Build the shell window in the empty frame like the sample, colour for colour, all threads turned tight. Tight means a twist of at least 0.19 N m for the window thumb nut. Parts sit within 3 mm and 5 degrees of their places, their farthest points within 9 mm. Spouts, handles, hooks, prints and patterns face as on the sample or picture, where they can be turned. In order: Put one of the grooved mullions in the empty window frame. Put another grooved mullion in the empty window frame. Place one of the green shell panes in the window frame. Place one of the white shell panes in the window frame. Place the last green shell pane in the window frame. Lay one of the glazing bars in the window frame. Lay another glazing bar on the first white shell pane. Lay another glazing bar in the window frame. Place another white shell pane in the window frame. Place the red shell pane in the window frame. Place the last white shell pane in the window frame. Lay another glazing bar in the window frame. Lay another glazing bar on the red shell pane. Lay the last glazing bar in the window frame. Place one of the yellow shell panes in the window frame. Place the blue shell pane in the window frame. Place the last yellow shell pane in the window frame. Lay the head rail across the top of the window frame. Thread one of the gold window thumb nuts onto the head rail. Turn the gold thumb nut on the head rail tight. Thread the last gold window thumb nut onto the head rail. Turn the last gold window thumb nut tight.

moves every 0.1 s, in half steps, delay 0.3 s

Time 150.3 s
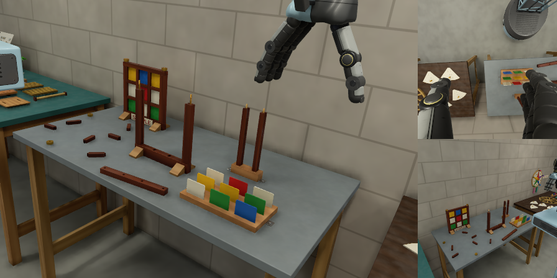C522 R549540413500600500426500567152t500408676i530590678m500590678r470590678e449413404

hold
Ri500503499r500503499
Ri500513494r500513494
Ri500520490r500520490
Ri500528483r500528483
Ri500522485r500522485
Ri500512491r500512491
Ri500506495r500506495
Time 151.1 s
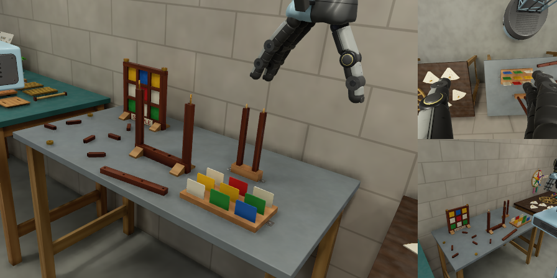C522 R549540413500600500426500567152t500408676i530605671m500590678r470605671e449413404

Ri500503497r500503497
hold
Ri500503498r500503498 B504500500
Ri500504496r500504496 B515500500
Ri500503497r500503497 B530500500
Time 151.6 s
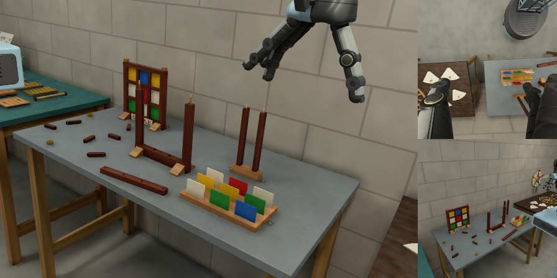C522 R549540413500600500426500567152t500407676i530622659m500590678r470622659e449413404

Ri500501499r500501499 B544500499
B554500499
B561500499
B564500500
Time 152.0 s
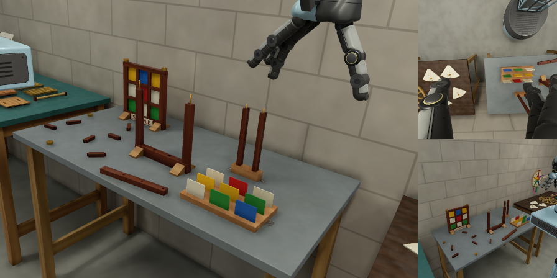C522 R554539418501600500426500567152t500407676i530625657m500590678r470625657e452413408

B562500500
B555500500
B545500499
B532500499
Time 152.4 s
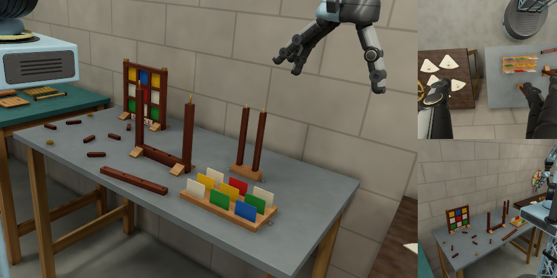C522 R571540437500600500426500567152t500407676i530625657m500590678r470625657e468413425

B517500500
hold
hold
hold
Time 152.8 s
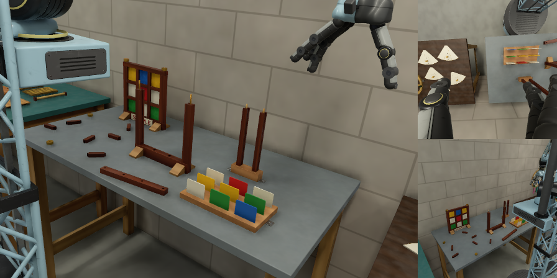C522 R582540449500600500426500568152t500407676i530625657m500590678r470625657e481413439

hold
R499480506500502500500t500501500
R492460514500506500500t500504500m500496500
R477464549500522500500t500507500m500493500
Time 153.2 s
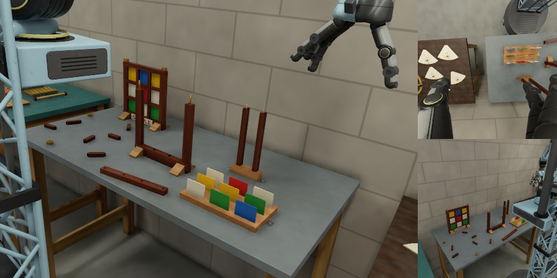C522 R582540449500600500426500568152t500407676i530625657m500590678r470625657e482413440

R464492588500536500500t500509500m500490500
R458518613499544502500t500510500m500490500
R455532615499548502500t500510499m500490499
R453542614500548500500t500508499m500490499
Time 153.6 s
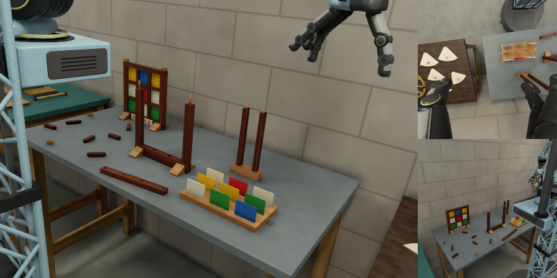C522 R579534455500600500433500575148t500413676i530625657m500584679r470625657e479410442

R452546611500548500500t500507499m500490499
R453550614500546500500t500506500m500489500
R454554612500546500500t500507500m500489500
R455556611500544500500t500508500m500489500
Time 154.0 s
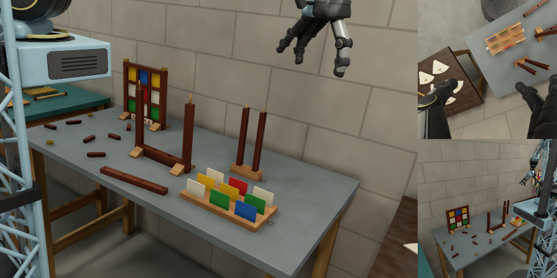C522 R570541478500600500462500592123t500424676i530625657m500571678r470625657e477408455

R456556609500544500500t500508500m500489500
R454558608502546501500t500509500m500488500
R456560609503546499500t500509500m500488500
R458562605501544498500t500509500m500488500
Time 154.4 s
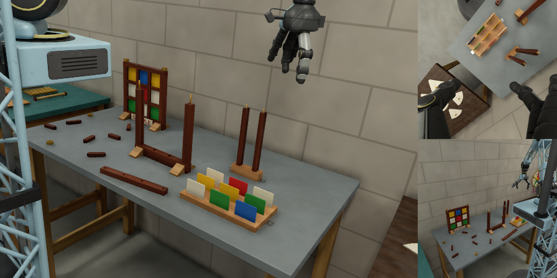C522 R561552501500600499494501600103t500432676i530625657m500558678r470625657e477409469

R455564606500542500500t500509500m500488500
R456566604500542500500t500509500m500488500
R458566601500542500500t500509500m500488500
R463564590501538498500t500510500m500490500
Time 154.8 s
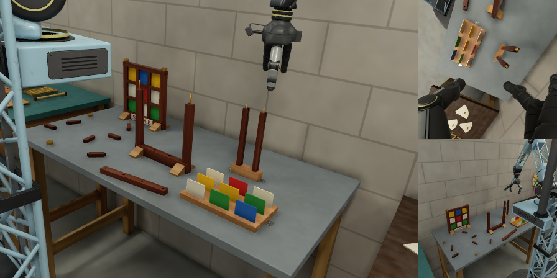C522 R553565523500600500526500597079t500441676i530625657m500544678r470625657e478414485

R468560577501532498500t500511500m500496500
R477550554501522498500t500512500m500496500
R485538533500514500500t500512500
R494520515t500512500
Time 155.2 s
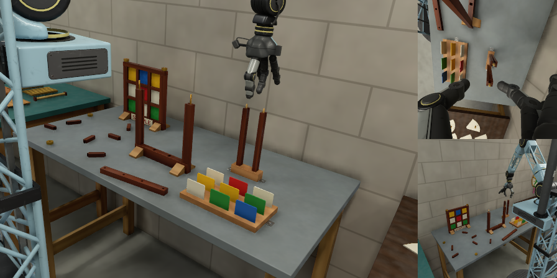C522 R544578543500600500552500585056t500451676i530625657m500531678r470625657e479422502

Rt500503499m500496499
R501500498t500511497i500495504m500483495r500495504
Rt500502500i500501500m500501501r500501500
R500500500t500504501i500501499r500501499
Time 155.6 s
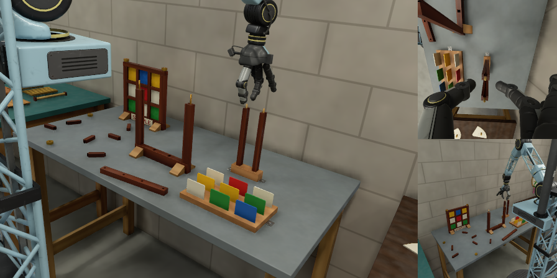C522 R542585549500600499560501580040t500464676i530625657m500528678r470625657e479427510

Rt500501501
hold
R500498500m500501500
hold
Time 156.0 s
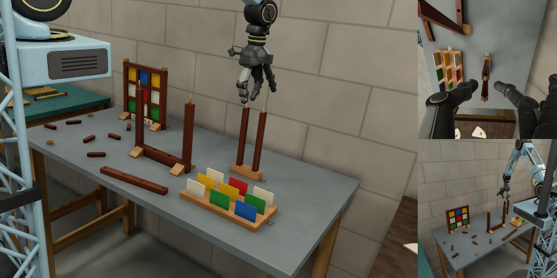C522 R542585549500600500559500581034t500468676i530624657m500526678r470624657e479427510

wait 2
R500504500
R498508499
R497510498
R495512497
R495516497503502499500
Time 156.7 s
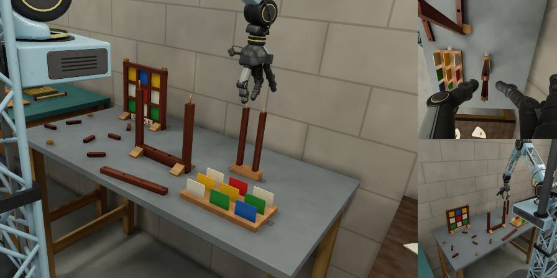C522 R542585549500600500559500581035t500469676i530624657m500528678r470624657e479427510

R497522498
R498530499500500500500
R497538501
R499542502
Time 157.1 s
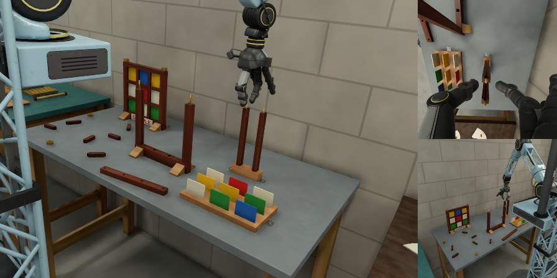C522 R541588549500600501560499580035t500469676i530624657m500528678r470624657e480428510

R500540500t500502500m500498500
R501528498t500505500m500494500
R500518500
R500508500t500505500m500494500
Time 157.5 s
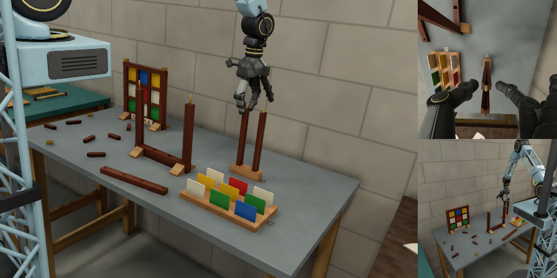C522 R541596549500600500560500580035t500469676i530624657m500528678r470624657e483432512

Rt500505500m500494500
Rt500505500m500494500
Rt500505500m500494500
Rt500501500m500498499
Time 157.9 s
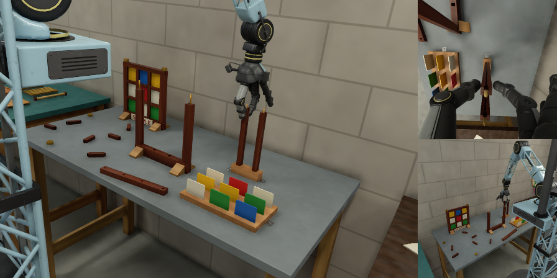C522 R541599549500600500560500580024t500474676i530624657m500522678r470624657e485435514

Rt500510496i500497503m500483493r500497503
Rt500520491i500493506m500468483r500493506
Rt500527487i500493506m500459476r500493506
Ri500492506r500492506
Rt500526488i500492506r500492506
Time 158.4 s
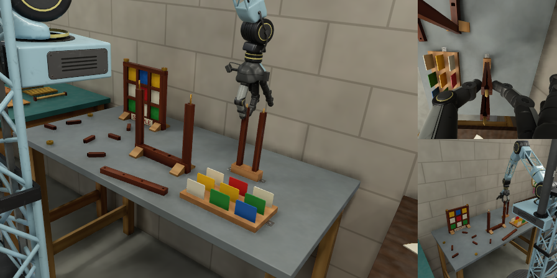C522 R541599549500600500560500580017t500477676i530624657m500518678r470624657e485435513

Ri500492506r500492506
Ri500492505r500492505
R498500499i500492505r500492505
Ri500492505r500492505
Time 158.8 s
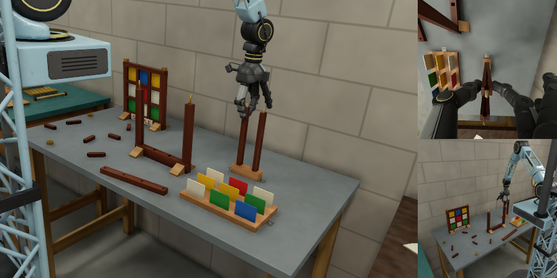C522 R541599549500600500560500580014t500479675i530615665m500517677r470615665e485435513

Ri500492505r500492505
Ri500492504r500492504
hold
hold
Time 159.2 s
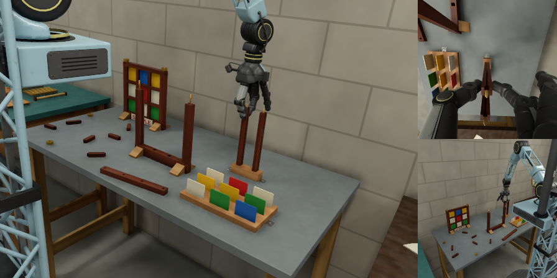C522 R541599549500600500560500580014t500479675i530605671m500517677r470605671e485435513

R501490498i500497501r500497501
R500478500
R497454501
R490436506
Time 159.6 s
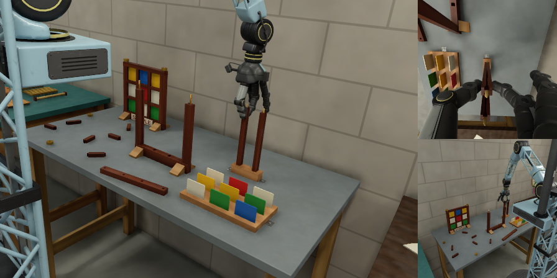C522 R541599549500600500560500580014t500479675i530597675m500517677r470597675e485435513

R465432528
R436444553
R414464570
R406480572
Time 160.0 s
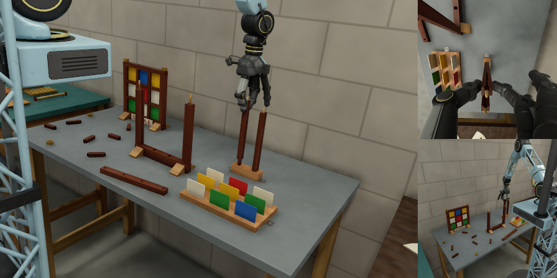C522 R540591549500600501560499580014t500479675i530595676m500517677r470595676e481430511

R400492566
R397496560
R390502551
R388504543
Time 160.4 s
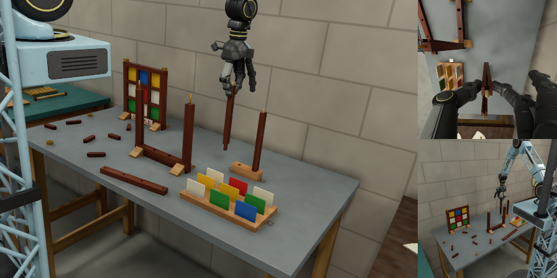C522 R525583561500600500560500580014t500479675i530595676m500517677r470595676e469423516

R387506533
R383510524
R382514511
R382514502
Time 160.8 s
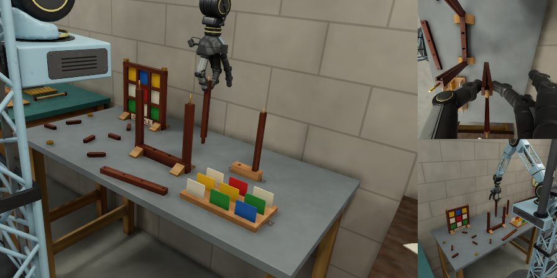C522 R503583572500600500560500580014t500479675i530595676m500517677r470595676e457420523

R396512491
R409512485
R432512485
R452508487
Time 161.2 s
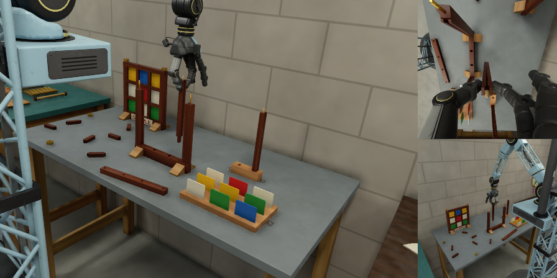C522 R479585576500600500560499580014t500479675i530595676m500517677r470595676e445417527

R476504493
hold
hold
hold
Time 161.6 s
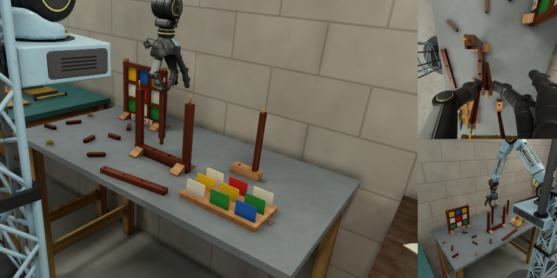C522 R464588573500600500560499580014t500479675i530595676m500517677r470595676e437415528

R493500491
R487500483
R484500476503498499500
R481500473
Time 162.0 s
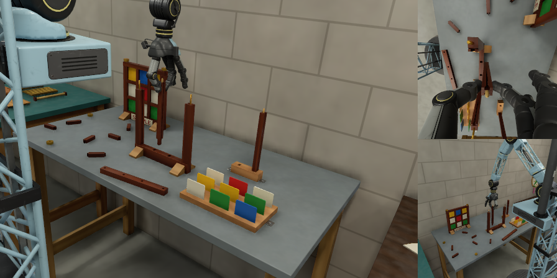C522 R463588573500600500560500580014t500479675i530595676m500517677r470595676e437415528

R484502476503500499500
R487504483501500498500
R492504490
R496506495
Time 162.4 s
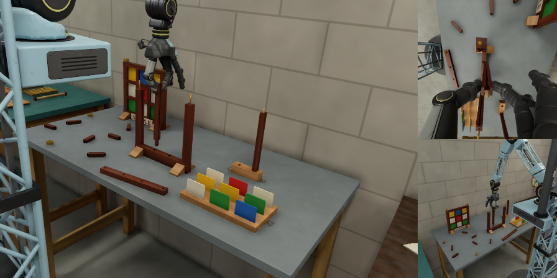C522 R460588568500600502559498581014t500479675i530595676m500517677r470595676e436413527

R499506497
R500506500
R500504500
hold
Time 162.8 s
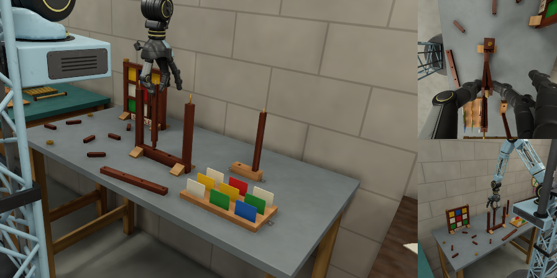C522 R458589566501600502559498581014t500479675i530595676m500517677r470595676e435413527

hold
hold
R502500501
hold
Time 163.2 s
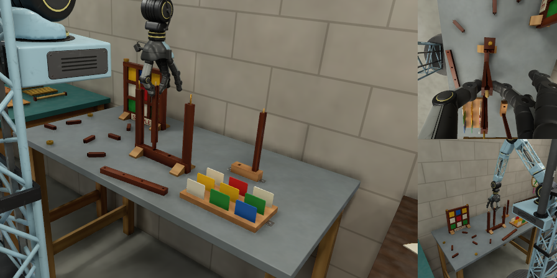C522 R458590566501600502559498581014t500479675i530595676m500517677r470595676e436414527

R502504501
R500506500
R500508500
R500508500
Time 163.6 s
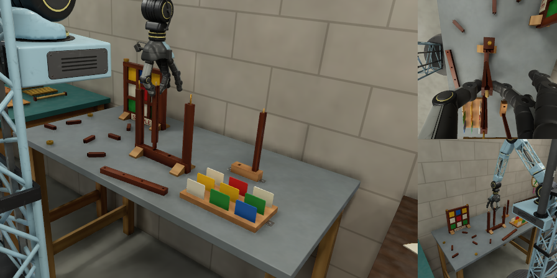C522 R458590566501600502559498581014t500479675i530595676m500517677r470595676e436414527

hold
hold
hold
R498504499
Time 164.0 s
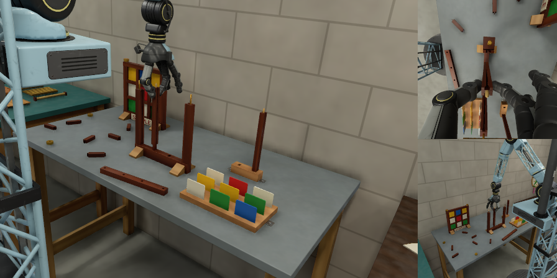C522 R458592566501600502559498581014t500479675i530595676m500517677r470595676e437415528

R500510500
R500514500
R500514500
R498516499
R500516500
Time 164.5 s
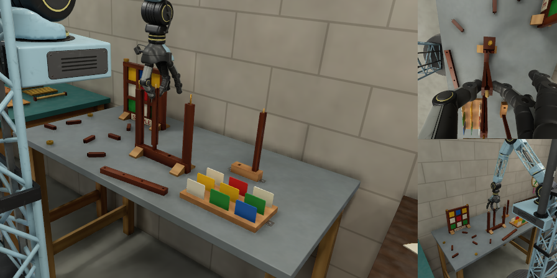C522 R458593566501600502559498581014t500479675i530595676m500517677r470595676e437416529

R501516498
R501514498
R501514498
R500512500
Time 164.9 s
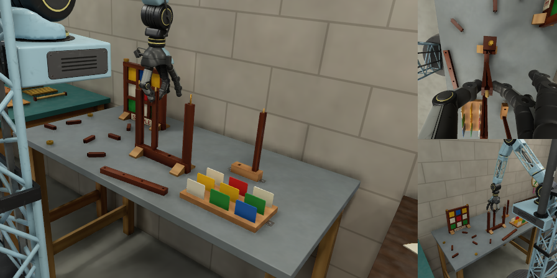C522 R458596566501600502559498581014t500479675i530595676m500517677r470595676e438418531

R500510500
R500506500
R500504500
R500500500
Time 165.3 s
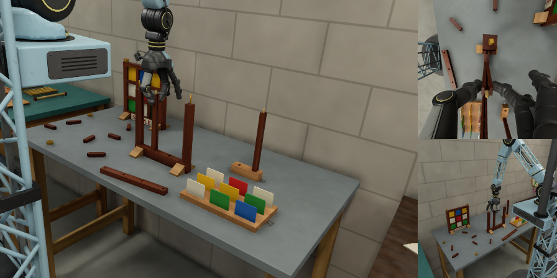C522 R458598566501600502559498581014t500479675i530595676m500517677r470595676e439419533

hold
hold
R501498498t500520492m500469485
Rt500507498m500489496
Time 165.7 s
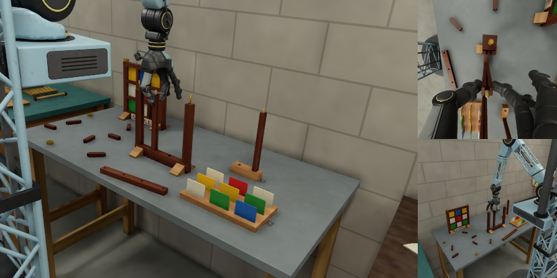C522 R458598566501600502559498581014t500479675i530595676m500517677r470595676e439419533

R500498500t500499500m500499500
R500498500m500501500
hold
Rt500500499m500500499
Rt500498499m500502499
R500492500m500501499
R503472499t500494500i500507497m500506500r500507497
R512450496t500494501i500518490m500507501r500518490
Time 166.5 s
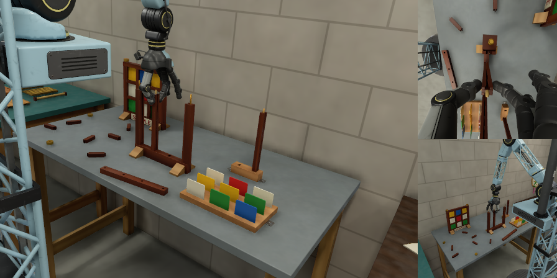C522 R458598566501600502559498581019t500477675i530595676m500520678r470595676e439419533

R539432489i500520488r500520488
R571428479i500518488m500504500r500518488
R598438472i500513490m500502500r500513490
R613452467i500509493r500509493e541482450
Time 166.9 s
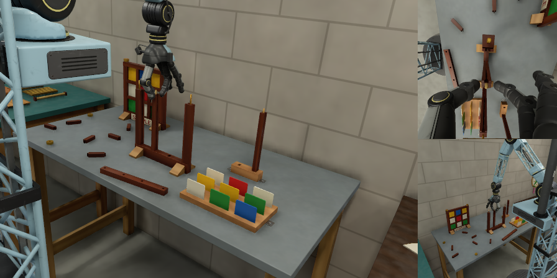C522 R460591566501600502559497581030t500472675i530606671m500525678r470606671e438415529

R620466467i500506495r500506495e548494459
R622474468499498502500
R623482466
R625488465
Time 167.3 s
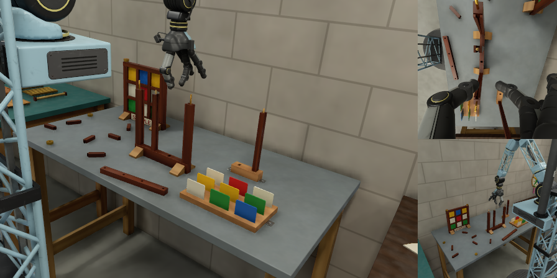C522 R480579560501600502559497581034t500470675i530622659m500528678r470622659e443409516

R624494464498500499500
R624496464
R624498464
R625502465
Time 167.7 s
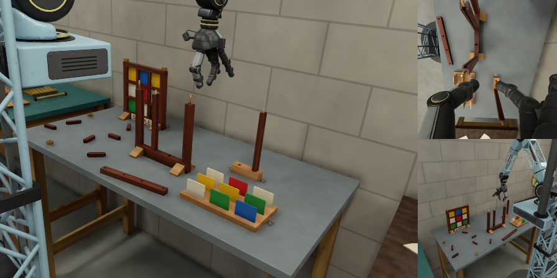C522 R505576553500600502558499581034t500470675i530624657m500528678r470624657e455410509

R625508465
R620512467498498499500
R607516468
R590520474
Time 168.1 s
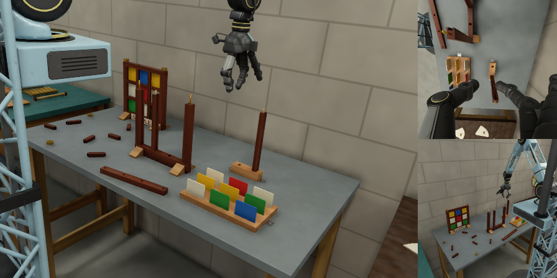C522 R530575546500600501558499581034t500470675i530624657m500528678r470624657e468415505

R562524481
R539522489
hold
R503504499
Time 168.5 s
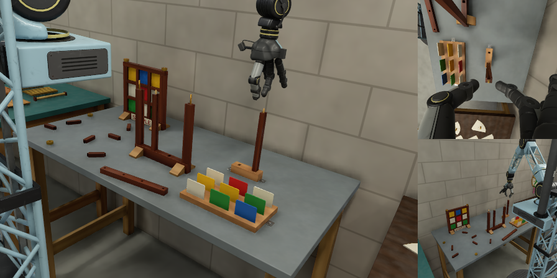C522 R551579540500600500557500582034t500470675i530624657m500528678r470624657e481424502

R497500501
hold
R500504500
R498516499500502500500
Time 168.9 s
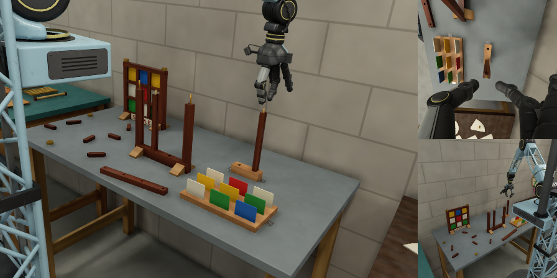C522 R554581539500600500557500582034t500470675i530624657m500528678r470624657e485427502

R497530501500504500500
R499542502500504500500
R499548502
R500548500
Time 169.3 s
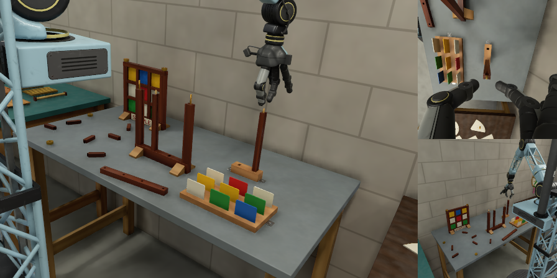C522 R554583539500600500558500581034t500470675i530624657m500528678r470624657e485428502

R500544500
R500536500
R498530499t500501500m500498500
R500520500t500504500m500495500
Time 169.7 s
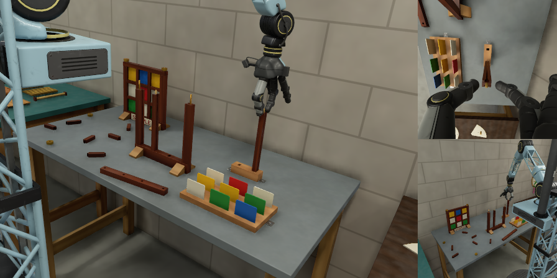C522 R554593539500600500559500581034t500470675i530624657m500528678r470624657e489433505

R500512500
Rt500504500m500495500
Rt500504500m500495500
Rt500504500m500495500
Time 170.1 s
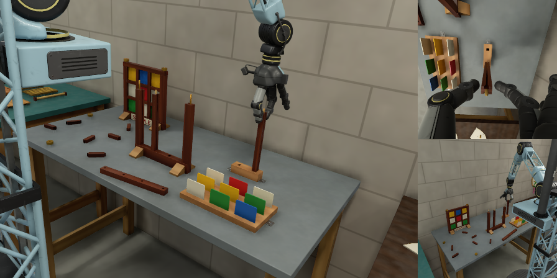C522 R554599539500600500559500581029t500472675i530624657m500525678r470624657e491437506

Rm500495500
Rt500504500m500495500
Rt500501500m500497499
Rt500512496i500496504m500481492r500496504
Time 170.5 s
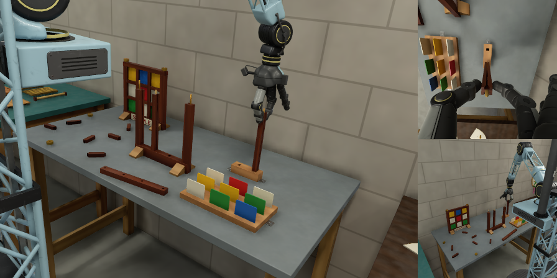C522 R554599539500600500559500581020t500476675i530624657m500519678r470624657e492438506

Rt500521491i500493506m500467483r500493506
Rt500527487i500493506m500461477r500493506
Ri500492506m500462478r500492506
R500496500t500527488i500492506m500461478r500492506
R500488500i500492506r500492506
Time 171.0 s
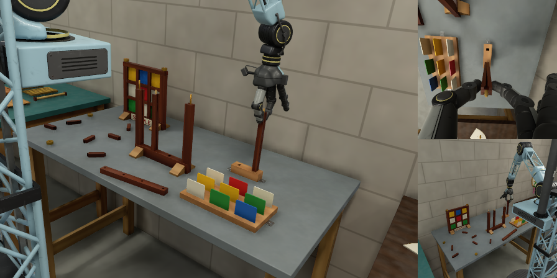C522 R554599539500600500559500581015t500478675i530620661m500516677r470620661e492438506

R498470499i500492505r500492505
R495446501i500492505r500492505
R482428515
R451432543i500493504r500493504
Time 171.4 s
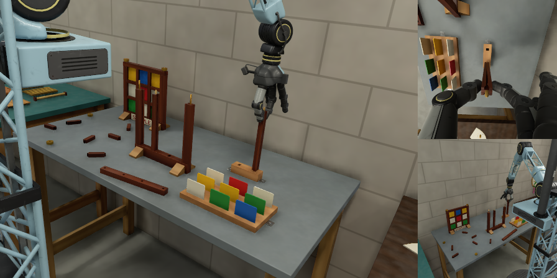C522 R554597539500600500559499581014t500479675i530611668m500516677r470611668e491437506

R418450567
R397472578
R389486573t500526488i500497501r500497501
R384496566
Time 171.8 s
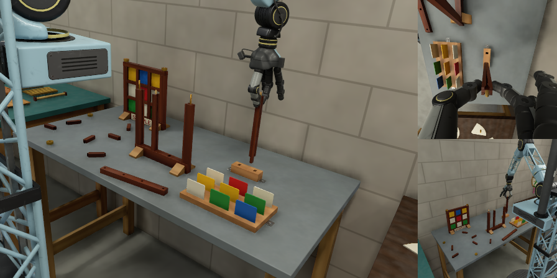C522 R548585544501600501559499581014t500479675i530603673m500516677r470603673e484429505

R380502557i500497501r500497501
R375506546i500496502r500496502e434478537
R369510532e432478532
R369512517
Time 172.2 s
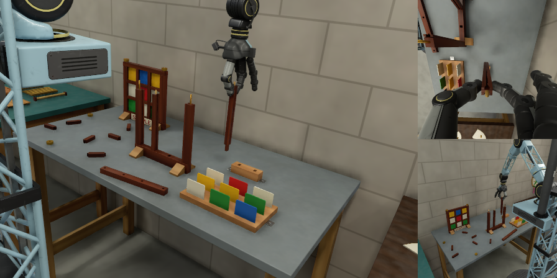C522 R525582559501600500559499581014t500479675i530598675m500516677r470598675e471422513

R372516503
R386516492
R403514484
R430512481
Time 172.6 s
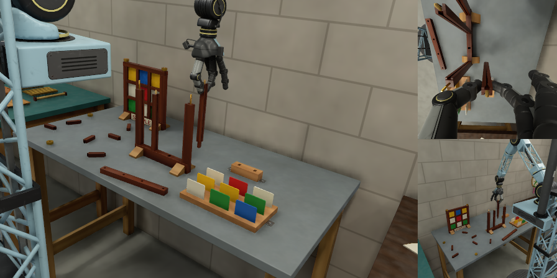C522 R499584565501600500559499581014t500479675i530595677m500516677r470595677e457418520

R453506486
R477504491
hold
hold
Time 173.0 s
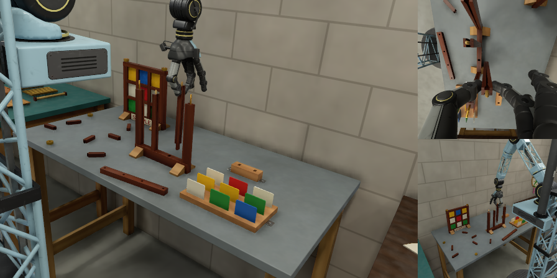C522 R481587562501600500559499581014t500479675i530595677m500516677r470595677e448415522

hold
R495500492
R487500483503500499500
R482500475
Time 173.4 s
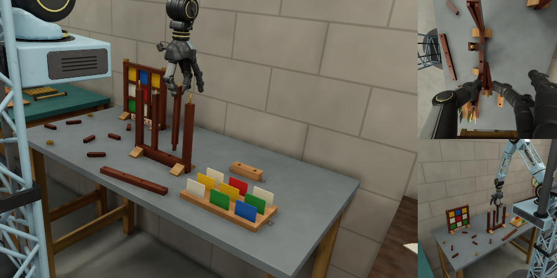C522 R479588561500600500559499581014t500479675i530595677m500516677r470595677e447414522

R481500473503500499500
R483502478
R487504483
R492506490
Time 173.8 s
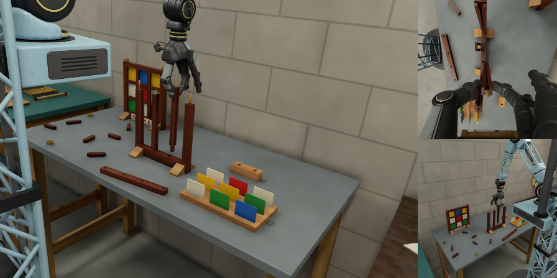C522 R476588558501600502559498581014t500479675i530595677m500516677r470595677e447413521

R496506495
R498508499
R500506500
R501504498503502499500
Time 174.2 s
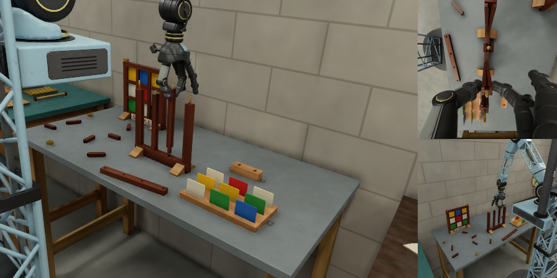C522 R474589555501600502559498581014t500479675i530595677m500516677r470595677e446412519

hold
R499500497500500500500
hold
hold
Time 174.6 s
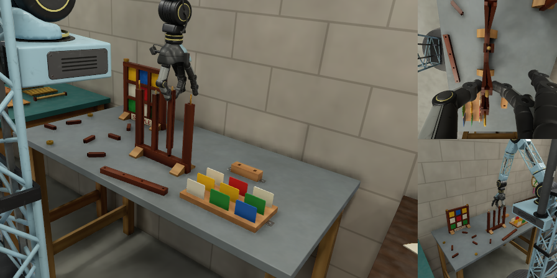C522 R474590555501600503560497580014t500479675i530595677m500516677r470595677e447413520

R502500501
R503500499
R503504499
R500506500
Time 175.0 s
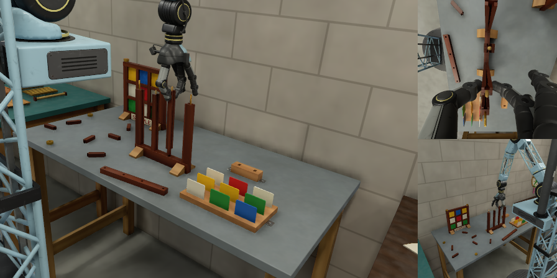C522 R474590555501600503559497580014t500479675i530595677m500516677r470595677e447413520

R500508500
R500508500
hold
hold
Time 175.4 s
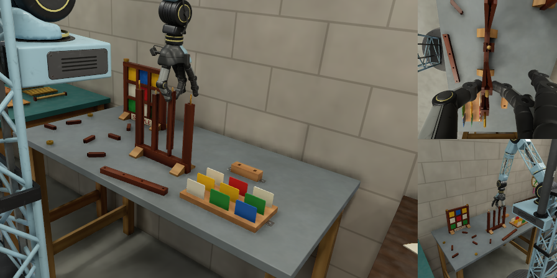C522 R474591555501600503559497580014t500479675i530595677m500516677r470595677e448413520

hold
R498506499
R498510499
R500514500
R502514501
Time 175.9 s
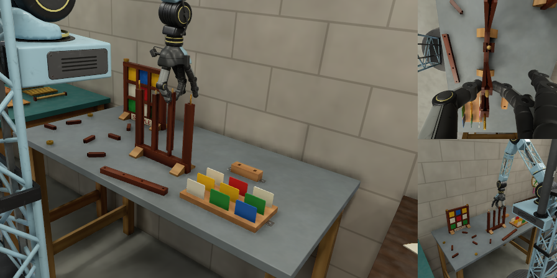C522 R474592555501600503559497580014t500479675i530595677m500516677r470595677e448414521

R500516500
R500516500
R500516500
R500514500
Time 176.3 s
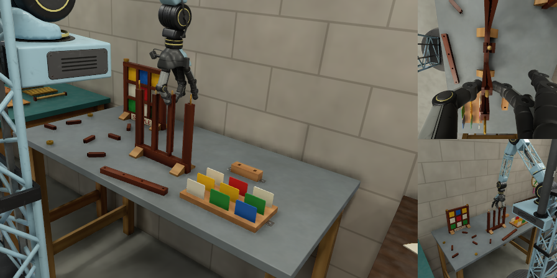C522 R474594555501600503559497580014t500479675i530595677m500516677r470595677e450416523

R500514500
R500514500
hold
hold
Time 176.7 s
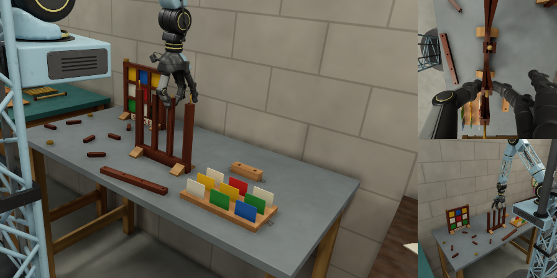C522 R474597555501600502559497580014t500479675i530595677m500516677r470595677e451418524

R500506500
R500502500
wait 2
R500500500t500520492m500469485
R500498500t500507498m500489496
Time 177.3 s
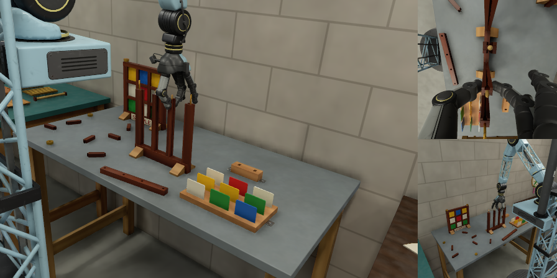C522 R474598555501600503559497580014t500479675i530595677m500517677r470595677e452418525

Rt500499500m500499500
Rm500501500
hold
Rt500500499m500500499
Rt500498499m500502499
Rt500494500i500510495m500507500r500510495
R500486500t500492501i500517491m500508500r500517491
R500464500t500495501i500521487m500505500r500521487
R503434495t500498501i500519487m500502500r500519487
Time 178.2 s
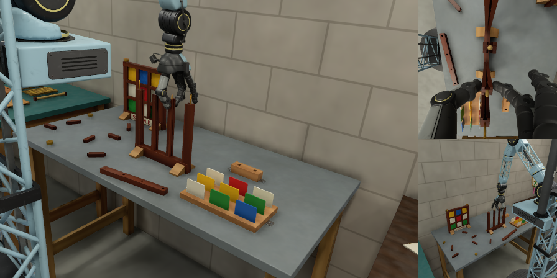C522 R474597555501600503559497580020t500476675i530595677m500520677r470595677e451418525

R505410487t500501501
R519406467501500498500i500508493r500508493
R536420440t500500501i500505496m500501500r500505496
R550452416503500499500t500503500m500497501
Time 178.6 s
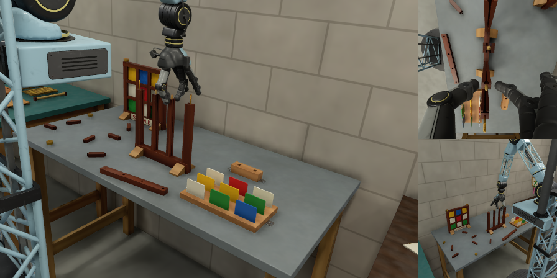C522 R474591554501600503559497580032t500470675i530616665m500526677r470616665e448413520

R558486402503500499500t500506500m500496501
R558512402m500496500e543498456
R555528407501500498500t500506500m500494500
R551538414502500497500t500507497i500501499m500488496r500501499
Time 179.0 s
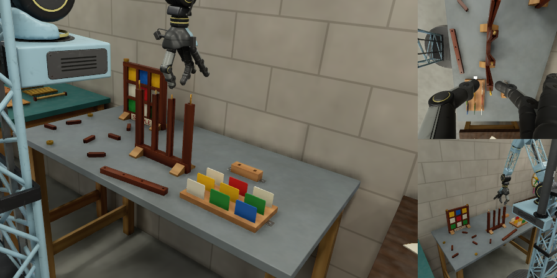C522 R480575544502600504559495580032t500471676i530622660m500526678r470622660e444402503

R551544414t500502500i500502498m500498500r500502498
R550550416501502498500t500504499m500496499
R548556419501502498500t500510497i500499501m500487495r500499501
R547562421502500497500t500499501i500503497m500502501r500503497
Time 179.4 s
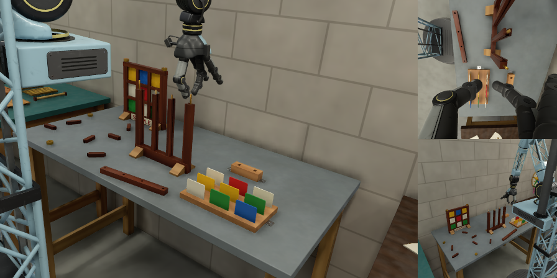C522 R492579525504600506559493580017t500478676i530623659m500519678r470623659e455403494

R548568419t500497501
R549574418502500497500
R546582423i500504496r500504496
R542586425502502497500
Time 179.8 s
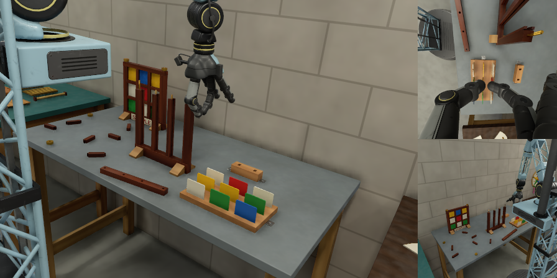C522 R502590508505600507559491580002t500484674i530622660m500510675r470622660e473410486

R541592431
R536598435502500497500
R531598448
R521592461501500498500
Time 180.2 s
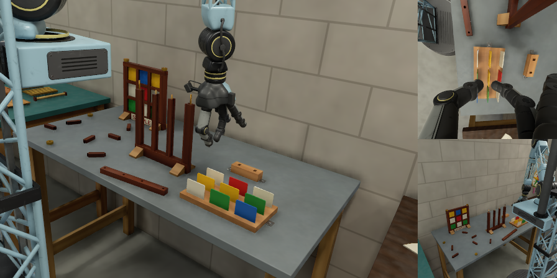C522 R511607492506599508559490580016t500480676i530622659m500519678r470622659e493424474

R512574479
R506554490
R502530497
R501512498
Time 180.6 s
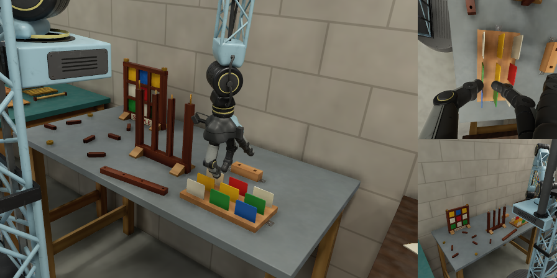C522 R518627481507599510559488580016t500479676i530622659m500519678r470622659e509443465

R498502499
hold
hold
hold
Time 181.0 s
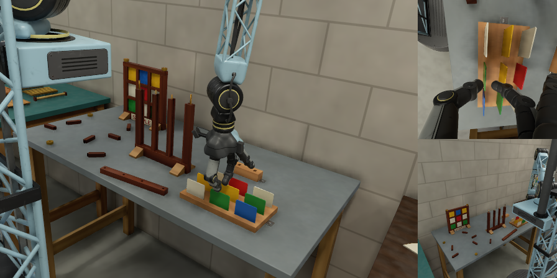C522 R519634480507599510559488580016t500479676i530622659m500519678r470622659e514450465

R500510500
R502520501
R502530501
R502532501
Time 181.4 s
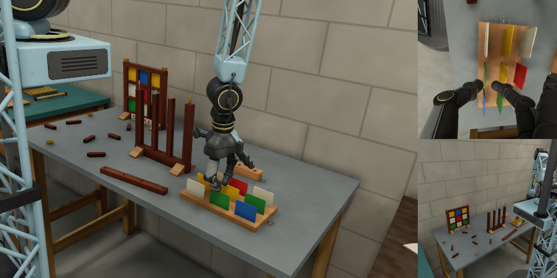C522 R519634480507599509559488580016t500479676i530622659m500519678r470622659e514450465

R500530500
R500526500t500501500i500503497m500498500r500503497
R499520502t500504500m500495500
R497514501
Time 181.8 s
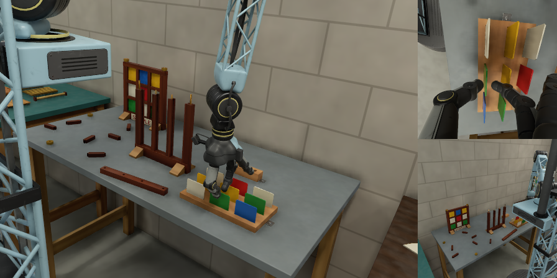C522 R519641480507599509559488580016t500479676i530622659m500519678r470622659e516456466

Rt500504500i500503497m500495500r500503497
Rt500504500m500495500
Rt500504500m500495500
Rt500504500m500495500
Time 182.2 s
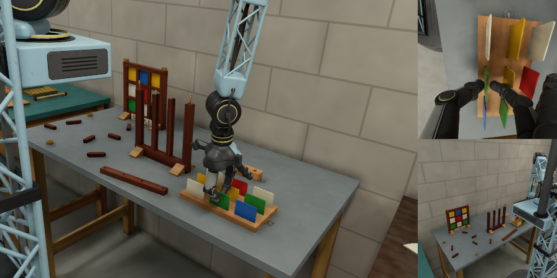C522 R519644480507599509559488580009t500482676i530621660m500515678r470621660e518460466

Rt500504500m500495500
Rt500501500m500498499
Rt500504498i500502498m500491496r500502498
Rt500509496i500498501m500484492r500498501
Rt500512494i500495504m500480490r500495504
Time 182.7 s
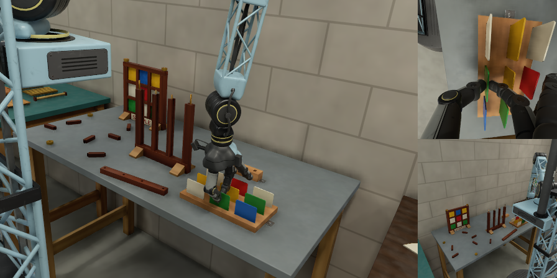C522 R519644480507599509559488580000t500486676i530621661m500510679r470621661e518460466

R500490500i500494505r500494505
R500478500t500513495i500495503r500495503
R499454502i500496502r500496502
R497430505i500497502r500497502
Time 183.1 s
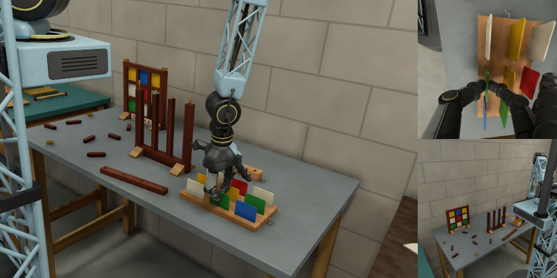C522 R519644480507599509559488580000t500487675i530615665m500508678r470615665e518460466

R490404513i500492505r500492505
R480388525
R469386540i500495503r500495503
R462390552i500497501r500497501
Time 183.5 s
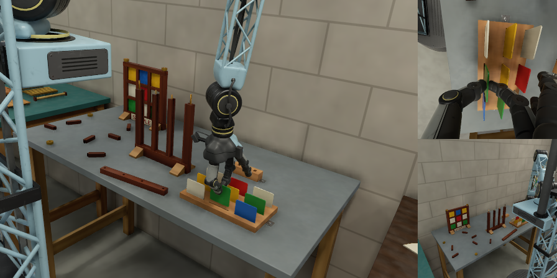C522 R519636480508599509559488580000t500488675i530609669m500508678r470609669e514452466

R454400561
R450406568i500497501r500497501
R443414576i500496502r500496502
R440420581i500495502r500495502
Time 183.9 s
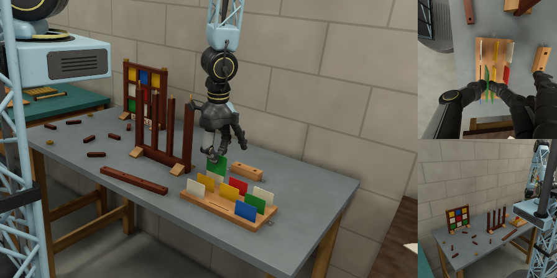C522 R513613487508599510559488580000t500488675i530602673m500508678r470602673e499430470

R436428583
R437434586i500497501r500497501
R433440588e405454541
R432442590e412460531
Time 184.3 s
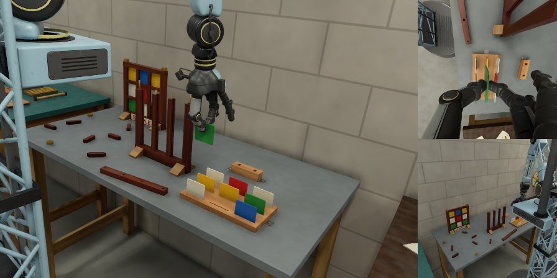C522 R502595502508599509559488580000t500488675i530598675m500508678r470598675e479413481

R431448592e418466524
R433452593e426472519
R433458593e437480516
R431460596e440484518
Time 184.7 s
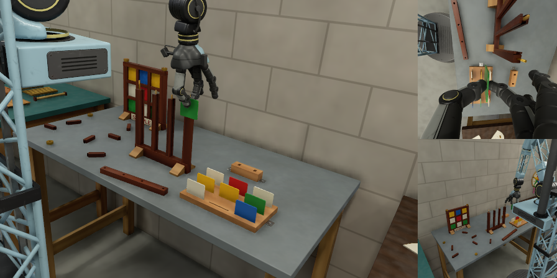C522 R489582520508599509559488580000t500488675i530595676m500508678r470595676e459403490

R428466597e444488523
R424470599e449494528
R426478600
R427484599
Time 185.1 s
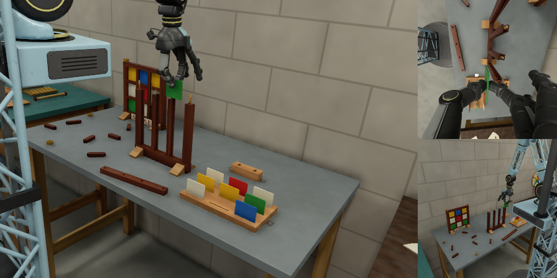C522 R475573539508599509559488580000t500488675i530595676m500508678r470595676e444398494

R432498590
R440510581
R459524553
R481532528
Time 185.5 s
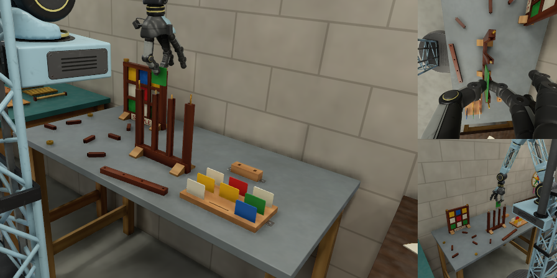C522 R459568559508599509559488580000t500488675i530595676m500508678r470595676e433398502

R495524509
R499510502
hold
hold
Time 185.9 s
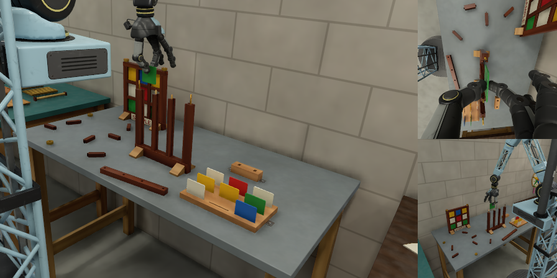C522 R450572571507599509559488580000t500488675i530595676m500508678r470595676e429402512

R501504498
R501508498
R499512497
R498514499
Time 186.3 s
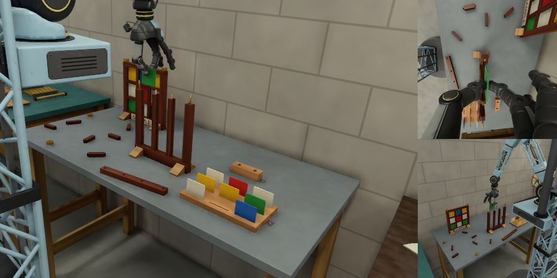C522 R450573572507599510559488580000t500488675i530595676m500508678r470595676e430403513

R500518500503500499500
R500522500
R501524498500500500500
R500524500
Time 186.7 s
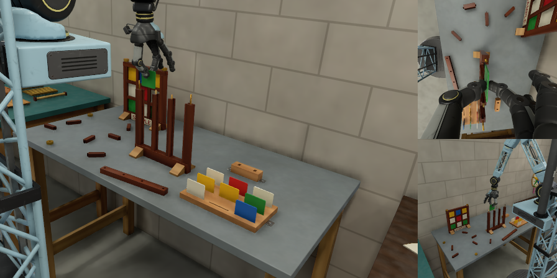C522 R450576571507599510559488580000t500488675i530595676m500508678r470595676e430404515

R500526500
R500528500
R500528500
R500522500
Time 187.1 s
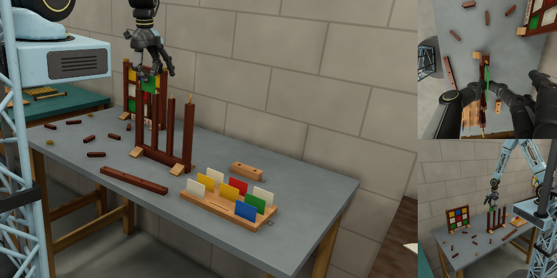C522 R450580572507599510559487580000t500488675i530595676m500508678r470595676e431406519

R501514498
hold
R500500500
hold
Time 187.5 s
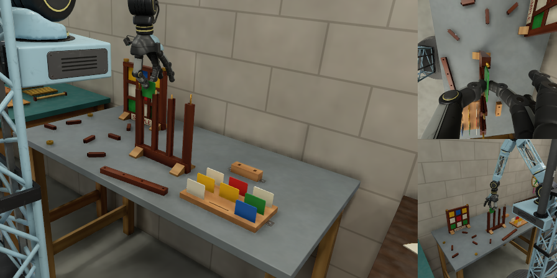C522 R450586572507599510559488580000t500488675i530595676m500508678r470595676e431410524

R500502500t500511495m500483493
R500512500495500504500t500509496i500499500m500487494r500499500
R502526501487500511500t500507497m500489496
R504544505478500517500t500506497m500491496
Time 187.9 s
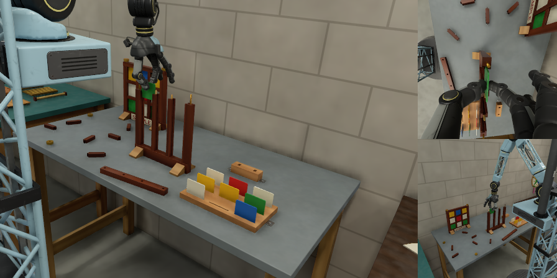C522 R450587572507599510559487580000t500488675i530595676m500508678r470595676e431410525

R506558506473500521500t500505498m500492497
R504566505470500524500i500501500m500493497r500501500
R504568505468500523500t500505498i500502500r500502500
R504568505467500524500i500503499m500494498r500503499
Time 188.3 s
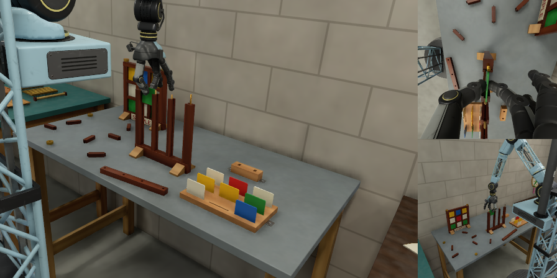C522 R450593572499600500560501580000t500487676i530594676m500508678r470594676e439415528

R504568505469500525500t500505498i500504498r500504498
R504570505470500524500i500504498m500494498r500504498
R504574505473500521500i500505498m500495498r500505498
R501580503483500513500i500504498r500504498
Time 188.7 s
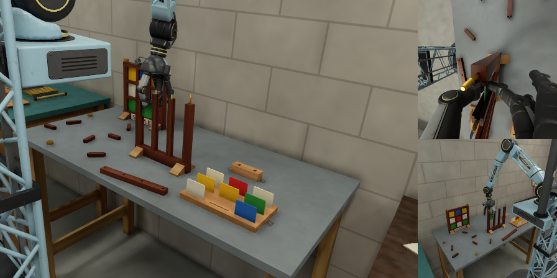C522 R451607573483596477557529577000t500486676i530596676m500509678r470596676e456433538

R500586500e527588532
R499580497499500502500i500502499r500502499
R499566497i500502499m500495499r500502499
R500546500i500502499r500502499
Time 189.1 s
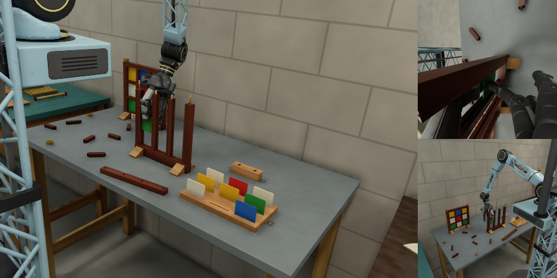C522 R451622573472588462552547571001t500485677i530602673m500509678r470602673e467455547

R498530499
R498514499
hold
hold
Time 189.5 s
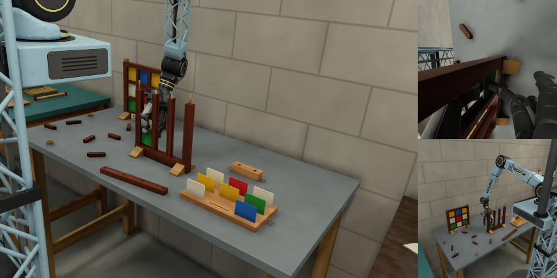C522 R451634573471588462552548571001t500485677i530604672m500509678r470604672e470468552

hold
R501500498t500503498m500497499
R501504498t500499500m500499500
Rm500501500
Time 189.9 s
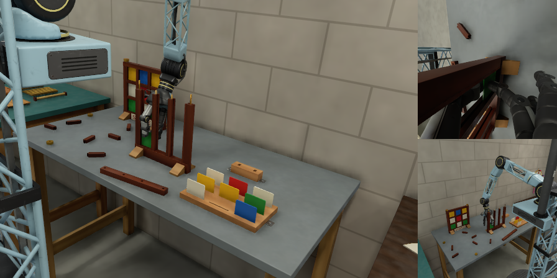C522 R451636573471588462552547571001t500485677i530604672m500510678r470604672e470469552

hold
Rt500500499m500502500
Rt500499499m500502500
Rt500495499i500501499m500507500r500501499
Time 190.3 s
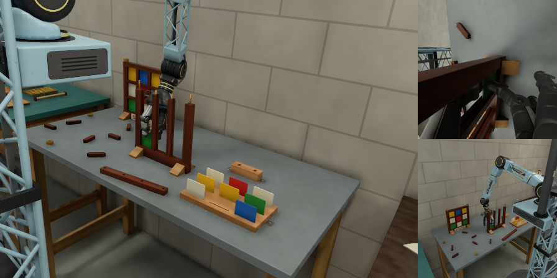C522 R451636573471588462552547571004t500483677i530604672m500510678r470604672e470470552

Rt500493500i500511493m500510501r500511493
R500488500t500495500i500515490m500509501r500515490
R500464500t500499500i500514490m500504501r500514490
R500432500t500502500i500510492m500500499r500510492
R498404499i500507494m500499500r500507494
R499384502
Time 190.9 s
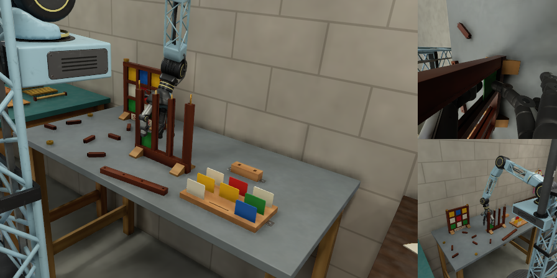C522 R451635573471588462552547571019t500477676i530615665m500520678r470615665e470469552

R500374500i500503498r500503498
R502370497
R505370496500500500500
R515374486501500498500
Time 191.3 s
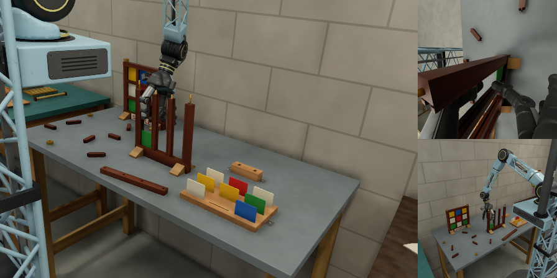C522 R451615573472588463552547571016t500479676i530623658m500519678r470623658e467454546

R532380470505500496500
R552394452510500492500
R568410436513500489500e488412400
R582434425516500489500
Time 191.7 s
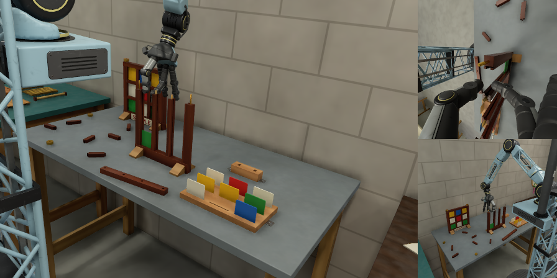C522 R453589571473589464553545572016t500479676i530625657m500519678r470625657e462433534

R591456417517500487500
R596478413518500485500
R594496412519500483500
R594514412521500485500
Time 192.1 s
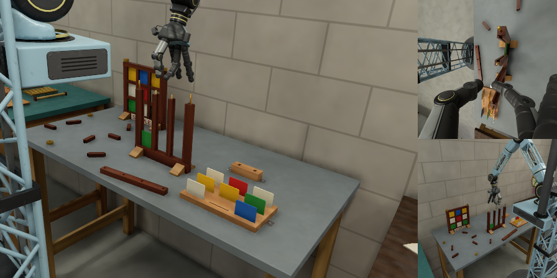C522 R468572558480595474556532576016t500479676i530625657m500519678r470625657e458415514

R593532414521500485500
R588550420519500483500
R581566423516500484500
R573580432515500486500
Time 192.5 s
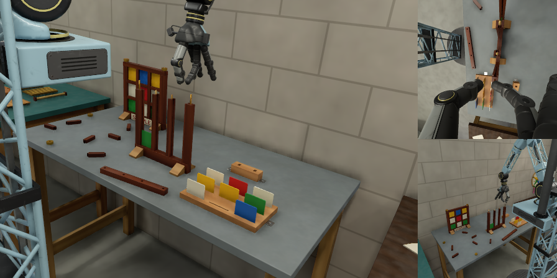C522 R487573541490599489559515580016t500479676i530625657m500519678r470625657e459407498

R567592438514500488500
R558604446513500489500
R547612456512500491500
R539620465510500492500
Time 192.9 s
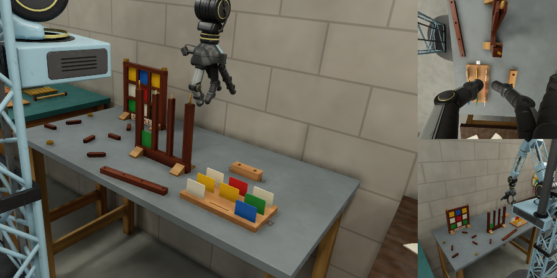C522 R504587526500600500559500580016t500479676i530625657m500519678r470625657e470410492

R530624474507500492500
R520622482
R511612490502500497500
R508592495502500497500
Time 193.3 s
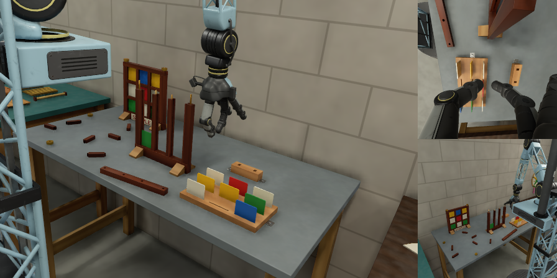C522 R514609517505600508559490580016t500479676i530625657m500519678r470625657e488426492

R502568497
R500542500
hold
R499504502
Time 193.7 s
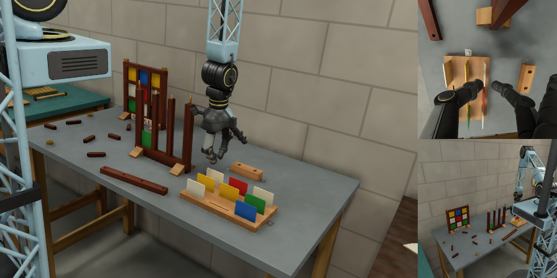C522 R516630515507599510559488580016t500479676i530625657m500519678r470625657e501445499

hold
hold
R500500500
R500502500
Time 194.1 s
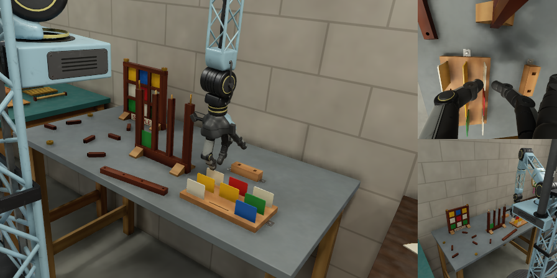C522 R516634515507599510559488580016t500479676i530625657m500519678r470625657e503450502

R500510500
R500520500
R500528500
R500532500
R500532500
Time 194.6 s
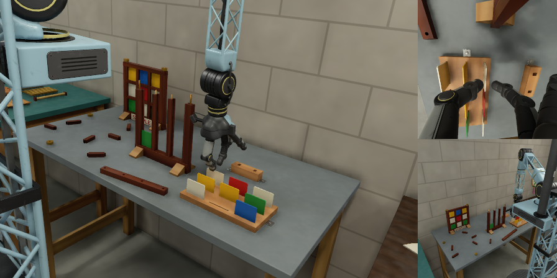C522 R516635515507599510559488580016t500479676i530625657m500519678r470625657e503451503

R500528500t500503500m500498500
R500520500t500506500m500494500
R500512500
R500504500t500506500m500494500
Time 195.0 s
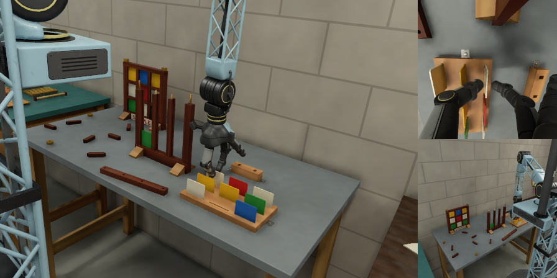C522 R516642515507599510559488580016t500479676i530625657m500519678r470625657e505457505

Rt500506500m500494500
Rt500506500m500494500
R500500500t500503499m500497499
Rt500506497i500498502m500490495r500498502
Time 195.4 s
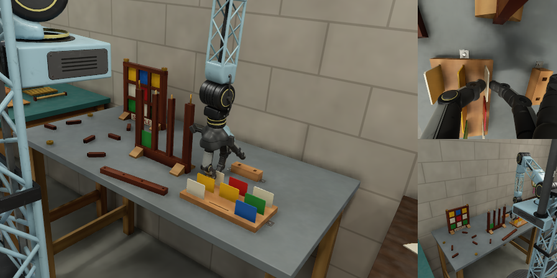C522 R516644515507599510559488580003t500486676i530625657m500513678r470625657e506460506

Rt500511494i500494505m500483491r500494505
Rt500513493i500491507m500480489r500491507
Ri500492507m500481490r500492507
R500498500t500513494i500492506m500480490r500492506
R500490500i500492506m500480491r500492506
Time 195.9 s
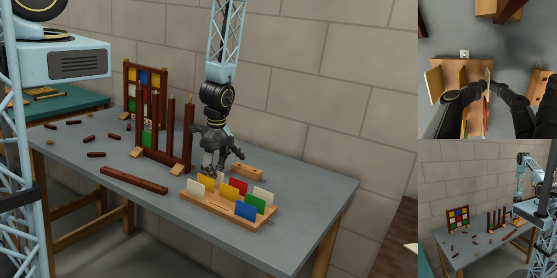C522 R516644515507599510559488580000t500489676i530623659m500510678r470623659e506460506

R500478500i500492505r500492505
R500452500i500492505r500492505
R501424503
R498396511i500493504r500493504
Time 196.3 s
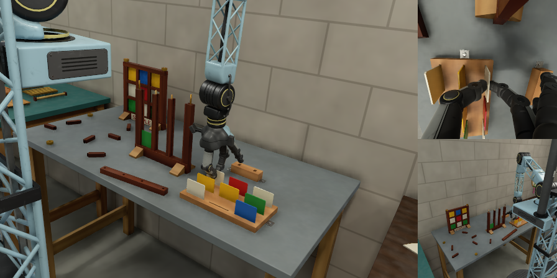C522 R516644515507599510559488580000t500489675i530612667m500509677r470612667e506459506

R497378521
R494372534
R491374546t500512495i500497501m500479490r500497501
R487380557
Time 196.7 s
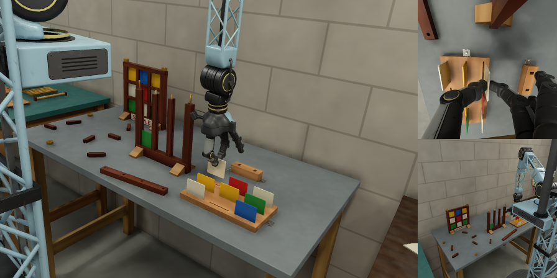C522 R516629516508599510559487580000t500490675i530604672m500510678r470604672e501446501

R482384569i500497501r500497501
R473392577i500496501r500496502
R464400583
R449410589
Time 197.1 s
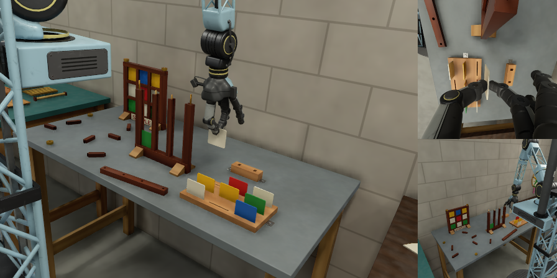C522 R514604524508599510559487580000t500490675i530599675m500510678r470599675e485424495

R438420589
R421432581
R408444573e424464515
R390458560e424468515
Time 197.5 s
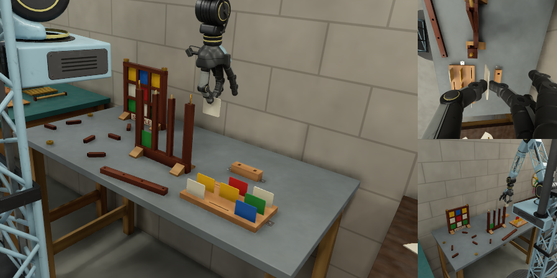C522 R507583541508599510559487580000t500490675i530595676m500510678r470595676e468411495

R382472546
R385490529
R397504516502500501500
R429518506
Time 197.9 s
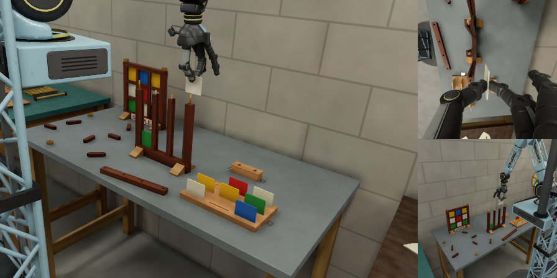C522 R489571556508599510559487580000t500490675i530595676m500510678r470595677e452403499

R457524502
R483520501
R496508500
hold
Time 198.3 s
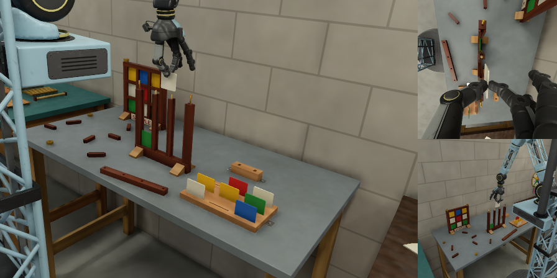C522 R468571560508599511559487580000t500490675i530595676m500510678r470595677e439400503

hold
R500504500499498497500
R500508500498498496500
R498512499498498496500
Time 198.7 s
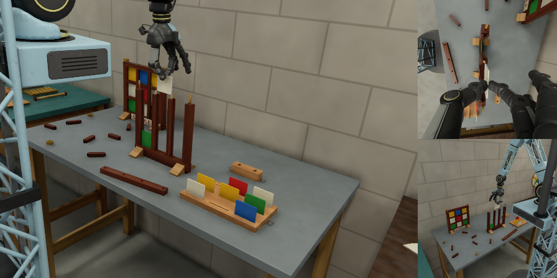C522 R466573560508599511559487580000t500490675i530595676m500510678r470595677e439401506

R501514498498500496500
R501518498
R500522500499500497500
R500524500
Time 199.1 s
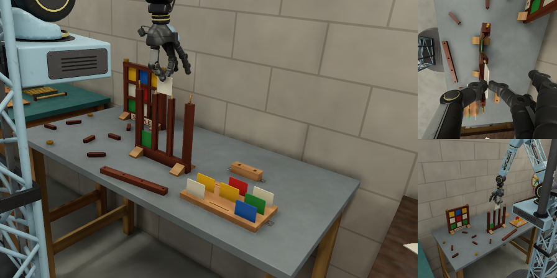C522 R466575560509599510558487581000t500490675i530595676m500510678r470595677e438402508

R500524500
R500524500
R501526498
R500526500
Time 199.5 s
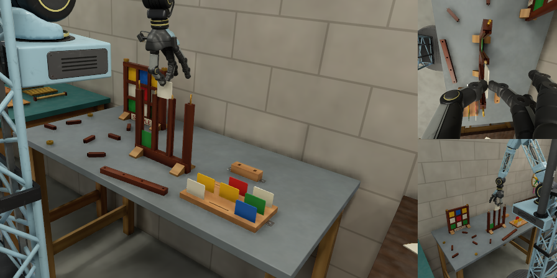C522 R466579560511599509558486581000t500490675i530595676m500510678r470595677e437405513

R500524500
R500514500
hold
hold
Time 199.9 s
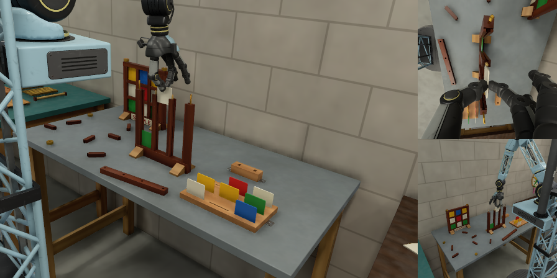C522 R466584560511599509558486581000t500490675i530595676m500510678r470595677e438408518

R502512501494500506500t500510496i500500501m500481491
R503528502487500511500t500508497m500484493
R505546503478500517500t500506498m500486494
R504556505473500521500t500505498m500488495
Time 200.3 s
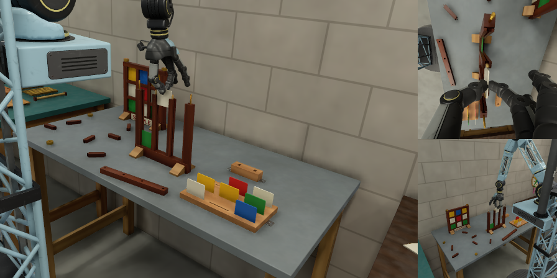C522 R466586560511599509558486581000t500490675i530595676m500510678r470595677e438409520

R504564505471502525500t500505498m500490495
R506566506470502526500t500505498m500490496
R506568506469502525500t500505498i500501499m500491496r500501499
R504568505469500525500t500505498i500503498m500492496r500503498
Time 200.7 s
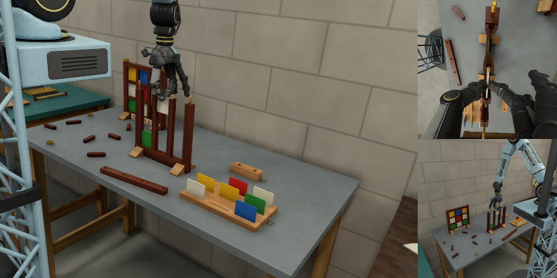C522 R466594560501600496558503581000t500489676i530595677m500510678r470595677e450417524

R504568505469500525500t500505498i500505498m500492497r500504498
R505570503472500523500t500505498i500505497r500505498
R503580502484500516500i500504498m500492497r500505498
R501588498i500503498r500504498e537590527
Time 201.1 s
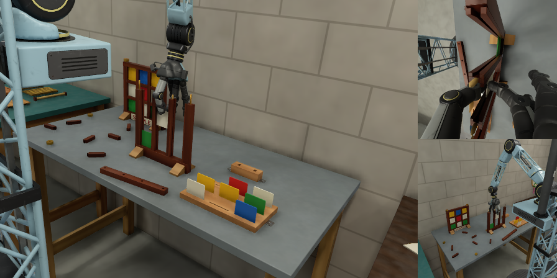C522 R467608561483595474556531577000t500487676i530595676m500510678r470595676e466437534

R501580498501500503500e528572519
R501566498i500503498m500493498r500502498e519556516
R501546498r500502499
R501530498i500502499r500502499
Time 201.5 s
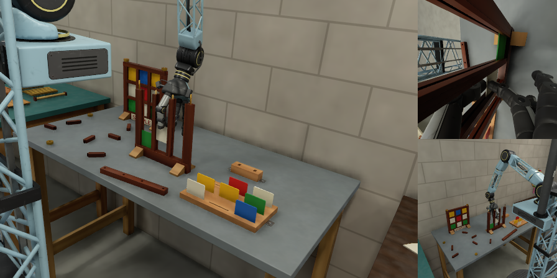C522 R467624561472588461551548572000t500487677i530601673m500510678r470601673e476458542

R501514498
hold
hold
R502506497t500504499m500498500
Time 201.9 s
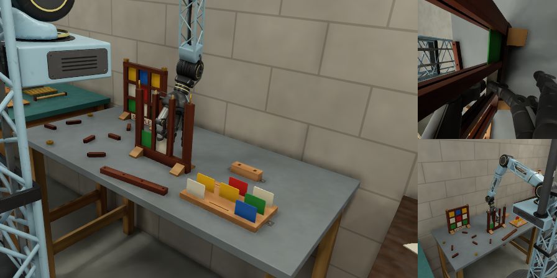C522 R467634561471588462551548572000t500485677i530603672m500509677r470604672e479466544

R500500496t500501500m500501500
Rt500499500
Rm500501500
R502502497t500499500m500501500
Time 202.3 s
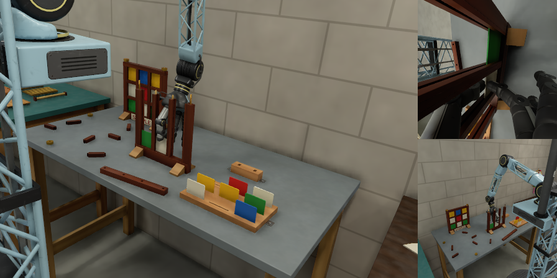C522 R467634561471588462551548572001t500484677i530604671m500508677r470604672e479466544

R502500497t500499500m500502501
Rt500495500i500501499m500507501r500501499
Rt500494499i500511493m500511502r500510493
R501484498t500496498i500514491m500512501r500515490
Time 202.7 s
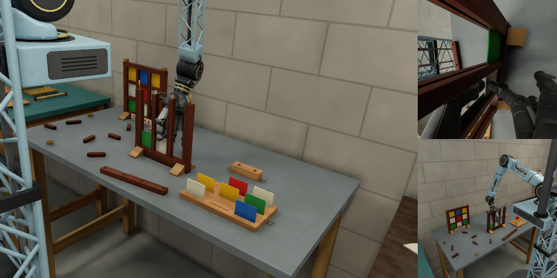C522 R467634561471588462551548572003t500483677i530604671m500509676r470604672e479466544

R500462500t500499499i500513491m500505501r500514491
R500430500i500511492m500501500r500510492
R498404499t500501500m500498500r500506495
R500384500i500505496r500503497
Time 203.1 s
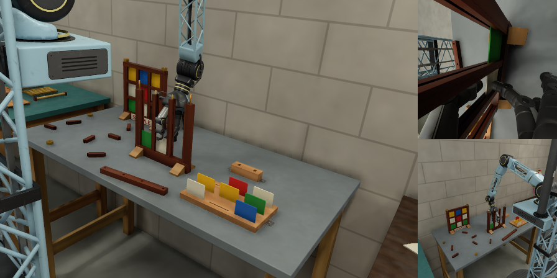C522 R468632561471588462551547572018t500478676i530615665m500520678r470615664e479465544

R499374502r500505496
R501370498r500505496
R502370497499500502500
R512374488502500501500
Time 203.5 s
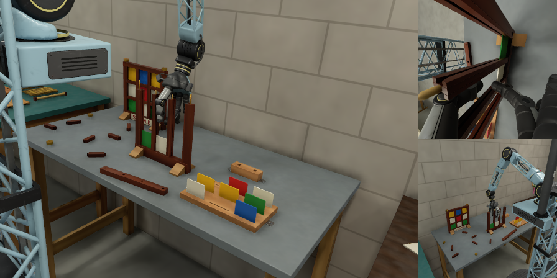C522 R467612561472588463551547572016t500479676i530624658m500519678r470620661e475450538

R524378475503500499500
R542394453505500496500
R562418432509500493500
R575452417512500491500e498442410
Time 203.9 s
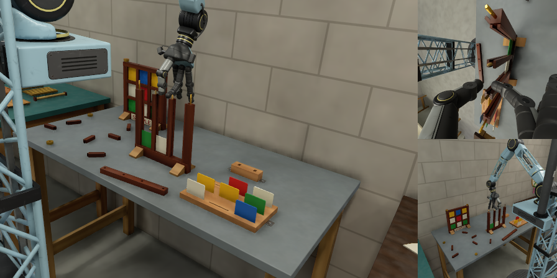C522 R469586559472589464551545573016t500479676i530624657m500518678r470623658e468430526

R585482409513500489500
R585510404514502488500
R586528407514502488500
R582542409514500488500
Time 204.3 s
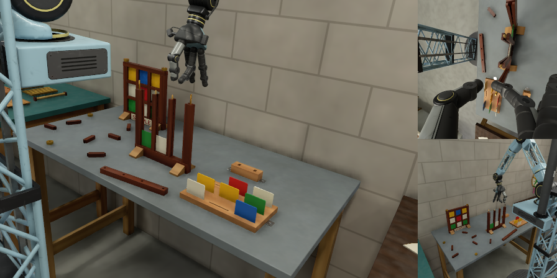C522 R481572545477593471554537576016t500479676i530624657m500518678r470623658e464415509

R581550411514500488500
R577556413514500488500
R576560415514500488500
R574564416513500489500
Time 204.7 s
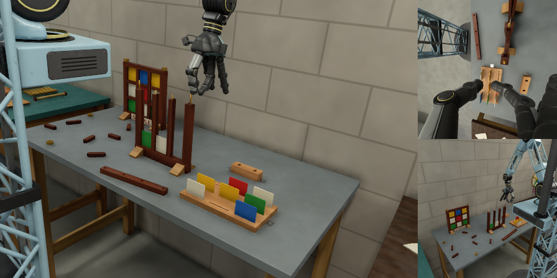C522 R499578527485597481556524579016t500479676i530624657m500518678r470623658e469412496

R574570419513500489500
R572572422512500488500
R569576423513500487500
R568578424514500488500
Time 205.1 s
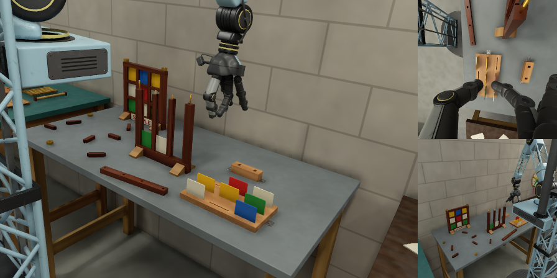C522 R514591510492599491558512580016t500479676i530624657m500518678r470623658e480416487

R567582426513502489500
R566586428512502488500
R563590430512500488500
R555588439511500490500
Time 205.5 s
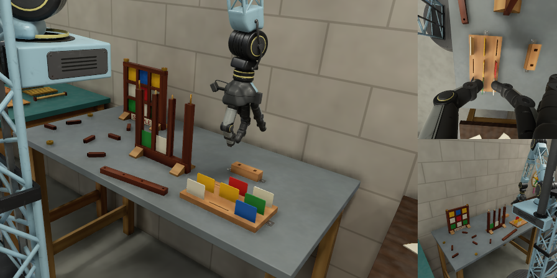C522 R529606494499600500559501581016t500479676i530624657m500518678r470623658e495427476

R548582447510500492500
R534570462506500494500
R519554479505500496500
R510534492
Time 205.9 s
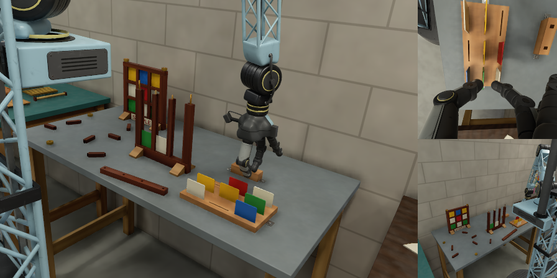C522 R541624481505600507559491580016t500479676i530624657m500518678r470623658e509442462

hold
hold
hold
R499502502
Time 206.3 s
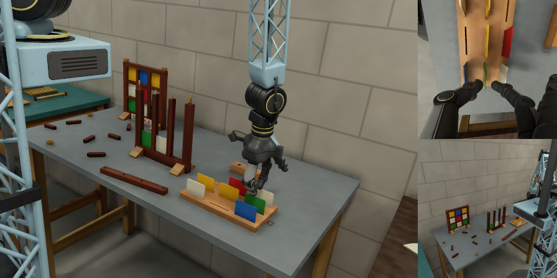C522 R545634476507599510559488580016t500479676i530624657m500518678r470623658e516453454

R500510500
R500520500
R500528500
R500532500
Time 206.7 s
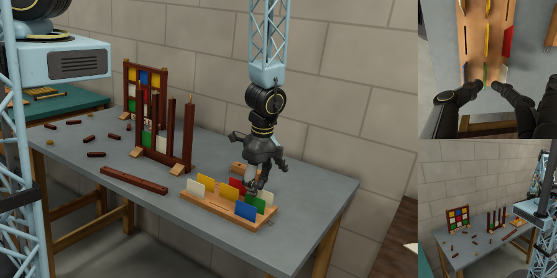C522 R545634477507599510559488580016t500479676i530624657m500518678r470623658e516454455

R500532500
R499528502t500502500m500498500
R500520500t500505500m500495500
R500512500t500505500
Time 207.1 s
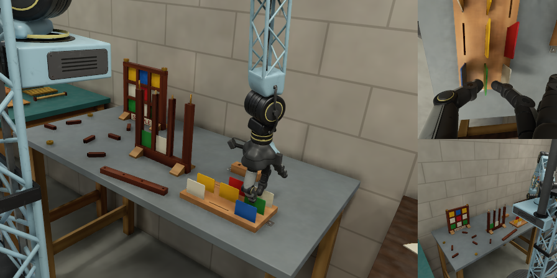C522 R545640476507599510559488580016t500479676i530624657m500518678r470623658e518458455

R500506500t500505500m500495500
Rt500505500m500495500
Rt500505500m500495500
Rt500505500m500495500
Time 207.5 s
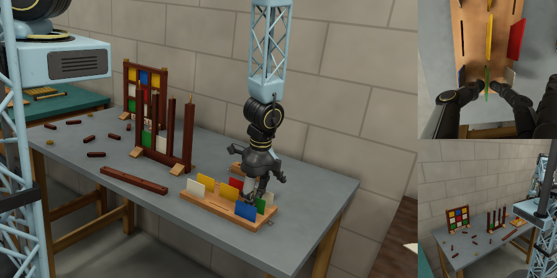C522 R545644477507599510559488580008t500483676i530624657m500514678r470623658e520462456

Rt500501500m500498500
Rt500505498i500499501m500492496r500500499
Rt500509495i500495504m500485492r500497503
Rt500513493i500491507m500480489r500493506
R500498500i500492507m500481491r500492506
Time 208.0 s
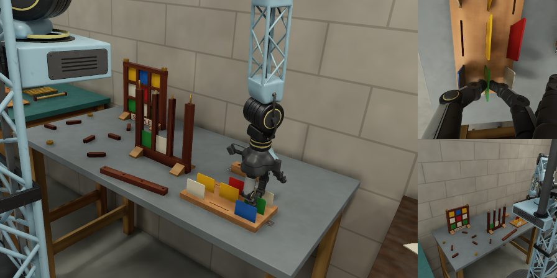C522 R545644477507599510559488580000t500487676i530624657m500510679r470623658e520462457

R498490499i500492506m500481491r500491506
R499476502t500512495i500492506r500493505
R497452505i500492505r500492505
R492430516i500492505r500492505
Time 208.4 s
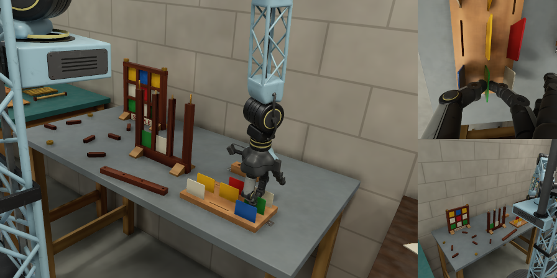C522 R545644477507599510559488580000t500488675i530617664m500509677r470616664e520462457

R482410543i500493504
R470404570i500493504r500494503
R460406590
R455414599i500495503r500496502
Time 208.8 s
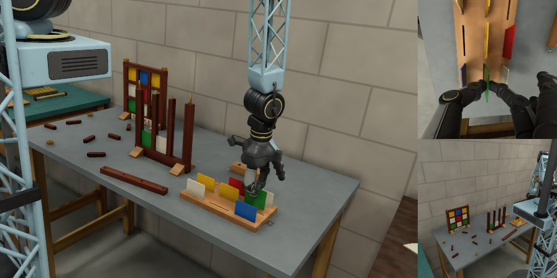C522 R545635478507599510559487580000t500488675i530607670m500508677r470606671e516454457

R453422602i500496502r500496502
R451426601
R447428601
R444428602500500500500i500499500r500497501
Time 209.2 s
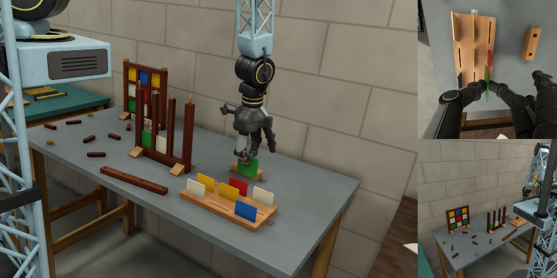C522 R537617494508599510559487580000t500488675i530601674m500508677r470600674e505437468

R441428600
R439428599i500498500
R434428596
R431428592
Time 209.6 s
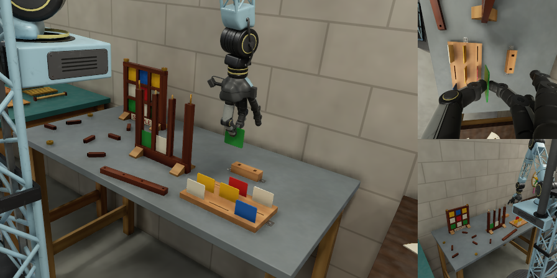C522 R527602515508599510559487580000t500488675i530597676m500508677r470597676e491424483

R424428585
R418426579
R409426567
R402432551
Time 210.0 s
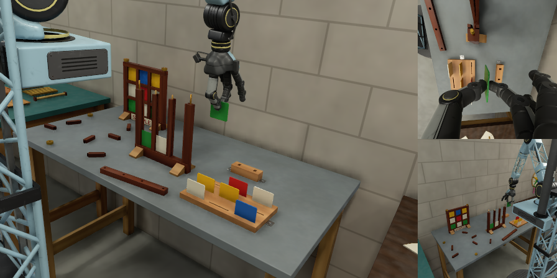C522 R514587535508599510559487580000t500488675i530595676m500508677r470595676e473413493

R400454524
R409478504
R439510494
R471530494
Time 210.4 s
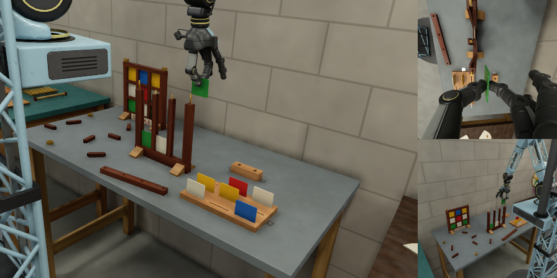C522 R495572549508599510559487580000t500488675i530595676m500508677r470595676e454403496

R493528496
hold
R499500497
R498498499
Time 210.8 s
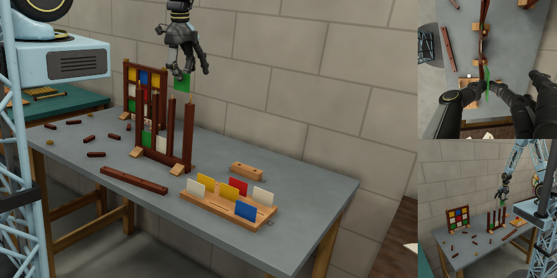C522 R482572549508599510559487580000t500488675i530595676m500508677r470595676e446401498

hold
R502504501
R499506497502500501500
R499512497503498499500
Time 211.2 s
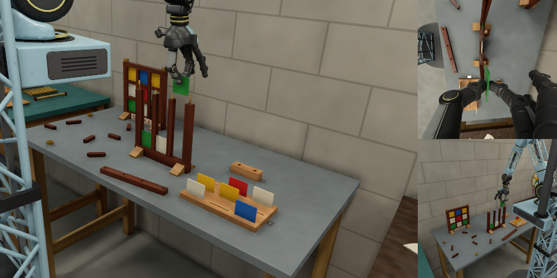C522 R481573548508599510559487580000t500488675i530595676m500508677r470595676e447401499

R501516498
R501520498
R498522499
R498524499
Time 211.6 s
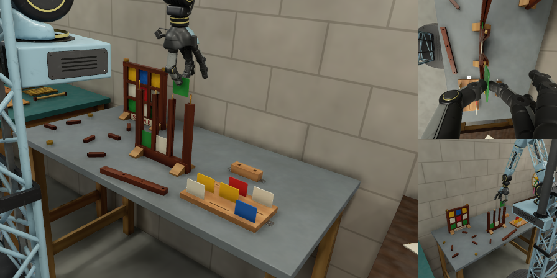C522 R481575548508599511558487580000t500488675i530595676m500508677r470595676e448402499

R500524500
R500526500
R500528500
R501528498
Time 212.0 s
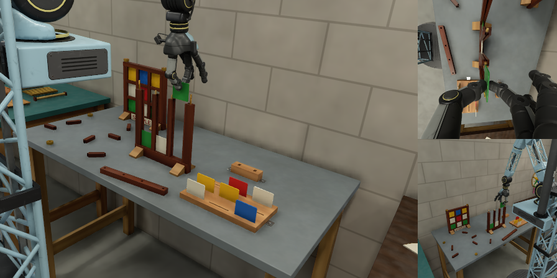C522 R481579548508599511558486580000t500488675i530595676m500508677r470595676e450404503

R500524500
R500514500
hold
hold
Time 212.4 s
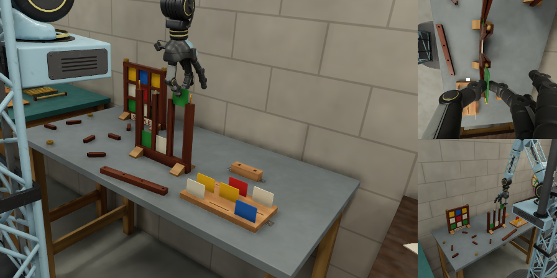C522 R481585548508599511558486580000t500488675i530595676m500508677r470595676e453408507

hold
R502512501494500506500t500511495i500499501m500484493r500499500
R502528501487500511500t500509496m500487494
R504546505478500517500t500508497m500489496
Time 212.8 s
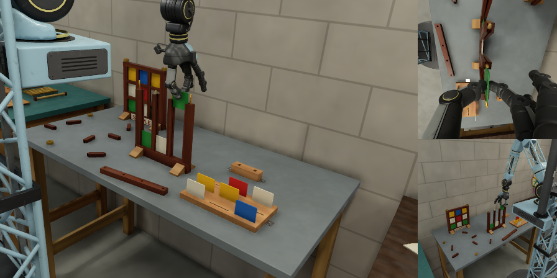C522 R481587548508599511558486580000t500488675i530595676m500508677r470595676e454409509

R503556507472500520500t500506498m500491497e555562549
R503564507468500523500m500492497e561576555
R504566505468500523500t500506498m500493498r500501500e558586558
R504568505468500523500t500505498i500502499m500494498r500502499
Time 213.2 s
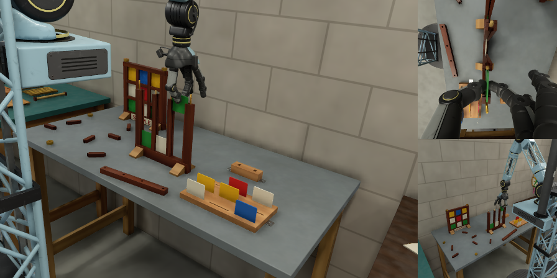C522 R482592548501600503558497581000t500488675i530595676m500509677r470594676e459414512

R503568507468500523500i500503498r500504499
R503570507468500523500i500505498m500494498r500504498
R504572505471500522500i500505498m500495498r500505498
R502582501482500515500i500505498r500504498
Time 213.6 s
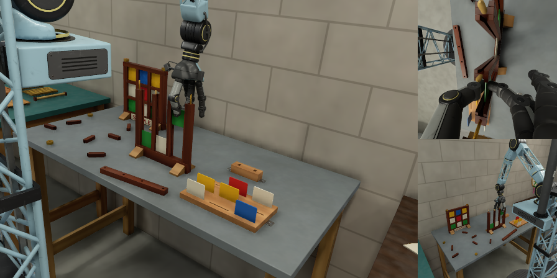C522 R482605549485597481557524579000t500487676i530594676m500509678r470595676e471431524

R500588500i500503498r500504498
R498580499
R498566499500500500500i500502498m500495499r500503498
R498548499i500502499
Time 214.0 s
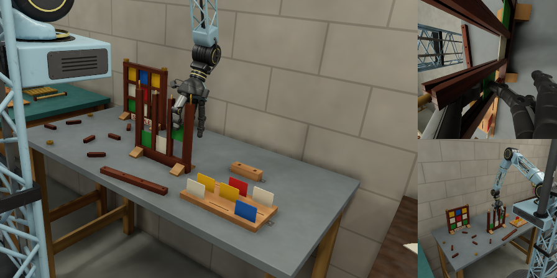C522 R482620550472588463552547572001t500485677i530600674m500510678r470600674e480453535

R498532499i500502499
R498514499i500502499
hold
hold
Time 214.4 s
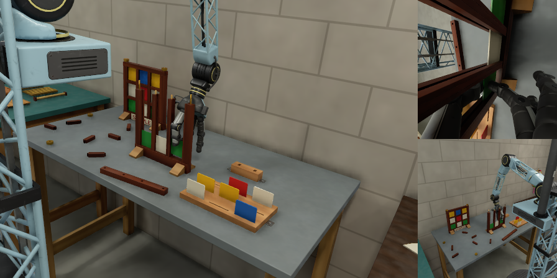C522 R482634550471588462551548571001t500486677i530603672m500510678r470603672e483465540

hold
R498502499t500503499m500498500
R498504499t500501500m500499500
Rt500499500m500501500
hold
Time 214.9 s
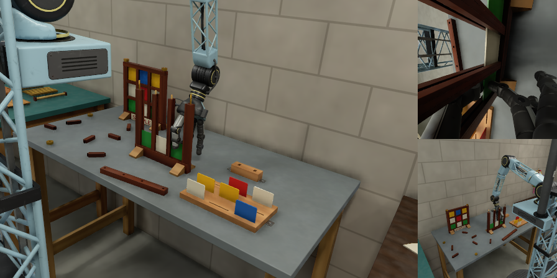C522 R482636550471588462551548571001t500486677i530605671m500510678r470604671e484467540

Rt500499499m500502500
Rm500502500
Rt500495499i500501499m500506500r500501499
Rt500494499i500510494m500509501r500511493
R500498500t500499499i500512492m500506501r500513492
R501480498t500498500i500514490m500504501r500515490
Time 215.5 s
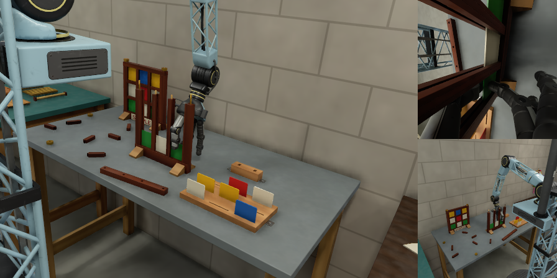C522 R482636550471588462551548571004t500483677i530605671m500511677r470604671e484467540

R501456498t500496500i500511492m500504500r500510492
R500424500t500493500i500508494m500507500r500507494
R500398500t500493500m500507500r500505496
R502378501i500501499
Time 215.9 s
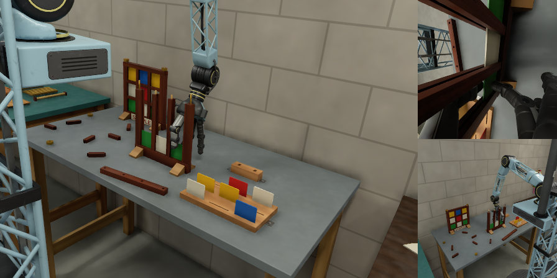C522 R482635550471588462551548571015t500480676i530616664m500518678r470617664e483466540

R500370500i500502498
R497368505i500503497
R490370513500498500500
R478380533501492498500e450418463
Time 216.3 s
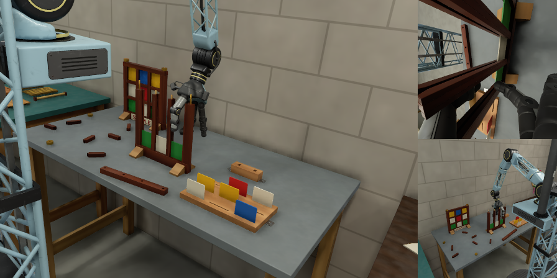C522 R482616550471588463552547572029t500473676i530622659m500525678r470625657e479450534

R461392554504486498500i500504496e443432478
R444416578505480496500
R430442593508476495500
R419468601508474495500
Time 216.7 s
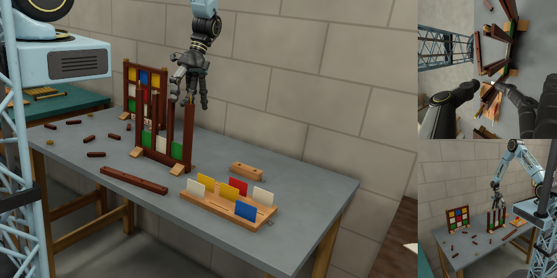C522 R480590552473589463551545573031t500472676i530622660m500526678r470625657e469430525

R415486600509472496500
R412500601511472497500
R409512597512472496500
R407522594514472497500
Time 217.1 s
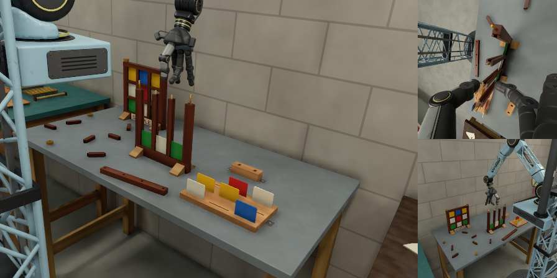C522 R467577570482592464540540583031t500472676i530622659m500526678r470625657e457423527

R404530587513472498500
R406534584513472498500
R403538580513472498500
R402542579514474499500
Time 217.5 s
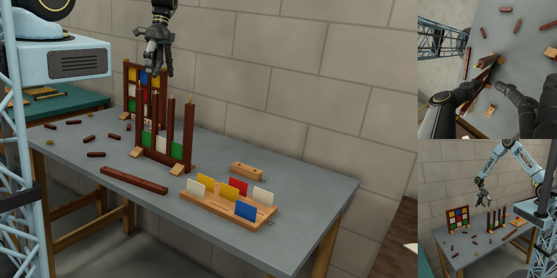C522 R449579590491595469523533592031t500472676i530622659m500526678r470625657e446426537

R400546573514474499500
R401550569514474499500
R400552566513474501500
R398556562513474501500e455552545
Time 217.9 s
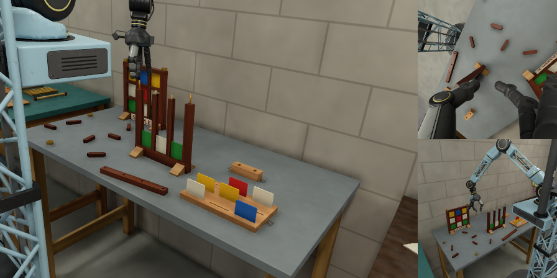C522 R429586607498597475505525597031t500472676i530622659m500526678r470625657e436433547

R400558559513474501500e451554543
R400560554513474501500
R398562553512476503500
R397566548512476503500
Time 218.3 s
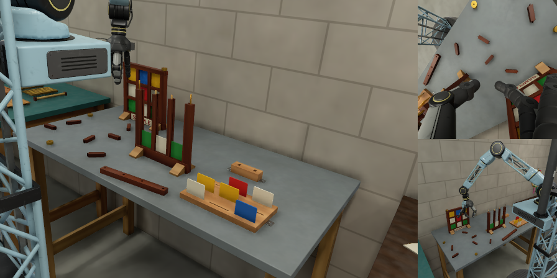C522 R409597621502599483487517598031t500472676i530622659m500526678r470625657e425443557

R401570546511476504500
R401572541511476504500
R402574539513478505500
R401578537513478505500
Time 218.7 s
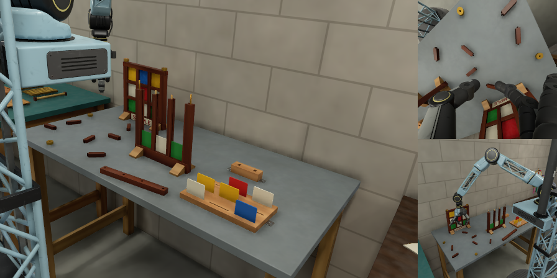C522 R388610632503600491470509595031t500472676i530622659m500526678r470625657e413455566

R403580533511478504500
R416580527510480503500
R431578522507484504500
R457566514507490504500
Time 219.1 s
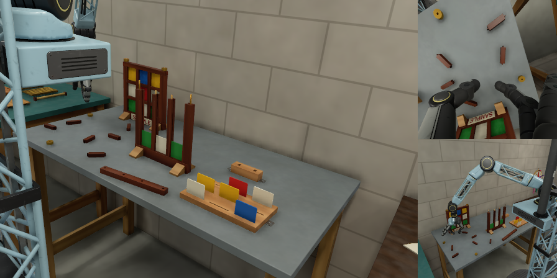C522 R368625641500600499454502589031t500472676i530622659m500526678r470625657e402470572

R477552507
R492528505503498502500
R498512499
R500500500
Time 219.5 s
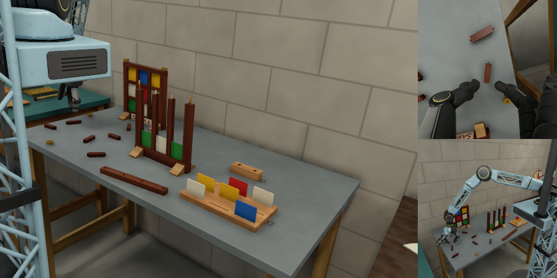C522 R353640646498600502444497583031t500472676i530622659m500526678r470625657e393486576

hold
hold
R503508499500508500500
R507518497500516500500
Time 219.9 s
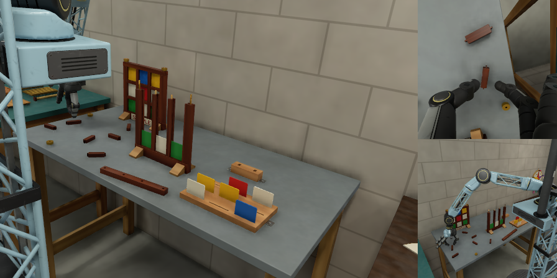C522 R351644646497600504444496582031t500472676i530622659m500526678r470625657e392489577

R507528497500514500500
R504530498
R503532499
R503526499t500502500i500503497m500499500
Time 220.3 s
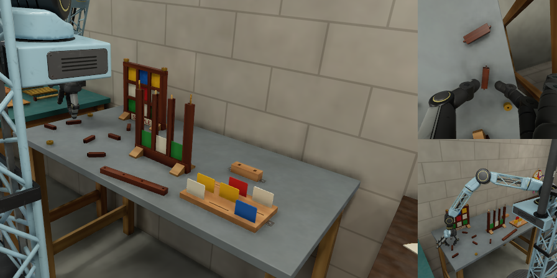C522 R352646646497600504448495585031t500472676i530622659m500526678r470625657e391490577

R501520498t500505500m500496500
R500514500t500505500m500495500
R500508500t500505500i500503497m500495500
Rt500505500m500495500
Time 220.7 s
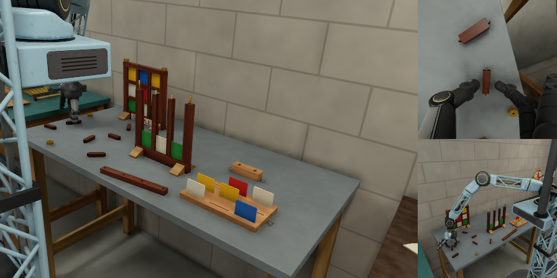C522 R352652646498600504450496587031t500472676i530622660m500526678r470625657e390495577

Rt500505500m500495500
Rt500505500m500495500
Rt500505500m500495500
Rt500502499m500497499
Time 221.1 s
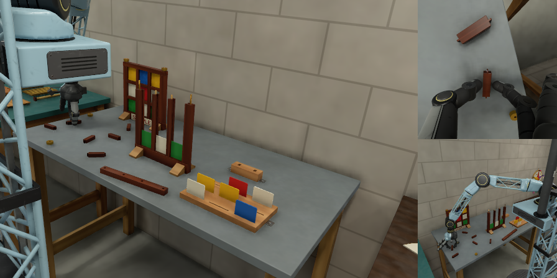C522 R352654646498600504450496587020t500477676i530621661m500521678r470625657e390497577

Rt500508497i500501499m500488495r500497502
Rt500513494i500498502m500480491r500493506
R500500500t500515494i500494505m500478490r500492506
R504482498500502500500t500515494i500493505m500478490r500492506
R509460493500504500500i500492506r500492506
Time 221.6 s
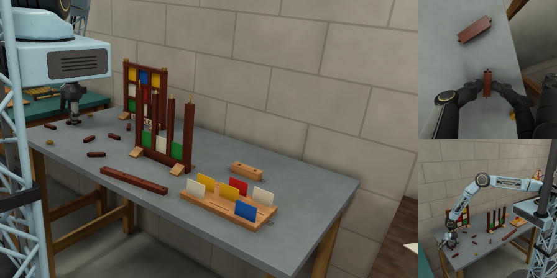C522 R352654646498600504450496587013t500481676i530620662m500517678r470622659e390497577

R525432482500510500500i500494504r500492505
R543418467500514500500i500494504m500477490r500492505e530404485
R559408456500520500500r500492505e537388478
R567406449500522500500i500495503r500492505e541386471
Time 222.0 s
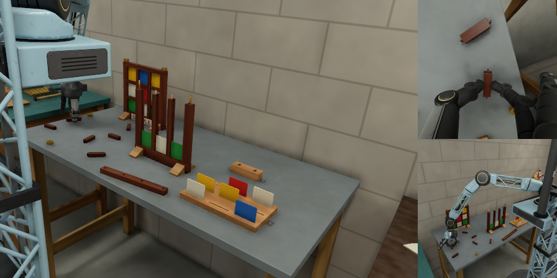C522 R353649645498600504452495588011t500482675i530612668m500516678r470613666e390493577

R572408445498524499500r500492505e539388465
R573410444497524501500i500497502r500492504e540394461
R576414443497526501500i500497502e540398456
R579416442498526499500e540404452
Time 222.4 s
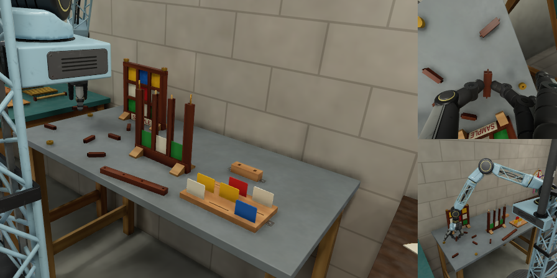C522 R365631636498600506465494593011t500482675i530606671m500516678r470603672e397471573

R580416440498526499500i500499500r500497501e540408449
R579418438497526501500
R581420439497528501500
R584424438497528498500i500497501
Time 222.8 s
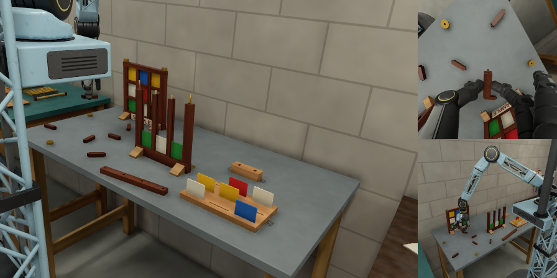C522 R381613625499600506482494598011t500482675i530603673m500516678r470597676e404450564

R584424438497528498500
R585426436497528501500i500496502
R586428435497530501500i500495502
R588432434498530499500
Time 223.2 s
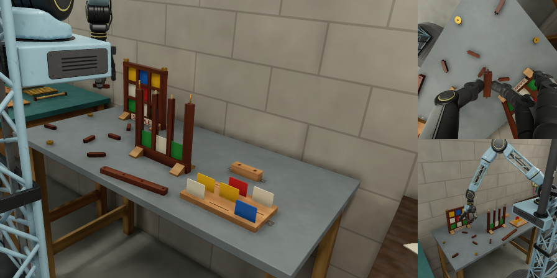C522 R397597612500600506501494600011t500482675i530601674m500516678r470595676e412432551

R586436435498530499500
R588440434498530499500
R595446431497530501500
R596452429497532501500
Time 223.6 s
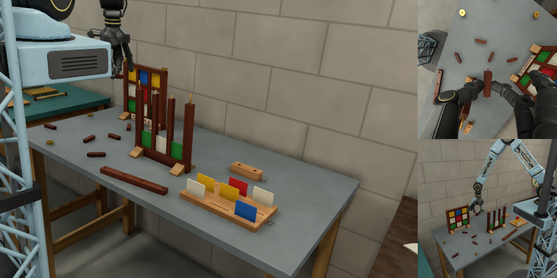C522 R415583599501600505522494597011t500482675i530595676m500516678r470594676e420417537

R597466427500534500500
R597484427498532499500
R582516437498528499500
R563546454498522499500
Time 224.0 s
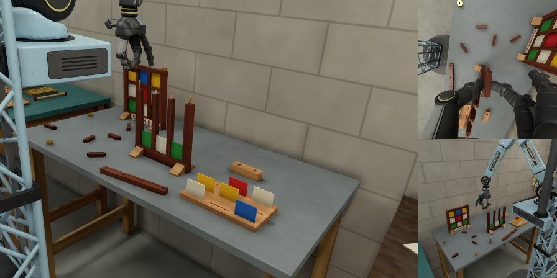C522 R433572585502600505543495590011t500482675i530595676m500516678r470594676e426407521

R536558475498512499500
R516552489
R505532496500500500500
hold
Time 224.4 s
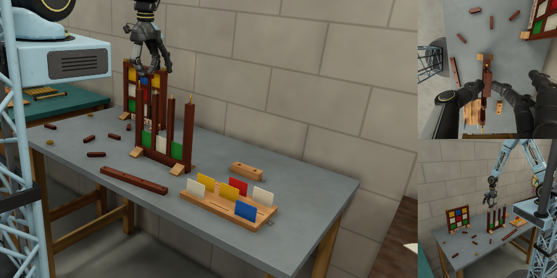C522 R449577573503600504559495581011t500482675i530595676m500516678r470594676e432405516

hold
hold
R497506498503502499500
R497512498
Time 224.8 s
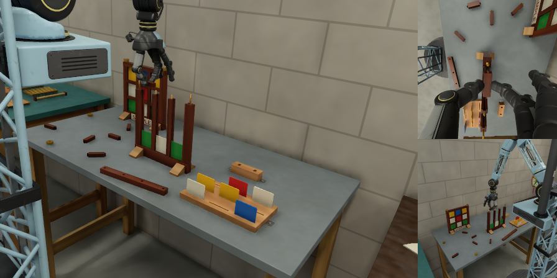C522 R450583572502600504559495581011t500482675i530595676m500516678r470594676e435409522

R499514497
R502514497
R505512496
R505510496
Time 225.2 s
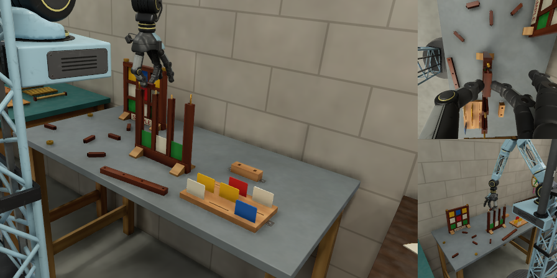C522 R450584572503600505560494580011t500482675i530595676m500516678r470594676e435410522

R504504498
R501502498
R500502500
R497504501
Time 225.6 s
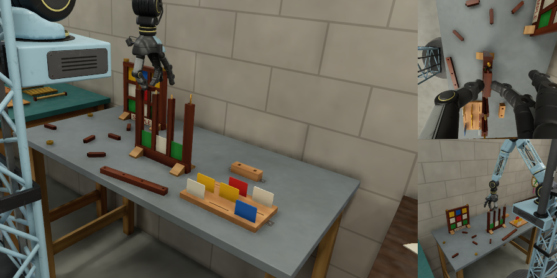C522 R450587571503600505560494580011t500482675i530595676m500516678r470594676e436411524

R496506502
R499510502
R500512500
R501514498
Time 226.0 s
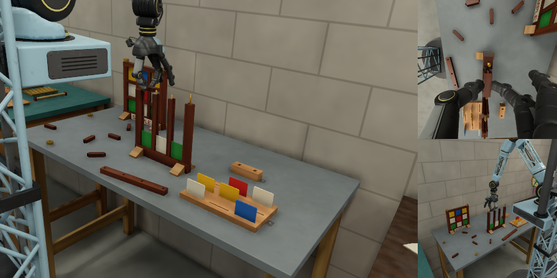C522 R450587571503600505560494580011t500482675i530595676m500516678r470594676e436412524

hold
R500504500
hold
R500500500
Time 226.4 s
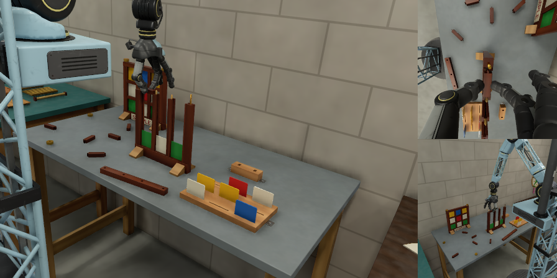C522 R450590571503600505560494580011t500482675i530595676m500516678r470594676e436413526

R500500500
R500506500
R500516500
R500530500
R500542500
R500552500
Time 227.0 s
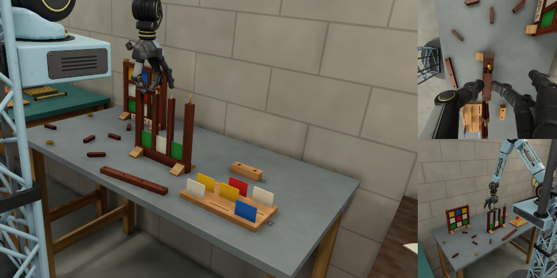C522 R450590571503600505560494580011t500482675i530595676m500516678r470594676e437414527

R500560500
R500560500
R498556499498498499500
R500546500
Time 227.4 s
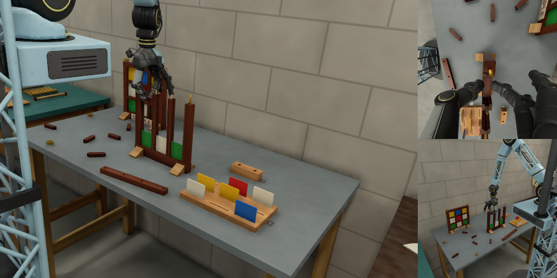C522 R450598572503600505560494580011t500482675i530595676m500516678r470594676e438419533

R500534500t500511496m500483493
R498518496t500504499m500494498
R495506492t500499500m500501500
R494500494496500502500
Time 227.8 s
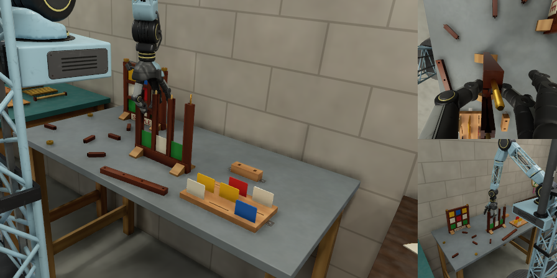C522 R450610572503600504559495581011t500482675i530595676m500516678r470594676e439429542

R497498498491500507500t500499500
R502498501479500515500t500498500m500499499
R505498503467500524500
R508498507459500529500m500497499e585548497
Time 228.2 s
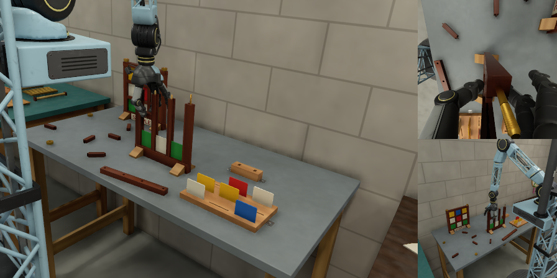C522 R449612571503600503559496581015t500481675i530595676m500520678r470594676e439430544

R508498510457500533500e573562511
R506498510457500533500m500496499e563574519
R506500510461502530500m500496499e554578523
R506504506473502521500
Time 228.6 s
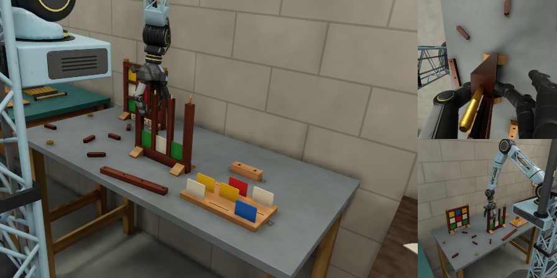C522 R450612571489598483558520579018t500479676i530595676m500521678r470594676e453436542

R502508501486500512500m500496499
R498514499m500496499
R498518499m500497499
R498516499
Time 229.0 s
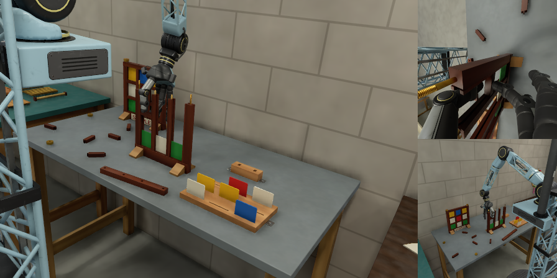C522 R451611573470587460552550569017t500479676i530595676m500520678r470594676e463450546

hold
hold
R498502496m500499501
hold
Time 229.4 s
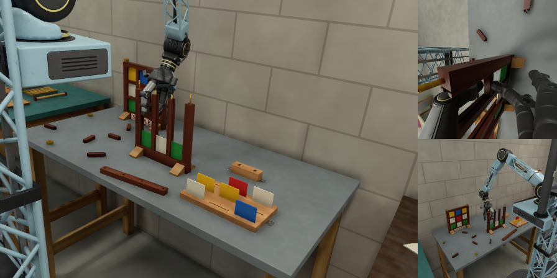C522 R451614573469585458550553568015t500479676i530595676m500518677r470594676e464453548

R499506495
R501510494m500499501
R501516494
R500520496m500499500
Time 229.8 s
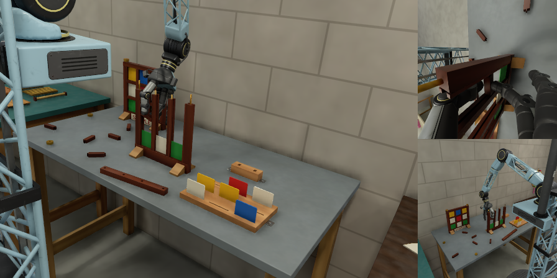C522 R451614573469585458550553569015t500479676i530595676m500518677r470594676e464454548

R499516497
hold
hold
hold
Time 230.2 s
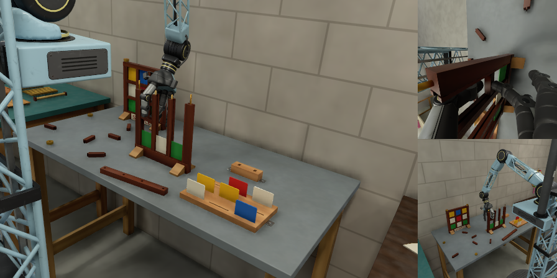C522 R451617573468585458550553569016t500479676i530595676m500519678r470594676e465455548

R498504496
R498508496m500499500
R499514497
R499520497m500499500
R499524497
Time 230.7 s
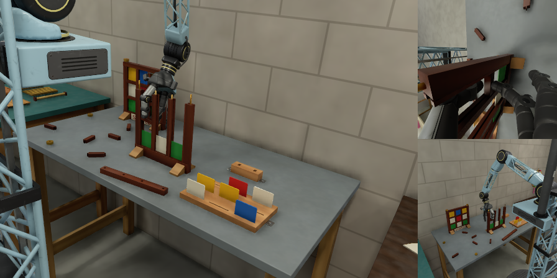C522 R451617573469585458550553569016t500479676i530595676m500519678r470594676e465456549

R499528497
R499524497
R499520497
R500512496
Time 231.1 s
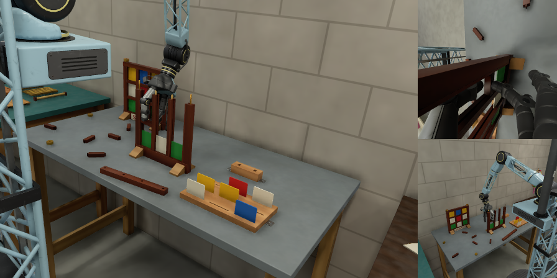C522 R451621573468585458550553569016t500479676i530595676m500519678r470594676e465459550

hold
hold
hold
R499512497
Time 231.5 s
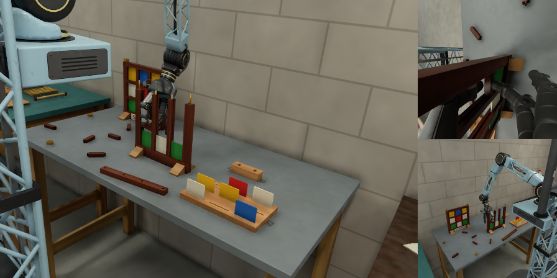C522 R451624573468585458550553569016t500479676i530595676m500519678r470594676e466462551

R499520497
R499524497m500499499
R499518497t500499500m500500499
R503512499t500497500m500502500
R505504503
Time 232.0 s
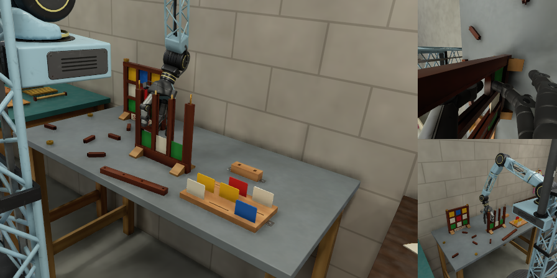C522 R451626573469585458550553569017t500479676i530595676m500519678r470594676e466464552

R506498506t500498500m500503501
R507494509i500510495r500510495
Rt500499500i500517491r500519489
R503498502i500517490r500520488
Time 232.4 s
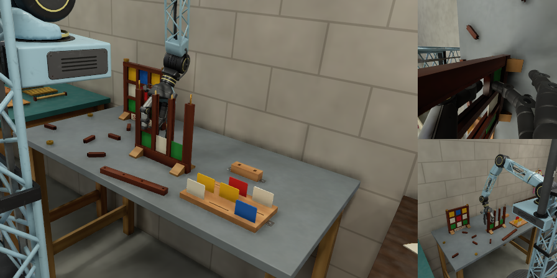C522 R452629573469585458550553569019t500477676i530595676m500520677r470594676e467466553

Rt500499500i500516489r500519487
Ri500514490r500513491
R500496500t500498500i500511492m500502500r500508494
R500476500t500496500i500506495m500504500r500504497
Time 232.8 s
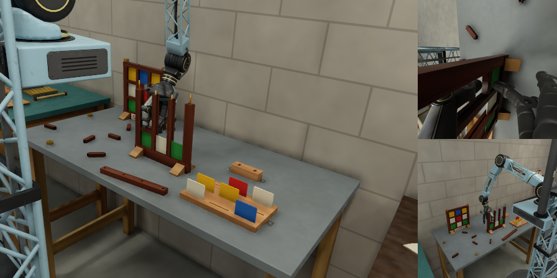C522 R453628574469585458550553569022t500476676i530609669m500522678r470610668e466466553

R500450500i500502498
R500420500i500501498r500502498
R498396499i500504496
R498378503500498500500
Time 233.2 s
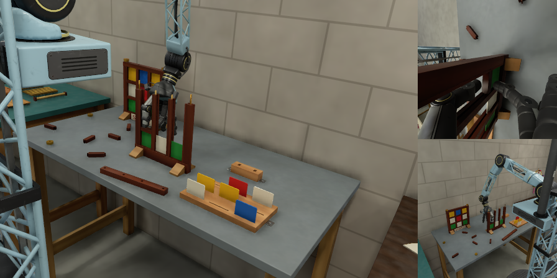C522 R453626574469585458550553569025t500474676i530624658m500523678r470623659e466464552

R496372507500492500500r500503497
R490372517501484498500
R484378527504474498500
R475402541508462495500i500505496
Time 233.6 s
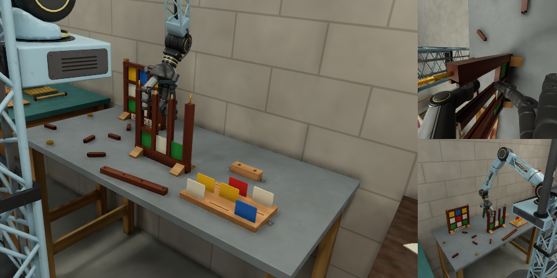C522 R453607574469586458550552569030t500472676i530621660m500526678r470622659e463448545

R471428548508452495500
R468460553509448496500i500503497
R470484554511448497500i500500499
R471504553513448498500i500499501e471502518
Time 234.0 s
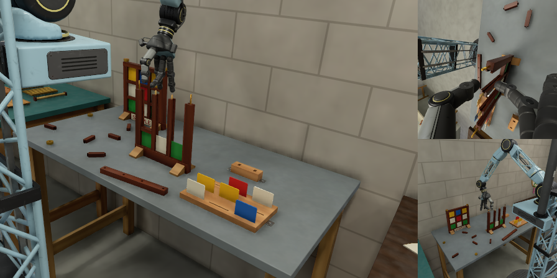C522 R450583579478588458539548579030t500472676i530622659m500526678r470622659e453431538

R469514552513448498500e474508520
R471524553514448499500
R471532553513448501500
R473538549513448501500
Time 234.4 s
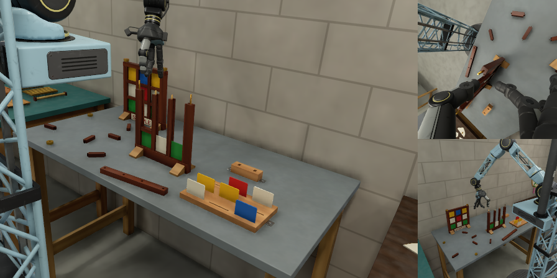C522 R444578590496591460509540591030t500472676i530625657m500526678r470622659e444429540

R473544549514450504500
R472548551515450506500
R473554549513448505500
R473558549513448505500
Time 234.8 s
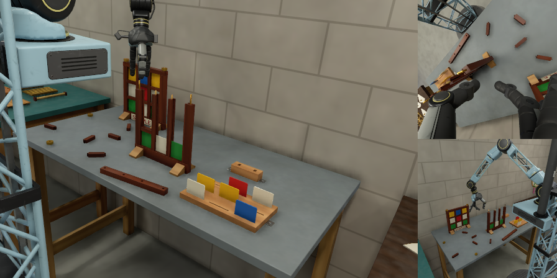C522 R439584601509595469474532591030t500472676i530625657m500526678r470622659e440433546

R473562549512448507500
R475564550513450510500
R477566549512450512500
R477570547509448512500
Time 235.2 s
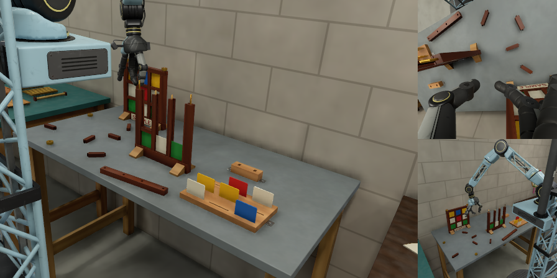C522 R433595612514597481442523578030t500472676i530625657m500526678r470622659e438439551

R476574548509448512500
R478578549509450512500
R478582552506450513500
R479586550506448513500
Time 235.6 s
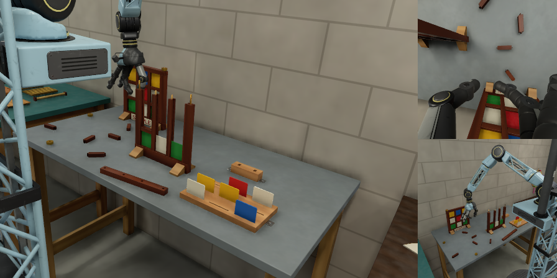C522 R428608622511599492416514553030t500472676i530625657m500526678r470622659e441450557

R479588550505450515500
R481586547503454514500e537610520
R485580540503460511500e530606516
R488566528502472508500e519584511
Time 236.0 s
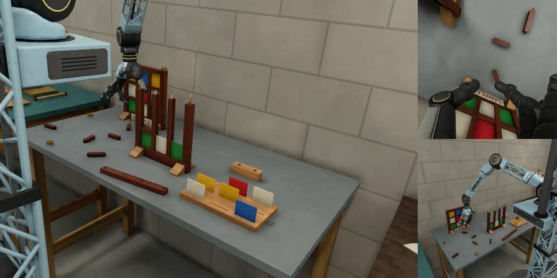C522 R423625633504600499402505520030t500472676i530625657m500526678r470622659e447468564

R491548518501484505500e510558506
R497524510502492501500
hold
R501500498502500501500
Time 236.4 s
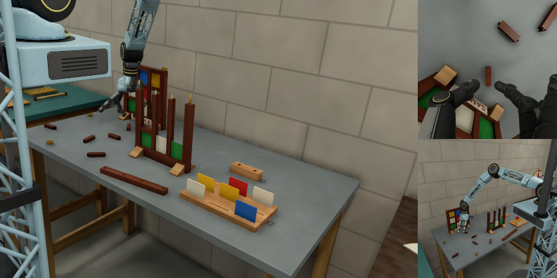C522 R419641641497600499400497492030t500472676i530625657m500526678r470622659e453489567

hold
hold
R496510500
R494520499
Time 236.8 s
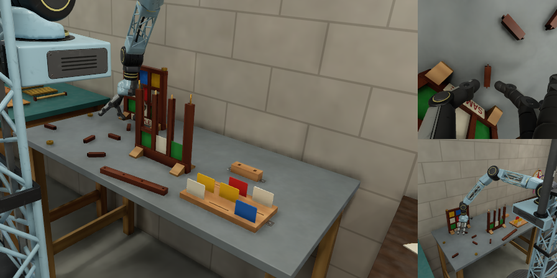C522 R419644642496600500401496488030t500472676i530625657m500526678r470622659e453493568

R496530500
R500532500
R500530500
R498526499t500501500m500499500r500502498
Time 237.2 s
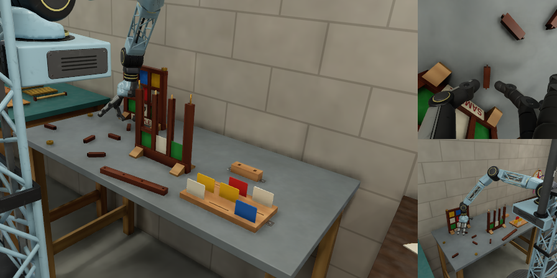C522 R418646642496600500401496488030t500472676i530625657m500526678r470622659e453494568

R498520499t500505500m500496500
R500512500
Rt500505500m500496500
Rt500505500m500496500
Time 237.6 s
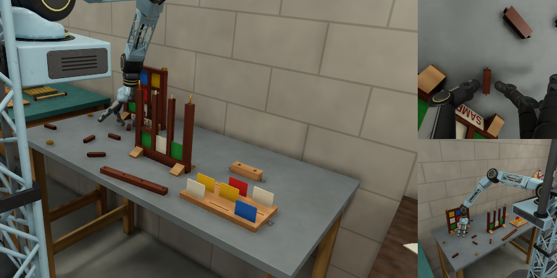C522 R418652642495600500401495488030t500472676i530625657m500526678r470622659e452499569

R500500500t500505500m500496500
Rt500505500m500496500
Rt500505500m500496500
Rt500501500m500499500
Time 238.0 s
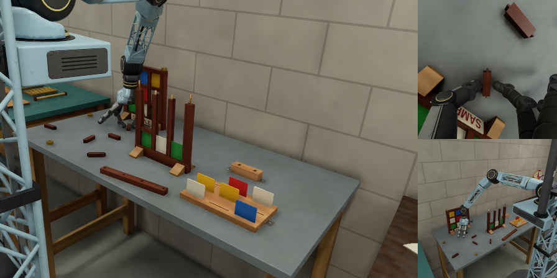C522 R418654642496600500401496488020t500477676i530625657m500521678r470621660e451501569

Rt500505498i500498502m500491497r500501499
Rt500510495i500494505m500482492r500498502
R501498498t500514494i500493506m500477490r500494505
R507478497500504500500i500492506r500492506
R514454492500510500500t500514495i500492506r500492506
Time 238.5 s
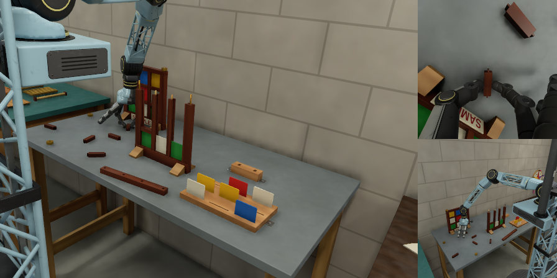C522 R418654642496600500401496488014t500481676i530624657m500518678r470621660e451501569

R535426481500524500500i500492506r500493505
R554414467500538500500i500492505r500493504
R570408458500548500500t500514494i500492505r500494504e541398459
R571412451497552501500i500492505r500495503
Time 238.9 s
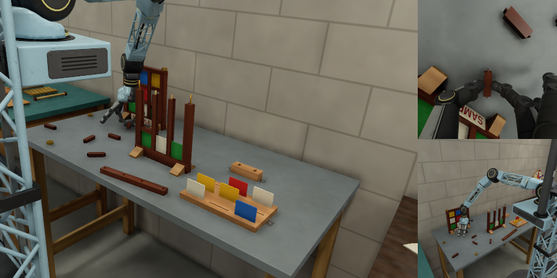C522 R419650642496600500400496491011t500482675i530615665m500517677r470613667e452496568

R570418449497554501500i500492505r500494503
R566422448497554501500i500493504r500496502
R561424445500554500500i500496502r500496502
R559428444498556499500i500498501r500496502
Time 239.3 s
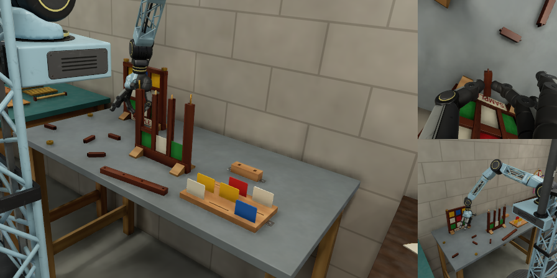C522 R431632634496600502402496522011t500482675i530606671m500517677r470606671e459476561

R554430441497556501500i500498501
R552434440497554501500
R549436438499554502500r500497501
R544438433500554500500
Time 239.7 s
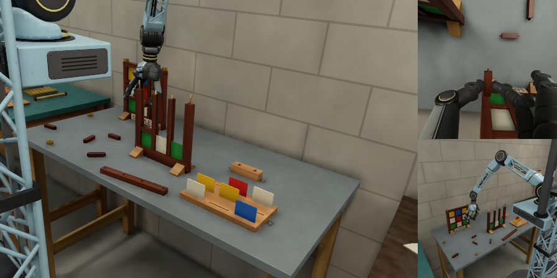C522 R444617623497600504418495557011t500482675i530599675m500517677r470601674e462457551

R540440433498554499500
R537442431497554501500i500499500r500498501
R533444429497554501500
R530446427500554500500
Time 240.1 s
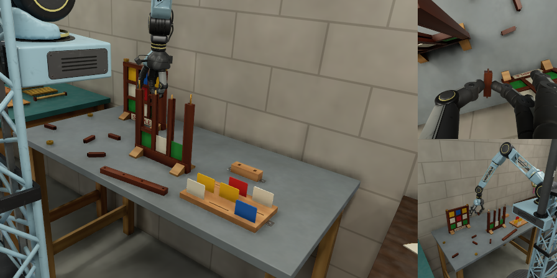C522 R454604610498600505446494584011t500482675i530598675m500517677r470596676e461440541

R526448425500554500500i500498501
R520450423497554501500
R519454421497554501500
R516458419497554501500
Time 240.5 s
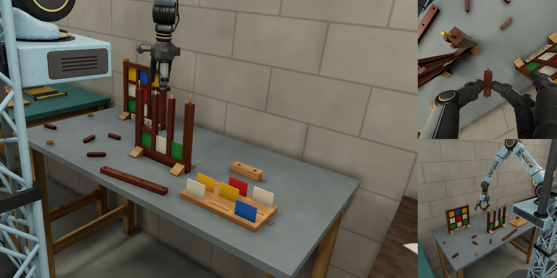C522 R461592596500600506482494598011t500482675i530597675m500517677r470595676e457426530

R511462416498554499500
R508468416500552500500
R504482423500548500500
R503498432497542501500
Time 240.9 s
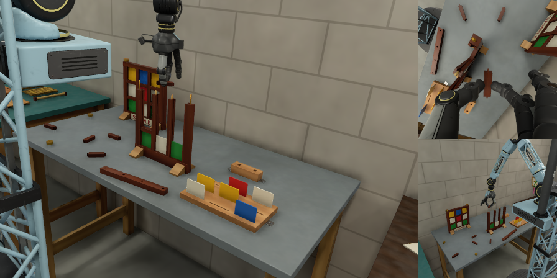C522 R465583580501600505521495598011t500482675i530595676m500517677r470594677e451414519

R501518452497530501500
R500528472498518499500
R499522486
R500508496
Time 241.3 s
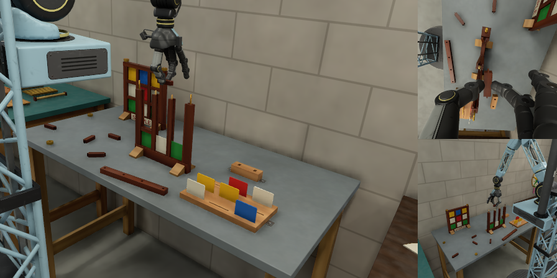C522 R466579564503600505553494585011t500482675i530595676m500517677r470594677e445407512

hold
hold
R499506497501494503500
R498510496500490504500
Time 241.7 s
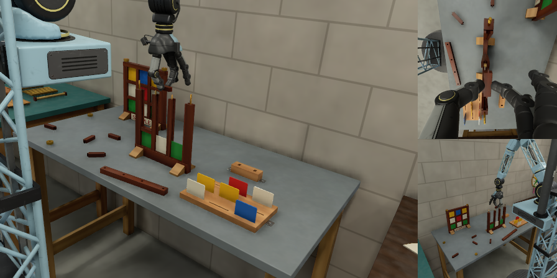C522 R466583560504600504559495580011t500482675i530595676m500517677r470594677e445408514

R499514495500492504500
R499514497
R496512502
R495506504
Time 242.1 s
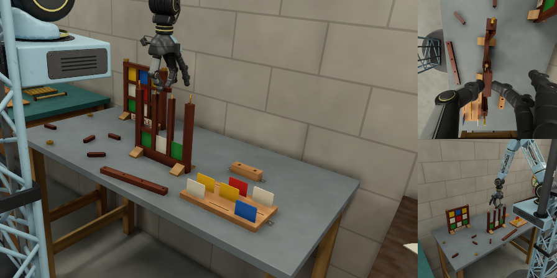C522 R466584560502600504556496582011t500482675i530595676m500517677r470594677e447409514

R496502502
R500502500
R504504498
R508504495
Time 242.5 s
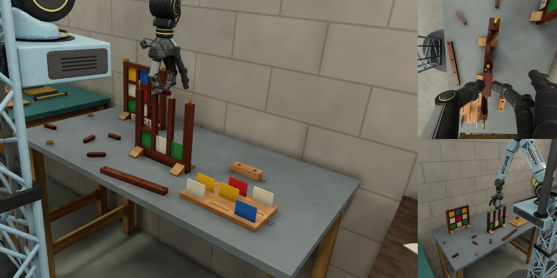C522 R465586560501600504555496583011t500482675i530595676m500517677r470594677e449410515

hold
R501502498
R497502501
R496502502
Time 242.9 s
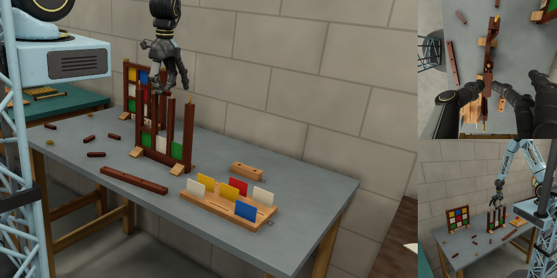C522 R466587559501600504555496583011t500482675i530595676m500517677r470594677e449411515

R499506502
R500508500
R500512500
R500514500
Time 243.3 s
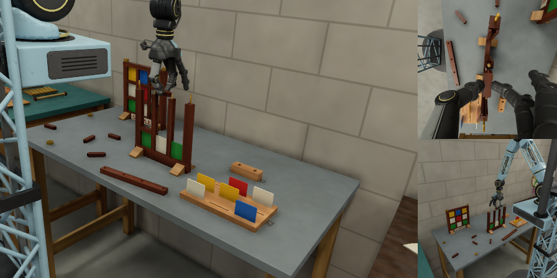C522 R466587559501600504555496583011t500482675i530595676m500517677r470594677e449411516

hold
R500504500
hold
hold
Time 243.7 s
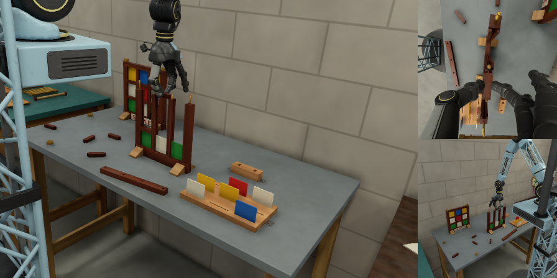C522 R465589559501600504555496583011t500482675i530595676m500517677r470594677e450413518

R500506500
R501516498
R500530500500502500500
R502542501500504500500
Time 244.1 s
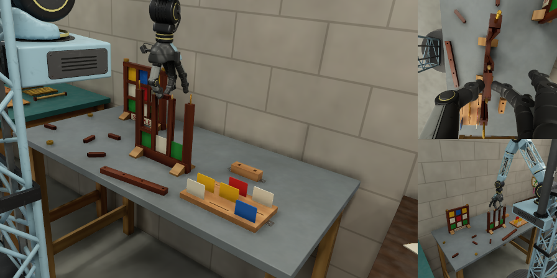C522 R465590560501600504555496583011t500482675i530595676m500517677r470594677e450413518

R499552502
R500558500501504498500
R500558500501504498500
R500556500503504499500
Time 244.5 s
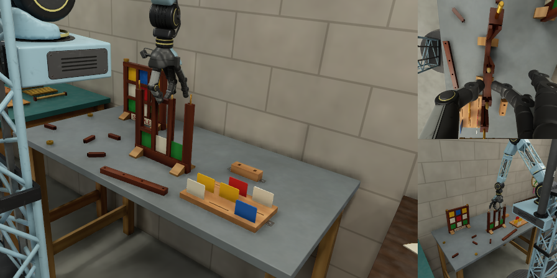C522 R466595560501600504557496582011t500482675i530595676m500517677r470594677e452417523

R502546501
R501534498500502500500t500510496m500483493
R496518495500502500500t500504499m500494498
R493506491t500499500m500501500
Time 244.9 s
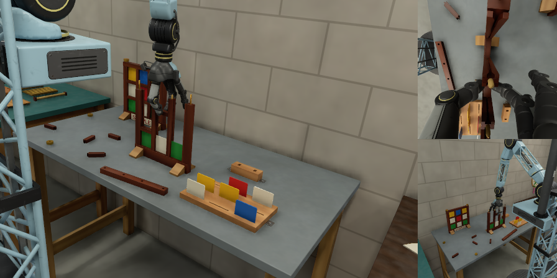C522 R466607560501600504559496581011t500482675i530595676m500517677r470594677e454426532

R495498492497500501500
R499498497491500507500t500499500
R501498503479500515500t500499500m500499500
R506498506468500523500m500498499e564528482
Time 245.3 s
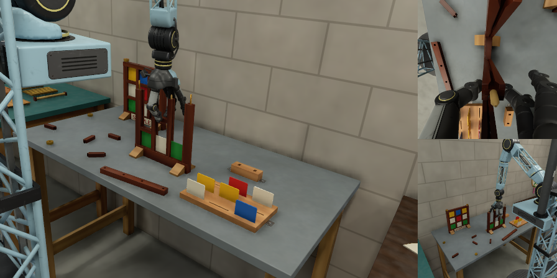C522 R465612559501600505560495580013t500482676i530595676m500519678r470594677e455430535

R508498507460500528500t500499500e558544500
R507498509457500530500m500497499e547558519
R503498511458500531500e541568529
R506500510459498529500m500497499
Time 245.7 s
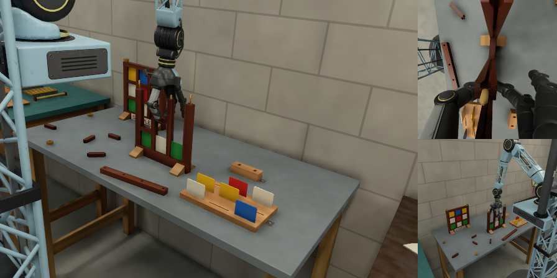C522 R465612559493599492559511580017t500481676i530595677m500521678r470594677e461432533

R506504506471498522500
R502508501484500511500m500497499
R498512499
R499516497
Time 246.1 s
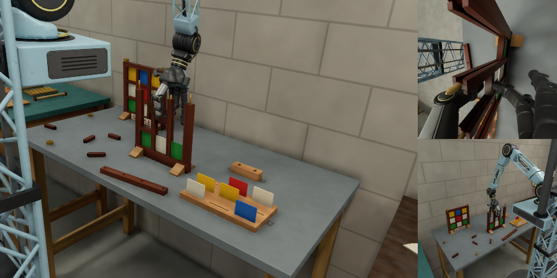C522 R466611560473589464553545572017t500480676i530595677m500520678r470594677e470445538

R499516497
hold
hold
hold
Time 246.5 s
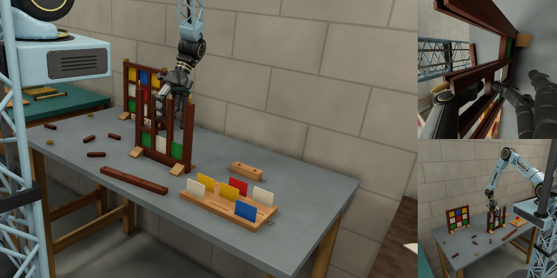C522 R466613561469585458551552568015t500480676i530595677m500519677r470594677e473451540

R498508499
R500516500
R500526500
R499534497
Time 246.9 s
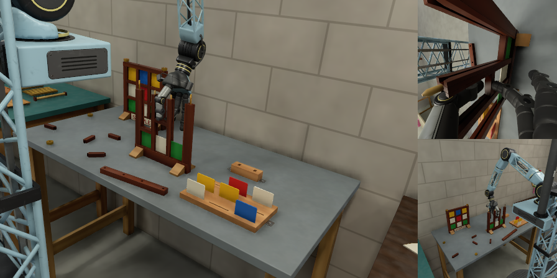C522 R466614561469585458551552568016t500480676i530595677m500520677r470594677e473452541

R499542497
R500542500
R500540500
R499532497500500500500
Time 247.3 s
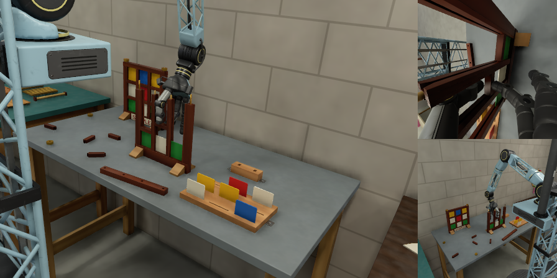C522 R467619561469585458551552568016t500480676i530595677m500519677r470594677e474455542

R499524497
R500514500t500498500m500499500
R502506501t500497500m500500499
R504502505m500501500
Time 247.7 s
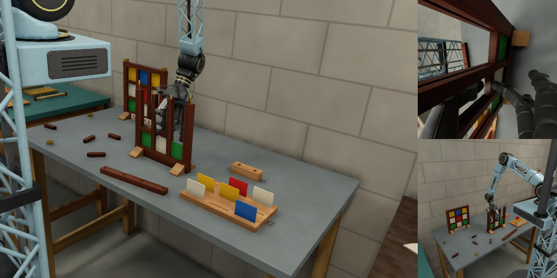C522 R467626561469585458551553568016t500480676i530595677m500519677r470594677e475462545

R506498506
R507494509i500502499m500502501r500502499
R506494506t500498500i500515491m500502501r500516491
Ri500519489m500502501r500517491
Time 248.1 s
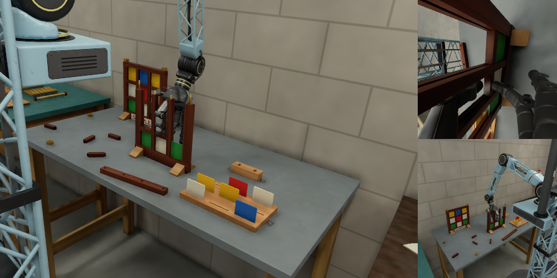C522 R467628561469585458551553568018t500478676i530595677m500519677r470594677e475464546

Ri500519488r500516490
Ri500516489r500516489
R500496500t500498500i500511491m500502500r500513490
R500476500t500496500i500507494m500504500r500510492
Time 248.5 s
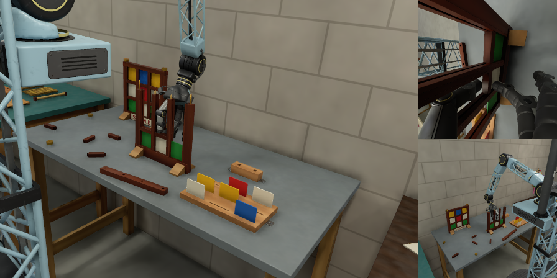C522 R468627563469585458551553568021t500476676i530606670m500521678r470606671e475464546

R500448500i500504497m500504500
R500414500r500504496
R498390499i500501499
R496372500500498500500
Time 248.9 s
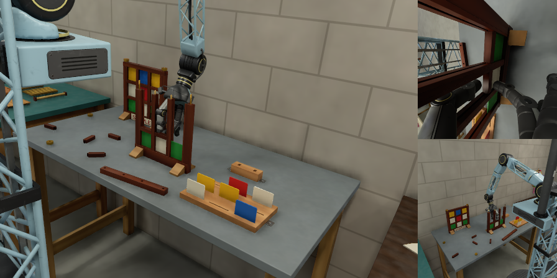C522 R468626563469585458551553568025t500475676i530622659m500523678r470622660e475462545

R491366499500496500500r500504496
R481364500503492499500
R469368500504488498500e450398440
R449382500509480493500r500503497e442402437
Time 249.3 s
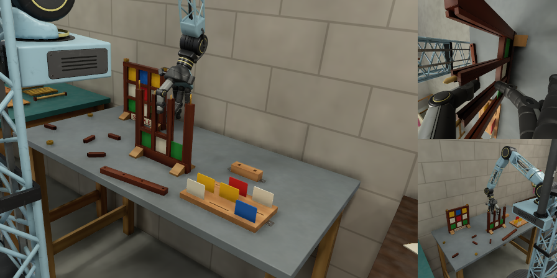C522 R468605563469586458551552569030t500472676i530624657m500526678r470622660e470445538

R427400498514472492500e428406441
R403442498520464491500e419422456
R389484499525458489500r500505496
R384532499527456490500
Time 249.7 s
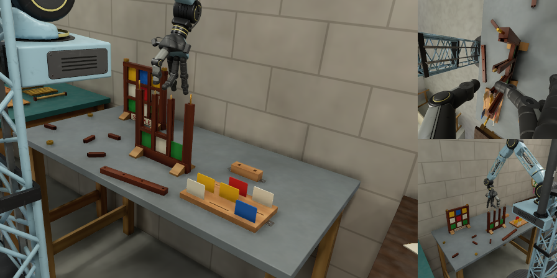C522 R462579563475588460546547575030t500472676i530624657m500526678r470622660e460424526

R389562499527456493500r500503497
R397582497525460497500
R410590498524464498500
R425590497521470501500
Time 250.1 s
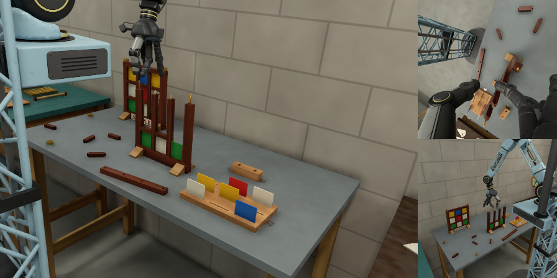C522 R441574563492595471525530592030t500472676i530624657m500526678r470624658e443411520

R437586497518476501500
R445582498516480500500
R453582497513482501500
R457584498513482501500
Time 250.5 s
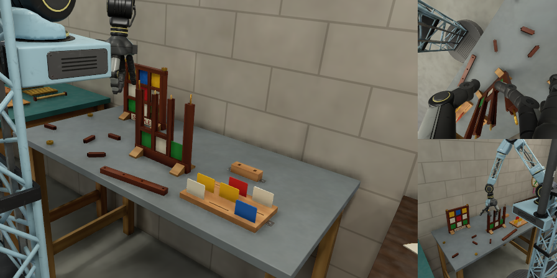C522 R422592563500599486501514599030t500472676i530624657m500526678r470625657e433416531

R461586500513484501500
R463592499511484502500
R464600497511486502500
R470604499509488501500
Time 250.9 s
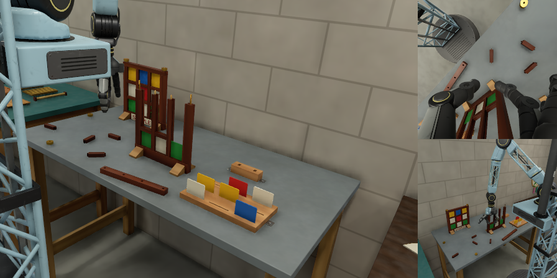C522 R412609562500600495487505599030t500472676i530624657m500526678r470625657e418426546

R477602500507490500500
R484590500505494499500
R494570499504498500500
R499542497
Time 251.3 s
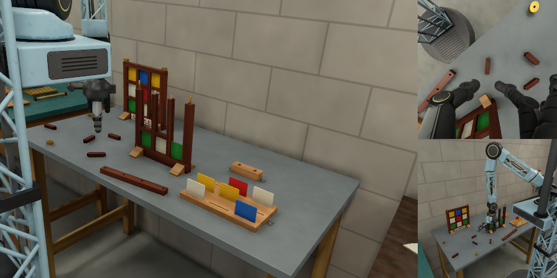C522 R405629562499600502477498597030t500472676i530624657m500526678r470625657e399444560

R501518498
hold
hold
hold
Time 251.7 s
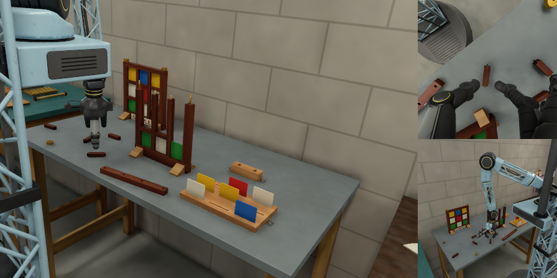C522 R402644562499600504474496597030t500472676i530624657m500526678r470625657e389460568

R501510498500506500500
R501520498500514500500
R501530498500512500500
R500530500
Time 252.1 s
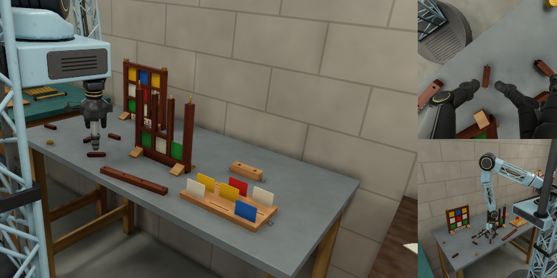C522 R402644562499600504474496597030t500472676i530624657m500526678r470625657e389461568

R500530500
R500526500t500501500m500498500
R500520500t500505500m500495500
R500514500
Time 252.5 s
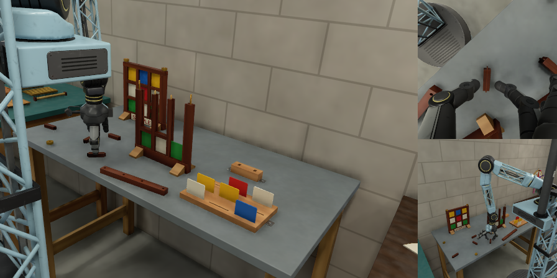C522 R402650562499600504481496598030t500472676i530624657m500526678r470625657e388466570

Rm500495500
Rt500505500m500495500
Rm500495500
Rt500504500m500495500
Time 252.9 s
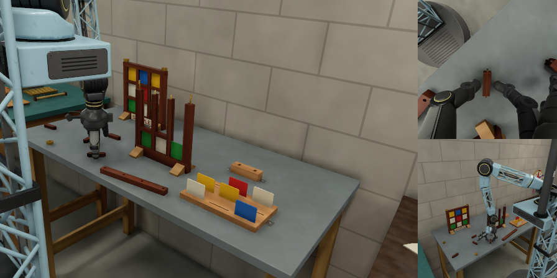C522 R402654562499600504481496598024t500475676i530624657m500522678r470625657e387471572

Rt500504500m500495500
Rt500503499i500500501m500495498r500499501
Rt500508497i500495504m500487494r500494505
Rt500513494i500493506m500479490r500493506
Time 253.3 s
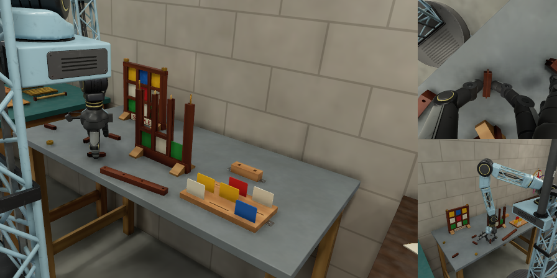C522 R402654562499600504481496598015t500479676i530624657m500517678r470625657e387471572

R501496498t500514494i500490509m500478490r500492506
R501476498t500515494i500493505m500478490r500492506
R500450500i500495504r500492506
R500416500i500494504r500492505
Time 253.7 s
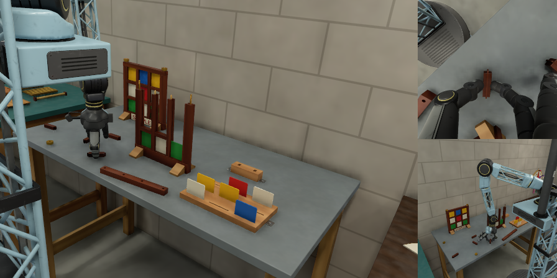C522 R402654562499600504481496598011t500481675i530616664m500516677r470619661e387471572

R501394498i500493504r500492505
R503384499i500495503r500492505
R501386498i500495503r500492505
R504386500500502500500i500495503r500492505
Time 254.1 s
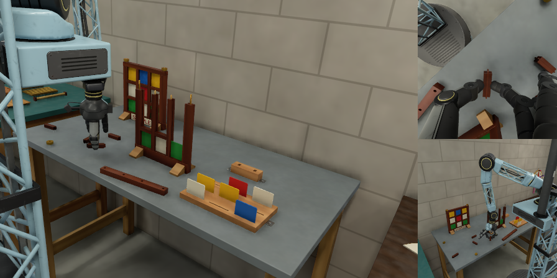C522 R402642562499600505481495598011t500481675i530609669m500516677r470609668e389462568

R510386499500504500500r500492504
R518388497497506501500
R532390493497508501500
R544390493500512500500i500499500r500498501
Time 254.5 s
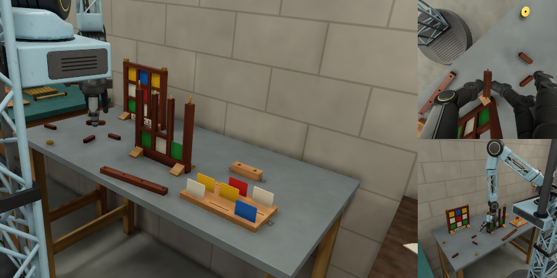C522 R403619562499600505482495598011t500481675i530602673m500516677r470600674e396437555

R560392489500518500500e581412392
R575394487497522501500i500499500e571420389
R594406484497528501500i500497501r500499500e555434393
R605418484499532502500e542448402
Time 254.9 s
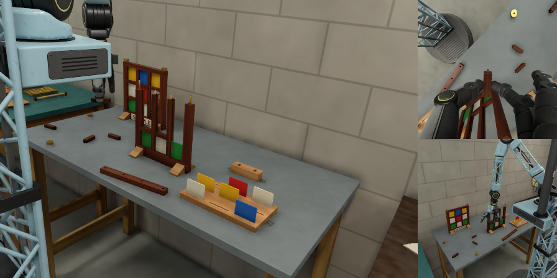C522 R410596561500600506489495599011t500481675i530600674m500516677r470596676e410416536

R615434483499536502500i500496502
R623448480500538500500
R632468478498538499500
R634482478498540499500
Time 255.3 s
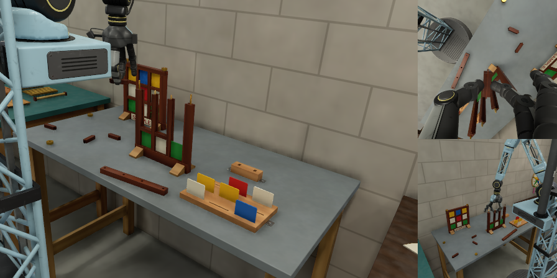C522 R429577557501600505509495600011t500481675i530597675m500516677r470594676e422402514

R634500478498540499500
R633514477500540500500
R619530480501536498500
R601540483501530498500
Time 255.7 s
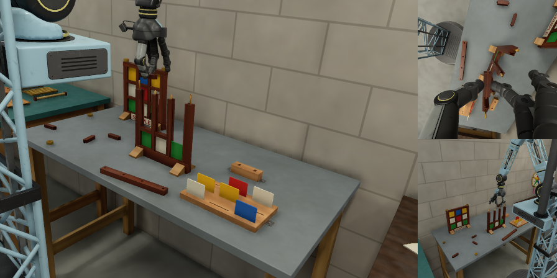C522 R456571553501600504536496593011t500481675i530595676m500516677r470594676e432399504

R567546489499520497500
R539544493499510497500
R514530497499504497500
hold
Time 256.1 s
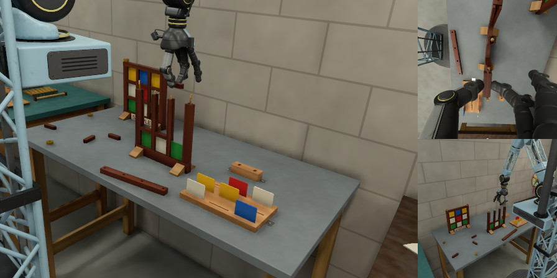C522 R479578549502600504557496582011t500481675i530595676m500516677r470594676e445404505

hold
hold
R498506499501494503500
R497512498502488504500
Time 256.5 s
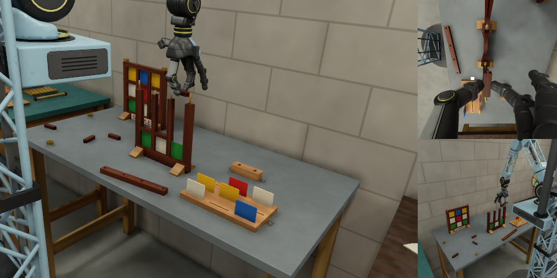C522 R482583548503600503559496580011t500481675i530595676m500516677r470594676e450408510

R497516498501490503500
R496514500
R493512503
R493510503
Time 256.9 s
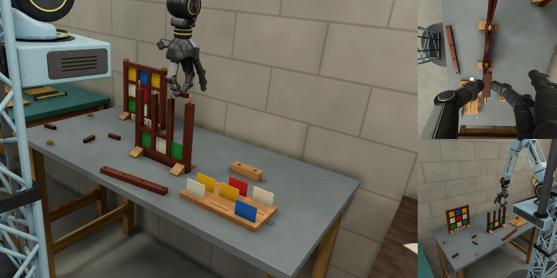C522 R482584548501600504555496583011t500481675i530595676m500516677r470594676e452409509

R496506502
R499502502
R502500501
R504502498
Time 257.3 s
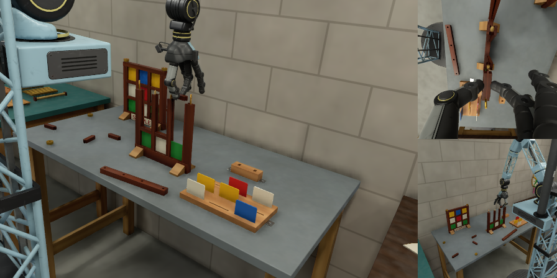C522 R481587549501600504555496584011t500481675i530595676m500516677r470594676e454410511

R502506497
R501510498
R500514500
R500514500
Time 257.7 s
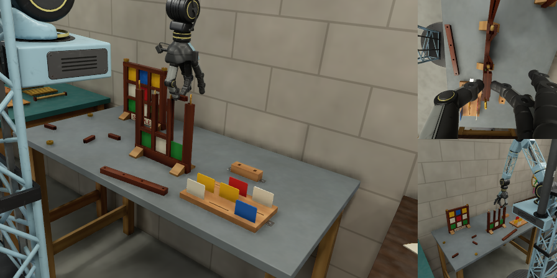C522 R481587549501600504555496584011t500481675i530595676m500516677r470594676e454411511

hold
R500502500
R500500500
hold
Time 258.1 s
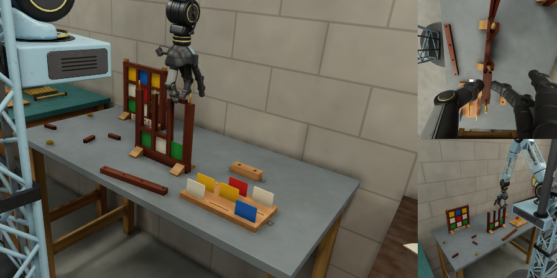C522 R481590548501600504555496584011t500481675i530595676m500516677r470594676e455412513

hold
hold
R500506500
R500516500
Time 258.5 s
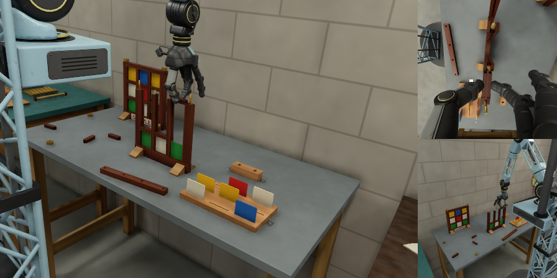C522 R481590549501600504555496584011t500481675i530595676m500516677r470594676e456413513

R500530500
R500542500499502502500
R500552500500504500500
R502558501500504500500
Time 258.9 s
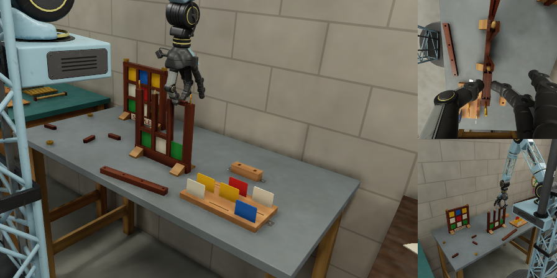C522 R481592549501600504555496584011t500481675i530595676m500516677r470594676e456414514

R500560500500504500500
R501556498
R503546499500502500500
R500534500500502500500t500511496m500483493
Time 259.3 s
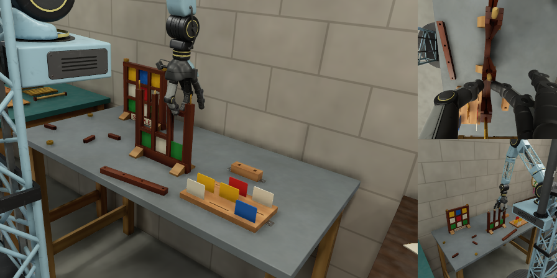C522 R481603549501600503557497582011t500481675i530595676m500516677r470594676e461421521

R497518498t500504499m500494498
R494506494t500499500m500501500
R497500493497500501500
R499498495491500507500t500499500
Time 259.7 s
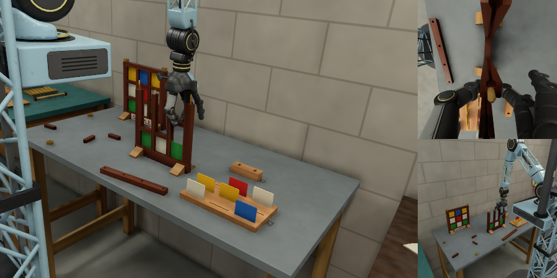C522 R481612549501600503558497581011t500481675i530595676m500516678r470594676e466429526

R502498501479502515500t500498500m500499499
R504498505468502523500t500499500
R505498508460502528500m500497499
R506498510458500528500
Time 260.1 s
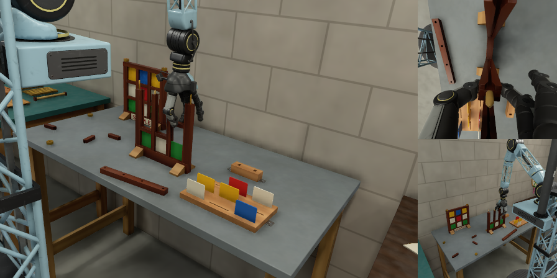C522 R481612548498600499558502581017t500480675i530595676m500520678r470594676e466430527

R507498509458500528500m500496499
R505500508460500528500m500496499
R504504505472500520500m500496499
R502508501485500510500m500495499
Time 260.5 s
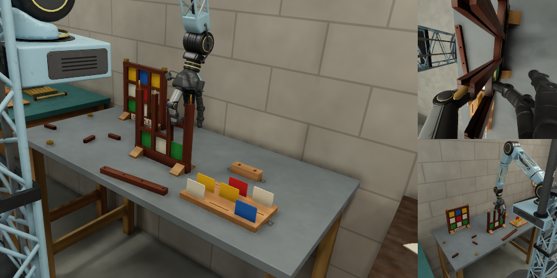C522 R481611549480594473555534576017t500479675i530595677m500520678r470594676e467437533

R498514499495500504500m500496499
R497518498
hold
R498508496
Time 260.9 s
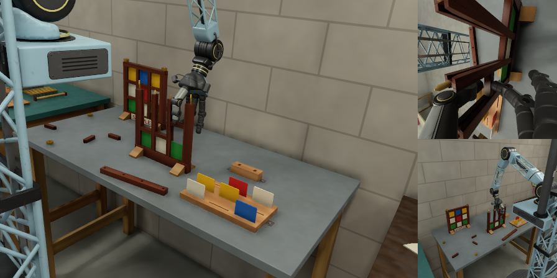C522 R482612550469585458551552569016t500479675i530595677m500518678r470594676e471449540

hold
hold
R498510496
R497518498
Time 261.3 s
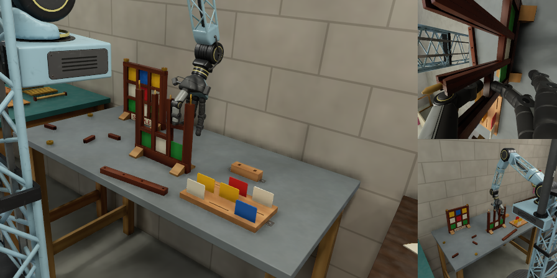C522 R482614550469585458550553569015t500479675i530595677m500517677r470594676e472451541

R497530498m500499500
R498538496
R498546496
R497548498m500500501
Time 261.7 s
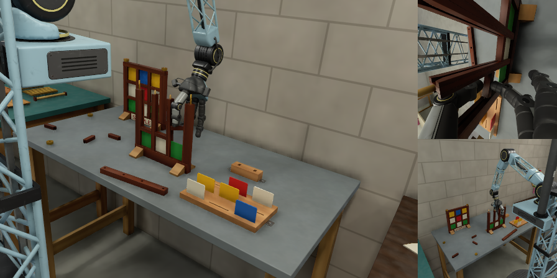C522 R482616550469585458550553569014t500479675i530595677m500517677r470594676e472452542

R497544498
R497536498
R498526496
R498518496t500499500m500501501
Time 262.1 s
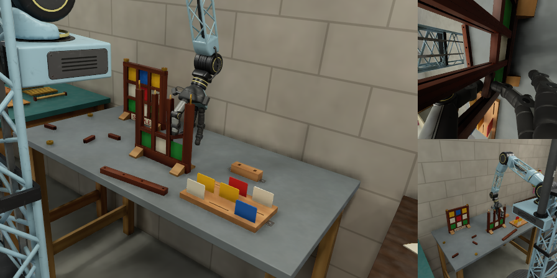C522 R482625550468585457550553568015t500479675i530595677m500518677r470594676e474459544

R498512499t500498500m500504502
R501508503t500498500
R503502507m500504501
R505494508
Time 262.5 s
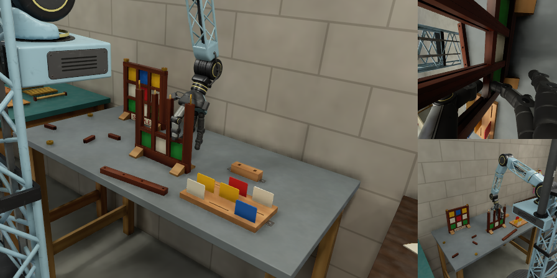C522 R482629550468585458550553568015t500478675i530595677m500517677r470594676e475463545

R504494505m500501499
Ri500511494m500501499r500511494
Rt500499500i500517491r500520489
Ri500517490m500501500r500520488
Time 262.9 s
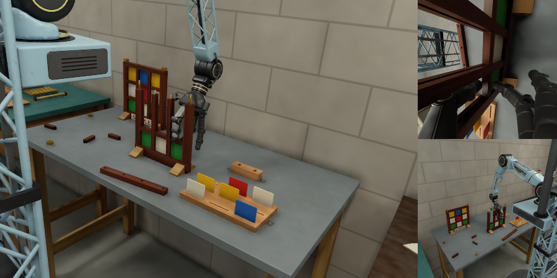C522 R483629551468585458550553569021t500477676i530595677m500521678r470594676e475464546

R500496500i500516489r500515490
R500476500i500512491r500512491
R500450500i500511491
R500418500r500506495
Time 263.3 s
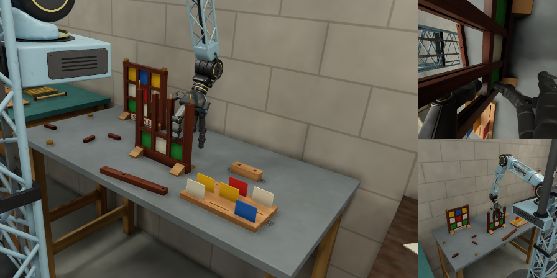C522 R483629552469585458550553569022t500476676i530611668m500522678r470613666e475464546

R498394499
R501376498i500504496
R501370494500500500500t500501500i500503497m500499500r500501499
R504368486501500498500t500500501m500500501
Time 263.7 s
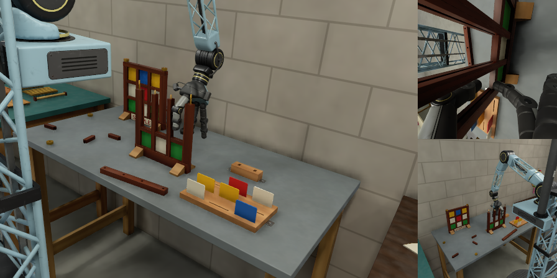C522 R483617552469585458550552569023t500476676i530622660m500522678r470623658e473456543

R507370476505500496500t500504499i500502498m500494498r500499501
R511386458510500492500t500501500i500504496m500499500r500501500
R517406440513500489500t500502499i500504496m500498499
R523444418520500486500t500506498i500502498m500491497r500496503
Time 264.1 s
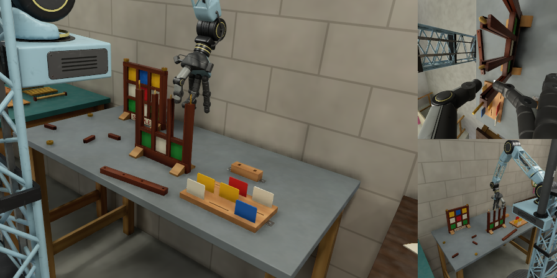C522 R484591550470586459551550570022t500476676i530621661m500522678r470624657e466435533

R529490396525500482500t500501501i500504496m500500501r500499500
R531536386528500480500t500502500i500504496m500497500r500499500
R530566392528500480500t500507498i500502499m500491497r500496503
R527586404526500480500t500499500i500503497m500502501r500502499
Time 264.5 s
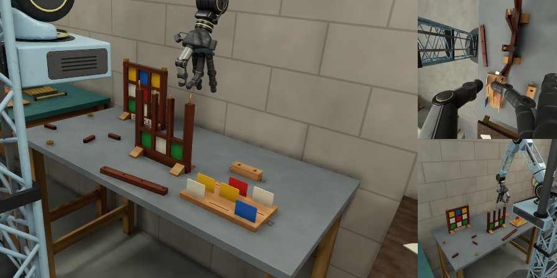C522 R487575537478593471555537575012t500480675i530619662m500515676r470622659e458415515

R523598414522500483500t500498501i500505496m500505502r500501499
R522604420521500485500i500505496r500504497
R520608423519500483500
R518610431518500485500r500501499
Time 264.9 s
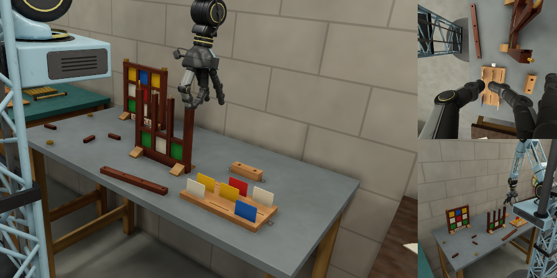C522 R494589516491599489559514580007t500482674i530620661m500513676r470623659e464411503

R514610441517500487500
R514606450514500488500
R511600458512500491500
R507588472509500493500i500502498
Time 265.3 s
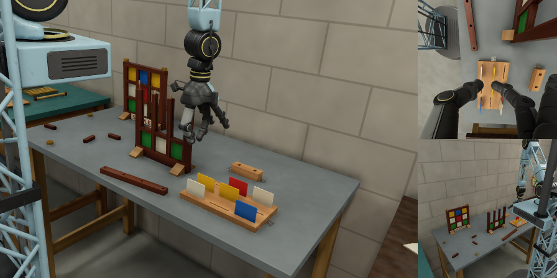C522 R498611501501600502559498581016t500479676i530623658m500519678r470624657e485424496

R505568484
R502544492502500497500
R499520497
R498506499
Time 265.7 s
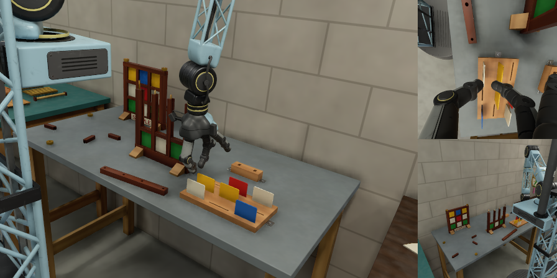C522 R500630494507599509559489580016t500479676i530623658m500519678r470624657e505444489

hold
hold
hold
R500510500
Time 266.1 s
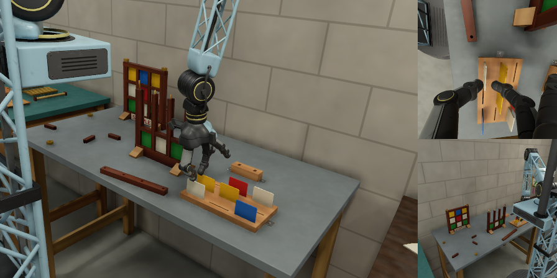C522 R500634493508599510559487580016t500479676i530623659m500519678r470624657e508451489

R501520498
R500530500
R500532500
R500532500
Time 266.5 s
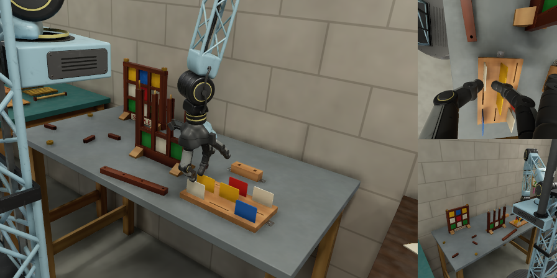C522 R500635493508599510559488580016t500479676i530623659m500519678r470624657e509451490

R500526500t500502500i500502498m500498500
R500520500t500505500m500495500
R500512500m500495500
R500506500t500505500m500495500
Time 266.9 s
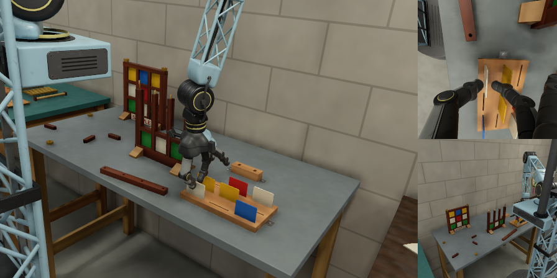C522 R500642493508599510559488580016t500479676i530623659m500519678r470624657e512458491

Rt500505500m500495500
Rt500505500m500495500
Rt500505500m500495500
Rt500501500m500499500
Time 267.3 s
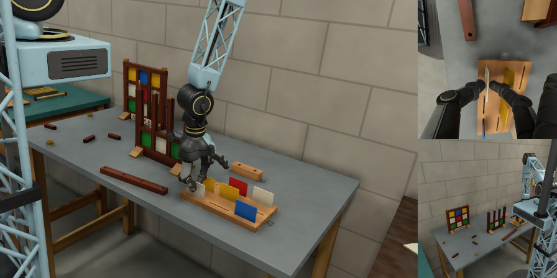C522 R500644493508599510559488580005t500484676i530622659m500513678r470624657e513461492

Rt500504498i500501499m500491496r500498502
Rt500509495i500497502m500484492r500495504
Rt500513494i500493505m500480490r500493506
R500498500i500492506r500492506
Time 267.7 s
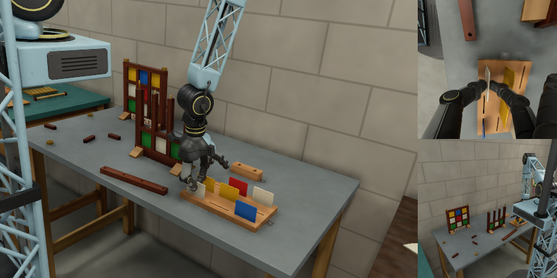C522 R500644493508599510559488580000t500487676i530622659m500511679r470624657e513461492

R500490500i500495504m500480491r500492506
R500478500i500498501r500492506
R500454500r500492505
R499430502i500499500r500492505
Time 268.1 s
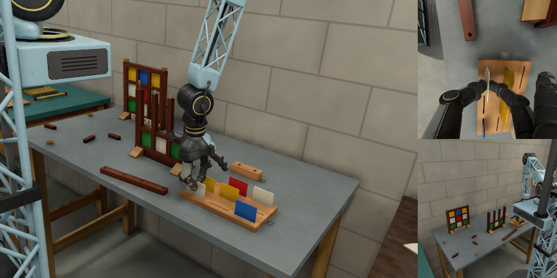C522 R500644493508599510559488580000t500489675i530610669m500509678r470617663e513461492

R500408504i500495503r500492505
R499396509i500493504r500492504
R499390513i500493504r500492504
R499390518r500493504
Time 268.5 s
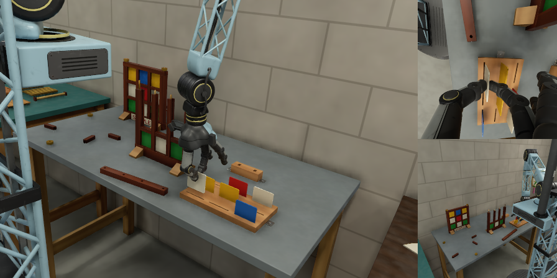C522 R500633494508599510559487580000t500488675i530608670m500509678r470607669e509452490

R499390525i500496502
R499390532r500496503
R499390541
R496390554i500497501
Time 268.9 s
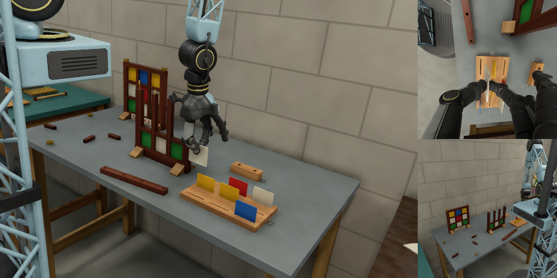C522 R500611496508599510559487580000t500488675i530601674m500509678r470598674e495429485

R493392566
R489398577
R484408586i500498501
R477418593
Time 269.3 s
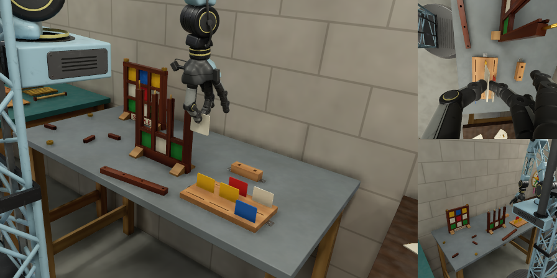C522 R499588506508599510559487580000t500488675i530597675m500509678r470595677e474410481

R470430601
R459446604
R451460606
R441474602
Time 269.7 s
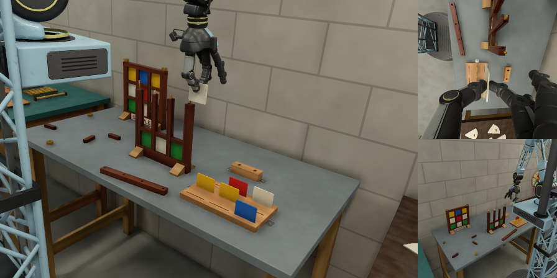C522 R496570523508599510559487580000t500488675i530595676m500509678r470595677e453398482

R432484599
R421498593
R414508586
R409518578
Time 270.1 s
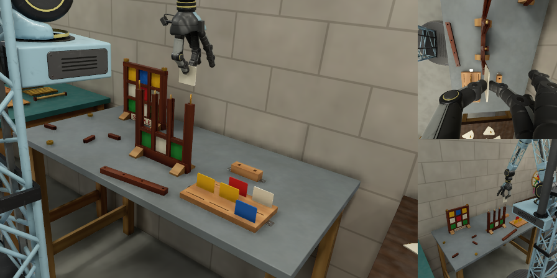C522 R485562544508599509559488580000t500488675i530595676m500509678r470595677e442396489

R406524572
R409532560
R417536549
R438536530
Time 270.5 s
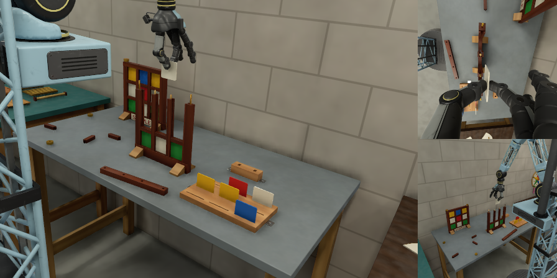C522 R467564562508599509559488580000t500488675i530595676m500509678r470595677e434397499

R458532519
R480522507
R493510503
hold
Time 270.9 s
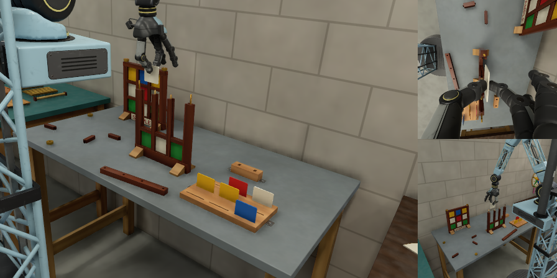C522 R452571571508599509559488580000t500488675i530595676m500509678r470595677e427401511

hold
R499502497500502500500
R499506497501506498500
R497512498
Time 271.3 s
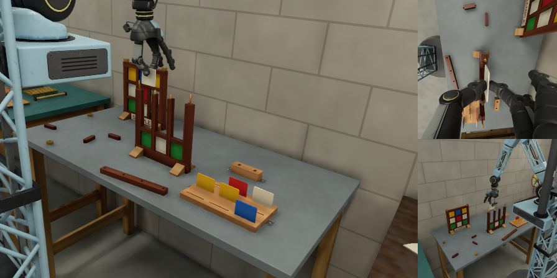C522 R450573572508599510559487580000t500488675i530595676m500509678r470595677e426402514

R497516498503504499500
R500518500
R501520498
R500522500
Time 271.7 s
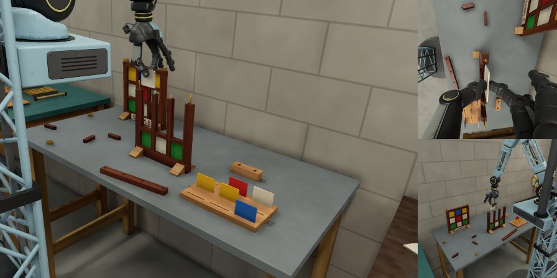C522 R450575571509599510561487578000t500488675i530595676m500509678r470595677e425403516

R500526500
R500528500
R500528500
R500526500
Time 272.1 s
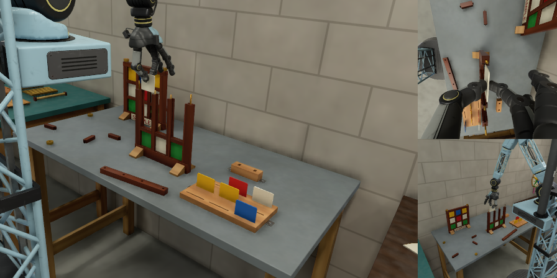C522 R450579571509599511562486578000t500488675i530595676m500509678r470595677e425405519

R500522500
R500514500
hold
R500500500
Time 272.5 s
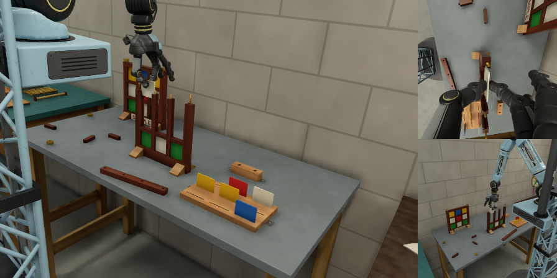C522 R450585571509599511561486578000t500488675i530595676m500509678r470595677e427409524

hold
R500502500t500511495m500483492
R502512501492500505500t500509496m500486493
R502526501487500511500t500507497m500489495
R504544505478498517500t500506498m500490496
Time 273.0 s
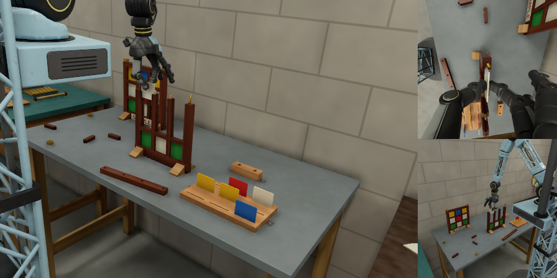C522 R450586571509599511561486578000t500488675i530595676m500509678r470595677e427410526

R506556506474498524500t500505498m500491496e597562537
R506562506470498526500t500505498m500492497r500500499e604578541
R506566506468498527500t500505498i500501499m500493497r500501499
R504568505467498527500t500505498i500503498m500494497r500503498
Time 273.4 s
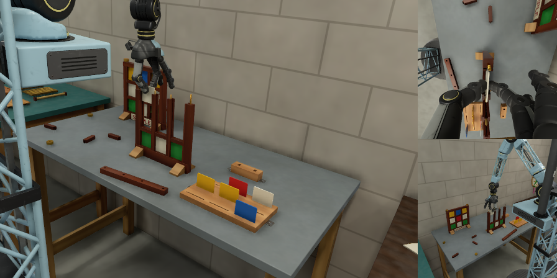C522 R450591571503600502562496579000t500488676i530595676m500509678r470595677e434415529

R503566507469498525500t500505498i500504498m500494498r500504498
R504558505473498521500i500505498r500505498
R502546504477498519500t500505498i500505498m500494498r500505498
R502532501485498514500i500504498r500504498
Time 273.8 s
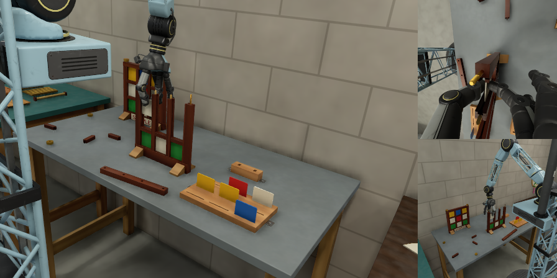C522 R451604572485597480558525577000t500487676i530596676m500510678r470596676e453432539

R502522501490500508500
R501512498495500504500i500502498r500502498
Ri500502499m500495498r500502499
Ri500502499r500502499
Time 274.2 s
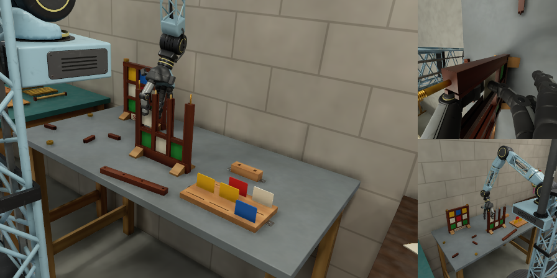C522 R451614573472589464553545572001t500486677i530601673m500510678r470601673e462449547

hold
Rt500504498m500496499
R500502500t500501500m500498500
R500504500t500499500m500500501
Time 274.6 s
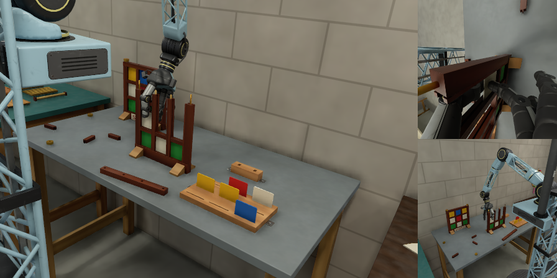C522 R451616573471588462552548571001t500486677i530604672m500511677r470604672e463452547

Rm500501500
Rt500499500m500501500
Rm500502500
Rt500497499m500504500
Rt500494499i500506496m500509501r500506496
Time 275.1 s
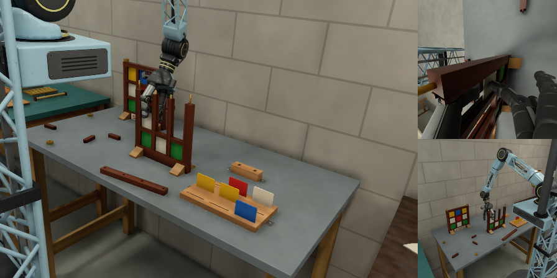C522 R451616573471588462552548571003t500484677i530604672m500511678r470604672e463452548

Ri500513491m500510501r500513491
R500488500t500497499i500515490m500504500r500515490
R500464500i500512491r500513490
R500432500t500501500i500508493r500509493
R498404499i500505496m500499500
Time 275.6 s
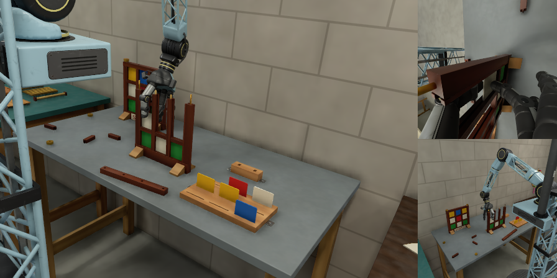C522 R451616573471588462552548571015t500479676i530609668m500518678r470609668e463452548

R513388501501500498500i500504497
R535386504503500499500r500501499
R569406506505500496500
R601438507509500493500
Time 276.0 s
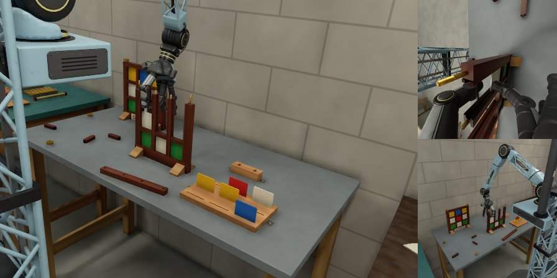C522 R451604573471588463552547571016t500479676i530623658m500519678r470623658e461443543

R623472504510500492500i500501499
R632496497512500491500
R631514487513500489500r500501500
R625524477513500489500i500502498
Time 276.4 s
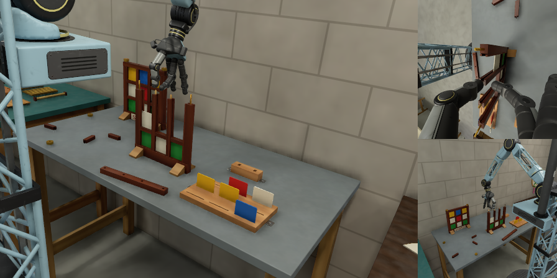C522 R463585574474591467553542573016t500479676i530623658m500519678r470624657e460430532

R621534465514500488500
R616542453515500486500
R608548441517500487500
R598554430517500487500i500503497
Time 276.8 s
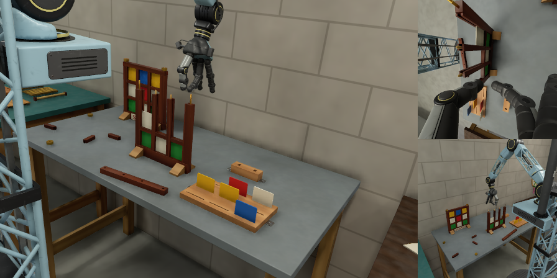C522 R490586572480595475556532576016t500479676i530623659m500519678r470625657e469431526

R588558419515500486500e557514450
R575562410515500486500e555514447
R565562403516500489500e553514446
R554562395514500488500e553518443
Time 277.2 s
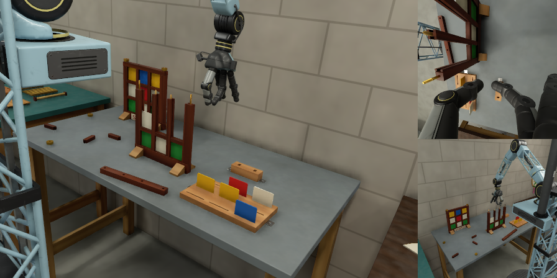C522 R512596561488598485558519579016t500479676i530623659m500519678r470625657e479434519

R544562391514500488500e553520438
R534564388513500489500
R529564385513500489500
R520564384512500491500
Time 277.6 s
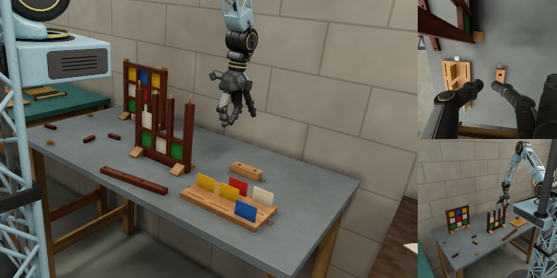C522 R527609542496600495559506580016t500479676i530622659m500519678r470625657e491437508

R514562390510500492500
R510556401510500492500
R504550423507502492500
R502540445505502496500
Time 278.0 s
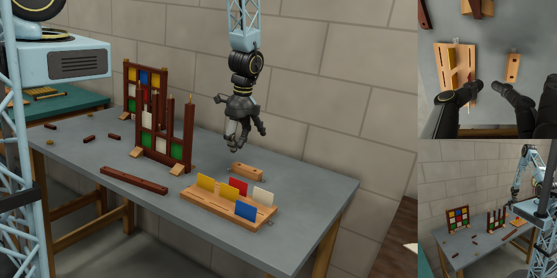C522 R533622519503600504559495581016t500479676i530622659m500519678r470625657e502443493

R500528469
hold
hold
hold
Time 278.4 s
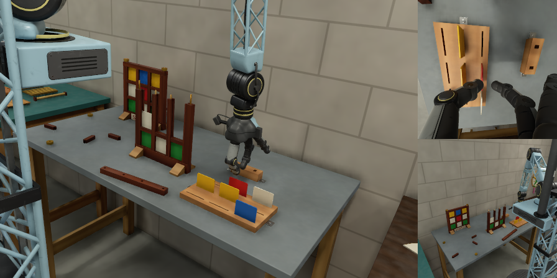C522 R535632503507599510559488580016t500479676i530622659m500519678r470625657e511451482

hold
R501510498
R501522498
R500530500
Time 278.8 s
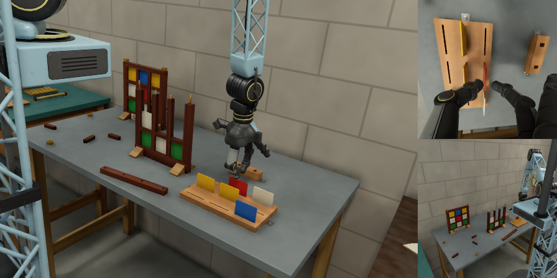C522 R534634501507599510559488580016t500479676i530622659m500519678r470625657e512452481

R499532502
R499530502
R500526500t500503499i500502498m500499500
R500520500t500506499m500496500
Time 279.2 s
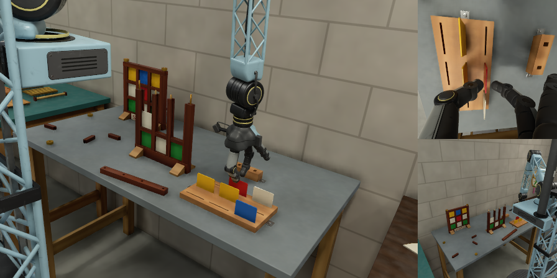C522 R535638501507599510559488580016t500479676i530622659m500519678r470625657e513455482

R500514500t500506500
Ri500503497m500496500
Rt500504500m500495500
Rt500505500
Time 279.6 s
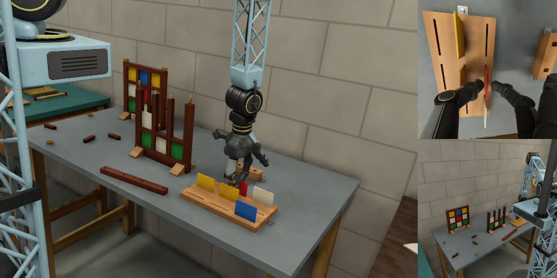C522 R535643501507599510559488580013t500481676i530622660m500518678r470625657e515460483

Rt500505500m500495500
Rt500504500m500495500
Rt500502499m500496498r500499501
Rt500507496i500500499m500488494r500496504
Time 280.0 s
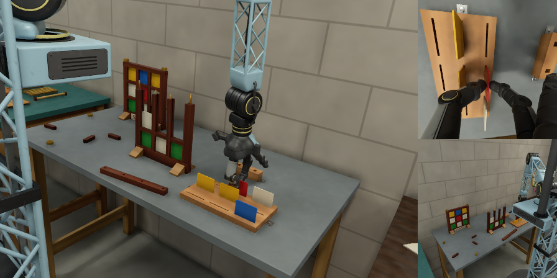C522 R535644501507599510559488580002t500487676i530621660m500512678r470625657e515461483

Rt500512494i500496503m500481490r500493506
Rt500512494i500493505m500481491r500492507
R500490500t500512494i500494504m500481491r500490508
R500476500i500497502r500493505
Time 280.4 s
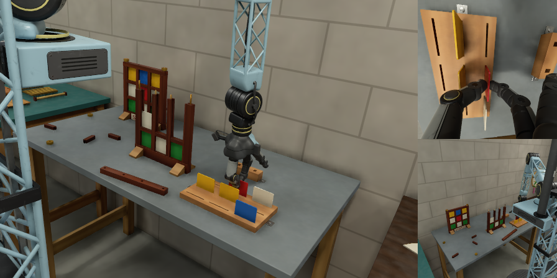C522 R535644501507599510559488580000t500488676i530620661m500511678r470624658e515461483

R499450502i500499500r500494504
R499426506r500496503
R496398519r500495503
R489382533
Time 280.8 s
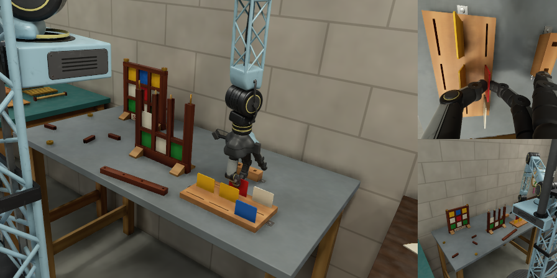C522 R535642501507599510559488580000t500489675i530607671m500510677r470613667e515459483

R481378552i500505497r500498501
R474384566r500497501
R468392577r500496502
R462400582
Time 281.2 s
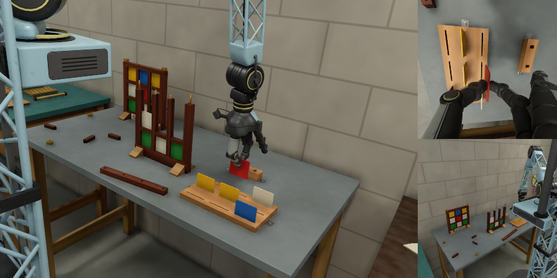C522 R534623504508599510559488580000t500490675i530602674m500510677r470606671e506442481

R451408590r500495503
R443416592500498500500
R435424589
R427430587
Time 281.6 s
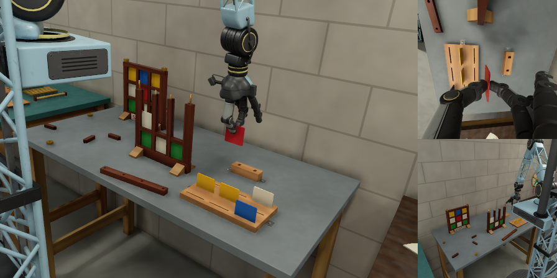C522 R527601519508599510559488580000t500490675i530607671m500510677r470602673e490424485

R416434583
R407440577
R395448570
R389456562
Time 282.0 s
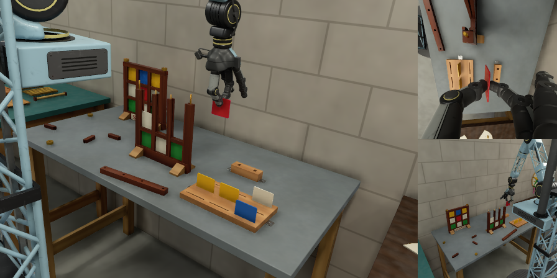C522 R515585537508599510559487580000t500490675i530607671m500510677r470598675e472413493

R382462553
R379470542
R386482532
R398496523
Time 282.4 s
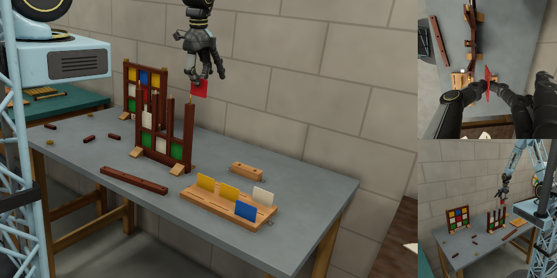C522 R494573552508599510559487580000t500490675i530607671m500510677r470598675e454405499

R432514513
R465526507
R488522500
hold
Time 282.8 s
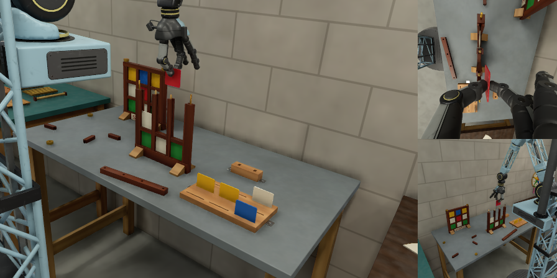C522 R471569559508599510559487580000t500490675i530608671m500510677r470598675e438400503

hold
hold
R500504500502502501500
R498508499503504499500
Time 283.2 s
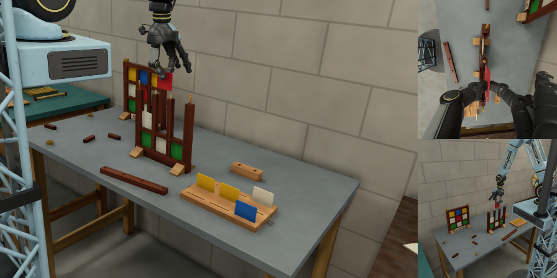C522 R466573560508599510559488580000t500490675i530608671m500510677r470598675e437401507

R496512495503504499500
R495514497504502498500
R497518498
R498522499
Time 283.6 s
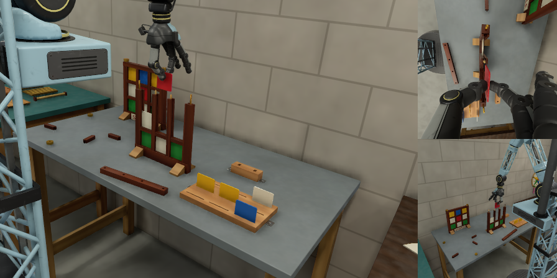C522 R466574560508599511560487579000t500490675i530608671m500510677r470598675e437402507

R500526500
R500526500
R500526500
R501528498
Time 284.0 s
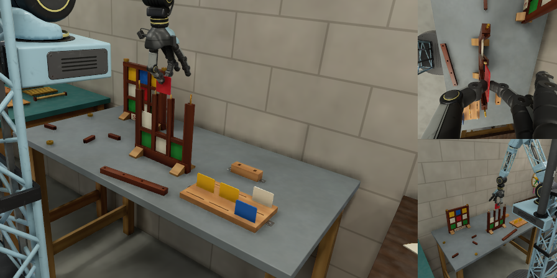C522 R465577559509599512560485578000t500490675i530608671m500510677r470598675e437403510

R500528500
R500524500
R500514500
hold
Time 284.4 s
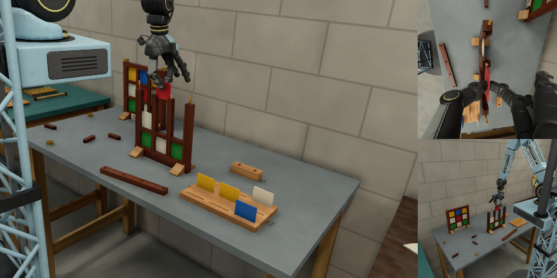C522 R465583559509599512560485578000t500490675i530608671m500510677r470598675e439407515

hold
R500510500495500504500t500510495m500483492
R502522501488500509500t500508496m500486494
R504538505482500515500t500507497m500489495
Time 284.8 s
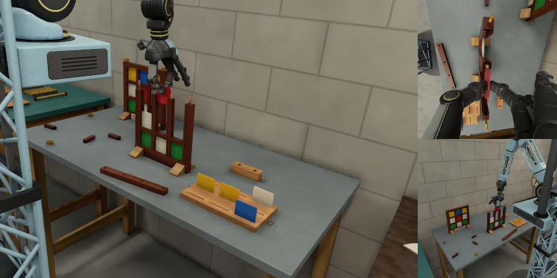C522 R465586560509599512560485578000t500490675i530608671m500510677r470598675e440409518

R506546506477500519500t500506498m500491496
R504550505474498520500t500505498m500492497e574560532
R504550505473498521500t500505498m500493497r500500499e570566535
R504552505473498521500t500505498i500501499m500494498r500501499e565572539
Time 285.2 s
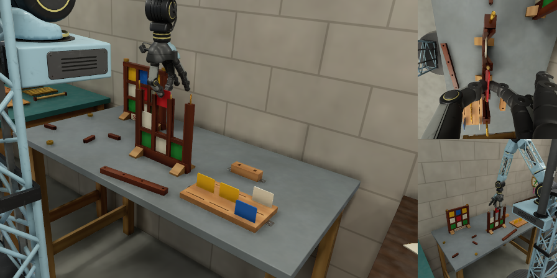C522 R465590560503600505561494579000t500489675i530608671m500510677r470598675e446413521

R504554505473500521500i500502498
R504554505473500521500t500505498i500503498m500494498
R505554503474500520500t500505498i500505496m500495498r500502499
R503548502478498517500t500505498i500507495r500503498
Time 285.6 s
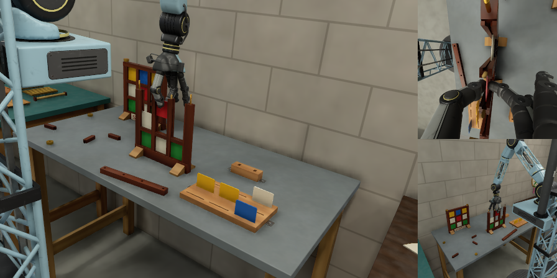C522 R466601560489598486559518579000t500488676i530607671m500510677r470598675e460426528

R501540503482498515500r500503498
R501526503487498511500
R502518501491500507500i500506496m500495499r500503499
R500508500496500502500r500502499
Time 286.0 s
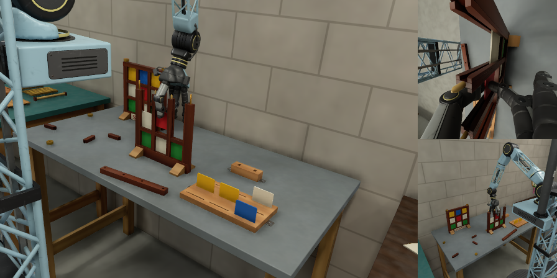C522 R466612561476592469555539574000t500487676i530607671m500511677r470600674e469442537

Rr500502499
hold
hold
R500502500t500503499m500497500
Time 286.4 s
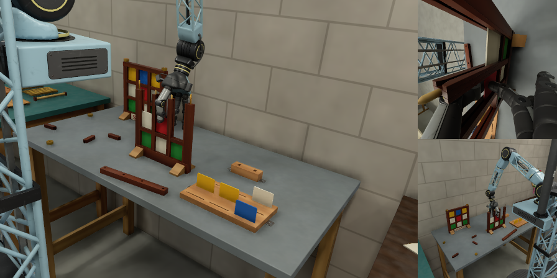C522 R467616561471588463552547571001t500487677i530611669m500511677r470604672e472450540

R500504500t500501500i500499500m500499500r500499500
Rt500499500m500501500
hold
Rt500499499m500502500r500501500
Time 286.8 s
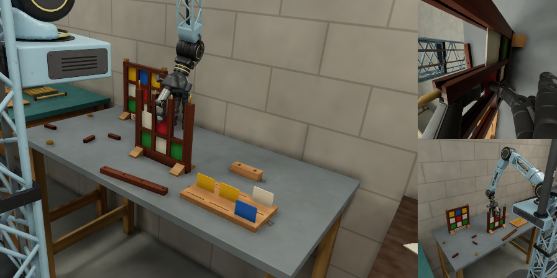C522 R467616561471588463552547571001t500486677i530613667m500511678r470604672e472450540

Rt500499499i500501500m500502500
Rt500495499i500502500m500507500r500502499
Rt500493499i500506496m500510501r500510493
R500486500t500494499i500508494m500508501r500515490
R500462500t500498500i500509492m500502501r500514490
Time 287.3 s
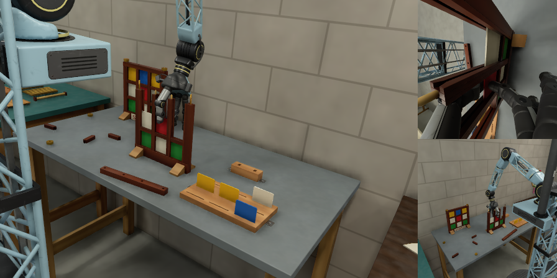C522 R467616561471588463552547571004t500484677i530612667m500512677r470604672e472450540

R501430498i500506495m500498500r500511492
R501400498t500501500i500505495m500498500r500507495
R510382494
R526376495501500498500
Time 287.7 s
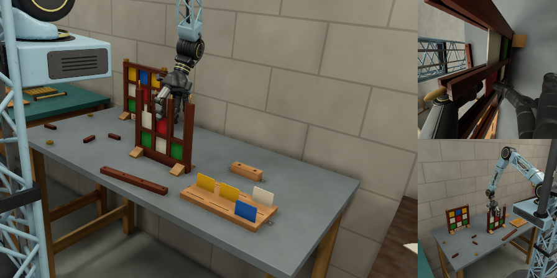C522 R466613561471588463552547571019t500478676i530619662m500521678r470617663e472448539

R552386487505500496500i500505496r500501499
R579402477508500495500i500505496
R602432465510500492500r500502498
R617464456512500491500
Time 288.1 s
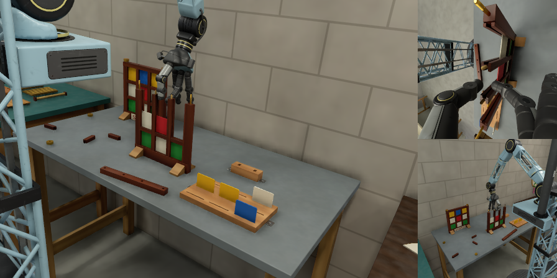C522 R469591560472589464552546572016t500479676i530620661m500519678r470623658e466431529

R619492450513500489500
R618512442514500488500
R612530437515500486500
R606542431517500487500r500503497
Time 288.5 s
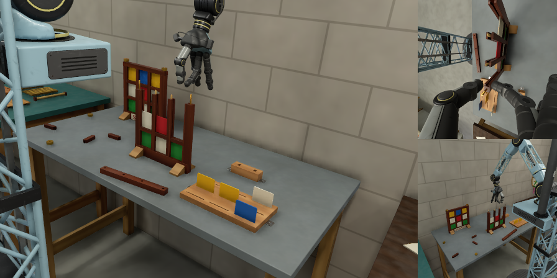C522 R487576554477593470555537575016t500479676i530624658m500519678r470623659e466420515

R599552428516500489500e555516451
R593558423514500488500e557522450
R586564418514500488500
R580566417515500486500
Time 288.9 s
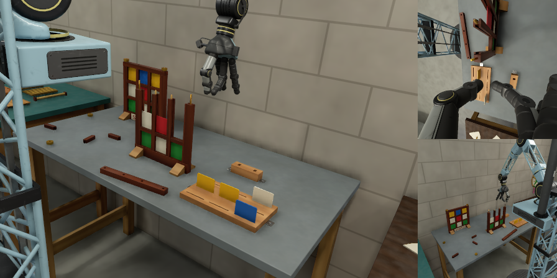C522 R511581542485597481557525578016t500479676i530624657m500519678r470623659e475421506

R575570414514500488500
R568574413514500488500
R563580410514500488500
R559580409514500488500
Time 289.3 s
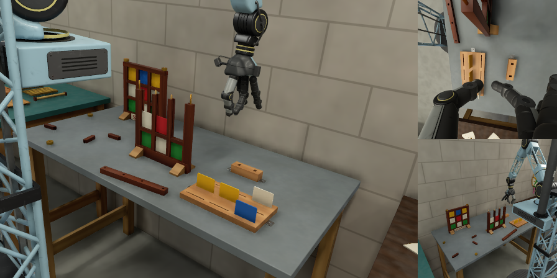C522 R529593526492599491559512580016t500479676i530624657m500519678r470622659e487426495

R553584408513500489500
R547586409512500491500
R539586416511500490500
R531582428510502492500
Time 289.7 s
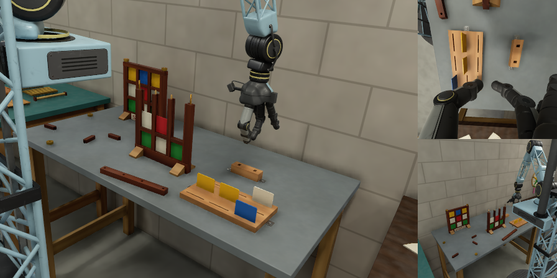C522 R543609509500600500559500581016t500479676i530624657m500519678r470622659e500435482

R521568450507502492500
R512554468
R504534486
R500516496501500498500
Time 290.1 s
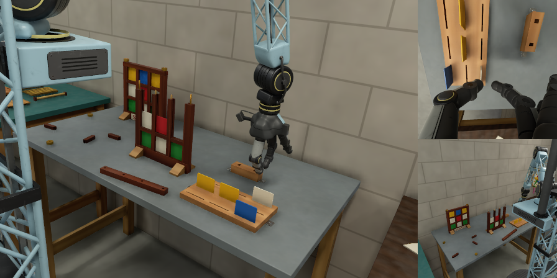C522 R551626492505600508559490580016t500479676i530624657m500519678r470622659e513449466

hold
hold
R500500500
R499510502
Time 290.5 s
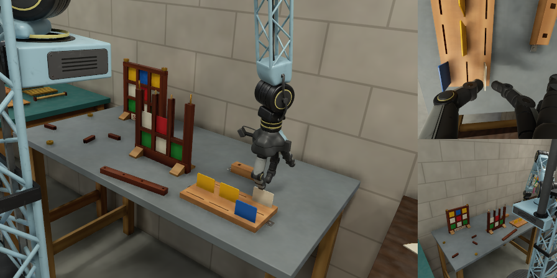C522 R553634487507599510559488580016t500479676i530624657m500519678r470622659e516456463

R500520500
R500530500
R500532500
R499532502
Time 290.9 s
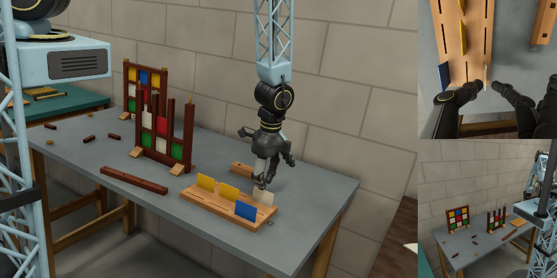C522 R553635487508599510559488580016t500479676i530624657m500519678r470622659e517456462

R499526502t500502500m500499500r500502498
R500520500t500505500m500495500
R500512500t500505500
R500506500t500505500m500495500r500503497
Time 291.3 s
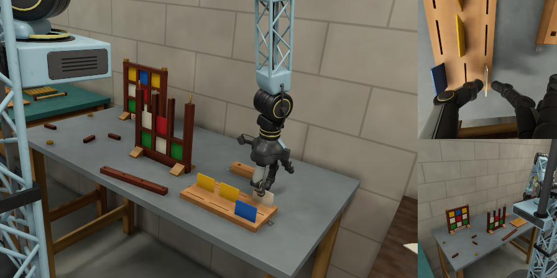C522 R553641487508599510559488580016t500479676i530624657m500519678r470622659e519461463

Rt500505500m500495500
Rt500505500m500495500
Rt500505500m500495500
Rt500503500m500498500
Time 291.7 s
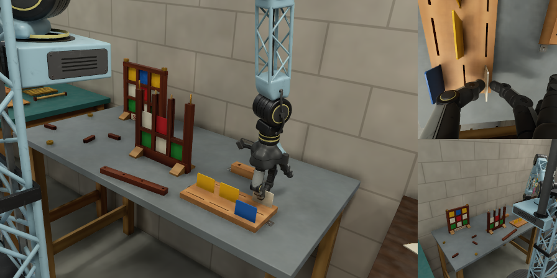C522 R553644487508599510559488580007t500484676i530624657m500514678r470621660e520464464

Rt500504498i500499501m500493497r500502498
Rt500509495i500495504m500485492r500499501
Rt500512493i500492507m500480489r500495504
R500498500t500512494i500493506m500481491r500493506
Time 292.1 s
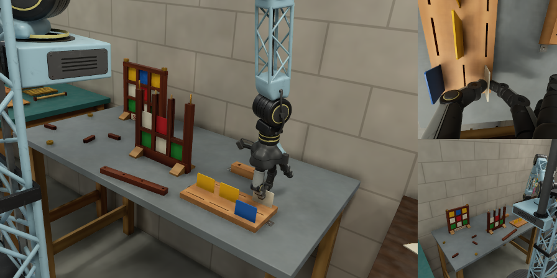C522 R553644487508599510559488580000t500488676i530624657m500511679r470621660e520464464

R500490500i500492506m500481491r500492506
R498478499t500512495i500492506r500493505
R495454501i500493505r500495503
R484430507i500492505
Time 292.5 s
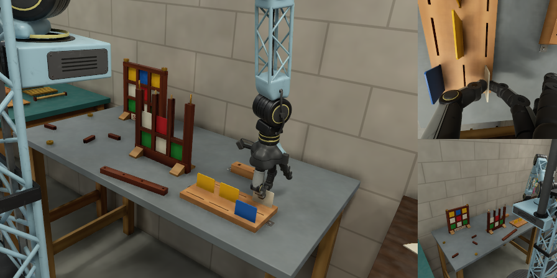C522 R553644487508599510559488580000t500489675i530617663m500509677r470615665e520464464

R458412517
R431408529
R413412537i500495503r500505497
R405418541i500495503
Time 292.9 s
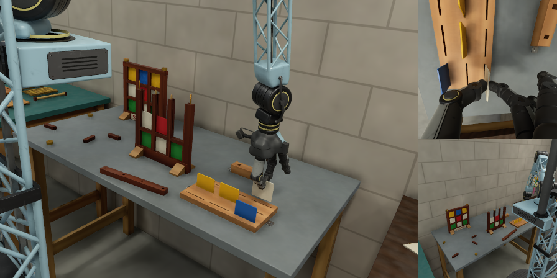C522 R551633488508599510559487580000t500489675i530608670m500509677r470603673e517456464

R400424543
R398428546
R399432549
R399434552
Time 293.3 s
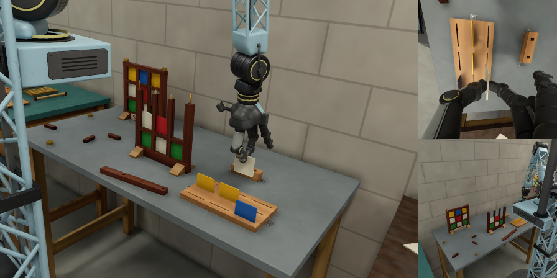C522 R534615496508599510559487580000t500489675i530602673m500509677r470606671e505437471

R400434554
R401434560
R406434565
R409434567
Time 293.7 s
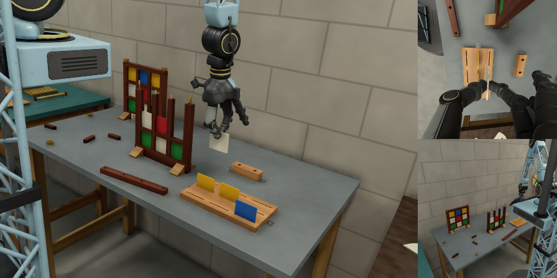C522 R513602506508599510559487580000t500489675i530601674m500509677r470608670e489422481

R416432571
R422430577
R433430588
R446432594
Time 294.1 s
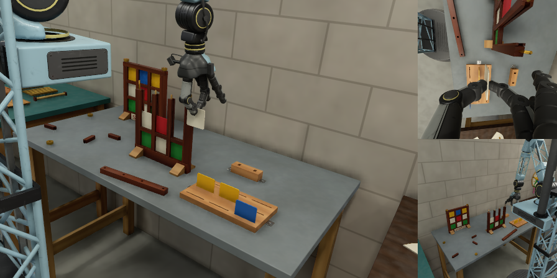C522 R494588519508599510559487580000t500489675i530601674m500509677r470608670e469409490

R471444595
R492462588
R505492566
R509516540
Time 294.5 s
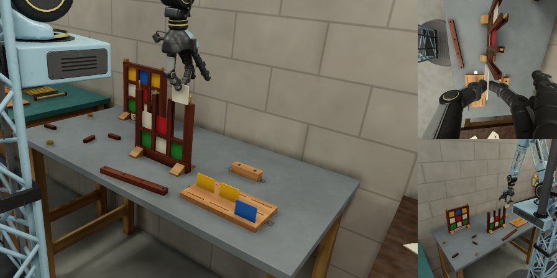C522 R481574536508599510559487580000t500489675i530601674m500509677r470608670e447400495

R507518516
R504508505
hold
hold
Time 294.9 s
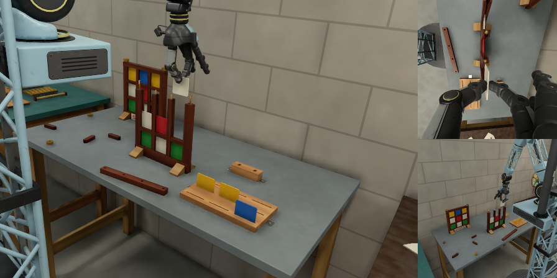C522 R481573549507599509559488580000t500489675i530601674m500509677r470608670e443400500

R501502498501498498500
R499506497
R500510496499498497500
R501514498
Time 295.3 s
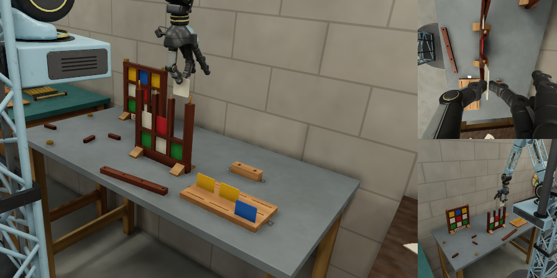C522 R481573549508599510559487580000t500489675i530601674m500509677r470608670e444401501

R501518498
R500522500
R499524497
R500524500
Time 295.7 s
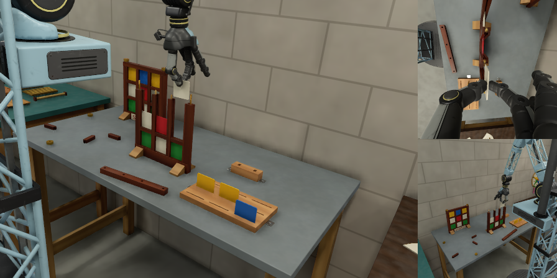C522 R482576548509599510558487580000t500489675i530601674m500509677r470608670e444402503

R500524500
R501530498
R503530499
R500522500
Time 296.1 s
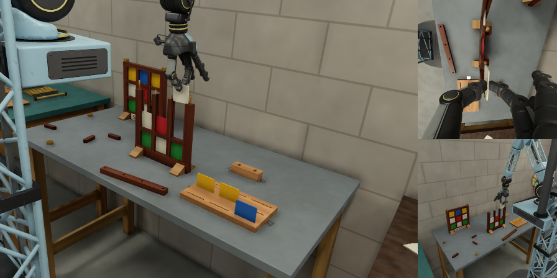C522 R481580548509599510558487580000t500489675i530601674m500509677r470608670e447404506

R498514499
hold
hold
R501498498
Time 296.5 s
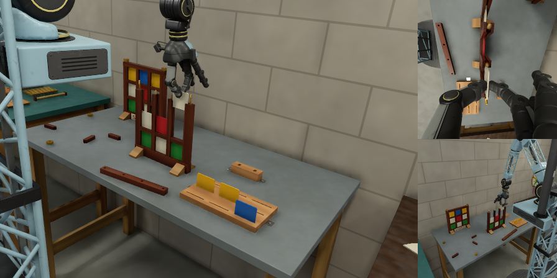C522 R481585548509599510558487580000t500489675i530601674m500509677r470608670e450408510

hold
hold
R502512501493500503500t500509497i500499500m500484493
R502528504485500510500t500507497m500487494
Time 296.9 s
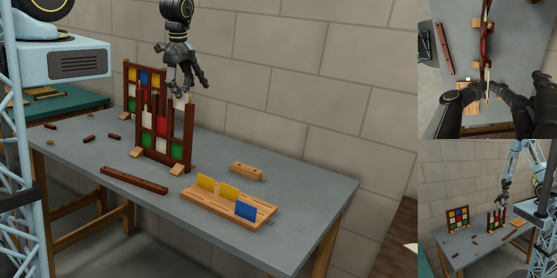C522 R481586548509599510558487580000t500489675i530601674m500509677r470608670e450409511

R504546505475502515500t500506498i500499500m500489496
R506556506470502519500t500505498i500497501m500491496
R504562505467502520500t500504499i500496501
R504564505466502522500i500497501m500492497
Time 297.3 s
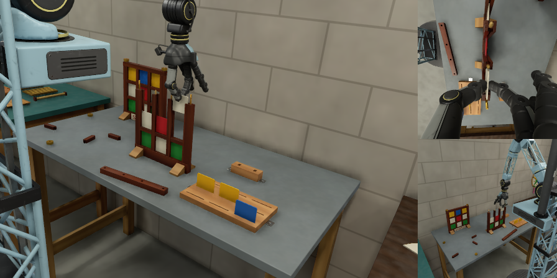C522 R481589548505600503558495581000t500489675i530600674m500510677r470608670e452411514

R506566506466502522500t500504498i500500499m500493497r500501499
R507566504466502522500i500503499r500502498
R505558503470502519500i500504498m500494498r500503498
R503548502476502516500t500505498i500505498r500505496
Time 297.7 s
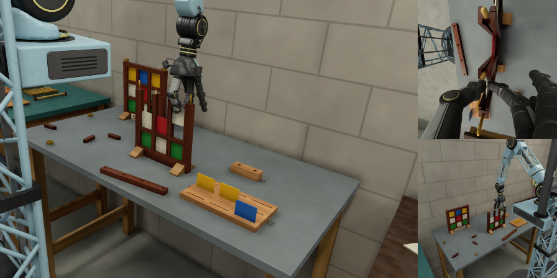C522 R482602549490598480559522578000t500487676i530596676m500510678r470608670e459425527

R503534499484502511500i500504498r500506496
R501522498490502506500m500495498r500505496
R501510498495500501500i500503499
Ri500502499
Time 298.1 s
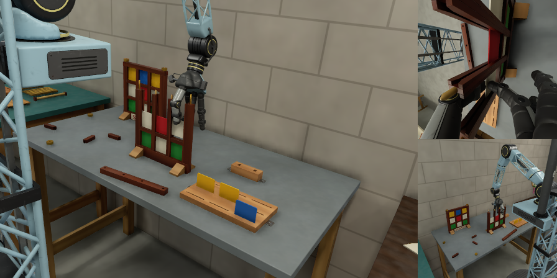C522 R482613550477590462555544571001t500486676i530600674m500510677r470607671e467443539

Ri500502499m500495499r500505496
hold
Rt500505498m500496499r500505496
R501504498t500502500i500499500m500499500r500502499
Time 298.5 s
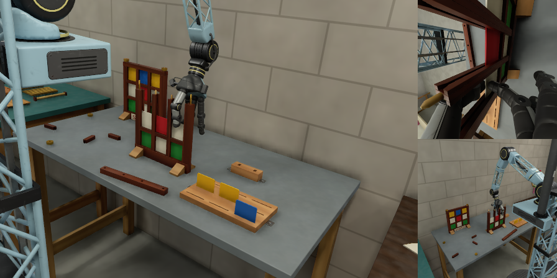C522 R482615550475588459555548569001t500486677i530604672m500510677r470607671e468449542

R501506498t500499500m500501500r500501500
hold
Rt500499499m500502500
Ri500501500m500503501r500499501
Rt500497499m500506501r500501500
Rt500494500i500507496m500510502r500506496
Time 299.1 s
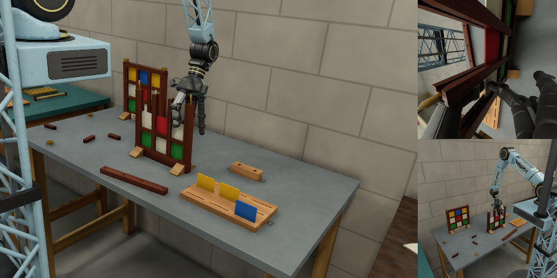C522 R482615550475588459555548569002t500484677i530603672m500510676r470607671e469449542

Rt500494499i500513492m500511502r500510493
R500498500t500499500i500515490m500504501r500507495
R500480500t500498500i500513490m500503501r500506495
R500454500t500495500i500508493m500505500r500505496
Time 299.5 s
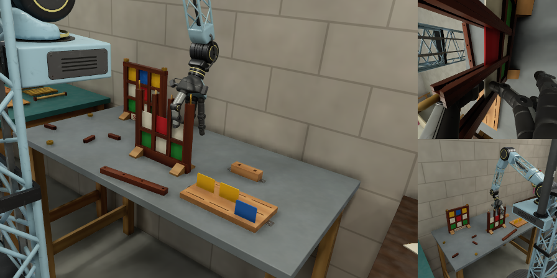C522 R482615549475588459555548569010t500481676i530605671m500515677r470608670e469449542

R499420502t500493500i500505495m500506500r500505496
R496396502i500503497r500506495
R487382513502500501500i500502498r500505496
R475380527503500499500r500505496
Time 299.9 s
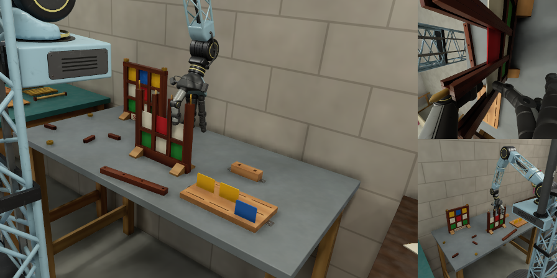C522 R483611549476588459555547569020t500478676i530621660m500521678r470614666e467446540

R451394547504500498500r500505496
R431412566505498496500i500501500r500505496
R413438579507498497500
R406458584508498495500r500502498
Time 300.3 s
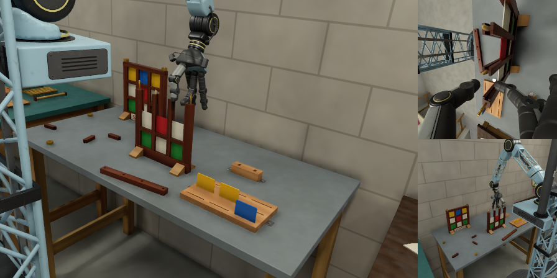C522 R480589552476589461555546570030t500472676i530624657m500526678r470620661e459429532

R400480585509498496500r500502498
R396494585510496494500
R394506581510496494500r500503497
R393514578510498494500
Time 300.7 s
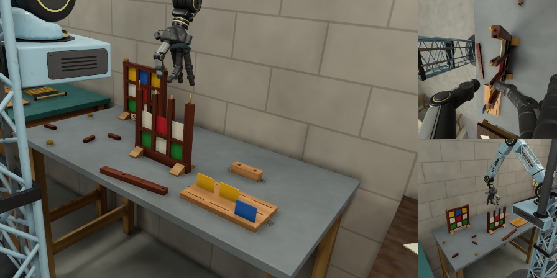C522 R464575567480591465556540573030t500472676i530625656m500526678r470623659e446419529

R391522573512498496500
R391528570512498496500
R390532567512498496500
R388536563512498496500
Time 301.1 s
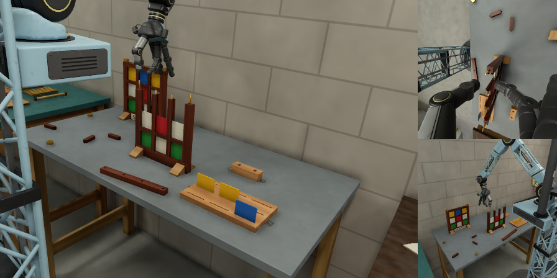C522 R443575584485594471555533577030t500472676i530625657m500526678r470622659e434419535

R388542559512496496500
R388544555512496496500
R388548552512498496500
R387550549513498494500
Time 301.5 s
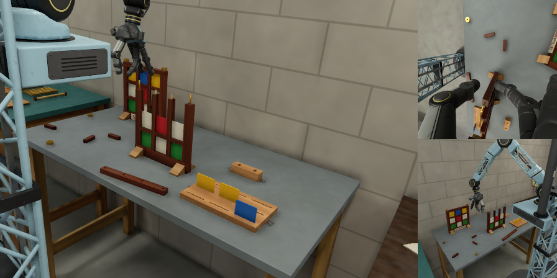C522 R420582598488597477555525580030t500472676i530625657m500526678r470622659e422424543

R387554545511498493500
R388558540510498494500
R387562537512498496500
R389564534512496496500
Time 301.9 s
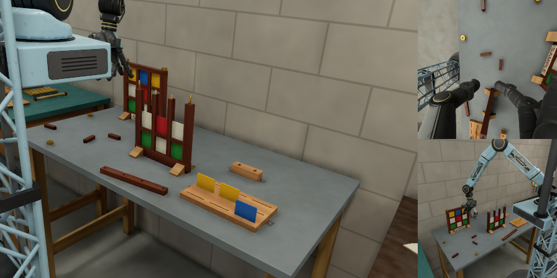C522 R398592609493598484554517582030t500472676i530625657m500526678r470622659e408431551

R391564530512496496500
R390568528511496497500
R392574524511498497500
R395578524511498497500
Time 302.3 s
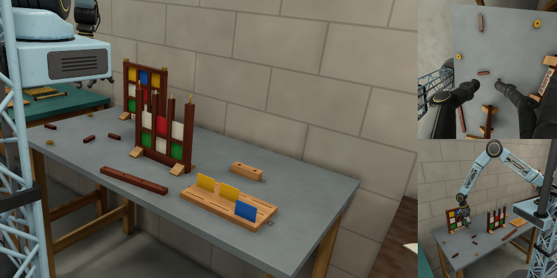C522 R374604617497600491553509584030t500472676i530625657m500526678r470622659e390441557

R400584519512498496500
R404588517509498496500
R418588512509498496500
R437584511508498498500
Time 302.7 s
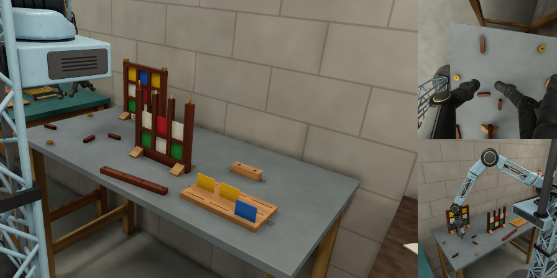C522 R352619623499600497552503586030t500472676i530625657m500526678r470622659e372455561

R460572504
R483556501
R496532502
R502512501
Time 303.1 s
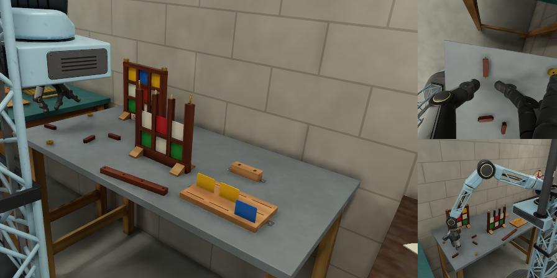C522 R335636626502600502551497586030t500472676i530625657m500526678r470622659e356472563

hold
hold
hold
hold
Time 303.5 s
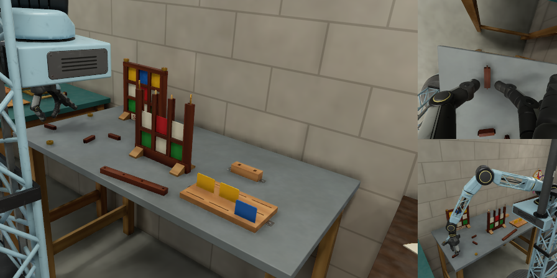C522 R332644626502600503550496586030t500472676i530625657m500526678r470622659e353479564

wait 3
R503510502501494498500
R507520504501490498500
R506530501500490500500
R504532500
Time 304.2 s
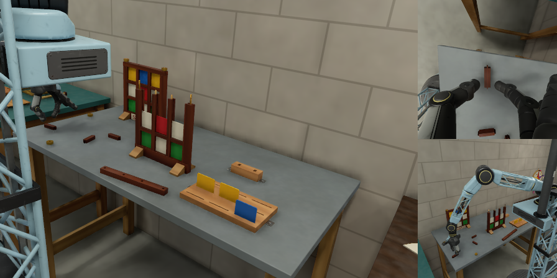C522 R332644626502600504550496586030t500472676i530625657m500526678r470622659e354479564

R500530500
R498526499t500503500m500498500r500503497
R498520499t500506500m500495500
R500512500m500495500
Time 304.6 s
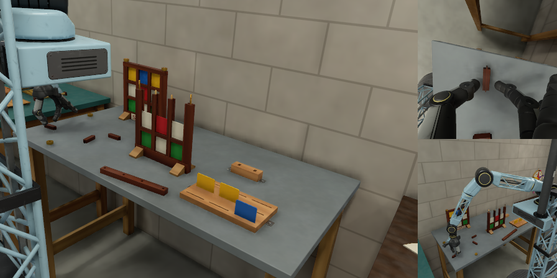C522 R333649627502600504545496589030t500472676i530625657m500526678r470622659e354483565

Rt500506500m500495500r500503497
R501502498t500506500m500495500
Rt500506500m500495500
Rt500506500m500495500
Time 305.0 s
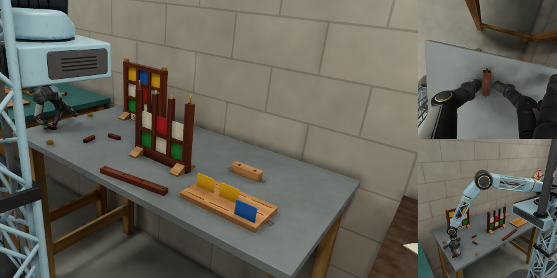C522 R333654627502600504545496589023t500476676i530625657m500522678r470622660e354487566

Rt500503499m500495498
Rt500508496i500497503m500487494r500501499
Rt500513494i500493506m500478490r500497503
Rt500515493i500491507m500477489r500493505
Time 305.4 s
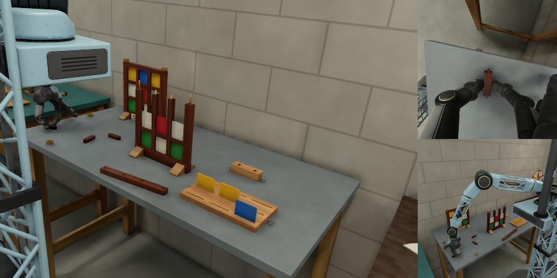C522 R333654627502600504545496589014t500481677i530625657m500519679r470621660e354487566

R500496500t500515494i500492506m500477490r500492506
R507478497i500492506r500492506
R516454493i500492505r500492505
R537430485500502500500i500492505r500493504
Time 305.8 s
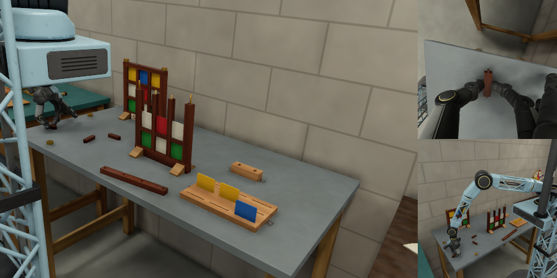C522 R333654627502600504545496589011t500482676i530619662m500517678r470617664e354487566

R558416474i500492505r500496502
R574410465500504500500i500492505r500494503
R585410460i500492505r500493504
R588412457498504499500
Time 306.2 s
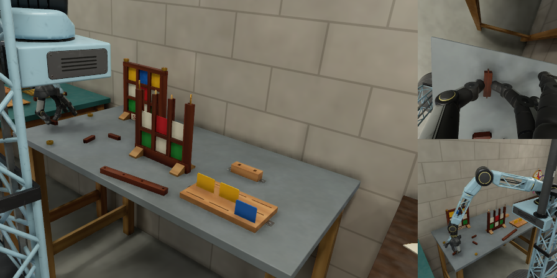C522 R336646625502600504546495589011t500482675i530609669m500517678r470606671e356479565

R593414458498504499500i500496502r500495502
R594418456498504499500
R596420457498504499500
R597422455i500498500r500497501
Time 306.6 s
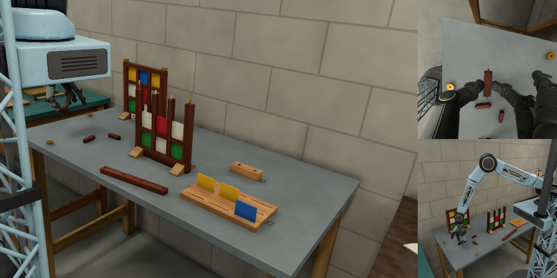C522 R352628618502600505548495588011t500482675i530600674m500517678r470600674e366458561

R597424455498504499500
R599426454497504501500i500497501
R599426454497504501500
R602428454498504499500
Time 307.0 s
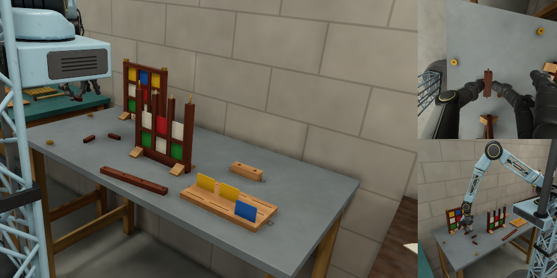C522 R372612609502600505550495586011t500482675i530597675m500517678r470596675e379439554

R600432453498504499500
R600434453498504499500
R602436454498504499500
R605438453498504499500
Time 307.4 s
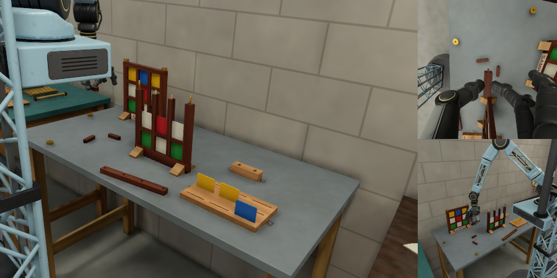C522 R392597599502600505552495585011t500482675i530595676m500517677r470595676e394424544

R606440451498504499500
R609446451498504499500
R611452450498506499500
R613462447
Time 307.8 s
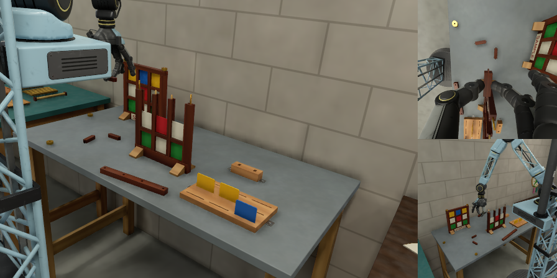C522 R413584590502600505555495584011t500482675i530594676m500517677r470594676e408413532

R611478447497504501500
R594510456500504500500
R571540468
R538552483498502499500
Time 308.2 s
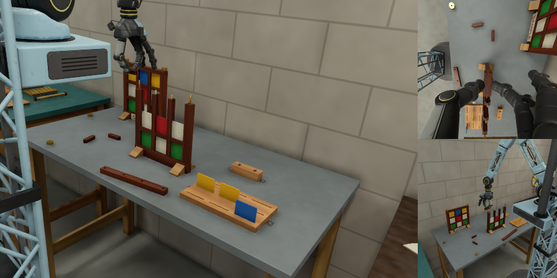C522 R435574579503600504557495582011t500482675i530594676m500517678r470594676e420405520

R515546495
R501528498
R498510499
hold
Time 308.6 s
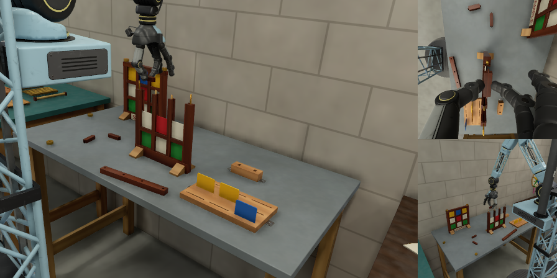C522 R450579572502600504559496581011t500482675i530594676m500517678r470594676e430407520

hold
hold
hold
hold
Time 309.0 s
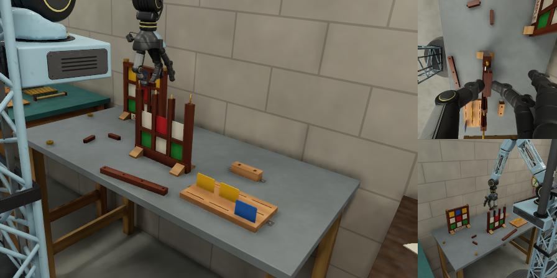C522 R450583572503600503559496580011t500482675i530594676m500517678r470594676e431409523

R498500499
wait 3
R498506499503500499500
R497512498504500500500
R498516496
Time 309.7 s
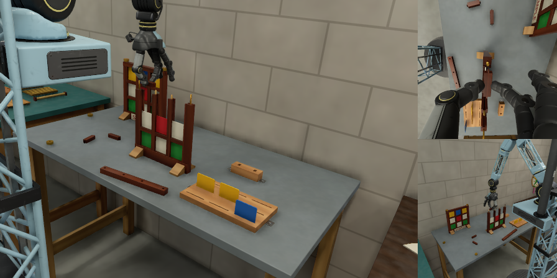C522 R450583572503600503559496580011t500482675i530594676m500517678r470594676e431409523

R502514497
R507512497
R508508495
R505504496
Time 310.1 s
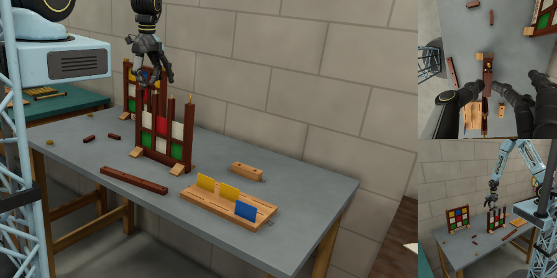C522 R450585572503600505559494580011t500482675i530594676m500517678r470594676e432410524

R501502498
R497502501
R497504501
R497506501
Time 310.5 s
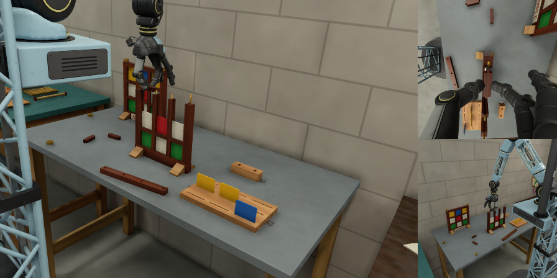C522 R451587571503600505559494580011t500482675i530594676m500517678r470594676e433411525

R500510500
R500512500
R500514500
hold
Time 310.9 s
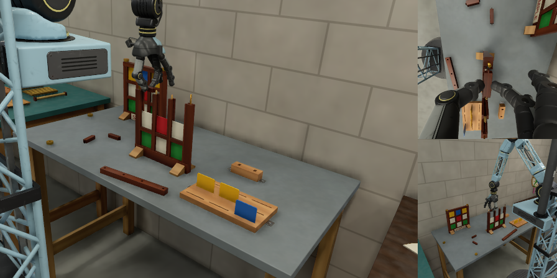C522 R450588571503600505559494580011t500482675i530594676m500517678r470594676e433412526

R500504500
hold
hold
R500514500
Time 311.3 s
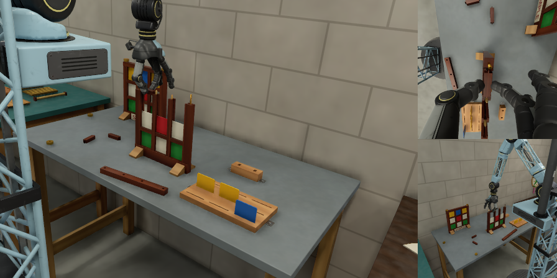C522 R450590571503600505559494580011t500482675i530594676m500517678r470594676e434413528

R500532500
R500552500500498500500
R502562501
R500562500
R500552500499500502500
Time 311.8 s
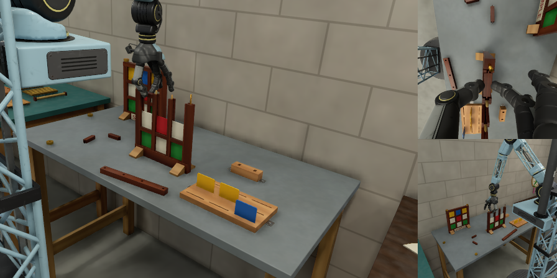C522 R450594571503600505559494580011t500482675i530594676m500517678r470594676e434416530

R500536500
R501524498
hold
hold
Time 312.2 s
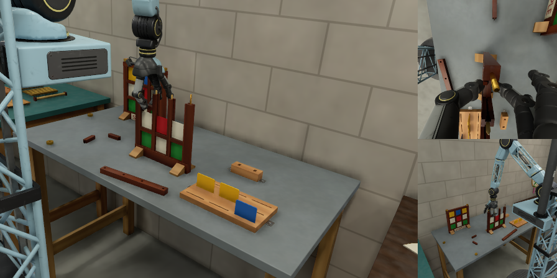C522 R450606571502600505558495581011t500482675i530594676m500517678r470594676e438425539

hold
R500502500t500507497m500488496
R500504500t500500501m500499500
R500504500t500499500m500501500
hold
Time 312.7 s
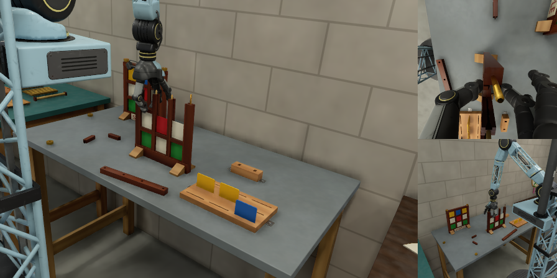C522 R450608571502600505559495581011t500482675i530594676m500517678r470594676e439427541

Rt500499499m500500499
Rm500500499
Rt500495500i500502499m500504500r500502499
Rt500496500i500515492m500502500r500514493
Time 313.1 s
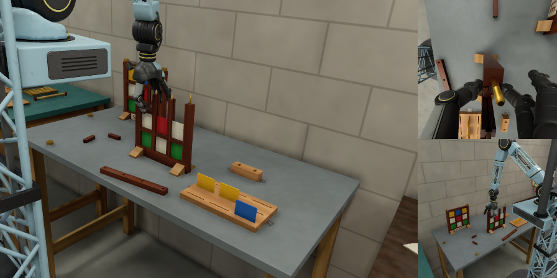C522 R450609571502600505559495581015t500481676i530594676m500519678r470594676e439428541

R500486500t500495500i500516492m500504500r500515492
R500462500t500495500i500519489m500505500r500517490
R498430503i500515490m500504500r500515490
R497402505500502500500t500497500i500512490r500513491
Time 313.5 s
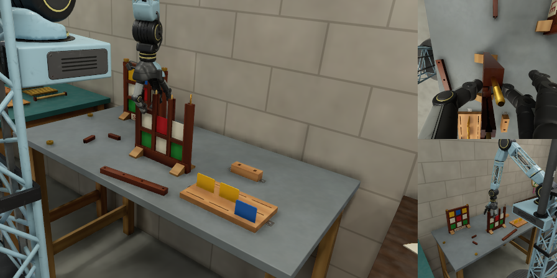C522 R450609571502600505559495581021t500477676i530598675m500521678r470598675e439428541

R490384517500508500500i500508493r500510492
R483378529500516500500i500505496e452426425
R467396552500526500500i500503497r500503497e446448449
R449428574497538501500i500505496e437476488
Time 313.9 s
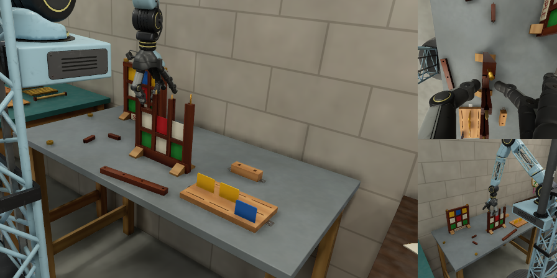C522 R450596572502600505559495581029t500473676i530620661m500525678r470619662e436418533

R435476585497548501500e430510531
R425518583497552501500
R420554571498552499500
R419574559500550500500
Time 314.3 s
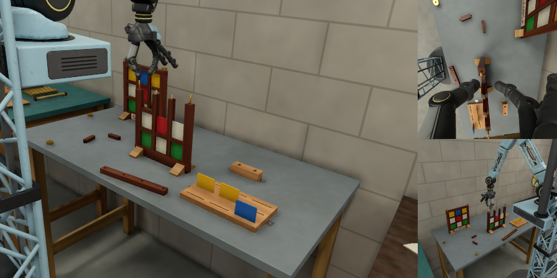C522 R444575581503600505572495569030t500472676i530622659m500526678r470624657e425407522

R417590546501548498500
R417596534501546498500
R418602524501544498500
R419604515502542501500
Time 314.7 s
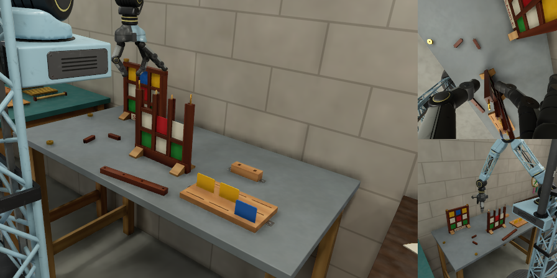C522 R428583596504600502592496538030t500472676i530624657m500526678r470624657e410416536

R423604508502538501500
R423604501502536501500
R421606495503536499500
R423608489500534500500
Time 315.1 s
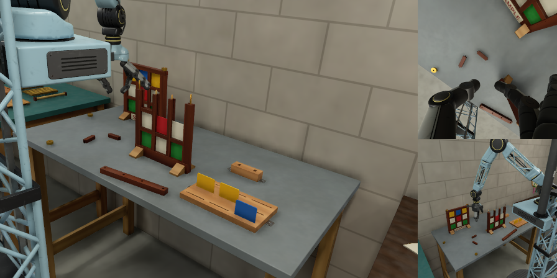C522 R411604602504600500600496507030t500472676i530624657m500526678r470624657e394432551

R431602487500530500500
R441592486502526501500
R454576487502520501500
R468558490502514501500
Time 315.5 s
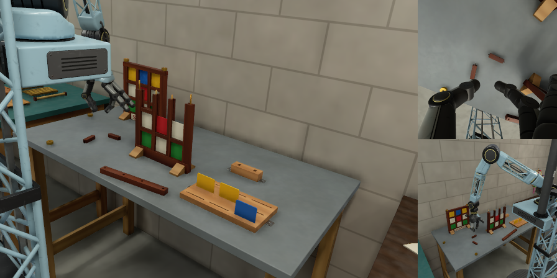C522 R395626602504600499598496482030t500472676i530624657m500526678r470624657e381449561

R484536495
hold
R499502497
R500498500
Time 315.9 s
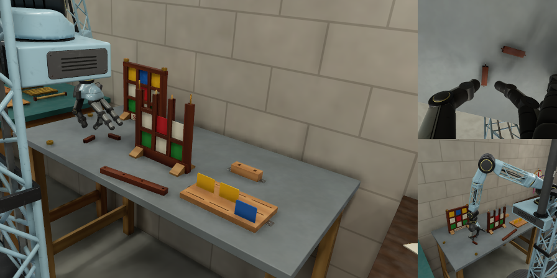C522 R385642599504600498594496467030t500472676i530624657m500526678r470624657e373463566

hold
R502506501500502500500
R503514499
R501524498500502500500
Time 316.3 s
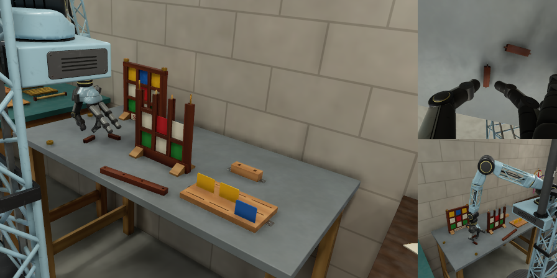C522 R384644599504600499594496466030t500472676i530624657m500526678r470624657e373465566

R500530500
R500532500
R501530498
R500522500t500503500m500497500
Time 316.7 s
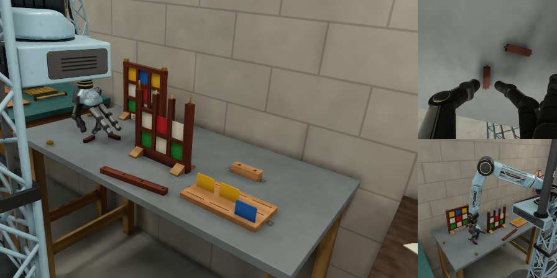C522 R385647599504600499594496465030t500472676i530624657m500526678r470624657e373467567

R500516500t500505500m500496500
R500510500m500496500
Rt500505500m500496500
Rt500504500m500496500
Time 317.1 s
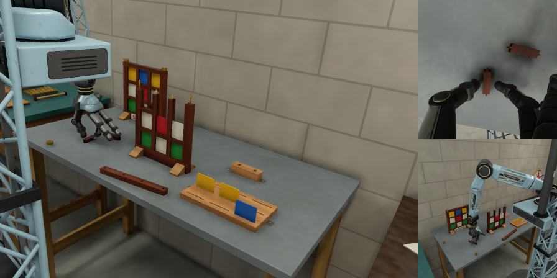C522 R385653599504600498594496465029t500472676i530624657m500525678r470624657e373473569

Rt500504500m500496500
Rt500504500m500496500
Rt500504500m500496500
Rt500501500m500499500
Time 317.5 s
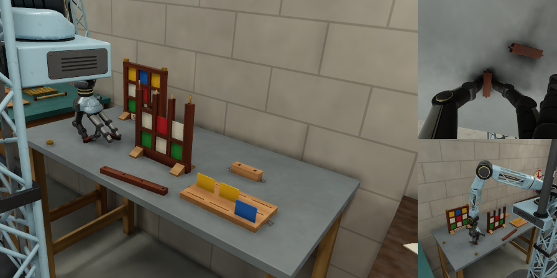C522 R385654599504600499594496465019t500478676i530624657m500520678r470624657e374474570

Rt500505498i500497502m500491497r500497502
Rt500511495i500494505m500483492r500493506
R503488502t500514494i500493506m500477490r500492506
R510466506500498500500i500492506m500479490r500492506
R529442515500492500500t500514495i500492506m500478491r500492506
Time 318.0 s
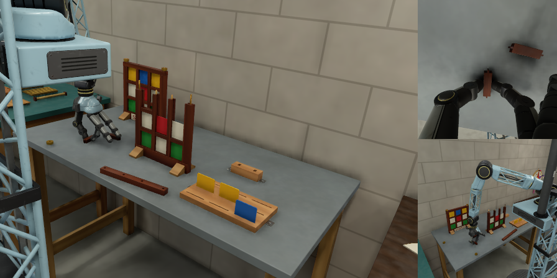C522 R385654599504600499594496465014t500480676i530624658m500518678r470623658e374474570

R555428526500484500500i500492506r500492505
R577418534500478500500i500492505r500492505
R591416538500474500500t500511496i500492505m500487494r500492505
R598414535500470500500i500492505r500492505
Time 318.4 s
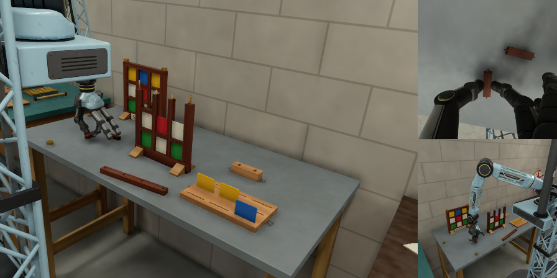C522 R387648600504600499594496467011t500481675i530614665m500516677r470614665e375469568

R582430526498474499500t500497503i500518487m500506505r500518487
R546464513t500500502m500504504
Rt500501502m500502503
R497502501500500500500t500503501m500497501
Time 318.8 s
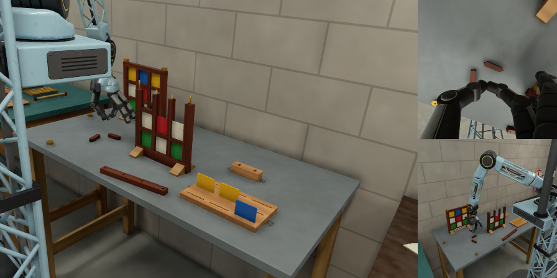C522 R404631608504600500599496484000t500488673i530605671m500506674r470604671e388455565

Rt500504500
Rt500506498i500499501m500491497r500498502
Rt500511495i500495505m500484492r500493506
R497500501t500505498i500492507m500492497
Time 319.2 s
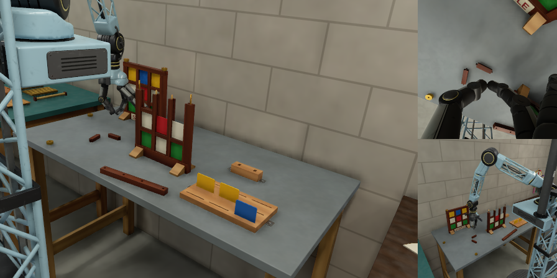C522 R410627609504600500599496490000t500488676i530624658m500509678r470624657e392452564

R497500498500502500500t500503499m500496498
R484502492500506500500t500496500i500499501m500504500r500499500
R462512486500510500500t500487500i500504496m500513500r500505496
R437536481500516500500t500483500i500505495m500518500r500507494
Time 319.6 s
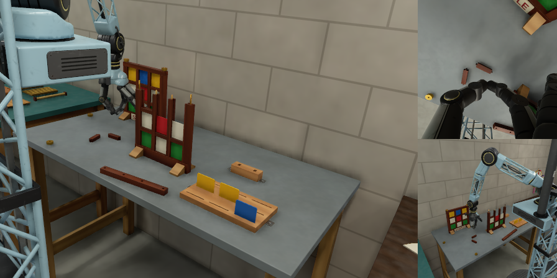C522 R410627609504600500599496490000t500489676i530620661m500508678r470619661e392452564

R427556478500520500500t500485500i500505496
R431566475500520500500t500491500
R441560481500518500500m500503500
R458550484500512500500t500499500i500505496
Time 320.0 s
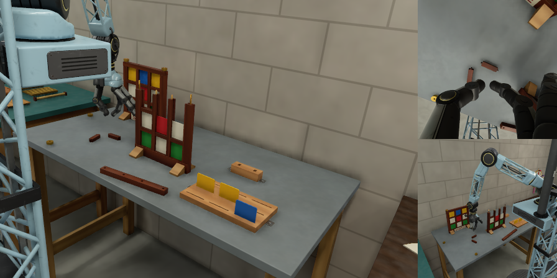C522 R403630607504600500599496483014t500480676i530618663m500518678r470622659e387454564

R475534492502508501500i500504496
R490518497i500503497
hold
hold
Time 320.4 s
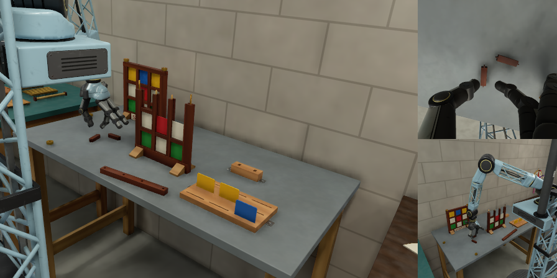C522 R391642603504600498596496471031t500472676i530622659m500526678r470624657e377464567

R501508498
R501520498
R501528498498500499500
R500530500
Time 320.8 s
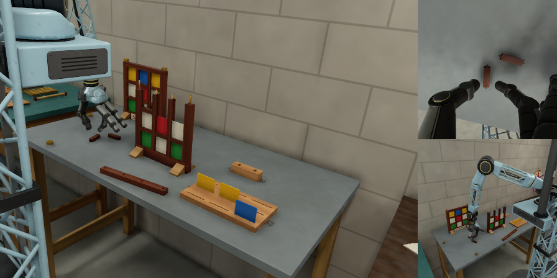C522 R389644603504600499595496470031t500472676i530625657m500526678r470624657e377466568

R500530500
R500526500t500502500m500498500
R501520498t500505500m500495500
R500512500t500505500m500495500
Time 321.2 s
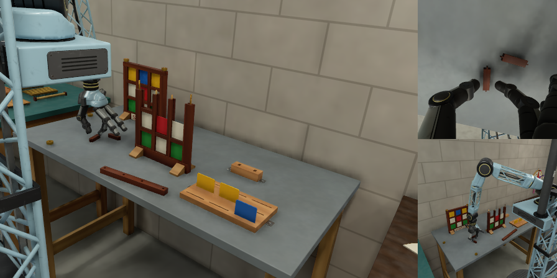C522 R389649602504600498595496470031t500472676i530625657m500526678r470624657e376470569

R500506500t500505500m500495500
Rt500505500m500495500
Rt500505500m500495500
Rt500505500m500495500
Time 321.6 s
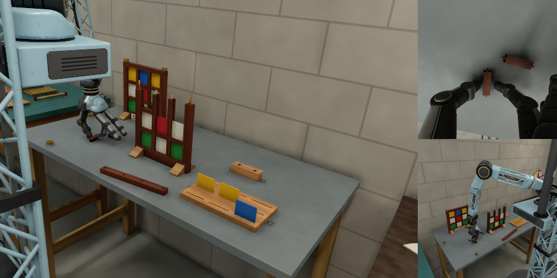C522 R389654602504600498595496470024t500475676i530625657m500523678r470624657e376474570

Rt500505500m500494500
Rt500503499i500499501m500495498r500500501
Rt500508496i500494505m500486494r500495504
Rt500514494i500493506m500478490r500493506
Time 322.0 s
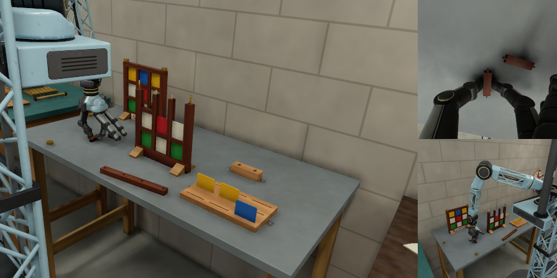C522 R389654602504600499595496470015t500480676i530625657m500518679r470624657e376475571

R502496501t500515493i500493506m500477489r500493506
R507476504500498500500t500515494i500492506r500492506
R518454509500494500500i500492506m500477490r500492506
R543434518500488500500i500492506r500492505
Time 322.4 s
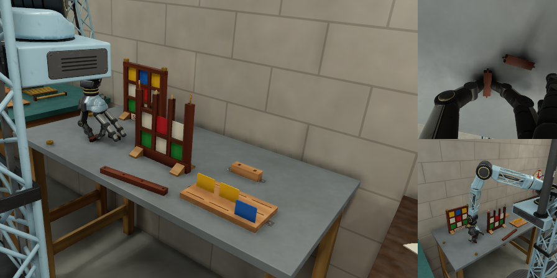C522 R389654602504600499595496470011t500481675i530620661m500516678r470620661e376475571

R568424527500482500500i500492505r500492505
R587416533500478500500i500492505r500492505
R594414533500474500500i500493504r500492505
R597414528500470500500i500492504r500492505
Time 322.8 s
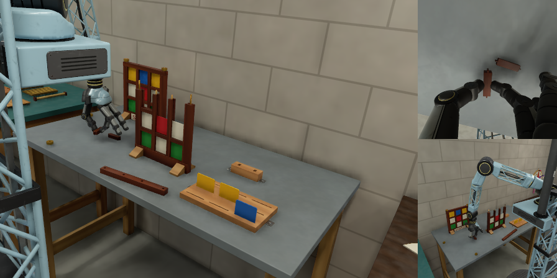C522 R395644605504600499597496475011t500481675i530611668m500516678r470610668e379468569

R601416523500468500500r500491504
R602416512500468500500i500495503
R603414503498466499500i500495502r500495502
R600412492498462499500
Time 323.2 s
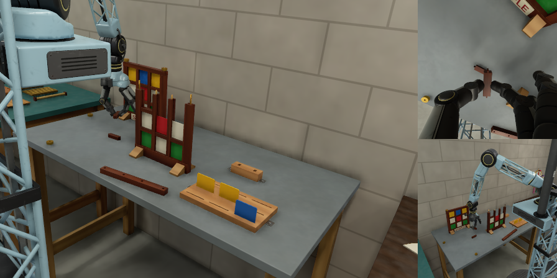C522 R414627611504600500600496495011t500481675i530601673m500516678r470601674e393455565

R598414479500462500500
R594414463500460500500
R589416448500460500500
R579418433498460499500
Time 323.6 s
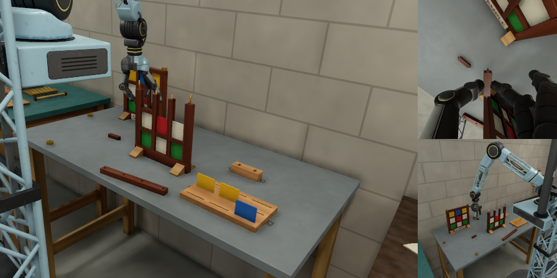C522 R435609611505600501598495520011t500481675i530595676m500516678r470595676e409441558

R570424421497460501500
R562430407497460501500
R554438397500460500500
R544448387500462500500
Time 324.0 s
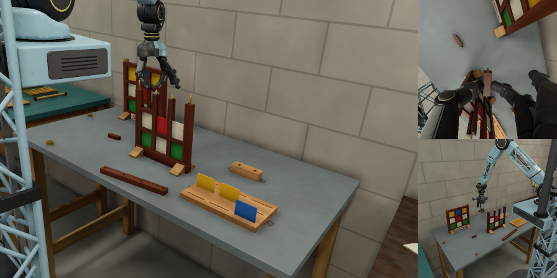C522 R452592600505600503588495547011t500481675i530595676m500516678r470595676e425426545

R535458383497466501500
R525476387497470501500
R517496401497474501500
R510516432498482499500
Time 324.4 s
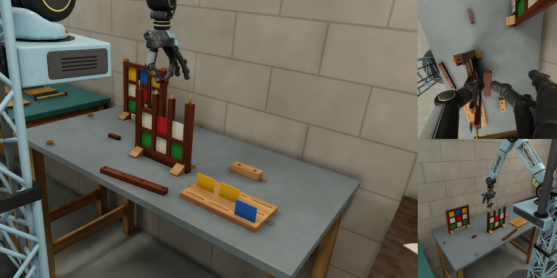C522 R463580579504600504572494570011t500481675i530595676m500516678r470595676e435412526

R505528461
R502522485499498502500
hold
hold
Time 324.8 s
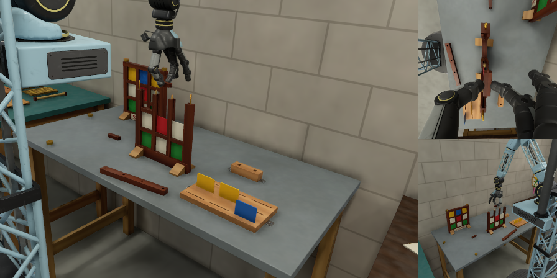C522 R466580561504600504559494580011t500481675i530595676m500516678r470595676e441406514

R498500499498500499500
hold
hold
R503504499502502501500
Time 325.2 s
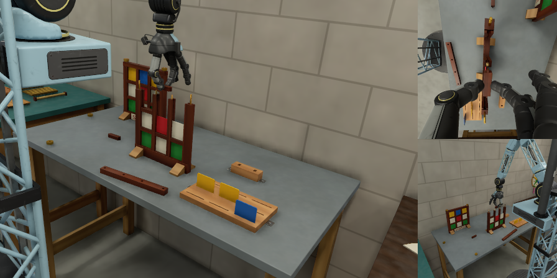C522 R466582560503600504559495580011t500481675i530595676m500516678r470595676e443408515

R502510497
R502514497503502499500
R500514500
R496510502
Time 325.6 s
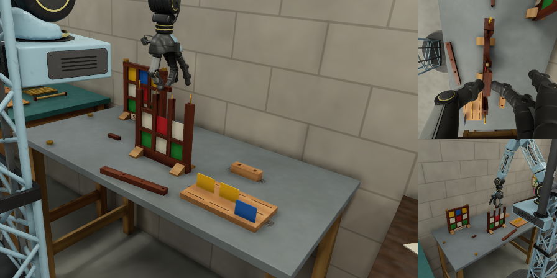C522 R466583560503600504560495580011t500481675i530595676m500516678r470595676e443408515

R495508501
R496504502
R499502502
R504502498
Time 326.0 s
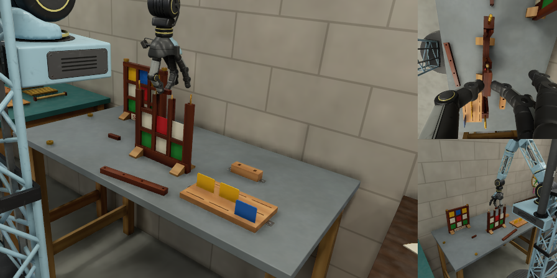C522 R466586560503600505560494580011t500481675i530595676m500516678r470595676e444409517

R506504494
R505504496
hold
R499502502
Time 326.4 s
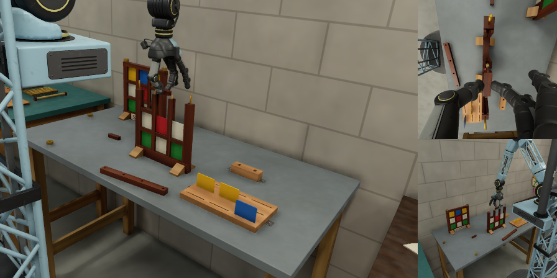C522 R466586560503600505560494580011t500481675i530595676m500516678r470595676e444410518

hold
R499506502
R497508501
R498514499
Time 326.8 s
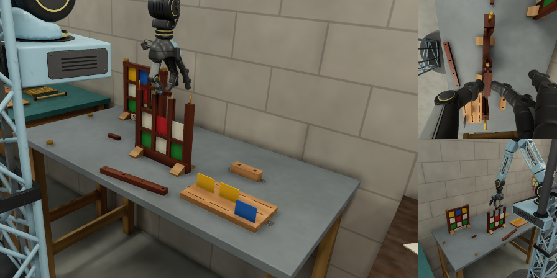C522 R466587560503600505560494580011t500481675i530595676m500516678r470595676e444410518

R500514500
R501510498
hold
hold
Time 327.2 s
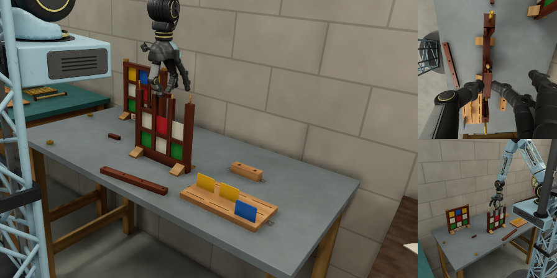C522 R466589560503600505560494580011t500481675i530595676m500516678r470595676e445411520

hold
R500514500
R500532500
R500552500
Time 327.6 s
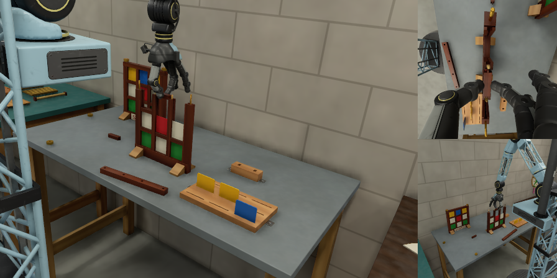C522 R466590560503600505560494580011t500481675i530595676m500516678r470595676e445412521

R500564500502500501500
R500562500502498501500
R501552498
R500536500
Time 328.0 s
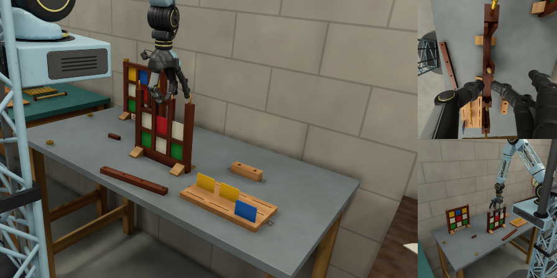C522 R466597560503600505560494580011t500481675i530595676m500516678r470595676e447416525

R498524499
hold
hold
hold
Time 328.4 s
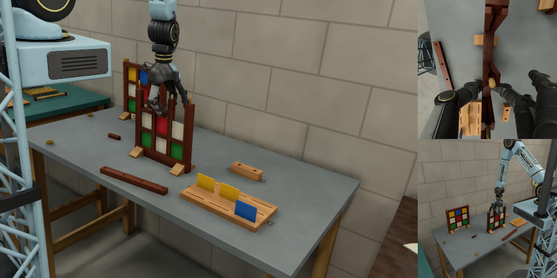C522 R466607560503600505559494580011t500481675i530595676m500516678r470595676e452425532

R500500500
Rt500511496m500482493
R500502500t500504499m500494498
R500504500t500499500m500501500
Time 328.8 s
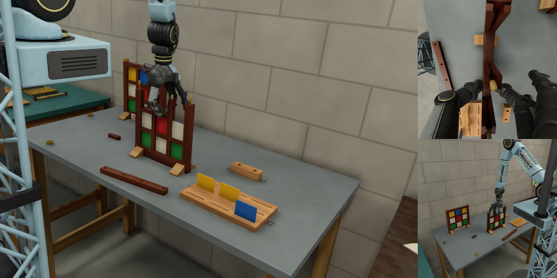C522 R466608560503600506559494580011t500481675i530595676m500516678r470595676e452426533

hold
Rt500499500
Rt500499500m500500499
Rt500497499m500502499
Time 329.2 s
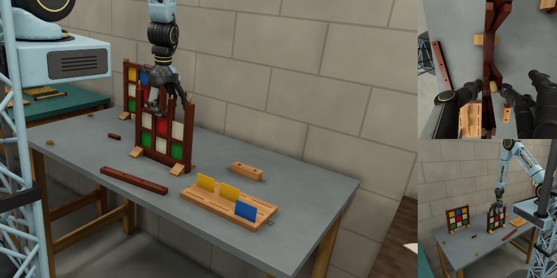C522 R466609560503600506559494580014t500480676i530595676m500518678r470595676e452427534

Rt500493500i500510495m500507500r500510495
Ri500519489r500519489
R500488500t500497500i500520488m500503500r500520488
R500466500t500497500i500518488m500503500r500519488
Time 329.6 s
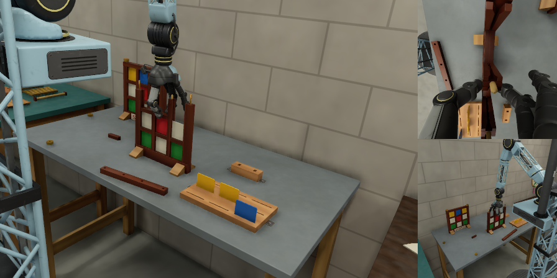C522 R466609560503600506559494580018t500478675i530595676m500519678r470595676e452427534

R500434504i500513491r500513491
R498406511i500508494r500508494
R494390526i500504496r500504497
R487388548499498502500e461436433
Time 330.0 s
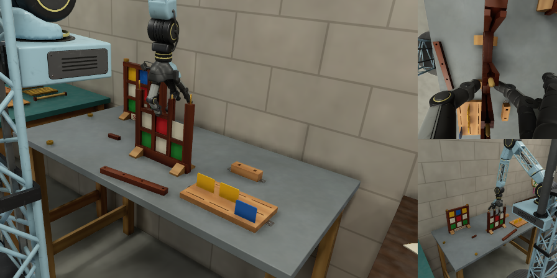C522 R466604560503600506559494580028t500473676i530618662m500525678r470618662e451424532

R478408576499496502500i500501499r500501499
R469440598497494501500r500502498
R452482611497494501500
R440516613500494500500
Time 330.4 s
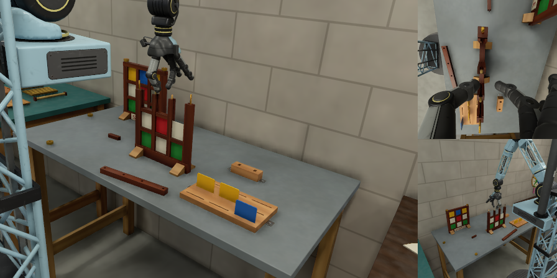C522 R464582567503600506559494581031t500472676i530623658m500526678r470623659e444410519

R431546601500494500500
R426562584500494500500
R422576572500494500500
R418584560501494498500
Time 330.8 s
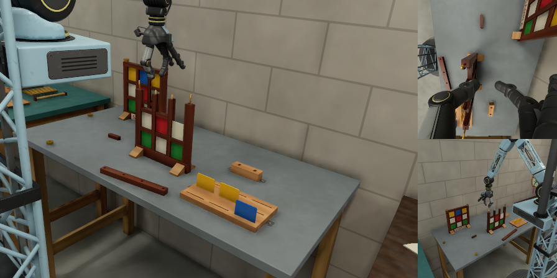C522 R454580589502600505555495583031t500472676i530624657m500526678r470623659e437412524

R417592549503494499500
R417594537503496499500
R420598529502496501500
R421602523500496500500
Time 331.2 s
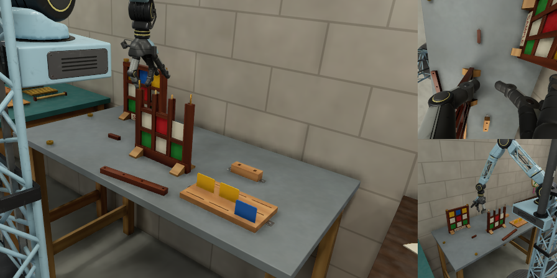C522 R438596603502600504552496585031t500472676i530624657m500526678r470623659e429424542

R424606518500496500500
R428608511503496499500
R440606506
R454600503502498501500
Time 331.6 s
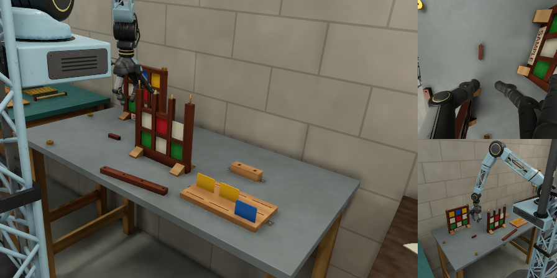C522 R422616609502600503549496587031t500472676i530624657m500526678r470623659e419440556

R471584501500498500500
R484564500
R493538500
R498516499
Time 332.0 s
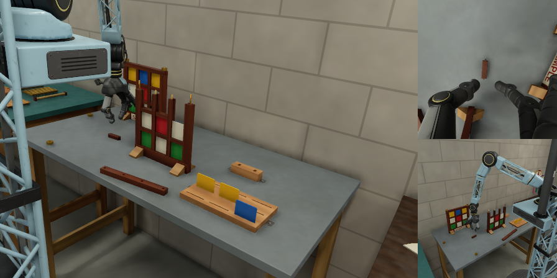C522 R410637611502600504548496588031t500472676i530624657m500526678r470623659e409457567

hold
hold
hold
R499510497502504501500
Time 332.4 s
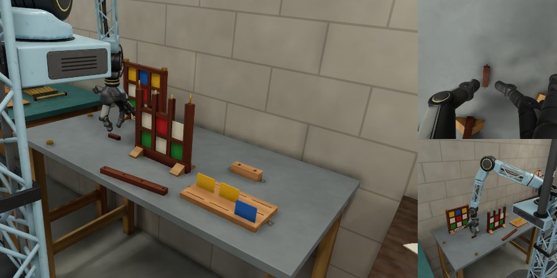C522 R409644611502600504547496588031t500472676i530624657m500526678r470623659e406466571

R499522497500508500500
R499530497500508500500
R498530499
R501530498
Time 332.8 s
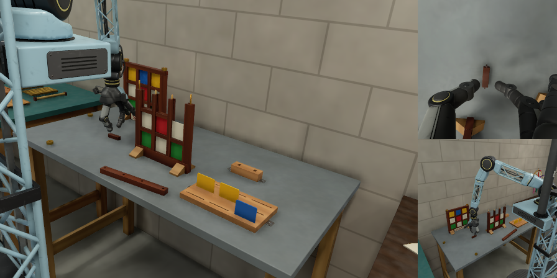C522 R409645610502600504549495587031t500472676i530624657m500526678r470623659e406466571

R501526498t500501500m500498500r500502498
R500520500t500504500m500495500
R500514500
Rt500504500m500495500
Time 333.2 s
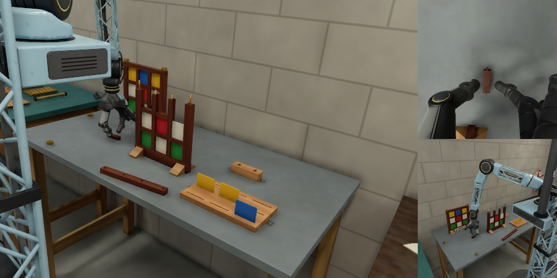C522 R409652610502600504551495586031t500472676i530624657m500526678r470623659e406471573

Rt500504500m500495500
R500500500t500504500m500495500
Rt500504500m500495500
Rt500504500m500495500
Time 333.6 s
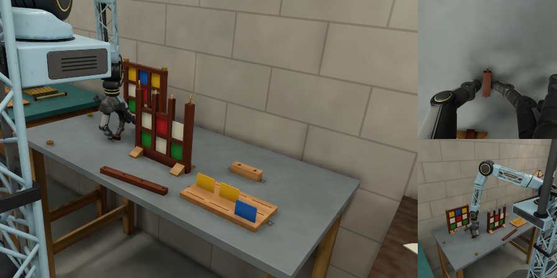C522 R409654610502600504551495586022t500476676i530624657m500521678r470622660e406474574

Rt500499500m500499500
Rt500505498i500498502m500491496r500501499
Rt500510496i500493506m500483492r500498502
R500496500t500515494m500478489r500494505
R501476498i500492506r500492506
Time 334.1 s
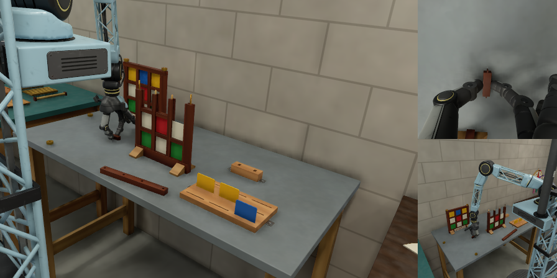C522 R409654610502600504551495586015t500479676i530624657m500517679r470622660e406474574

R503452499i500492506m500479491r500492506
R507420500i500492506r500494504
R511398497i500492505r500498501
R521380496i500492505
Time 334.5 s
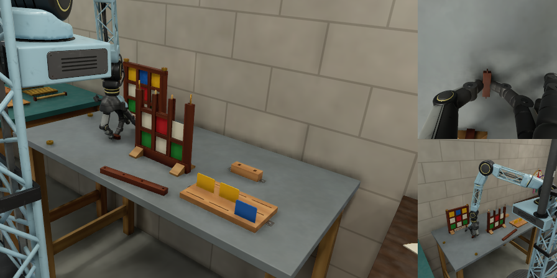C522 R409653610502600504551495586011t500480675i530617663m500515677r470616665e405473573

R530378492i500492505r500502498
R543380491i500492505
R553384490497502501500
R562388486
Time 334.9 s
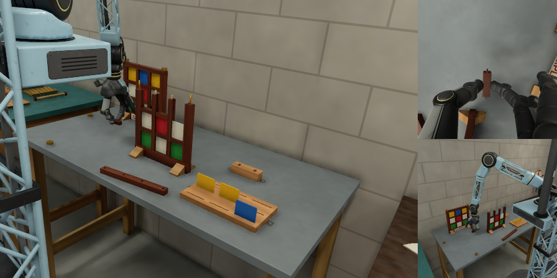C522 R411633610502600505551495586011t500480675i530607670m500515677r470604673e407456567

R572394480500502500500e556420433
R581404474500502500500
R588412469498504499500
R591422461497504501500
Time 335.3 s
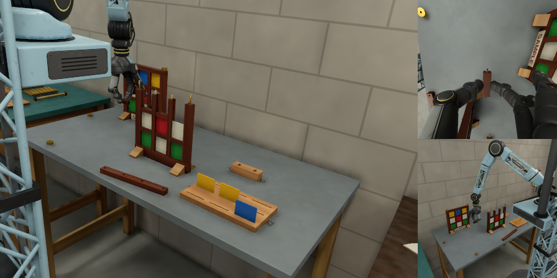C522 R421610608502600505552495585011t500480675i530600675m500515677r470602674e415436554

R593430453
R597438443500504500500
R598446433
R593458423500504500500
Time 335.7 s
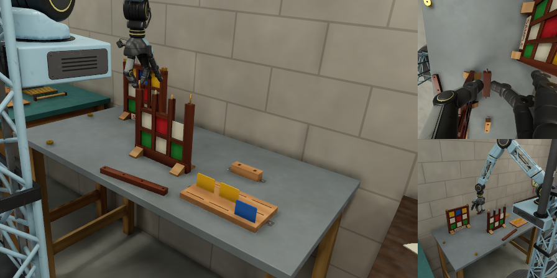C522 R438591602503600505554495584011t500480675i530600675m500515677r470602674e426422540

R588466415
R583476407497504501500
R577484399497504501500
R569494392498504499500
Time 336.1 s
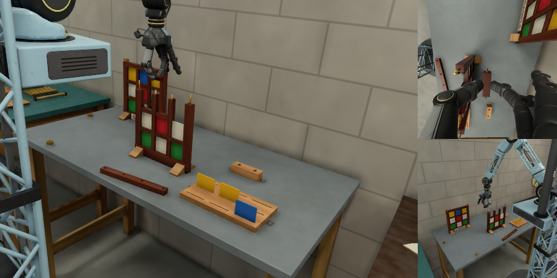C522 R457580588503600505555494583011t500480675i530600675m500515677r470602674e437413526

R561502390500504500500
R550512397
R537520410498502499500
R522526439498502499500
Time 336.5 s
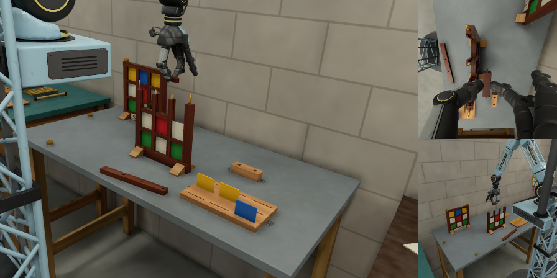C522 R473576568503600505557495582011t500480675i530600675m500515677r470602674e445408513

R511528467
R505520487
hold
R500500500
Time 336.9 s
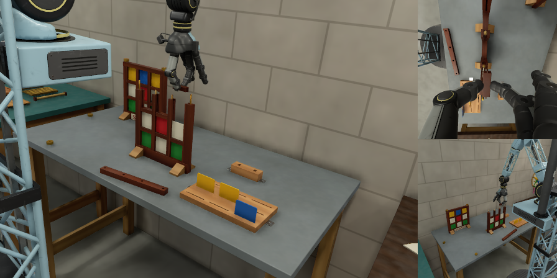C522 R481580550503600505559495581011t500480675i530600675m500515677r470602674e452406505

hold
hold
R500506500
R500512500501500503500
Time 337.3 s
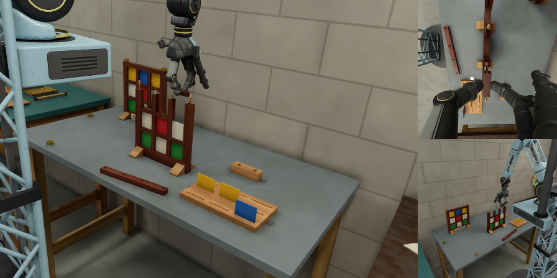C522 R482583548503600504559495580011t500480675i530600675m500515677r470602674e454408507

R497516501
R498514503
R495512504
R492508505
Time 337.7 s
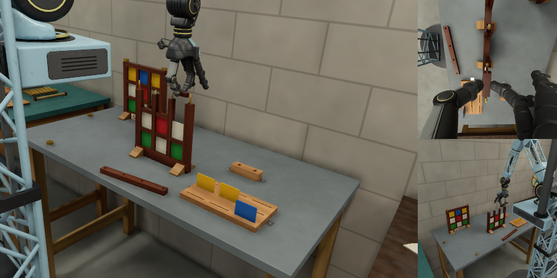C522 R482584548502600504559495581011t500480675i530600675m500515677r470602674e455409507

R496506502
hold
R501502498
R501504498
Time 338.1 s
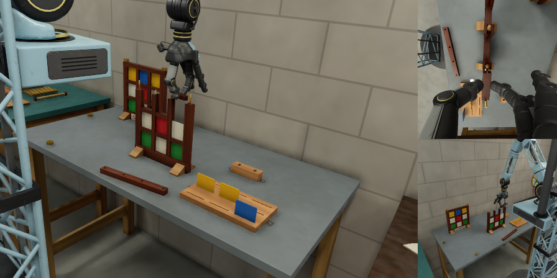C522 R481586549502600505559495580011t500480675i530600675m500515677r470602674e456410509

R501508498
R503510499
R502512501
R500514500
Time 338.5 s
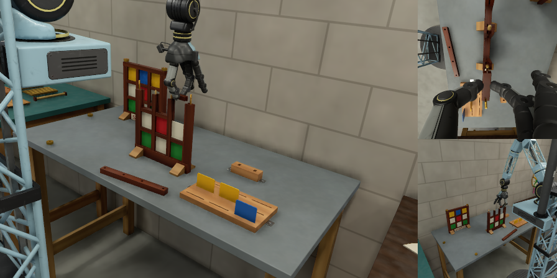C522 R481587549502600505559495580011t500480675i530600675m500515677r470602674e457411509

hold
hold
hold
hold
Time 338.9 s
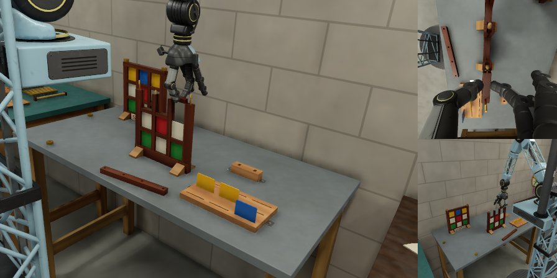C522 R481589549502600505559495580011t500480675i530600675m500515677r470602674e458412511

R500516500
R500532500
R500552500
R500562500
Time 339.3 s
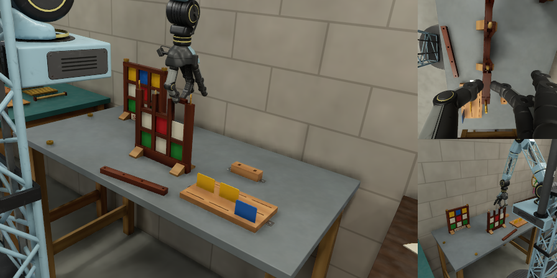C522 R481590549502600505559495580011t500480675i530600675m500515677r470602674e458413511

R500562500
R500552500
R500538500
R501524498
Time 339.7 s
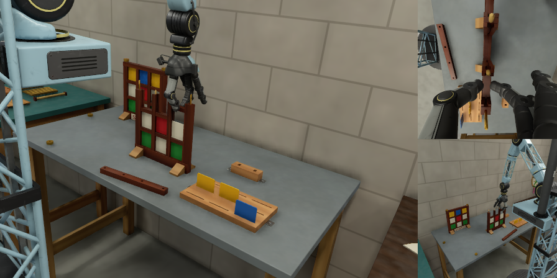C522 R481599549501600504559496580011t500480675i530600675m500515677r470602674e462419518

hold
R500502500
hold
Rt500514494m500480491r500506496
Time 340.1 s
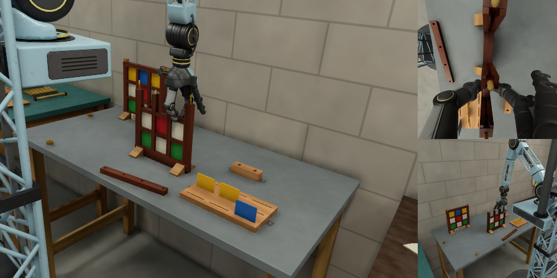C522 R481608549501600504559496580011t500480675i530600675m500515677r470602674e466426523

Rt500511496m500485494r500505497
R500502500t500504499m500495498r500502499
R500504500t500499500m500500501r500499500
Rm500500499r500499501
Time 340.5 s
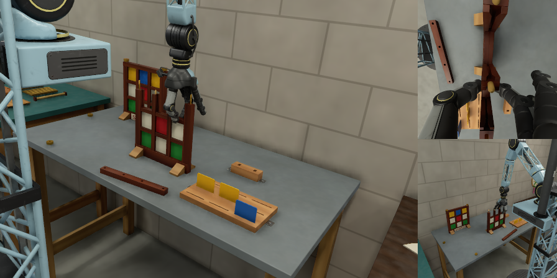C522 R481608549502600505559495580011t500480675i530600675m500515677r470602674e466426523

Rt500499500m500500499
Rt500499500m500500499r500497502
Rt500497500i500505497m500504500r500504498
Rt500495500m500506500
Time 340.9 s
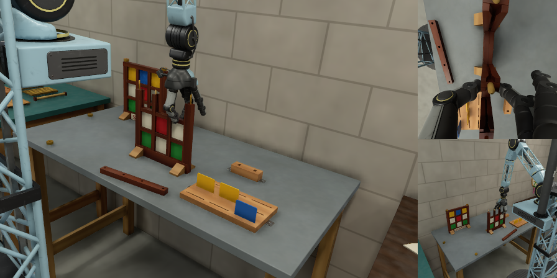C522 R481609549502600505559495580015t500479675i530600675m500517678r470602674e466427524

Ri500505497r500506496
Ri500512492r500508495
R501480498t500499500i500514490m500502500r500514490
R501456498i500514490r500512491
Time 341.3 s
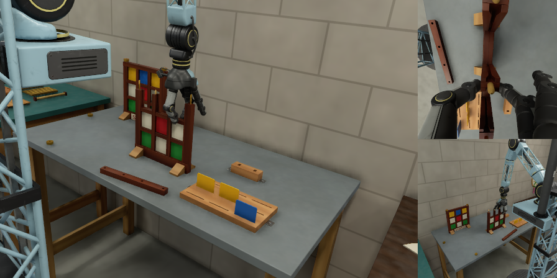C522 R482609549502600505559495580020t500476675i530603673m500520677r470603673e466427524

R502422497i500511491m500501501r500508494
R503396490i500508494r500512490
R513380478r500512490
R523380462500500500500i500503497m500499500
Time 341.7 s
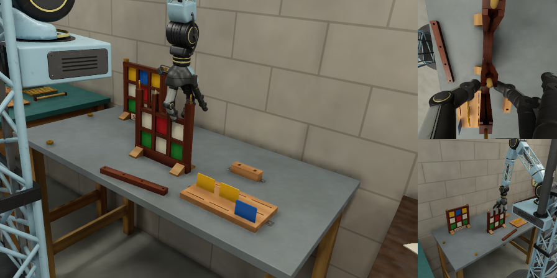C522 R482605549502600505559495580026t500473675i530616664m500523677r470612667e465424521

R536410435501500498500t500504501i500501499m500495500
R549448413502500497500
R559502400502500497500t500504500
R561546401504500498500i500499501m500496499
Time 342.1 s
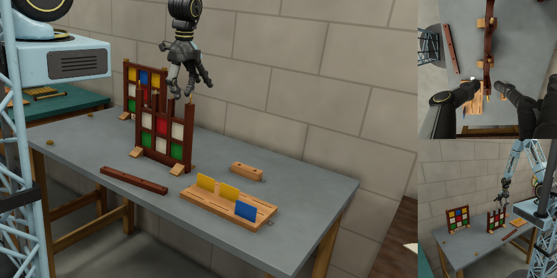C522 R484582545502600505559494580027t500473675i530624658m500524678r470620661e456407503

R554580409i500499500m500499500
R547596421502502497500t500501500r500504496
R539608430502502497500t500502500i500501499
R534616439502500497500
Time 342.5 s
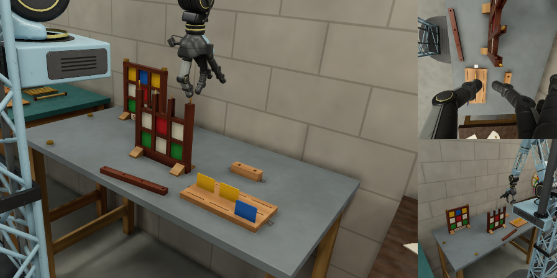C522 R495580526505600507559491581019t500477676i530625657m500519678r470621660e461404489

R530618450502500497500i500501500r500505496
R525616459
R516612470r500503497
R512606479
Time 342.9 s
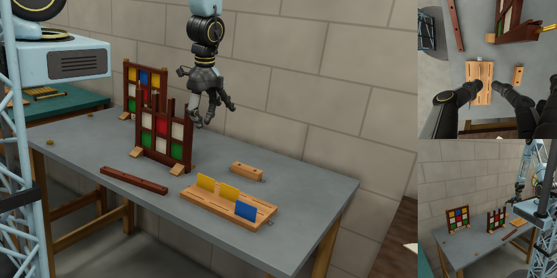C522 R503601512506599509559489580017t500479676i530625656m500519678r470621660e483419489

R507590488
R504568493
R501542498
R500518500501500498500
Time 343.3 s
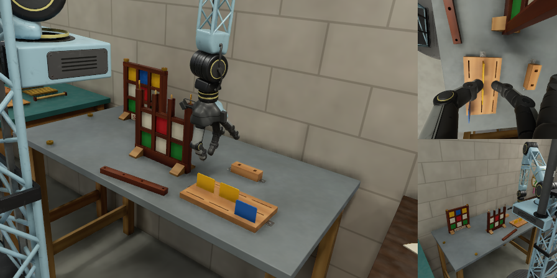C522 R507624505506599510559488580016t500479676i530625657m500519678r470625657e500440494

hold
R498498499
hold
hold
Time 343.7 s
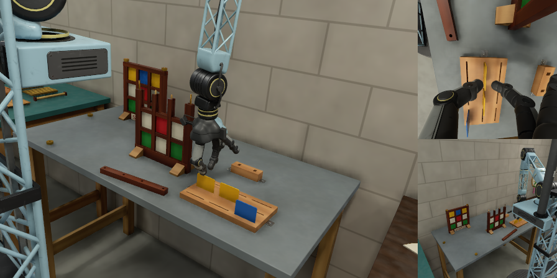C522 R508634504507599510559488580016t500479676i530625657m500519678r470625657e505450497

R500510500
R500522500
R500530500
R500532500
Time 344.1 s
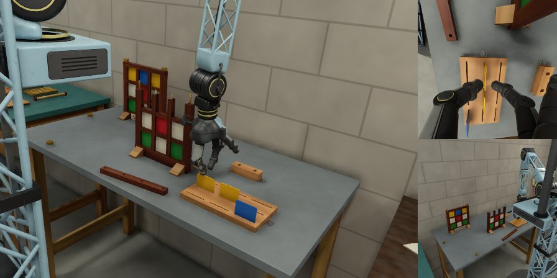C522 R508634504507599510559487580016t500479676i530625657m500519678r470625656e505450497

R500530500
R500528500t500501500m500498500
R500520500t500505500m500495500
R498514499m500495500
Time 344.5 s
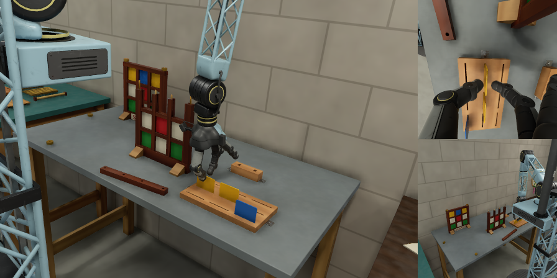C522 R508640504507599510559488580016t500479676i530625657m500519678r470625656e507455499

Rt500505500m500494500
Rt500505500m500494500
Rt500505500m500494500
Rt500505500m500495500
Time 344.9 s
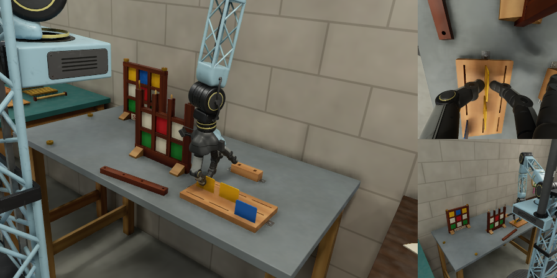C522 R508644504507599510559488580008t500483676i530625657m500514678r470625656e509460500

Rt500501500m500498499
Rt500504498i500498501m500491496r500497502
Rt500509496i500495505m500484492r500493506
Rt500513494i500493506m500479490r500493506
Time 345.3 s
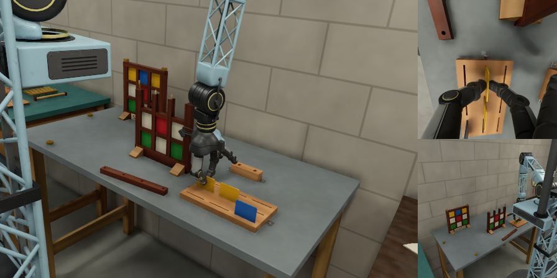C522 R508644504507599510559488580000t500487676i530625657m500510679r470625656e509460500

R500498500i500492506r500492506
R500490500t500513494i500492506r500492506
R500478500i500492506r500492506
R500456500i500492505r500492505
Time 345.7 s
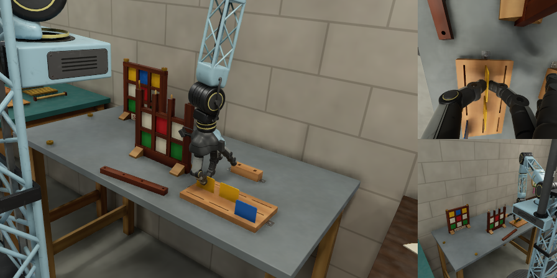C522 R508644504507599510559488580000t500488676i530620661m500508678r470619662e509460500

R499432502i500492505r500492505
R495406504i500492505r500492505
R493388508i500492505r500492505
R487382513i500492505r500492504
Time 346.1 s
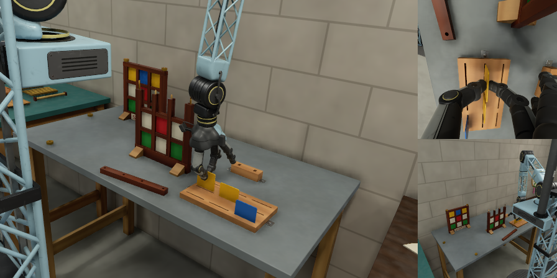C522 R508638504507599510559487580000t500488675i530609669m500508678r470609669e507456499

R483382520
R476384528i500497501r500495502
R470386535
R463390543
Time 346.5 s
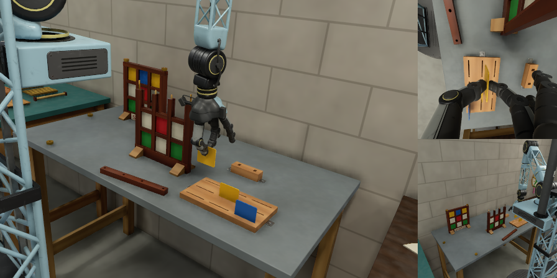C522 R506616506508599510559487580000t500488675i530600675m500508678r470599674e496435493

R455396552i500498501r500498501
R449406563
R442414570
R435426578
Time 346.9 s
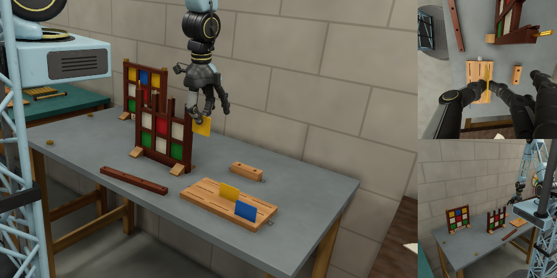C522 R500592513508599510559487580000t500488675i530598675m500508678r470596675e477414488

R430436582
R425448586
R425458590e438482519
R424472592e458492519
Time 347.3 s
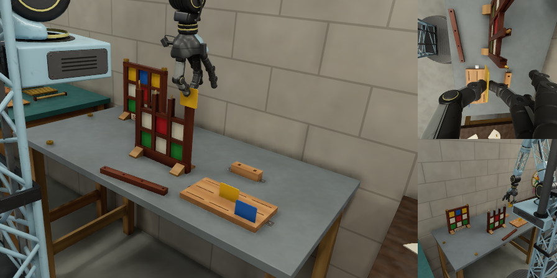C522 R487576528508599510559487580000t500488675i530596676m500508678r470595676e455401488

R424482592e465498528
R423492589e466504541
R423500589e466508549
R428510583
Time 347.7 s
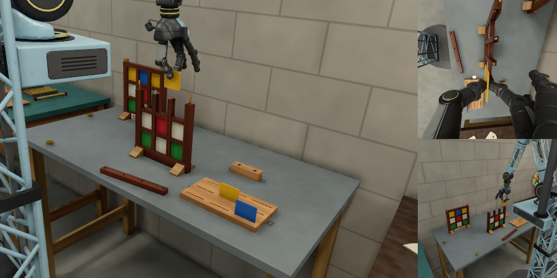C522 R472568546508599510559488580000t500488675i530596676m500508678r470595676e441397493

R436518576
R448524560
R464528541
R481522524
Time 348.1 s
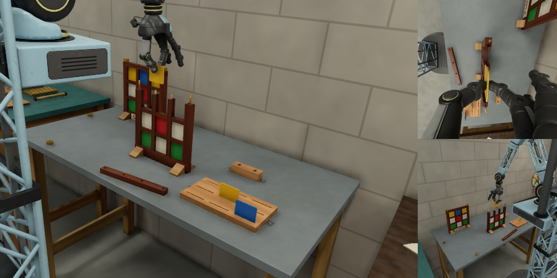C522 R457568564507599510559488580000t500488675i530596676m500508678r470595676e433398502

hold
R500502500
hold
hold
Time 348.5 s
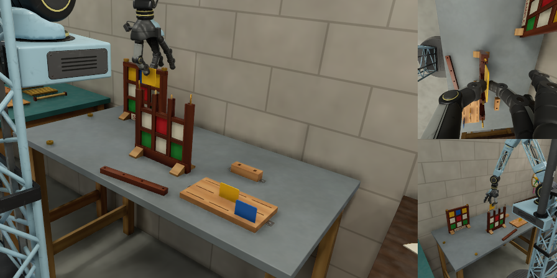C522 R450573572507599510559488580000t500488675i530596676m500508678r470595676e430402512

R500504500
R498508499
R498512499
R500514500
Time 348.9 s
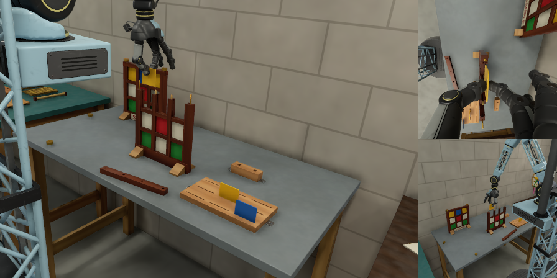C522 R450573572507599510559487580000t500488675i530596676m500508678r470595676e430402513

R500518500
R500522500
R501524498
R501526498
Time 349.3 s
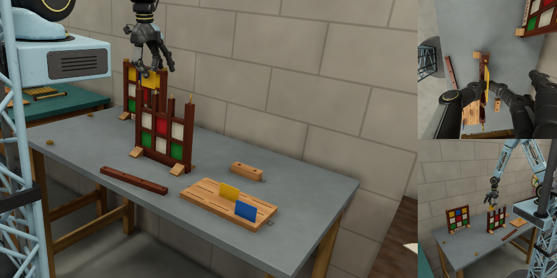C522 R450576572507599510559488580000t500488675i530596676m500508678r470595676e430404515

R500526500
R500528500
R500526500
R500524500
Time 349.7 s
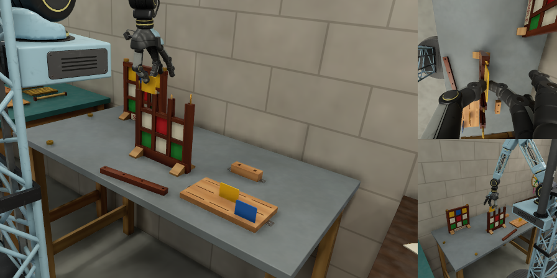C522 R450581572507599510559488580000t500488675i530596676m500508678r470595676e431406519

R499516497
hold
hold
R500498500
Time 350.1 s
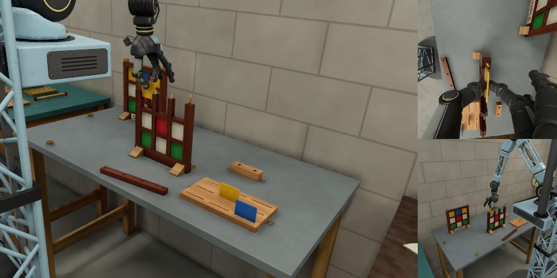C522 R450586572507599510559488580000t500488675i530596676m500508678r470595676e432410524

R502500501
R502512501
R500524500
R500534500
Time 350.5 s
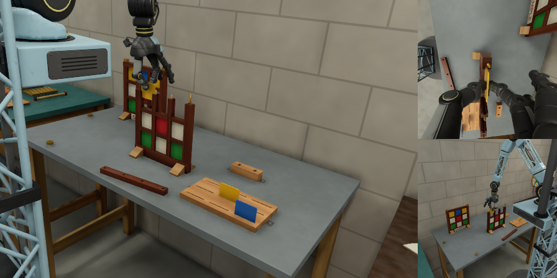C522 R450587572507599510559487580000t500488675i530596676m500508678r470595676e432410524

R500536500
R501530498
R501520498
R500508500502500501500
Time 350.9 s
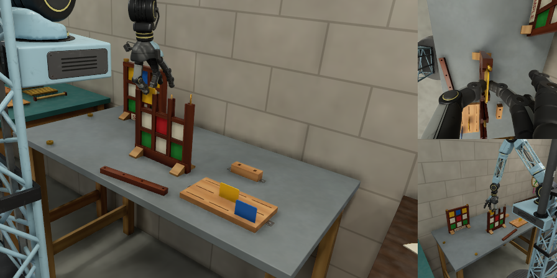C522 R450592572507599510559488580000t500488675i530596676m500508678r470595676e432413528

R500502500
hold
hold
R498502499t500510496i500499500m500485494
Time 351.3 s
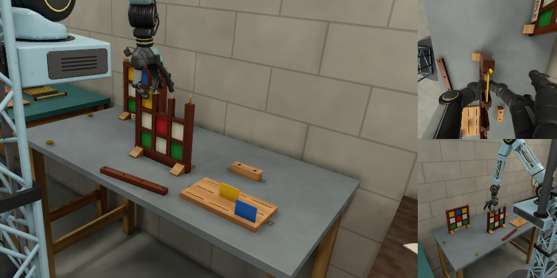C522 R450595572507599511559487580000t500488675i530596676m500508678r470595676e433416532

R500504500t500503499m500495498
R501504498t500499500i500501500m500500499
Ri500501500m500501500
Rt500499500
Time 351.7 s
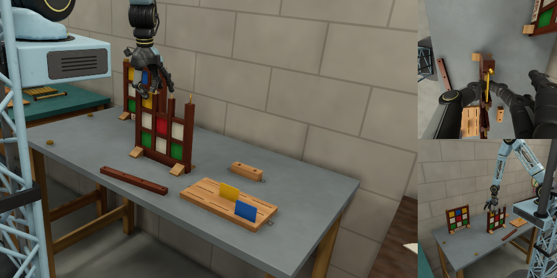C522 R450596572507599511559487580000t500488675i530595676m500508678r470595676e434417532

R500500500t500499500m500500499
Rt500497500m500502500
Rt500493500i500509495m500507500r500510495
R500488500t500496500m500504500
R501464498t500495500i500516491m500506500r500516491
R508434491i500516489r500516490
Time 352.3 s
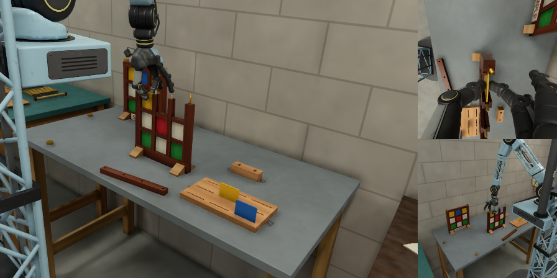C522 R450596572507599511559487580002t500485676i530596676m500511678r470595676e434417532

R519408476t500498500i500514490r500515490
R536408456i500511491r500512491
R551428437i500508493r500508493
R562454423i500506495
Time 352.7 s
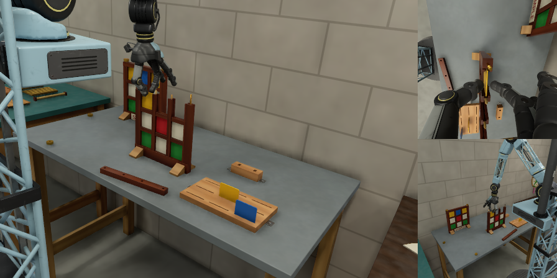C522 R451589571507599511559487580014t500480676i530612668m500517678r470611668e433412526

R570478418497500501500r500503497
R572494415
R573506413
R575516410
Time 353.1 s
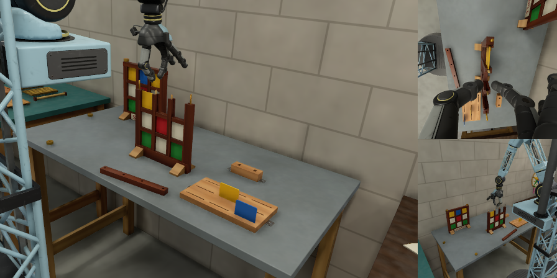C522 R460574560507599511559487580016t500479676i530623658m500518678r470623658e437401506

R578526404
R580534401
R582540402
R582544402
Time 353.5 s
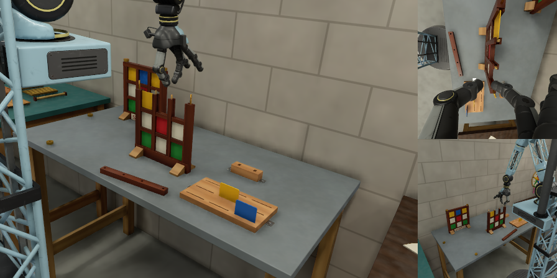C522 R475575542507599510559488580016t500479676i530625657m500518678r470624657e447400495

R579550403
R579554403
R580556405
R577560406
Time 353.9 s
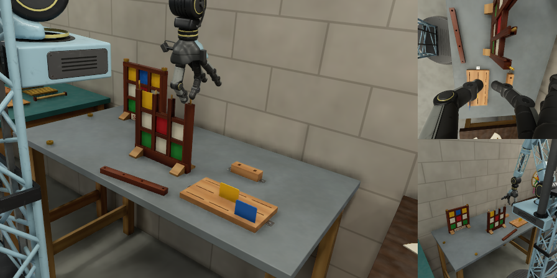C522 R491583522506599510559488580016t500479676i530625657m500518678r470624657e463404486

R575562410499500497500
R572566410
R574570411
R571574412
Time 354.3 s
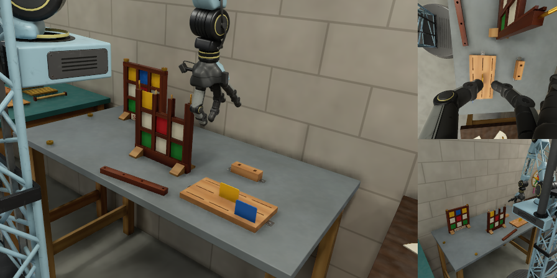C522 R507594502506599510559488580016t500479676i530625657m500518678r470624657e481414475

R569578415
R567582419
R559584428
R550582439
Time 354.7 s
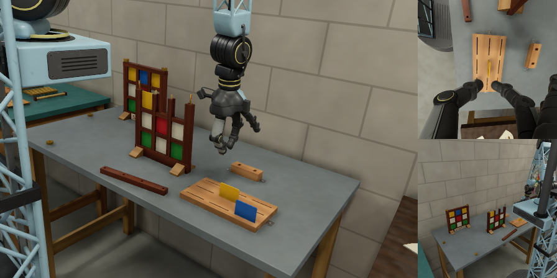C522 R522609484507599510559488580016t500479676i530625657m500518678r470624657e497427463

R535572458
R519558476
R508536491
R502516497
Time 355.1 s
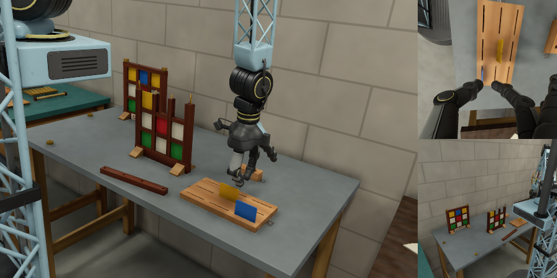C522 R534626469507599510559488580016t500479676i530625657m500518678r470624657e510444450

hold
hold
hold
hold
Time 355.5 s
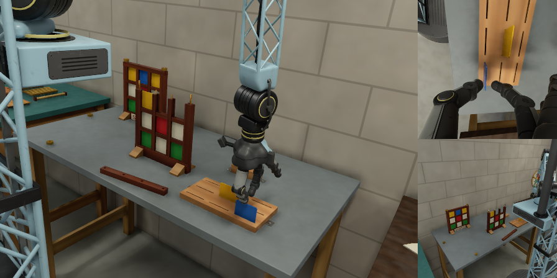C522 R537634465507599510559488580016t500479676i530625657m500518678r470624657e515452449

R502510501
R502520501
R500530500
R500532500
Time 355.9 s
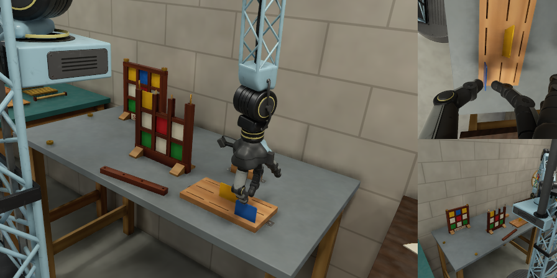C522 R537634466507599510559488580016t500479676i530625657m500518678r470624657e515452449

R498532499
R500526500t500502500m500498500
R499520502t500505500m500495500
R499512502m500495500
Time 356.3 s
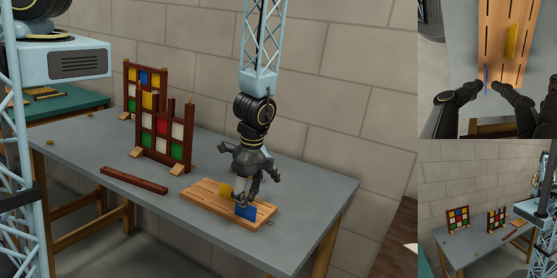C522 R537639466507599510559488580016t500479676i530625657m500518678r470624657e517456451

R500506500t500505500m500495500
Rt500505500m500495500
Rt500505500m500495500
Rt500505500m500494500
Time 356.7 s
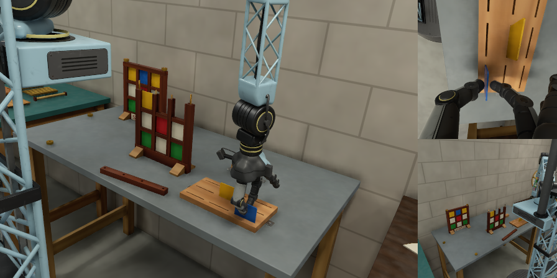C522 R537644466507599510559488580009t500482676i530625657m500515678r470624657e519460452

Rt500501500m500498500
Rt500504498i500498502m500492496r500498502
Rt500509495i500493506m500484492r500495505
Rt500513493m500480489r500493506
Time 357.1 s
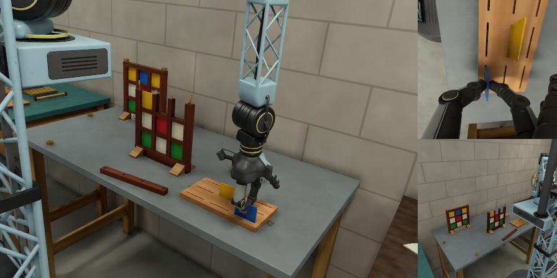C522 R538644466507599510559488580000t500487676i530625657m500510679r470624657e519461452

Ri500492506m500481490r500492506
R498490499t500513495i500492506m500481491r500492506
R497478501i500492506r500492506
R494456506i500492505r500492505
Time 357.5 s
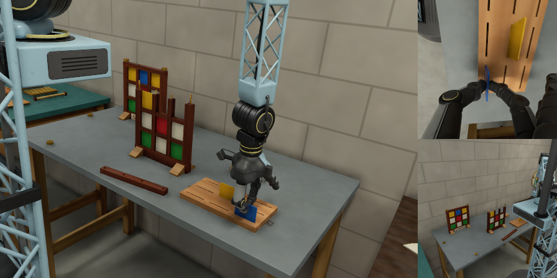C522 R537644466507599510559488580000t500488675i530620661m500508678r470621661e519461452

R490436517i500492505r500492505
R476416537i500492505r500492505
R458408554i500492505m500480490r500492505
R448408567i500492504r500492505
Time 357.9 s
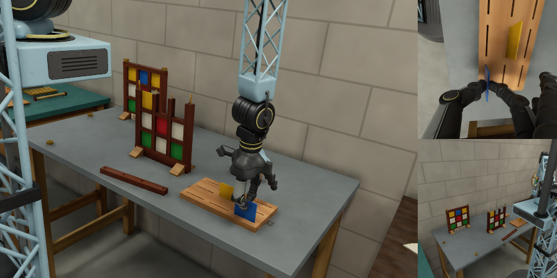C522 R537640466507599510559488580000t500488675i530610668m500509678r470610668e517457452

R444412574
R443416576
R442420577t500512494i500496502r500499500
R440422581
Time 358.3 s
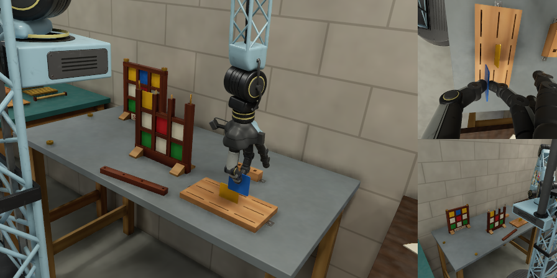C522 R530622476508599510559487580000t500488676i530601674m500509678r470601674e507439459

R437424581
R437426581i500499500r500498500
R437430581
R436432583r500497501
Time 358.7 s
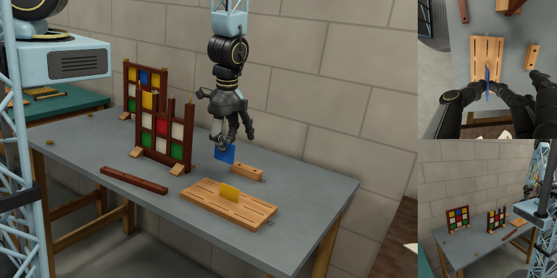C522 R518605491508599510559487580000t500488675i530596676m500509678r470598675e493424471

R437432586
R435434585
R435436585
R433440588
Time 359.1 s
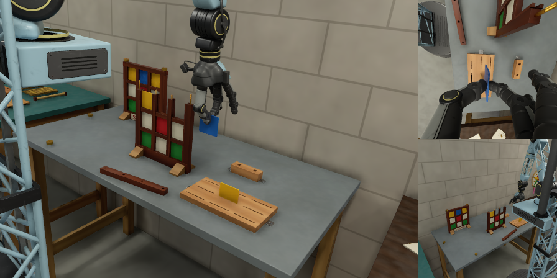C522 R505591508508599510559487580000t500488675i530594676m500509678r470595676e476411480

R432442590
R431446592
R431450592
R429460595
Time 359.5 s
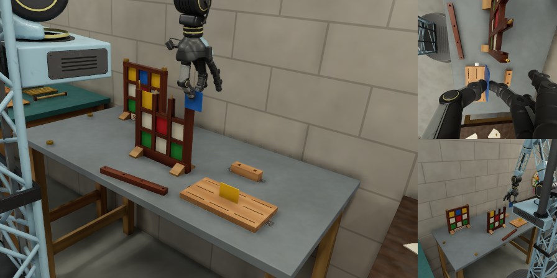C522 R492577526508599510559488580000t500488675i530594676m500509678r470594676e458402486

R429474595
R435500585
R449522570
R468538542
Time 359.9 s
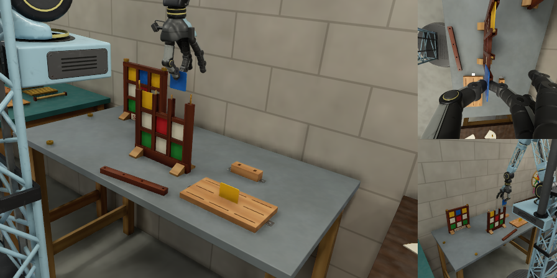C522 R477567545508599510559488580000t500488675i530594676m500509678r470594676e443397491

R486538520
R495526504
hold
hold
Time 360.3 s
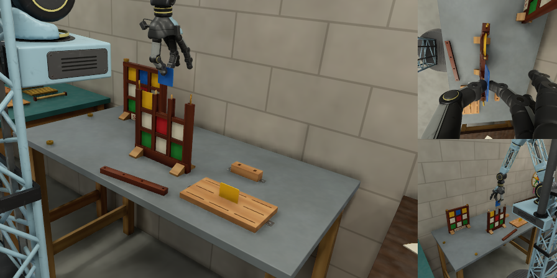C522 R467570559507599509559488580000t500488675i530595676m500509678r470594676e439400502

hold
R500502500501500498500
R500508500503500499500
R498512499
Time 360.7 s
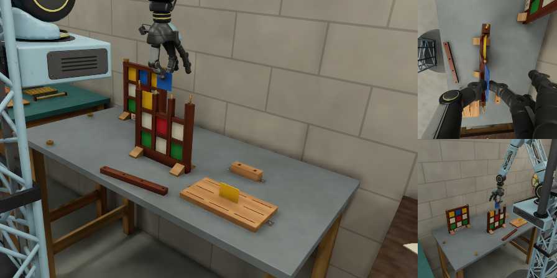C522 R466573560507599510559488580000t500488675i530595676m500509678r470594676e440402505

R499516497
R500518500
R500522500
R500524500
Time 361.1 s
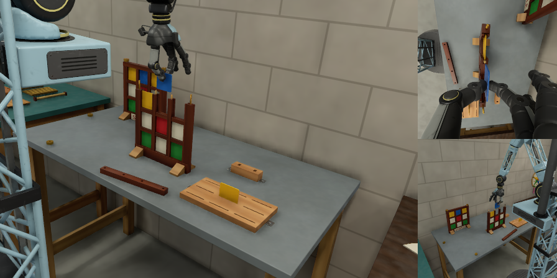C522 R466575560508599511559487580000t500488675i530595676m500509678r470594676e440402506

R500526500
R500526500
R500526500
R500526500
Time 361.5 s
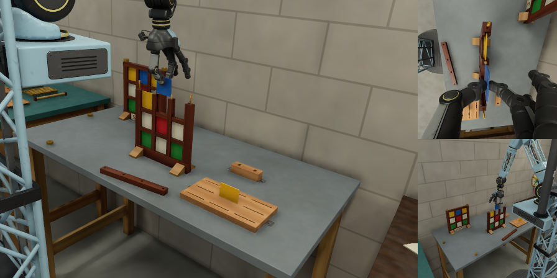C522 R466579560508599511559487580000t500488675i530595676m500509678r470594676e441404510

R500524500
R500516500
hold
hold
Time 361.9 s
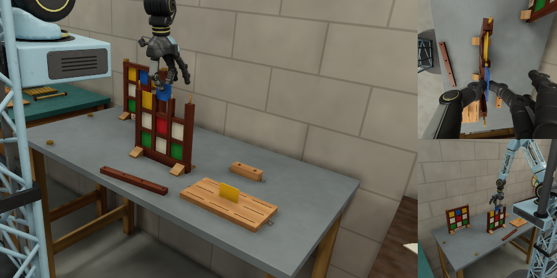C522 R466584560507599511559487580000t500488675i530595676m500509678r470594676e443408515

hold
R501512498
R501524498
R500534500
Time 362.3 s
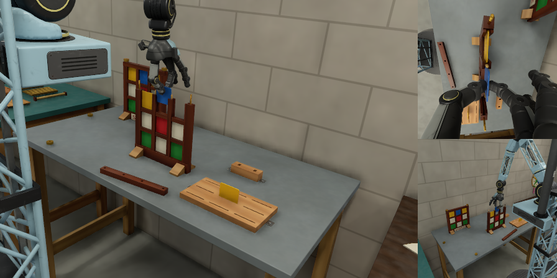C522 R466587560508599511559487580000t500488675i530595676m500509678r470594676e443409517

R500536500502500501500
R501530498
R501520498
hold
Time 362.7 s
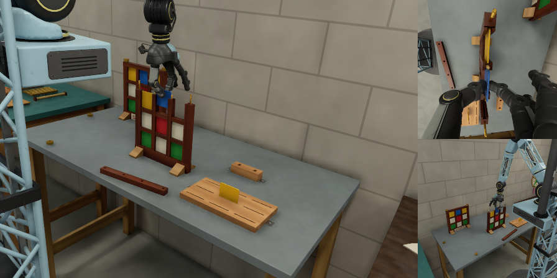C522 R466591560507599511559487580000t500488675i530595676m500509678r470594676e444412521

hold
hold
R501500498
hold
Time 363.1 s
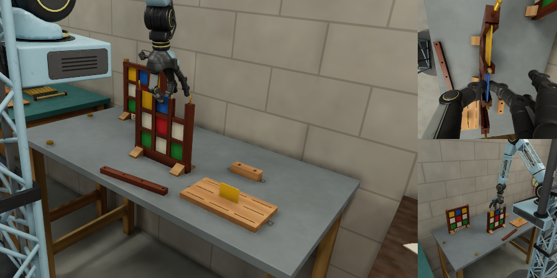C522 R466595560507599512559487580000t500488675i530595676m500509678r470594676e446415524

hold
R500502500t500506498m500490496
R500504500t500499500m500499500
Rm500501500
hold
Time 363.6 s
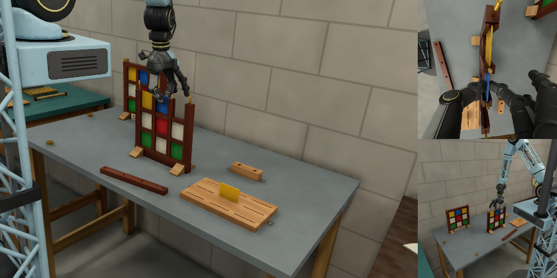C522 R466595560507599512559486580000t500488675i530595676m500509678r470594676e446415524

Rt500500499m500501499
Rt500499499
Rt500495500i500502499m500505500r500502499
Rt500496500i500514493m500503500r500514493
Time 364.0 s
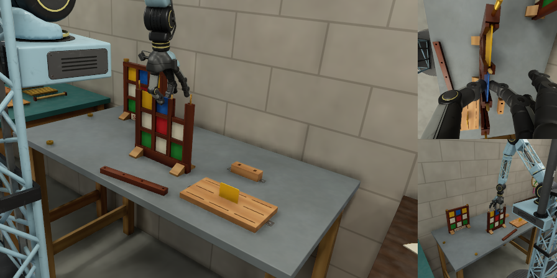C522 R466596560507599512559486580001t500487676i530595676m500511678r470594676e446416525

R500486500t500496500i500516492m500504500r500517491
R501464498t500495500i500516490m500505500r500519488
R507432492t500496500i500515489r500515489
R515408483i500513490r500513491
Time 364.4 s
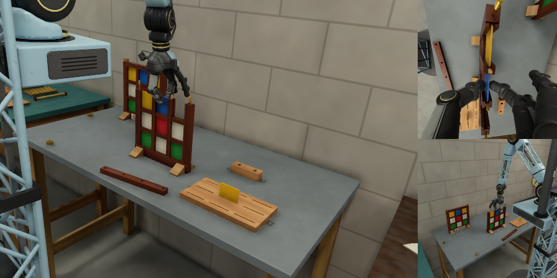C522 R466596560507599512559486580007t500484675i530598675m500514678r470598675e446416525

R530402465
R551414442i500506495r500505496e494444394
R566446425r500502498e506464415
R570480421e526484436
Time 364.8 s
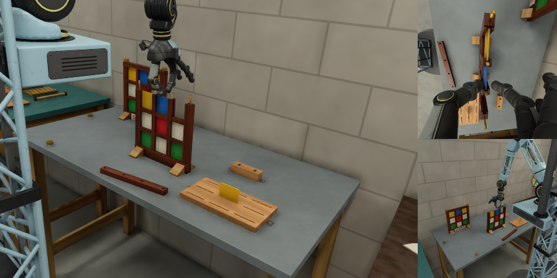C522 R467584558507599512559486580016t500479675i530618662m500518678r470619661e444407513

R572506417i500501499e548500451
R577526413e563512461
R579540410498500499500e576522466
R579554410
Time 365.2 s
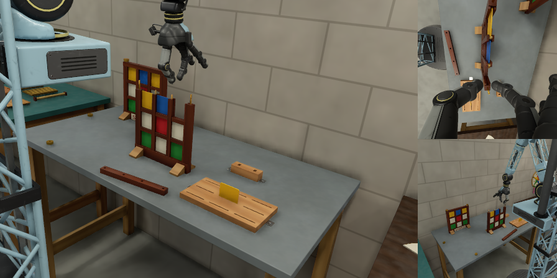C522 R479572545507599512559486580016t500479675i530624657m500519678r470624657e446399495

R576560415
R571568416
R569572420498502499500
R567580423
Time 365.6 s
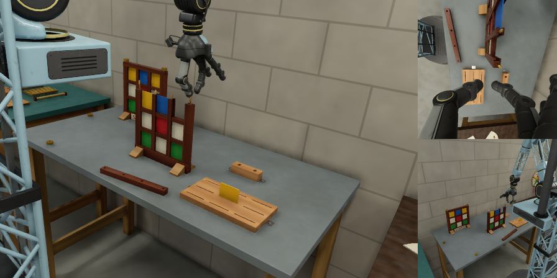C522 R495579527507599511558487580016t500479675i530624657m500519678r470624657e461403487

R565584427
R561590429
R556592433
R552600440
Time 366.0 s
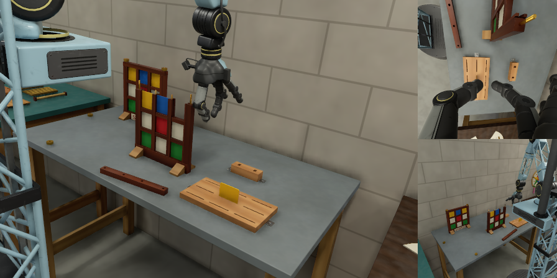C522 R509594511507599511559487580016t500479675i530624657m500519678r470624657e480414481

R545602448
R535600460
R524586472
R512568484
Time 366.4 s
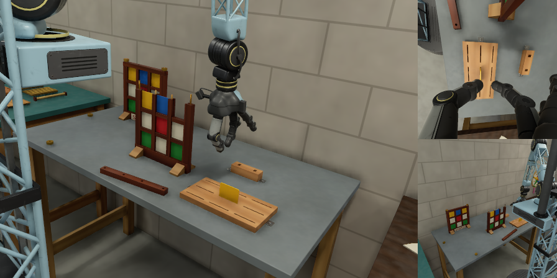C522 R521613497507599511559487580016t500479675i530624657m500519678r470624657e499431475

R506546494
R501522498
R500506500
R498500499498500499500
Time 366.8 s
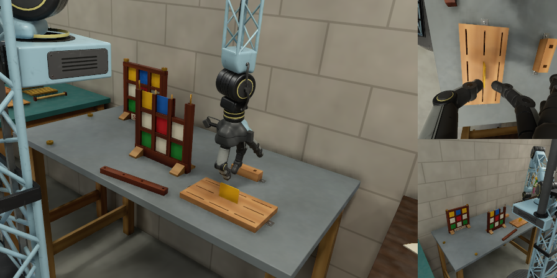C522 R526631490507599511559487580016t500479675i530624657m500519678r470624657e511448474

hold
hold
R499510502
R500520500
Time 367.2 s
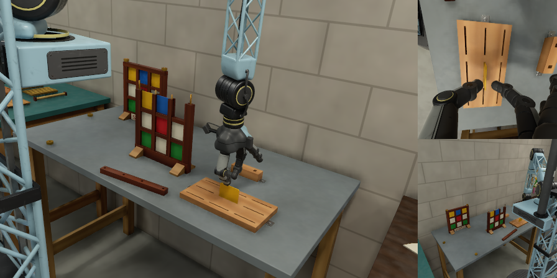C522 R527634490508599510559487580016t500479675i530624657m500519678r470624657e512451476

R500530500
R502530501
R500530500
R500526500t500501500m500498500
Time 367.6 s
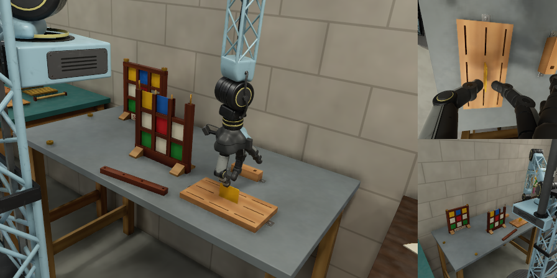C522 R526636490508599510559488580016t500479675i530624657m500519678r470624657e513452477

R500520500t500504500m500495500
R498514499
R500506500t500504500m500495500
Rt500504500m500495500
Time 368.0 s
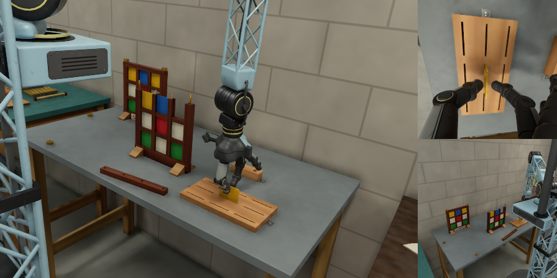C522 R527642490508599510559488580016t500479675i530624657m500519678r470624657e515458479

Rt500504500m500495500
Rt500504501m500495500
Rt500504501m500495500
Rt500499500m500499499
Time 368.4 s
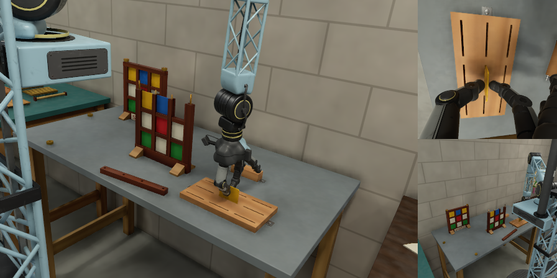C522 R527644490508599510559487580006t500483675i530624657m500513678r470624657e516460479

Rt500504498i500498502m500492496r500498502
Rt500509495i500495504m500485492r500493506
R500498500t500513494i500493506m500480490r500493506
R500490500i500492506m500482491r500492506
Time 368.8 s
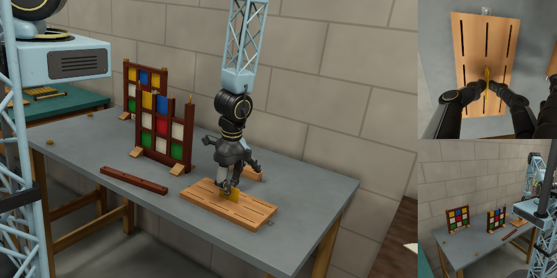C522 R527644490508599510559487580000t500486676i530624657m500510679r470624657e516460479

R500478500i500492506m500482491r500492506
R499456502i500492506r500492506
R495432504i500492505r500492505
R491406511i500492505r500492505
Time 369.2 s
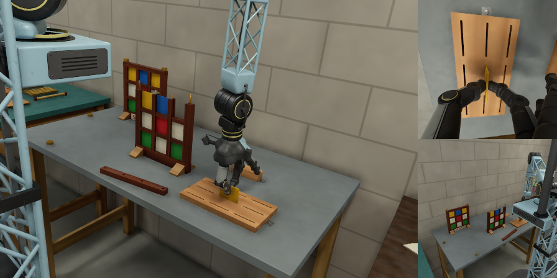C522 R527643490508599510559487580000t500487675i530618662m500508677r470617663e516459479

R483390520i500492505r500492505
R476384532i500492505r500492505
R469386540i500492504r500492504
R464390548i500491504r500495502
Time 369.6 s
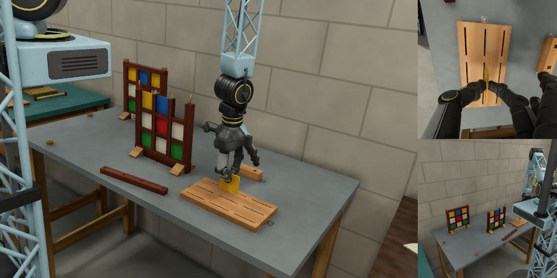C522 R526631491508599510559487580000t500487675i530608669m500508677r470607670e510447477

R459394553
R454400558i500496502m500482492r500496501
R451404562
R449408565
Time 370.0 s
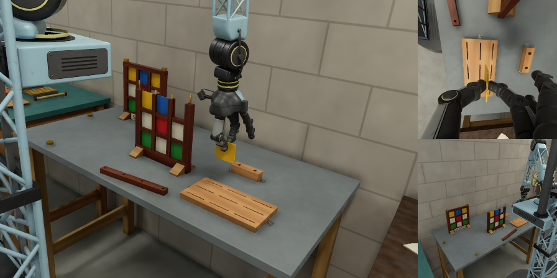C522 R520607499508599510559487580000t500487675i530598674m500508677r470598675e494426477

R446410570
R444416574
R442422577
R438428580
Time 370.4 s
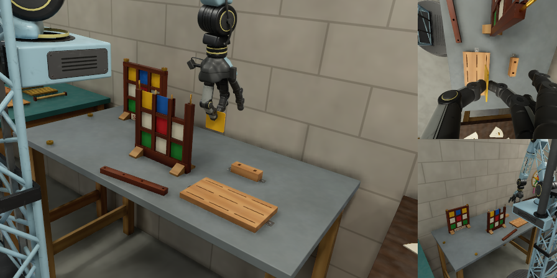C522 R510587511508599510559487580000t500487675i530595676m500507677r470594676e475410479

R436436583
R432450587
R431468589
R440504578
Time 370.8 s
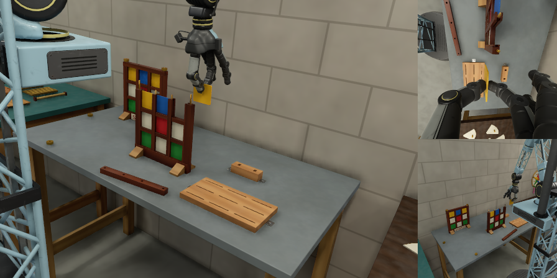C522 R499571527508599510559487580000t500487675i530594676m500507677r470594676e456399482

R455536559
R477552535
R491546515
R496526502
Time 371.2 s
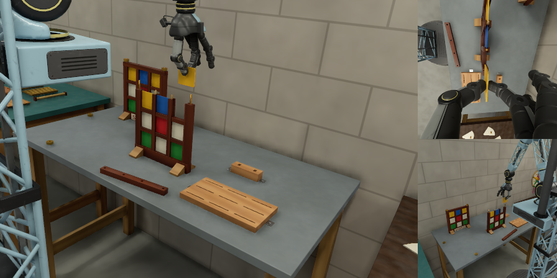C522 R485564544508599510559487580000t500487675i530595676m500507677r470594676e445397489

hold
R501500498
hold
hold
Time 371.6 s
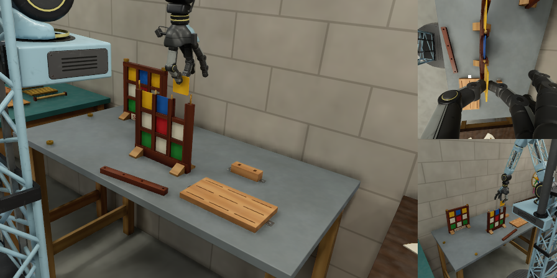C522 R481573549508599510559488580000t500487675i530594676m500507677r470594676e448401498

hold
R500502500
R502506501
R502512501
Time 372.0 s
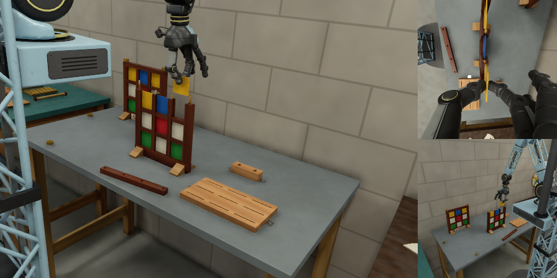C522 R482573548508599510559487580000t500487675i530594676m500507677r470594676e448401498

R500516500499500502500
R500520500
R500522500
R500524500
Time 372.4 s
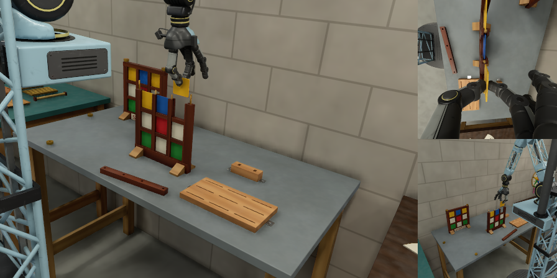C522 R482575549508599510559488580000t500487675i530594676m500507677r470594676e449402499

R498524499
R498526499
R500526500
R500526500
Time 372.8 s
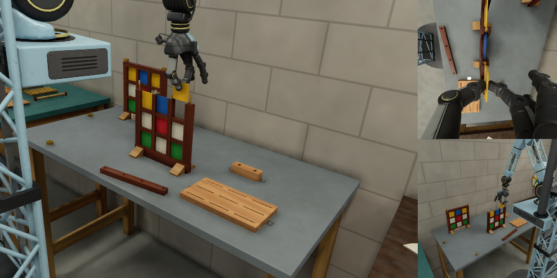C522 R482580549507599509559488580000t500487675i530594676m500507677r470594676e451405503

R500524500
R500516500
hold
hold
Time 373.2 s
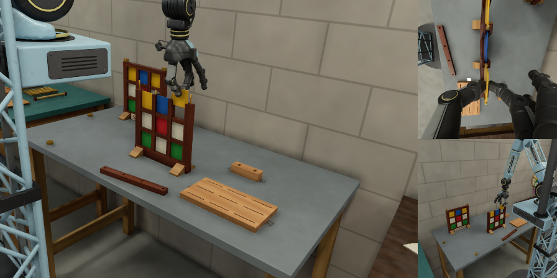C522 R482585549507599509559488580000t500487675i530594676m500507677r470594676e454408507

hold
R500512500
R500524500
R500534500
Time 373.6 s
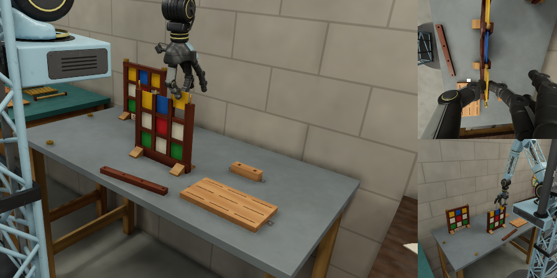C522 R482586549507599510559488580000t500487675i530594676m500507677r470594676e455409509

R500536500
R501530498
R502520501
R500508500
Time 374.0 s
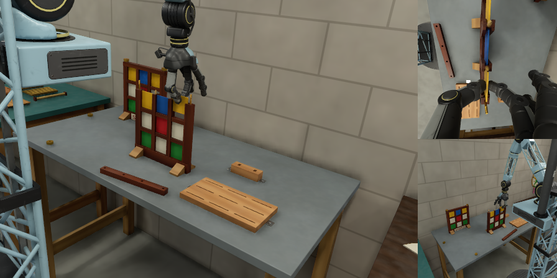C522 R482592549507599509559488580000t500487675i530594676m500507677r470594676e456412512

hold
hold
R500502500502500501500t500506497m500491496
R500506500t500501500m500499500
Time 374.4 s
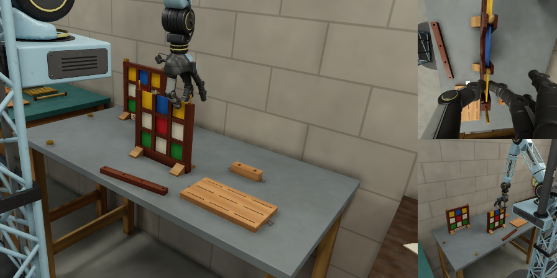C522 R482595549507599509559488580000t500487675i530594676m500507677r470594676e458416516

Rt500499500m500501500
hold
Rt500499499m500500499
Rt500499500i500502499m500501500r500502499
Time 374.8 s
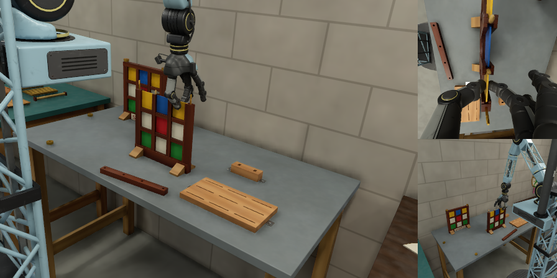C522 R482596549506599510559488580000t500486675i530594676m500509678r470594676e459416515

Rt500495500i500506497m500506500r500506498
Rt500493500i500517491m500509500r500518491
Rt500495500i500520488m500506500r500520489
R500494500t500498500i500519488r500518488
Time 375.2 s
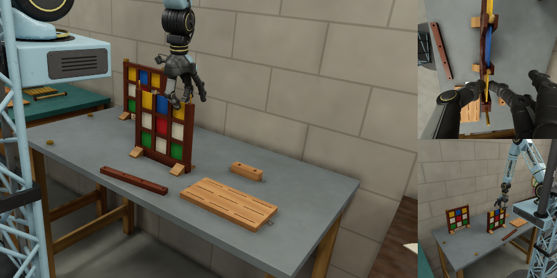C522 R482596549506599510559488580002t500485675i530595676m500510678r470595676e460416515

R500474500t500497500i500513491m500504500r500514490
R501448498t500494500i500509493m500507500r500509492
R502414497t500490500i500505496m500510500r500506495
R508402486t500489500i500503497m500510500
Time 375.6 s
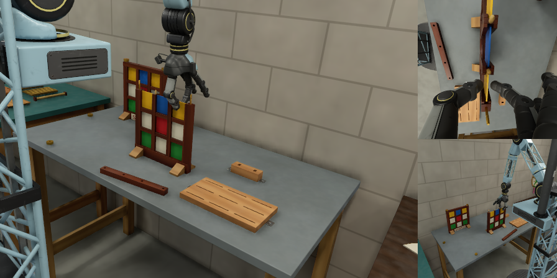C522 R482595549506599510559488580014t500479675i530617663m500517678r470616664e459416515

R530420450497498501500t500493500i500502498e477448414
R550456416497496501500e498468425
R560490399498494503500i500504496e525488435
R558510395498496503500e544502442
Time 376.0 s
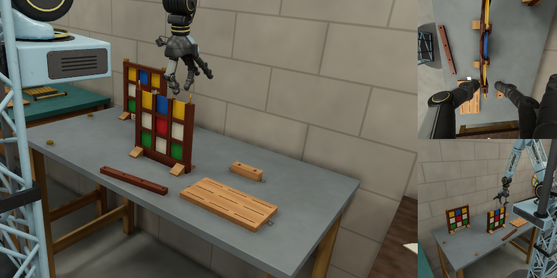C522 R483578547507599510559488580034t500470675i530623658m500527678r470624657e453406503

R555522396497496501500e556510445
R554530395497494501500e560516447
R547542390497494501500e566524451
R541552389497494501500e569532455
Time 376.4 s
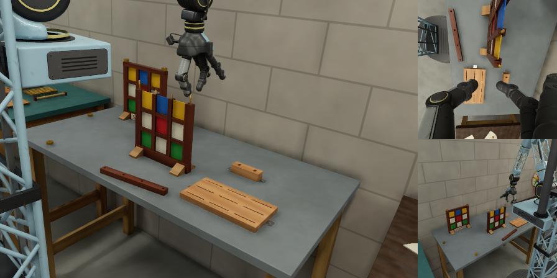C522 R494577526505599509556490582038t500468676i530622660m500529678r470624657e457402489

R526566394495494501500e576540466
R512580402495494501500i500504496e578552482
R485592424496494500500
R456600448497494501500
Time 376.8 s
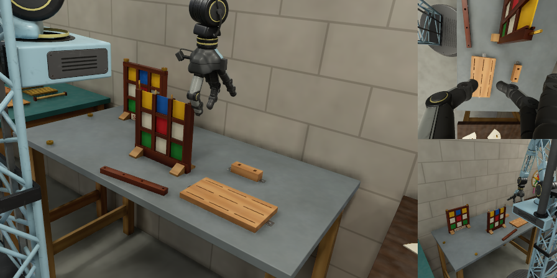C522 R503586504504600508552491585038t500468675i530622659m500529678r470624657e470406478

R428598480497494501500
R412592508
R402584528497498498500e528588633
R399576540497498498500e512590635
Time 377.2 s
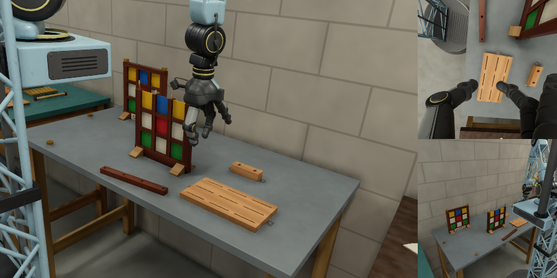C522 R499605490502600506549494587038t500468676i530622659m500529678r470624657e486419477

R400570547e498590636
R398564553499498502500
R399562561
R400560562500498500500
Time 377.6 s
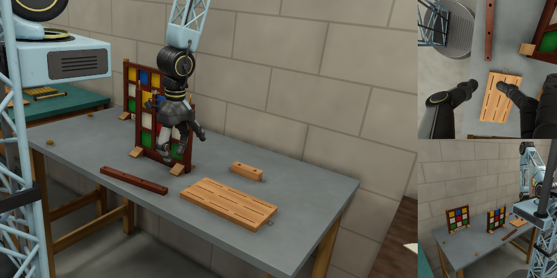C522 R479622496503600504547495588038t500468676i530622659m500529678r470624657e494437501

R407556559
R417550553
R439540540
R458532528
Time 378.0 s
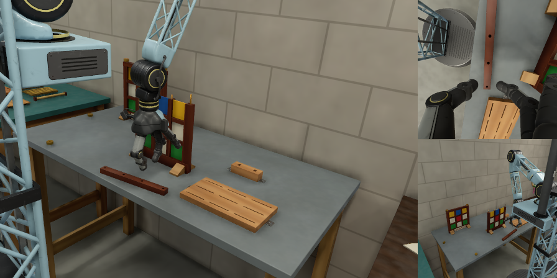C522 R459635508502600504546495588038t500468676i530622659m500529678r470624657e489455527

R477520514
R490510506
hold
hold
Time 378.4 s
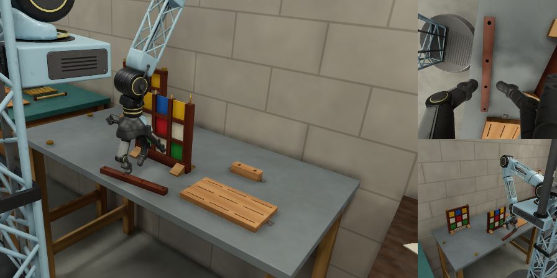C522 R447643516503600504546495588038t500468676i530622659m500529678r470624657e480467543

R502510501
R500524500
R500534500
R500534500
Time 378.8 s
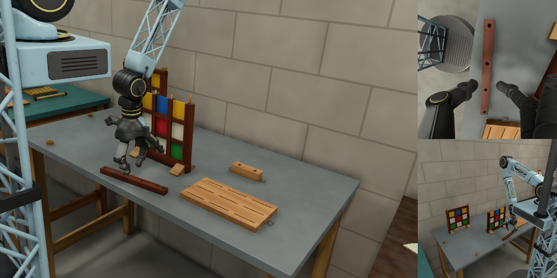C522 R447643516502600504546495589038t500468676i530622659m500529678r470624657e480469544

R500532500
R501530498t500501500i500503497m500499500
R501522498t500504500m500496500
R500514500
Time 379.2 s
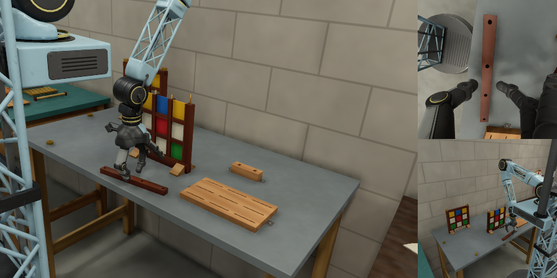C522 R447650516502600504546495589038t500468676i530622659m500529678r470624657e481475546

Rt500504500m500496500
Rt500504500m500496500
R500500500t500504500m500496500
Rt500504500m500496500
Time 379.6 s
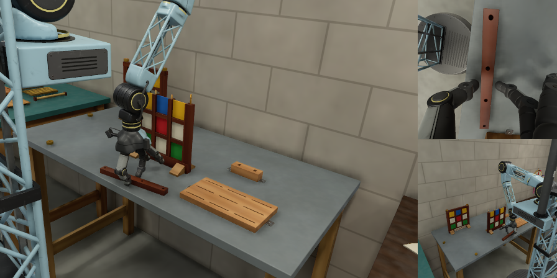C522 R447654516502600504546495589032t500471675i530621660m500526678r470624657e482481547

Rt500504500m500496500
Rt500504500m500496500
Rt500499500m500499500
Rt500509497i500501499m500484494r500497503
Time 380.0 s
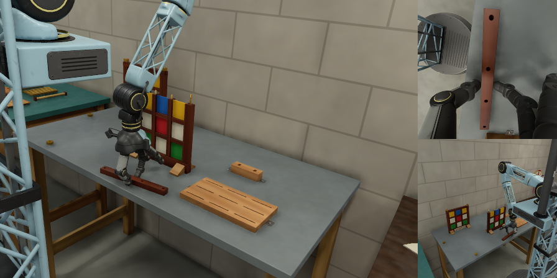C522 R447654516502600504546495589023t500475676i530621660m500522678r470624657e482481547

Rt500520492i500498502m500469485r500493506
Rt500527487i500494505m500461478r500493506
R500496500t500527488i500493506r500492506
R495478504t500527488i500492506m500461479r500492506
R487456511i500494505r500492506
R463438527i500495503r500492505
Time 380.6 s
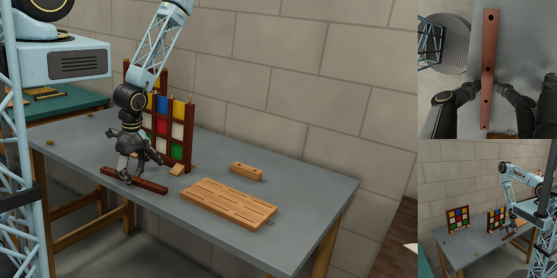C522 R447654516502600504546495589018t500477675i530618663m500519677r470619662e482481547

R439428543r500492505
R421424558
R414424565r500493504
R415426568e375402519
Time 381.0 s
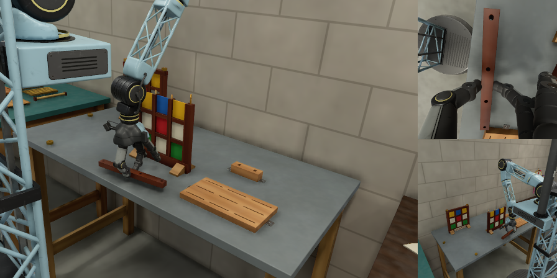C522 R444647518502600504546495588018t500478675i530610669m500519677r470610669e477473548

R417426569500502500500e371400505
R421426570r500497501
R427426568e372400477
R440430562499500502500i500506496r500497501e387410467
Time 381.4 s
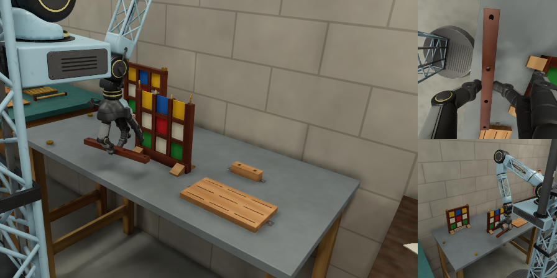C522 R427632531503600504546495588018t500478675i530602674m500519677r470602674e454453554

R455436552499502502500r500496502
R464442548
R472444544
R479446539500502500500
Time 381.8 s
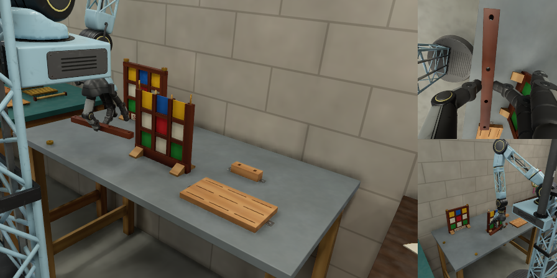C522 R412617545503600504547495588018t500478675i530602674m500519677r470598675e428434550

R486446538
R491444539
R505426543501502498500e420450436
R526406546501506498500e439444422
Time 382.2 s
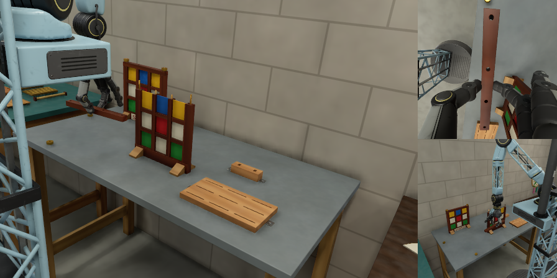C522 R406605554502600504549496587018t500478675i530603673m500519677r470595677e408421542

R561400539501506498500
R587408526500506500500
R606426514498506499500
R615438503498506499500
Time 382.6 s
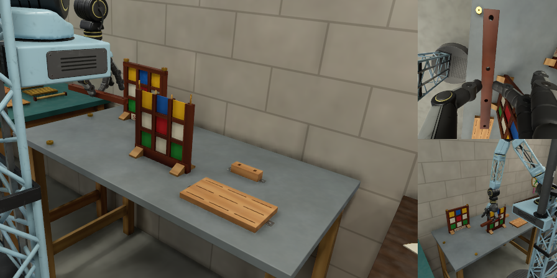C522 R407590563502600504551495586018t500478675i530603673m500519677r470595677e393410529

R621452493499506497500
R627462487501506498500
R629476484501506498500
R629488484500506500500
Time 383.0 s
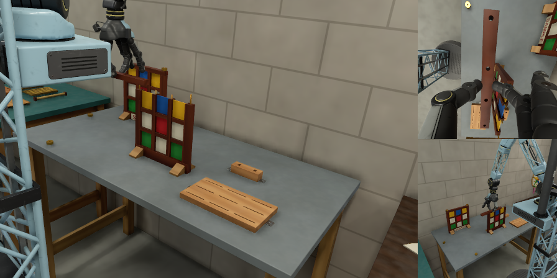C522 R426574566502600504554496584018t500478675i530603673m500519677r470595677e397402517

R615510480498504499500
R595530482499504497500
R558542488e543528537
R526544495e531526535
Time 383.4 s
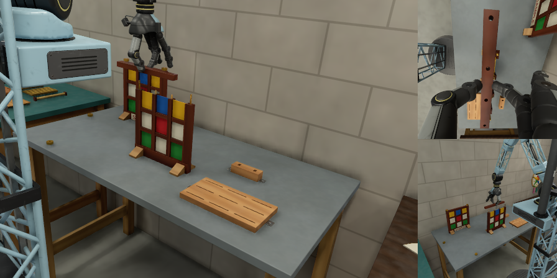C522 R452568563502600504558495582018t500478675i530603673m500519677r470595677e410401515

R505530499e516518524
Re507508509
hold
hold
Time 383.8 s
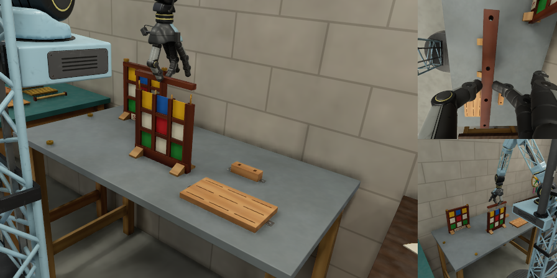C522 R466576560503600504559495581018t500478675i530603673m500519677r470595677e421406521

R500502500
R501506498
R501508498
R501508498
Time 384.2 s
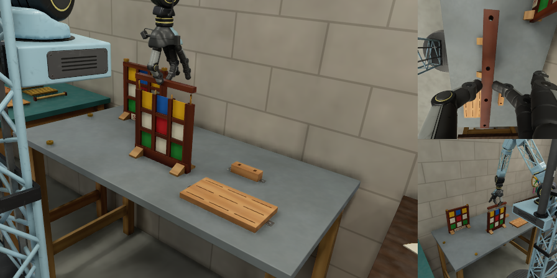C522 R466577560503600504559495581018t500478675i530603673m500519677r470595677e421406522

R500508500
R500508500
R500506500
R500506500
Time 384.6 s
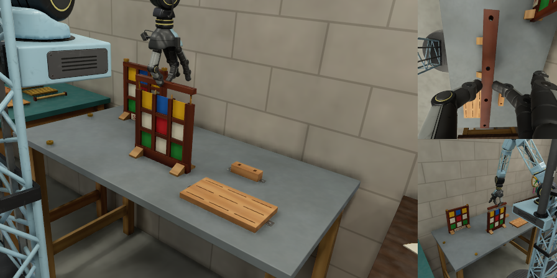C522 R466579560504600504559495581018t500478675i530603673m500519677r470595677e423407523

hold
hold
hold
R499502497
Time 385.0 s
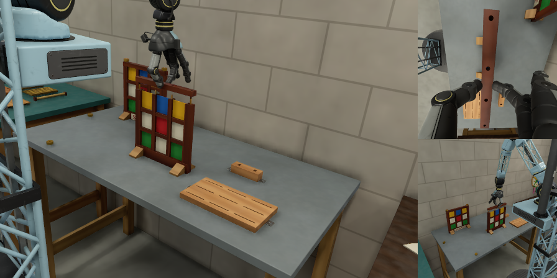C522 R466580560504600504559495581018t500478675i530603673m500519677r470595677e423408524

R499506497
R500510500
R500510500
R500508500
R501504498
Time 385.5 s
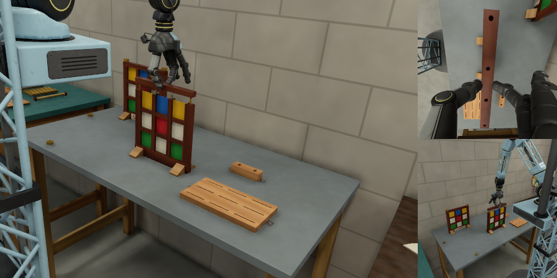C522 R466581560504600504559495581018t500478675i530603673m500519677r470595677e424408525

hold
R498500499
hold
R499502497
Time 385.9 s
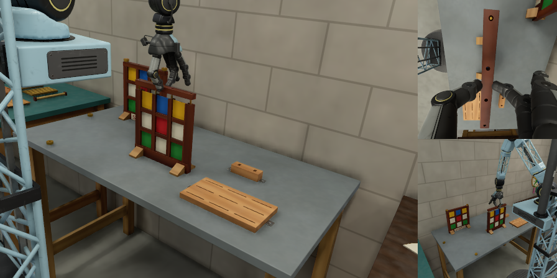C522 R466583560504600504559495581018t500478675i530603673m500519677r470595677e425410526

R502502501
hold
R501502503
R498502499
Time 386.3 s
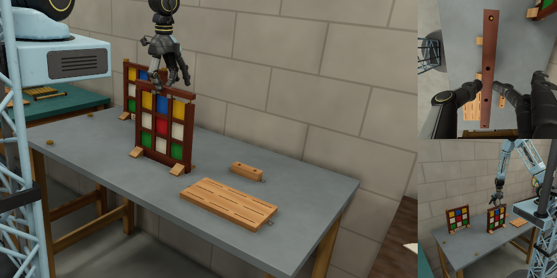C522 R466583560504600504559495581018t500478675i530603673m500519677r470595677e425410526

hold
R501500498
hold
hold
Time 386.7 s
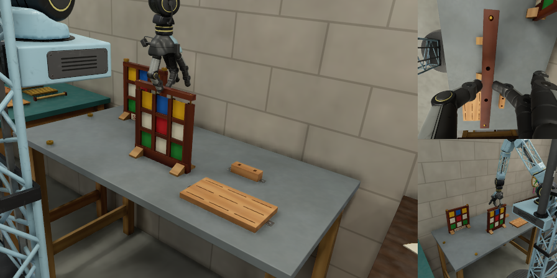C522 R466584560504600504559495581018t500478675i530603673m500519677r470595677e426410526

R500500500
R500502500
R500506500
R500510500
R500510500
R500510500
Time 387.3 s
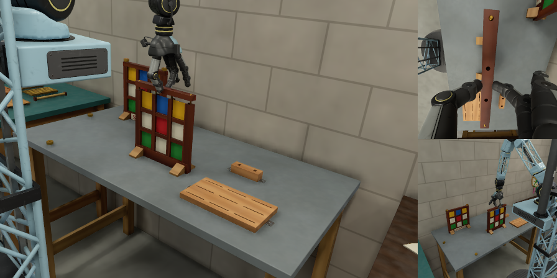C522 R466584560504600504559495581018t500478675i530603673m500519677r470595677e426410526

R500510500
R501510498
R501510498
hold
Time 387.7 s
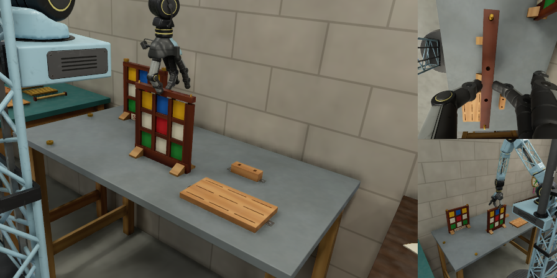C522 R466586560504600504559495581018t500478675i530603673m500519677r470595677e427411528

R500498500
hold
R500500500
hold
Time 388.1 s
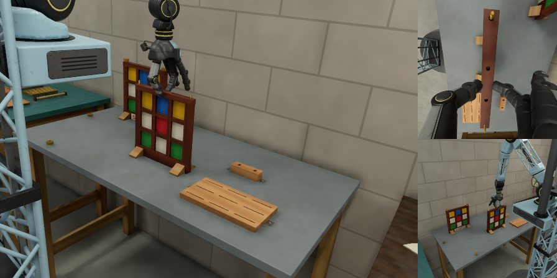C522 R466588560504600504559495581018t500478675i530603673m500519677r470595677e429412528

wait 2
R500498500t500523490m500466483
R500496500t500510497i500502499m500485495
Rt500499500i500501500m500499500
R500496500m500501500
hold
Rt500500499i500499501m500500499
Rt500498499i500502499m500502499r500504498
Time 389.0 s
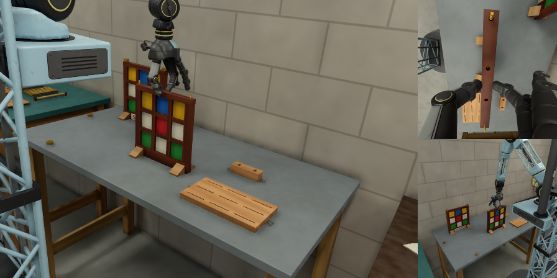C522 R466587560504600504559495581020t500477675i530604673m500520678r470595677e428412528

Rt500495500i500507496m500506500r500510495
Rt500493500i500511492m500506500r500517491
Rt500496501i500512492r500519488
R500492500t500497501i500509494m500503501r500518487
R497470501t500497501i500513490m500503501r500511492
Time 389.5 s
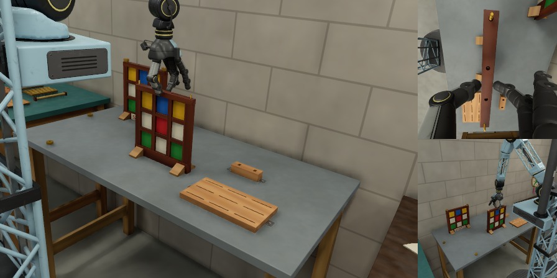C522 R466587560504600504559495581026t500474675i530606672m500524677r470598675e428412528

R489444510498496499500i500508494r500508493
R470428531498488499500m500502500r500505496
R446432559498480499500i500504496
R427458584498472499500
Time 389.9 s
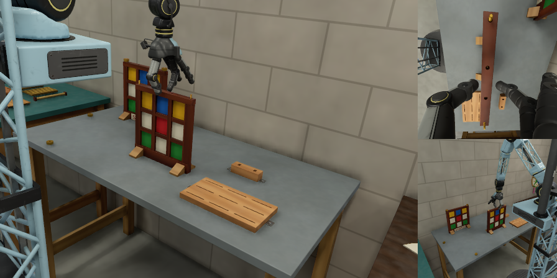C522 R466585560503600504559495581037t500469676i530617663m500529678r470620661e426410527

R415488596497466498500i500503498
R411512603497464498500
R410524600499464497500e449534551
R411532598501466498500e452540553
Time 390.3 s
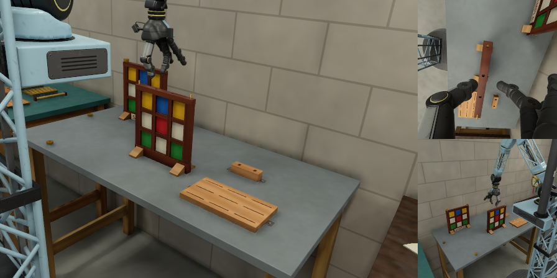C522 R456572571504600504548495587040t500467676i530623658m500531678r470625657e413405522

R412536597501466498500
R413542595501466498500
R416546594501466498500
R416550594501468498500
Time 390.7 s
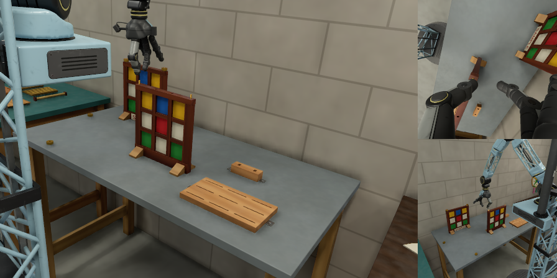C522 R438576591505600503525496597040t500467676i530625657m500531678r470625657e402412532

R417552592501468498500
R417556593501468498500e463568555
R418558591503468499500e463572555
R420560592503468499500e464578553
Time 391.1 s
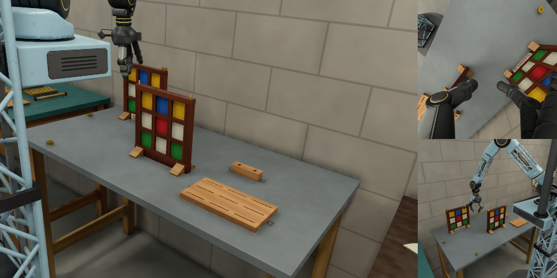C522 R421585611506600504501496600040t500467676i530625657m500531678r470625657e394423543

R422560588503468499500e468580551
R422564588503468499500
R423566587503470499500
R423570587503470499500
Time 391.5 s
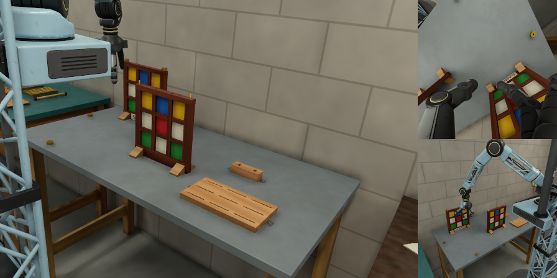C522 R404597630506600504479497598040t500467676i530625657m500531678r470625657e386438555

R424572585503470499500
R426574584503470499500
R430576582503472499500
R432580578503472499500
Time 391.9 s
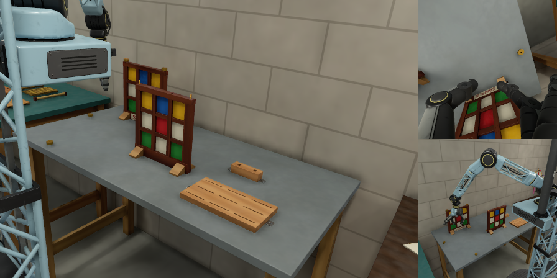C522 R387610647506600506458497591040t500467676i530625657m500531678r470625657e379457565

R438582573504474500500e495626527
R447582562504478500500e501624522
R460576548504484500500
R477562531504490500500
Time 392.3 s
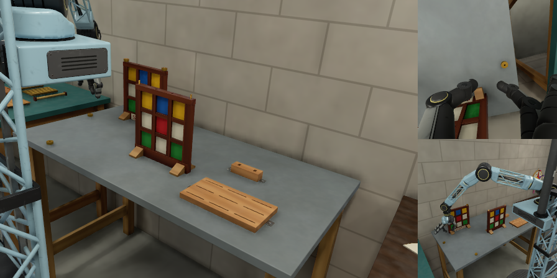C522 R372626664506600506440498580040t500467676i530625657m500531678r470625657e375481572

R490546517
R499522506502498501500
R502506501
hold
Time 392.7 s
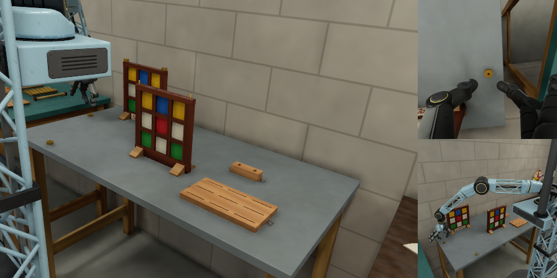C522 R363641674506600508431498572040t500467676i530625657m500531678r470625657e374505575

hold
R503510499503500499500
R503520499
R501530498
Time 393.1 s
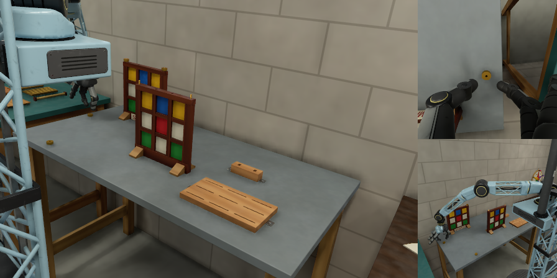C522 R363644675505599509430497571040t500467676i530625657m500531678r470625657e375509575

R502532501
R501532498
R500526500t500502500m500498500
R501520498t500505500m500495500
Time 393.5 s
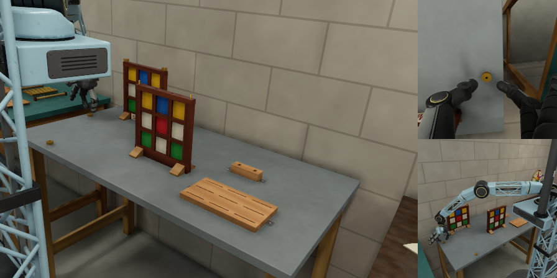C522 R363647675505599510430497571040t500467676i530625657m500531678r470625657e375512575

R500512500t500505500m500495500
Rt500505500m500495500
Rt500505500m500495500
R501500498t500505500m500495500
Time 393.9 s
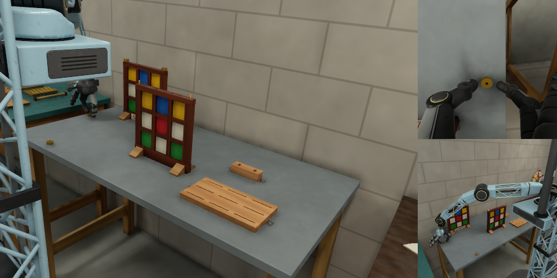C522 R363653675506599510430497571037t500469676i530625657m500529678r470625657e375518575

Rt500505500m500495500
Rt500505500m500495500
Rt500501500m500498500
Rt500503499i500498502m500494498r500499501
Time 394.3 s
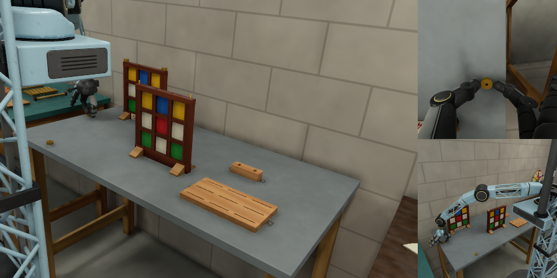C522 R363654675505599510430497571025t500475676i530625657m500523678r470625657e375518575

Rt500506498i500493506m500490496r500495504
Rt500507497m500489495r500491508
Rt500508497i500492506m500489496
R501496498i500492506r500492506
R505478496500498500500i500492506r500492506
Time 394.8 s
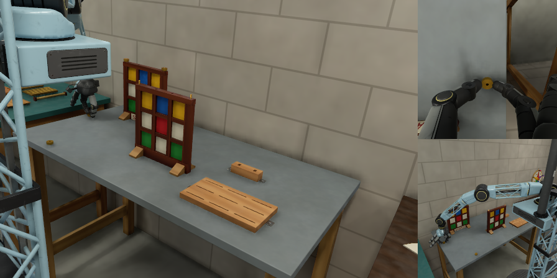C522 R363654675505599510430497571021t500476676i530623659m500521678r470623659e375518575

R509456489500494500500i500492505r500492506
R522436476500488500500i500492505r500492505
R535430458500484500500i500492505r500496502
R544426445500478500500i500492505
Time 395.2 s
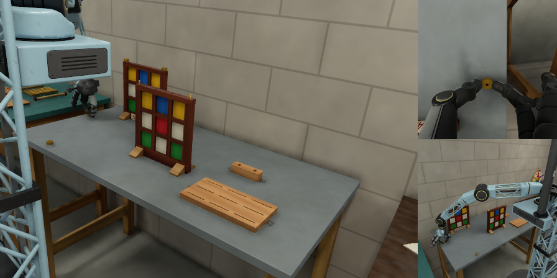C522 R363653675506599510430497571020t500477676i530613667m500520678r470613667e375516575

R551426435499474502500i500493504r500496502
R557426427497470501500r500494503
R564424424498468499500
R566424421498466499500i500498501r500495503
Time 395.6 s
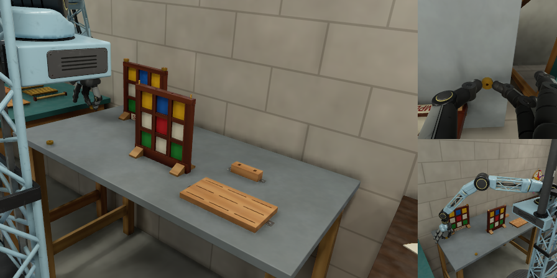C522 R369640668504599511422496563020t500477676i530603673m500520678r470606671e378493575

R565426418498466499500r500495502
R569430415497464501500
R569430415497464501500
R571430416497464501500i500499500r500498501
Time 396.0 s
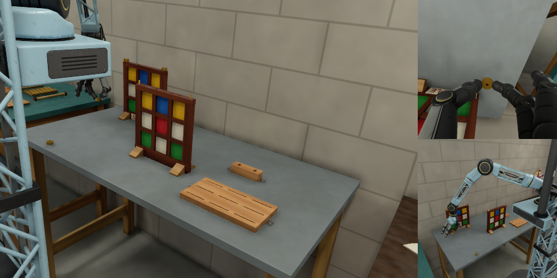C522 R381624652502599512410496544020t500477676i530599675m500520678r470600674e390467571

R569432415498464499500
R571434416498464499500e576422443
R570436414497464501500i500498501e576426438
R572436415497464501500e584430434
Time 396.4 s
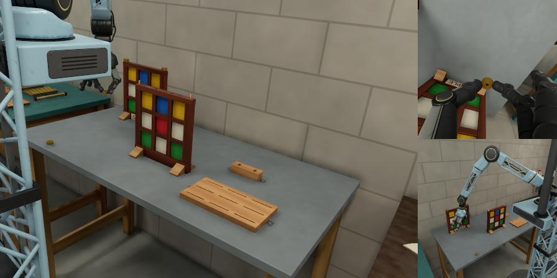C522 R395610635499599512402496520020t500477676i530598676m500520678r470596676e406446562

R575436414497464501500
R572440415498464499500
R571442416498464499500
R571444416497464501500e556446422
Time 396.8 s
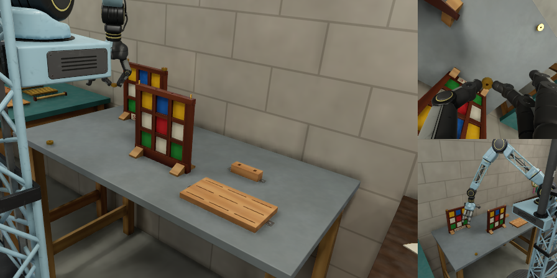C522 R409597618496599512400497495020t500477676i530596676m500520678r470595676e421430549

R573446416497464501500e534446423
R570450418499466502500e524450424
R564456424499468502500e534460427
R556468433497472501500e541472436
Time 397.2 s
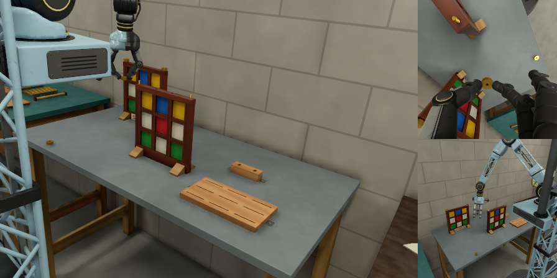C522 R423585600494599510405498469020t500477676i530595676m500520678r470595677e435418533

R544484449498478499500e537484457
R529496466498484499500e526494476
Re512500491
R505502496
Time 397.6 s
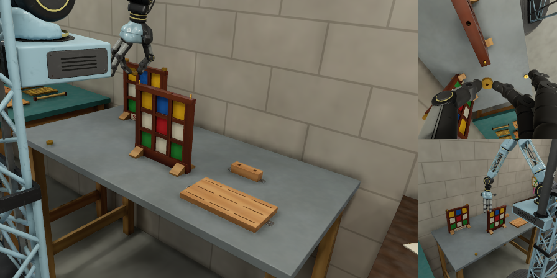C522 R436576584492599509414497449020t500477676i530595676m500520678r470595677e442409518

hold
hold
R501500498
R502502497
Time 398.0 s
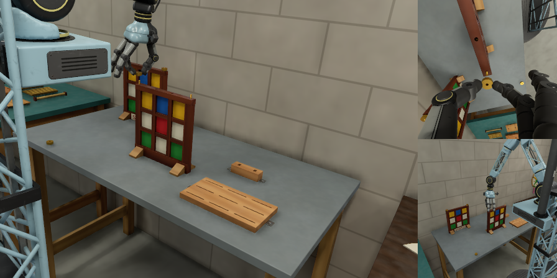C522 R440576580491599507418497442020t500477676i530595676m500520678r470595677e445409515

R504504493501500498500
R505506491
R505506491501500498500
R503508495
R501510498
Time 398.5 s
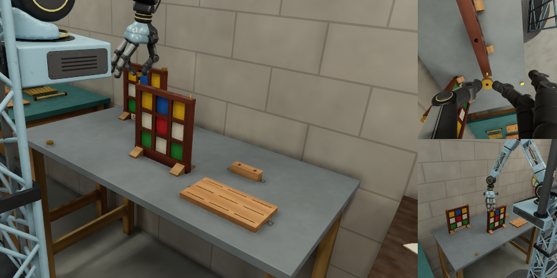C522 R440576579492599507418498443020t500477676i530595676m500520678r470595677e445409515

R500510500
R502510501
R502510501
R500510500
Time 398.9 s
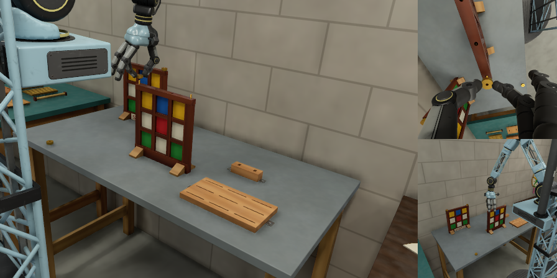C522 R441578578493599508418498443020t500477676i530595676m500520678r470595677e445409516

R500510500
R501510498
R501510498
R501510498
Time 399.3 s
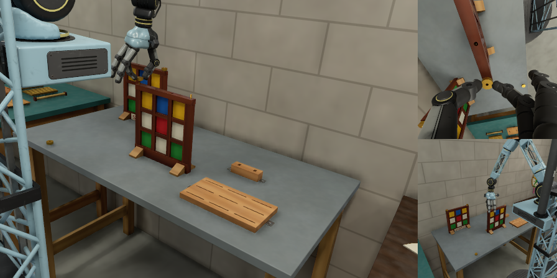C522 R441580579493599508418498443020t500477676i530595676m500520678r470595677e446410517

hold
R500498500
hold
hold
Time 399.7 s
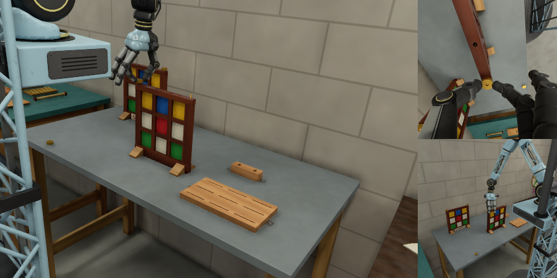C522 R441583578492599508418498443020t500477676i530595676m500520678r470595677e447412519

hold
hold
hold
R501500498500518500500
R501500498500540500500
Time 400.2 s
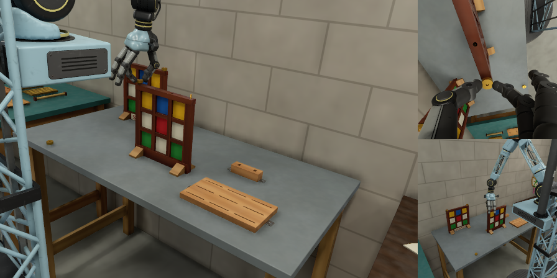C522 R441582578493599508418498443020t500477676i530595676m500520678r470595677e446412519

R498500499500566500500
R498500499500584500500
R498500499501592498500
R498500499501592498500
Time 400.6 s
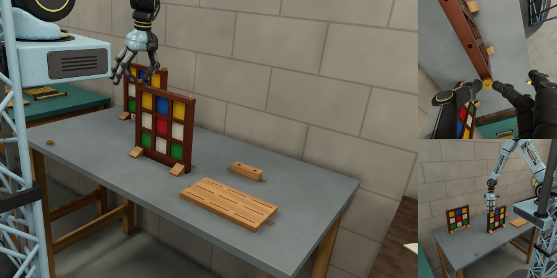C522 R441583578494599509409498458020t500477676i530595676m500521678r470595677e444411519

R498500499500592500500
R500500500498592499500
R500500500498592499500e409504527
R497500501498592499500
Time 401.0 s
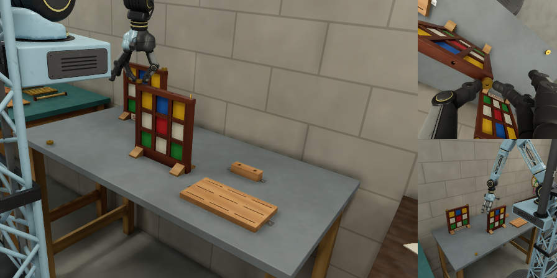C522 R441583578501599512402498521020t500477676i530595676m500520678r470594677e431409523

R499500502500590500500
R499500502500592500500
R499500502499596497500
R499500502499600497500e405526530
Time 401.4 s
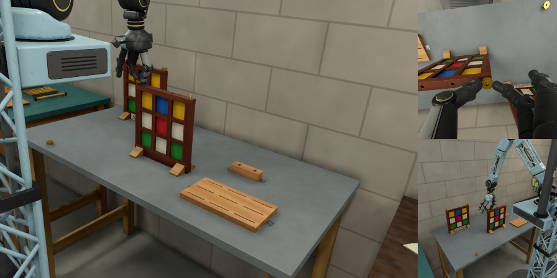C522 R441583579507599508436498577020t500477675i530595676m500521678r470594677e415409528

R499500502498606499500
R502500501500610500500e414536530
R502502501500612500500
R502500501498610499500
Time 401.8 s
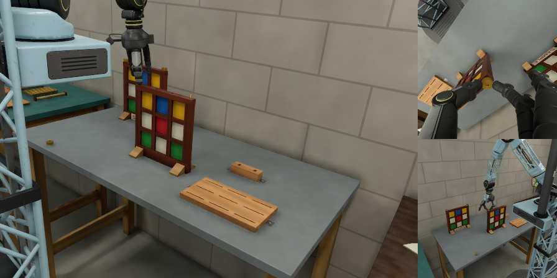C522 R441583579511599502499498600020t500477676i530595676m500520678r470594677e398413533

R502500501498608499500
R502502501500608500500e444544527
R503500499500608500500
R503500499500608500500
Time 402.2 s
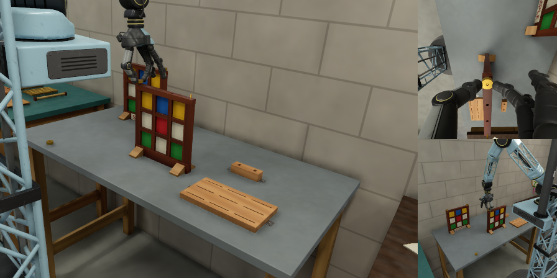C522 R441582579508599494570499571020t500477676i530595676m500520678r470594677e383420538

R503502499500610500500e469540525
R503502499500610500500t500506498m500491497
R503500499500606500500t500503499m500497499
R503500499500602500500t500499500m500501500e483530518
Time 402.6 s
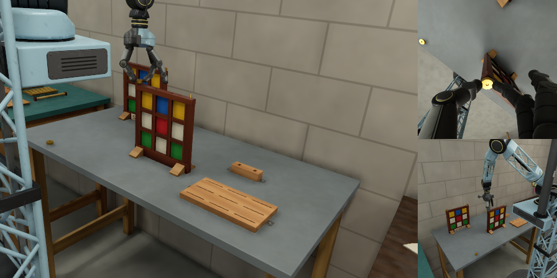C522 R441583579501599490600499502020t500477676i530595676m500520678r470594677e373428544

R504500498500588500500
R501502498500570500500t500499500m500501500
R501502498500542500500m500501500
R501500498500518500500t500498500m500502500
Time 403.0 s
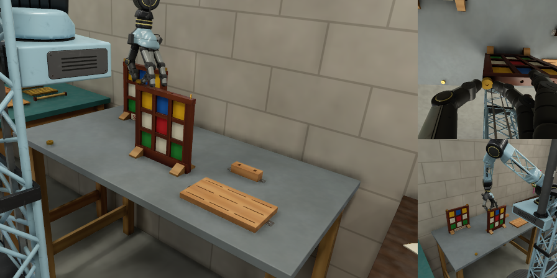C522 R441583579494599491575499434022t500476676i530595676m500521678r470594677e368435548

Rt500495500m500504500
Rt500495500
Rt500497500i500508496r500509496
R501500498500494500500i500517491r500517491
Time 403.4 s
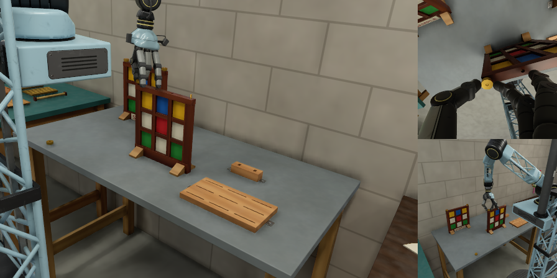C522 R441583579492599493555499416025t500475676i530595676m500523678r470594677e367437549

R500500500500472500500i500518489r500523486
R500500500500448500500i500515490r500519487e503492495
R499500502501422498500i500511491
R498500499501404498500i500511491r500507494
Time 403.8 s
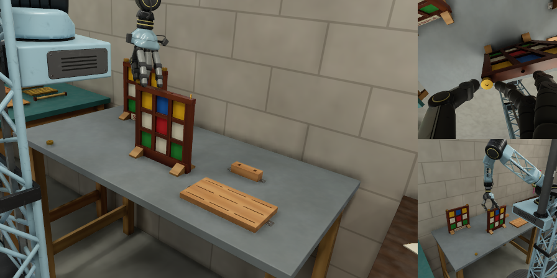C522 R441583578492599493558499418032t500471676i530607671m500526678r470606671e367437549

R498500499503396499500r500504496e521466480
R501500498503394499500i500505496r500503497
R500500500503394499500r500504497
R497498501502394501500r500503497e539460477
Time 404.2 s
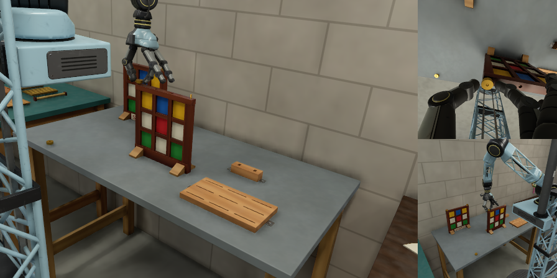C522 R441583579498600491593499463032t500471676i530621660m500526678r470622660e369433547

R498500499502396501500r500503497
R499500497502396501500
R499500497503396502500e561462476
R501498498502394504500
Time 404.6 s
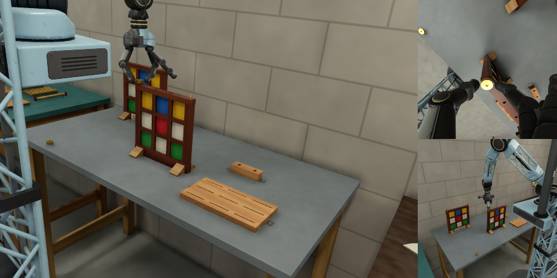C522 R441583579504600493593499537032t500471676i530624657m500526678r470623658e376426542

R501500498501394503500
R501500498501394503500
R501500498501394503500
R501498498498390503500
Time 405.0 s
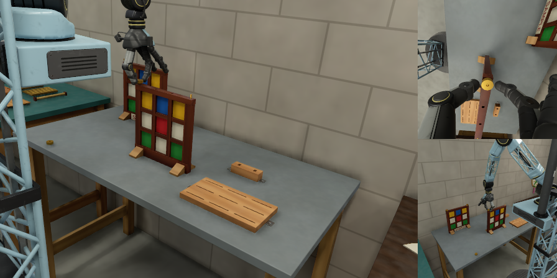C522 R441583579506600499543498590032t500471676i530624657m500526678r470624657e388418537

R501498498498388503500e571484479
R500500500498386503500
R500500500498382503500
R503500499499380502500
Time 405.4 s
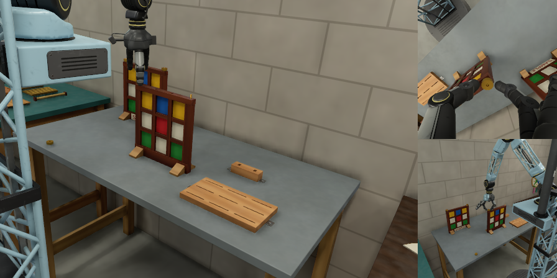C522 R441583579504600502468499595032t500471676i530624657m500526678r470624657e404413533

R503500499499380502500e566496483
R501500498497380501500
R498500499497380501500
R500500500497388501500t500503500m500497500
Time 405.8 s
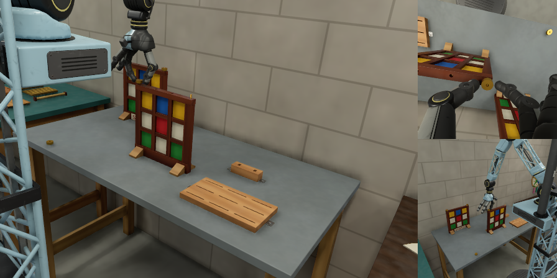C522 R441583579501600503408500539032t500471676i530624657m500526678r470624657e418411529

R502500501497410501500t500505500m500495500
R500500500498448499500m500495500
R498500499500502500500t500505500m500495500e492500502
R498500499500552500500t500501500m500499500
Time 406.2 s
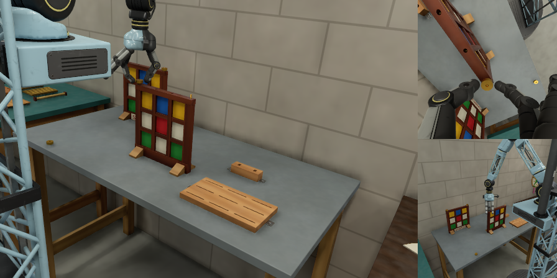C522 R441583578500600501409500459029t500472676i530624657m500525678r470624657e430411526

R500500500500592500500t500503499i500498501m500494498r500499501
R500500500500612500500t500507498i500493506m500489496r500493506
R500500500500620500500t500509496i500493506m500485494
R500500500500622500500t500509497i500492506m500486495r500492506e443502517
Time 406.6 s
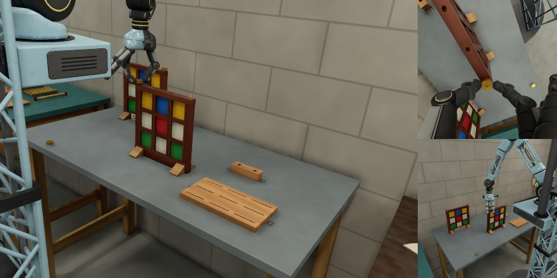C522 R441583578500600500405500468023t500475676i530624657m500522678r470624657e430411526

R502500501500622500500t500510497i500492506m500486495r500492506
R502498501500622500500t500509497i500492506m500485495r500492506
R502498501500620500500i500492505r500492505
R502498501500620500500i500492505r500492505e436510518
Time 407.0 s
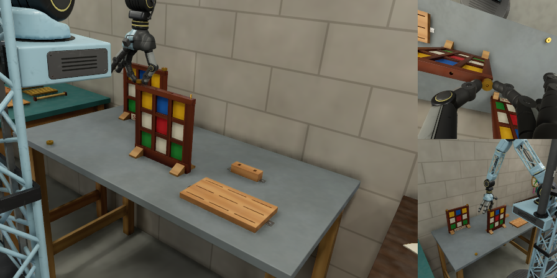C522 R441583579500600501414499550020t500477675i530616664m500520678r470616664e420411529

R500498500500618500500i500492505r500492505
R500500500498616499500i500492505r500492505
R503500499498612499500i500492504r500492504
R503498499500610500500
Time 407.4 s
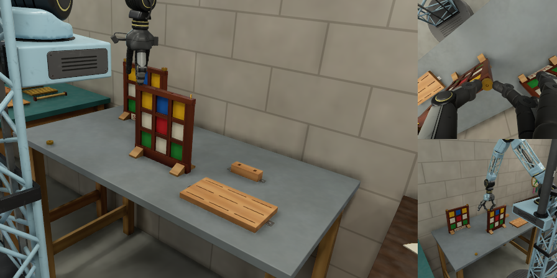C522 R441583579500600501482499598020t500477675i530606670m500520678r470607670e409413533

R501498498501610498500e438520514
R501500498500610500500i500497501m500486495r500496501
R501500498498608499500
R501500498498606499500e439528517
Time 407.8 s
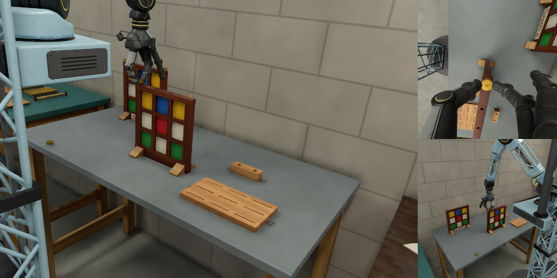C522 R441583579500600501558499582020t500476676i530597675m500520678r470598675e398415536

R501498498500604500500
R501500498500602500500e443530517
R501500498500600500500t500507498m500490497
R501500498498598499500t500502499m500497499
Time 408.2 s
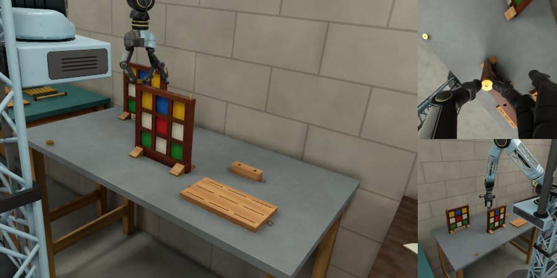C522 R441583579500600500598500519020t500476675i530595676m500520678r470594676e385421539

R499500497500598500500t500499500m500501500e449532511
R501500498500588500500
R499500497500574500500m500501500
R500500500500548500500t500499500m500501500
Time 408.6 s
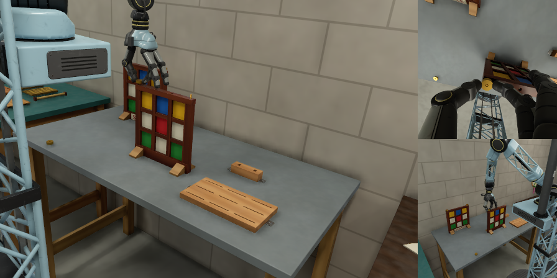C522 R441583579500600500587500450021t500476676i530595676m500520678r470594676e375426542

R501500498500522500500t500497500i500504498m500504500r500504498
Rt500496500m500505500
Rt500496500
Rt500498500i500510495r500510495
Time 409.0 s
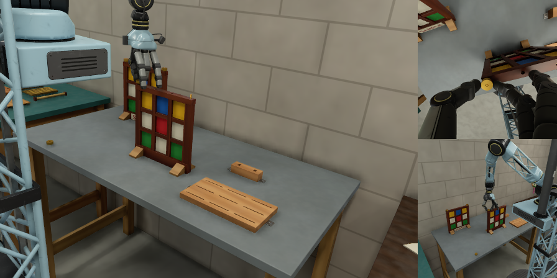C522 R441583578500600500556500417025t500474676i530595676m500522678r470594676e368431544

R500500500500484500500t500501500i500517490r500517490
R500500500500462500500t500501500i500519488r500516491e511490497
R500500500500436500500i500515489r500516489
R500500500500418500500i500510492r500512491
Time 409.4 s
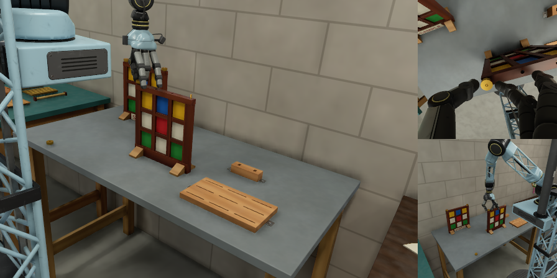C522 R441583578500600500556500417033t500470676i530603672m500527678r470602672e367432544

R502498501500406500500i500507495
R503498499500402500500r500505496e546470485
R500498500500400500500
R498500499500400500500i500501499
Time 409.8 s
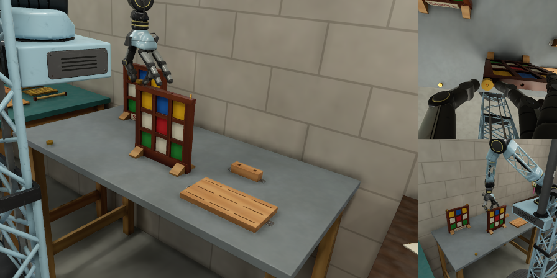C522 R441583579500600500588500452032t500471676i530621660m500527678r470621660e372428543

R500498500502400501500e553472485
R501500498502398501500
R500500500500396500500
R500498500500396500500
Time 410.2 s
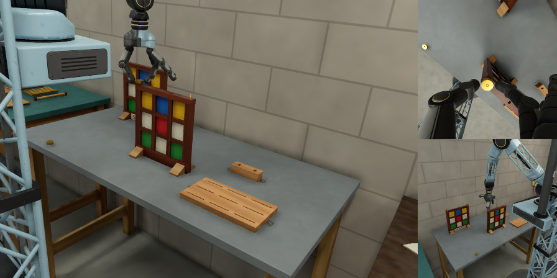C522 R441583579501600500598499521032t500471676i530624657m500527678r470624657e382422540

R502498501500394500500e553480485
R501498498500392500500
R500500500500388500500
R500500500500386500500
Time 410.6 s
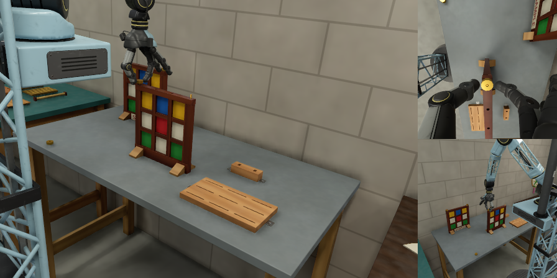C522 R441583579501600501558499582032t500471676i530625657m500527678r470624657e394417537

R500500500499384502500e556488484
R501500498499382502500
R498498499500380500500
R500498500502380501500
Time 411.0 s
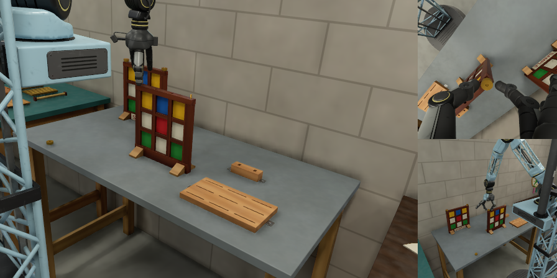C522 R441583579501600501482499598032t500471676i530625657m500527678r470624657e405413533

R501500498499380502500e553496485
R501500498499380502500
R500500500500380500500
R500500500502380501500t500501500m500498500e550498486
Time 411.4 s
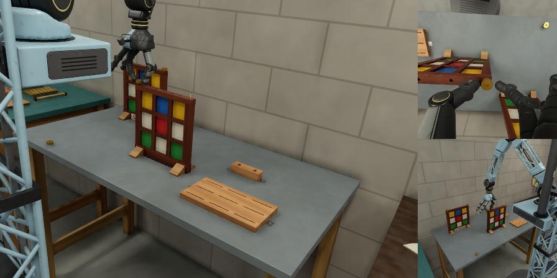C522 R441583579500600501414499551032t500471676i530625657m500527678r470624657e417411530

R501500498500396500500t500504500m500495500
R500500500500422500500t500505500m500494500
R499500502500470500500t500505500m500494500
R500500500500522500500t500505500m500495500
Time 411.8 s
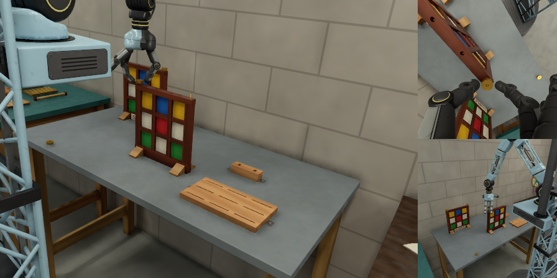C522 R441583578500600500405500468031t500472676i530625657m500526678r470624657e427411527

R498500499500570500500t500502499i500499501m500495498
R498500499500602500500t500505498i500495505m500490496r500495504
R500500500500618500500t500509497i500493506m500485494r500493506
R502500501500622500500t500510497i500493506r500492506e446502517
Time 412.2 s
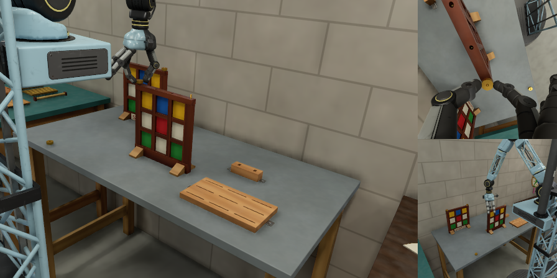C522 R441583579500600500409500458023t500476676i530625657m500522679r470624657e430411526

R500500500500622500500t500510497i500492506m500485495r500492506
R500500500500622500500i500492506r500492506
R500500500500620500500i500492506r500492505e444506516
R500500500500620500500i500492505r500492505
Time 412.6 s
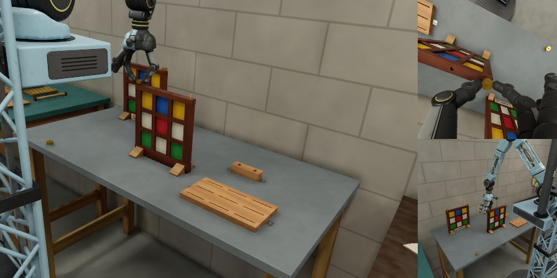C522 R441583579499600500408499539021t500476676i530618663m500521678r470617663e421411529

R500498500500618500500i500492505r500492505
R501500498500616500500i500493504r500492505e439512517
R501500498500614500500i500493504r500492504
R500500500498612499500i500494503r500491504
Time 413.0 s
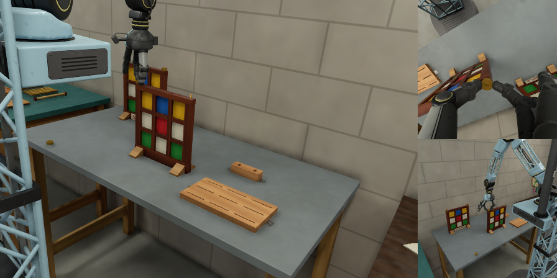C522 R441583579500600501469499595020t500476676i530608670m500520678r470608669e410413532

R500500500498610499500
R501500498500608500500i500496502r500496502
R501500498501606498500i500496502e442522515
R501500498500602500500
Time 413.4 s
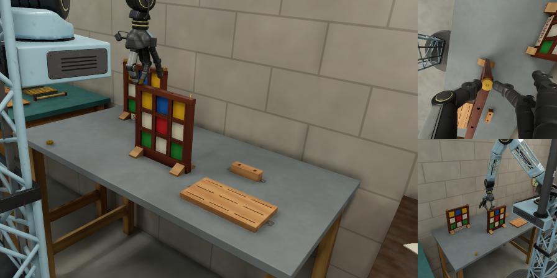C522 R441583579500600501548500588020t500477676i530600674m500520678r470598674e398415536

R500500500500600500500
R501500498500600500500e441528516
R501500498498602499500
R500500500498600499500t500506498m500491497
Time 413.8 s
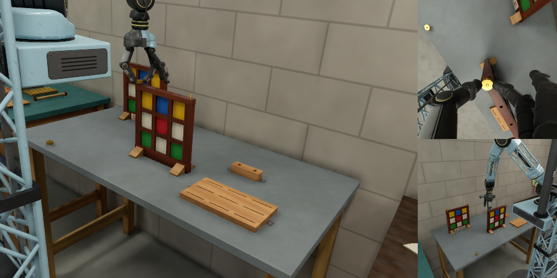C522 R441583579500600501595500532020t500477676i530596676m500520678r470595676e387419539

R500500500500598500500t500501500m500499500
R501500498501596498500t500499500m500501500e449532511
R501500498500586500500
R498500499500570500500t500500499m500501500
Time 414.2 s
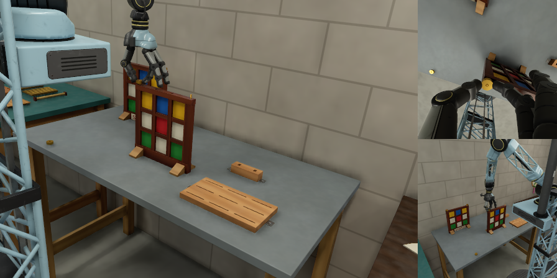C522 R441583579500600500593500463021t500476676i530596676m500521678r470595676e376426542

R502500501500544500500t500499500m500501500
Rt500496500m500503500
R500500500t500495500m500504500
hold
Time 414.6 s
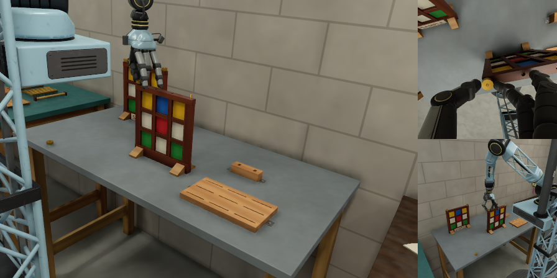C522 R441583578500600500558500419025t500475676i530596676m500523679r470595676e368431544

R501500498500498500500t500499500i500513493r500513493
R501500498500480500500i500517490m500501499r500520489e501498498
R500500500500456500500i500516490
R500500500500432500500i500515489r500514490
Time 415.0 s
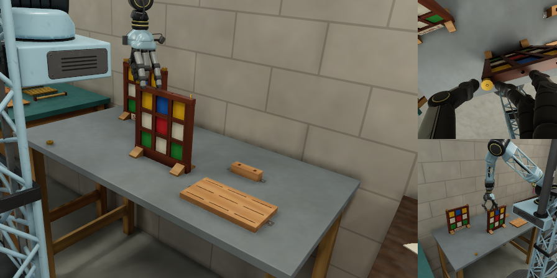C522 R441583578500600500555500417033t500470676i530596676m500526679r470595676e367432544

R500498500500414500500i500513490r500512491
R501498498500404500500i500510492e545468487
R500498500500402500500r500506495
R500500500500400500500
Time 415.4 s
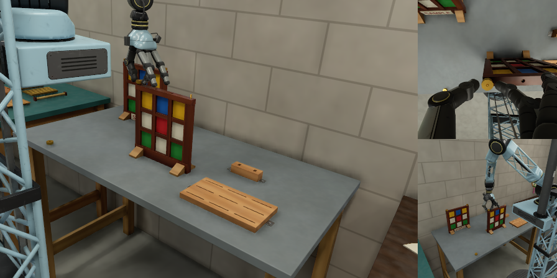C522 R441583578501600500581500441033t500471676i530617663m500527678r470616663e370430543

R503500499500400500500e552472487
R503500499500400500500i500501499
R500500500500398500500
R497498501500396500500e557476483
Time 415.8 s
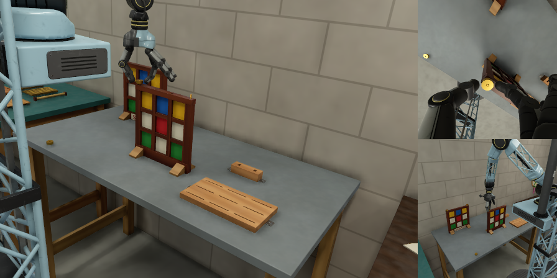C522 R441583579501600500600499507033t500471676i530624658m500527678r470624657e380423541

R501498498499394502500
R501498498499394502500e555482486
R500500500500392500500
R500500500502388501500
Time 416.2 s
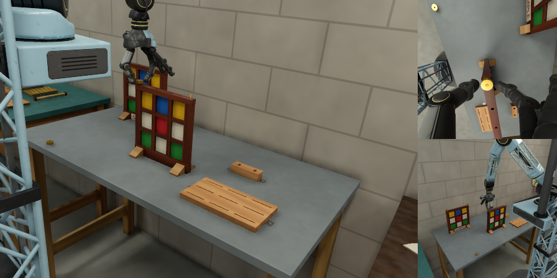C522 R441583579501600501569499572033t500471676i530624657m500527678r470625657e391418538

R500500500499386502500e559486484
R503498499499384502500
R498500499500382500500e551492484
R498500499502380501500
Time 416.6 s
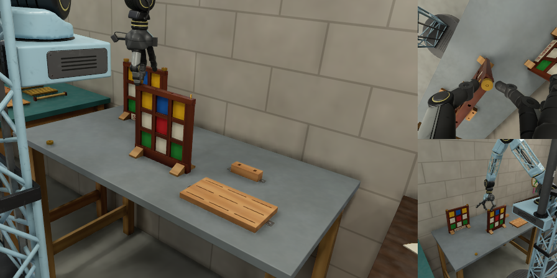C522 R441583579500600501498499600033t500471676i530625657m500527678r470625657e403414534

R501498498500380500500
R503498499500380500500e552494487
R500500500500380500500
R498502499499380502500
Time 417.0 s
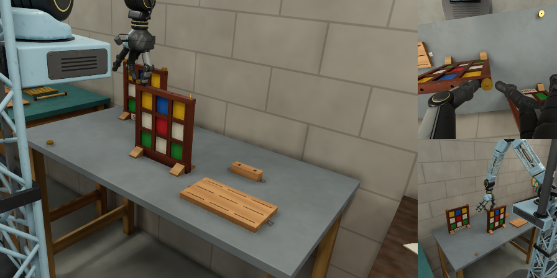C522 R441583579500600501424499565033t500471676i530625657m500527678r470625657e414412531

R501500498499382502500t500502500m500499500e551502484
R503500499500400500500t500505500m500496500
R500500500502428501500t500505500
R497500501500480500500t500505500m500496500
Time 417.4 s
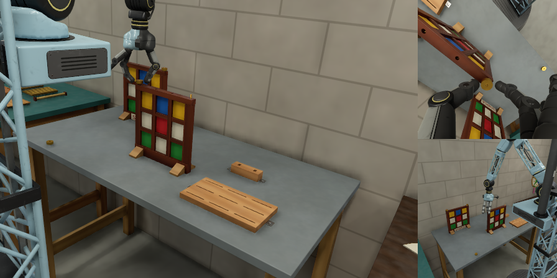C522 R441583578500600500401500485033t500471676i530625657m500527678r470625657e425411528

R500500500500532500500t500502500m500495500
R498500499500578500500t500499500m500499500
R498500499500606500500t500504499i500499501m500495499r500499501
R500500500500620500500t500508497i500494505m500491496r500493506e446500517
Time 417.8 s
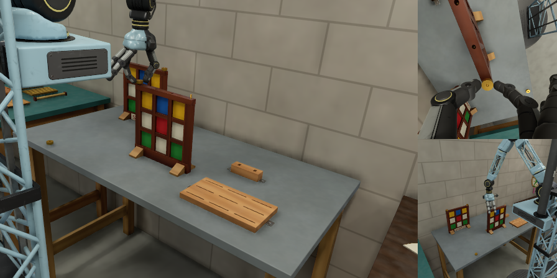C522 R441583578500600500413500450025t500475676i530625657m500523678r470625657e431411526

R500500500500622500500t500511496i500493506m500486495
R500500500500622500500i500492506r500492506
R500500500500622500500t500510497i500492506r500492506e443506517
R502498501500620500500i500492506r500492506
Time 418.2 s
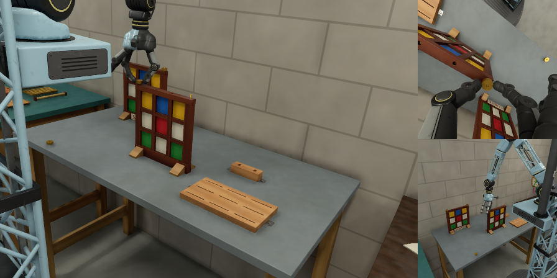C522 R441583578499600500402499522022t500476676i530622659m500522678r470621660e423411528

R502498501500620500500i500492505m500486495r500492505
R502500501500618500500i500492505r500492505
R502500501500616500500i500492505r500492505e436514518
R500500500498614499500i500492505r500492505
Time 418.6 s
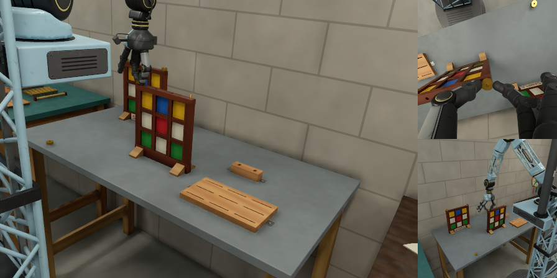C522 R441583579499600501453499588021t500477676i530612667m500521678r470612667e412412532

R500500500498612499500i500492505r500492505
R503500499500608500500i500492504r500493503
R503500499501606498500
R501500498501606498500e437524516
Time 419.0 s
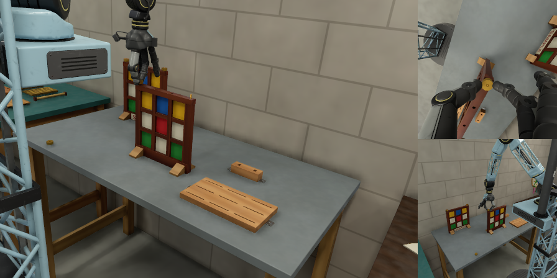C522 R441583579500600501533500594021t500477676i530603672m500521678r470602673e400415535

R501500498498604499500i500497501r500498501
R501500498500600500500
R501500498500600500500
R502500497500600500500e444530516
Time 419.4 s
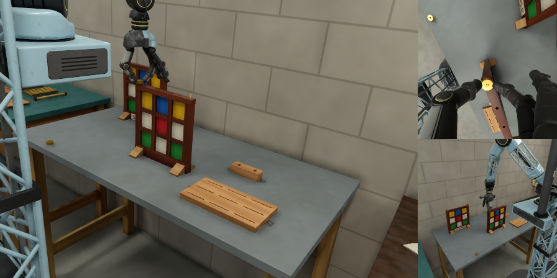C522 R441583579500600501589499545021t500477676i530596676m500521678r470596675e389419538

R501500498498600499500t500505499m500493498
R501500498498598499500t500501500m500501500r500501500
R501500498500594500500t500499500e453532512
R501500498500582500500
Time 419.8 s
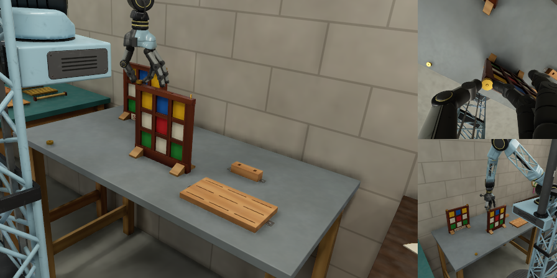C522 R441583579500600501597500476021t500476676i530594676m500521677r470595676e378424541

R501500498500566500500t500499500m500501500
R501500498500538500500r500499500
R501500498500514500500t500497500m500503500
Rt500497499m500502500
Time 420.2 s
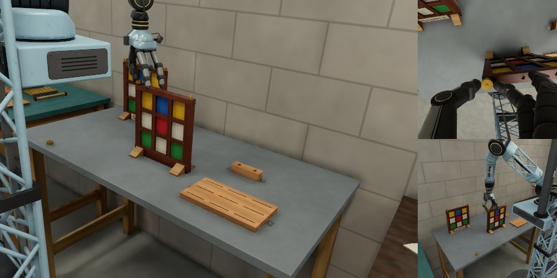C522 R441583579500600500564500423025t500475676i530594676m500523678r470596676e368431544

Rt500497499
R500500500500496500500i500506497r500506497
R500500500500476500500t500499500i500518490m500501500r500516491
R500500500500450500500i500520489r500517491e515486495
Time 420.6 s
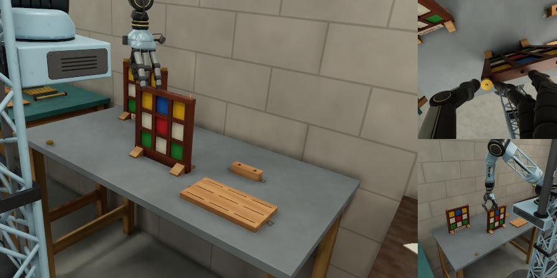C522 R441583578500600500555500417029t500472676i530594676m500525678r470595676e366432544

R500500500500426500500i500519488r500516490
R501500498500412500500i500514490m500501500r500515489
R503498499500406500500i500510492r500511491e545468487
R503498499500404500500r500508493
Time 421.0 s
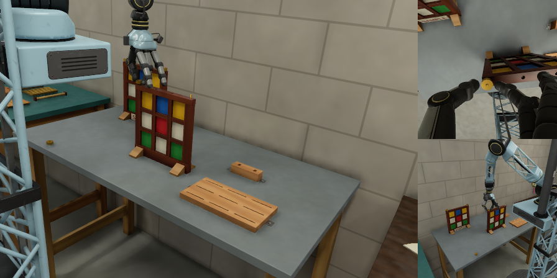C522 R441583578500600500573500432032t500471676i530612667m500526678r470611668e368431544

R497500501500402500500i500503497
R500500500500400500500e551470484
R502498501502400501500i500501499r500501499
R500498500502400501500
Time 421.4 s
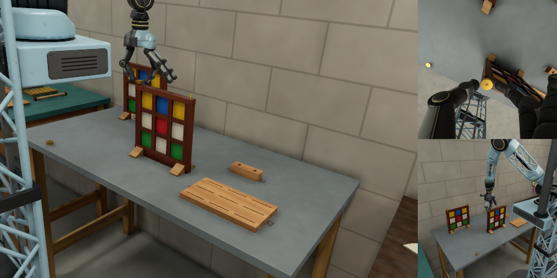C522 R441583579501600500600499492032t500471676i530623658m500527678r470623658e377425542

R500500500500398500500e552476487
R501500498500394500500
R500500500500392500500
R500498500500390500500e554484483
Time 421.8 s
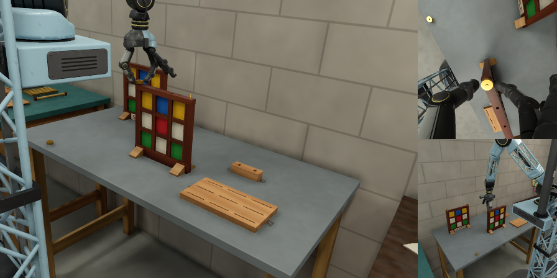C522 R441583579500600501581499559032t500471676i530625657m500527678r470624657e388419538

R501498498500388500500
R498500499500386500500
R500500500499384502500
R501500498499382502500e554492488
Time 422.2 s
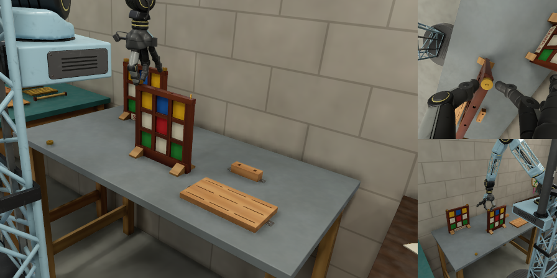C522 R441583579500600501516499599032t500471676i530625657m500527678r470624657e399415535

R500498500500380500500
R498498499500380500500
R500500500500380500500
R503500499500380500500
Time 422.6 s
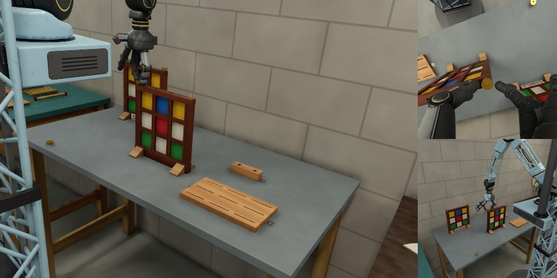C522 R441583579500600501438499578032t500471676i530625657m500527678r470624657e411412532

R501500498500380500500e550498486
R498500499499384502500t500501500m500498500
R500500500499404502500t500504500m500495500
R503500499500434500500
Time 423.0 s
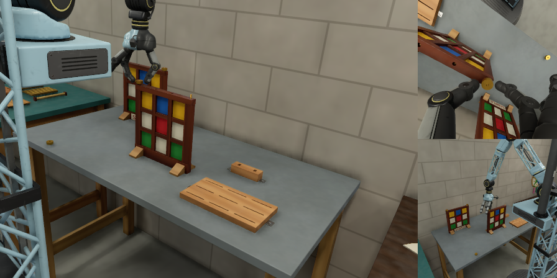C522 R441583579500600500400500504032t500471676i530625657m500527678r470624657e422411529

R501500498502486501500t500504500m500495500e502500497
R498500499500536500500t500504500m500500499
R499500502500580500500t500504500m500501500
R500500500500608500500t500501500m500496499r500500501
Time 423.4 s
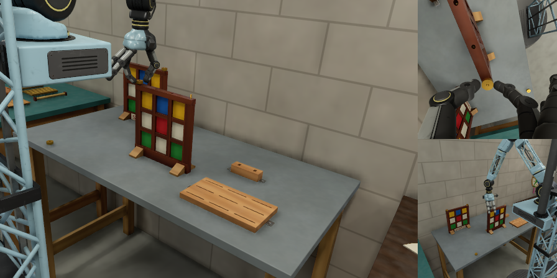C522 R441583578500600500416500446026t500474676i530625657m500523678r470624657e431411526

R501500498500620500500t500504498i500495504m500490497r500496504
R499500497500622500500t500507497i500493506m500485495r500493506e446502517
R500500500500622500500t500508497i500493506m500486495r500493506
R500500500500622500500t500508497i500492506r500492506
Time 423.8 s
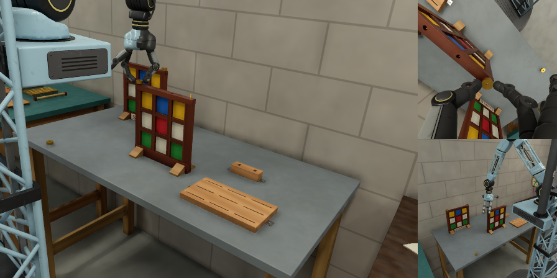C522 R441583579500600500400500503022t500476676i530625657m500522678r470625657e425411528

R501500498500622500500i500492506m500487496r500492506e441508516
R501500498500620500500i500492505r500492506
R500500500500618500500i500492505r500492505
R500500500500616500500i500492505r500492505
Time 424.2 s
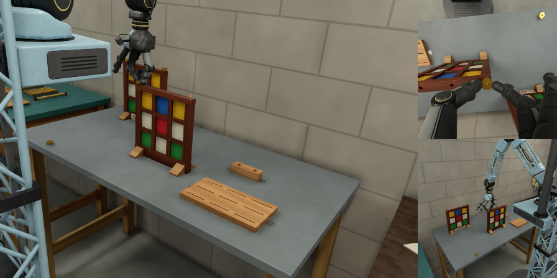C522 R441583579499600501437499578020t500477675i530615664m500520677r470616664e415412531

R501500498498614499500i500492505r500492505e436516518
R498500499498610499500i500492505r500492505
R498500499500608500500i500491504e436520518
R501500498500606500500
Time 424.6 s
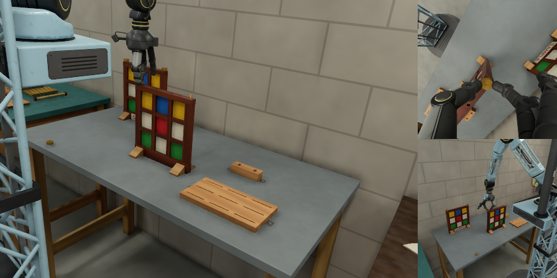C522 R441583579500600501516499599019t500477675i530606670m500520678r470606671e403414534

R500500500500604500500i500495502
R500500500500602500500
R500500500500602500500e441528514
R498500499500602500500
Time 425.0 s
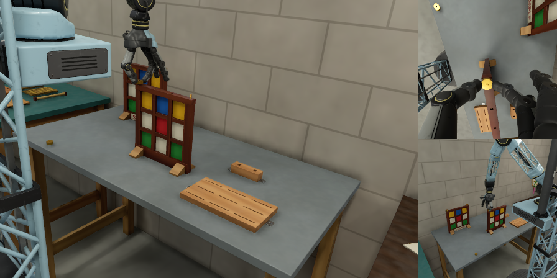C522 R441583579500600501580500560019t500477675i530596675m500520678r470600675e391418538

R498500499498600499500t500508498
R500500500500598500500t500504499m500494498e447532515
R500500500500598500500t500499500m500499500
R500500500500594500500m500501500
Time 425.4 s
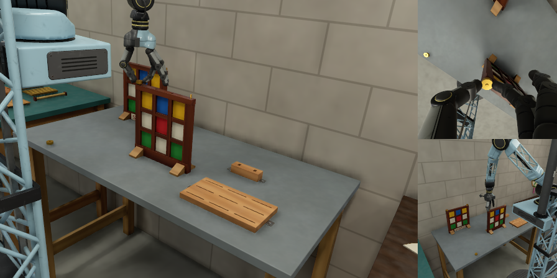C522 R441583578500600501600500491019t500477675i530595676m500520678r470599675e379423541

R500502500500582500500t500499500
R500502500500562500500t500499500m500500499e467524508
R501500498500536500500t500498500m500501500
R500500500t500496500m500503500
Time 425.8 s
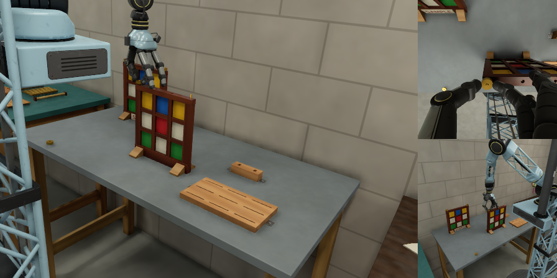C522 R441583578500600500572500431023t500476675i530595676m500522678r470599675e370430544

Rm500503500
Rt500499500
Ri500512494m500502500r500510494
Rt500500501i500517491m500502500r500518489
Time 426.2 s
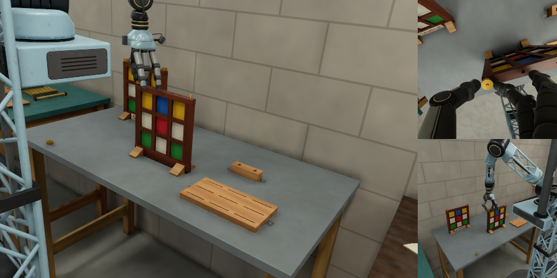C522 R441583579500600500555500416027t500473675i530595676m500524678r470599675e365433545

R500500500500484500500t500499500i500517490r500519487
R501500498500462500500i500516489
R501500498500436500500i500513490r500509492
R500498500500416500500i500510492r500506495e536472491
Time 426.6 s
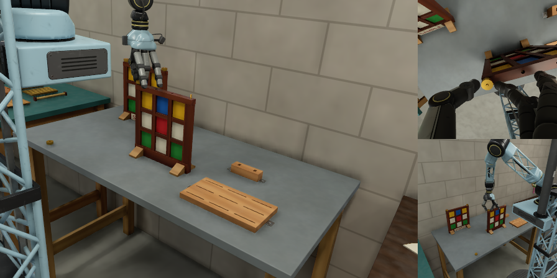C522 R441583578500600500556500417030t500472676i530607670m500526678r470611668e365433545

R500498500500406500500i500506495r500505496
R500498500500404500500
R503500499500404500500e549470485
R502500501500402500500
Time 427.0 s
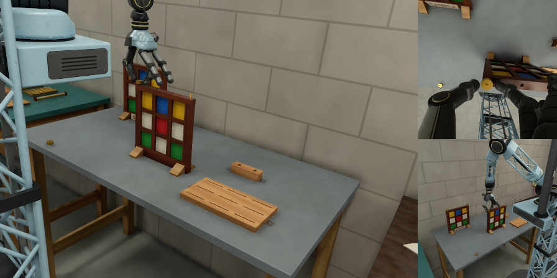C522 R441583578500600500588500453032t500471676i530622659m500526678r470623658e371429543

R500500500500400500500
R500498500500400500500e553472485
R501498498500398500500
R498500499500396500500e553478485
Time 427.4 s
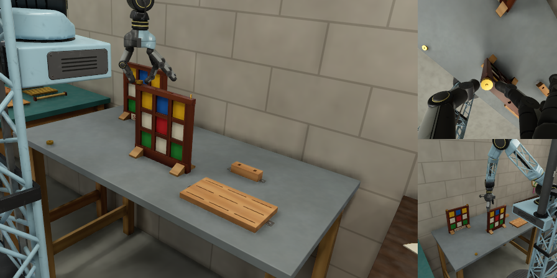C522 R441583579501600500598499520032t500471675i530624657m500526678r470625657e381423541

R499500502502394501500
R500500500499392502500e555482486
R503498499499388502500
R498500499500386500500
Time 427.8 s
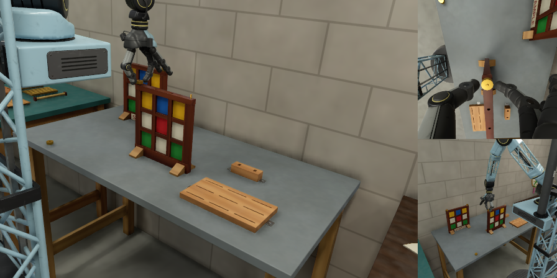C522 R441583579501600501559499580032t500471675i530624657m500526678r470625657e392417537

R500498500502384501500e556486484
R501498498500382500500
R501500498500380500500
R500500500500380500500
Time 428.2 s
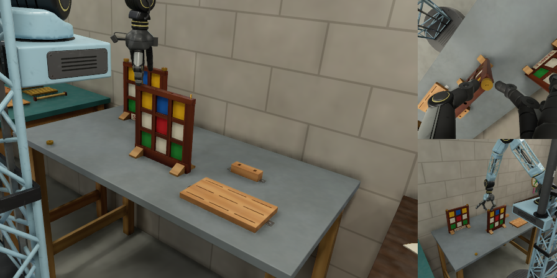C522 R441583579500600501484499599032t500471675i530624657m500526678r470625657e404414534

R500500500499380502500
R500498500500380500500e551496484
R500500500500380500500
R499500497500380500500
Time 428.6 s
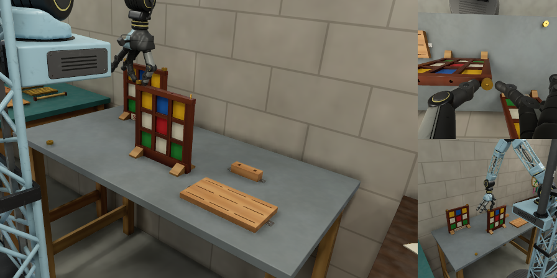C522 R441583579500600500415500552032t500471675i530624657m500526678r470625657e415412531

R501500498499394502500t500503500m500496500e545500487
R501500498499418502500t500504500m500495500
R500500500500464500500
R500500500500516500500t500504500m500495500
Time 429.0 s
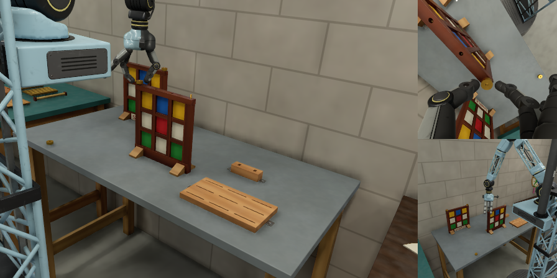C522 R441583578500600500405500470032t500471675i530624657m500526678r470625657e426411528

R500500500502566501500t500504500m500496500
R500500500500600500500t500501500m500498499
R500500500500618500500t500503499i500498502m500493497r500498501e447500515
R499500502500622500500t500506498i500494505m500487495r500494505
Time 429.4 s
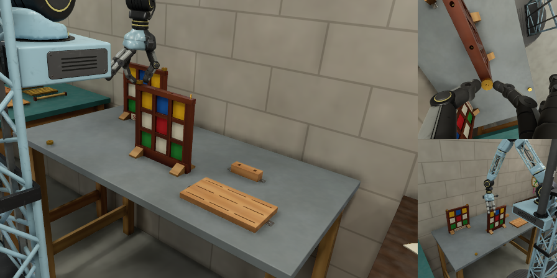C522 R441583578500600500410500457023t500475676i530624657m500522678r470625657e429411527

R500500500500622500500t500508497i500493506m500485495r500493506
R500500500500620500500t500509497i500492506r500492506
R502500501500620500500t500509497i500492506m500486495r500492506e440508518
R502500501500622500500i500492506r500492506
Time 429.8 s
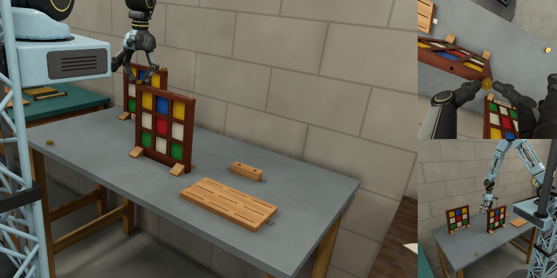C522 R441583579499600500407499537021t500476676i530621660m500521678r470621660e420411529

R500500500498620499500i500492505r500492505
R501500498498618499500i500492505r500492505
R501500498500614500500i500492505r500492505e439516517
R501500498500612500500i500492505r500492505
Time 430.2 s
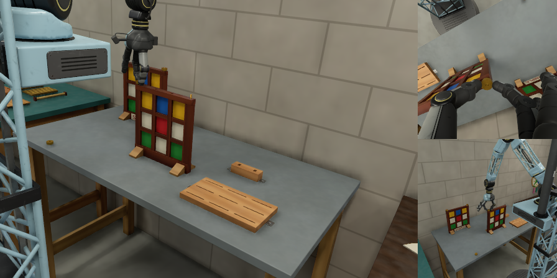C522 R441583579499600501467499594021t500476675i530611667m500520678r470612667e409413533

R501500498500610500500i500492504r500493504
R503502499498610499500
R501502498498608499500i500495502
R501502498501606498500e439528517
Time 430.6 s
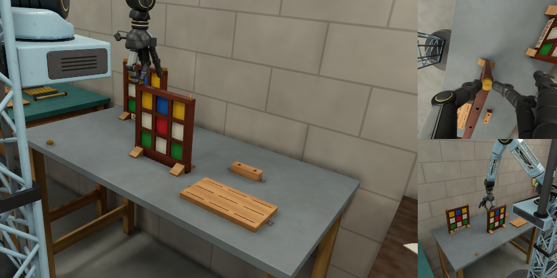C522 R441583579500600501545499589019t500477675i530602673m500520677r470602673e397416536

R504504493500604500500
R504502489500602500500i500498501r500498500
R501502494498600499500m500487496e446532517
R500504496498598499500t500504499i500499500m500493498r500499500
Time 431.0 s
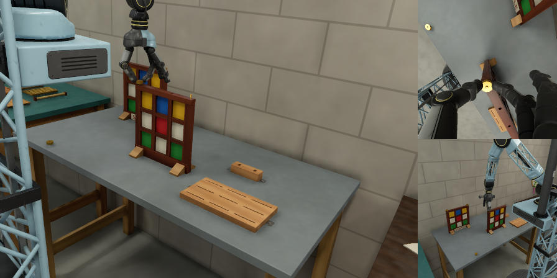C522 R440583580500600501594499535018t500478675i530596675m500519677r470599675e385420539

R499506495498598499500t500502500i500501500m500498500r500502500e446538517
R497506489499598502500t500499500m500501500
R496504491499590502500t500499500m500501500r500501500e454536515
R499506497498574499500t500499500m500501500
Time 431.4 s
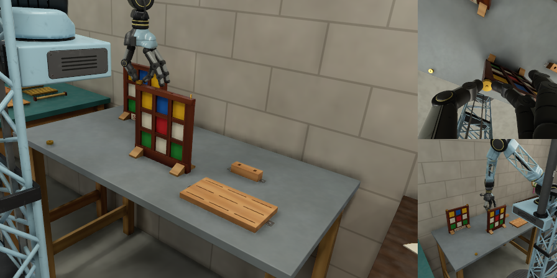C522 R441583580501600501594500466016t500479675i530595676m500519677r470597675e375426542

R500506500498550499500t500498500m500501500
Rt500496500m500503500
hold
hold
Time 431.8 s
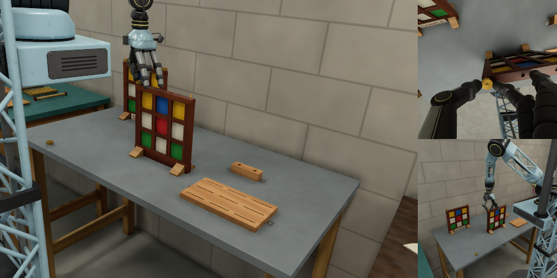C522 R441583579501600500560500420022t500476675i530596676m500522678r470599675e366432544

Rt500499500i500506496m500502500r500506497
R499500497500500500500t500499500i500516491m500502500r500515491
R501498498500494500500i500522487r500520487
R500500500500472500500t500499501i500519488r500517488
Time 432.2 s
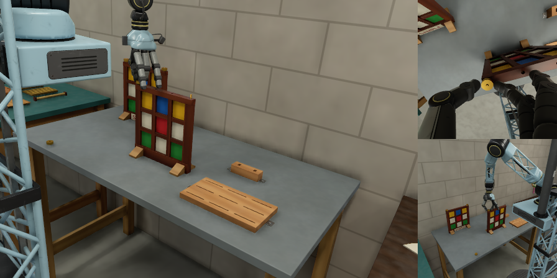C522 R441584579500600500556500417027t500473675i530596676m500524678r470599675e365433545

R500500500500446500500t500499501i500512490r500510492e525482494
R503500499500422500500i500507494r500506494
R501498498500408500500t500499500i500505496m500501500r500504496e542470488
R502498501500404500500i500503497
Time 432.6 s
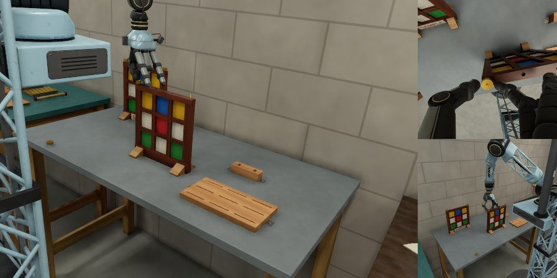C522 R441584578501600500566500424030t500472675i530619662m500526678r470619662e366432545

R500498500500404500500i500503497
R500500500500402500500i500502498e549470488
R501500498500400500500
R500500500501400498500
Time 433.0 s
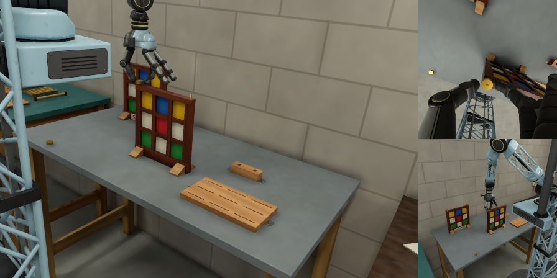C522 R441583579501600500598499478032t500471676i530622659m500526678r470619662e374427542

R500500500503400495500e550470479
R499500497506400494500
R499500497506404494500
R499500497508410495500t500501500r500505495
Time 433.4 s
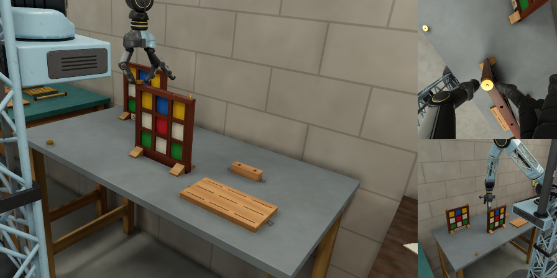C522 R441584579502600502588498547032t500471676i530624657m500527678r470619662e385420539

R501500498507422497500t500505500m500496500
R501500498507438497500t500508500m500493500
R501500498503462499500t500510500m500490500e537490489
R500500500502486501500t500502499m500497499
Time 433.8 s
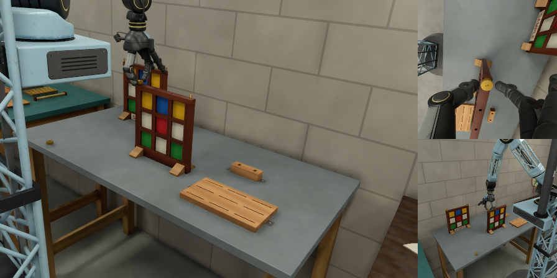C522 R441584579503600508540491591032t500471676i530624657m500527678r470619662e398414534

Rt500511495i500496504m500484493r500503498
Rt500521490i500493506m500469484r500499501
Rt500527487i500493506m500462479r500495504
Rt500526488i500492506m500463480r500492506
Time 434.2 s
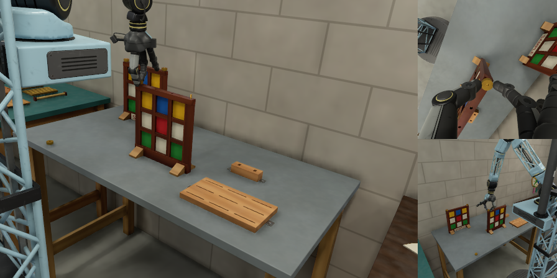C522 R441584578502599510518489598023t500476676i530624657m500522678r470619662e406412531

Rt500527488i500492506m500462480r500492506
R500498500500510500500i500492506r500493505
R500498500500524500500i500492505r500493505
R500498500500540500500t500526488i500492505m500462481
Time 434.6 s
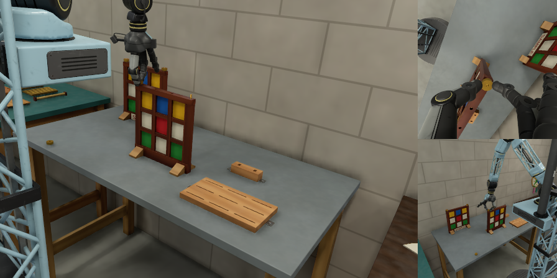C522 R441584578502599511519489598019t500477675i530616664m500520676r470614666e407412531

R500498500500550500500
R500500500500556500500t500522491i500492504m500469485r500499500e438514514
R500500500500556500500t500521491m500471486
R500500500500496500500t500523490i500494503m500467484
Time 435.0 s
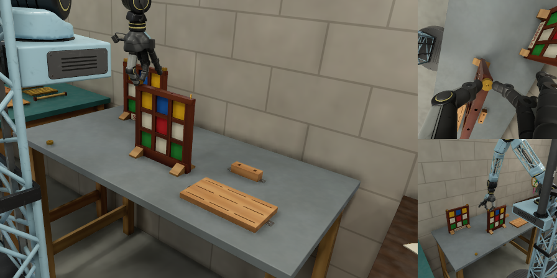C522 R441584578504599510538489592018t500478675i530606671m500519676r470607671e403412532

Ri500495502r500496502
Ri500495502r500494503
Rr500494503
R500500500r500495502
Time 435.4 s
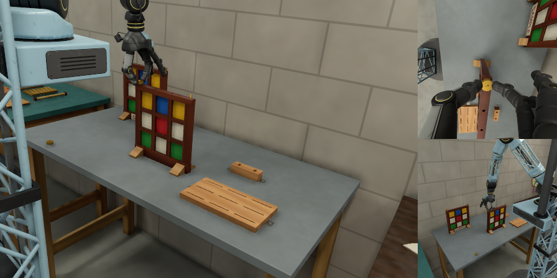C522 R441584579505599510550489586018t500478675i530599675m500519676r470606671e396414534

Rt500526488m500463481r500495502
R501500498500508500500r500495502
R500500500498516499500
R502500501498514499500
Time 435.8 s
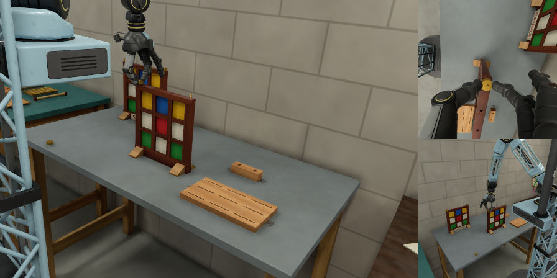C522 R441584578505599510549489586018t500478675i530595676m500519676r470599674e398413533

hold
hold
R503498499t500522491m500468485
Rt500510497m500486495
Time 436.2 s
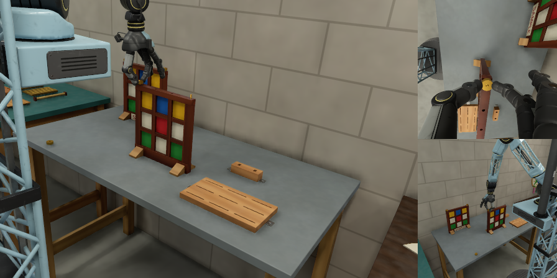C522 R441584578506599509555489583018t500478675i530595676m500519676r470595676e395414534

R503496499t500499500m500499500
Rm500501500
R501496498t500500499
R500496500t500500499m500501499
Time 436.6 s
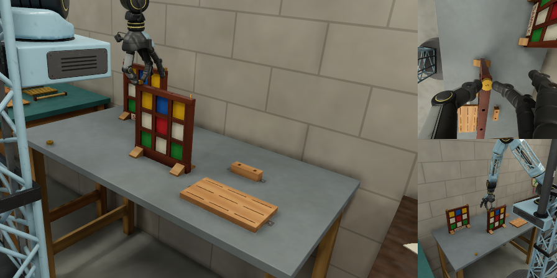C522 R441584578506599509555489583019t500477675i530595676m500519677r470595676e395414534

Rt500499499m500502499
Rt500495500i500507497m500505500r500507497
Rt500494500i500518490m500506501r500518490
Rt500496501i500520488r500520488
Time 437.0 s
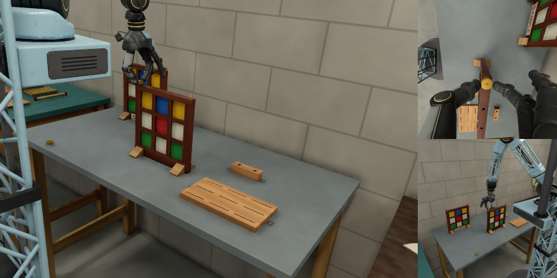C522 R441583578506599509556489582023t500475675i530595676m500521677r470595676e395414534

R498496499i500518488m500504501r500518488
R496480500t500497501i500513491m500504501r500513490
R487466499500496500500i500509493m500504501r500509493
R452478502497482501500i500505495r500506495
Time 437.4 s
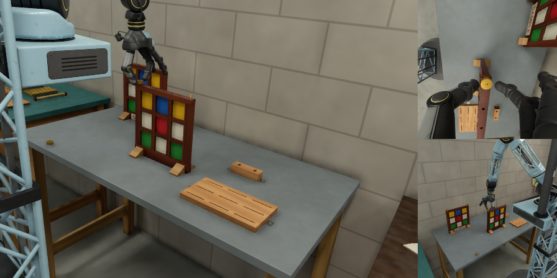C522 R441583579506599509556489582033t500470675i530612667m500527677r470612666e395414534

R416508504497470501500i500502498
R395538505497462501500t500499500i500505496
R392556505497462501500i500505496
R396564503497462501500
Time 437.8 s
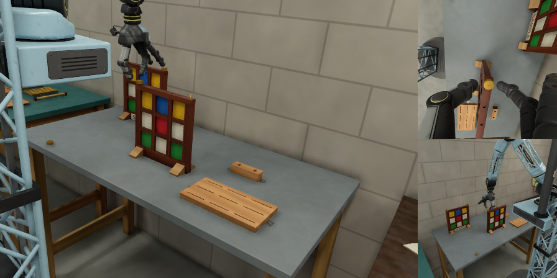C522 R435579579505600508549490587039t500468676i530620661m500530678r470624658e391411530

R396566503499462502500
R397568504498462503500
R400570503498464503500
R401574506499464502500
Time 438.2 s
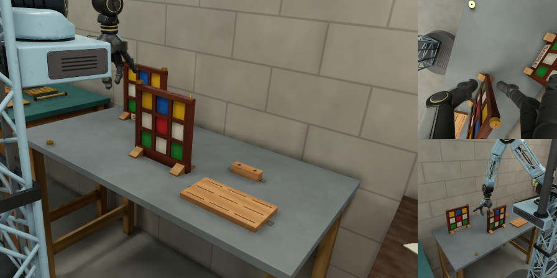C522 R413590580503600507524492597040t500467676i530624658m500531678r470624657e386415533

R401574506499464502500
R402576504497464501500
R404576505497466501500
R405578504499466502500
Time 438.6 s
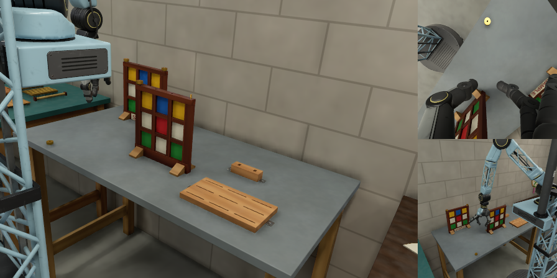C522 R392605581500600506498494600040t500467676i530623658m500531678r470624657e382424542

R405578504500466500500
R407580503500466500500
R410580502500468500500
R421576504499472502500
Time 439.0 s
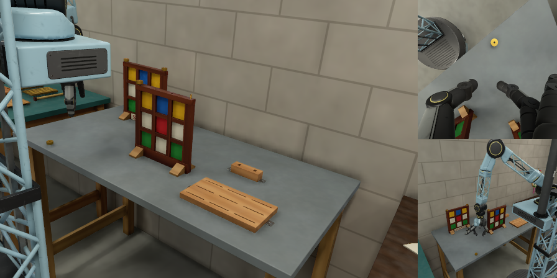C522 R372621582499600504474496596040t500467676i530623658m500531678r470624657e372438551

R435570503499476502500
R454556503500484500500
R472540500502490501500
R488520500502496501500
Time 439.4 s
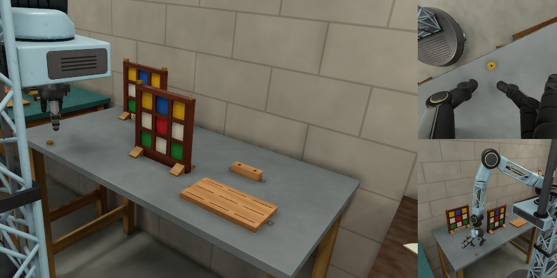C522 R355637583499600502454497589040t500467676i530623658m500531678r470624657e359453556

R500508500
R500500500
hold
hold
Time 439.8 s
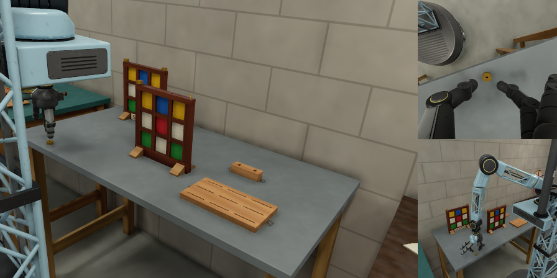C522 R350644583499600502448497585040t500467676i530623658m500531678r470624657e354462558

hold
R501498498
hold
hold
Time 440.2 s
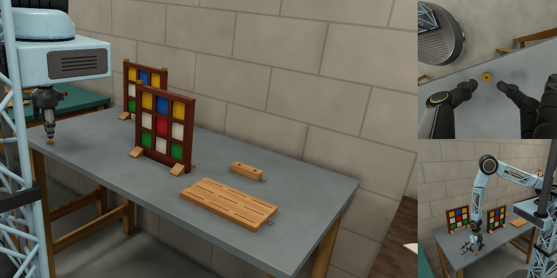C522 R350644583499600503448497585040t500467676i530623658m500531678r470624657e354462558

hold
R500510500
R500522500
R500530500
R500532500
R500530500
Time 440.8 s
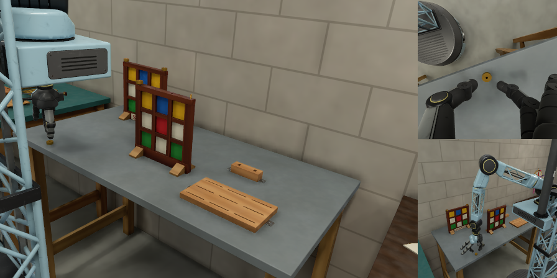C522 R350645583499600502448497585040t500467676i530623658m500531678r470624657e355462558

R502526501t500502500m500498500
R502520501t500506500m500495500
R501514498m500495500
Rt500506500m500495500
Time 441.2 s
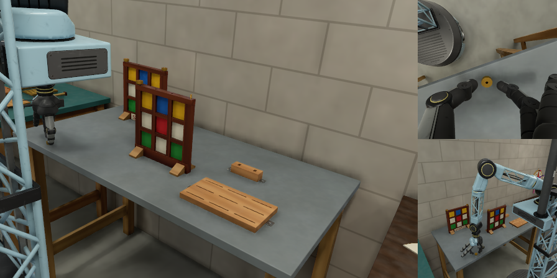C522 R349652583499600502448497585040t500467676i530623658m500531678r470624657e355468561

Rt500506500m500495500
Rt500505500m500495500
Rt500505500m500495500
Rt500506500m500495500
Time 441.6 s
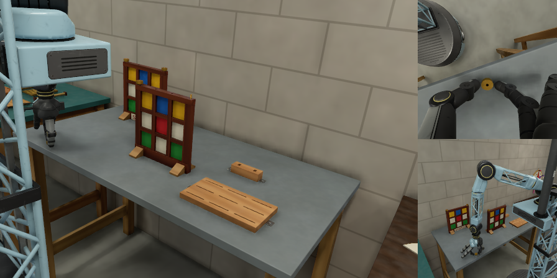C522 R350654583499600502448497585028t500473676i530623658m500525678r470624657e355471562

Rt500502499i500501499m500497499
Rt500504498i500499501m500492497r500496504
Rt500506497i500494505m500488495r500493506
Ri500491507m500489496r500493506
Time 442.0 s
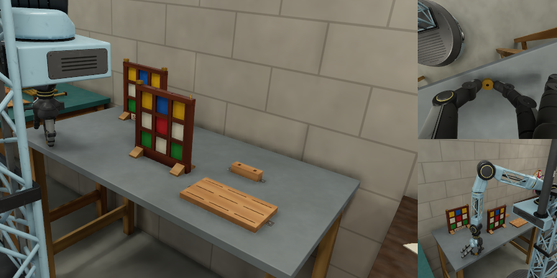C522 R350654583499600502448497585022t500477677i530623658m500522679r470624657e355471562

Rt500508498i500491507r500492506
R502496501i500492506r500492506
R505478499500498500500i500492505r500492506
R514454497500496500500i500492505r500492505
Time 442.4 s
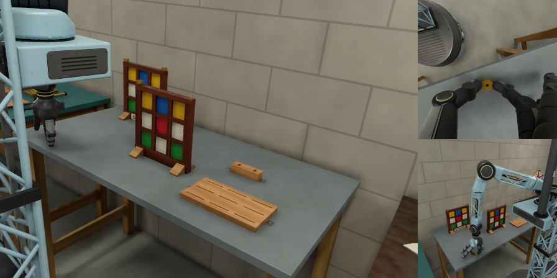C522 R350654583499600502448497585020t500477676i530616664m500521678r470618663e355471562

R534430490500492500500i500493504r500492505
R557416483500488500500i500492504r500493504
R578412479500484500500i500493504r500493504
R589414476500480500500i500494503r500494503
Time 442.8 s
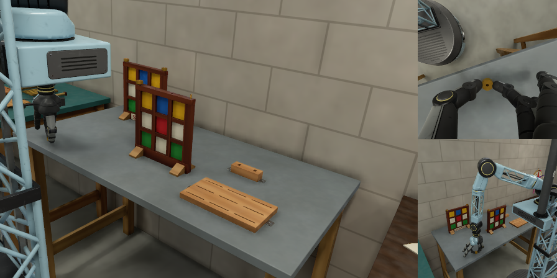C522 R351648582499600503447497584020t500477676i530607670m500521678r470608670e356467561

R595418473498478499500i500495503r500495502
R598422472498476499500
R601426472498476499500i500497501r500496502
R604430474498476499500
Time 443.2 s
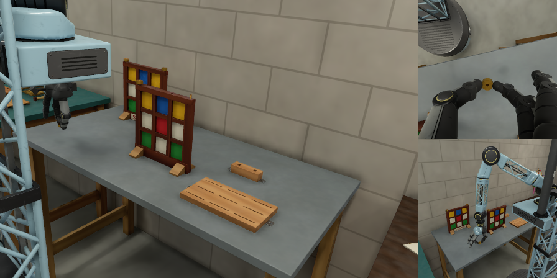C522 R367631578498600503436496577020t500477676i530599675m500521678r470600674e371450558

R605432472498476499500
R605432472498476499500e582436456
R606434470498476499500e581438450
R606436470498476499500e581442446
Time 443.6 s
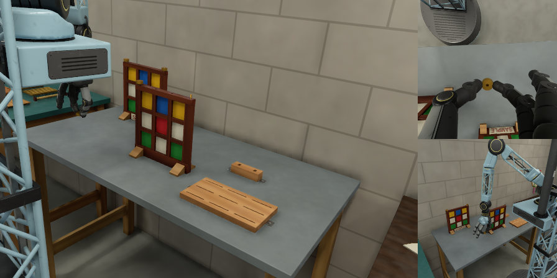C522 R388616572498600503424497565020t500477676i530595676m500521678r470596676e389434552

R608438471500476500500e581446441
R608440471500476500500
R609440470498476499500
R610442468498476499500
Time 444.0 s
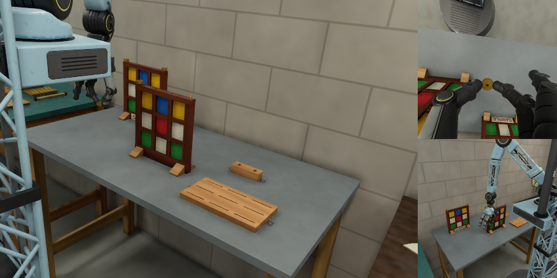C522 R409602566498600502414497551020t500477676i530595676m500521678r470595676e408422542

R609446470498476499500
R608448471500476500500e560466431
R608450471500476500500e548470435
R608452471498474499500e545474436
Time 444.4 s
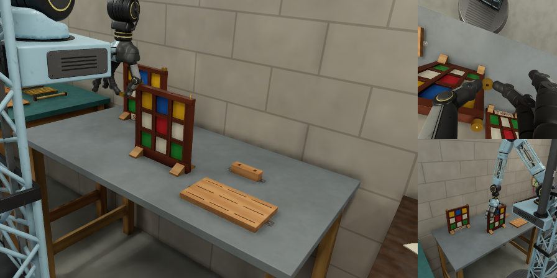C522 R432590560498600502406497535020t500477676i530595676m500521678r470595676e424411529

R608456471498474499500e549480438
R611458471499474497500e549484438
R614462468501474498500e548488443
R616466469500474500500
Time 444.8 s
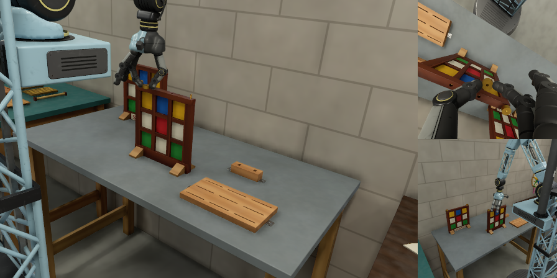C522 R454580554497600501402497517020t500477676i530595676m500521678r470595676e436405514

R609480470500476500500
R601496472498478499500
R573512479498484499500
R544524489501490498500
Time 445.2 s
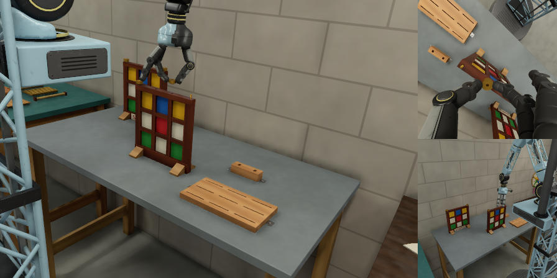C522 R477573548497600501400497499020t500477676i530595676m500521678r470595676e447402502

R518524497501496498500
hold
hold
hold
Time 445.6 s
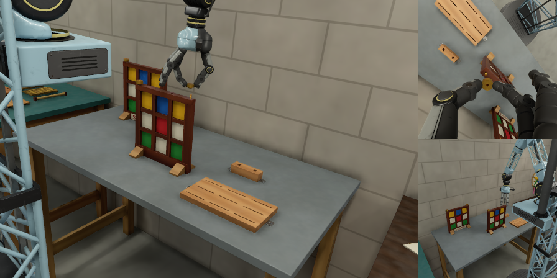C522 R490576544497600501401497488020t500477676i530595676m500521678r470595676e457405498

hold
hold
hold
R498500499
R500502500
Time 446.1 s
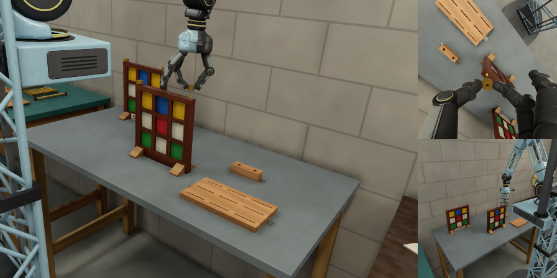C522 R491576544498600500401498488020t500477676i530595676m500521678r470595676e458406499

hold
R500500500
hold
hold
R500502496
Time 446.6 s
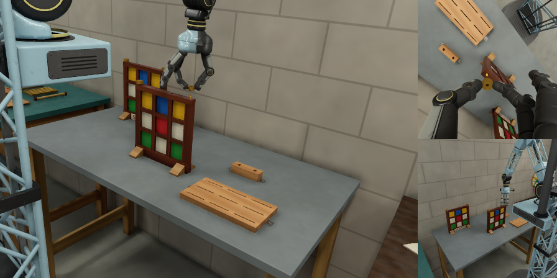C522 R491577544498600500401498488020t500477676i530595676m500521678r470595676e458406500

R502504492501500498500
R502506489
R502506489
R500508493
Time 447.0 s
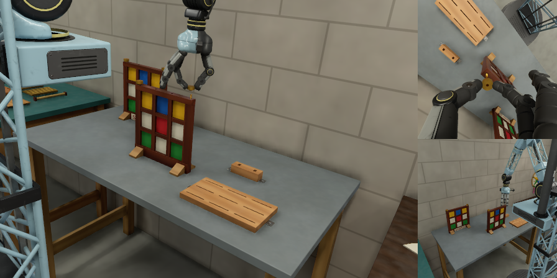C522 R490577544498600500401498488020t500477676i530595676m500521678r470595676e458406499

R502510497
R500510500
R500508500
R500508500
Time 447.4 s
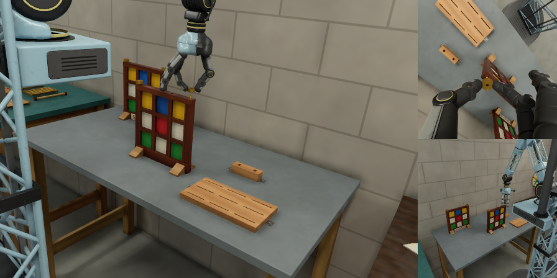C522 R491578542499600501401499488020t500477676i530595676m500521678r470595676e458407499

R500510500
R500510500
R500510500
R500510500
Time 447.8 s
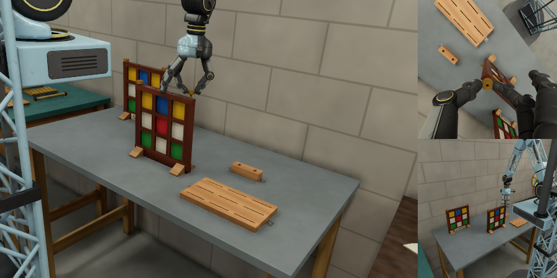C522 R491580542499600501401499488020t500477676i530595676m500521678r470595676e460408500

R500510500
hold
R500500500
hold
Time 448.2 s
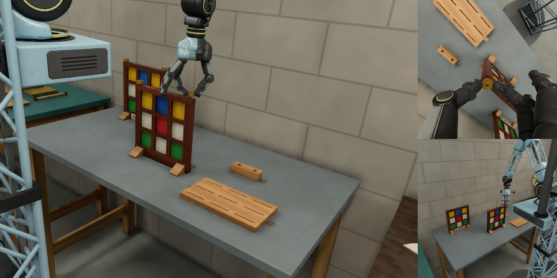C522 R491582542499600501401499488020t500477676i530595676m500521678r470595676e461409502

hold
hold
hold
hold
R500500500500518500500
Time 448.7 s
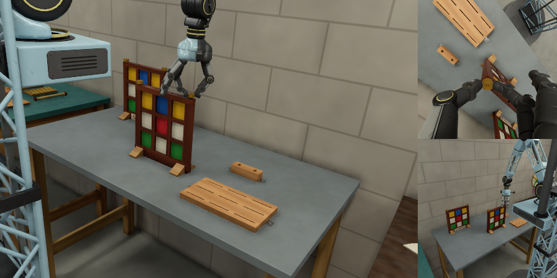C522 R491583542499600501401499488020t500477676i530595676m500521678r470595676e461409502

R498500499500538500500
R497500501500566500500
R497502501500586500500
R497502501500602500500
R498500499500610500500e461500538
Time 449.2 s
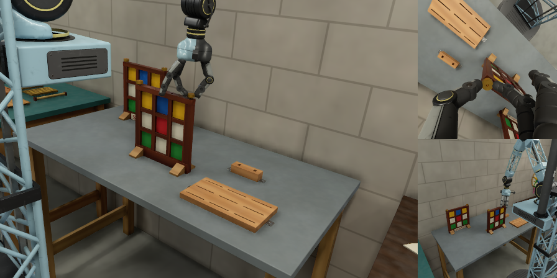C522 R491583542499600501400499506020t500477676i530595676m500521678r470595676e460409503

R500500500500614500500
R499502502500616500500
R499502502500616500500
R499500502500614500500
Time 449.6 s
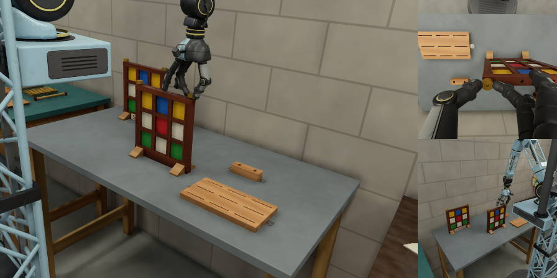C522 R491583542500600502429498571020t500478676i530595676m500521678r470595676e454409508

R499500502500614500500e451510547
R499502502500614500500
R499502502498614499500
R500502500498614499500t500508497i500499500m500491498r500499500
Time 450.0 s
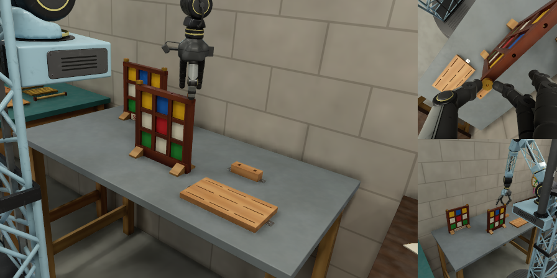C522 R491583542501600502503498600020t500477676i530595676m500521678r470595676e446409516

R500502500500612500500
R499500502500610500500
R500502500500606500500e451526547
R500502500500604500500
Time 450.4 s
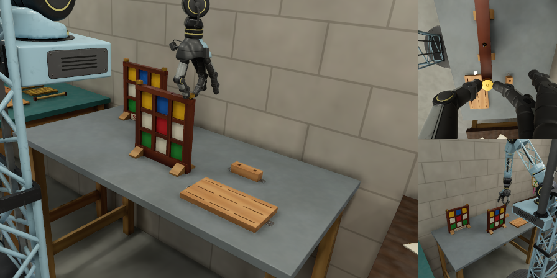C522 R491583542502600500575498566020t500478676i530595676m500521678r470595676e436412526

R500502500500602500500
R500502500500600500500
R500502500499600502500e457534544
R500502500499600502500
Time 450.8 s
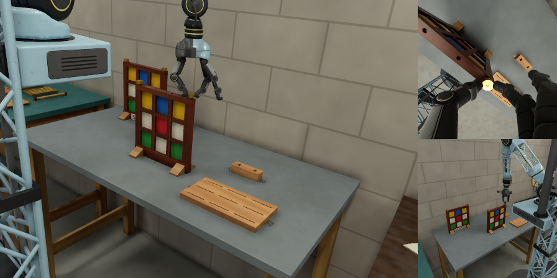C522 R490583542502600500600498497020t500478676i530594676m500522679r470594676e427417535

R500502500500598500500t500505498m500493498
R501502498498598499500t500501499m500498499e465536540
R501502498500596500500t500499500m500501500
R500502500500582500500e473532530
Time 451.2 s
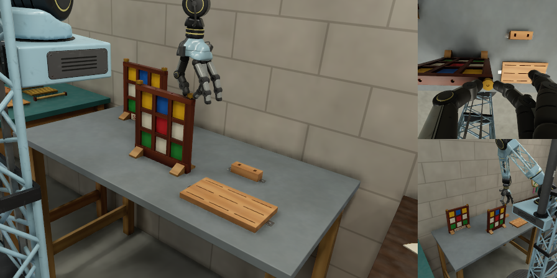C522 R491583542500600499573499432020t500478676i530594676m500522679r470594676e419423543

R501502498500562500500t500499500m500501500
R499500497500536500500m500501500
Rt500496500i500502499m500503500r500502499
R500500500t500494500i500513494m500504500r500513494
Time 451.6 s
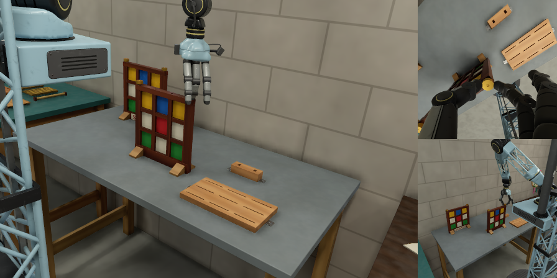C522 R491583542500600499520499402023t500477676i530594676m500523679r470594676e412429550

Rt500495500i500520489r500517491
Rt500497500i500520488m500501500r500517490
R500500500499490502500i500516489r500514490
R501500498500468500500i500511491r500513490
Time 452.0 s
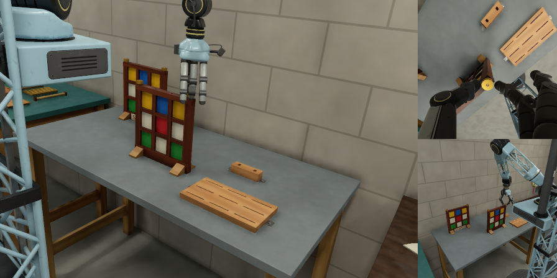C522 R491583542499600499509499400030t500473676i530602673m500526679r470602673e411431551

R501500498500444500500i500507494m500500499r500510492
R501500498500422500500i500504496r500507494e523476477
R500500500500408500500i500503498
R500500500500404500500
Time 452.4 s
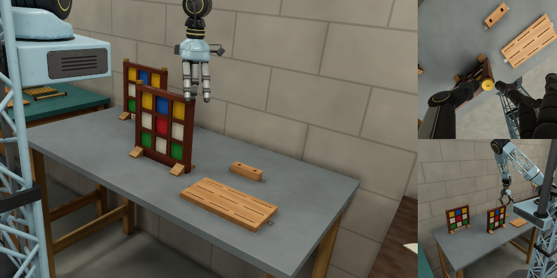C522 R491583542500600499524499403032t500471676i530621660m500527679r470620661e412430550

R500498500500404500500e535468465
R501498498500402500500
R500500500502402501500e539472463
R501500498502400501500
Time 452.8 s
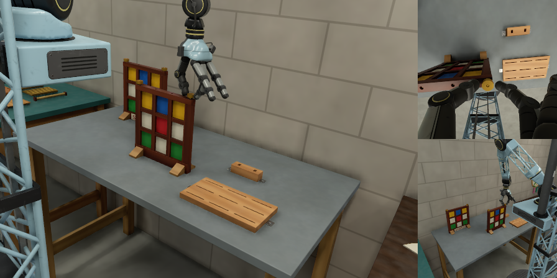C522 R491583542501600498577499436032t500471676i530625657m500527678r470624657e418424544

R501500498500398500500
R500498500500396500500
R500500500500394500500e542478460
R500498500500392500500
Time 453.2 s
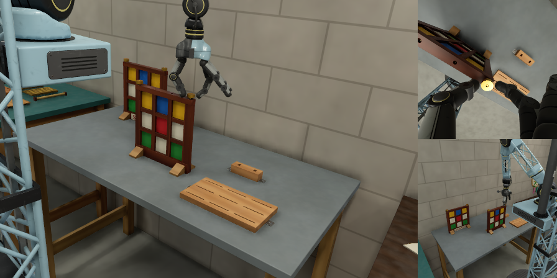C522 R491583542501600500600499502032t500471676i530625657m500527678r470624657e425419537

R500500500499390502500
R500498500501388503500
R501500498502386501500
R501498498500382500500e543488458
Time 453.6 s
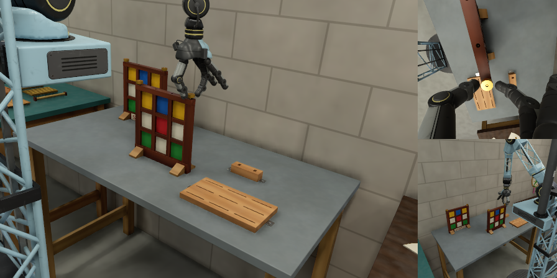C522 R491583542502600500571499570032t500471676i530625657m500527678r470625657e434414528

R498500499500380500500
R499500502500380500500
R501500498500380500500e540496461
R502498497499380502500
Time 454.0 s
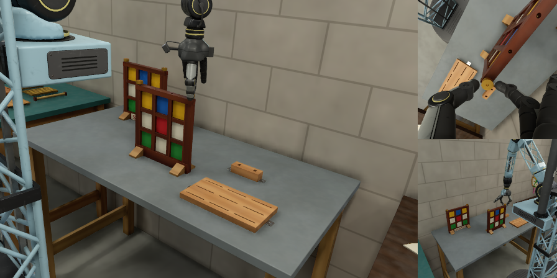C522 R491583542501600501496499600032t500471676i530625657m500527678r470625657e444410519

R498500499499380502500
R500500500500380500500
R500500500500388500500t500503500m500498500e533500468
R500500500500410500500t500505500m500496500
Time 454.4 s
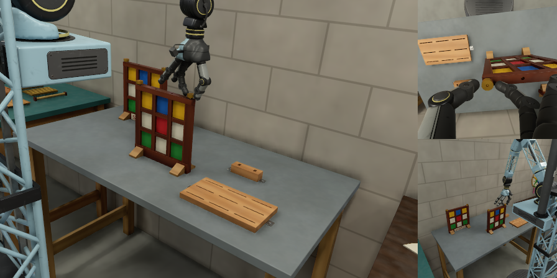C522 R491583542500600501422500563032t500471676i530625657m500527678r470625657e452409511

R500500500500448500500t500505500
R500500500500502500500t500505500m500496500
R500500500502552501500t500505500m500496500
R497500501502592501500m500496500e471500529
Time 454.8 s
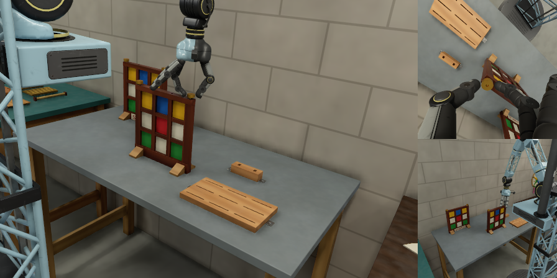C522 R491583542500600500400500495027t500474676i530625657m500525678r470625657e458409505

R500500500500612500500t500503499m500496499r500499501
R499500502500620500500t500506498i500496503m500491497r500494505
R499500502500622500500t500510496i500492507m500486495r500493506
R500500500500622500500i500490508m500487495r500492506
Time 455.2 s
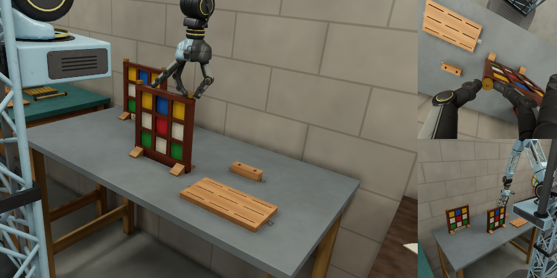C522 R491583542500600501407499536022t500477676i530625657m500522678r470625657e457409506

R500500500499622502500t500511496i500492506m500486495r500492506
R501500503500620500500i500493505r500492506e455510545
R502500501500620500500i500493505r500492505
R500500500498618499500i500494504r500492505
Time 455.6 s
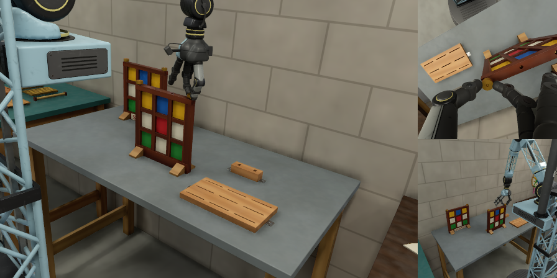C522 R491583542500600501467499594020t500477676i530615665m500521678r470617663e449410514

R502500501500616500500r500492505
R502500501500612500500i500499501r500492505e454516545
R502500501500610500500i500498501r500492505
R502500501498608499500r500492504
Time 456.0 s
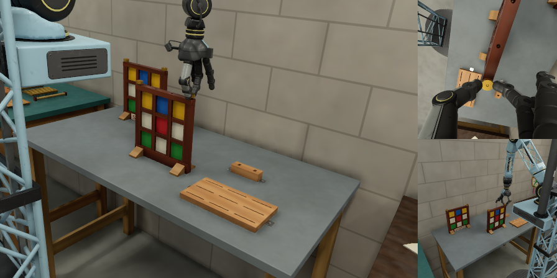C522 R491583542501600500549499587020t500477676i530607671m500521678r470607670e440412523

R502500501498606499500i500499500
R501500498500604500500i500498501e457524542
R501500498500602500500i500497501r500498501
R501500498500600500500i500496502
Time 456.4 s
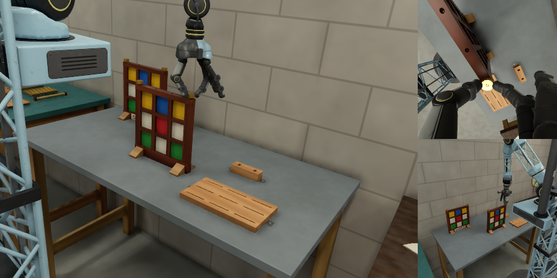C522 R491583542501600500596500527020t500477676i530604672m500521678r470598675e431415531

R501500498500600500500
R501500498500600500500t500508497i500497501m500489496e459532538
R500500500498600499500t500503499i500499500m500496499
R500500500498598499500t500499500i500502499m500501500
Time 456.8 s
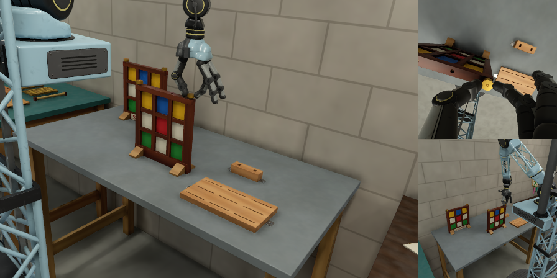C522 R491583542500600500590500457020t500477676i530601674m500521678r470595676e423420539

R501500498500590500500r500501500
R501500498500576500500t500499500e475526527
R501500498500554500500t500499500m500500499
R500500500500528500500t500498500m500502500
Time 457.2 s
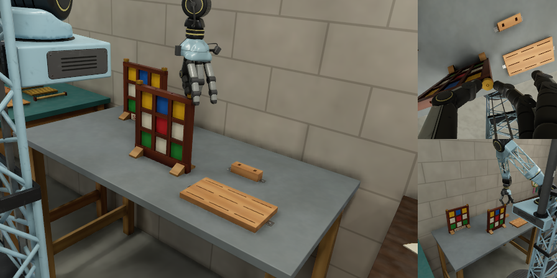C522 R491583542500600500541500409023t500476676i530601674m500522678r470595676e415427547

Rt500496500m500504500r500499500
hold
Ri500502499m500502500r500503498
R497500501500488500500i500512492r500516491
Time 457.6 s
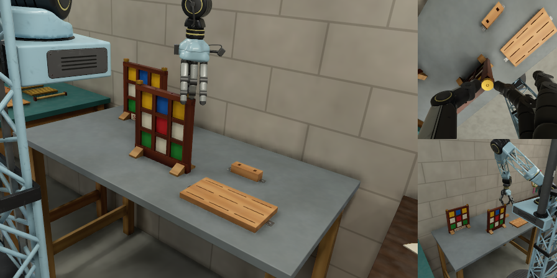C522 R491583542500600500509500400026t500474676i530602673m500524678r470596676e412430550

R500500500500466500500i500516490r500517491
R501500498500440500500i500516489r500516490e515484483
R501500498500420500500i500511491r500514490
R500500500500408500500i500507494r500510492
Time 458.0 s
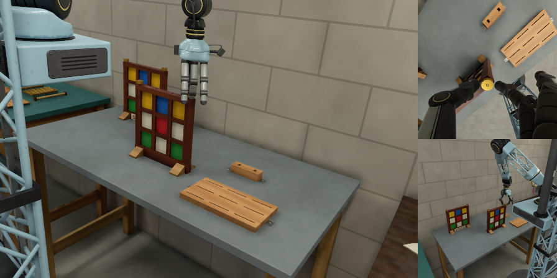C522 R491583542500600500515500401031t500471676i530608669m500526678r470604672e412430550

R500498500500404500500r500509493
R503498499500404500500i500505496m500501500r500504496e534470467
R500500500500402500500i500504496
R499500502500400500500i500502498
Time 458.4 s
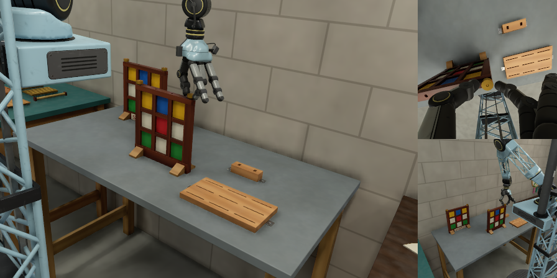C522 R491583542500600500566500425031t500471676i530620661m500526678r470621660e417426545

R500498500500400500500i500501499e539474462
R501498498500398500500
R500500500502396501500e541478462
R500500500502394501500
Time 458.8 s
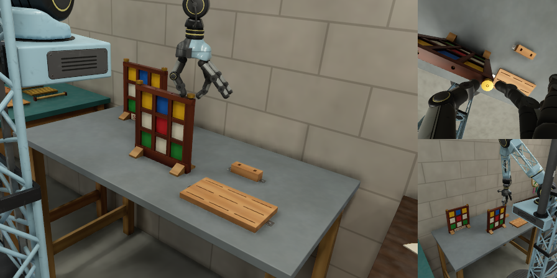C522 R491583542501600500599499486032t500471676i530624657m500527678r470624657e424419538

R500500500500392500500
R498498499500390500500
R500498500500388500500
R500500500500384500500
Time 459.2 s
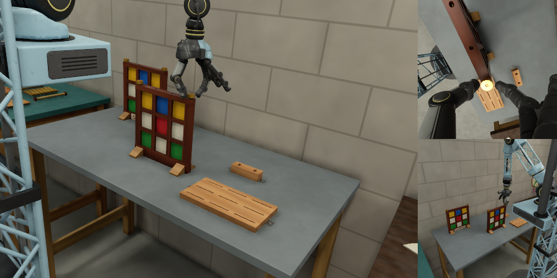C522 R491583542501600501583499556032t500471676i530625657m500527678r470624657e432415530

R500500500500382500500e541490462
R500500500500380500500
R498500499499380502500
R501500498499380502500e540494461
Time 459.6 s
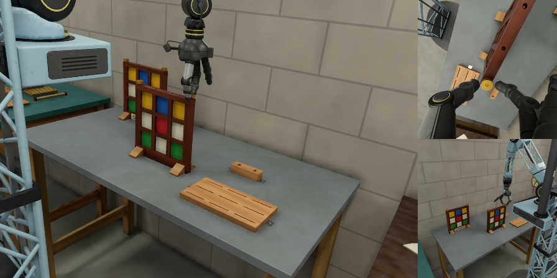C522 R491583542501600501516499599032t500471676i530625657m500527678r470624657e441411521

R501498498502380501500
R500498500502380501500
R500498500500380500500e537498466
R500500500500390500500t500504500m500497500
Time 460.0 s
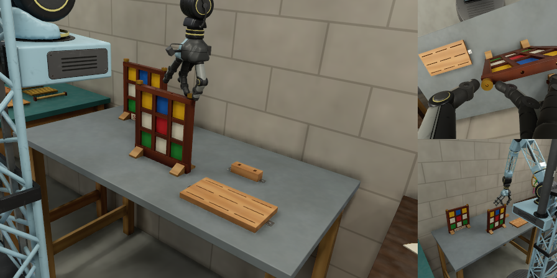C522 R491583542500600500435500576032t500471676i530625657m500527678r470624657e449410514

R500502500500412500500t500506500m500496500
R499502497500454500500m500496500
R498500499500508500500t500506500m500496500
R497500501500556500500t500500499m500496500e482500519
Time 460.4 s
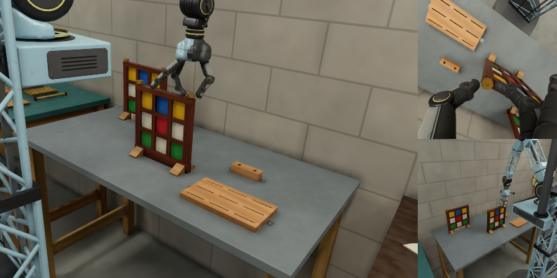C522 R491583542500600500400500506030t500473676i530625657m500526678r470624657e457409506

R499500502500594500500t500502499m500499500
R499500502500614500500t500506498i500497502m500494498r500498502e464502537
R500500500500622500500t500511497i500493506m500489496r500493506
R500500500500622500500t500512496i500493506m500487495r500493506e459504538
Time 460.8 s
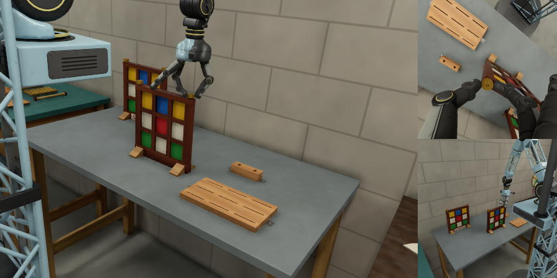C522 R491583542500600500402500518024t500475676i530625657m500522678r470624657e458409506

R500500500500622500500i500492506r500492506
R499500502500622500500i500492506m500486495r500492506
R499498502500620500500i500492506r500492506e456508543
R499498502500620500500i500492505r500492505
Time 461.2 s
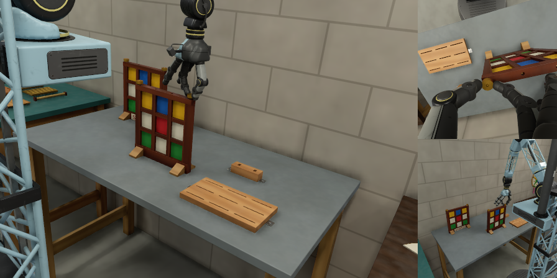C522 R491583542500600501449500586021t500477676i530618662m500521678r470618662e450410513

R499500502500618500500i500492505r500492505
R502500501500614500500i500492505r500492505
R502498501500612500500i500492505r500492505e453516544
R500500500498610499500i500493504r500492504
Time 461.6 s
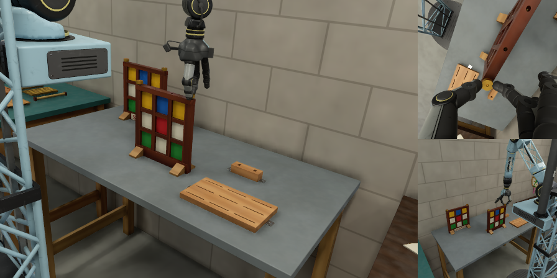C522 R491583542500600501532499595020t500477676i530608669m500521677r470609669e442411521

R500500500498608499500
R500500500500606500500
R501500498500604500500i500498500r500496501e458524540
R500498500500602500500
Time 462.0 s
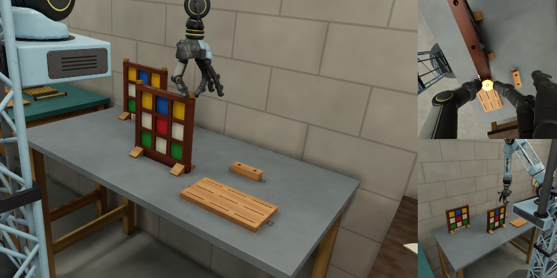C522 R491583542500600500590500543020t500477676i530600675m500521677r470599674e433415530

R500500500498600499500i500498501r500498501
R501500498498598499500i500498501e459530538
R501500498500596500500t500508497m500489496
R501500498500596500500t500503499i500499500m500496499e461532537
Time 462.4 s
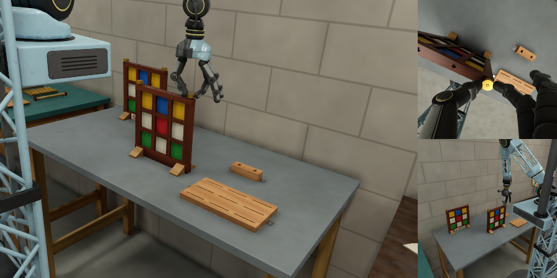C522 R491583542500600500596500472020t500477676i530597675m500521678r470594676e425419538

R501500498500596500500t500499500i500501499m500501500
R500500500498590499500
R498500499498578499500m500501500
R501500498500556500500t500499500m500501500e480520518
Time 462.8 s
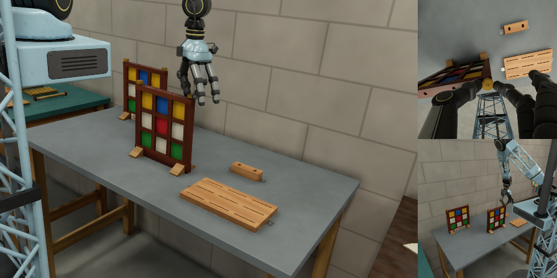C522 R491583542500600500556500417022t500476676i530595676m500522678r470595676e417425545

R501500498500528500500t500497500i500502499m500502500r500502499
Rt500496500m500503500
Rt500496500m500502500
Rt500498500i500511495r500511494
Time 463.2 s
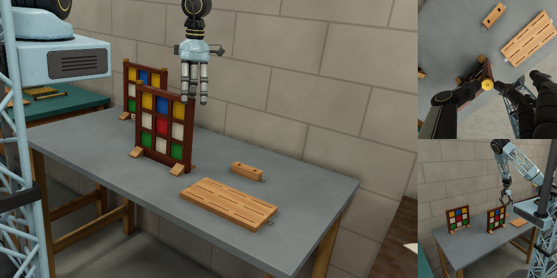C522 R491583542500600500510500401025t500475676i530596675m500524678r470595676e411431550

R500500500500488500500i500518489r500517491
R500500500500466500500i500519488m500501500r500516490
R500500500500440500500i500515489r500516489
R501498498500420500500i500510492r500513490e527472474
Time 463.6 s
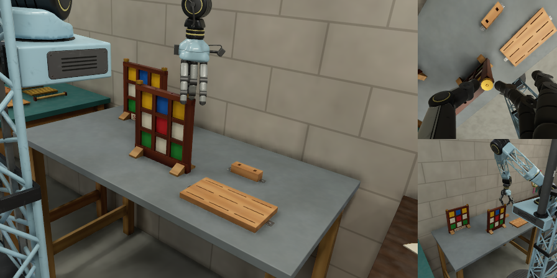C522 R491583542500600500510500400031t500471676i530604672m500526678r470601673e411431551

R500498500500408500500i500506495
R500500500500404500500i500504497r500505496e533470468
R500500500502402501500
R501500498502402501500e538472464
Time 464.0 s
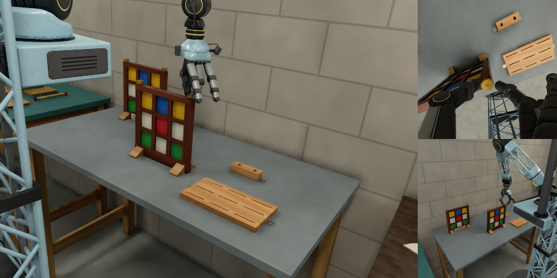C522 R491583542500600500552499415032t500471676i530621659m500527678r470621660e414427547

R501498498500402500500r500501499
R500498500500400500500
R499498502500398500500
R500500500500396500500
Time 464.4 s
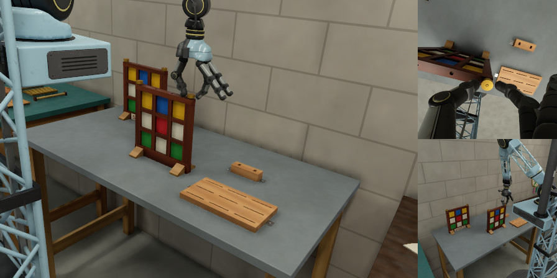C522 R491583541500600500595500468032t500471676i530625657m500527678r470624657e422421540

R501500498500394500500e540480464
R500498500500392500500
R500500500500390500500
R500500500500388500500
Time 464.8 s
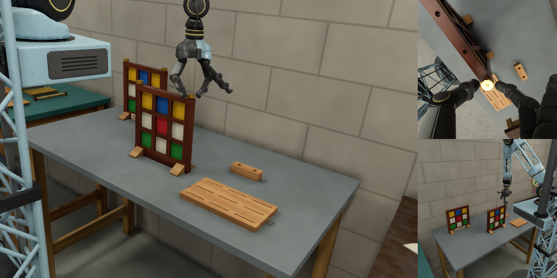C522 R491583542501600500592499540032t500471676i530625657m500527678r470625657e430416532

R501500498499384502500e542486460
R500498500499382502500
R500498500502380501500e540490461
R500500500502380501500
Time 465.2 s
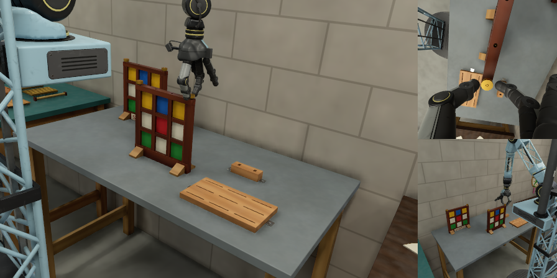C522 R491583542501600500536499593032t500471676i530625657m500527678r470625657e439412524

R499500497500378500500
R500500500500378500500
R500500500500380500500
R500500500500380500500
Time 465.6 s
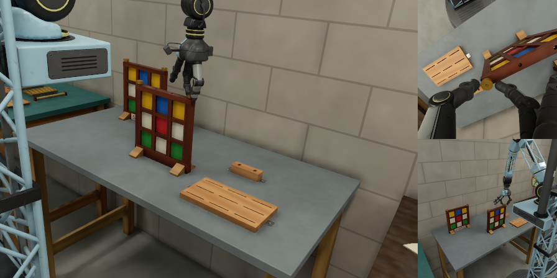C522 R491583542500600501453500588032t500471676i530625657m500527678r470625657e447410516

R500500500500390500500t500504500m500497500
R498500499500414500500t500506500m500495500e527500474
R499500497500454500500
R500500500499506502500t500505500m500495500
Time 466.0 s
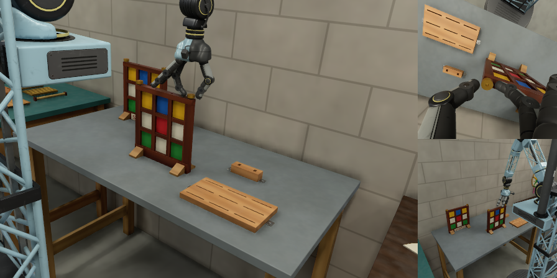C522 R491583542500600500403500522032t500471676i530625657m500527678r470625657e455409508

R499500502499556502500t500502499m500498499
R499500502500594500500t500505498i500498501m500493498r500496503e468500530
R498500499501616498500t500509496i500494505m500487495r500493506
R500500500500622500500t500510497i500493506m500486495r500493506
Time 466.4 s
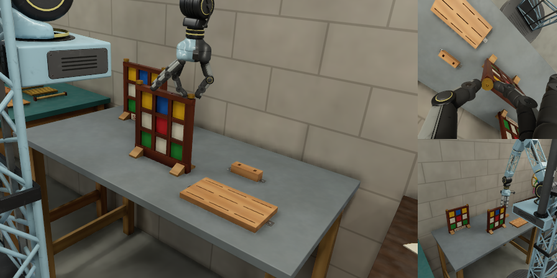C522 R491583542500600500400500502024t500476676i530625657m500523678r470625657e458409505

R500500500500622500500t500511497i500492506m500486495r500492506e460504539
R500500500500620500500i500492506r500492506
R499498502500620500500i500492506r500492506
R499500502500622500500i500492505r500492505e457510542
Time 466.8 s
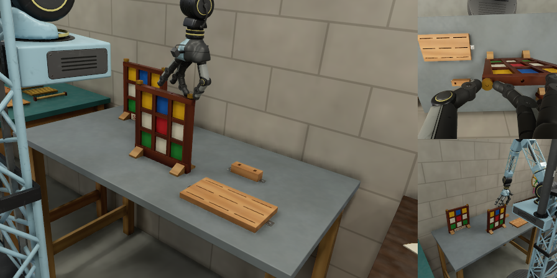C522 R491583542500600500432500573022t500476676i530619662m500521678r470618662e452409511

R502500501500620500500i500492505r500492505
R500500500500618500500i500492505r500492505
R500500500500614500500i500492505r500492505e456514543
R502500501500612500500r500492504
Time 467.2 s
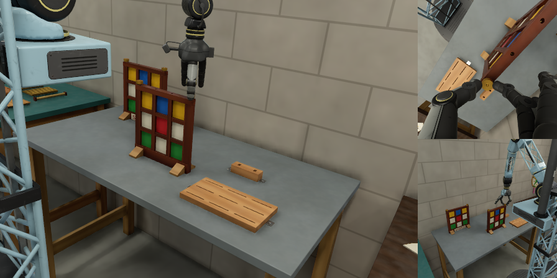C522 R491583542500600501512499599021t500477676i530608669m500521678r470608669e444411519

R502500501498610499500
R500500500498608499500
R501500498500606500500r500497501
R501500498500604500500e458524540
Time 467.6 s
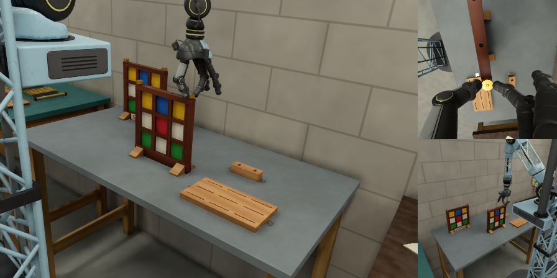C522 R491583542500600501580500560021t500477676i530600675m500521678r470599675e435414528

R501500498500602500500
R500500500498600499500
R501500498500598500500e459528538
R501500498500596500500t500508497m500488496
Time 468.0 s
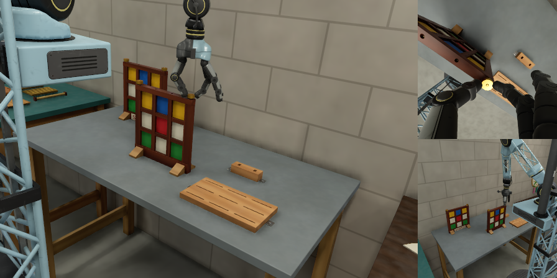C522 R491583542500600500599500489021t500477676i530599675m500521678r470595676e427418536

R499500497500596500500t500503499m500496499
R499500497498598499500t500499500m500501500
R498500499498590499500e463532534
R500500500500576500500m500501500
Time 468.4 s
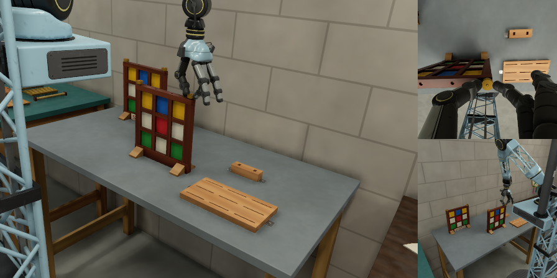C522 R491583542500600500569500428021t500477676i530599675m500522678r470595676e418424544

R500500500500554500500t500500499m500501500
R501500498500528500500t500498500m500502500
Rt500496500m500503500
Rm500502500
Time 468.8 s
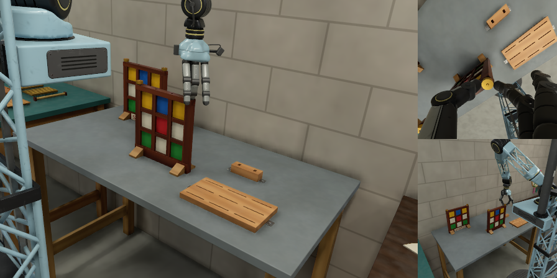C522 R491583542500600500517500401025t500475676i530599675m500523678r470595676e412430550

Rt500497500i500507496r500508496
R501500498500488500500i500514491m500501500r500516491
R500500500500466500500i500514491r500517490e507494492
R500500500500442500500i500514490r500516490
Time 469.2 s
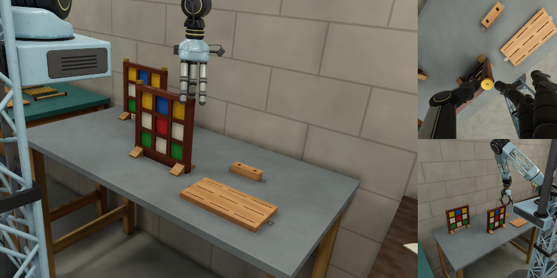C522 R491583542500600500510500400031t500472676i530599675m500526678r470595676e411431551

R502500501500420500500i500513490r500512491
R503498499500408500500t500501500i500510492r500510492e532470470
R501498498500404500500r500508494
R500500500500404500500i500503497r500505497
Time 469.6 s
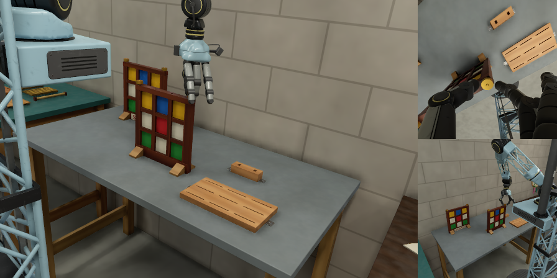C522 R491583542500600500537500407032t500471676i530616664m500526678r470615665e413429549

R499500502500402500500r500502498e538470464
R502500501500400500500
R501500498500400500500r500501499e538474464
R501498498502398501500
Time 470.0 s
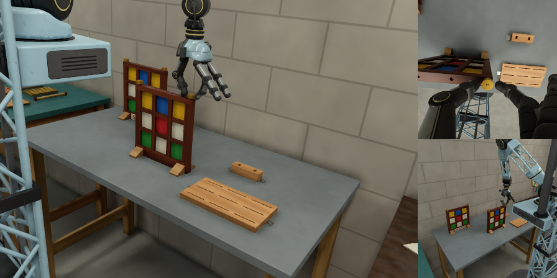C522 R491583542501600500588499452032t500471676i530624658m500527678r470624657e420423542

R500498500502396501500
R500498500500394500500e539478462
R500500500500392500500
R497500501500390500500
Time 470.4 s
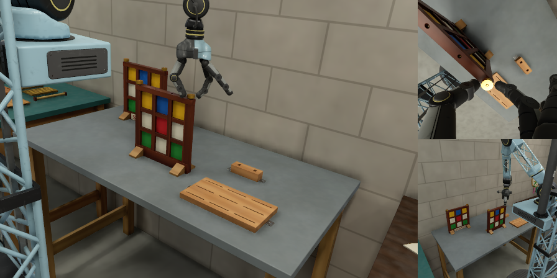C522 R491583542501600501598499522032t500471676i530624657m500527678r470625656e428417535

R500500500500388500500e541484459
R501500498500384500500
R500500500500382500500
R500498500500380500500e540490461
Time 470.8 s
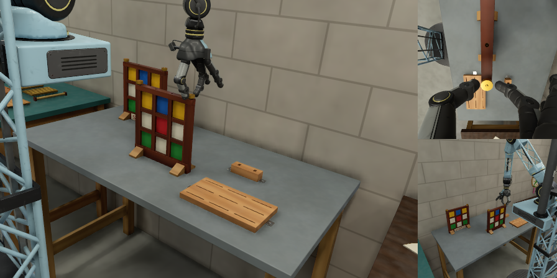C522 R491583542501600501554499584032t500471676i530624657m500527678r470625657e437413527

R499498497499380502500
R498500499499380502500
R500500500500380500500
R502500501502380501500e539496463
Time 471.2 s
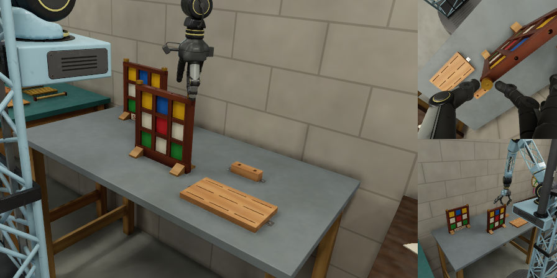C522 R491583542501600500473500596032t500471676i530624657m500527678r470625657e445410518

R501498498502380501500
R498500499500390500500t500504500m500496500
R498500499500412500500t500506500m500495500
R500500500500454500500m500495500
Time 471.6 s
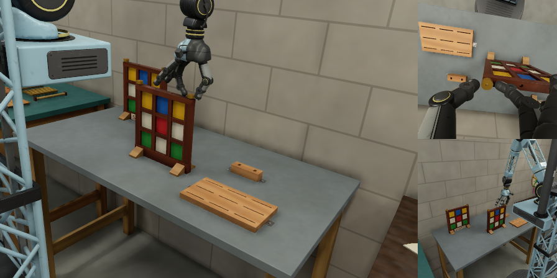C522 R491583542500600500410500543032t500471676i530624657m500527678r470625657e452409511

R500500500500508500500t500505500m500495500
R499500502500556500500t500503498i500499501m500496498r500498501
R499500502500594500500t500506497i500495505m500490496r500493506
R500500500500614500500t500509496i500493506m500486494r500493506e464502537
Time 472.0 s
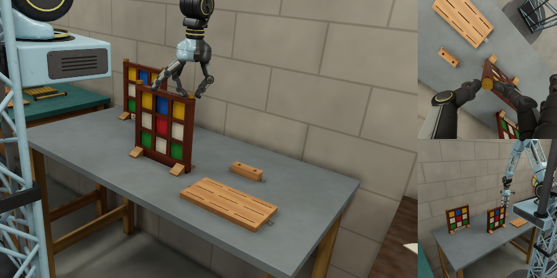C522 R491583542500600500400500494023t500476676i530624657m500523678r470625657e458409505

R500500500500622500500i500493506r500492506
R500500500500622500500t500509497i500492506r500492506
R500498500500622500500i500492506m500487496r500492506e459506538
R500498500500620500500i500492506r500492505
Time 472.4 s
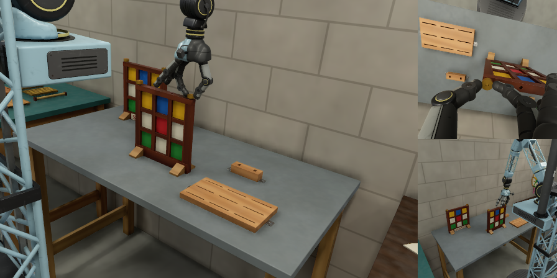C522 R491583542500600500418500557020t500477675i530619662m500520677r470619662e453409510

R500500500500620500500i500492505r500492505
R500500500500620500500i500492505r500492505e456512543
R500500500500618500500i500494504r500492505
R500500500500614500500i500493504r500492504
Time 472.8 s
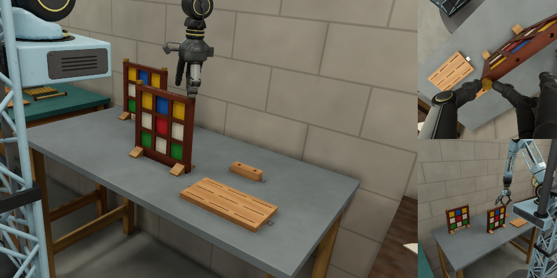C522 R491583542500600501490499599019t500477675i530611668m500520677r470609669e445410518

R500500500500612500500i500496502r500493503
R501500498500610500500i500498501r500495502e452520546
R500500500498608499500i500498501r500496502
R500500500498606499500
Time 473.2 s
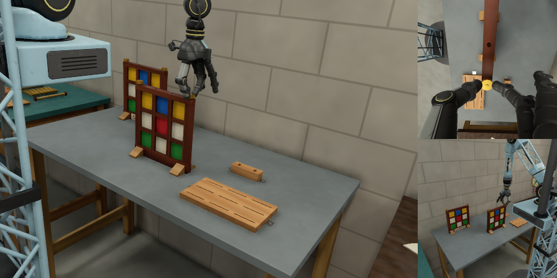C522 R491583542500600501567499574019t500477675i530602673m500520678r470599674e437413526

R500500500500604500500
R501500498500602500500
R500500500500600500500e459528538
R500500500500598500500
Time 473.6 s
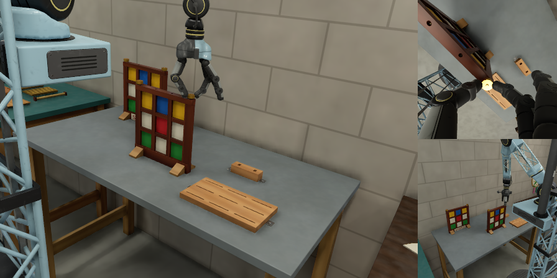C522 R491583542501600500600499507019t500477675i530600675m500520678r470595676e428417535

R498500499500596500500t500507498i500499500m500490497
R498500499500596500500t500503499m500496498e462532536
R500500500500596500500t500499500i500501500m500500499
R500500500500590500500i500501500m500501500
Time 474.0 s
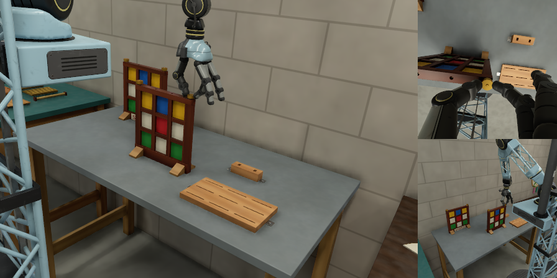C522 R491583542500600500580500441019t500477675i530599675m500520678r470594676e420423542

R500500500500578500500t500499500e471528525
R501500498500556500500t500499500m500500499
R498500499498528499500t500497500m500502500
Rt500495500m500504500
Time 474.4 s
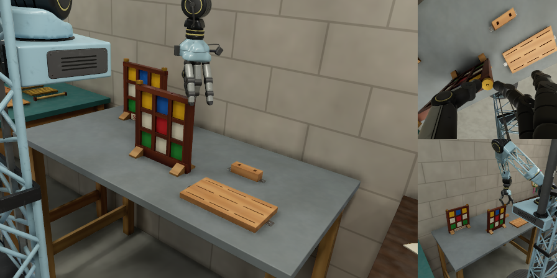C522 R491583542500600500528500404023t500476676i530600675m500522678r470594676e413429549

R501500498t500497500
Ri500508495r500510495
Ri500514491r500517491
R500500500500496500500t500499500i500519487r500517491
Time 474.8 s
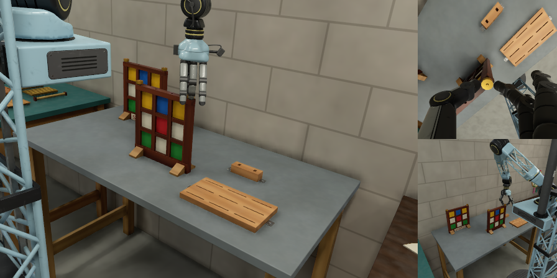C522 R491583542501600500509500400028t500473676i530600675m500524678r470594676e410432551

R500500500502478501500i500515489r500516489
R500500500502454501500i500511491r500514490
R501500498500430500500i500507494r500511491e523478481
R501500498500416500500r500507494
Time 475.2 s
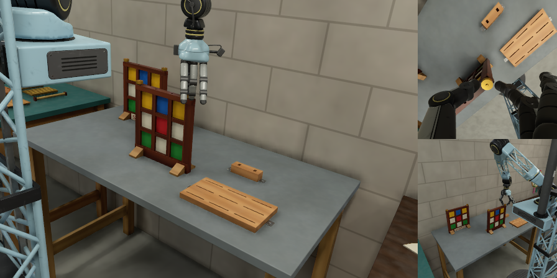C522 R491584542501600500512500401031t500472676i530615665m500526678r470611668e410432551

R499498502500408500500
R502498501500406500500r500502498
R503498499500404500500i500501499e533472468
R500500500500402500500
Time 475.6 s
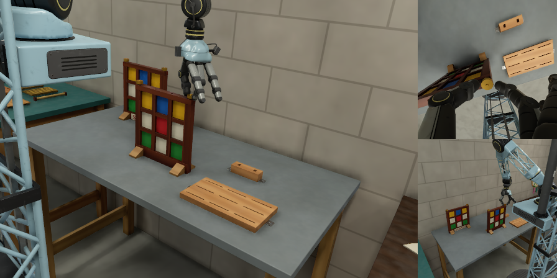C522 R491584542500600500558500419031t500471676i530623658m500526678r470623658e415427548

R499500502500400500500
R500500500500398500500e539474462
R501498498500396500500
R498498499500396500500
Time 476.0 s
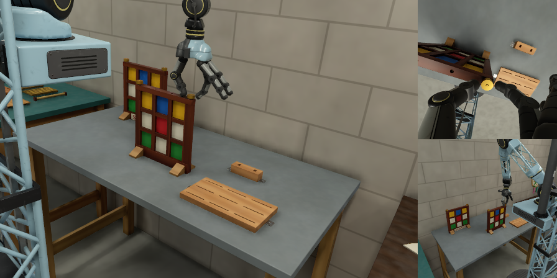C522 R491584542501600500597499475031t500471676i530624657m500526678r470624657e422421541

R500498500500394500500
R501500498500392500500e541482462
R501500498499388502500
R500500500499386502500
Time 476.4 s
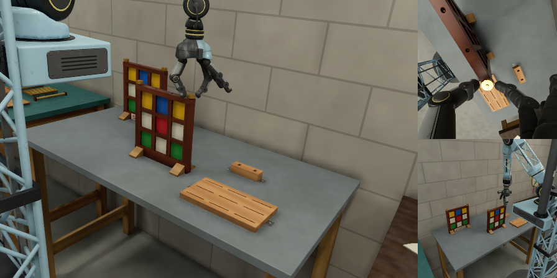C522 R491583542501600500589499546031t500471676i530625657m500526678r470625657e430416532

R500500500500384500500
R500500500502382501500e541488459
R498498499502380501500
R498498499500380500500
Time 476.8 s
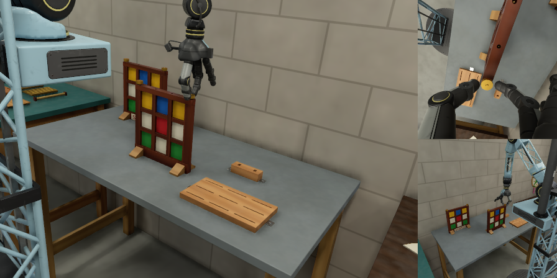C522 R491583542500600500528500596031t500471676i530625657m500526678r470625657e439412524

R500500500500380500500
R500500500500380500500
R500500500500380500500e538496464
R501500498500380500500t500501500
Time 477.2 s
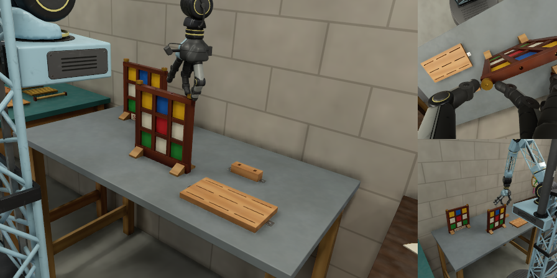C522 R491583542500600500446500584031t500471676i530625657m500526678r470625657e447410516

R501500498500398500500t500504500m500496500
R501500498500426500500t500505500e522500478
R500500500499476502500t500505500m500496500
R499500502499526502500t500505500m500496500
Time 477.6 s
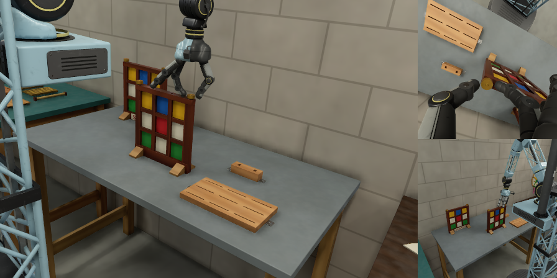C522 R491583542501600500401501515031t500471676i530625657m500526678r470625657e455409509

R499500502500574500500t500501500m500498500
R500500500500604500500t500504498i500496503m500493497r500496503e464500532
R498500499500620500500t500508497i500493506m500487495r500493506
R499500502500622500500t500509497i500492506m500486495r500492506
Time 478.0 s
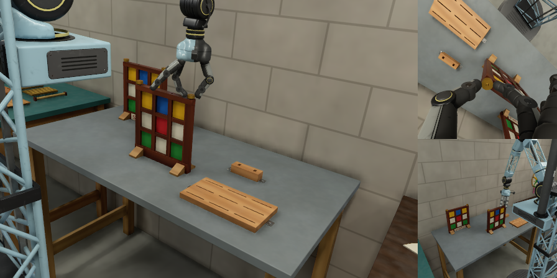C522 R491583542500600500400500507023t500476676i530625657m500522678r470625657e457409507

R500500500500622500500t500509497i500492506r500492506
R500500500500620500500i500492506r500492506e457506542
R500500500500620500500t500509497i500492505r500492505
R500500500498620499500i500492505r500492505
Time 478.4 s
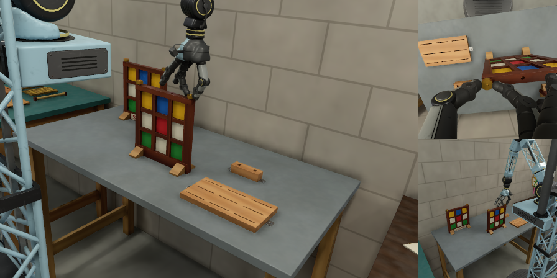C522 R491583542500600500438500579020t500477675i530617662m500520677r470617662e450410513

R500500500498620499500i500492505r500492505
R500500500500618500500i500493504r500493504e454514545
R500500500500614500500i500493504m500486495r500493504
R500502500500612500500i500493504r500493504
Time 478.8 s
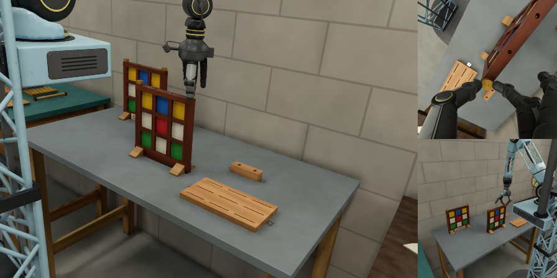C522 R491583542500600500519500598021t500477675i530608669m500521677r470608669e442411521

R501502498498610499500
R501502498500608500500i500494503r500494503
R500502500500606500500e456526543
R500502500500606500500
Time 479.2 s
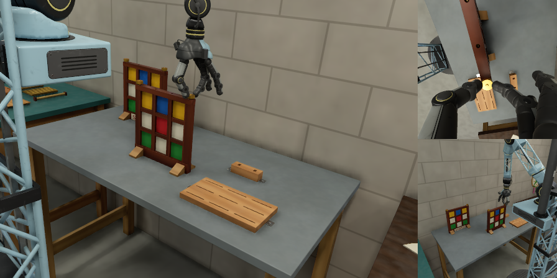C522 R491583542500600501584500554019t500478675i530600673m500520677r470600674e433415530

R500502500498604499500
R499504497498602499500
R498504492500600500500t500503499i500502499m500494498r500502499e460532539
R497504493500598500500t500501500m500497500
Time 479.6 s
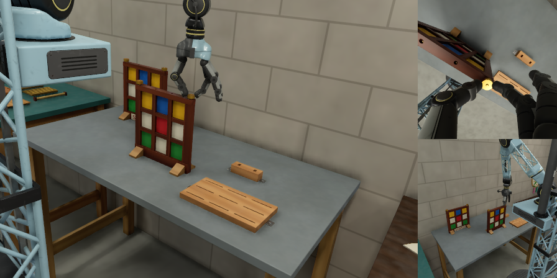C522 R491583542500600501599500483018t500478675i530595676m500520677r470595676e424419538

R499504497499596502500t500501500i500501500m500500501r500501500
R499506497499594502500t500501500i500499501m500501500r500499501
R494506494499586502500t500499500e470534531
R491504495499572502500m500501500e470530526
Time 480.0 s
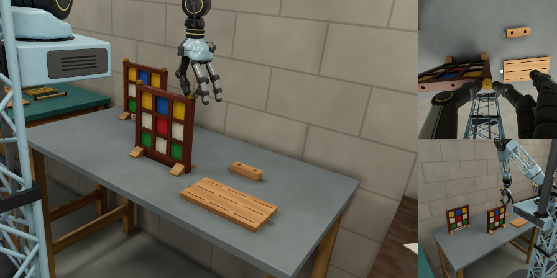C522 R491583542501600501565500424019t500478675i530597675m500520677r470597675e416425545

R497502498498546499500t500499500i500499500m500501500r500499500
R499504497498520499500t500496500m500503500
hold
Rt500496500m500503500
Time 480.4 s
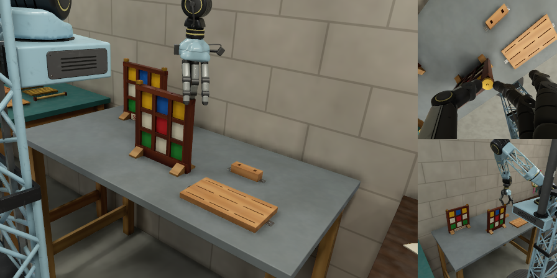C522 R491583542500600501514501401022t500477675i530596676m500522678r470595676e411431551

Rm500501500
Rt500499500i500509496r500509496
R500498500500492500500t500499500i500519490m500501500r500519490
R500500500500466500500i500520488r500520488
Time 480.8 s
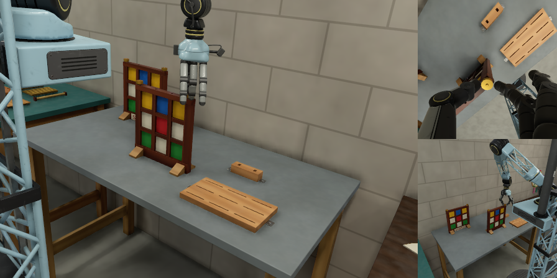C522 R491584542501600500509500400028t500473675i530595676m500525678r470595676e409432552

R500500500500440500500i500516489r500516489
R501500498499420502500t500499501i500512490r500512490e530474476
R501498498500412500500i500509493r500509493
R500500500502406501500r500506495e534470471
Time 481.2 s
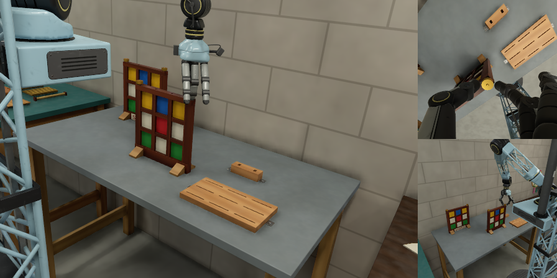C522 R491584542501600500524500403030t500472675i530613666m500526678r470613666e410431551

R500500500500404500500i500503498
R503500499500402500500i500501499r500501499
R500498500500402500500
R500498500500400500500e539472462
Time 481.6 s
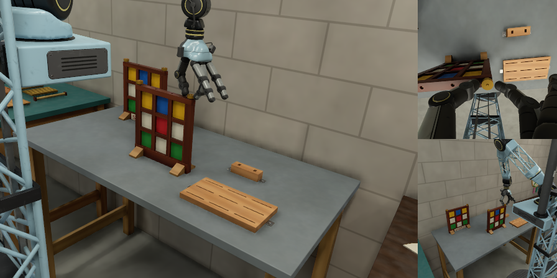C522 R491584542500600500577500436031t500471676i530624657m500526678r470624658e417425545

R500498500500398500500i500503497
R500500500500396500500
R500500500500392500500e541478462
R501500498499390502500
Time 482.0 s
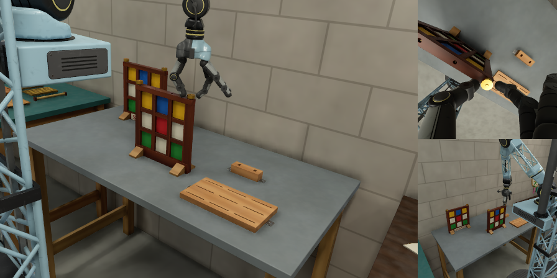C522 R491583542501600500600499502031t500471676i530621660m500526678r470624657e424419538

R499500502499390502500
R499500502500390500500
R501498498502388501500e541484459
R499498497502386501500
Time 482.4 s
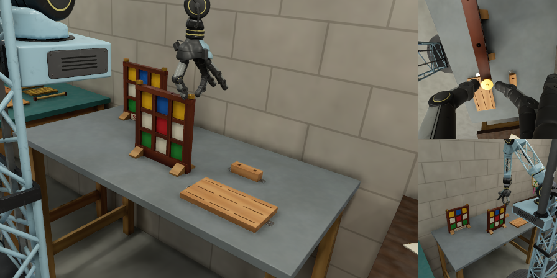C522 R491583542500600500571500571031t500471676i530622659m500526678r470624657e433415530

R498500499500386500500
R500500500500384500500
R500500500500384500500
R500500500500384500500
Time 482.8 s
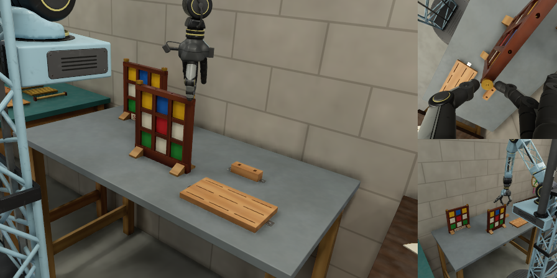C522 R491583542500600501498499600031t500471676i530622659m500526678r470624657e441412522

R500500500502388504500e541496462
R501500498503394507500
R503500499504398509500
R503502499503398511500
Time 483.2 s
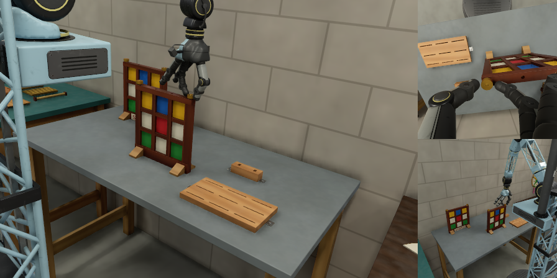C522 R491583542500600500425500566031t500471676i530622659m500526678r470624657e450410514

R503502499503404511500t500504500i500502498m500498501
R502502501502420508500t500507500m500495501
R500502500499444506500t500510500m500492501
R498502499498472503500t500506500m500494500
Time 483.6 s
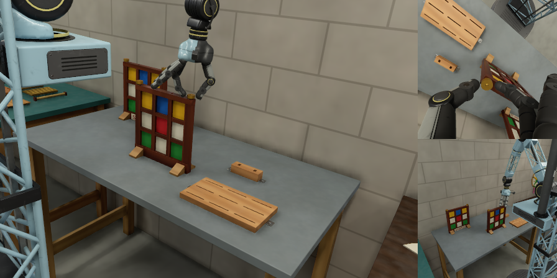C522 R491584542494600500400494499031t500471676i530622659m500526678r470624657e460410506

R499500502t500500499m500498499
Rt500509496i500502498m500485494r500498502
Rt500520491i500499501m500470486r500494505
Rt500530486i500495504m500458477r500493506
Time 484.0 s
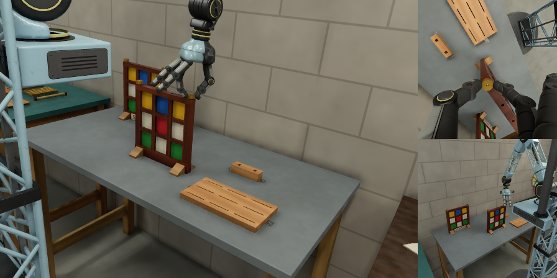C522 R491584542491600496407490465021t500477677i530621660m500522679r470624657e466412502

Ri500493506r500492506
R500498500500506500500t500528487i500492506r500492506
R500498500500516500500i500492506r500492506
R500498500500530500500i500493505r500492505e490496506
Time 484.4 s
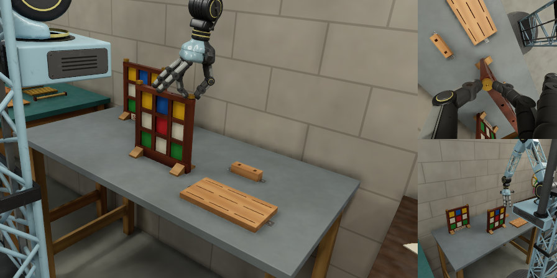C522 R491584542491600497407490466018t500478675i530618663m500520678r470619662e466412502

R498498499500542500500r500492505
R498498499500544500500i500498501r500492505
R500500500500490500500r500492505
Ri500499500r500492504
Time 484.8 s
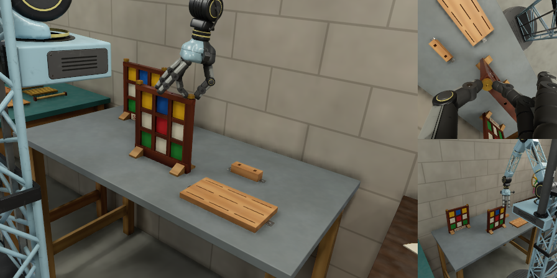C522 R491584542490599498403490479018t500478675i530609670m500520678r470609669e465412502

Ri500497502r500494503
Ri500495503r500495502
Ri500495503r500496502
R500500500500504500500i500498501
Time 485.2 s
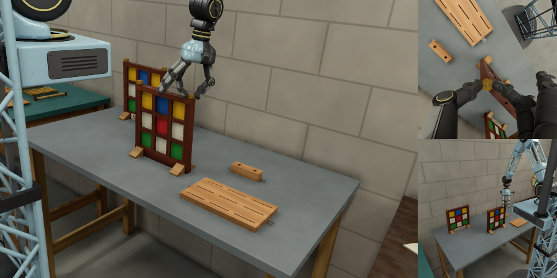C522 R491584542490599498403490478018t500478675i530607671m500520678r470599674e465412502

R497498501500510500500i500498501
R497498501500516500500
hold
R497498501500506500500
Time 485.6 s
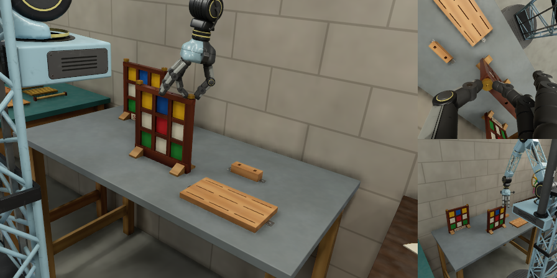C522 R491584542490599498403490480018t500478675i530602673m500520678r470595676e465412502

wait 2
Rt500520492i500499500m500470486
R497496501t500506498m500491497
Rt500499500i500501500m500500501
R498494499m500501500
Rt500500499
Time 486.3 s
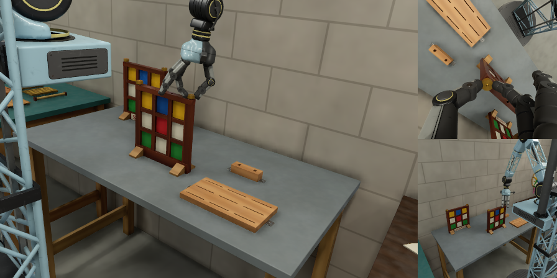C522 R491584542490600499401490486018t500478675i530601674m500520678r470595676e465412502

R498496499i500499500m500501499
Rt500498499m500503499
Rt500494500i500508494m500507500r500511494
Rt500493499i500514491r500519490
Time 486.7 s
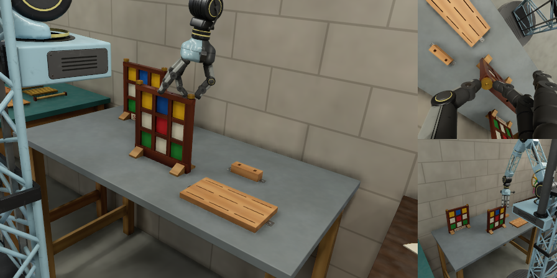C522 R491583542490600499401490486023t500475676i530602674m500521678r470595676e465411502

Rt500495500i500516489r500523486
R500496500t500499500i500515489r500516489
R500482500t500497500i500510492m500504500
R502462497t500494500i500507494m500507500r500505496
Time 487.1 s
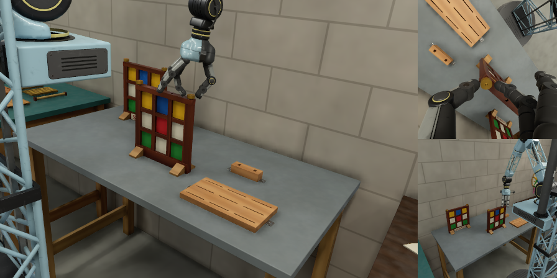C522 R491583542490600499401490487033t500470676i530608670m500526678r470604672e464411502

R514442485t500491500m500510500r500505496
R526430469r500505496e466462452
R539428454i500501499r500505495
R546432446500500500500
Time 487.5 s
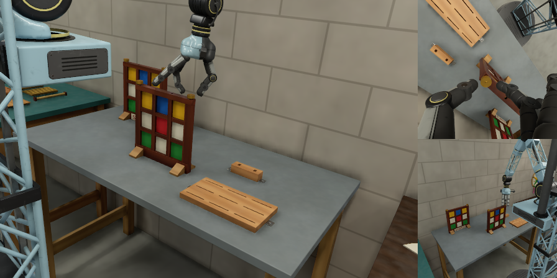C522 R491579542490600499401490487041t500467675i530622659m500531678r470617663e462409500

R548440447r500504496
R543452451r500503497
R532470461r500503497
R524484472
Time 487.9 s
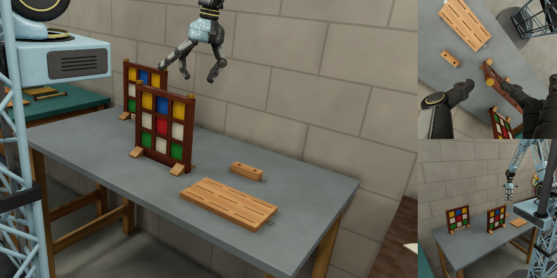C522 R498565533491600499401490486055t500460675i530624657m500538678r470621661e456402489

R513494487r500503497
Rr500503497
Rr500506494
Rr500507494
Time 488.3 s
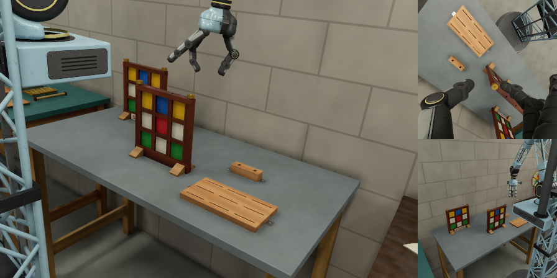C522 R505558525490600499401490486055t500460675i530624657m500538678r470619662e454399482

hold
Rr500504497
Rr500503497
hold
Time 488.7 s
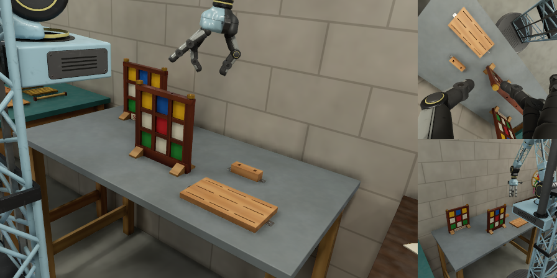C522 R505558525490600499401490487055t500460675i530624657m500538678r470619662e455399482

hold
hold
hold
hold
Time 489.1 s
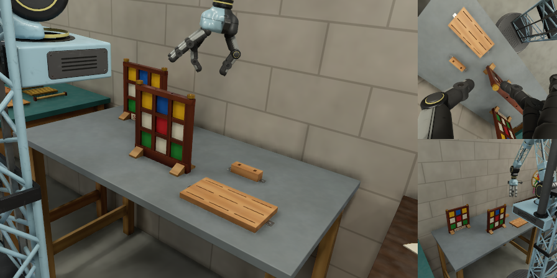C522 R505558525490600499401490487055t500460675i530624657m500538678r470624657e455399482

hold
hold
hold
hold
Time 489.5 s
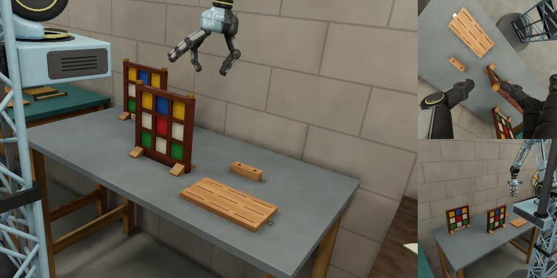C522 R505558525490600499401490487055t500460675i530624657m500538678r470625657e455399482

hold
hold
hold
hold
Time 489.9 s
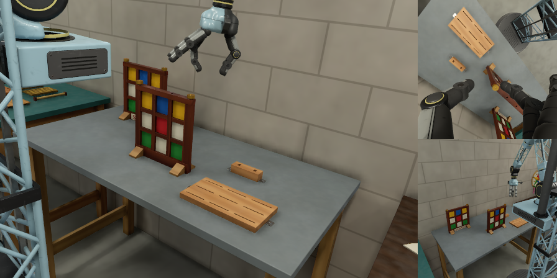C522 R505558525490600499401490487055t500460675i530624657m500538678r470625656e455399482

done
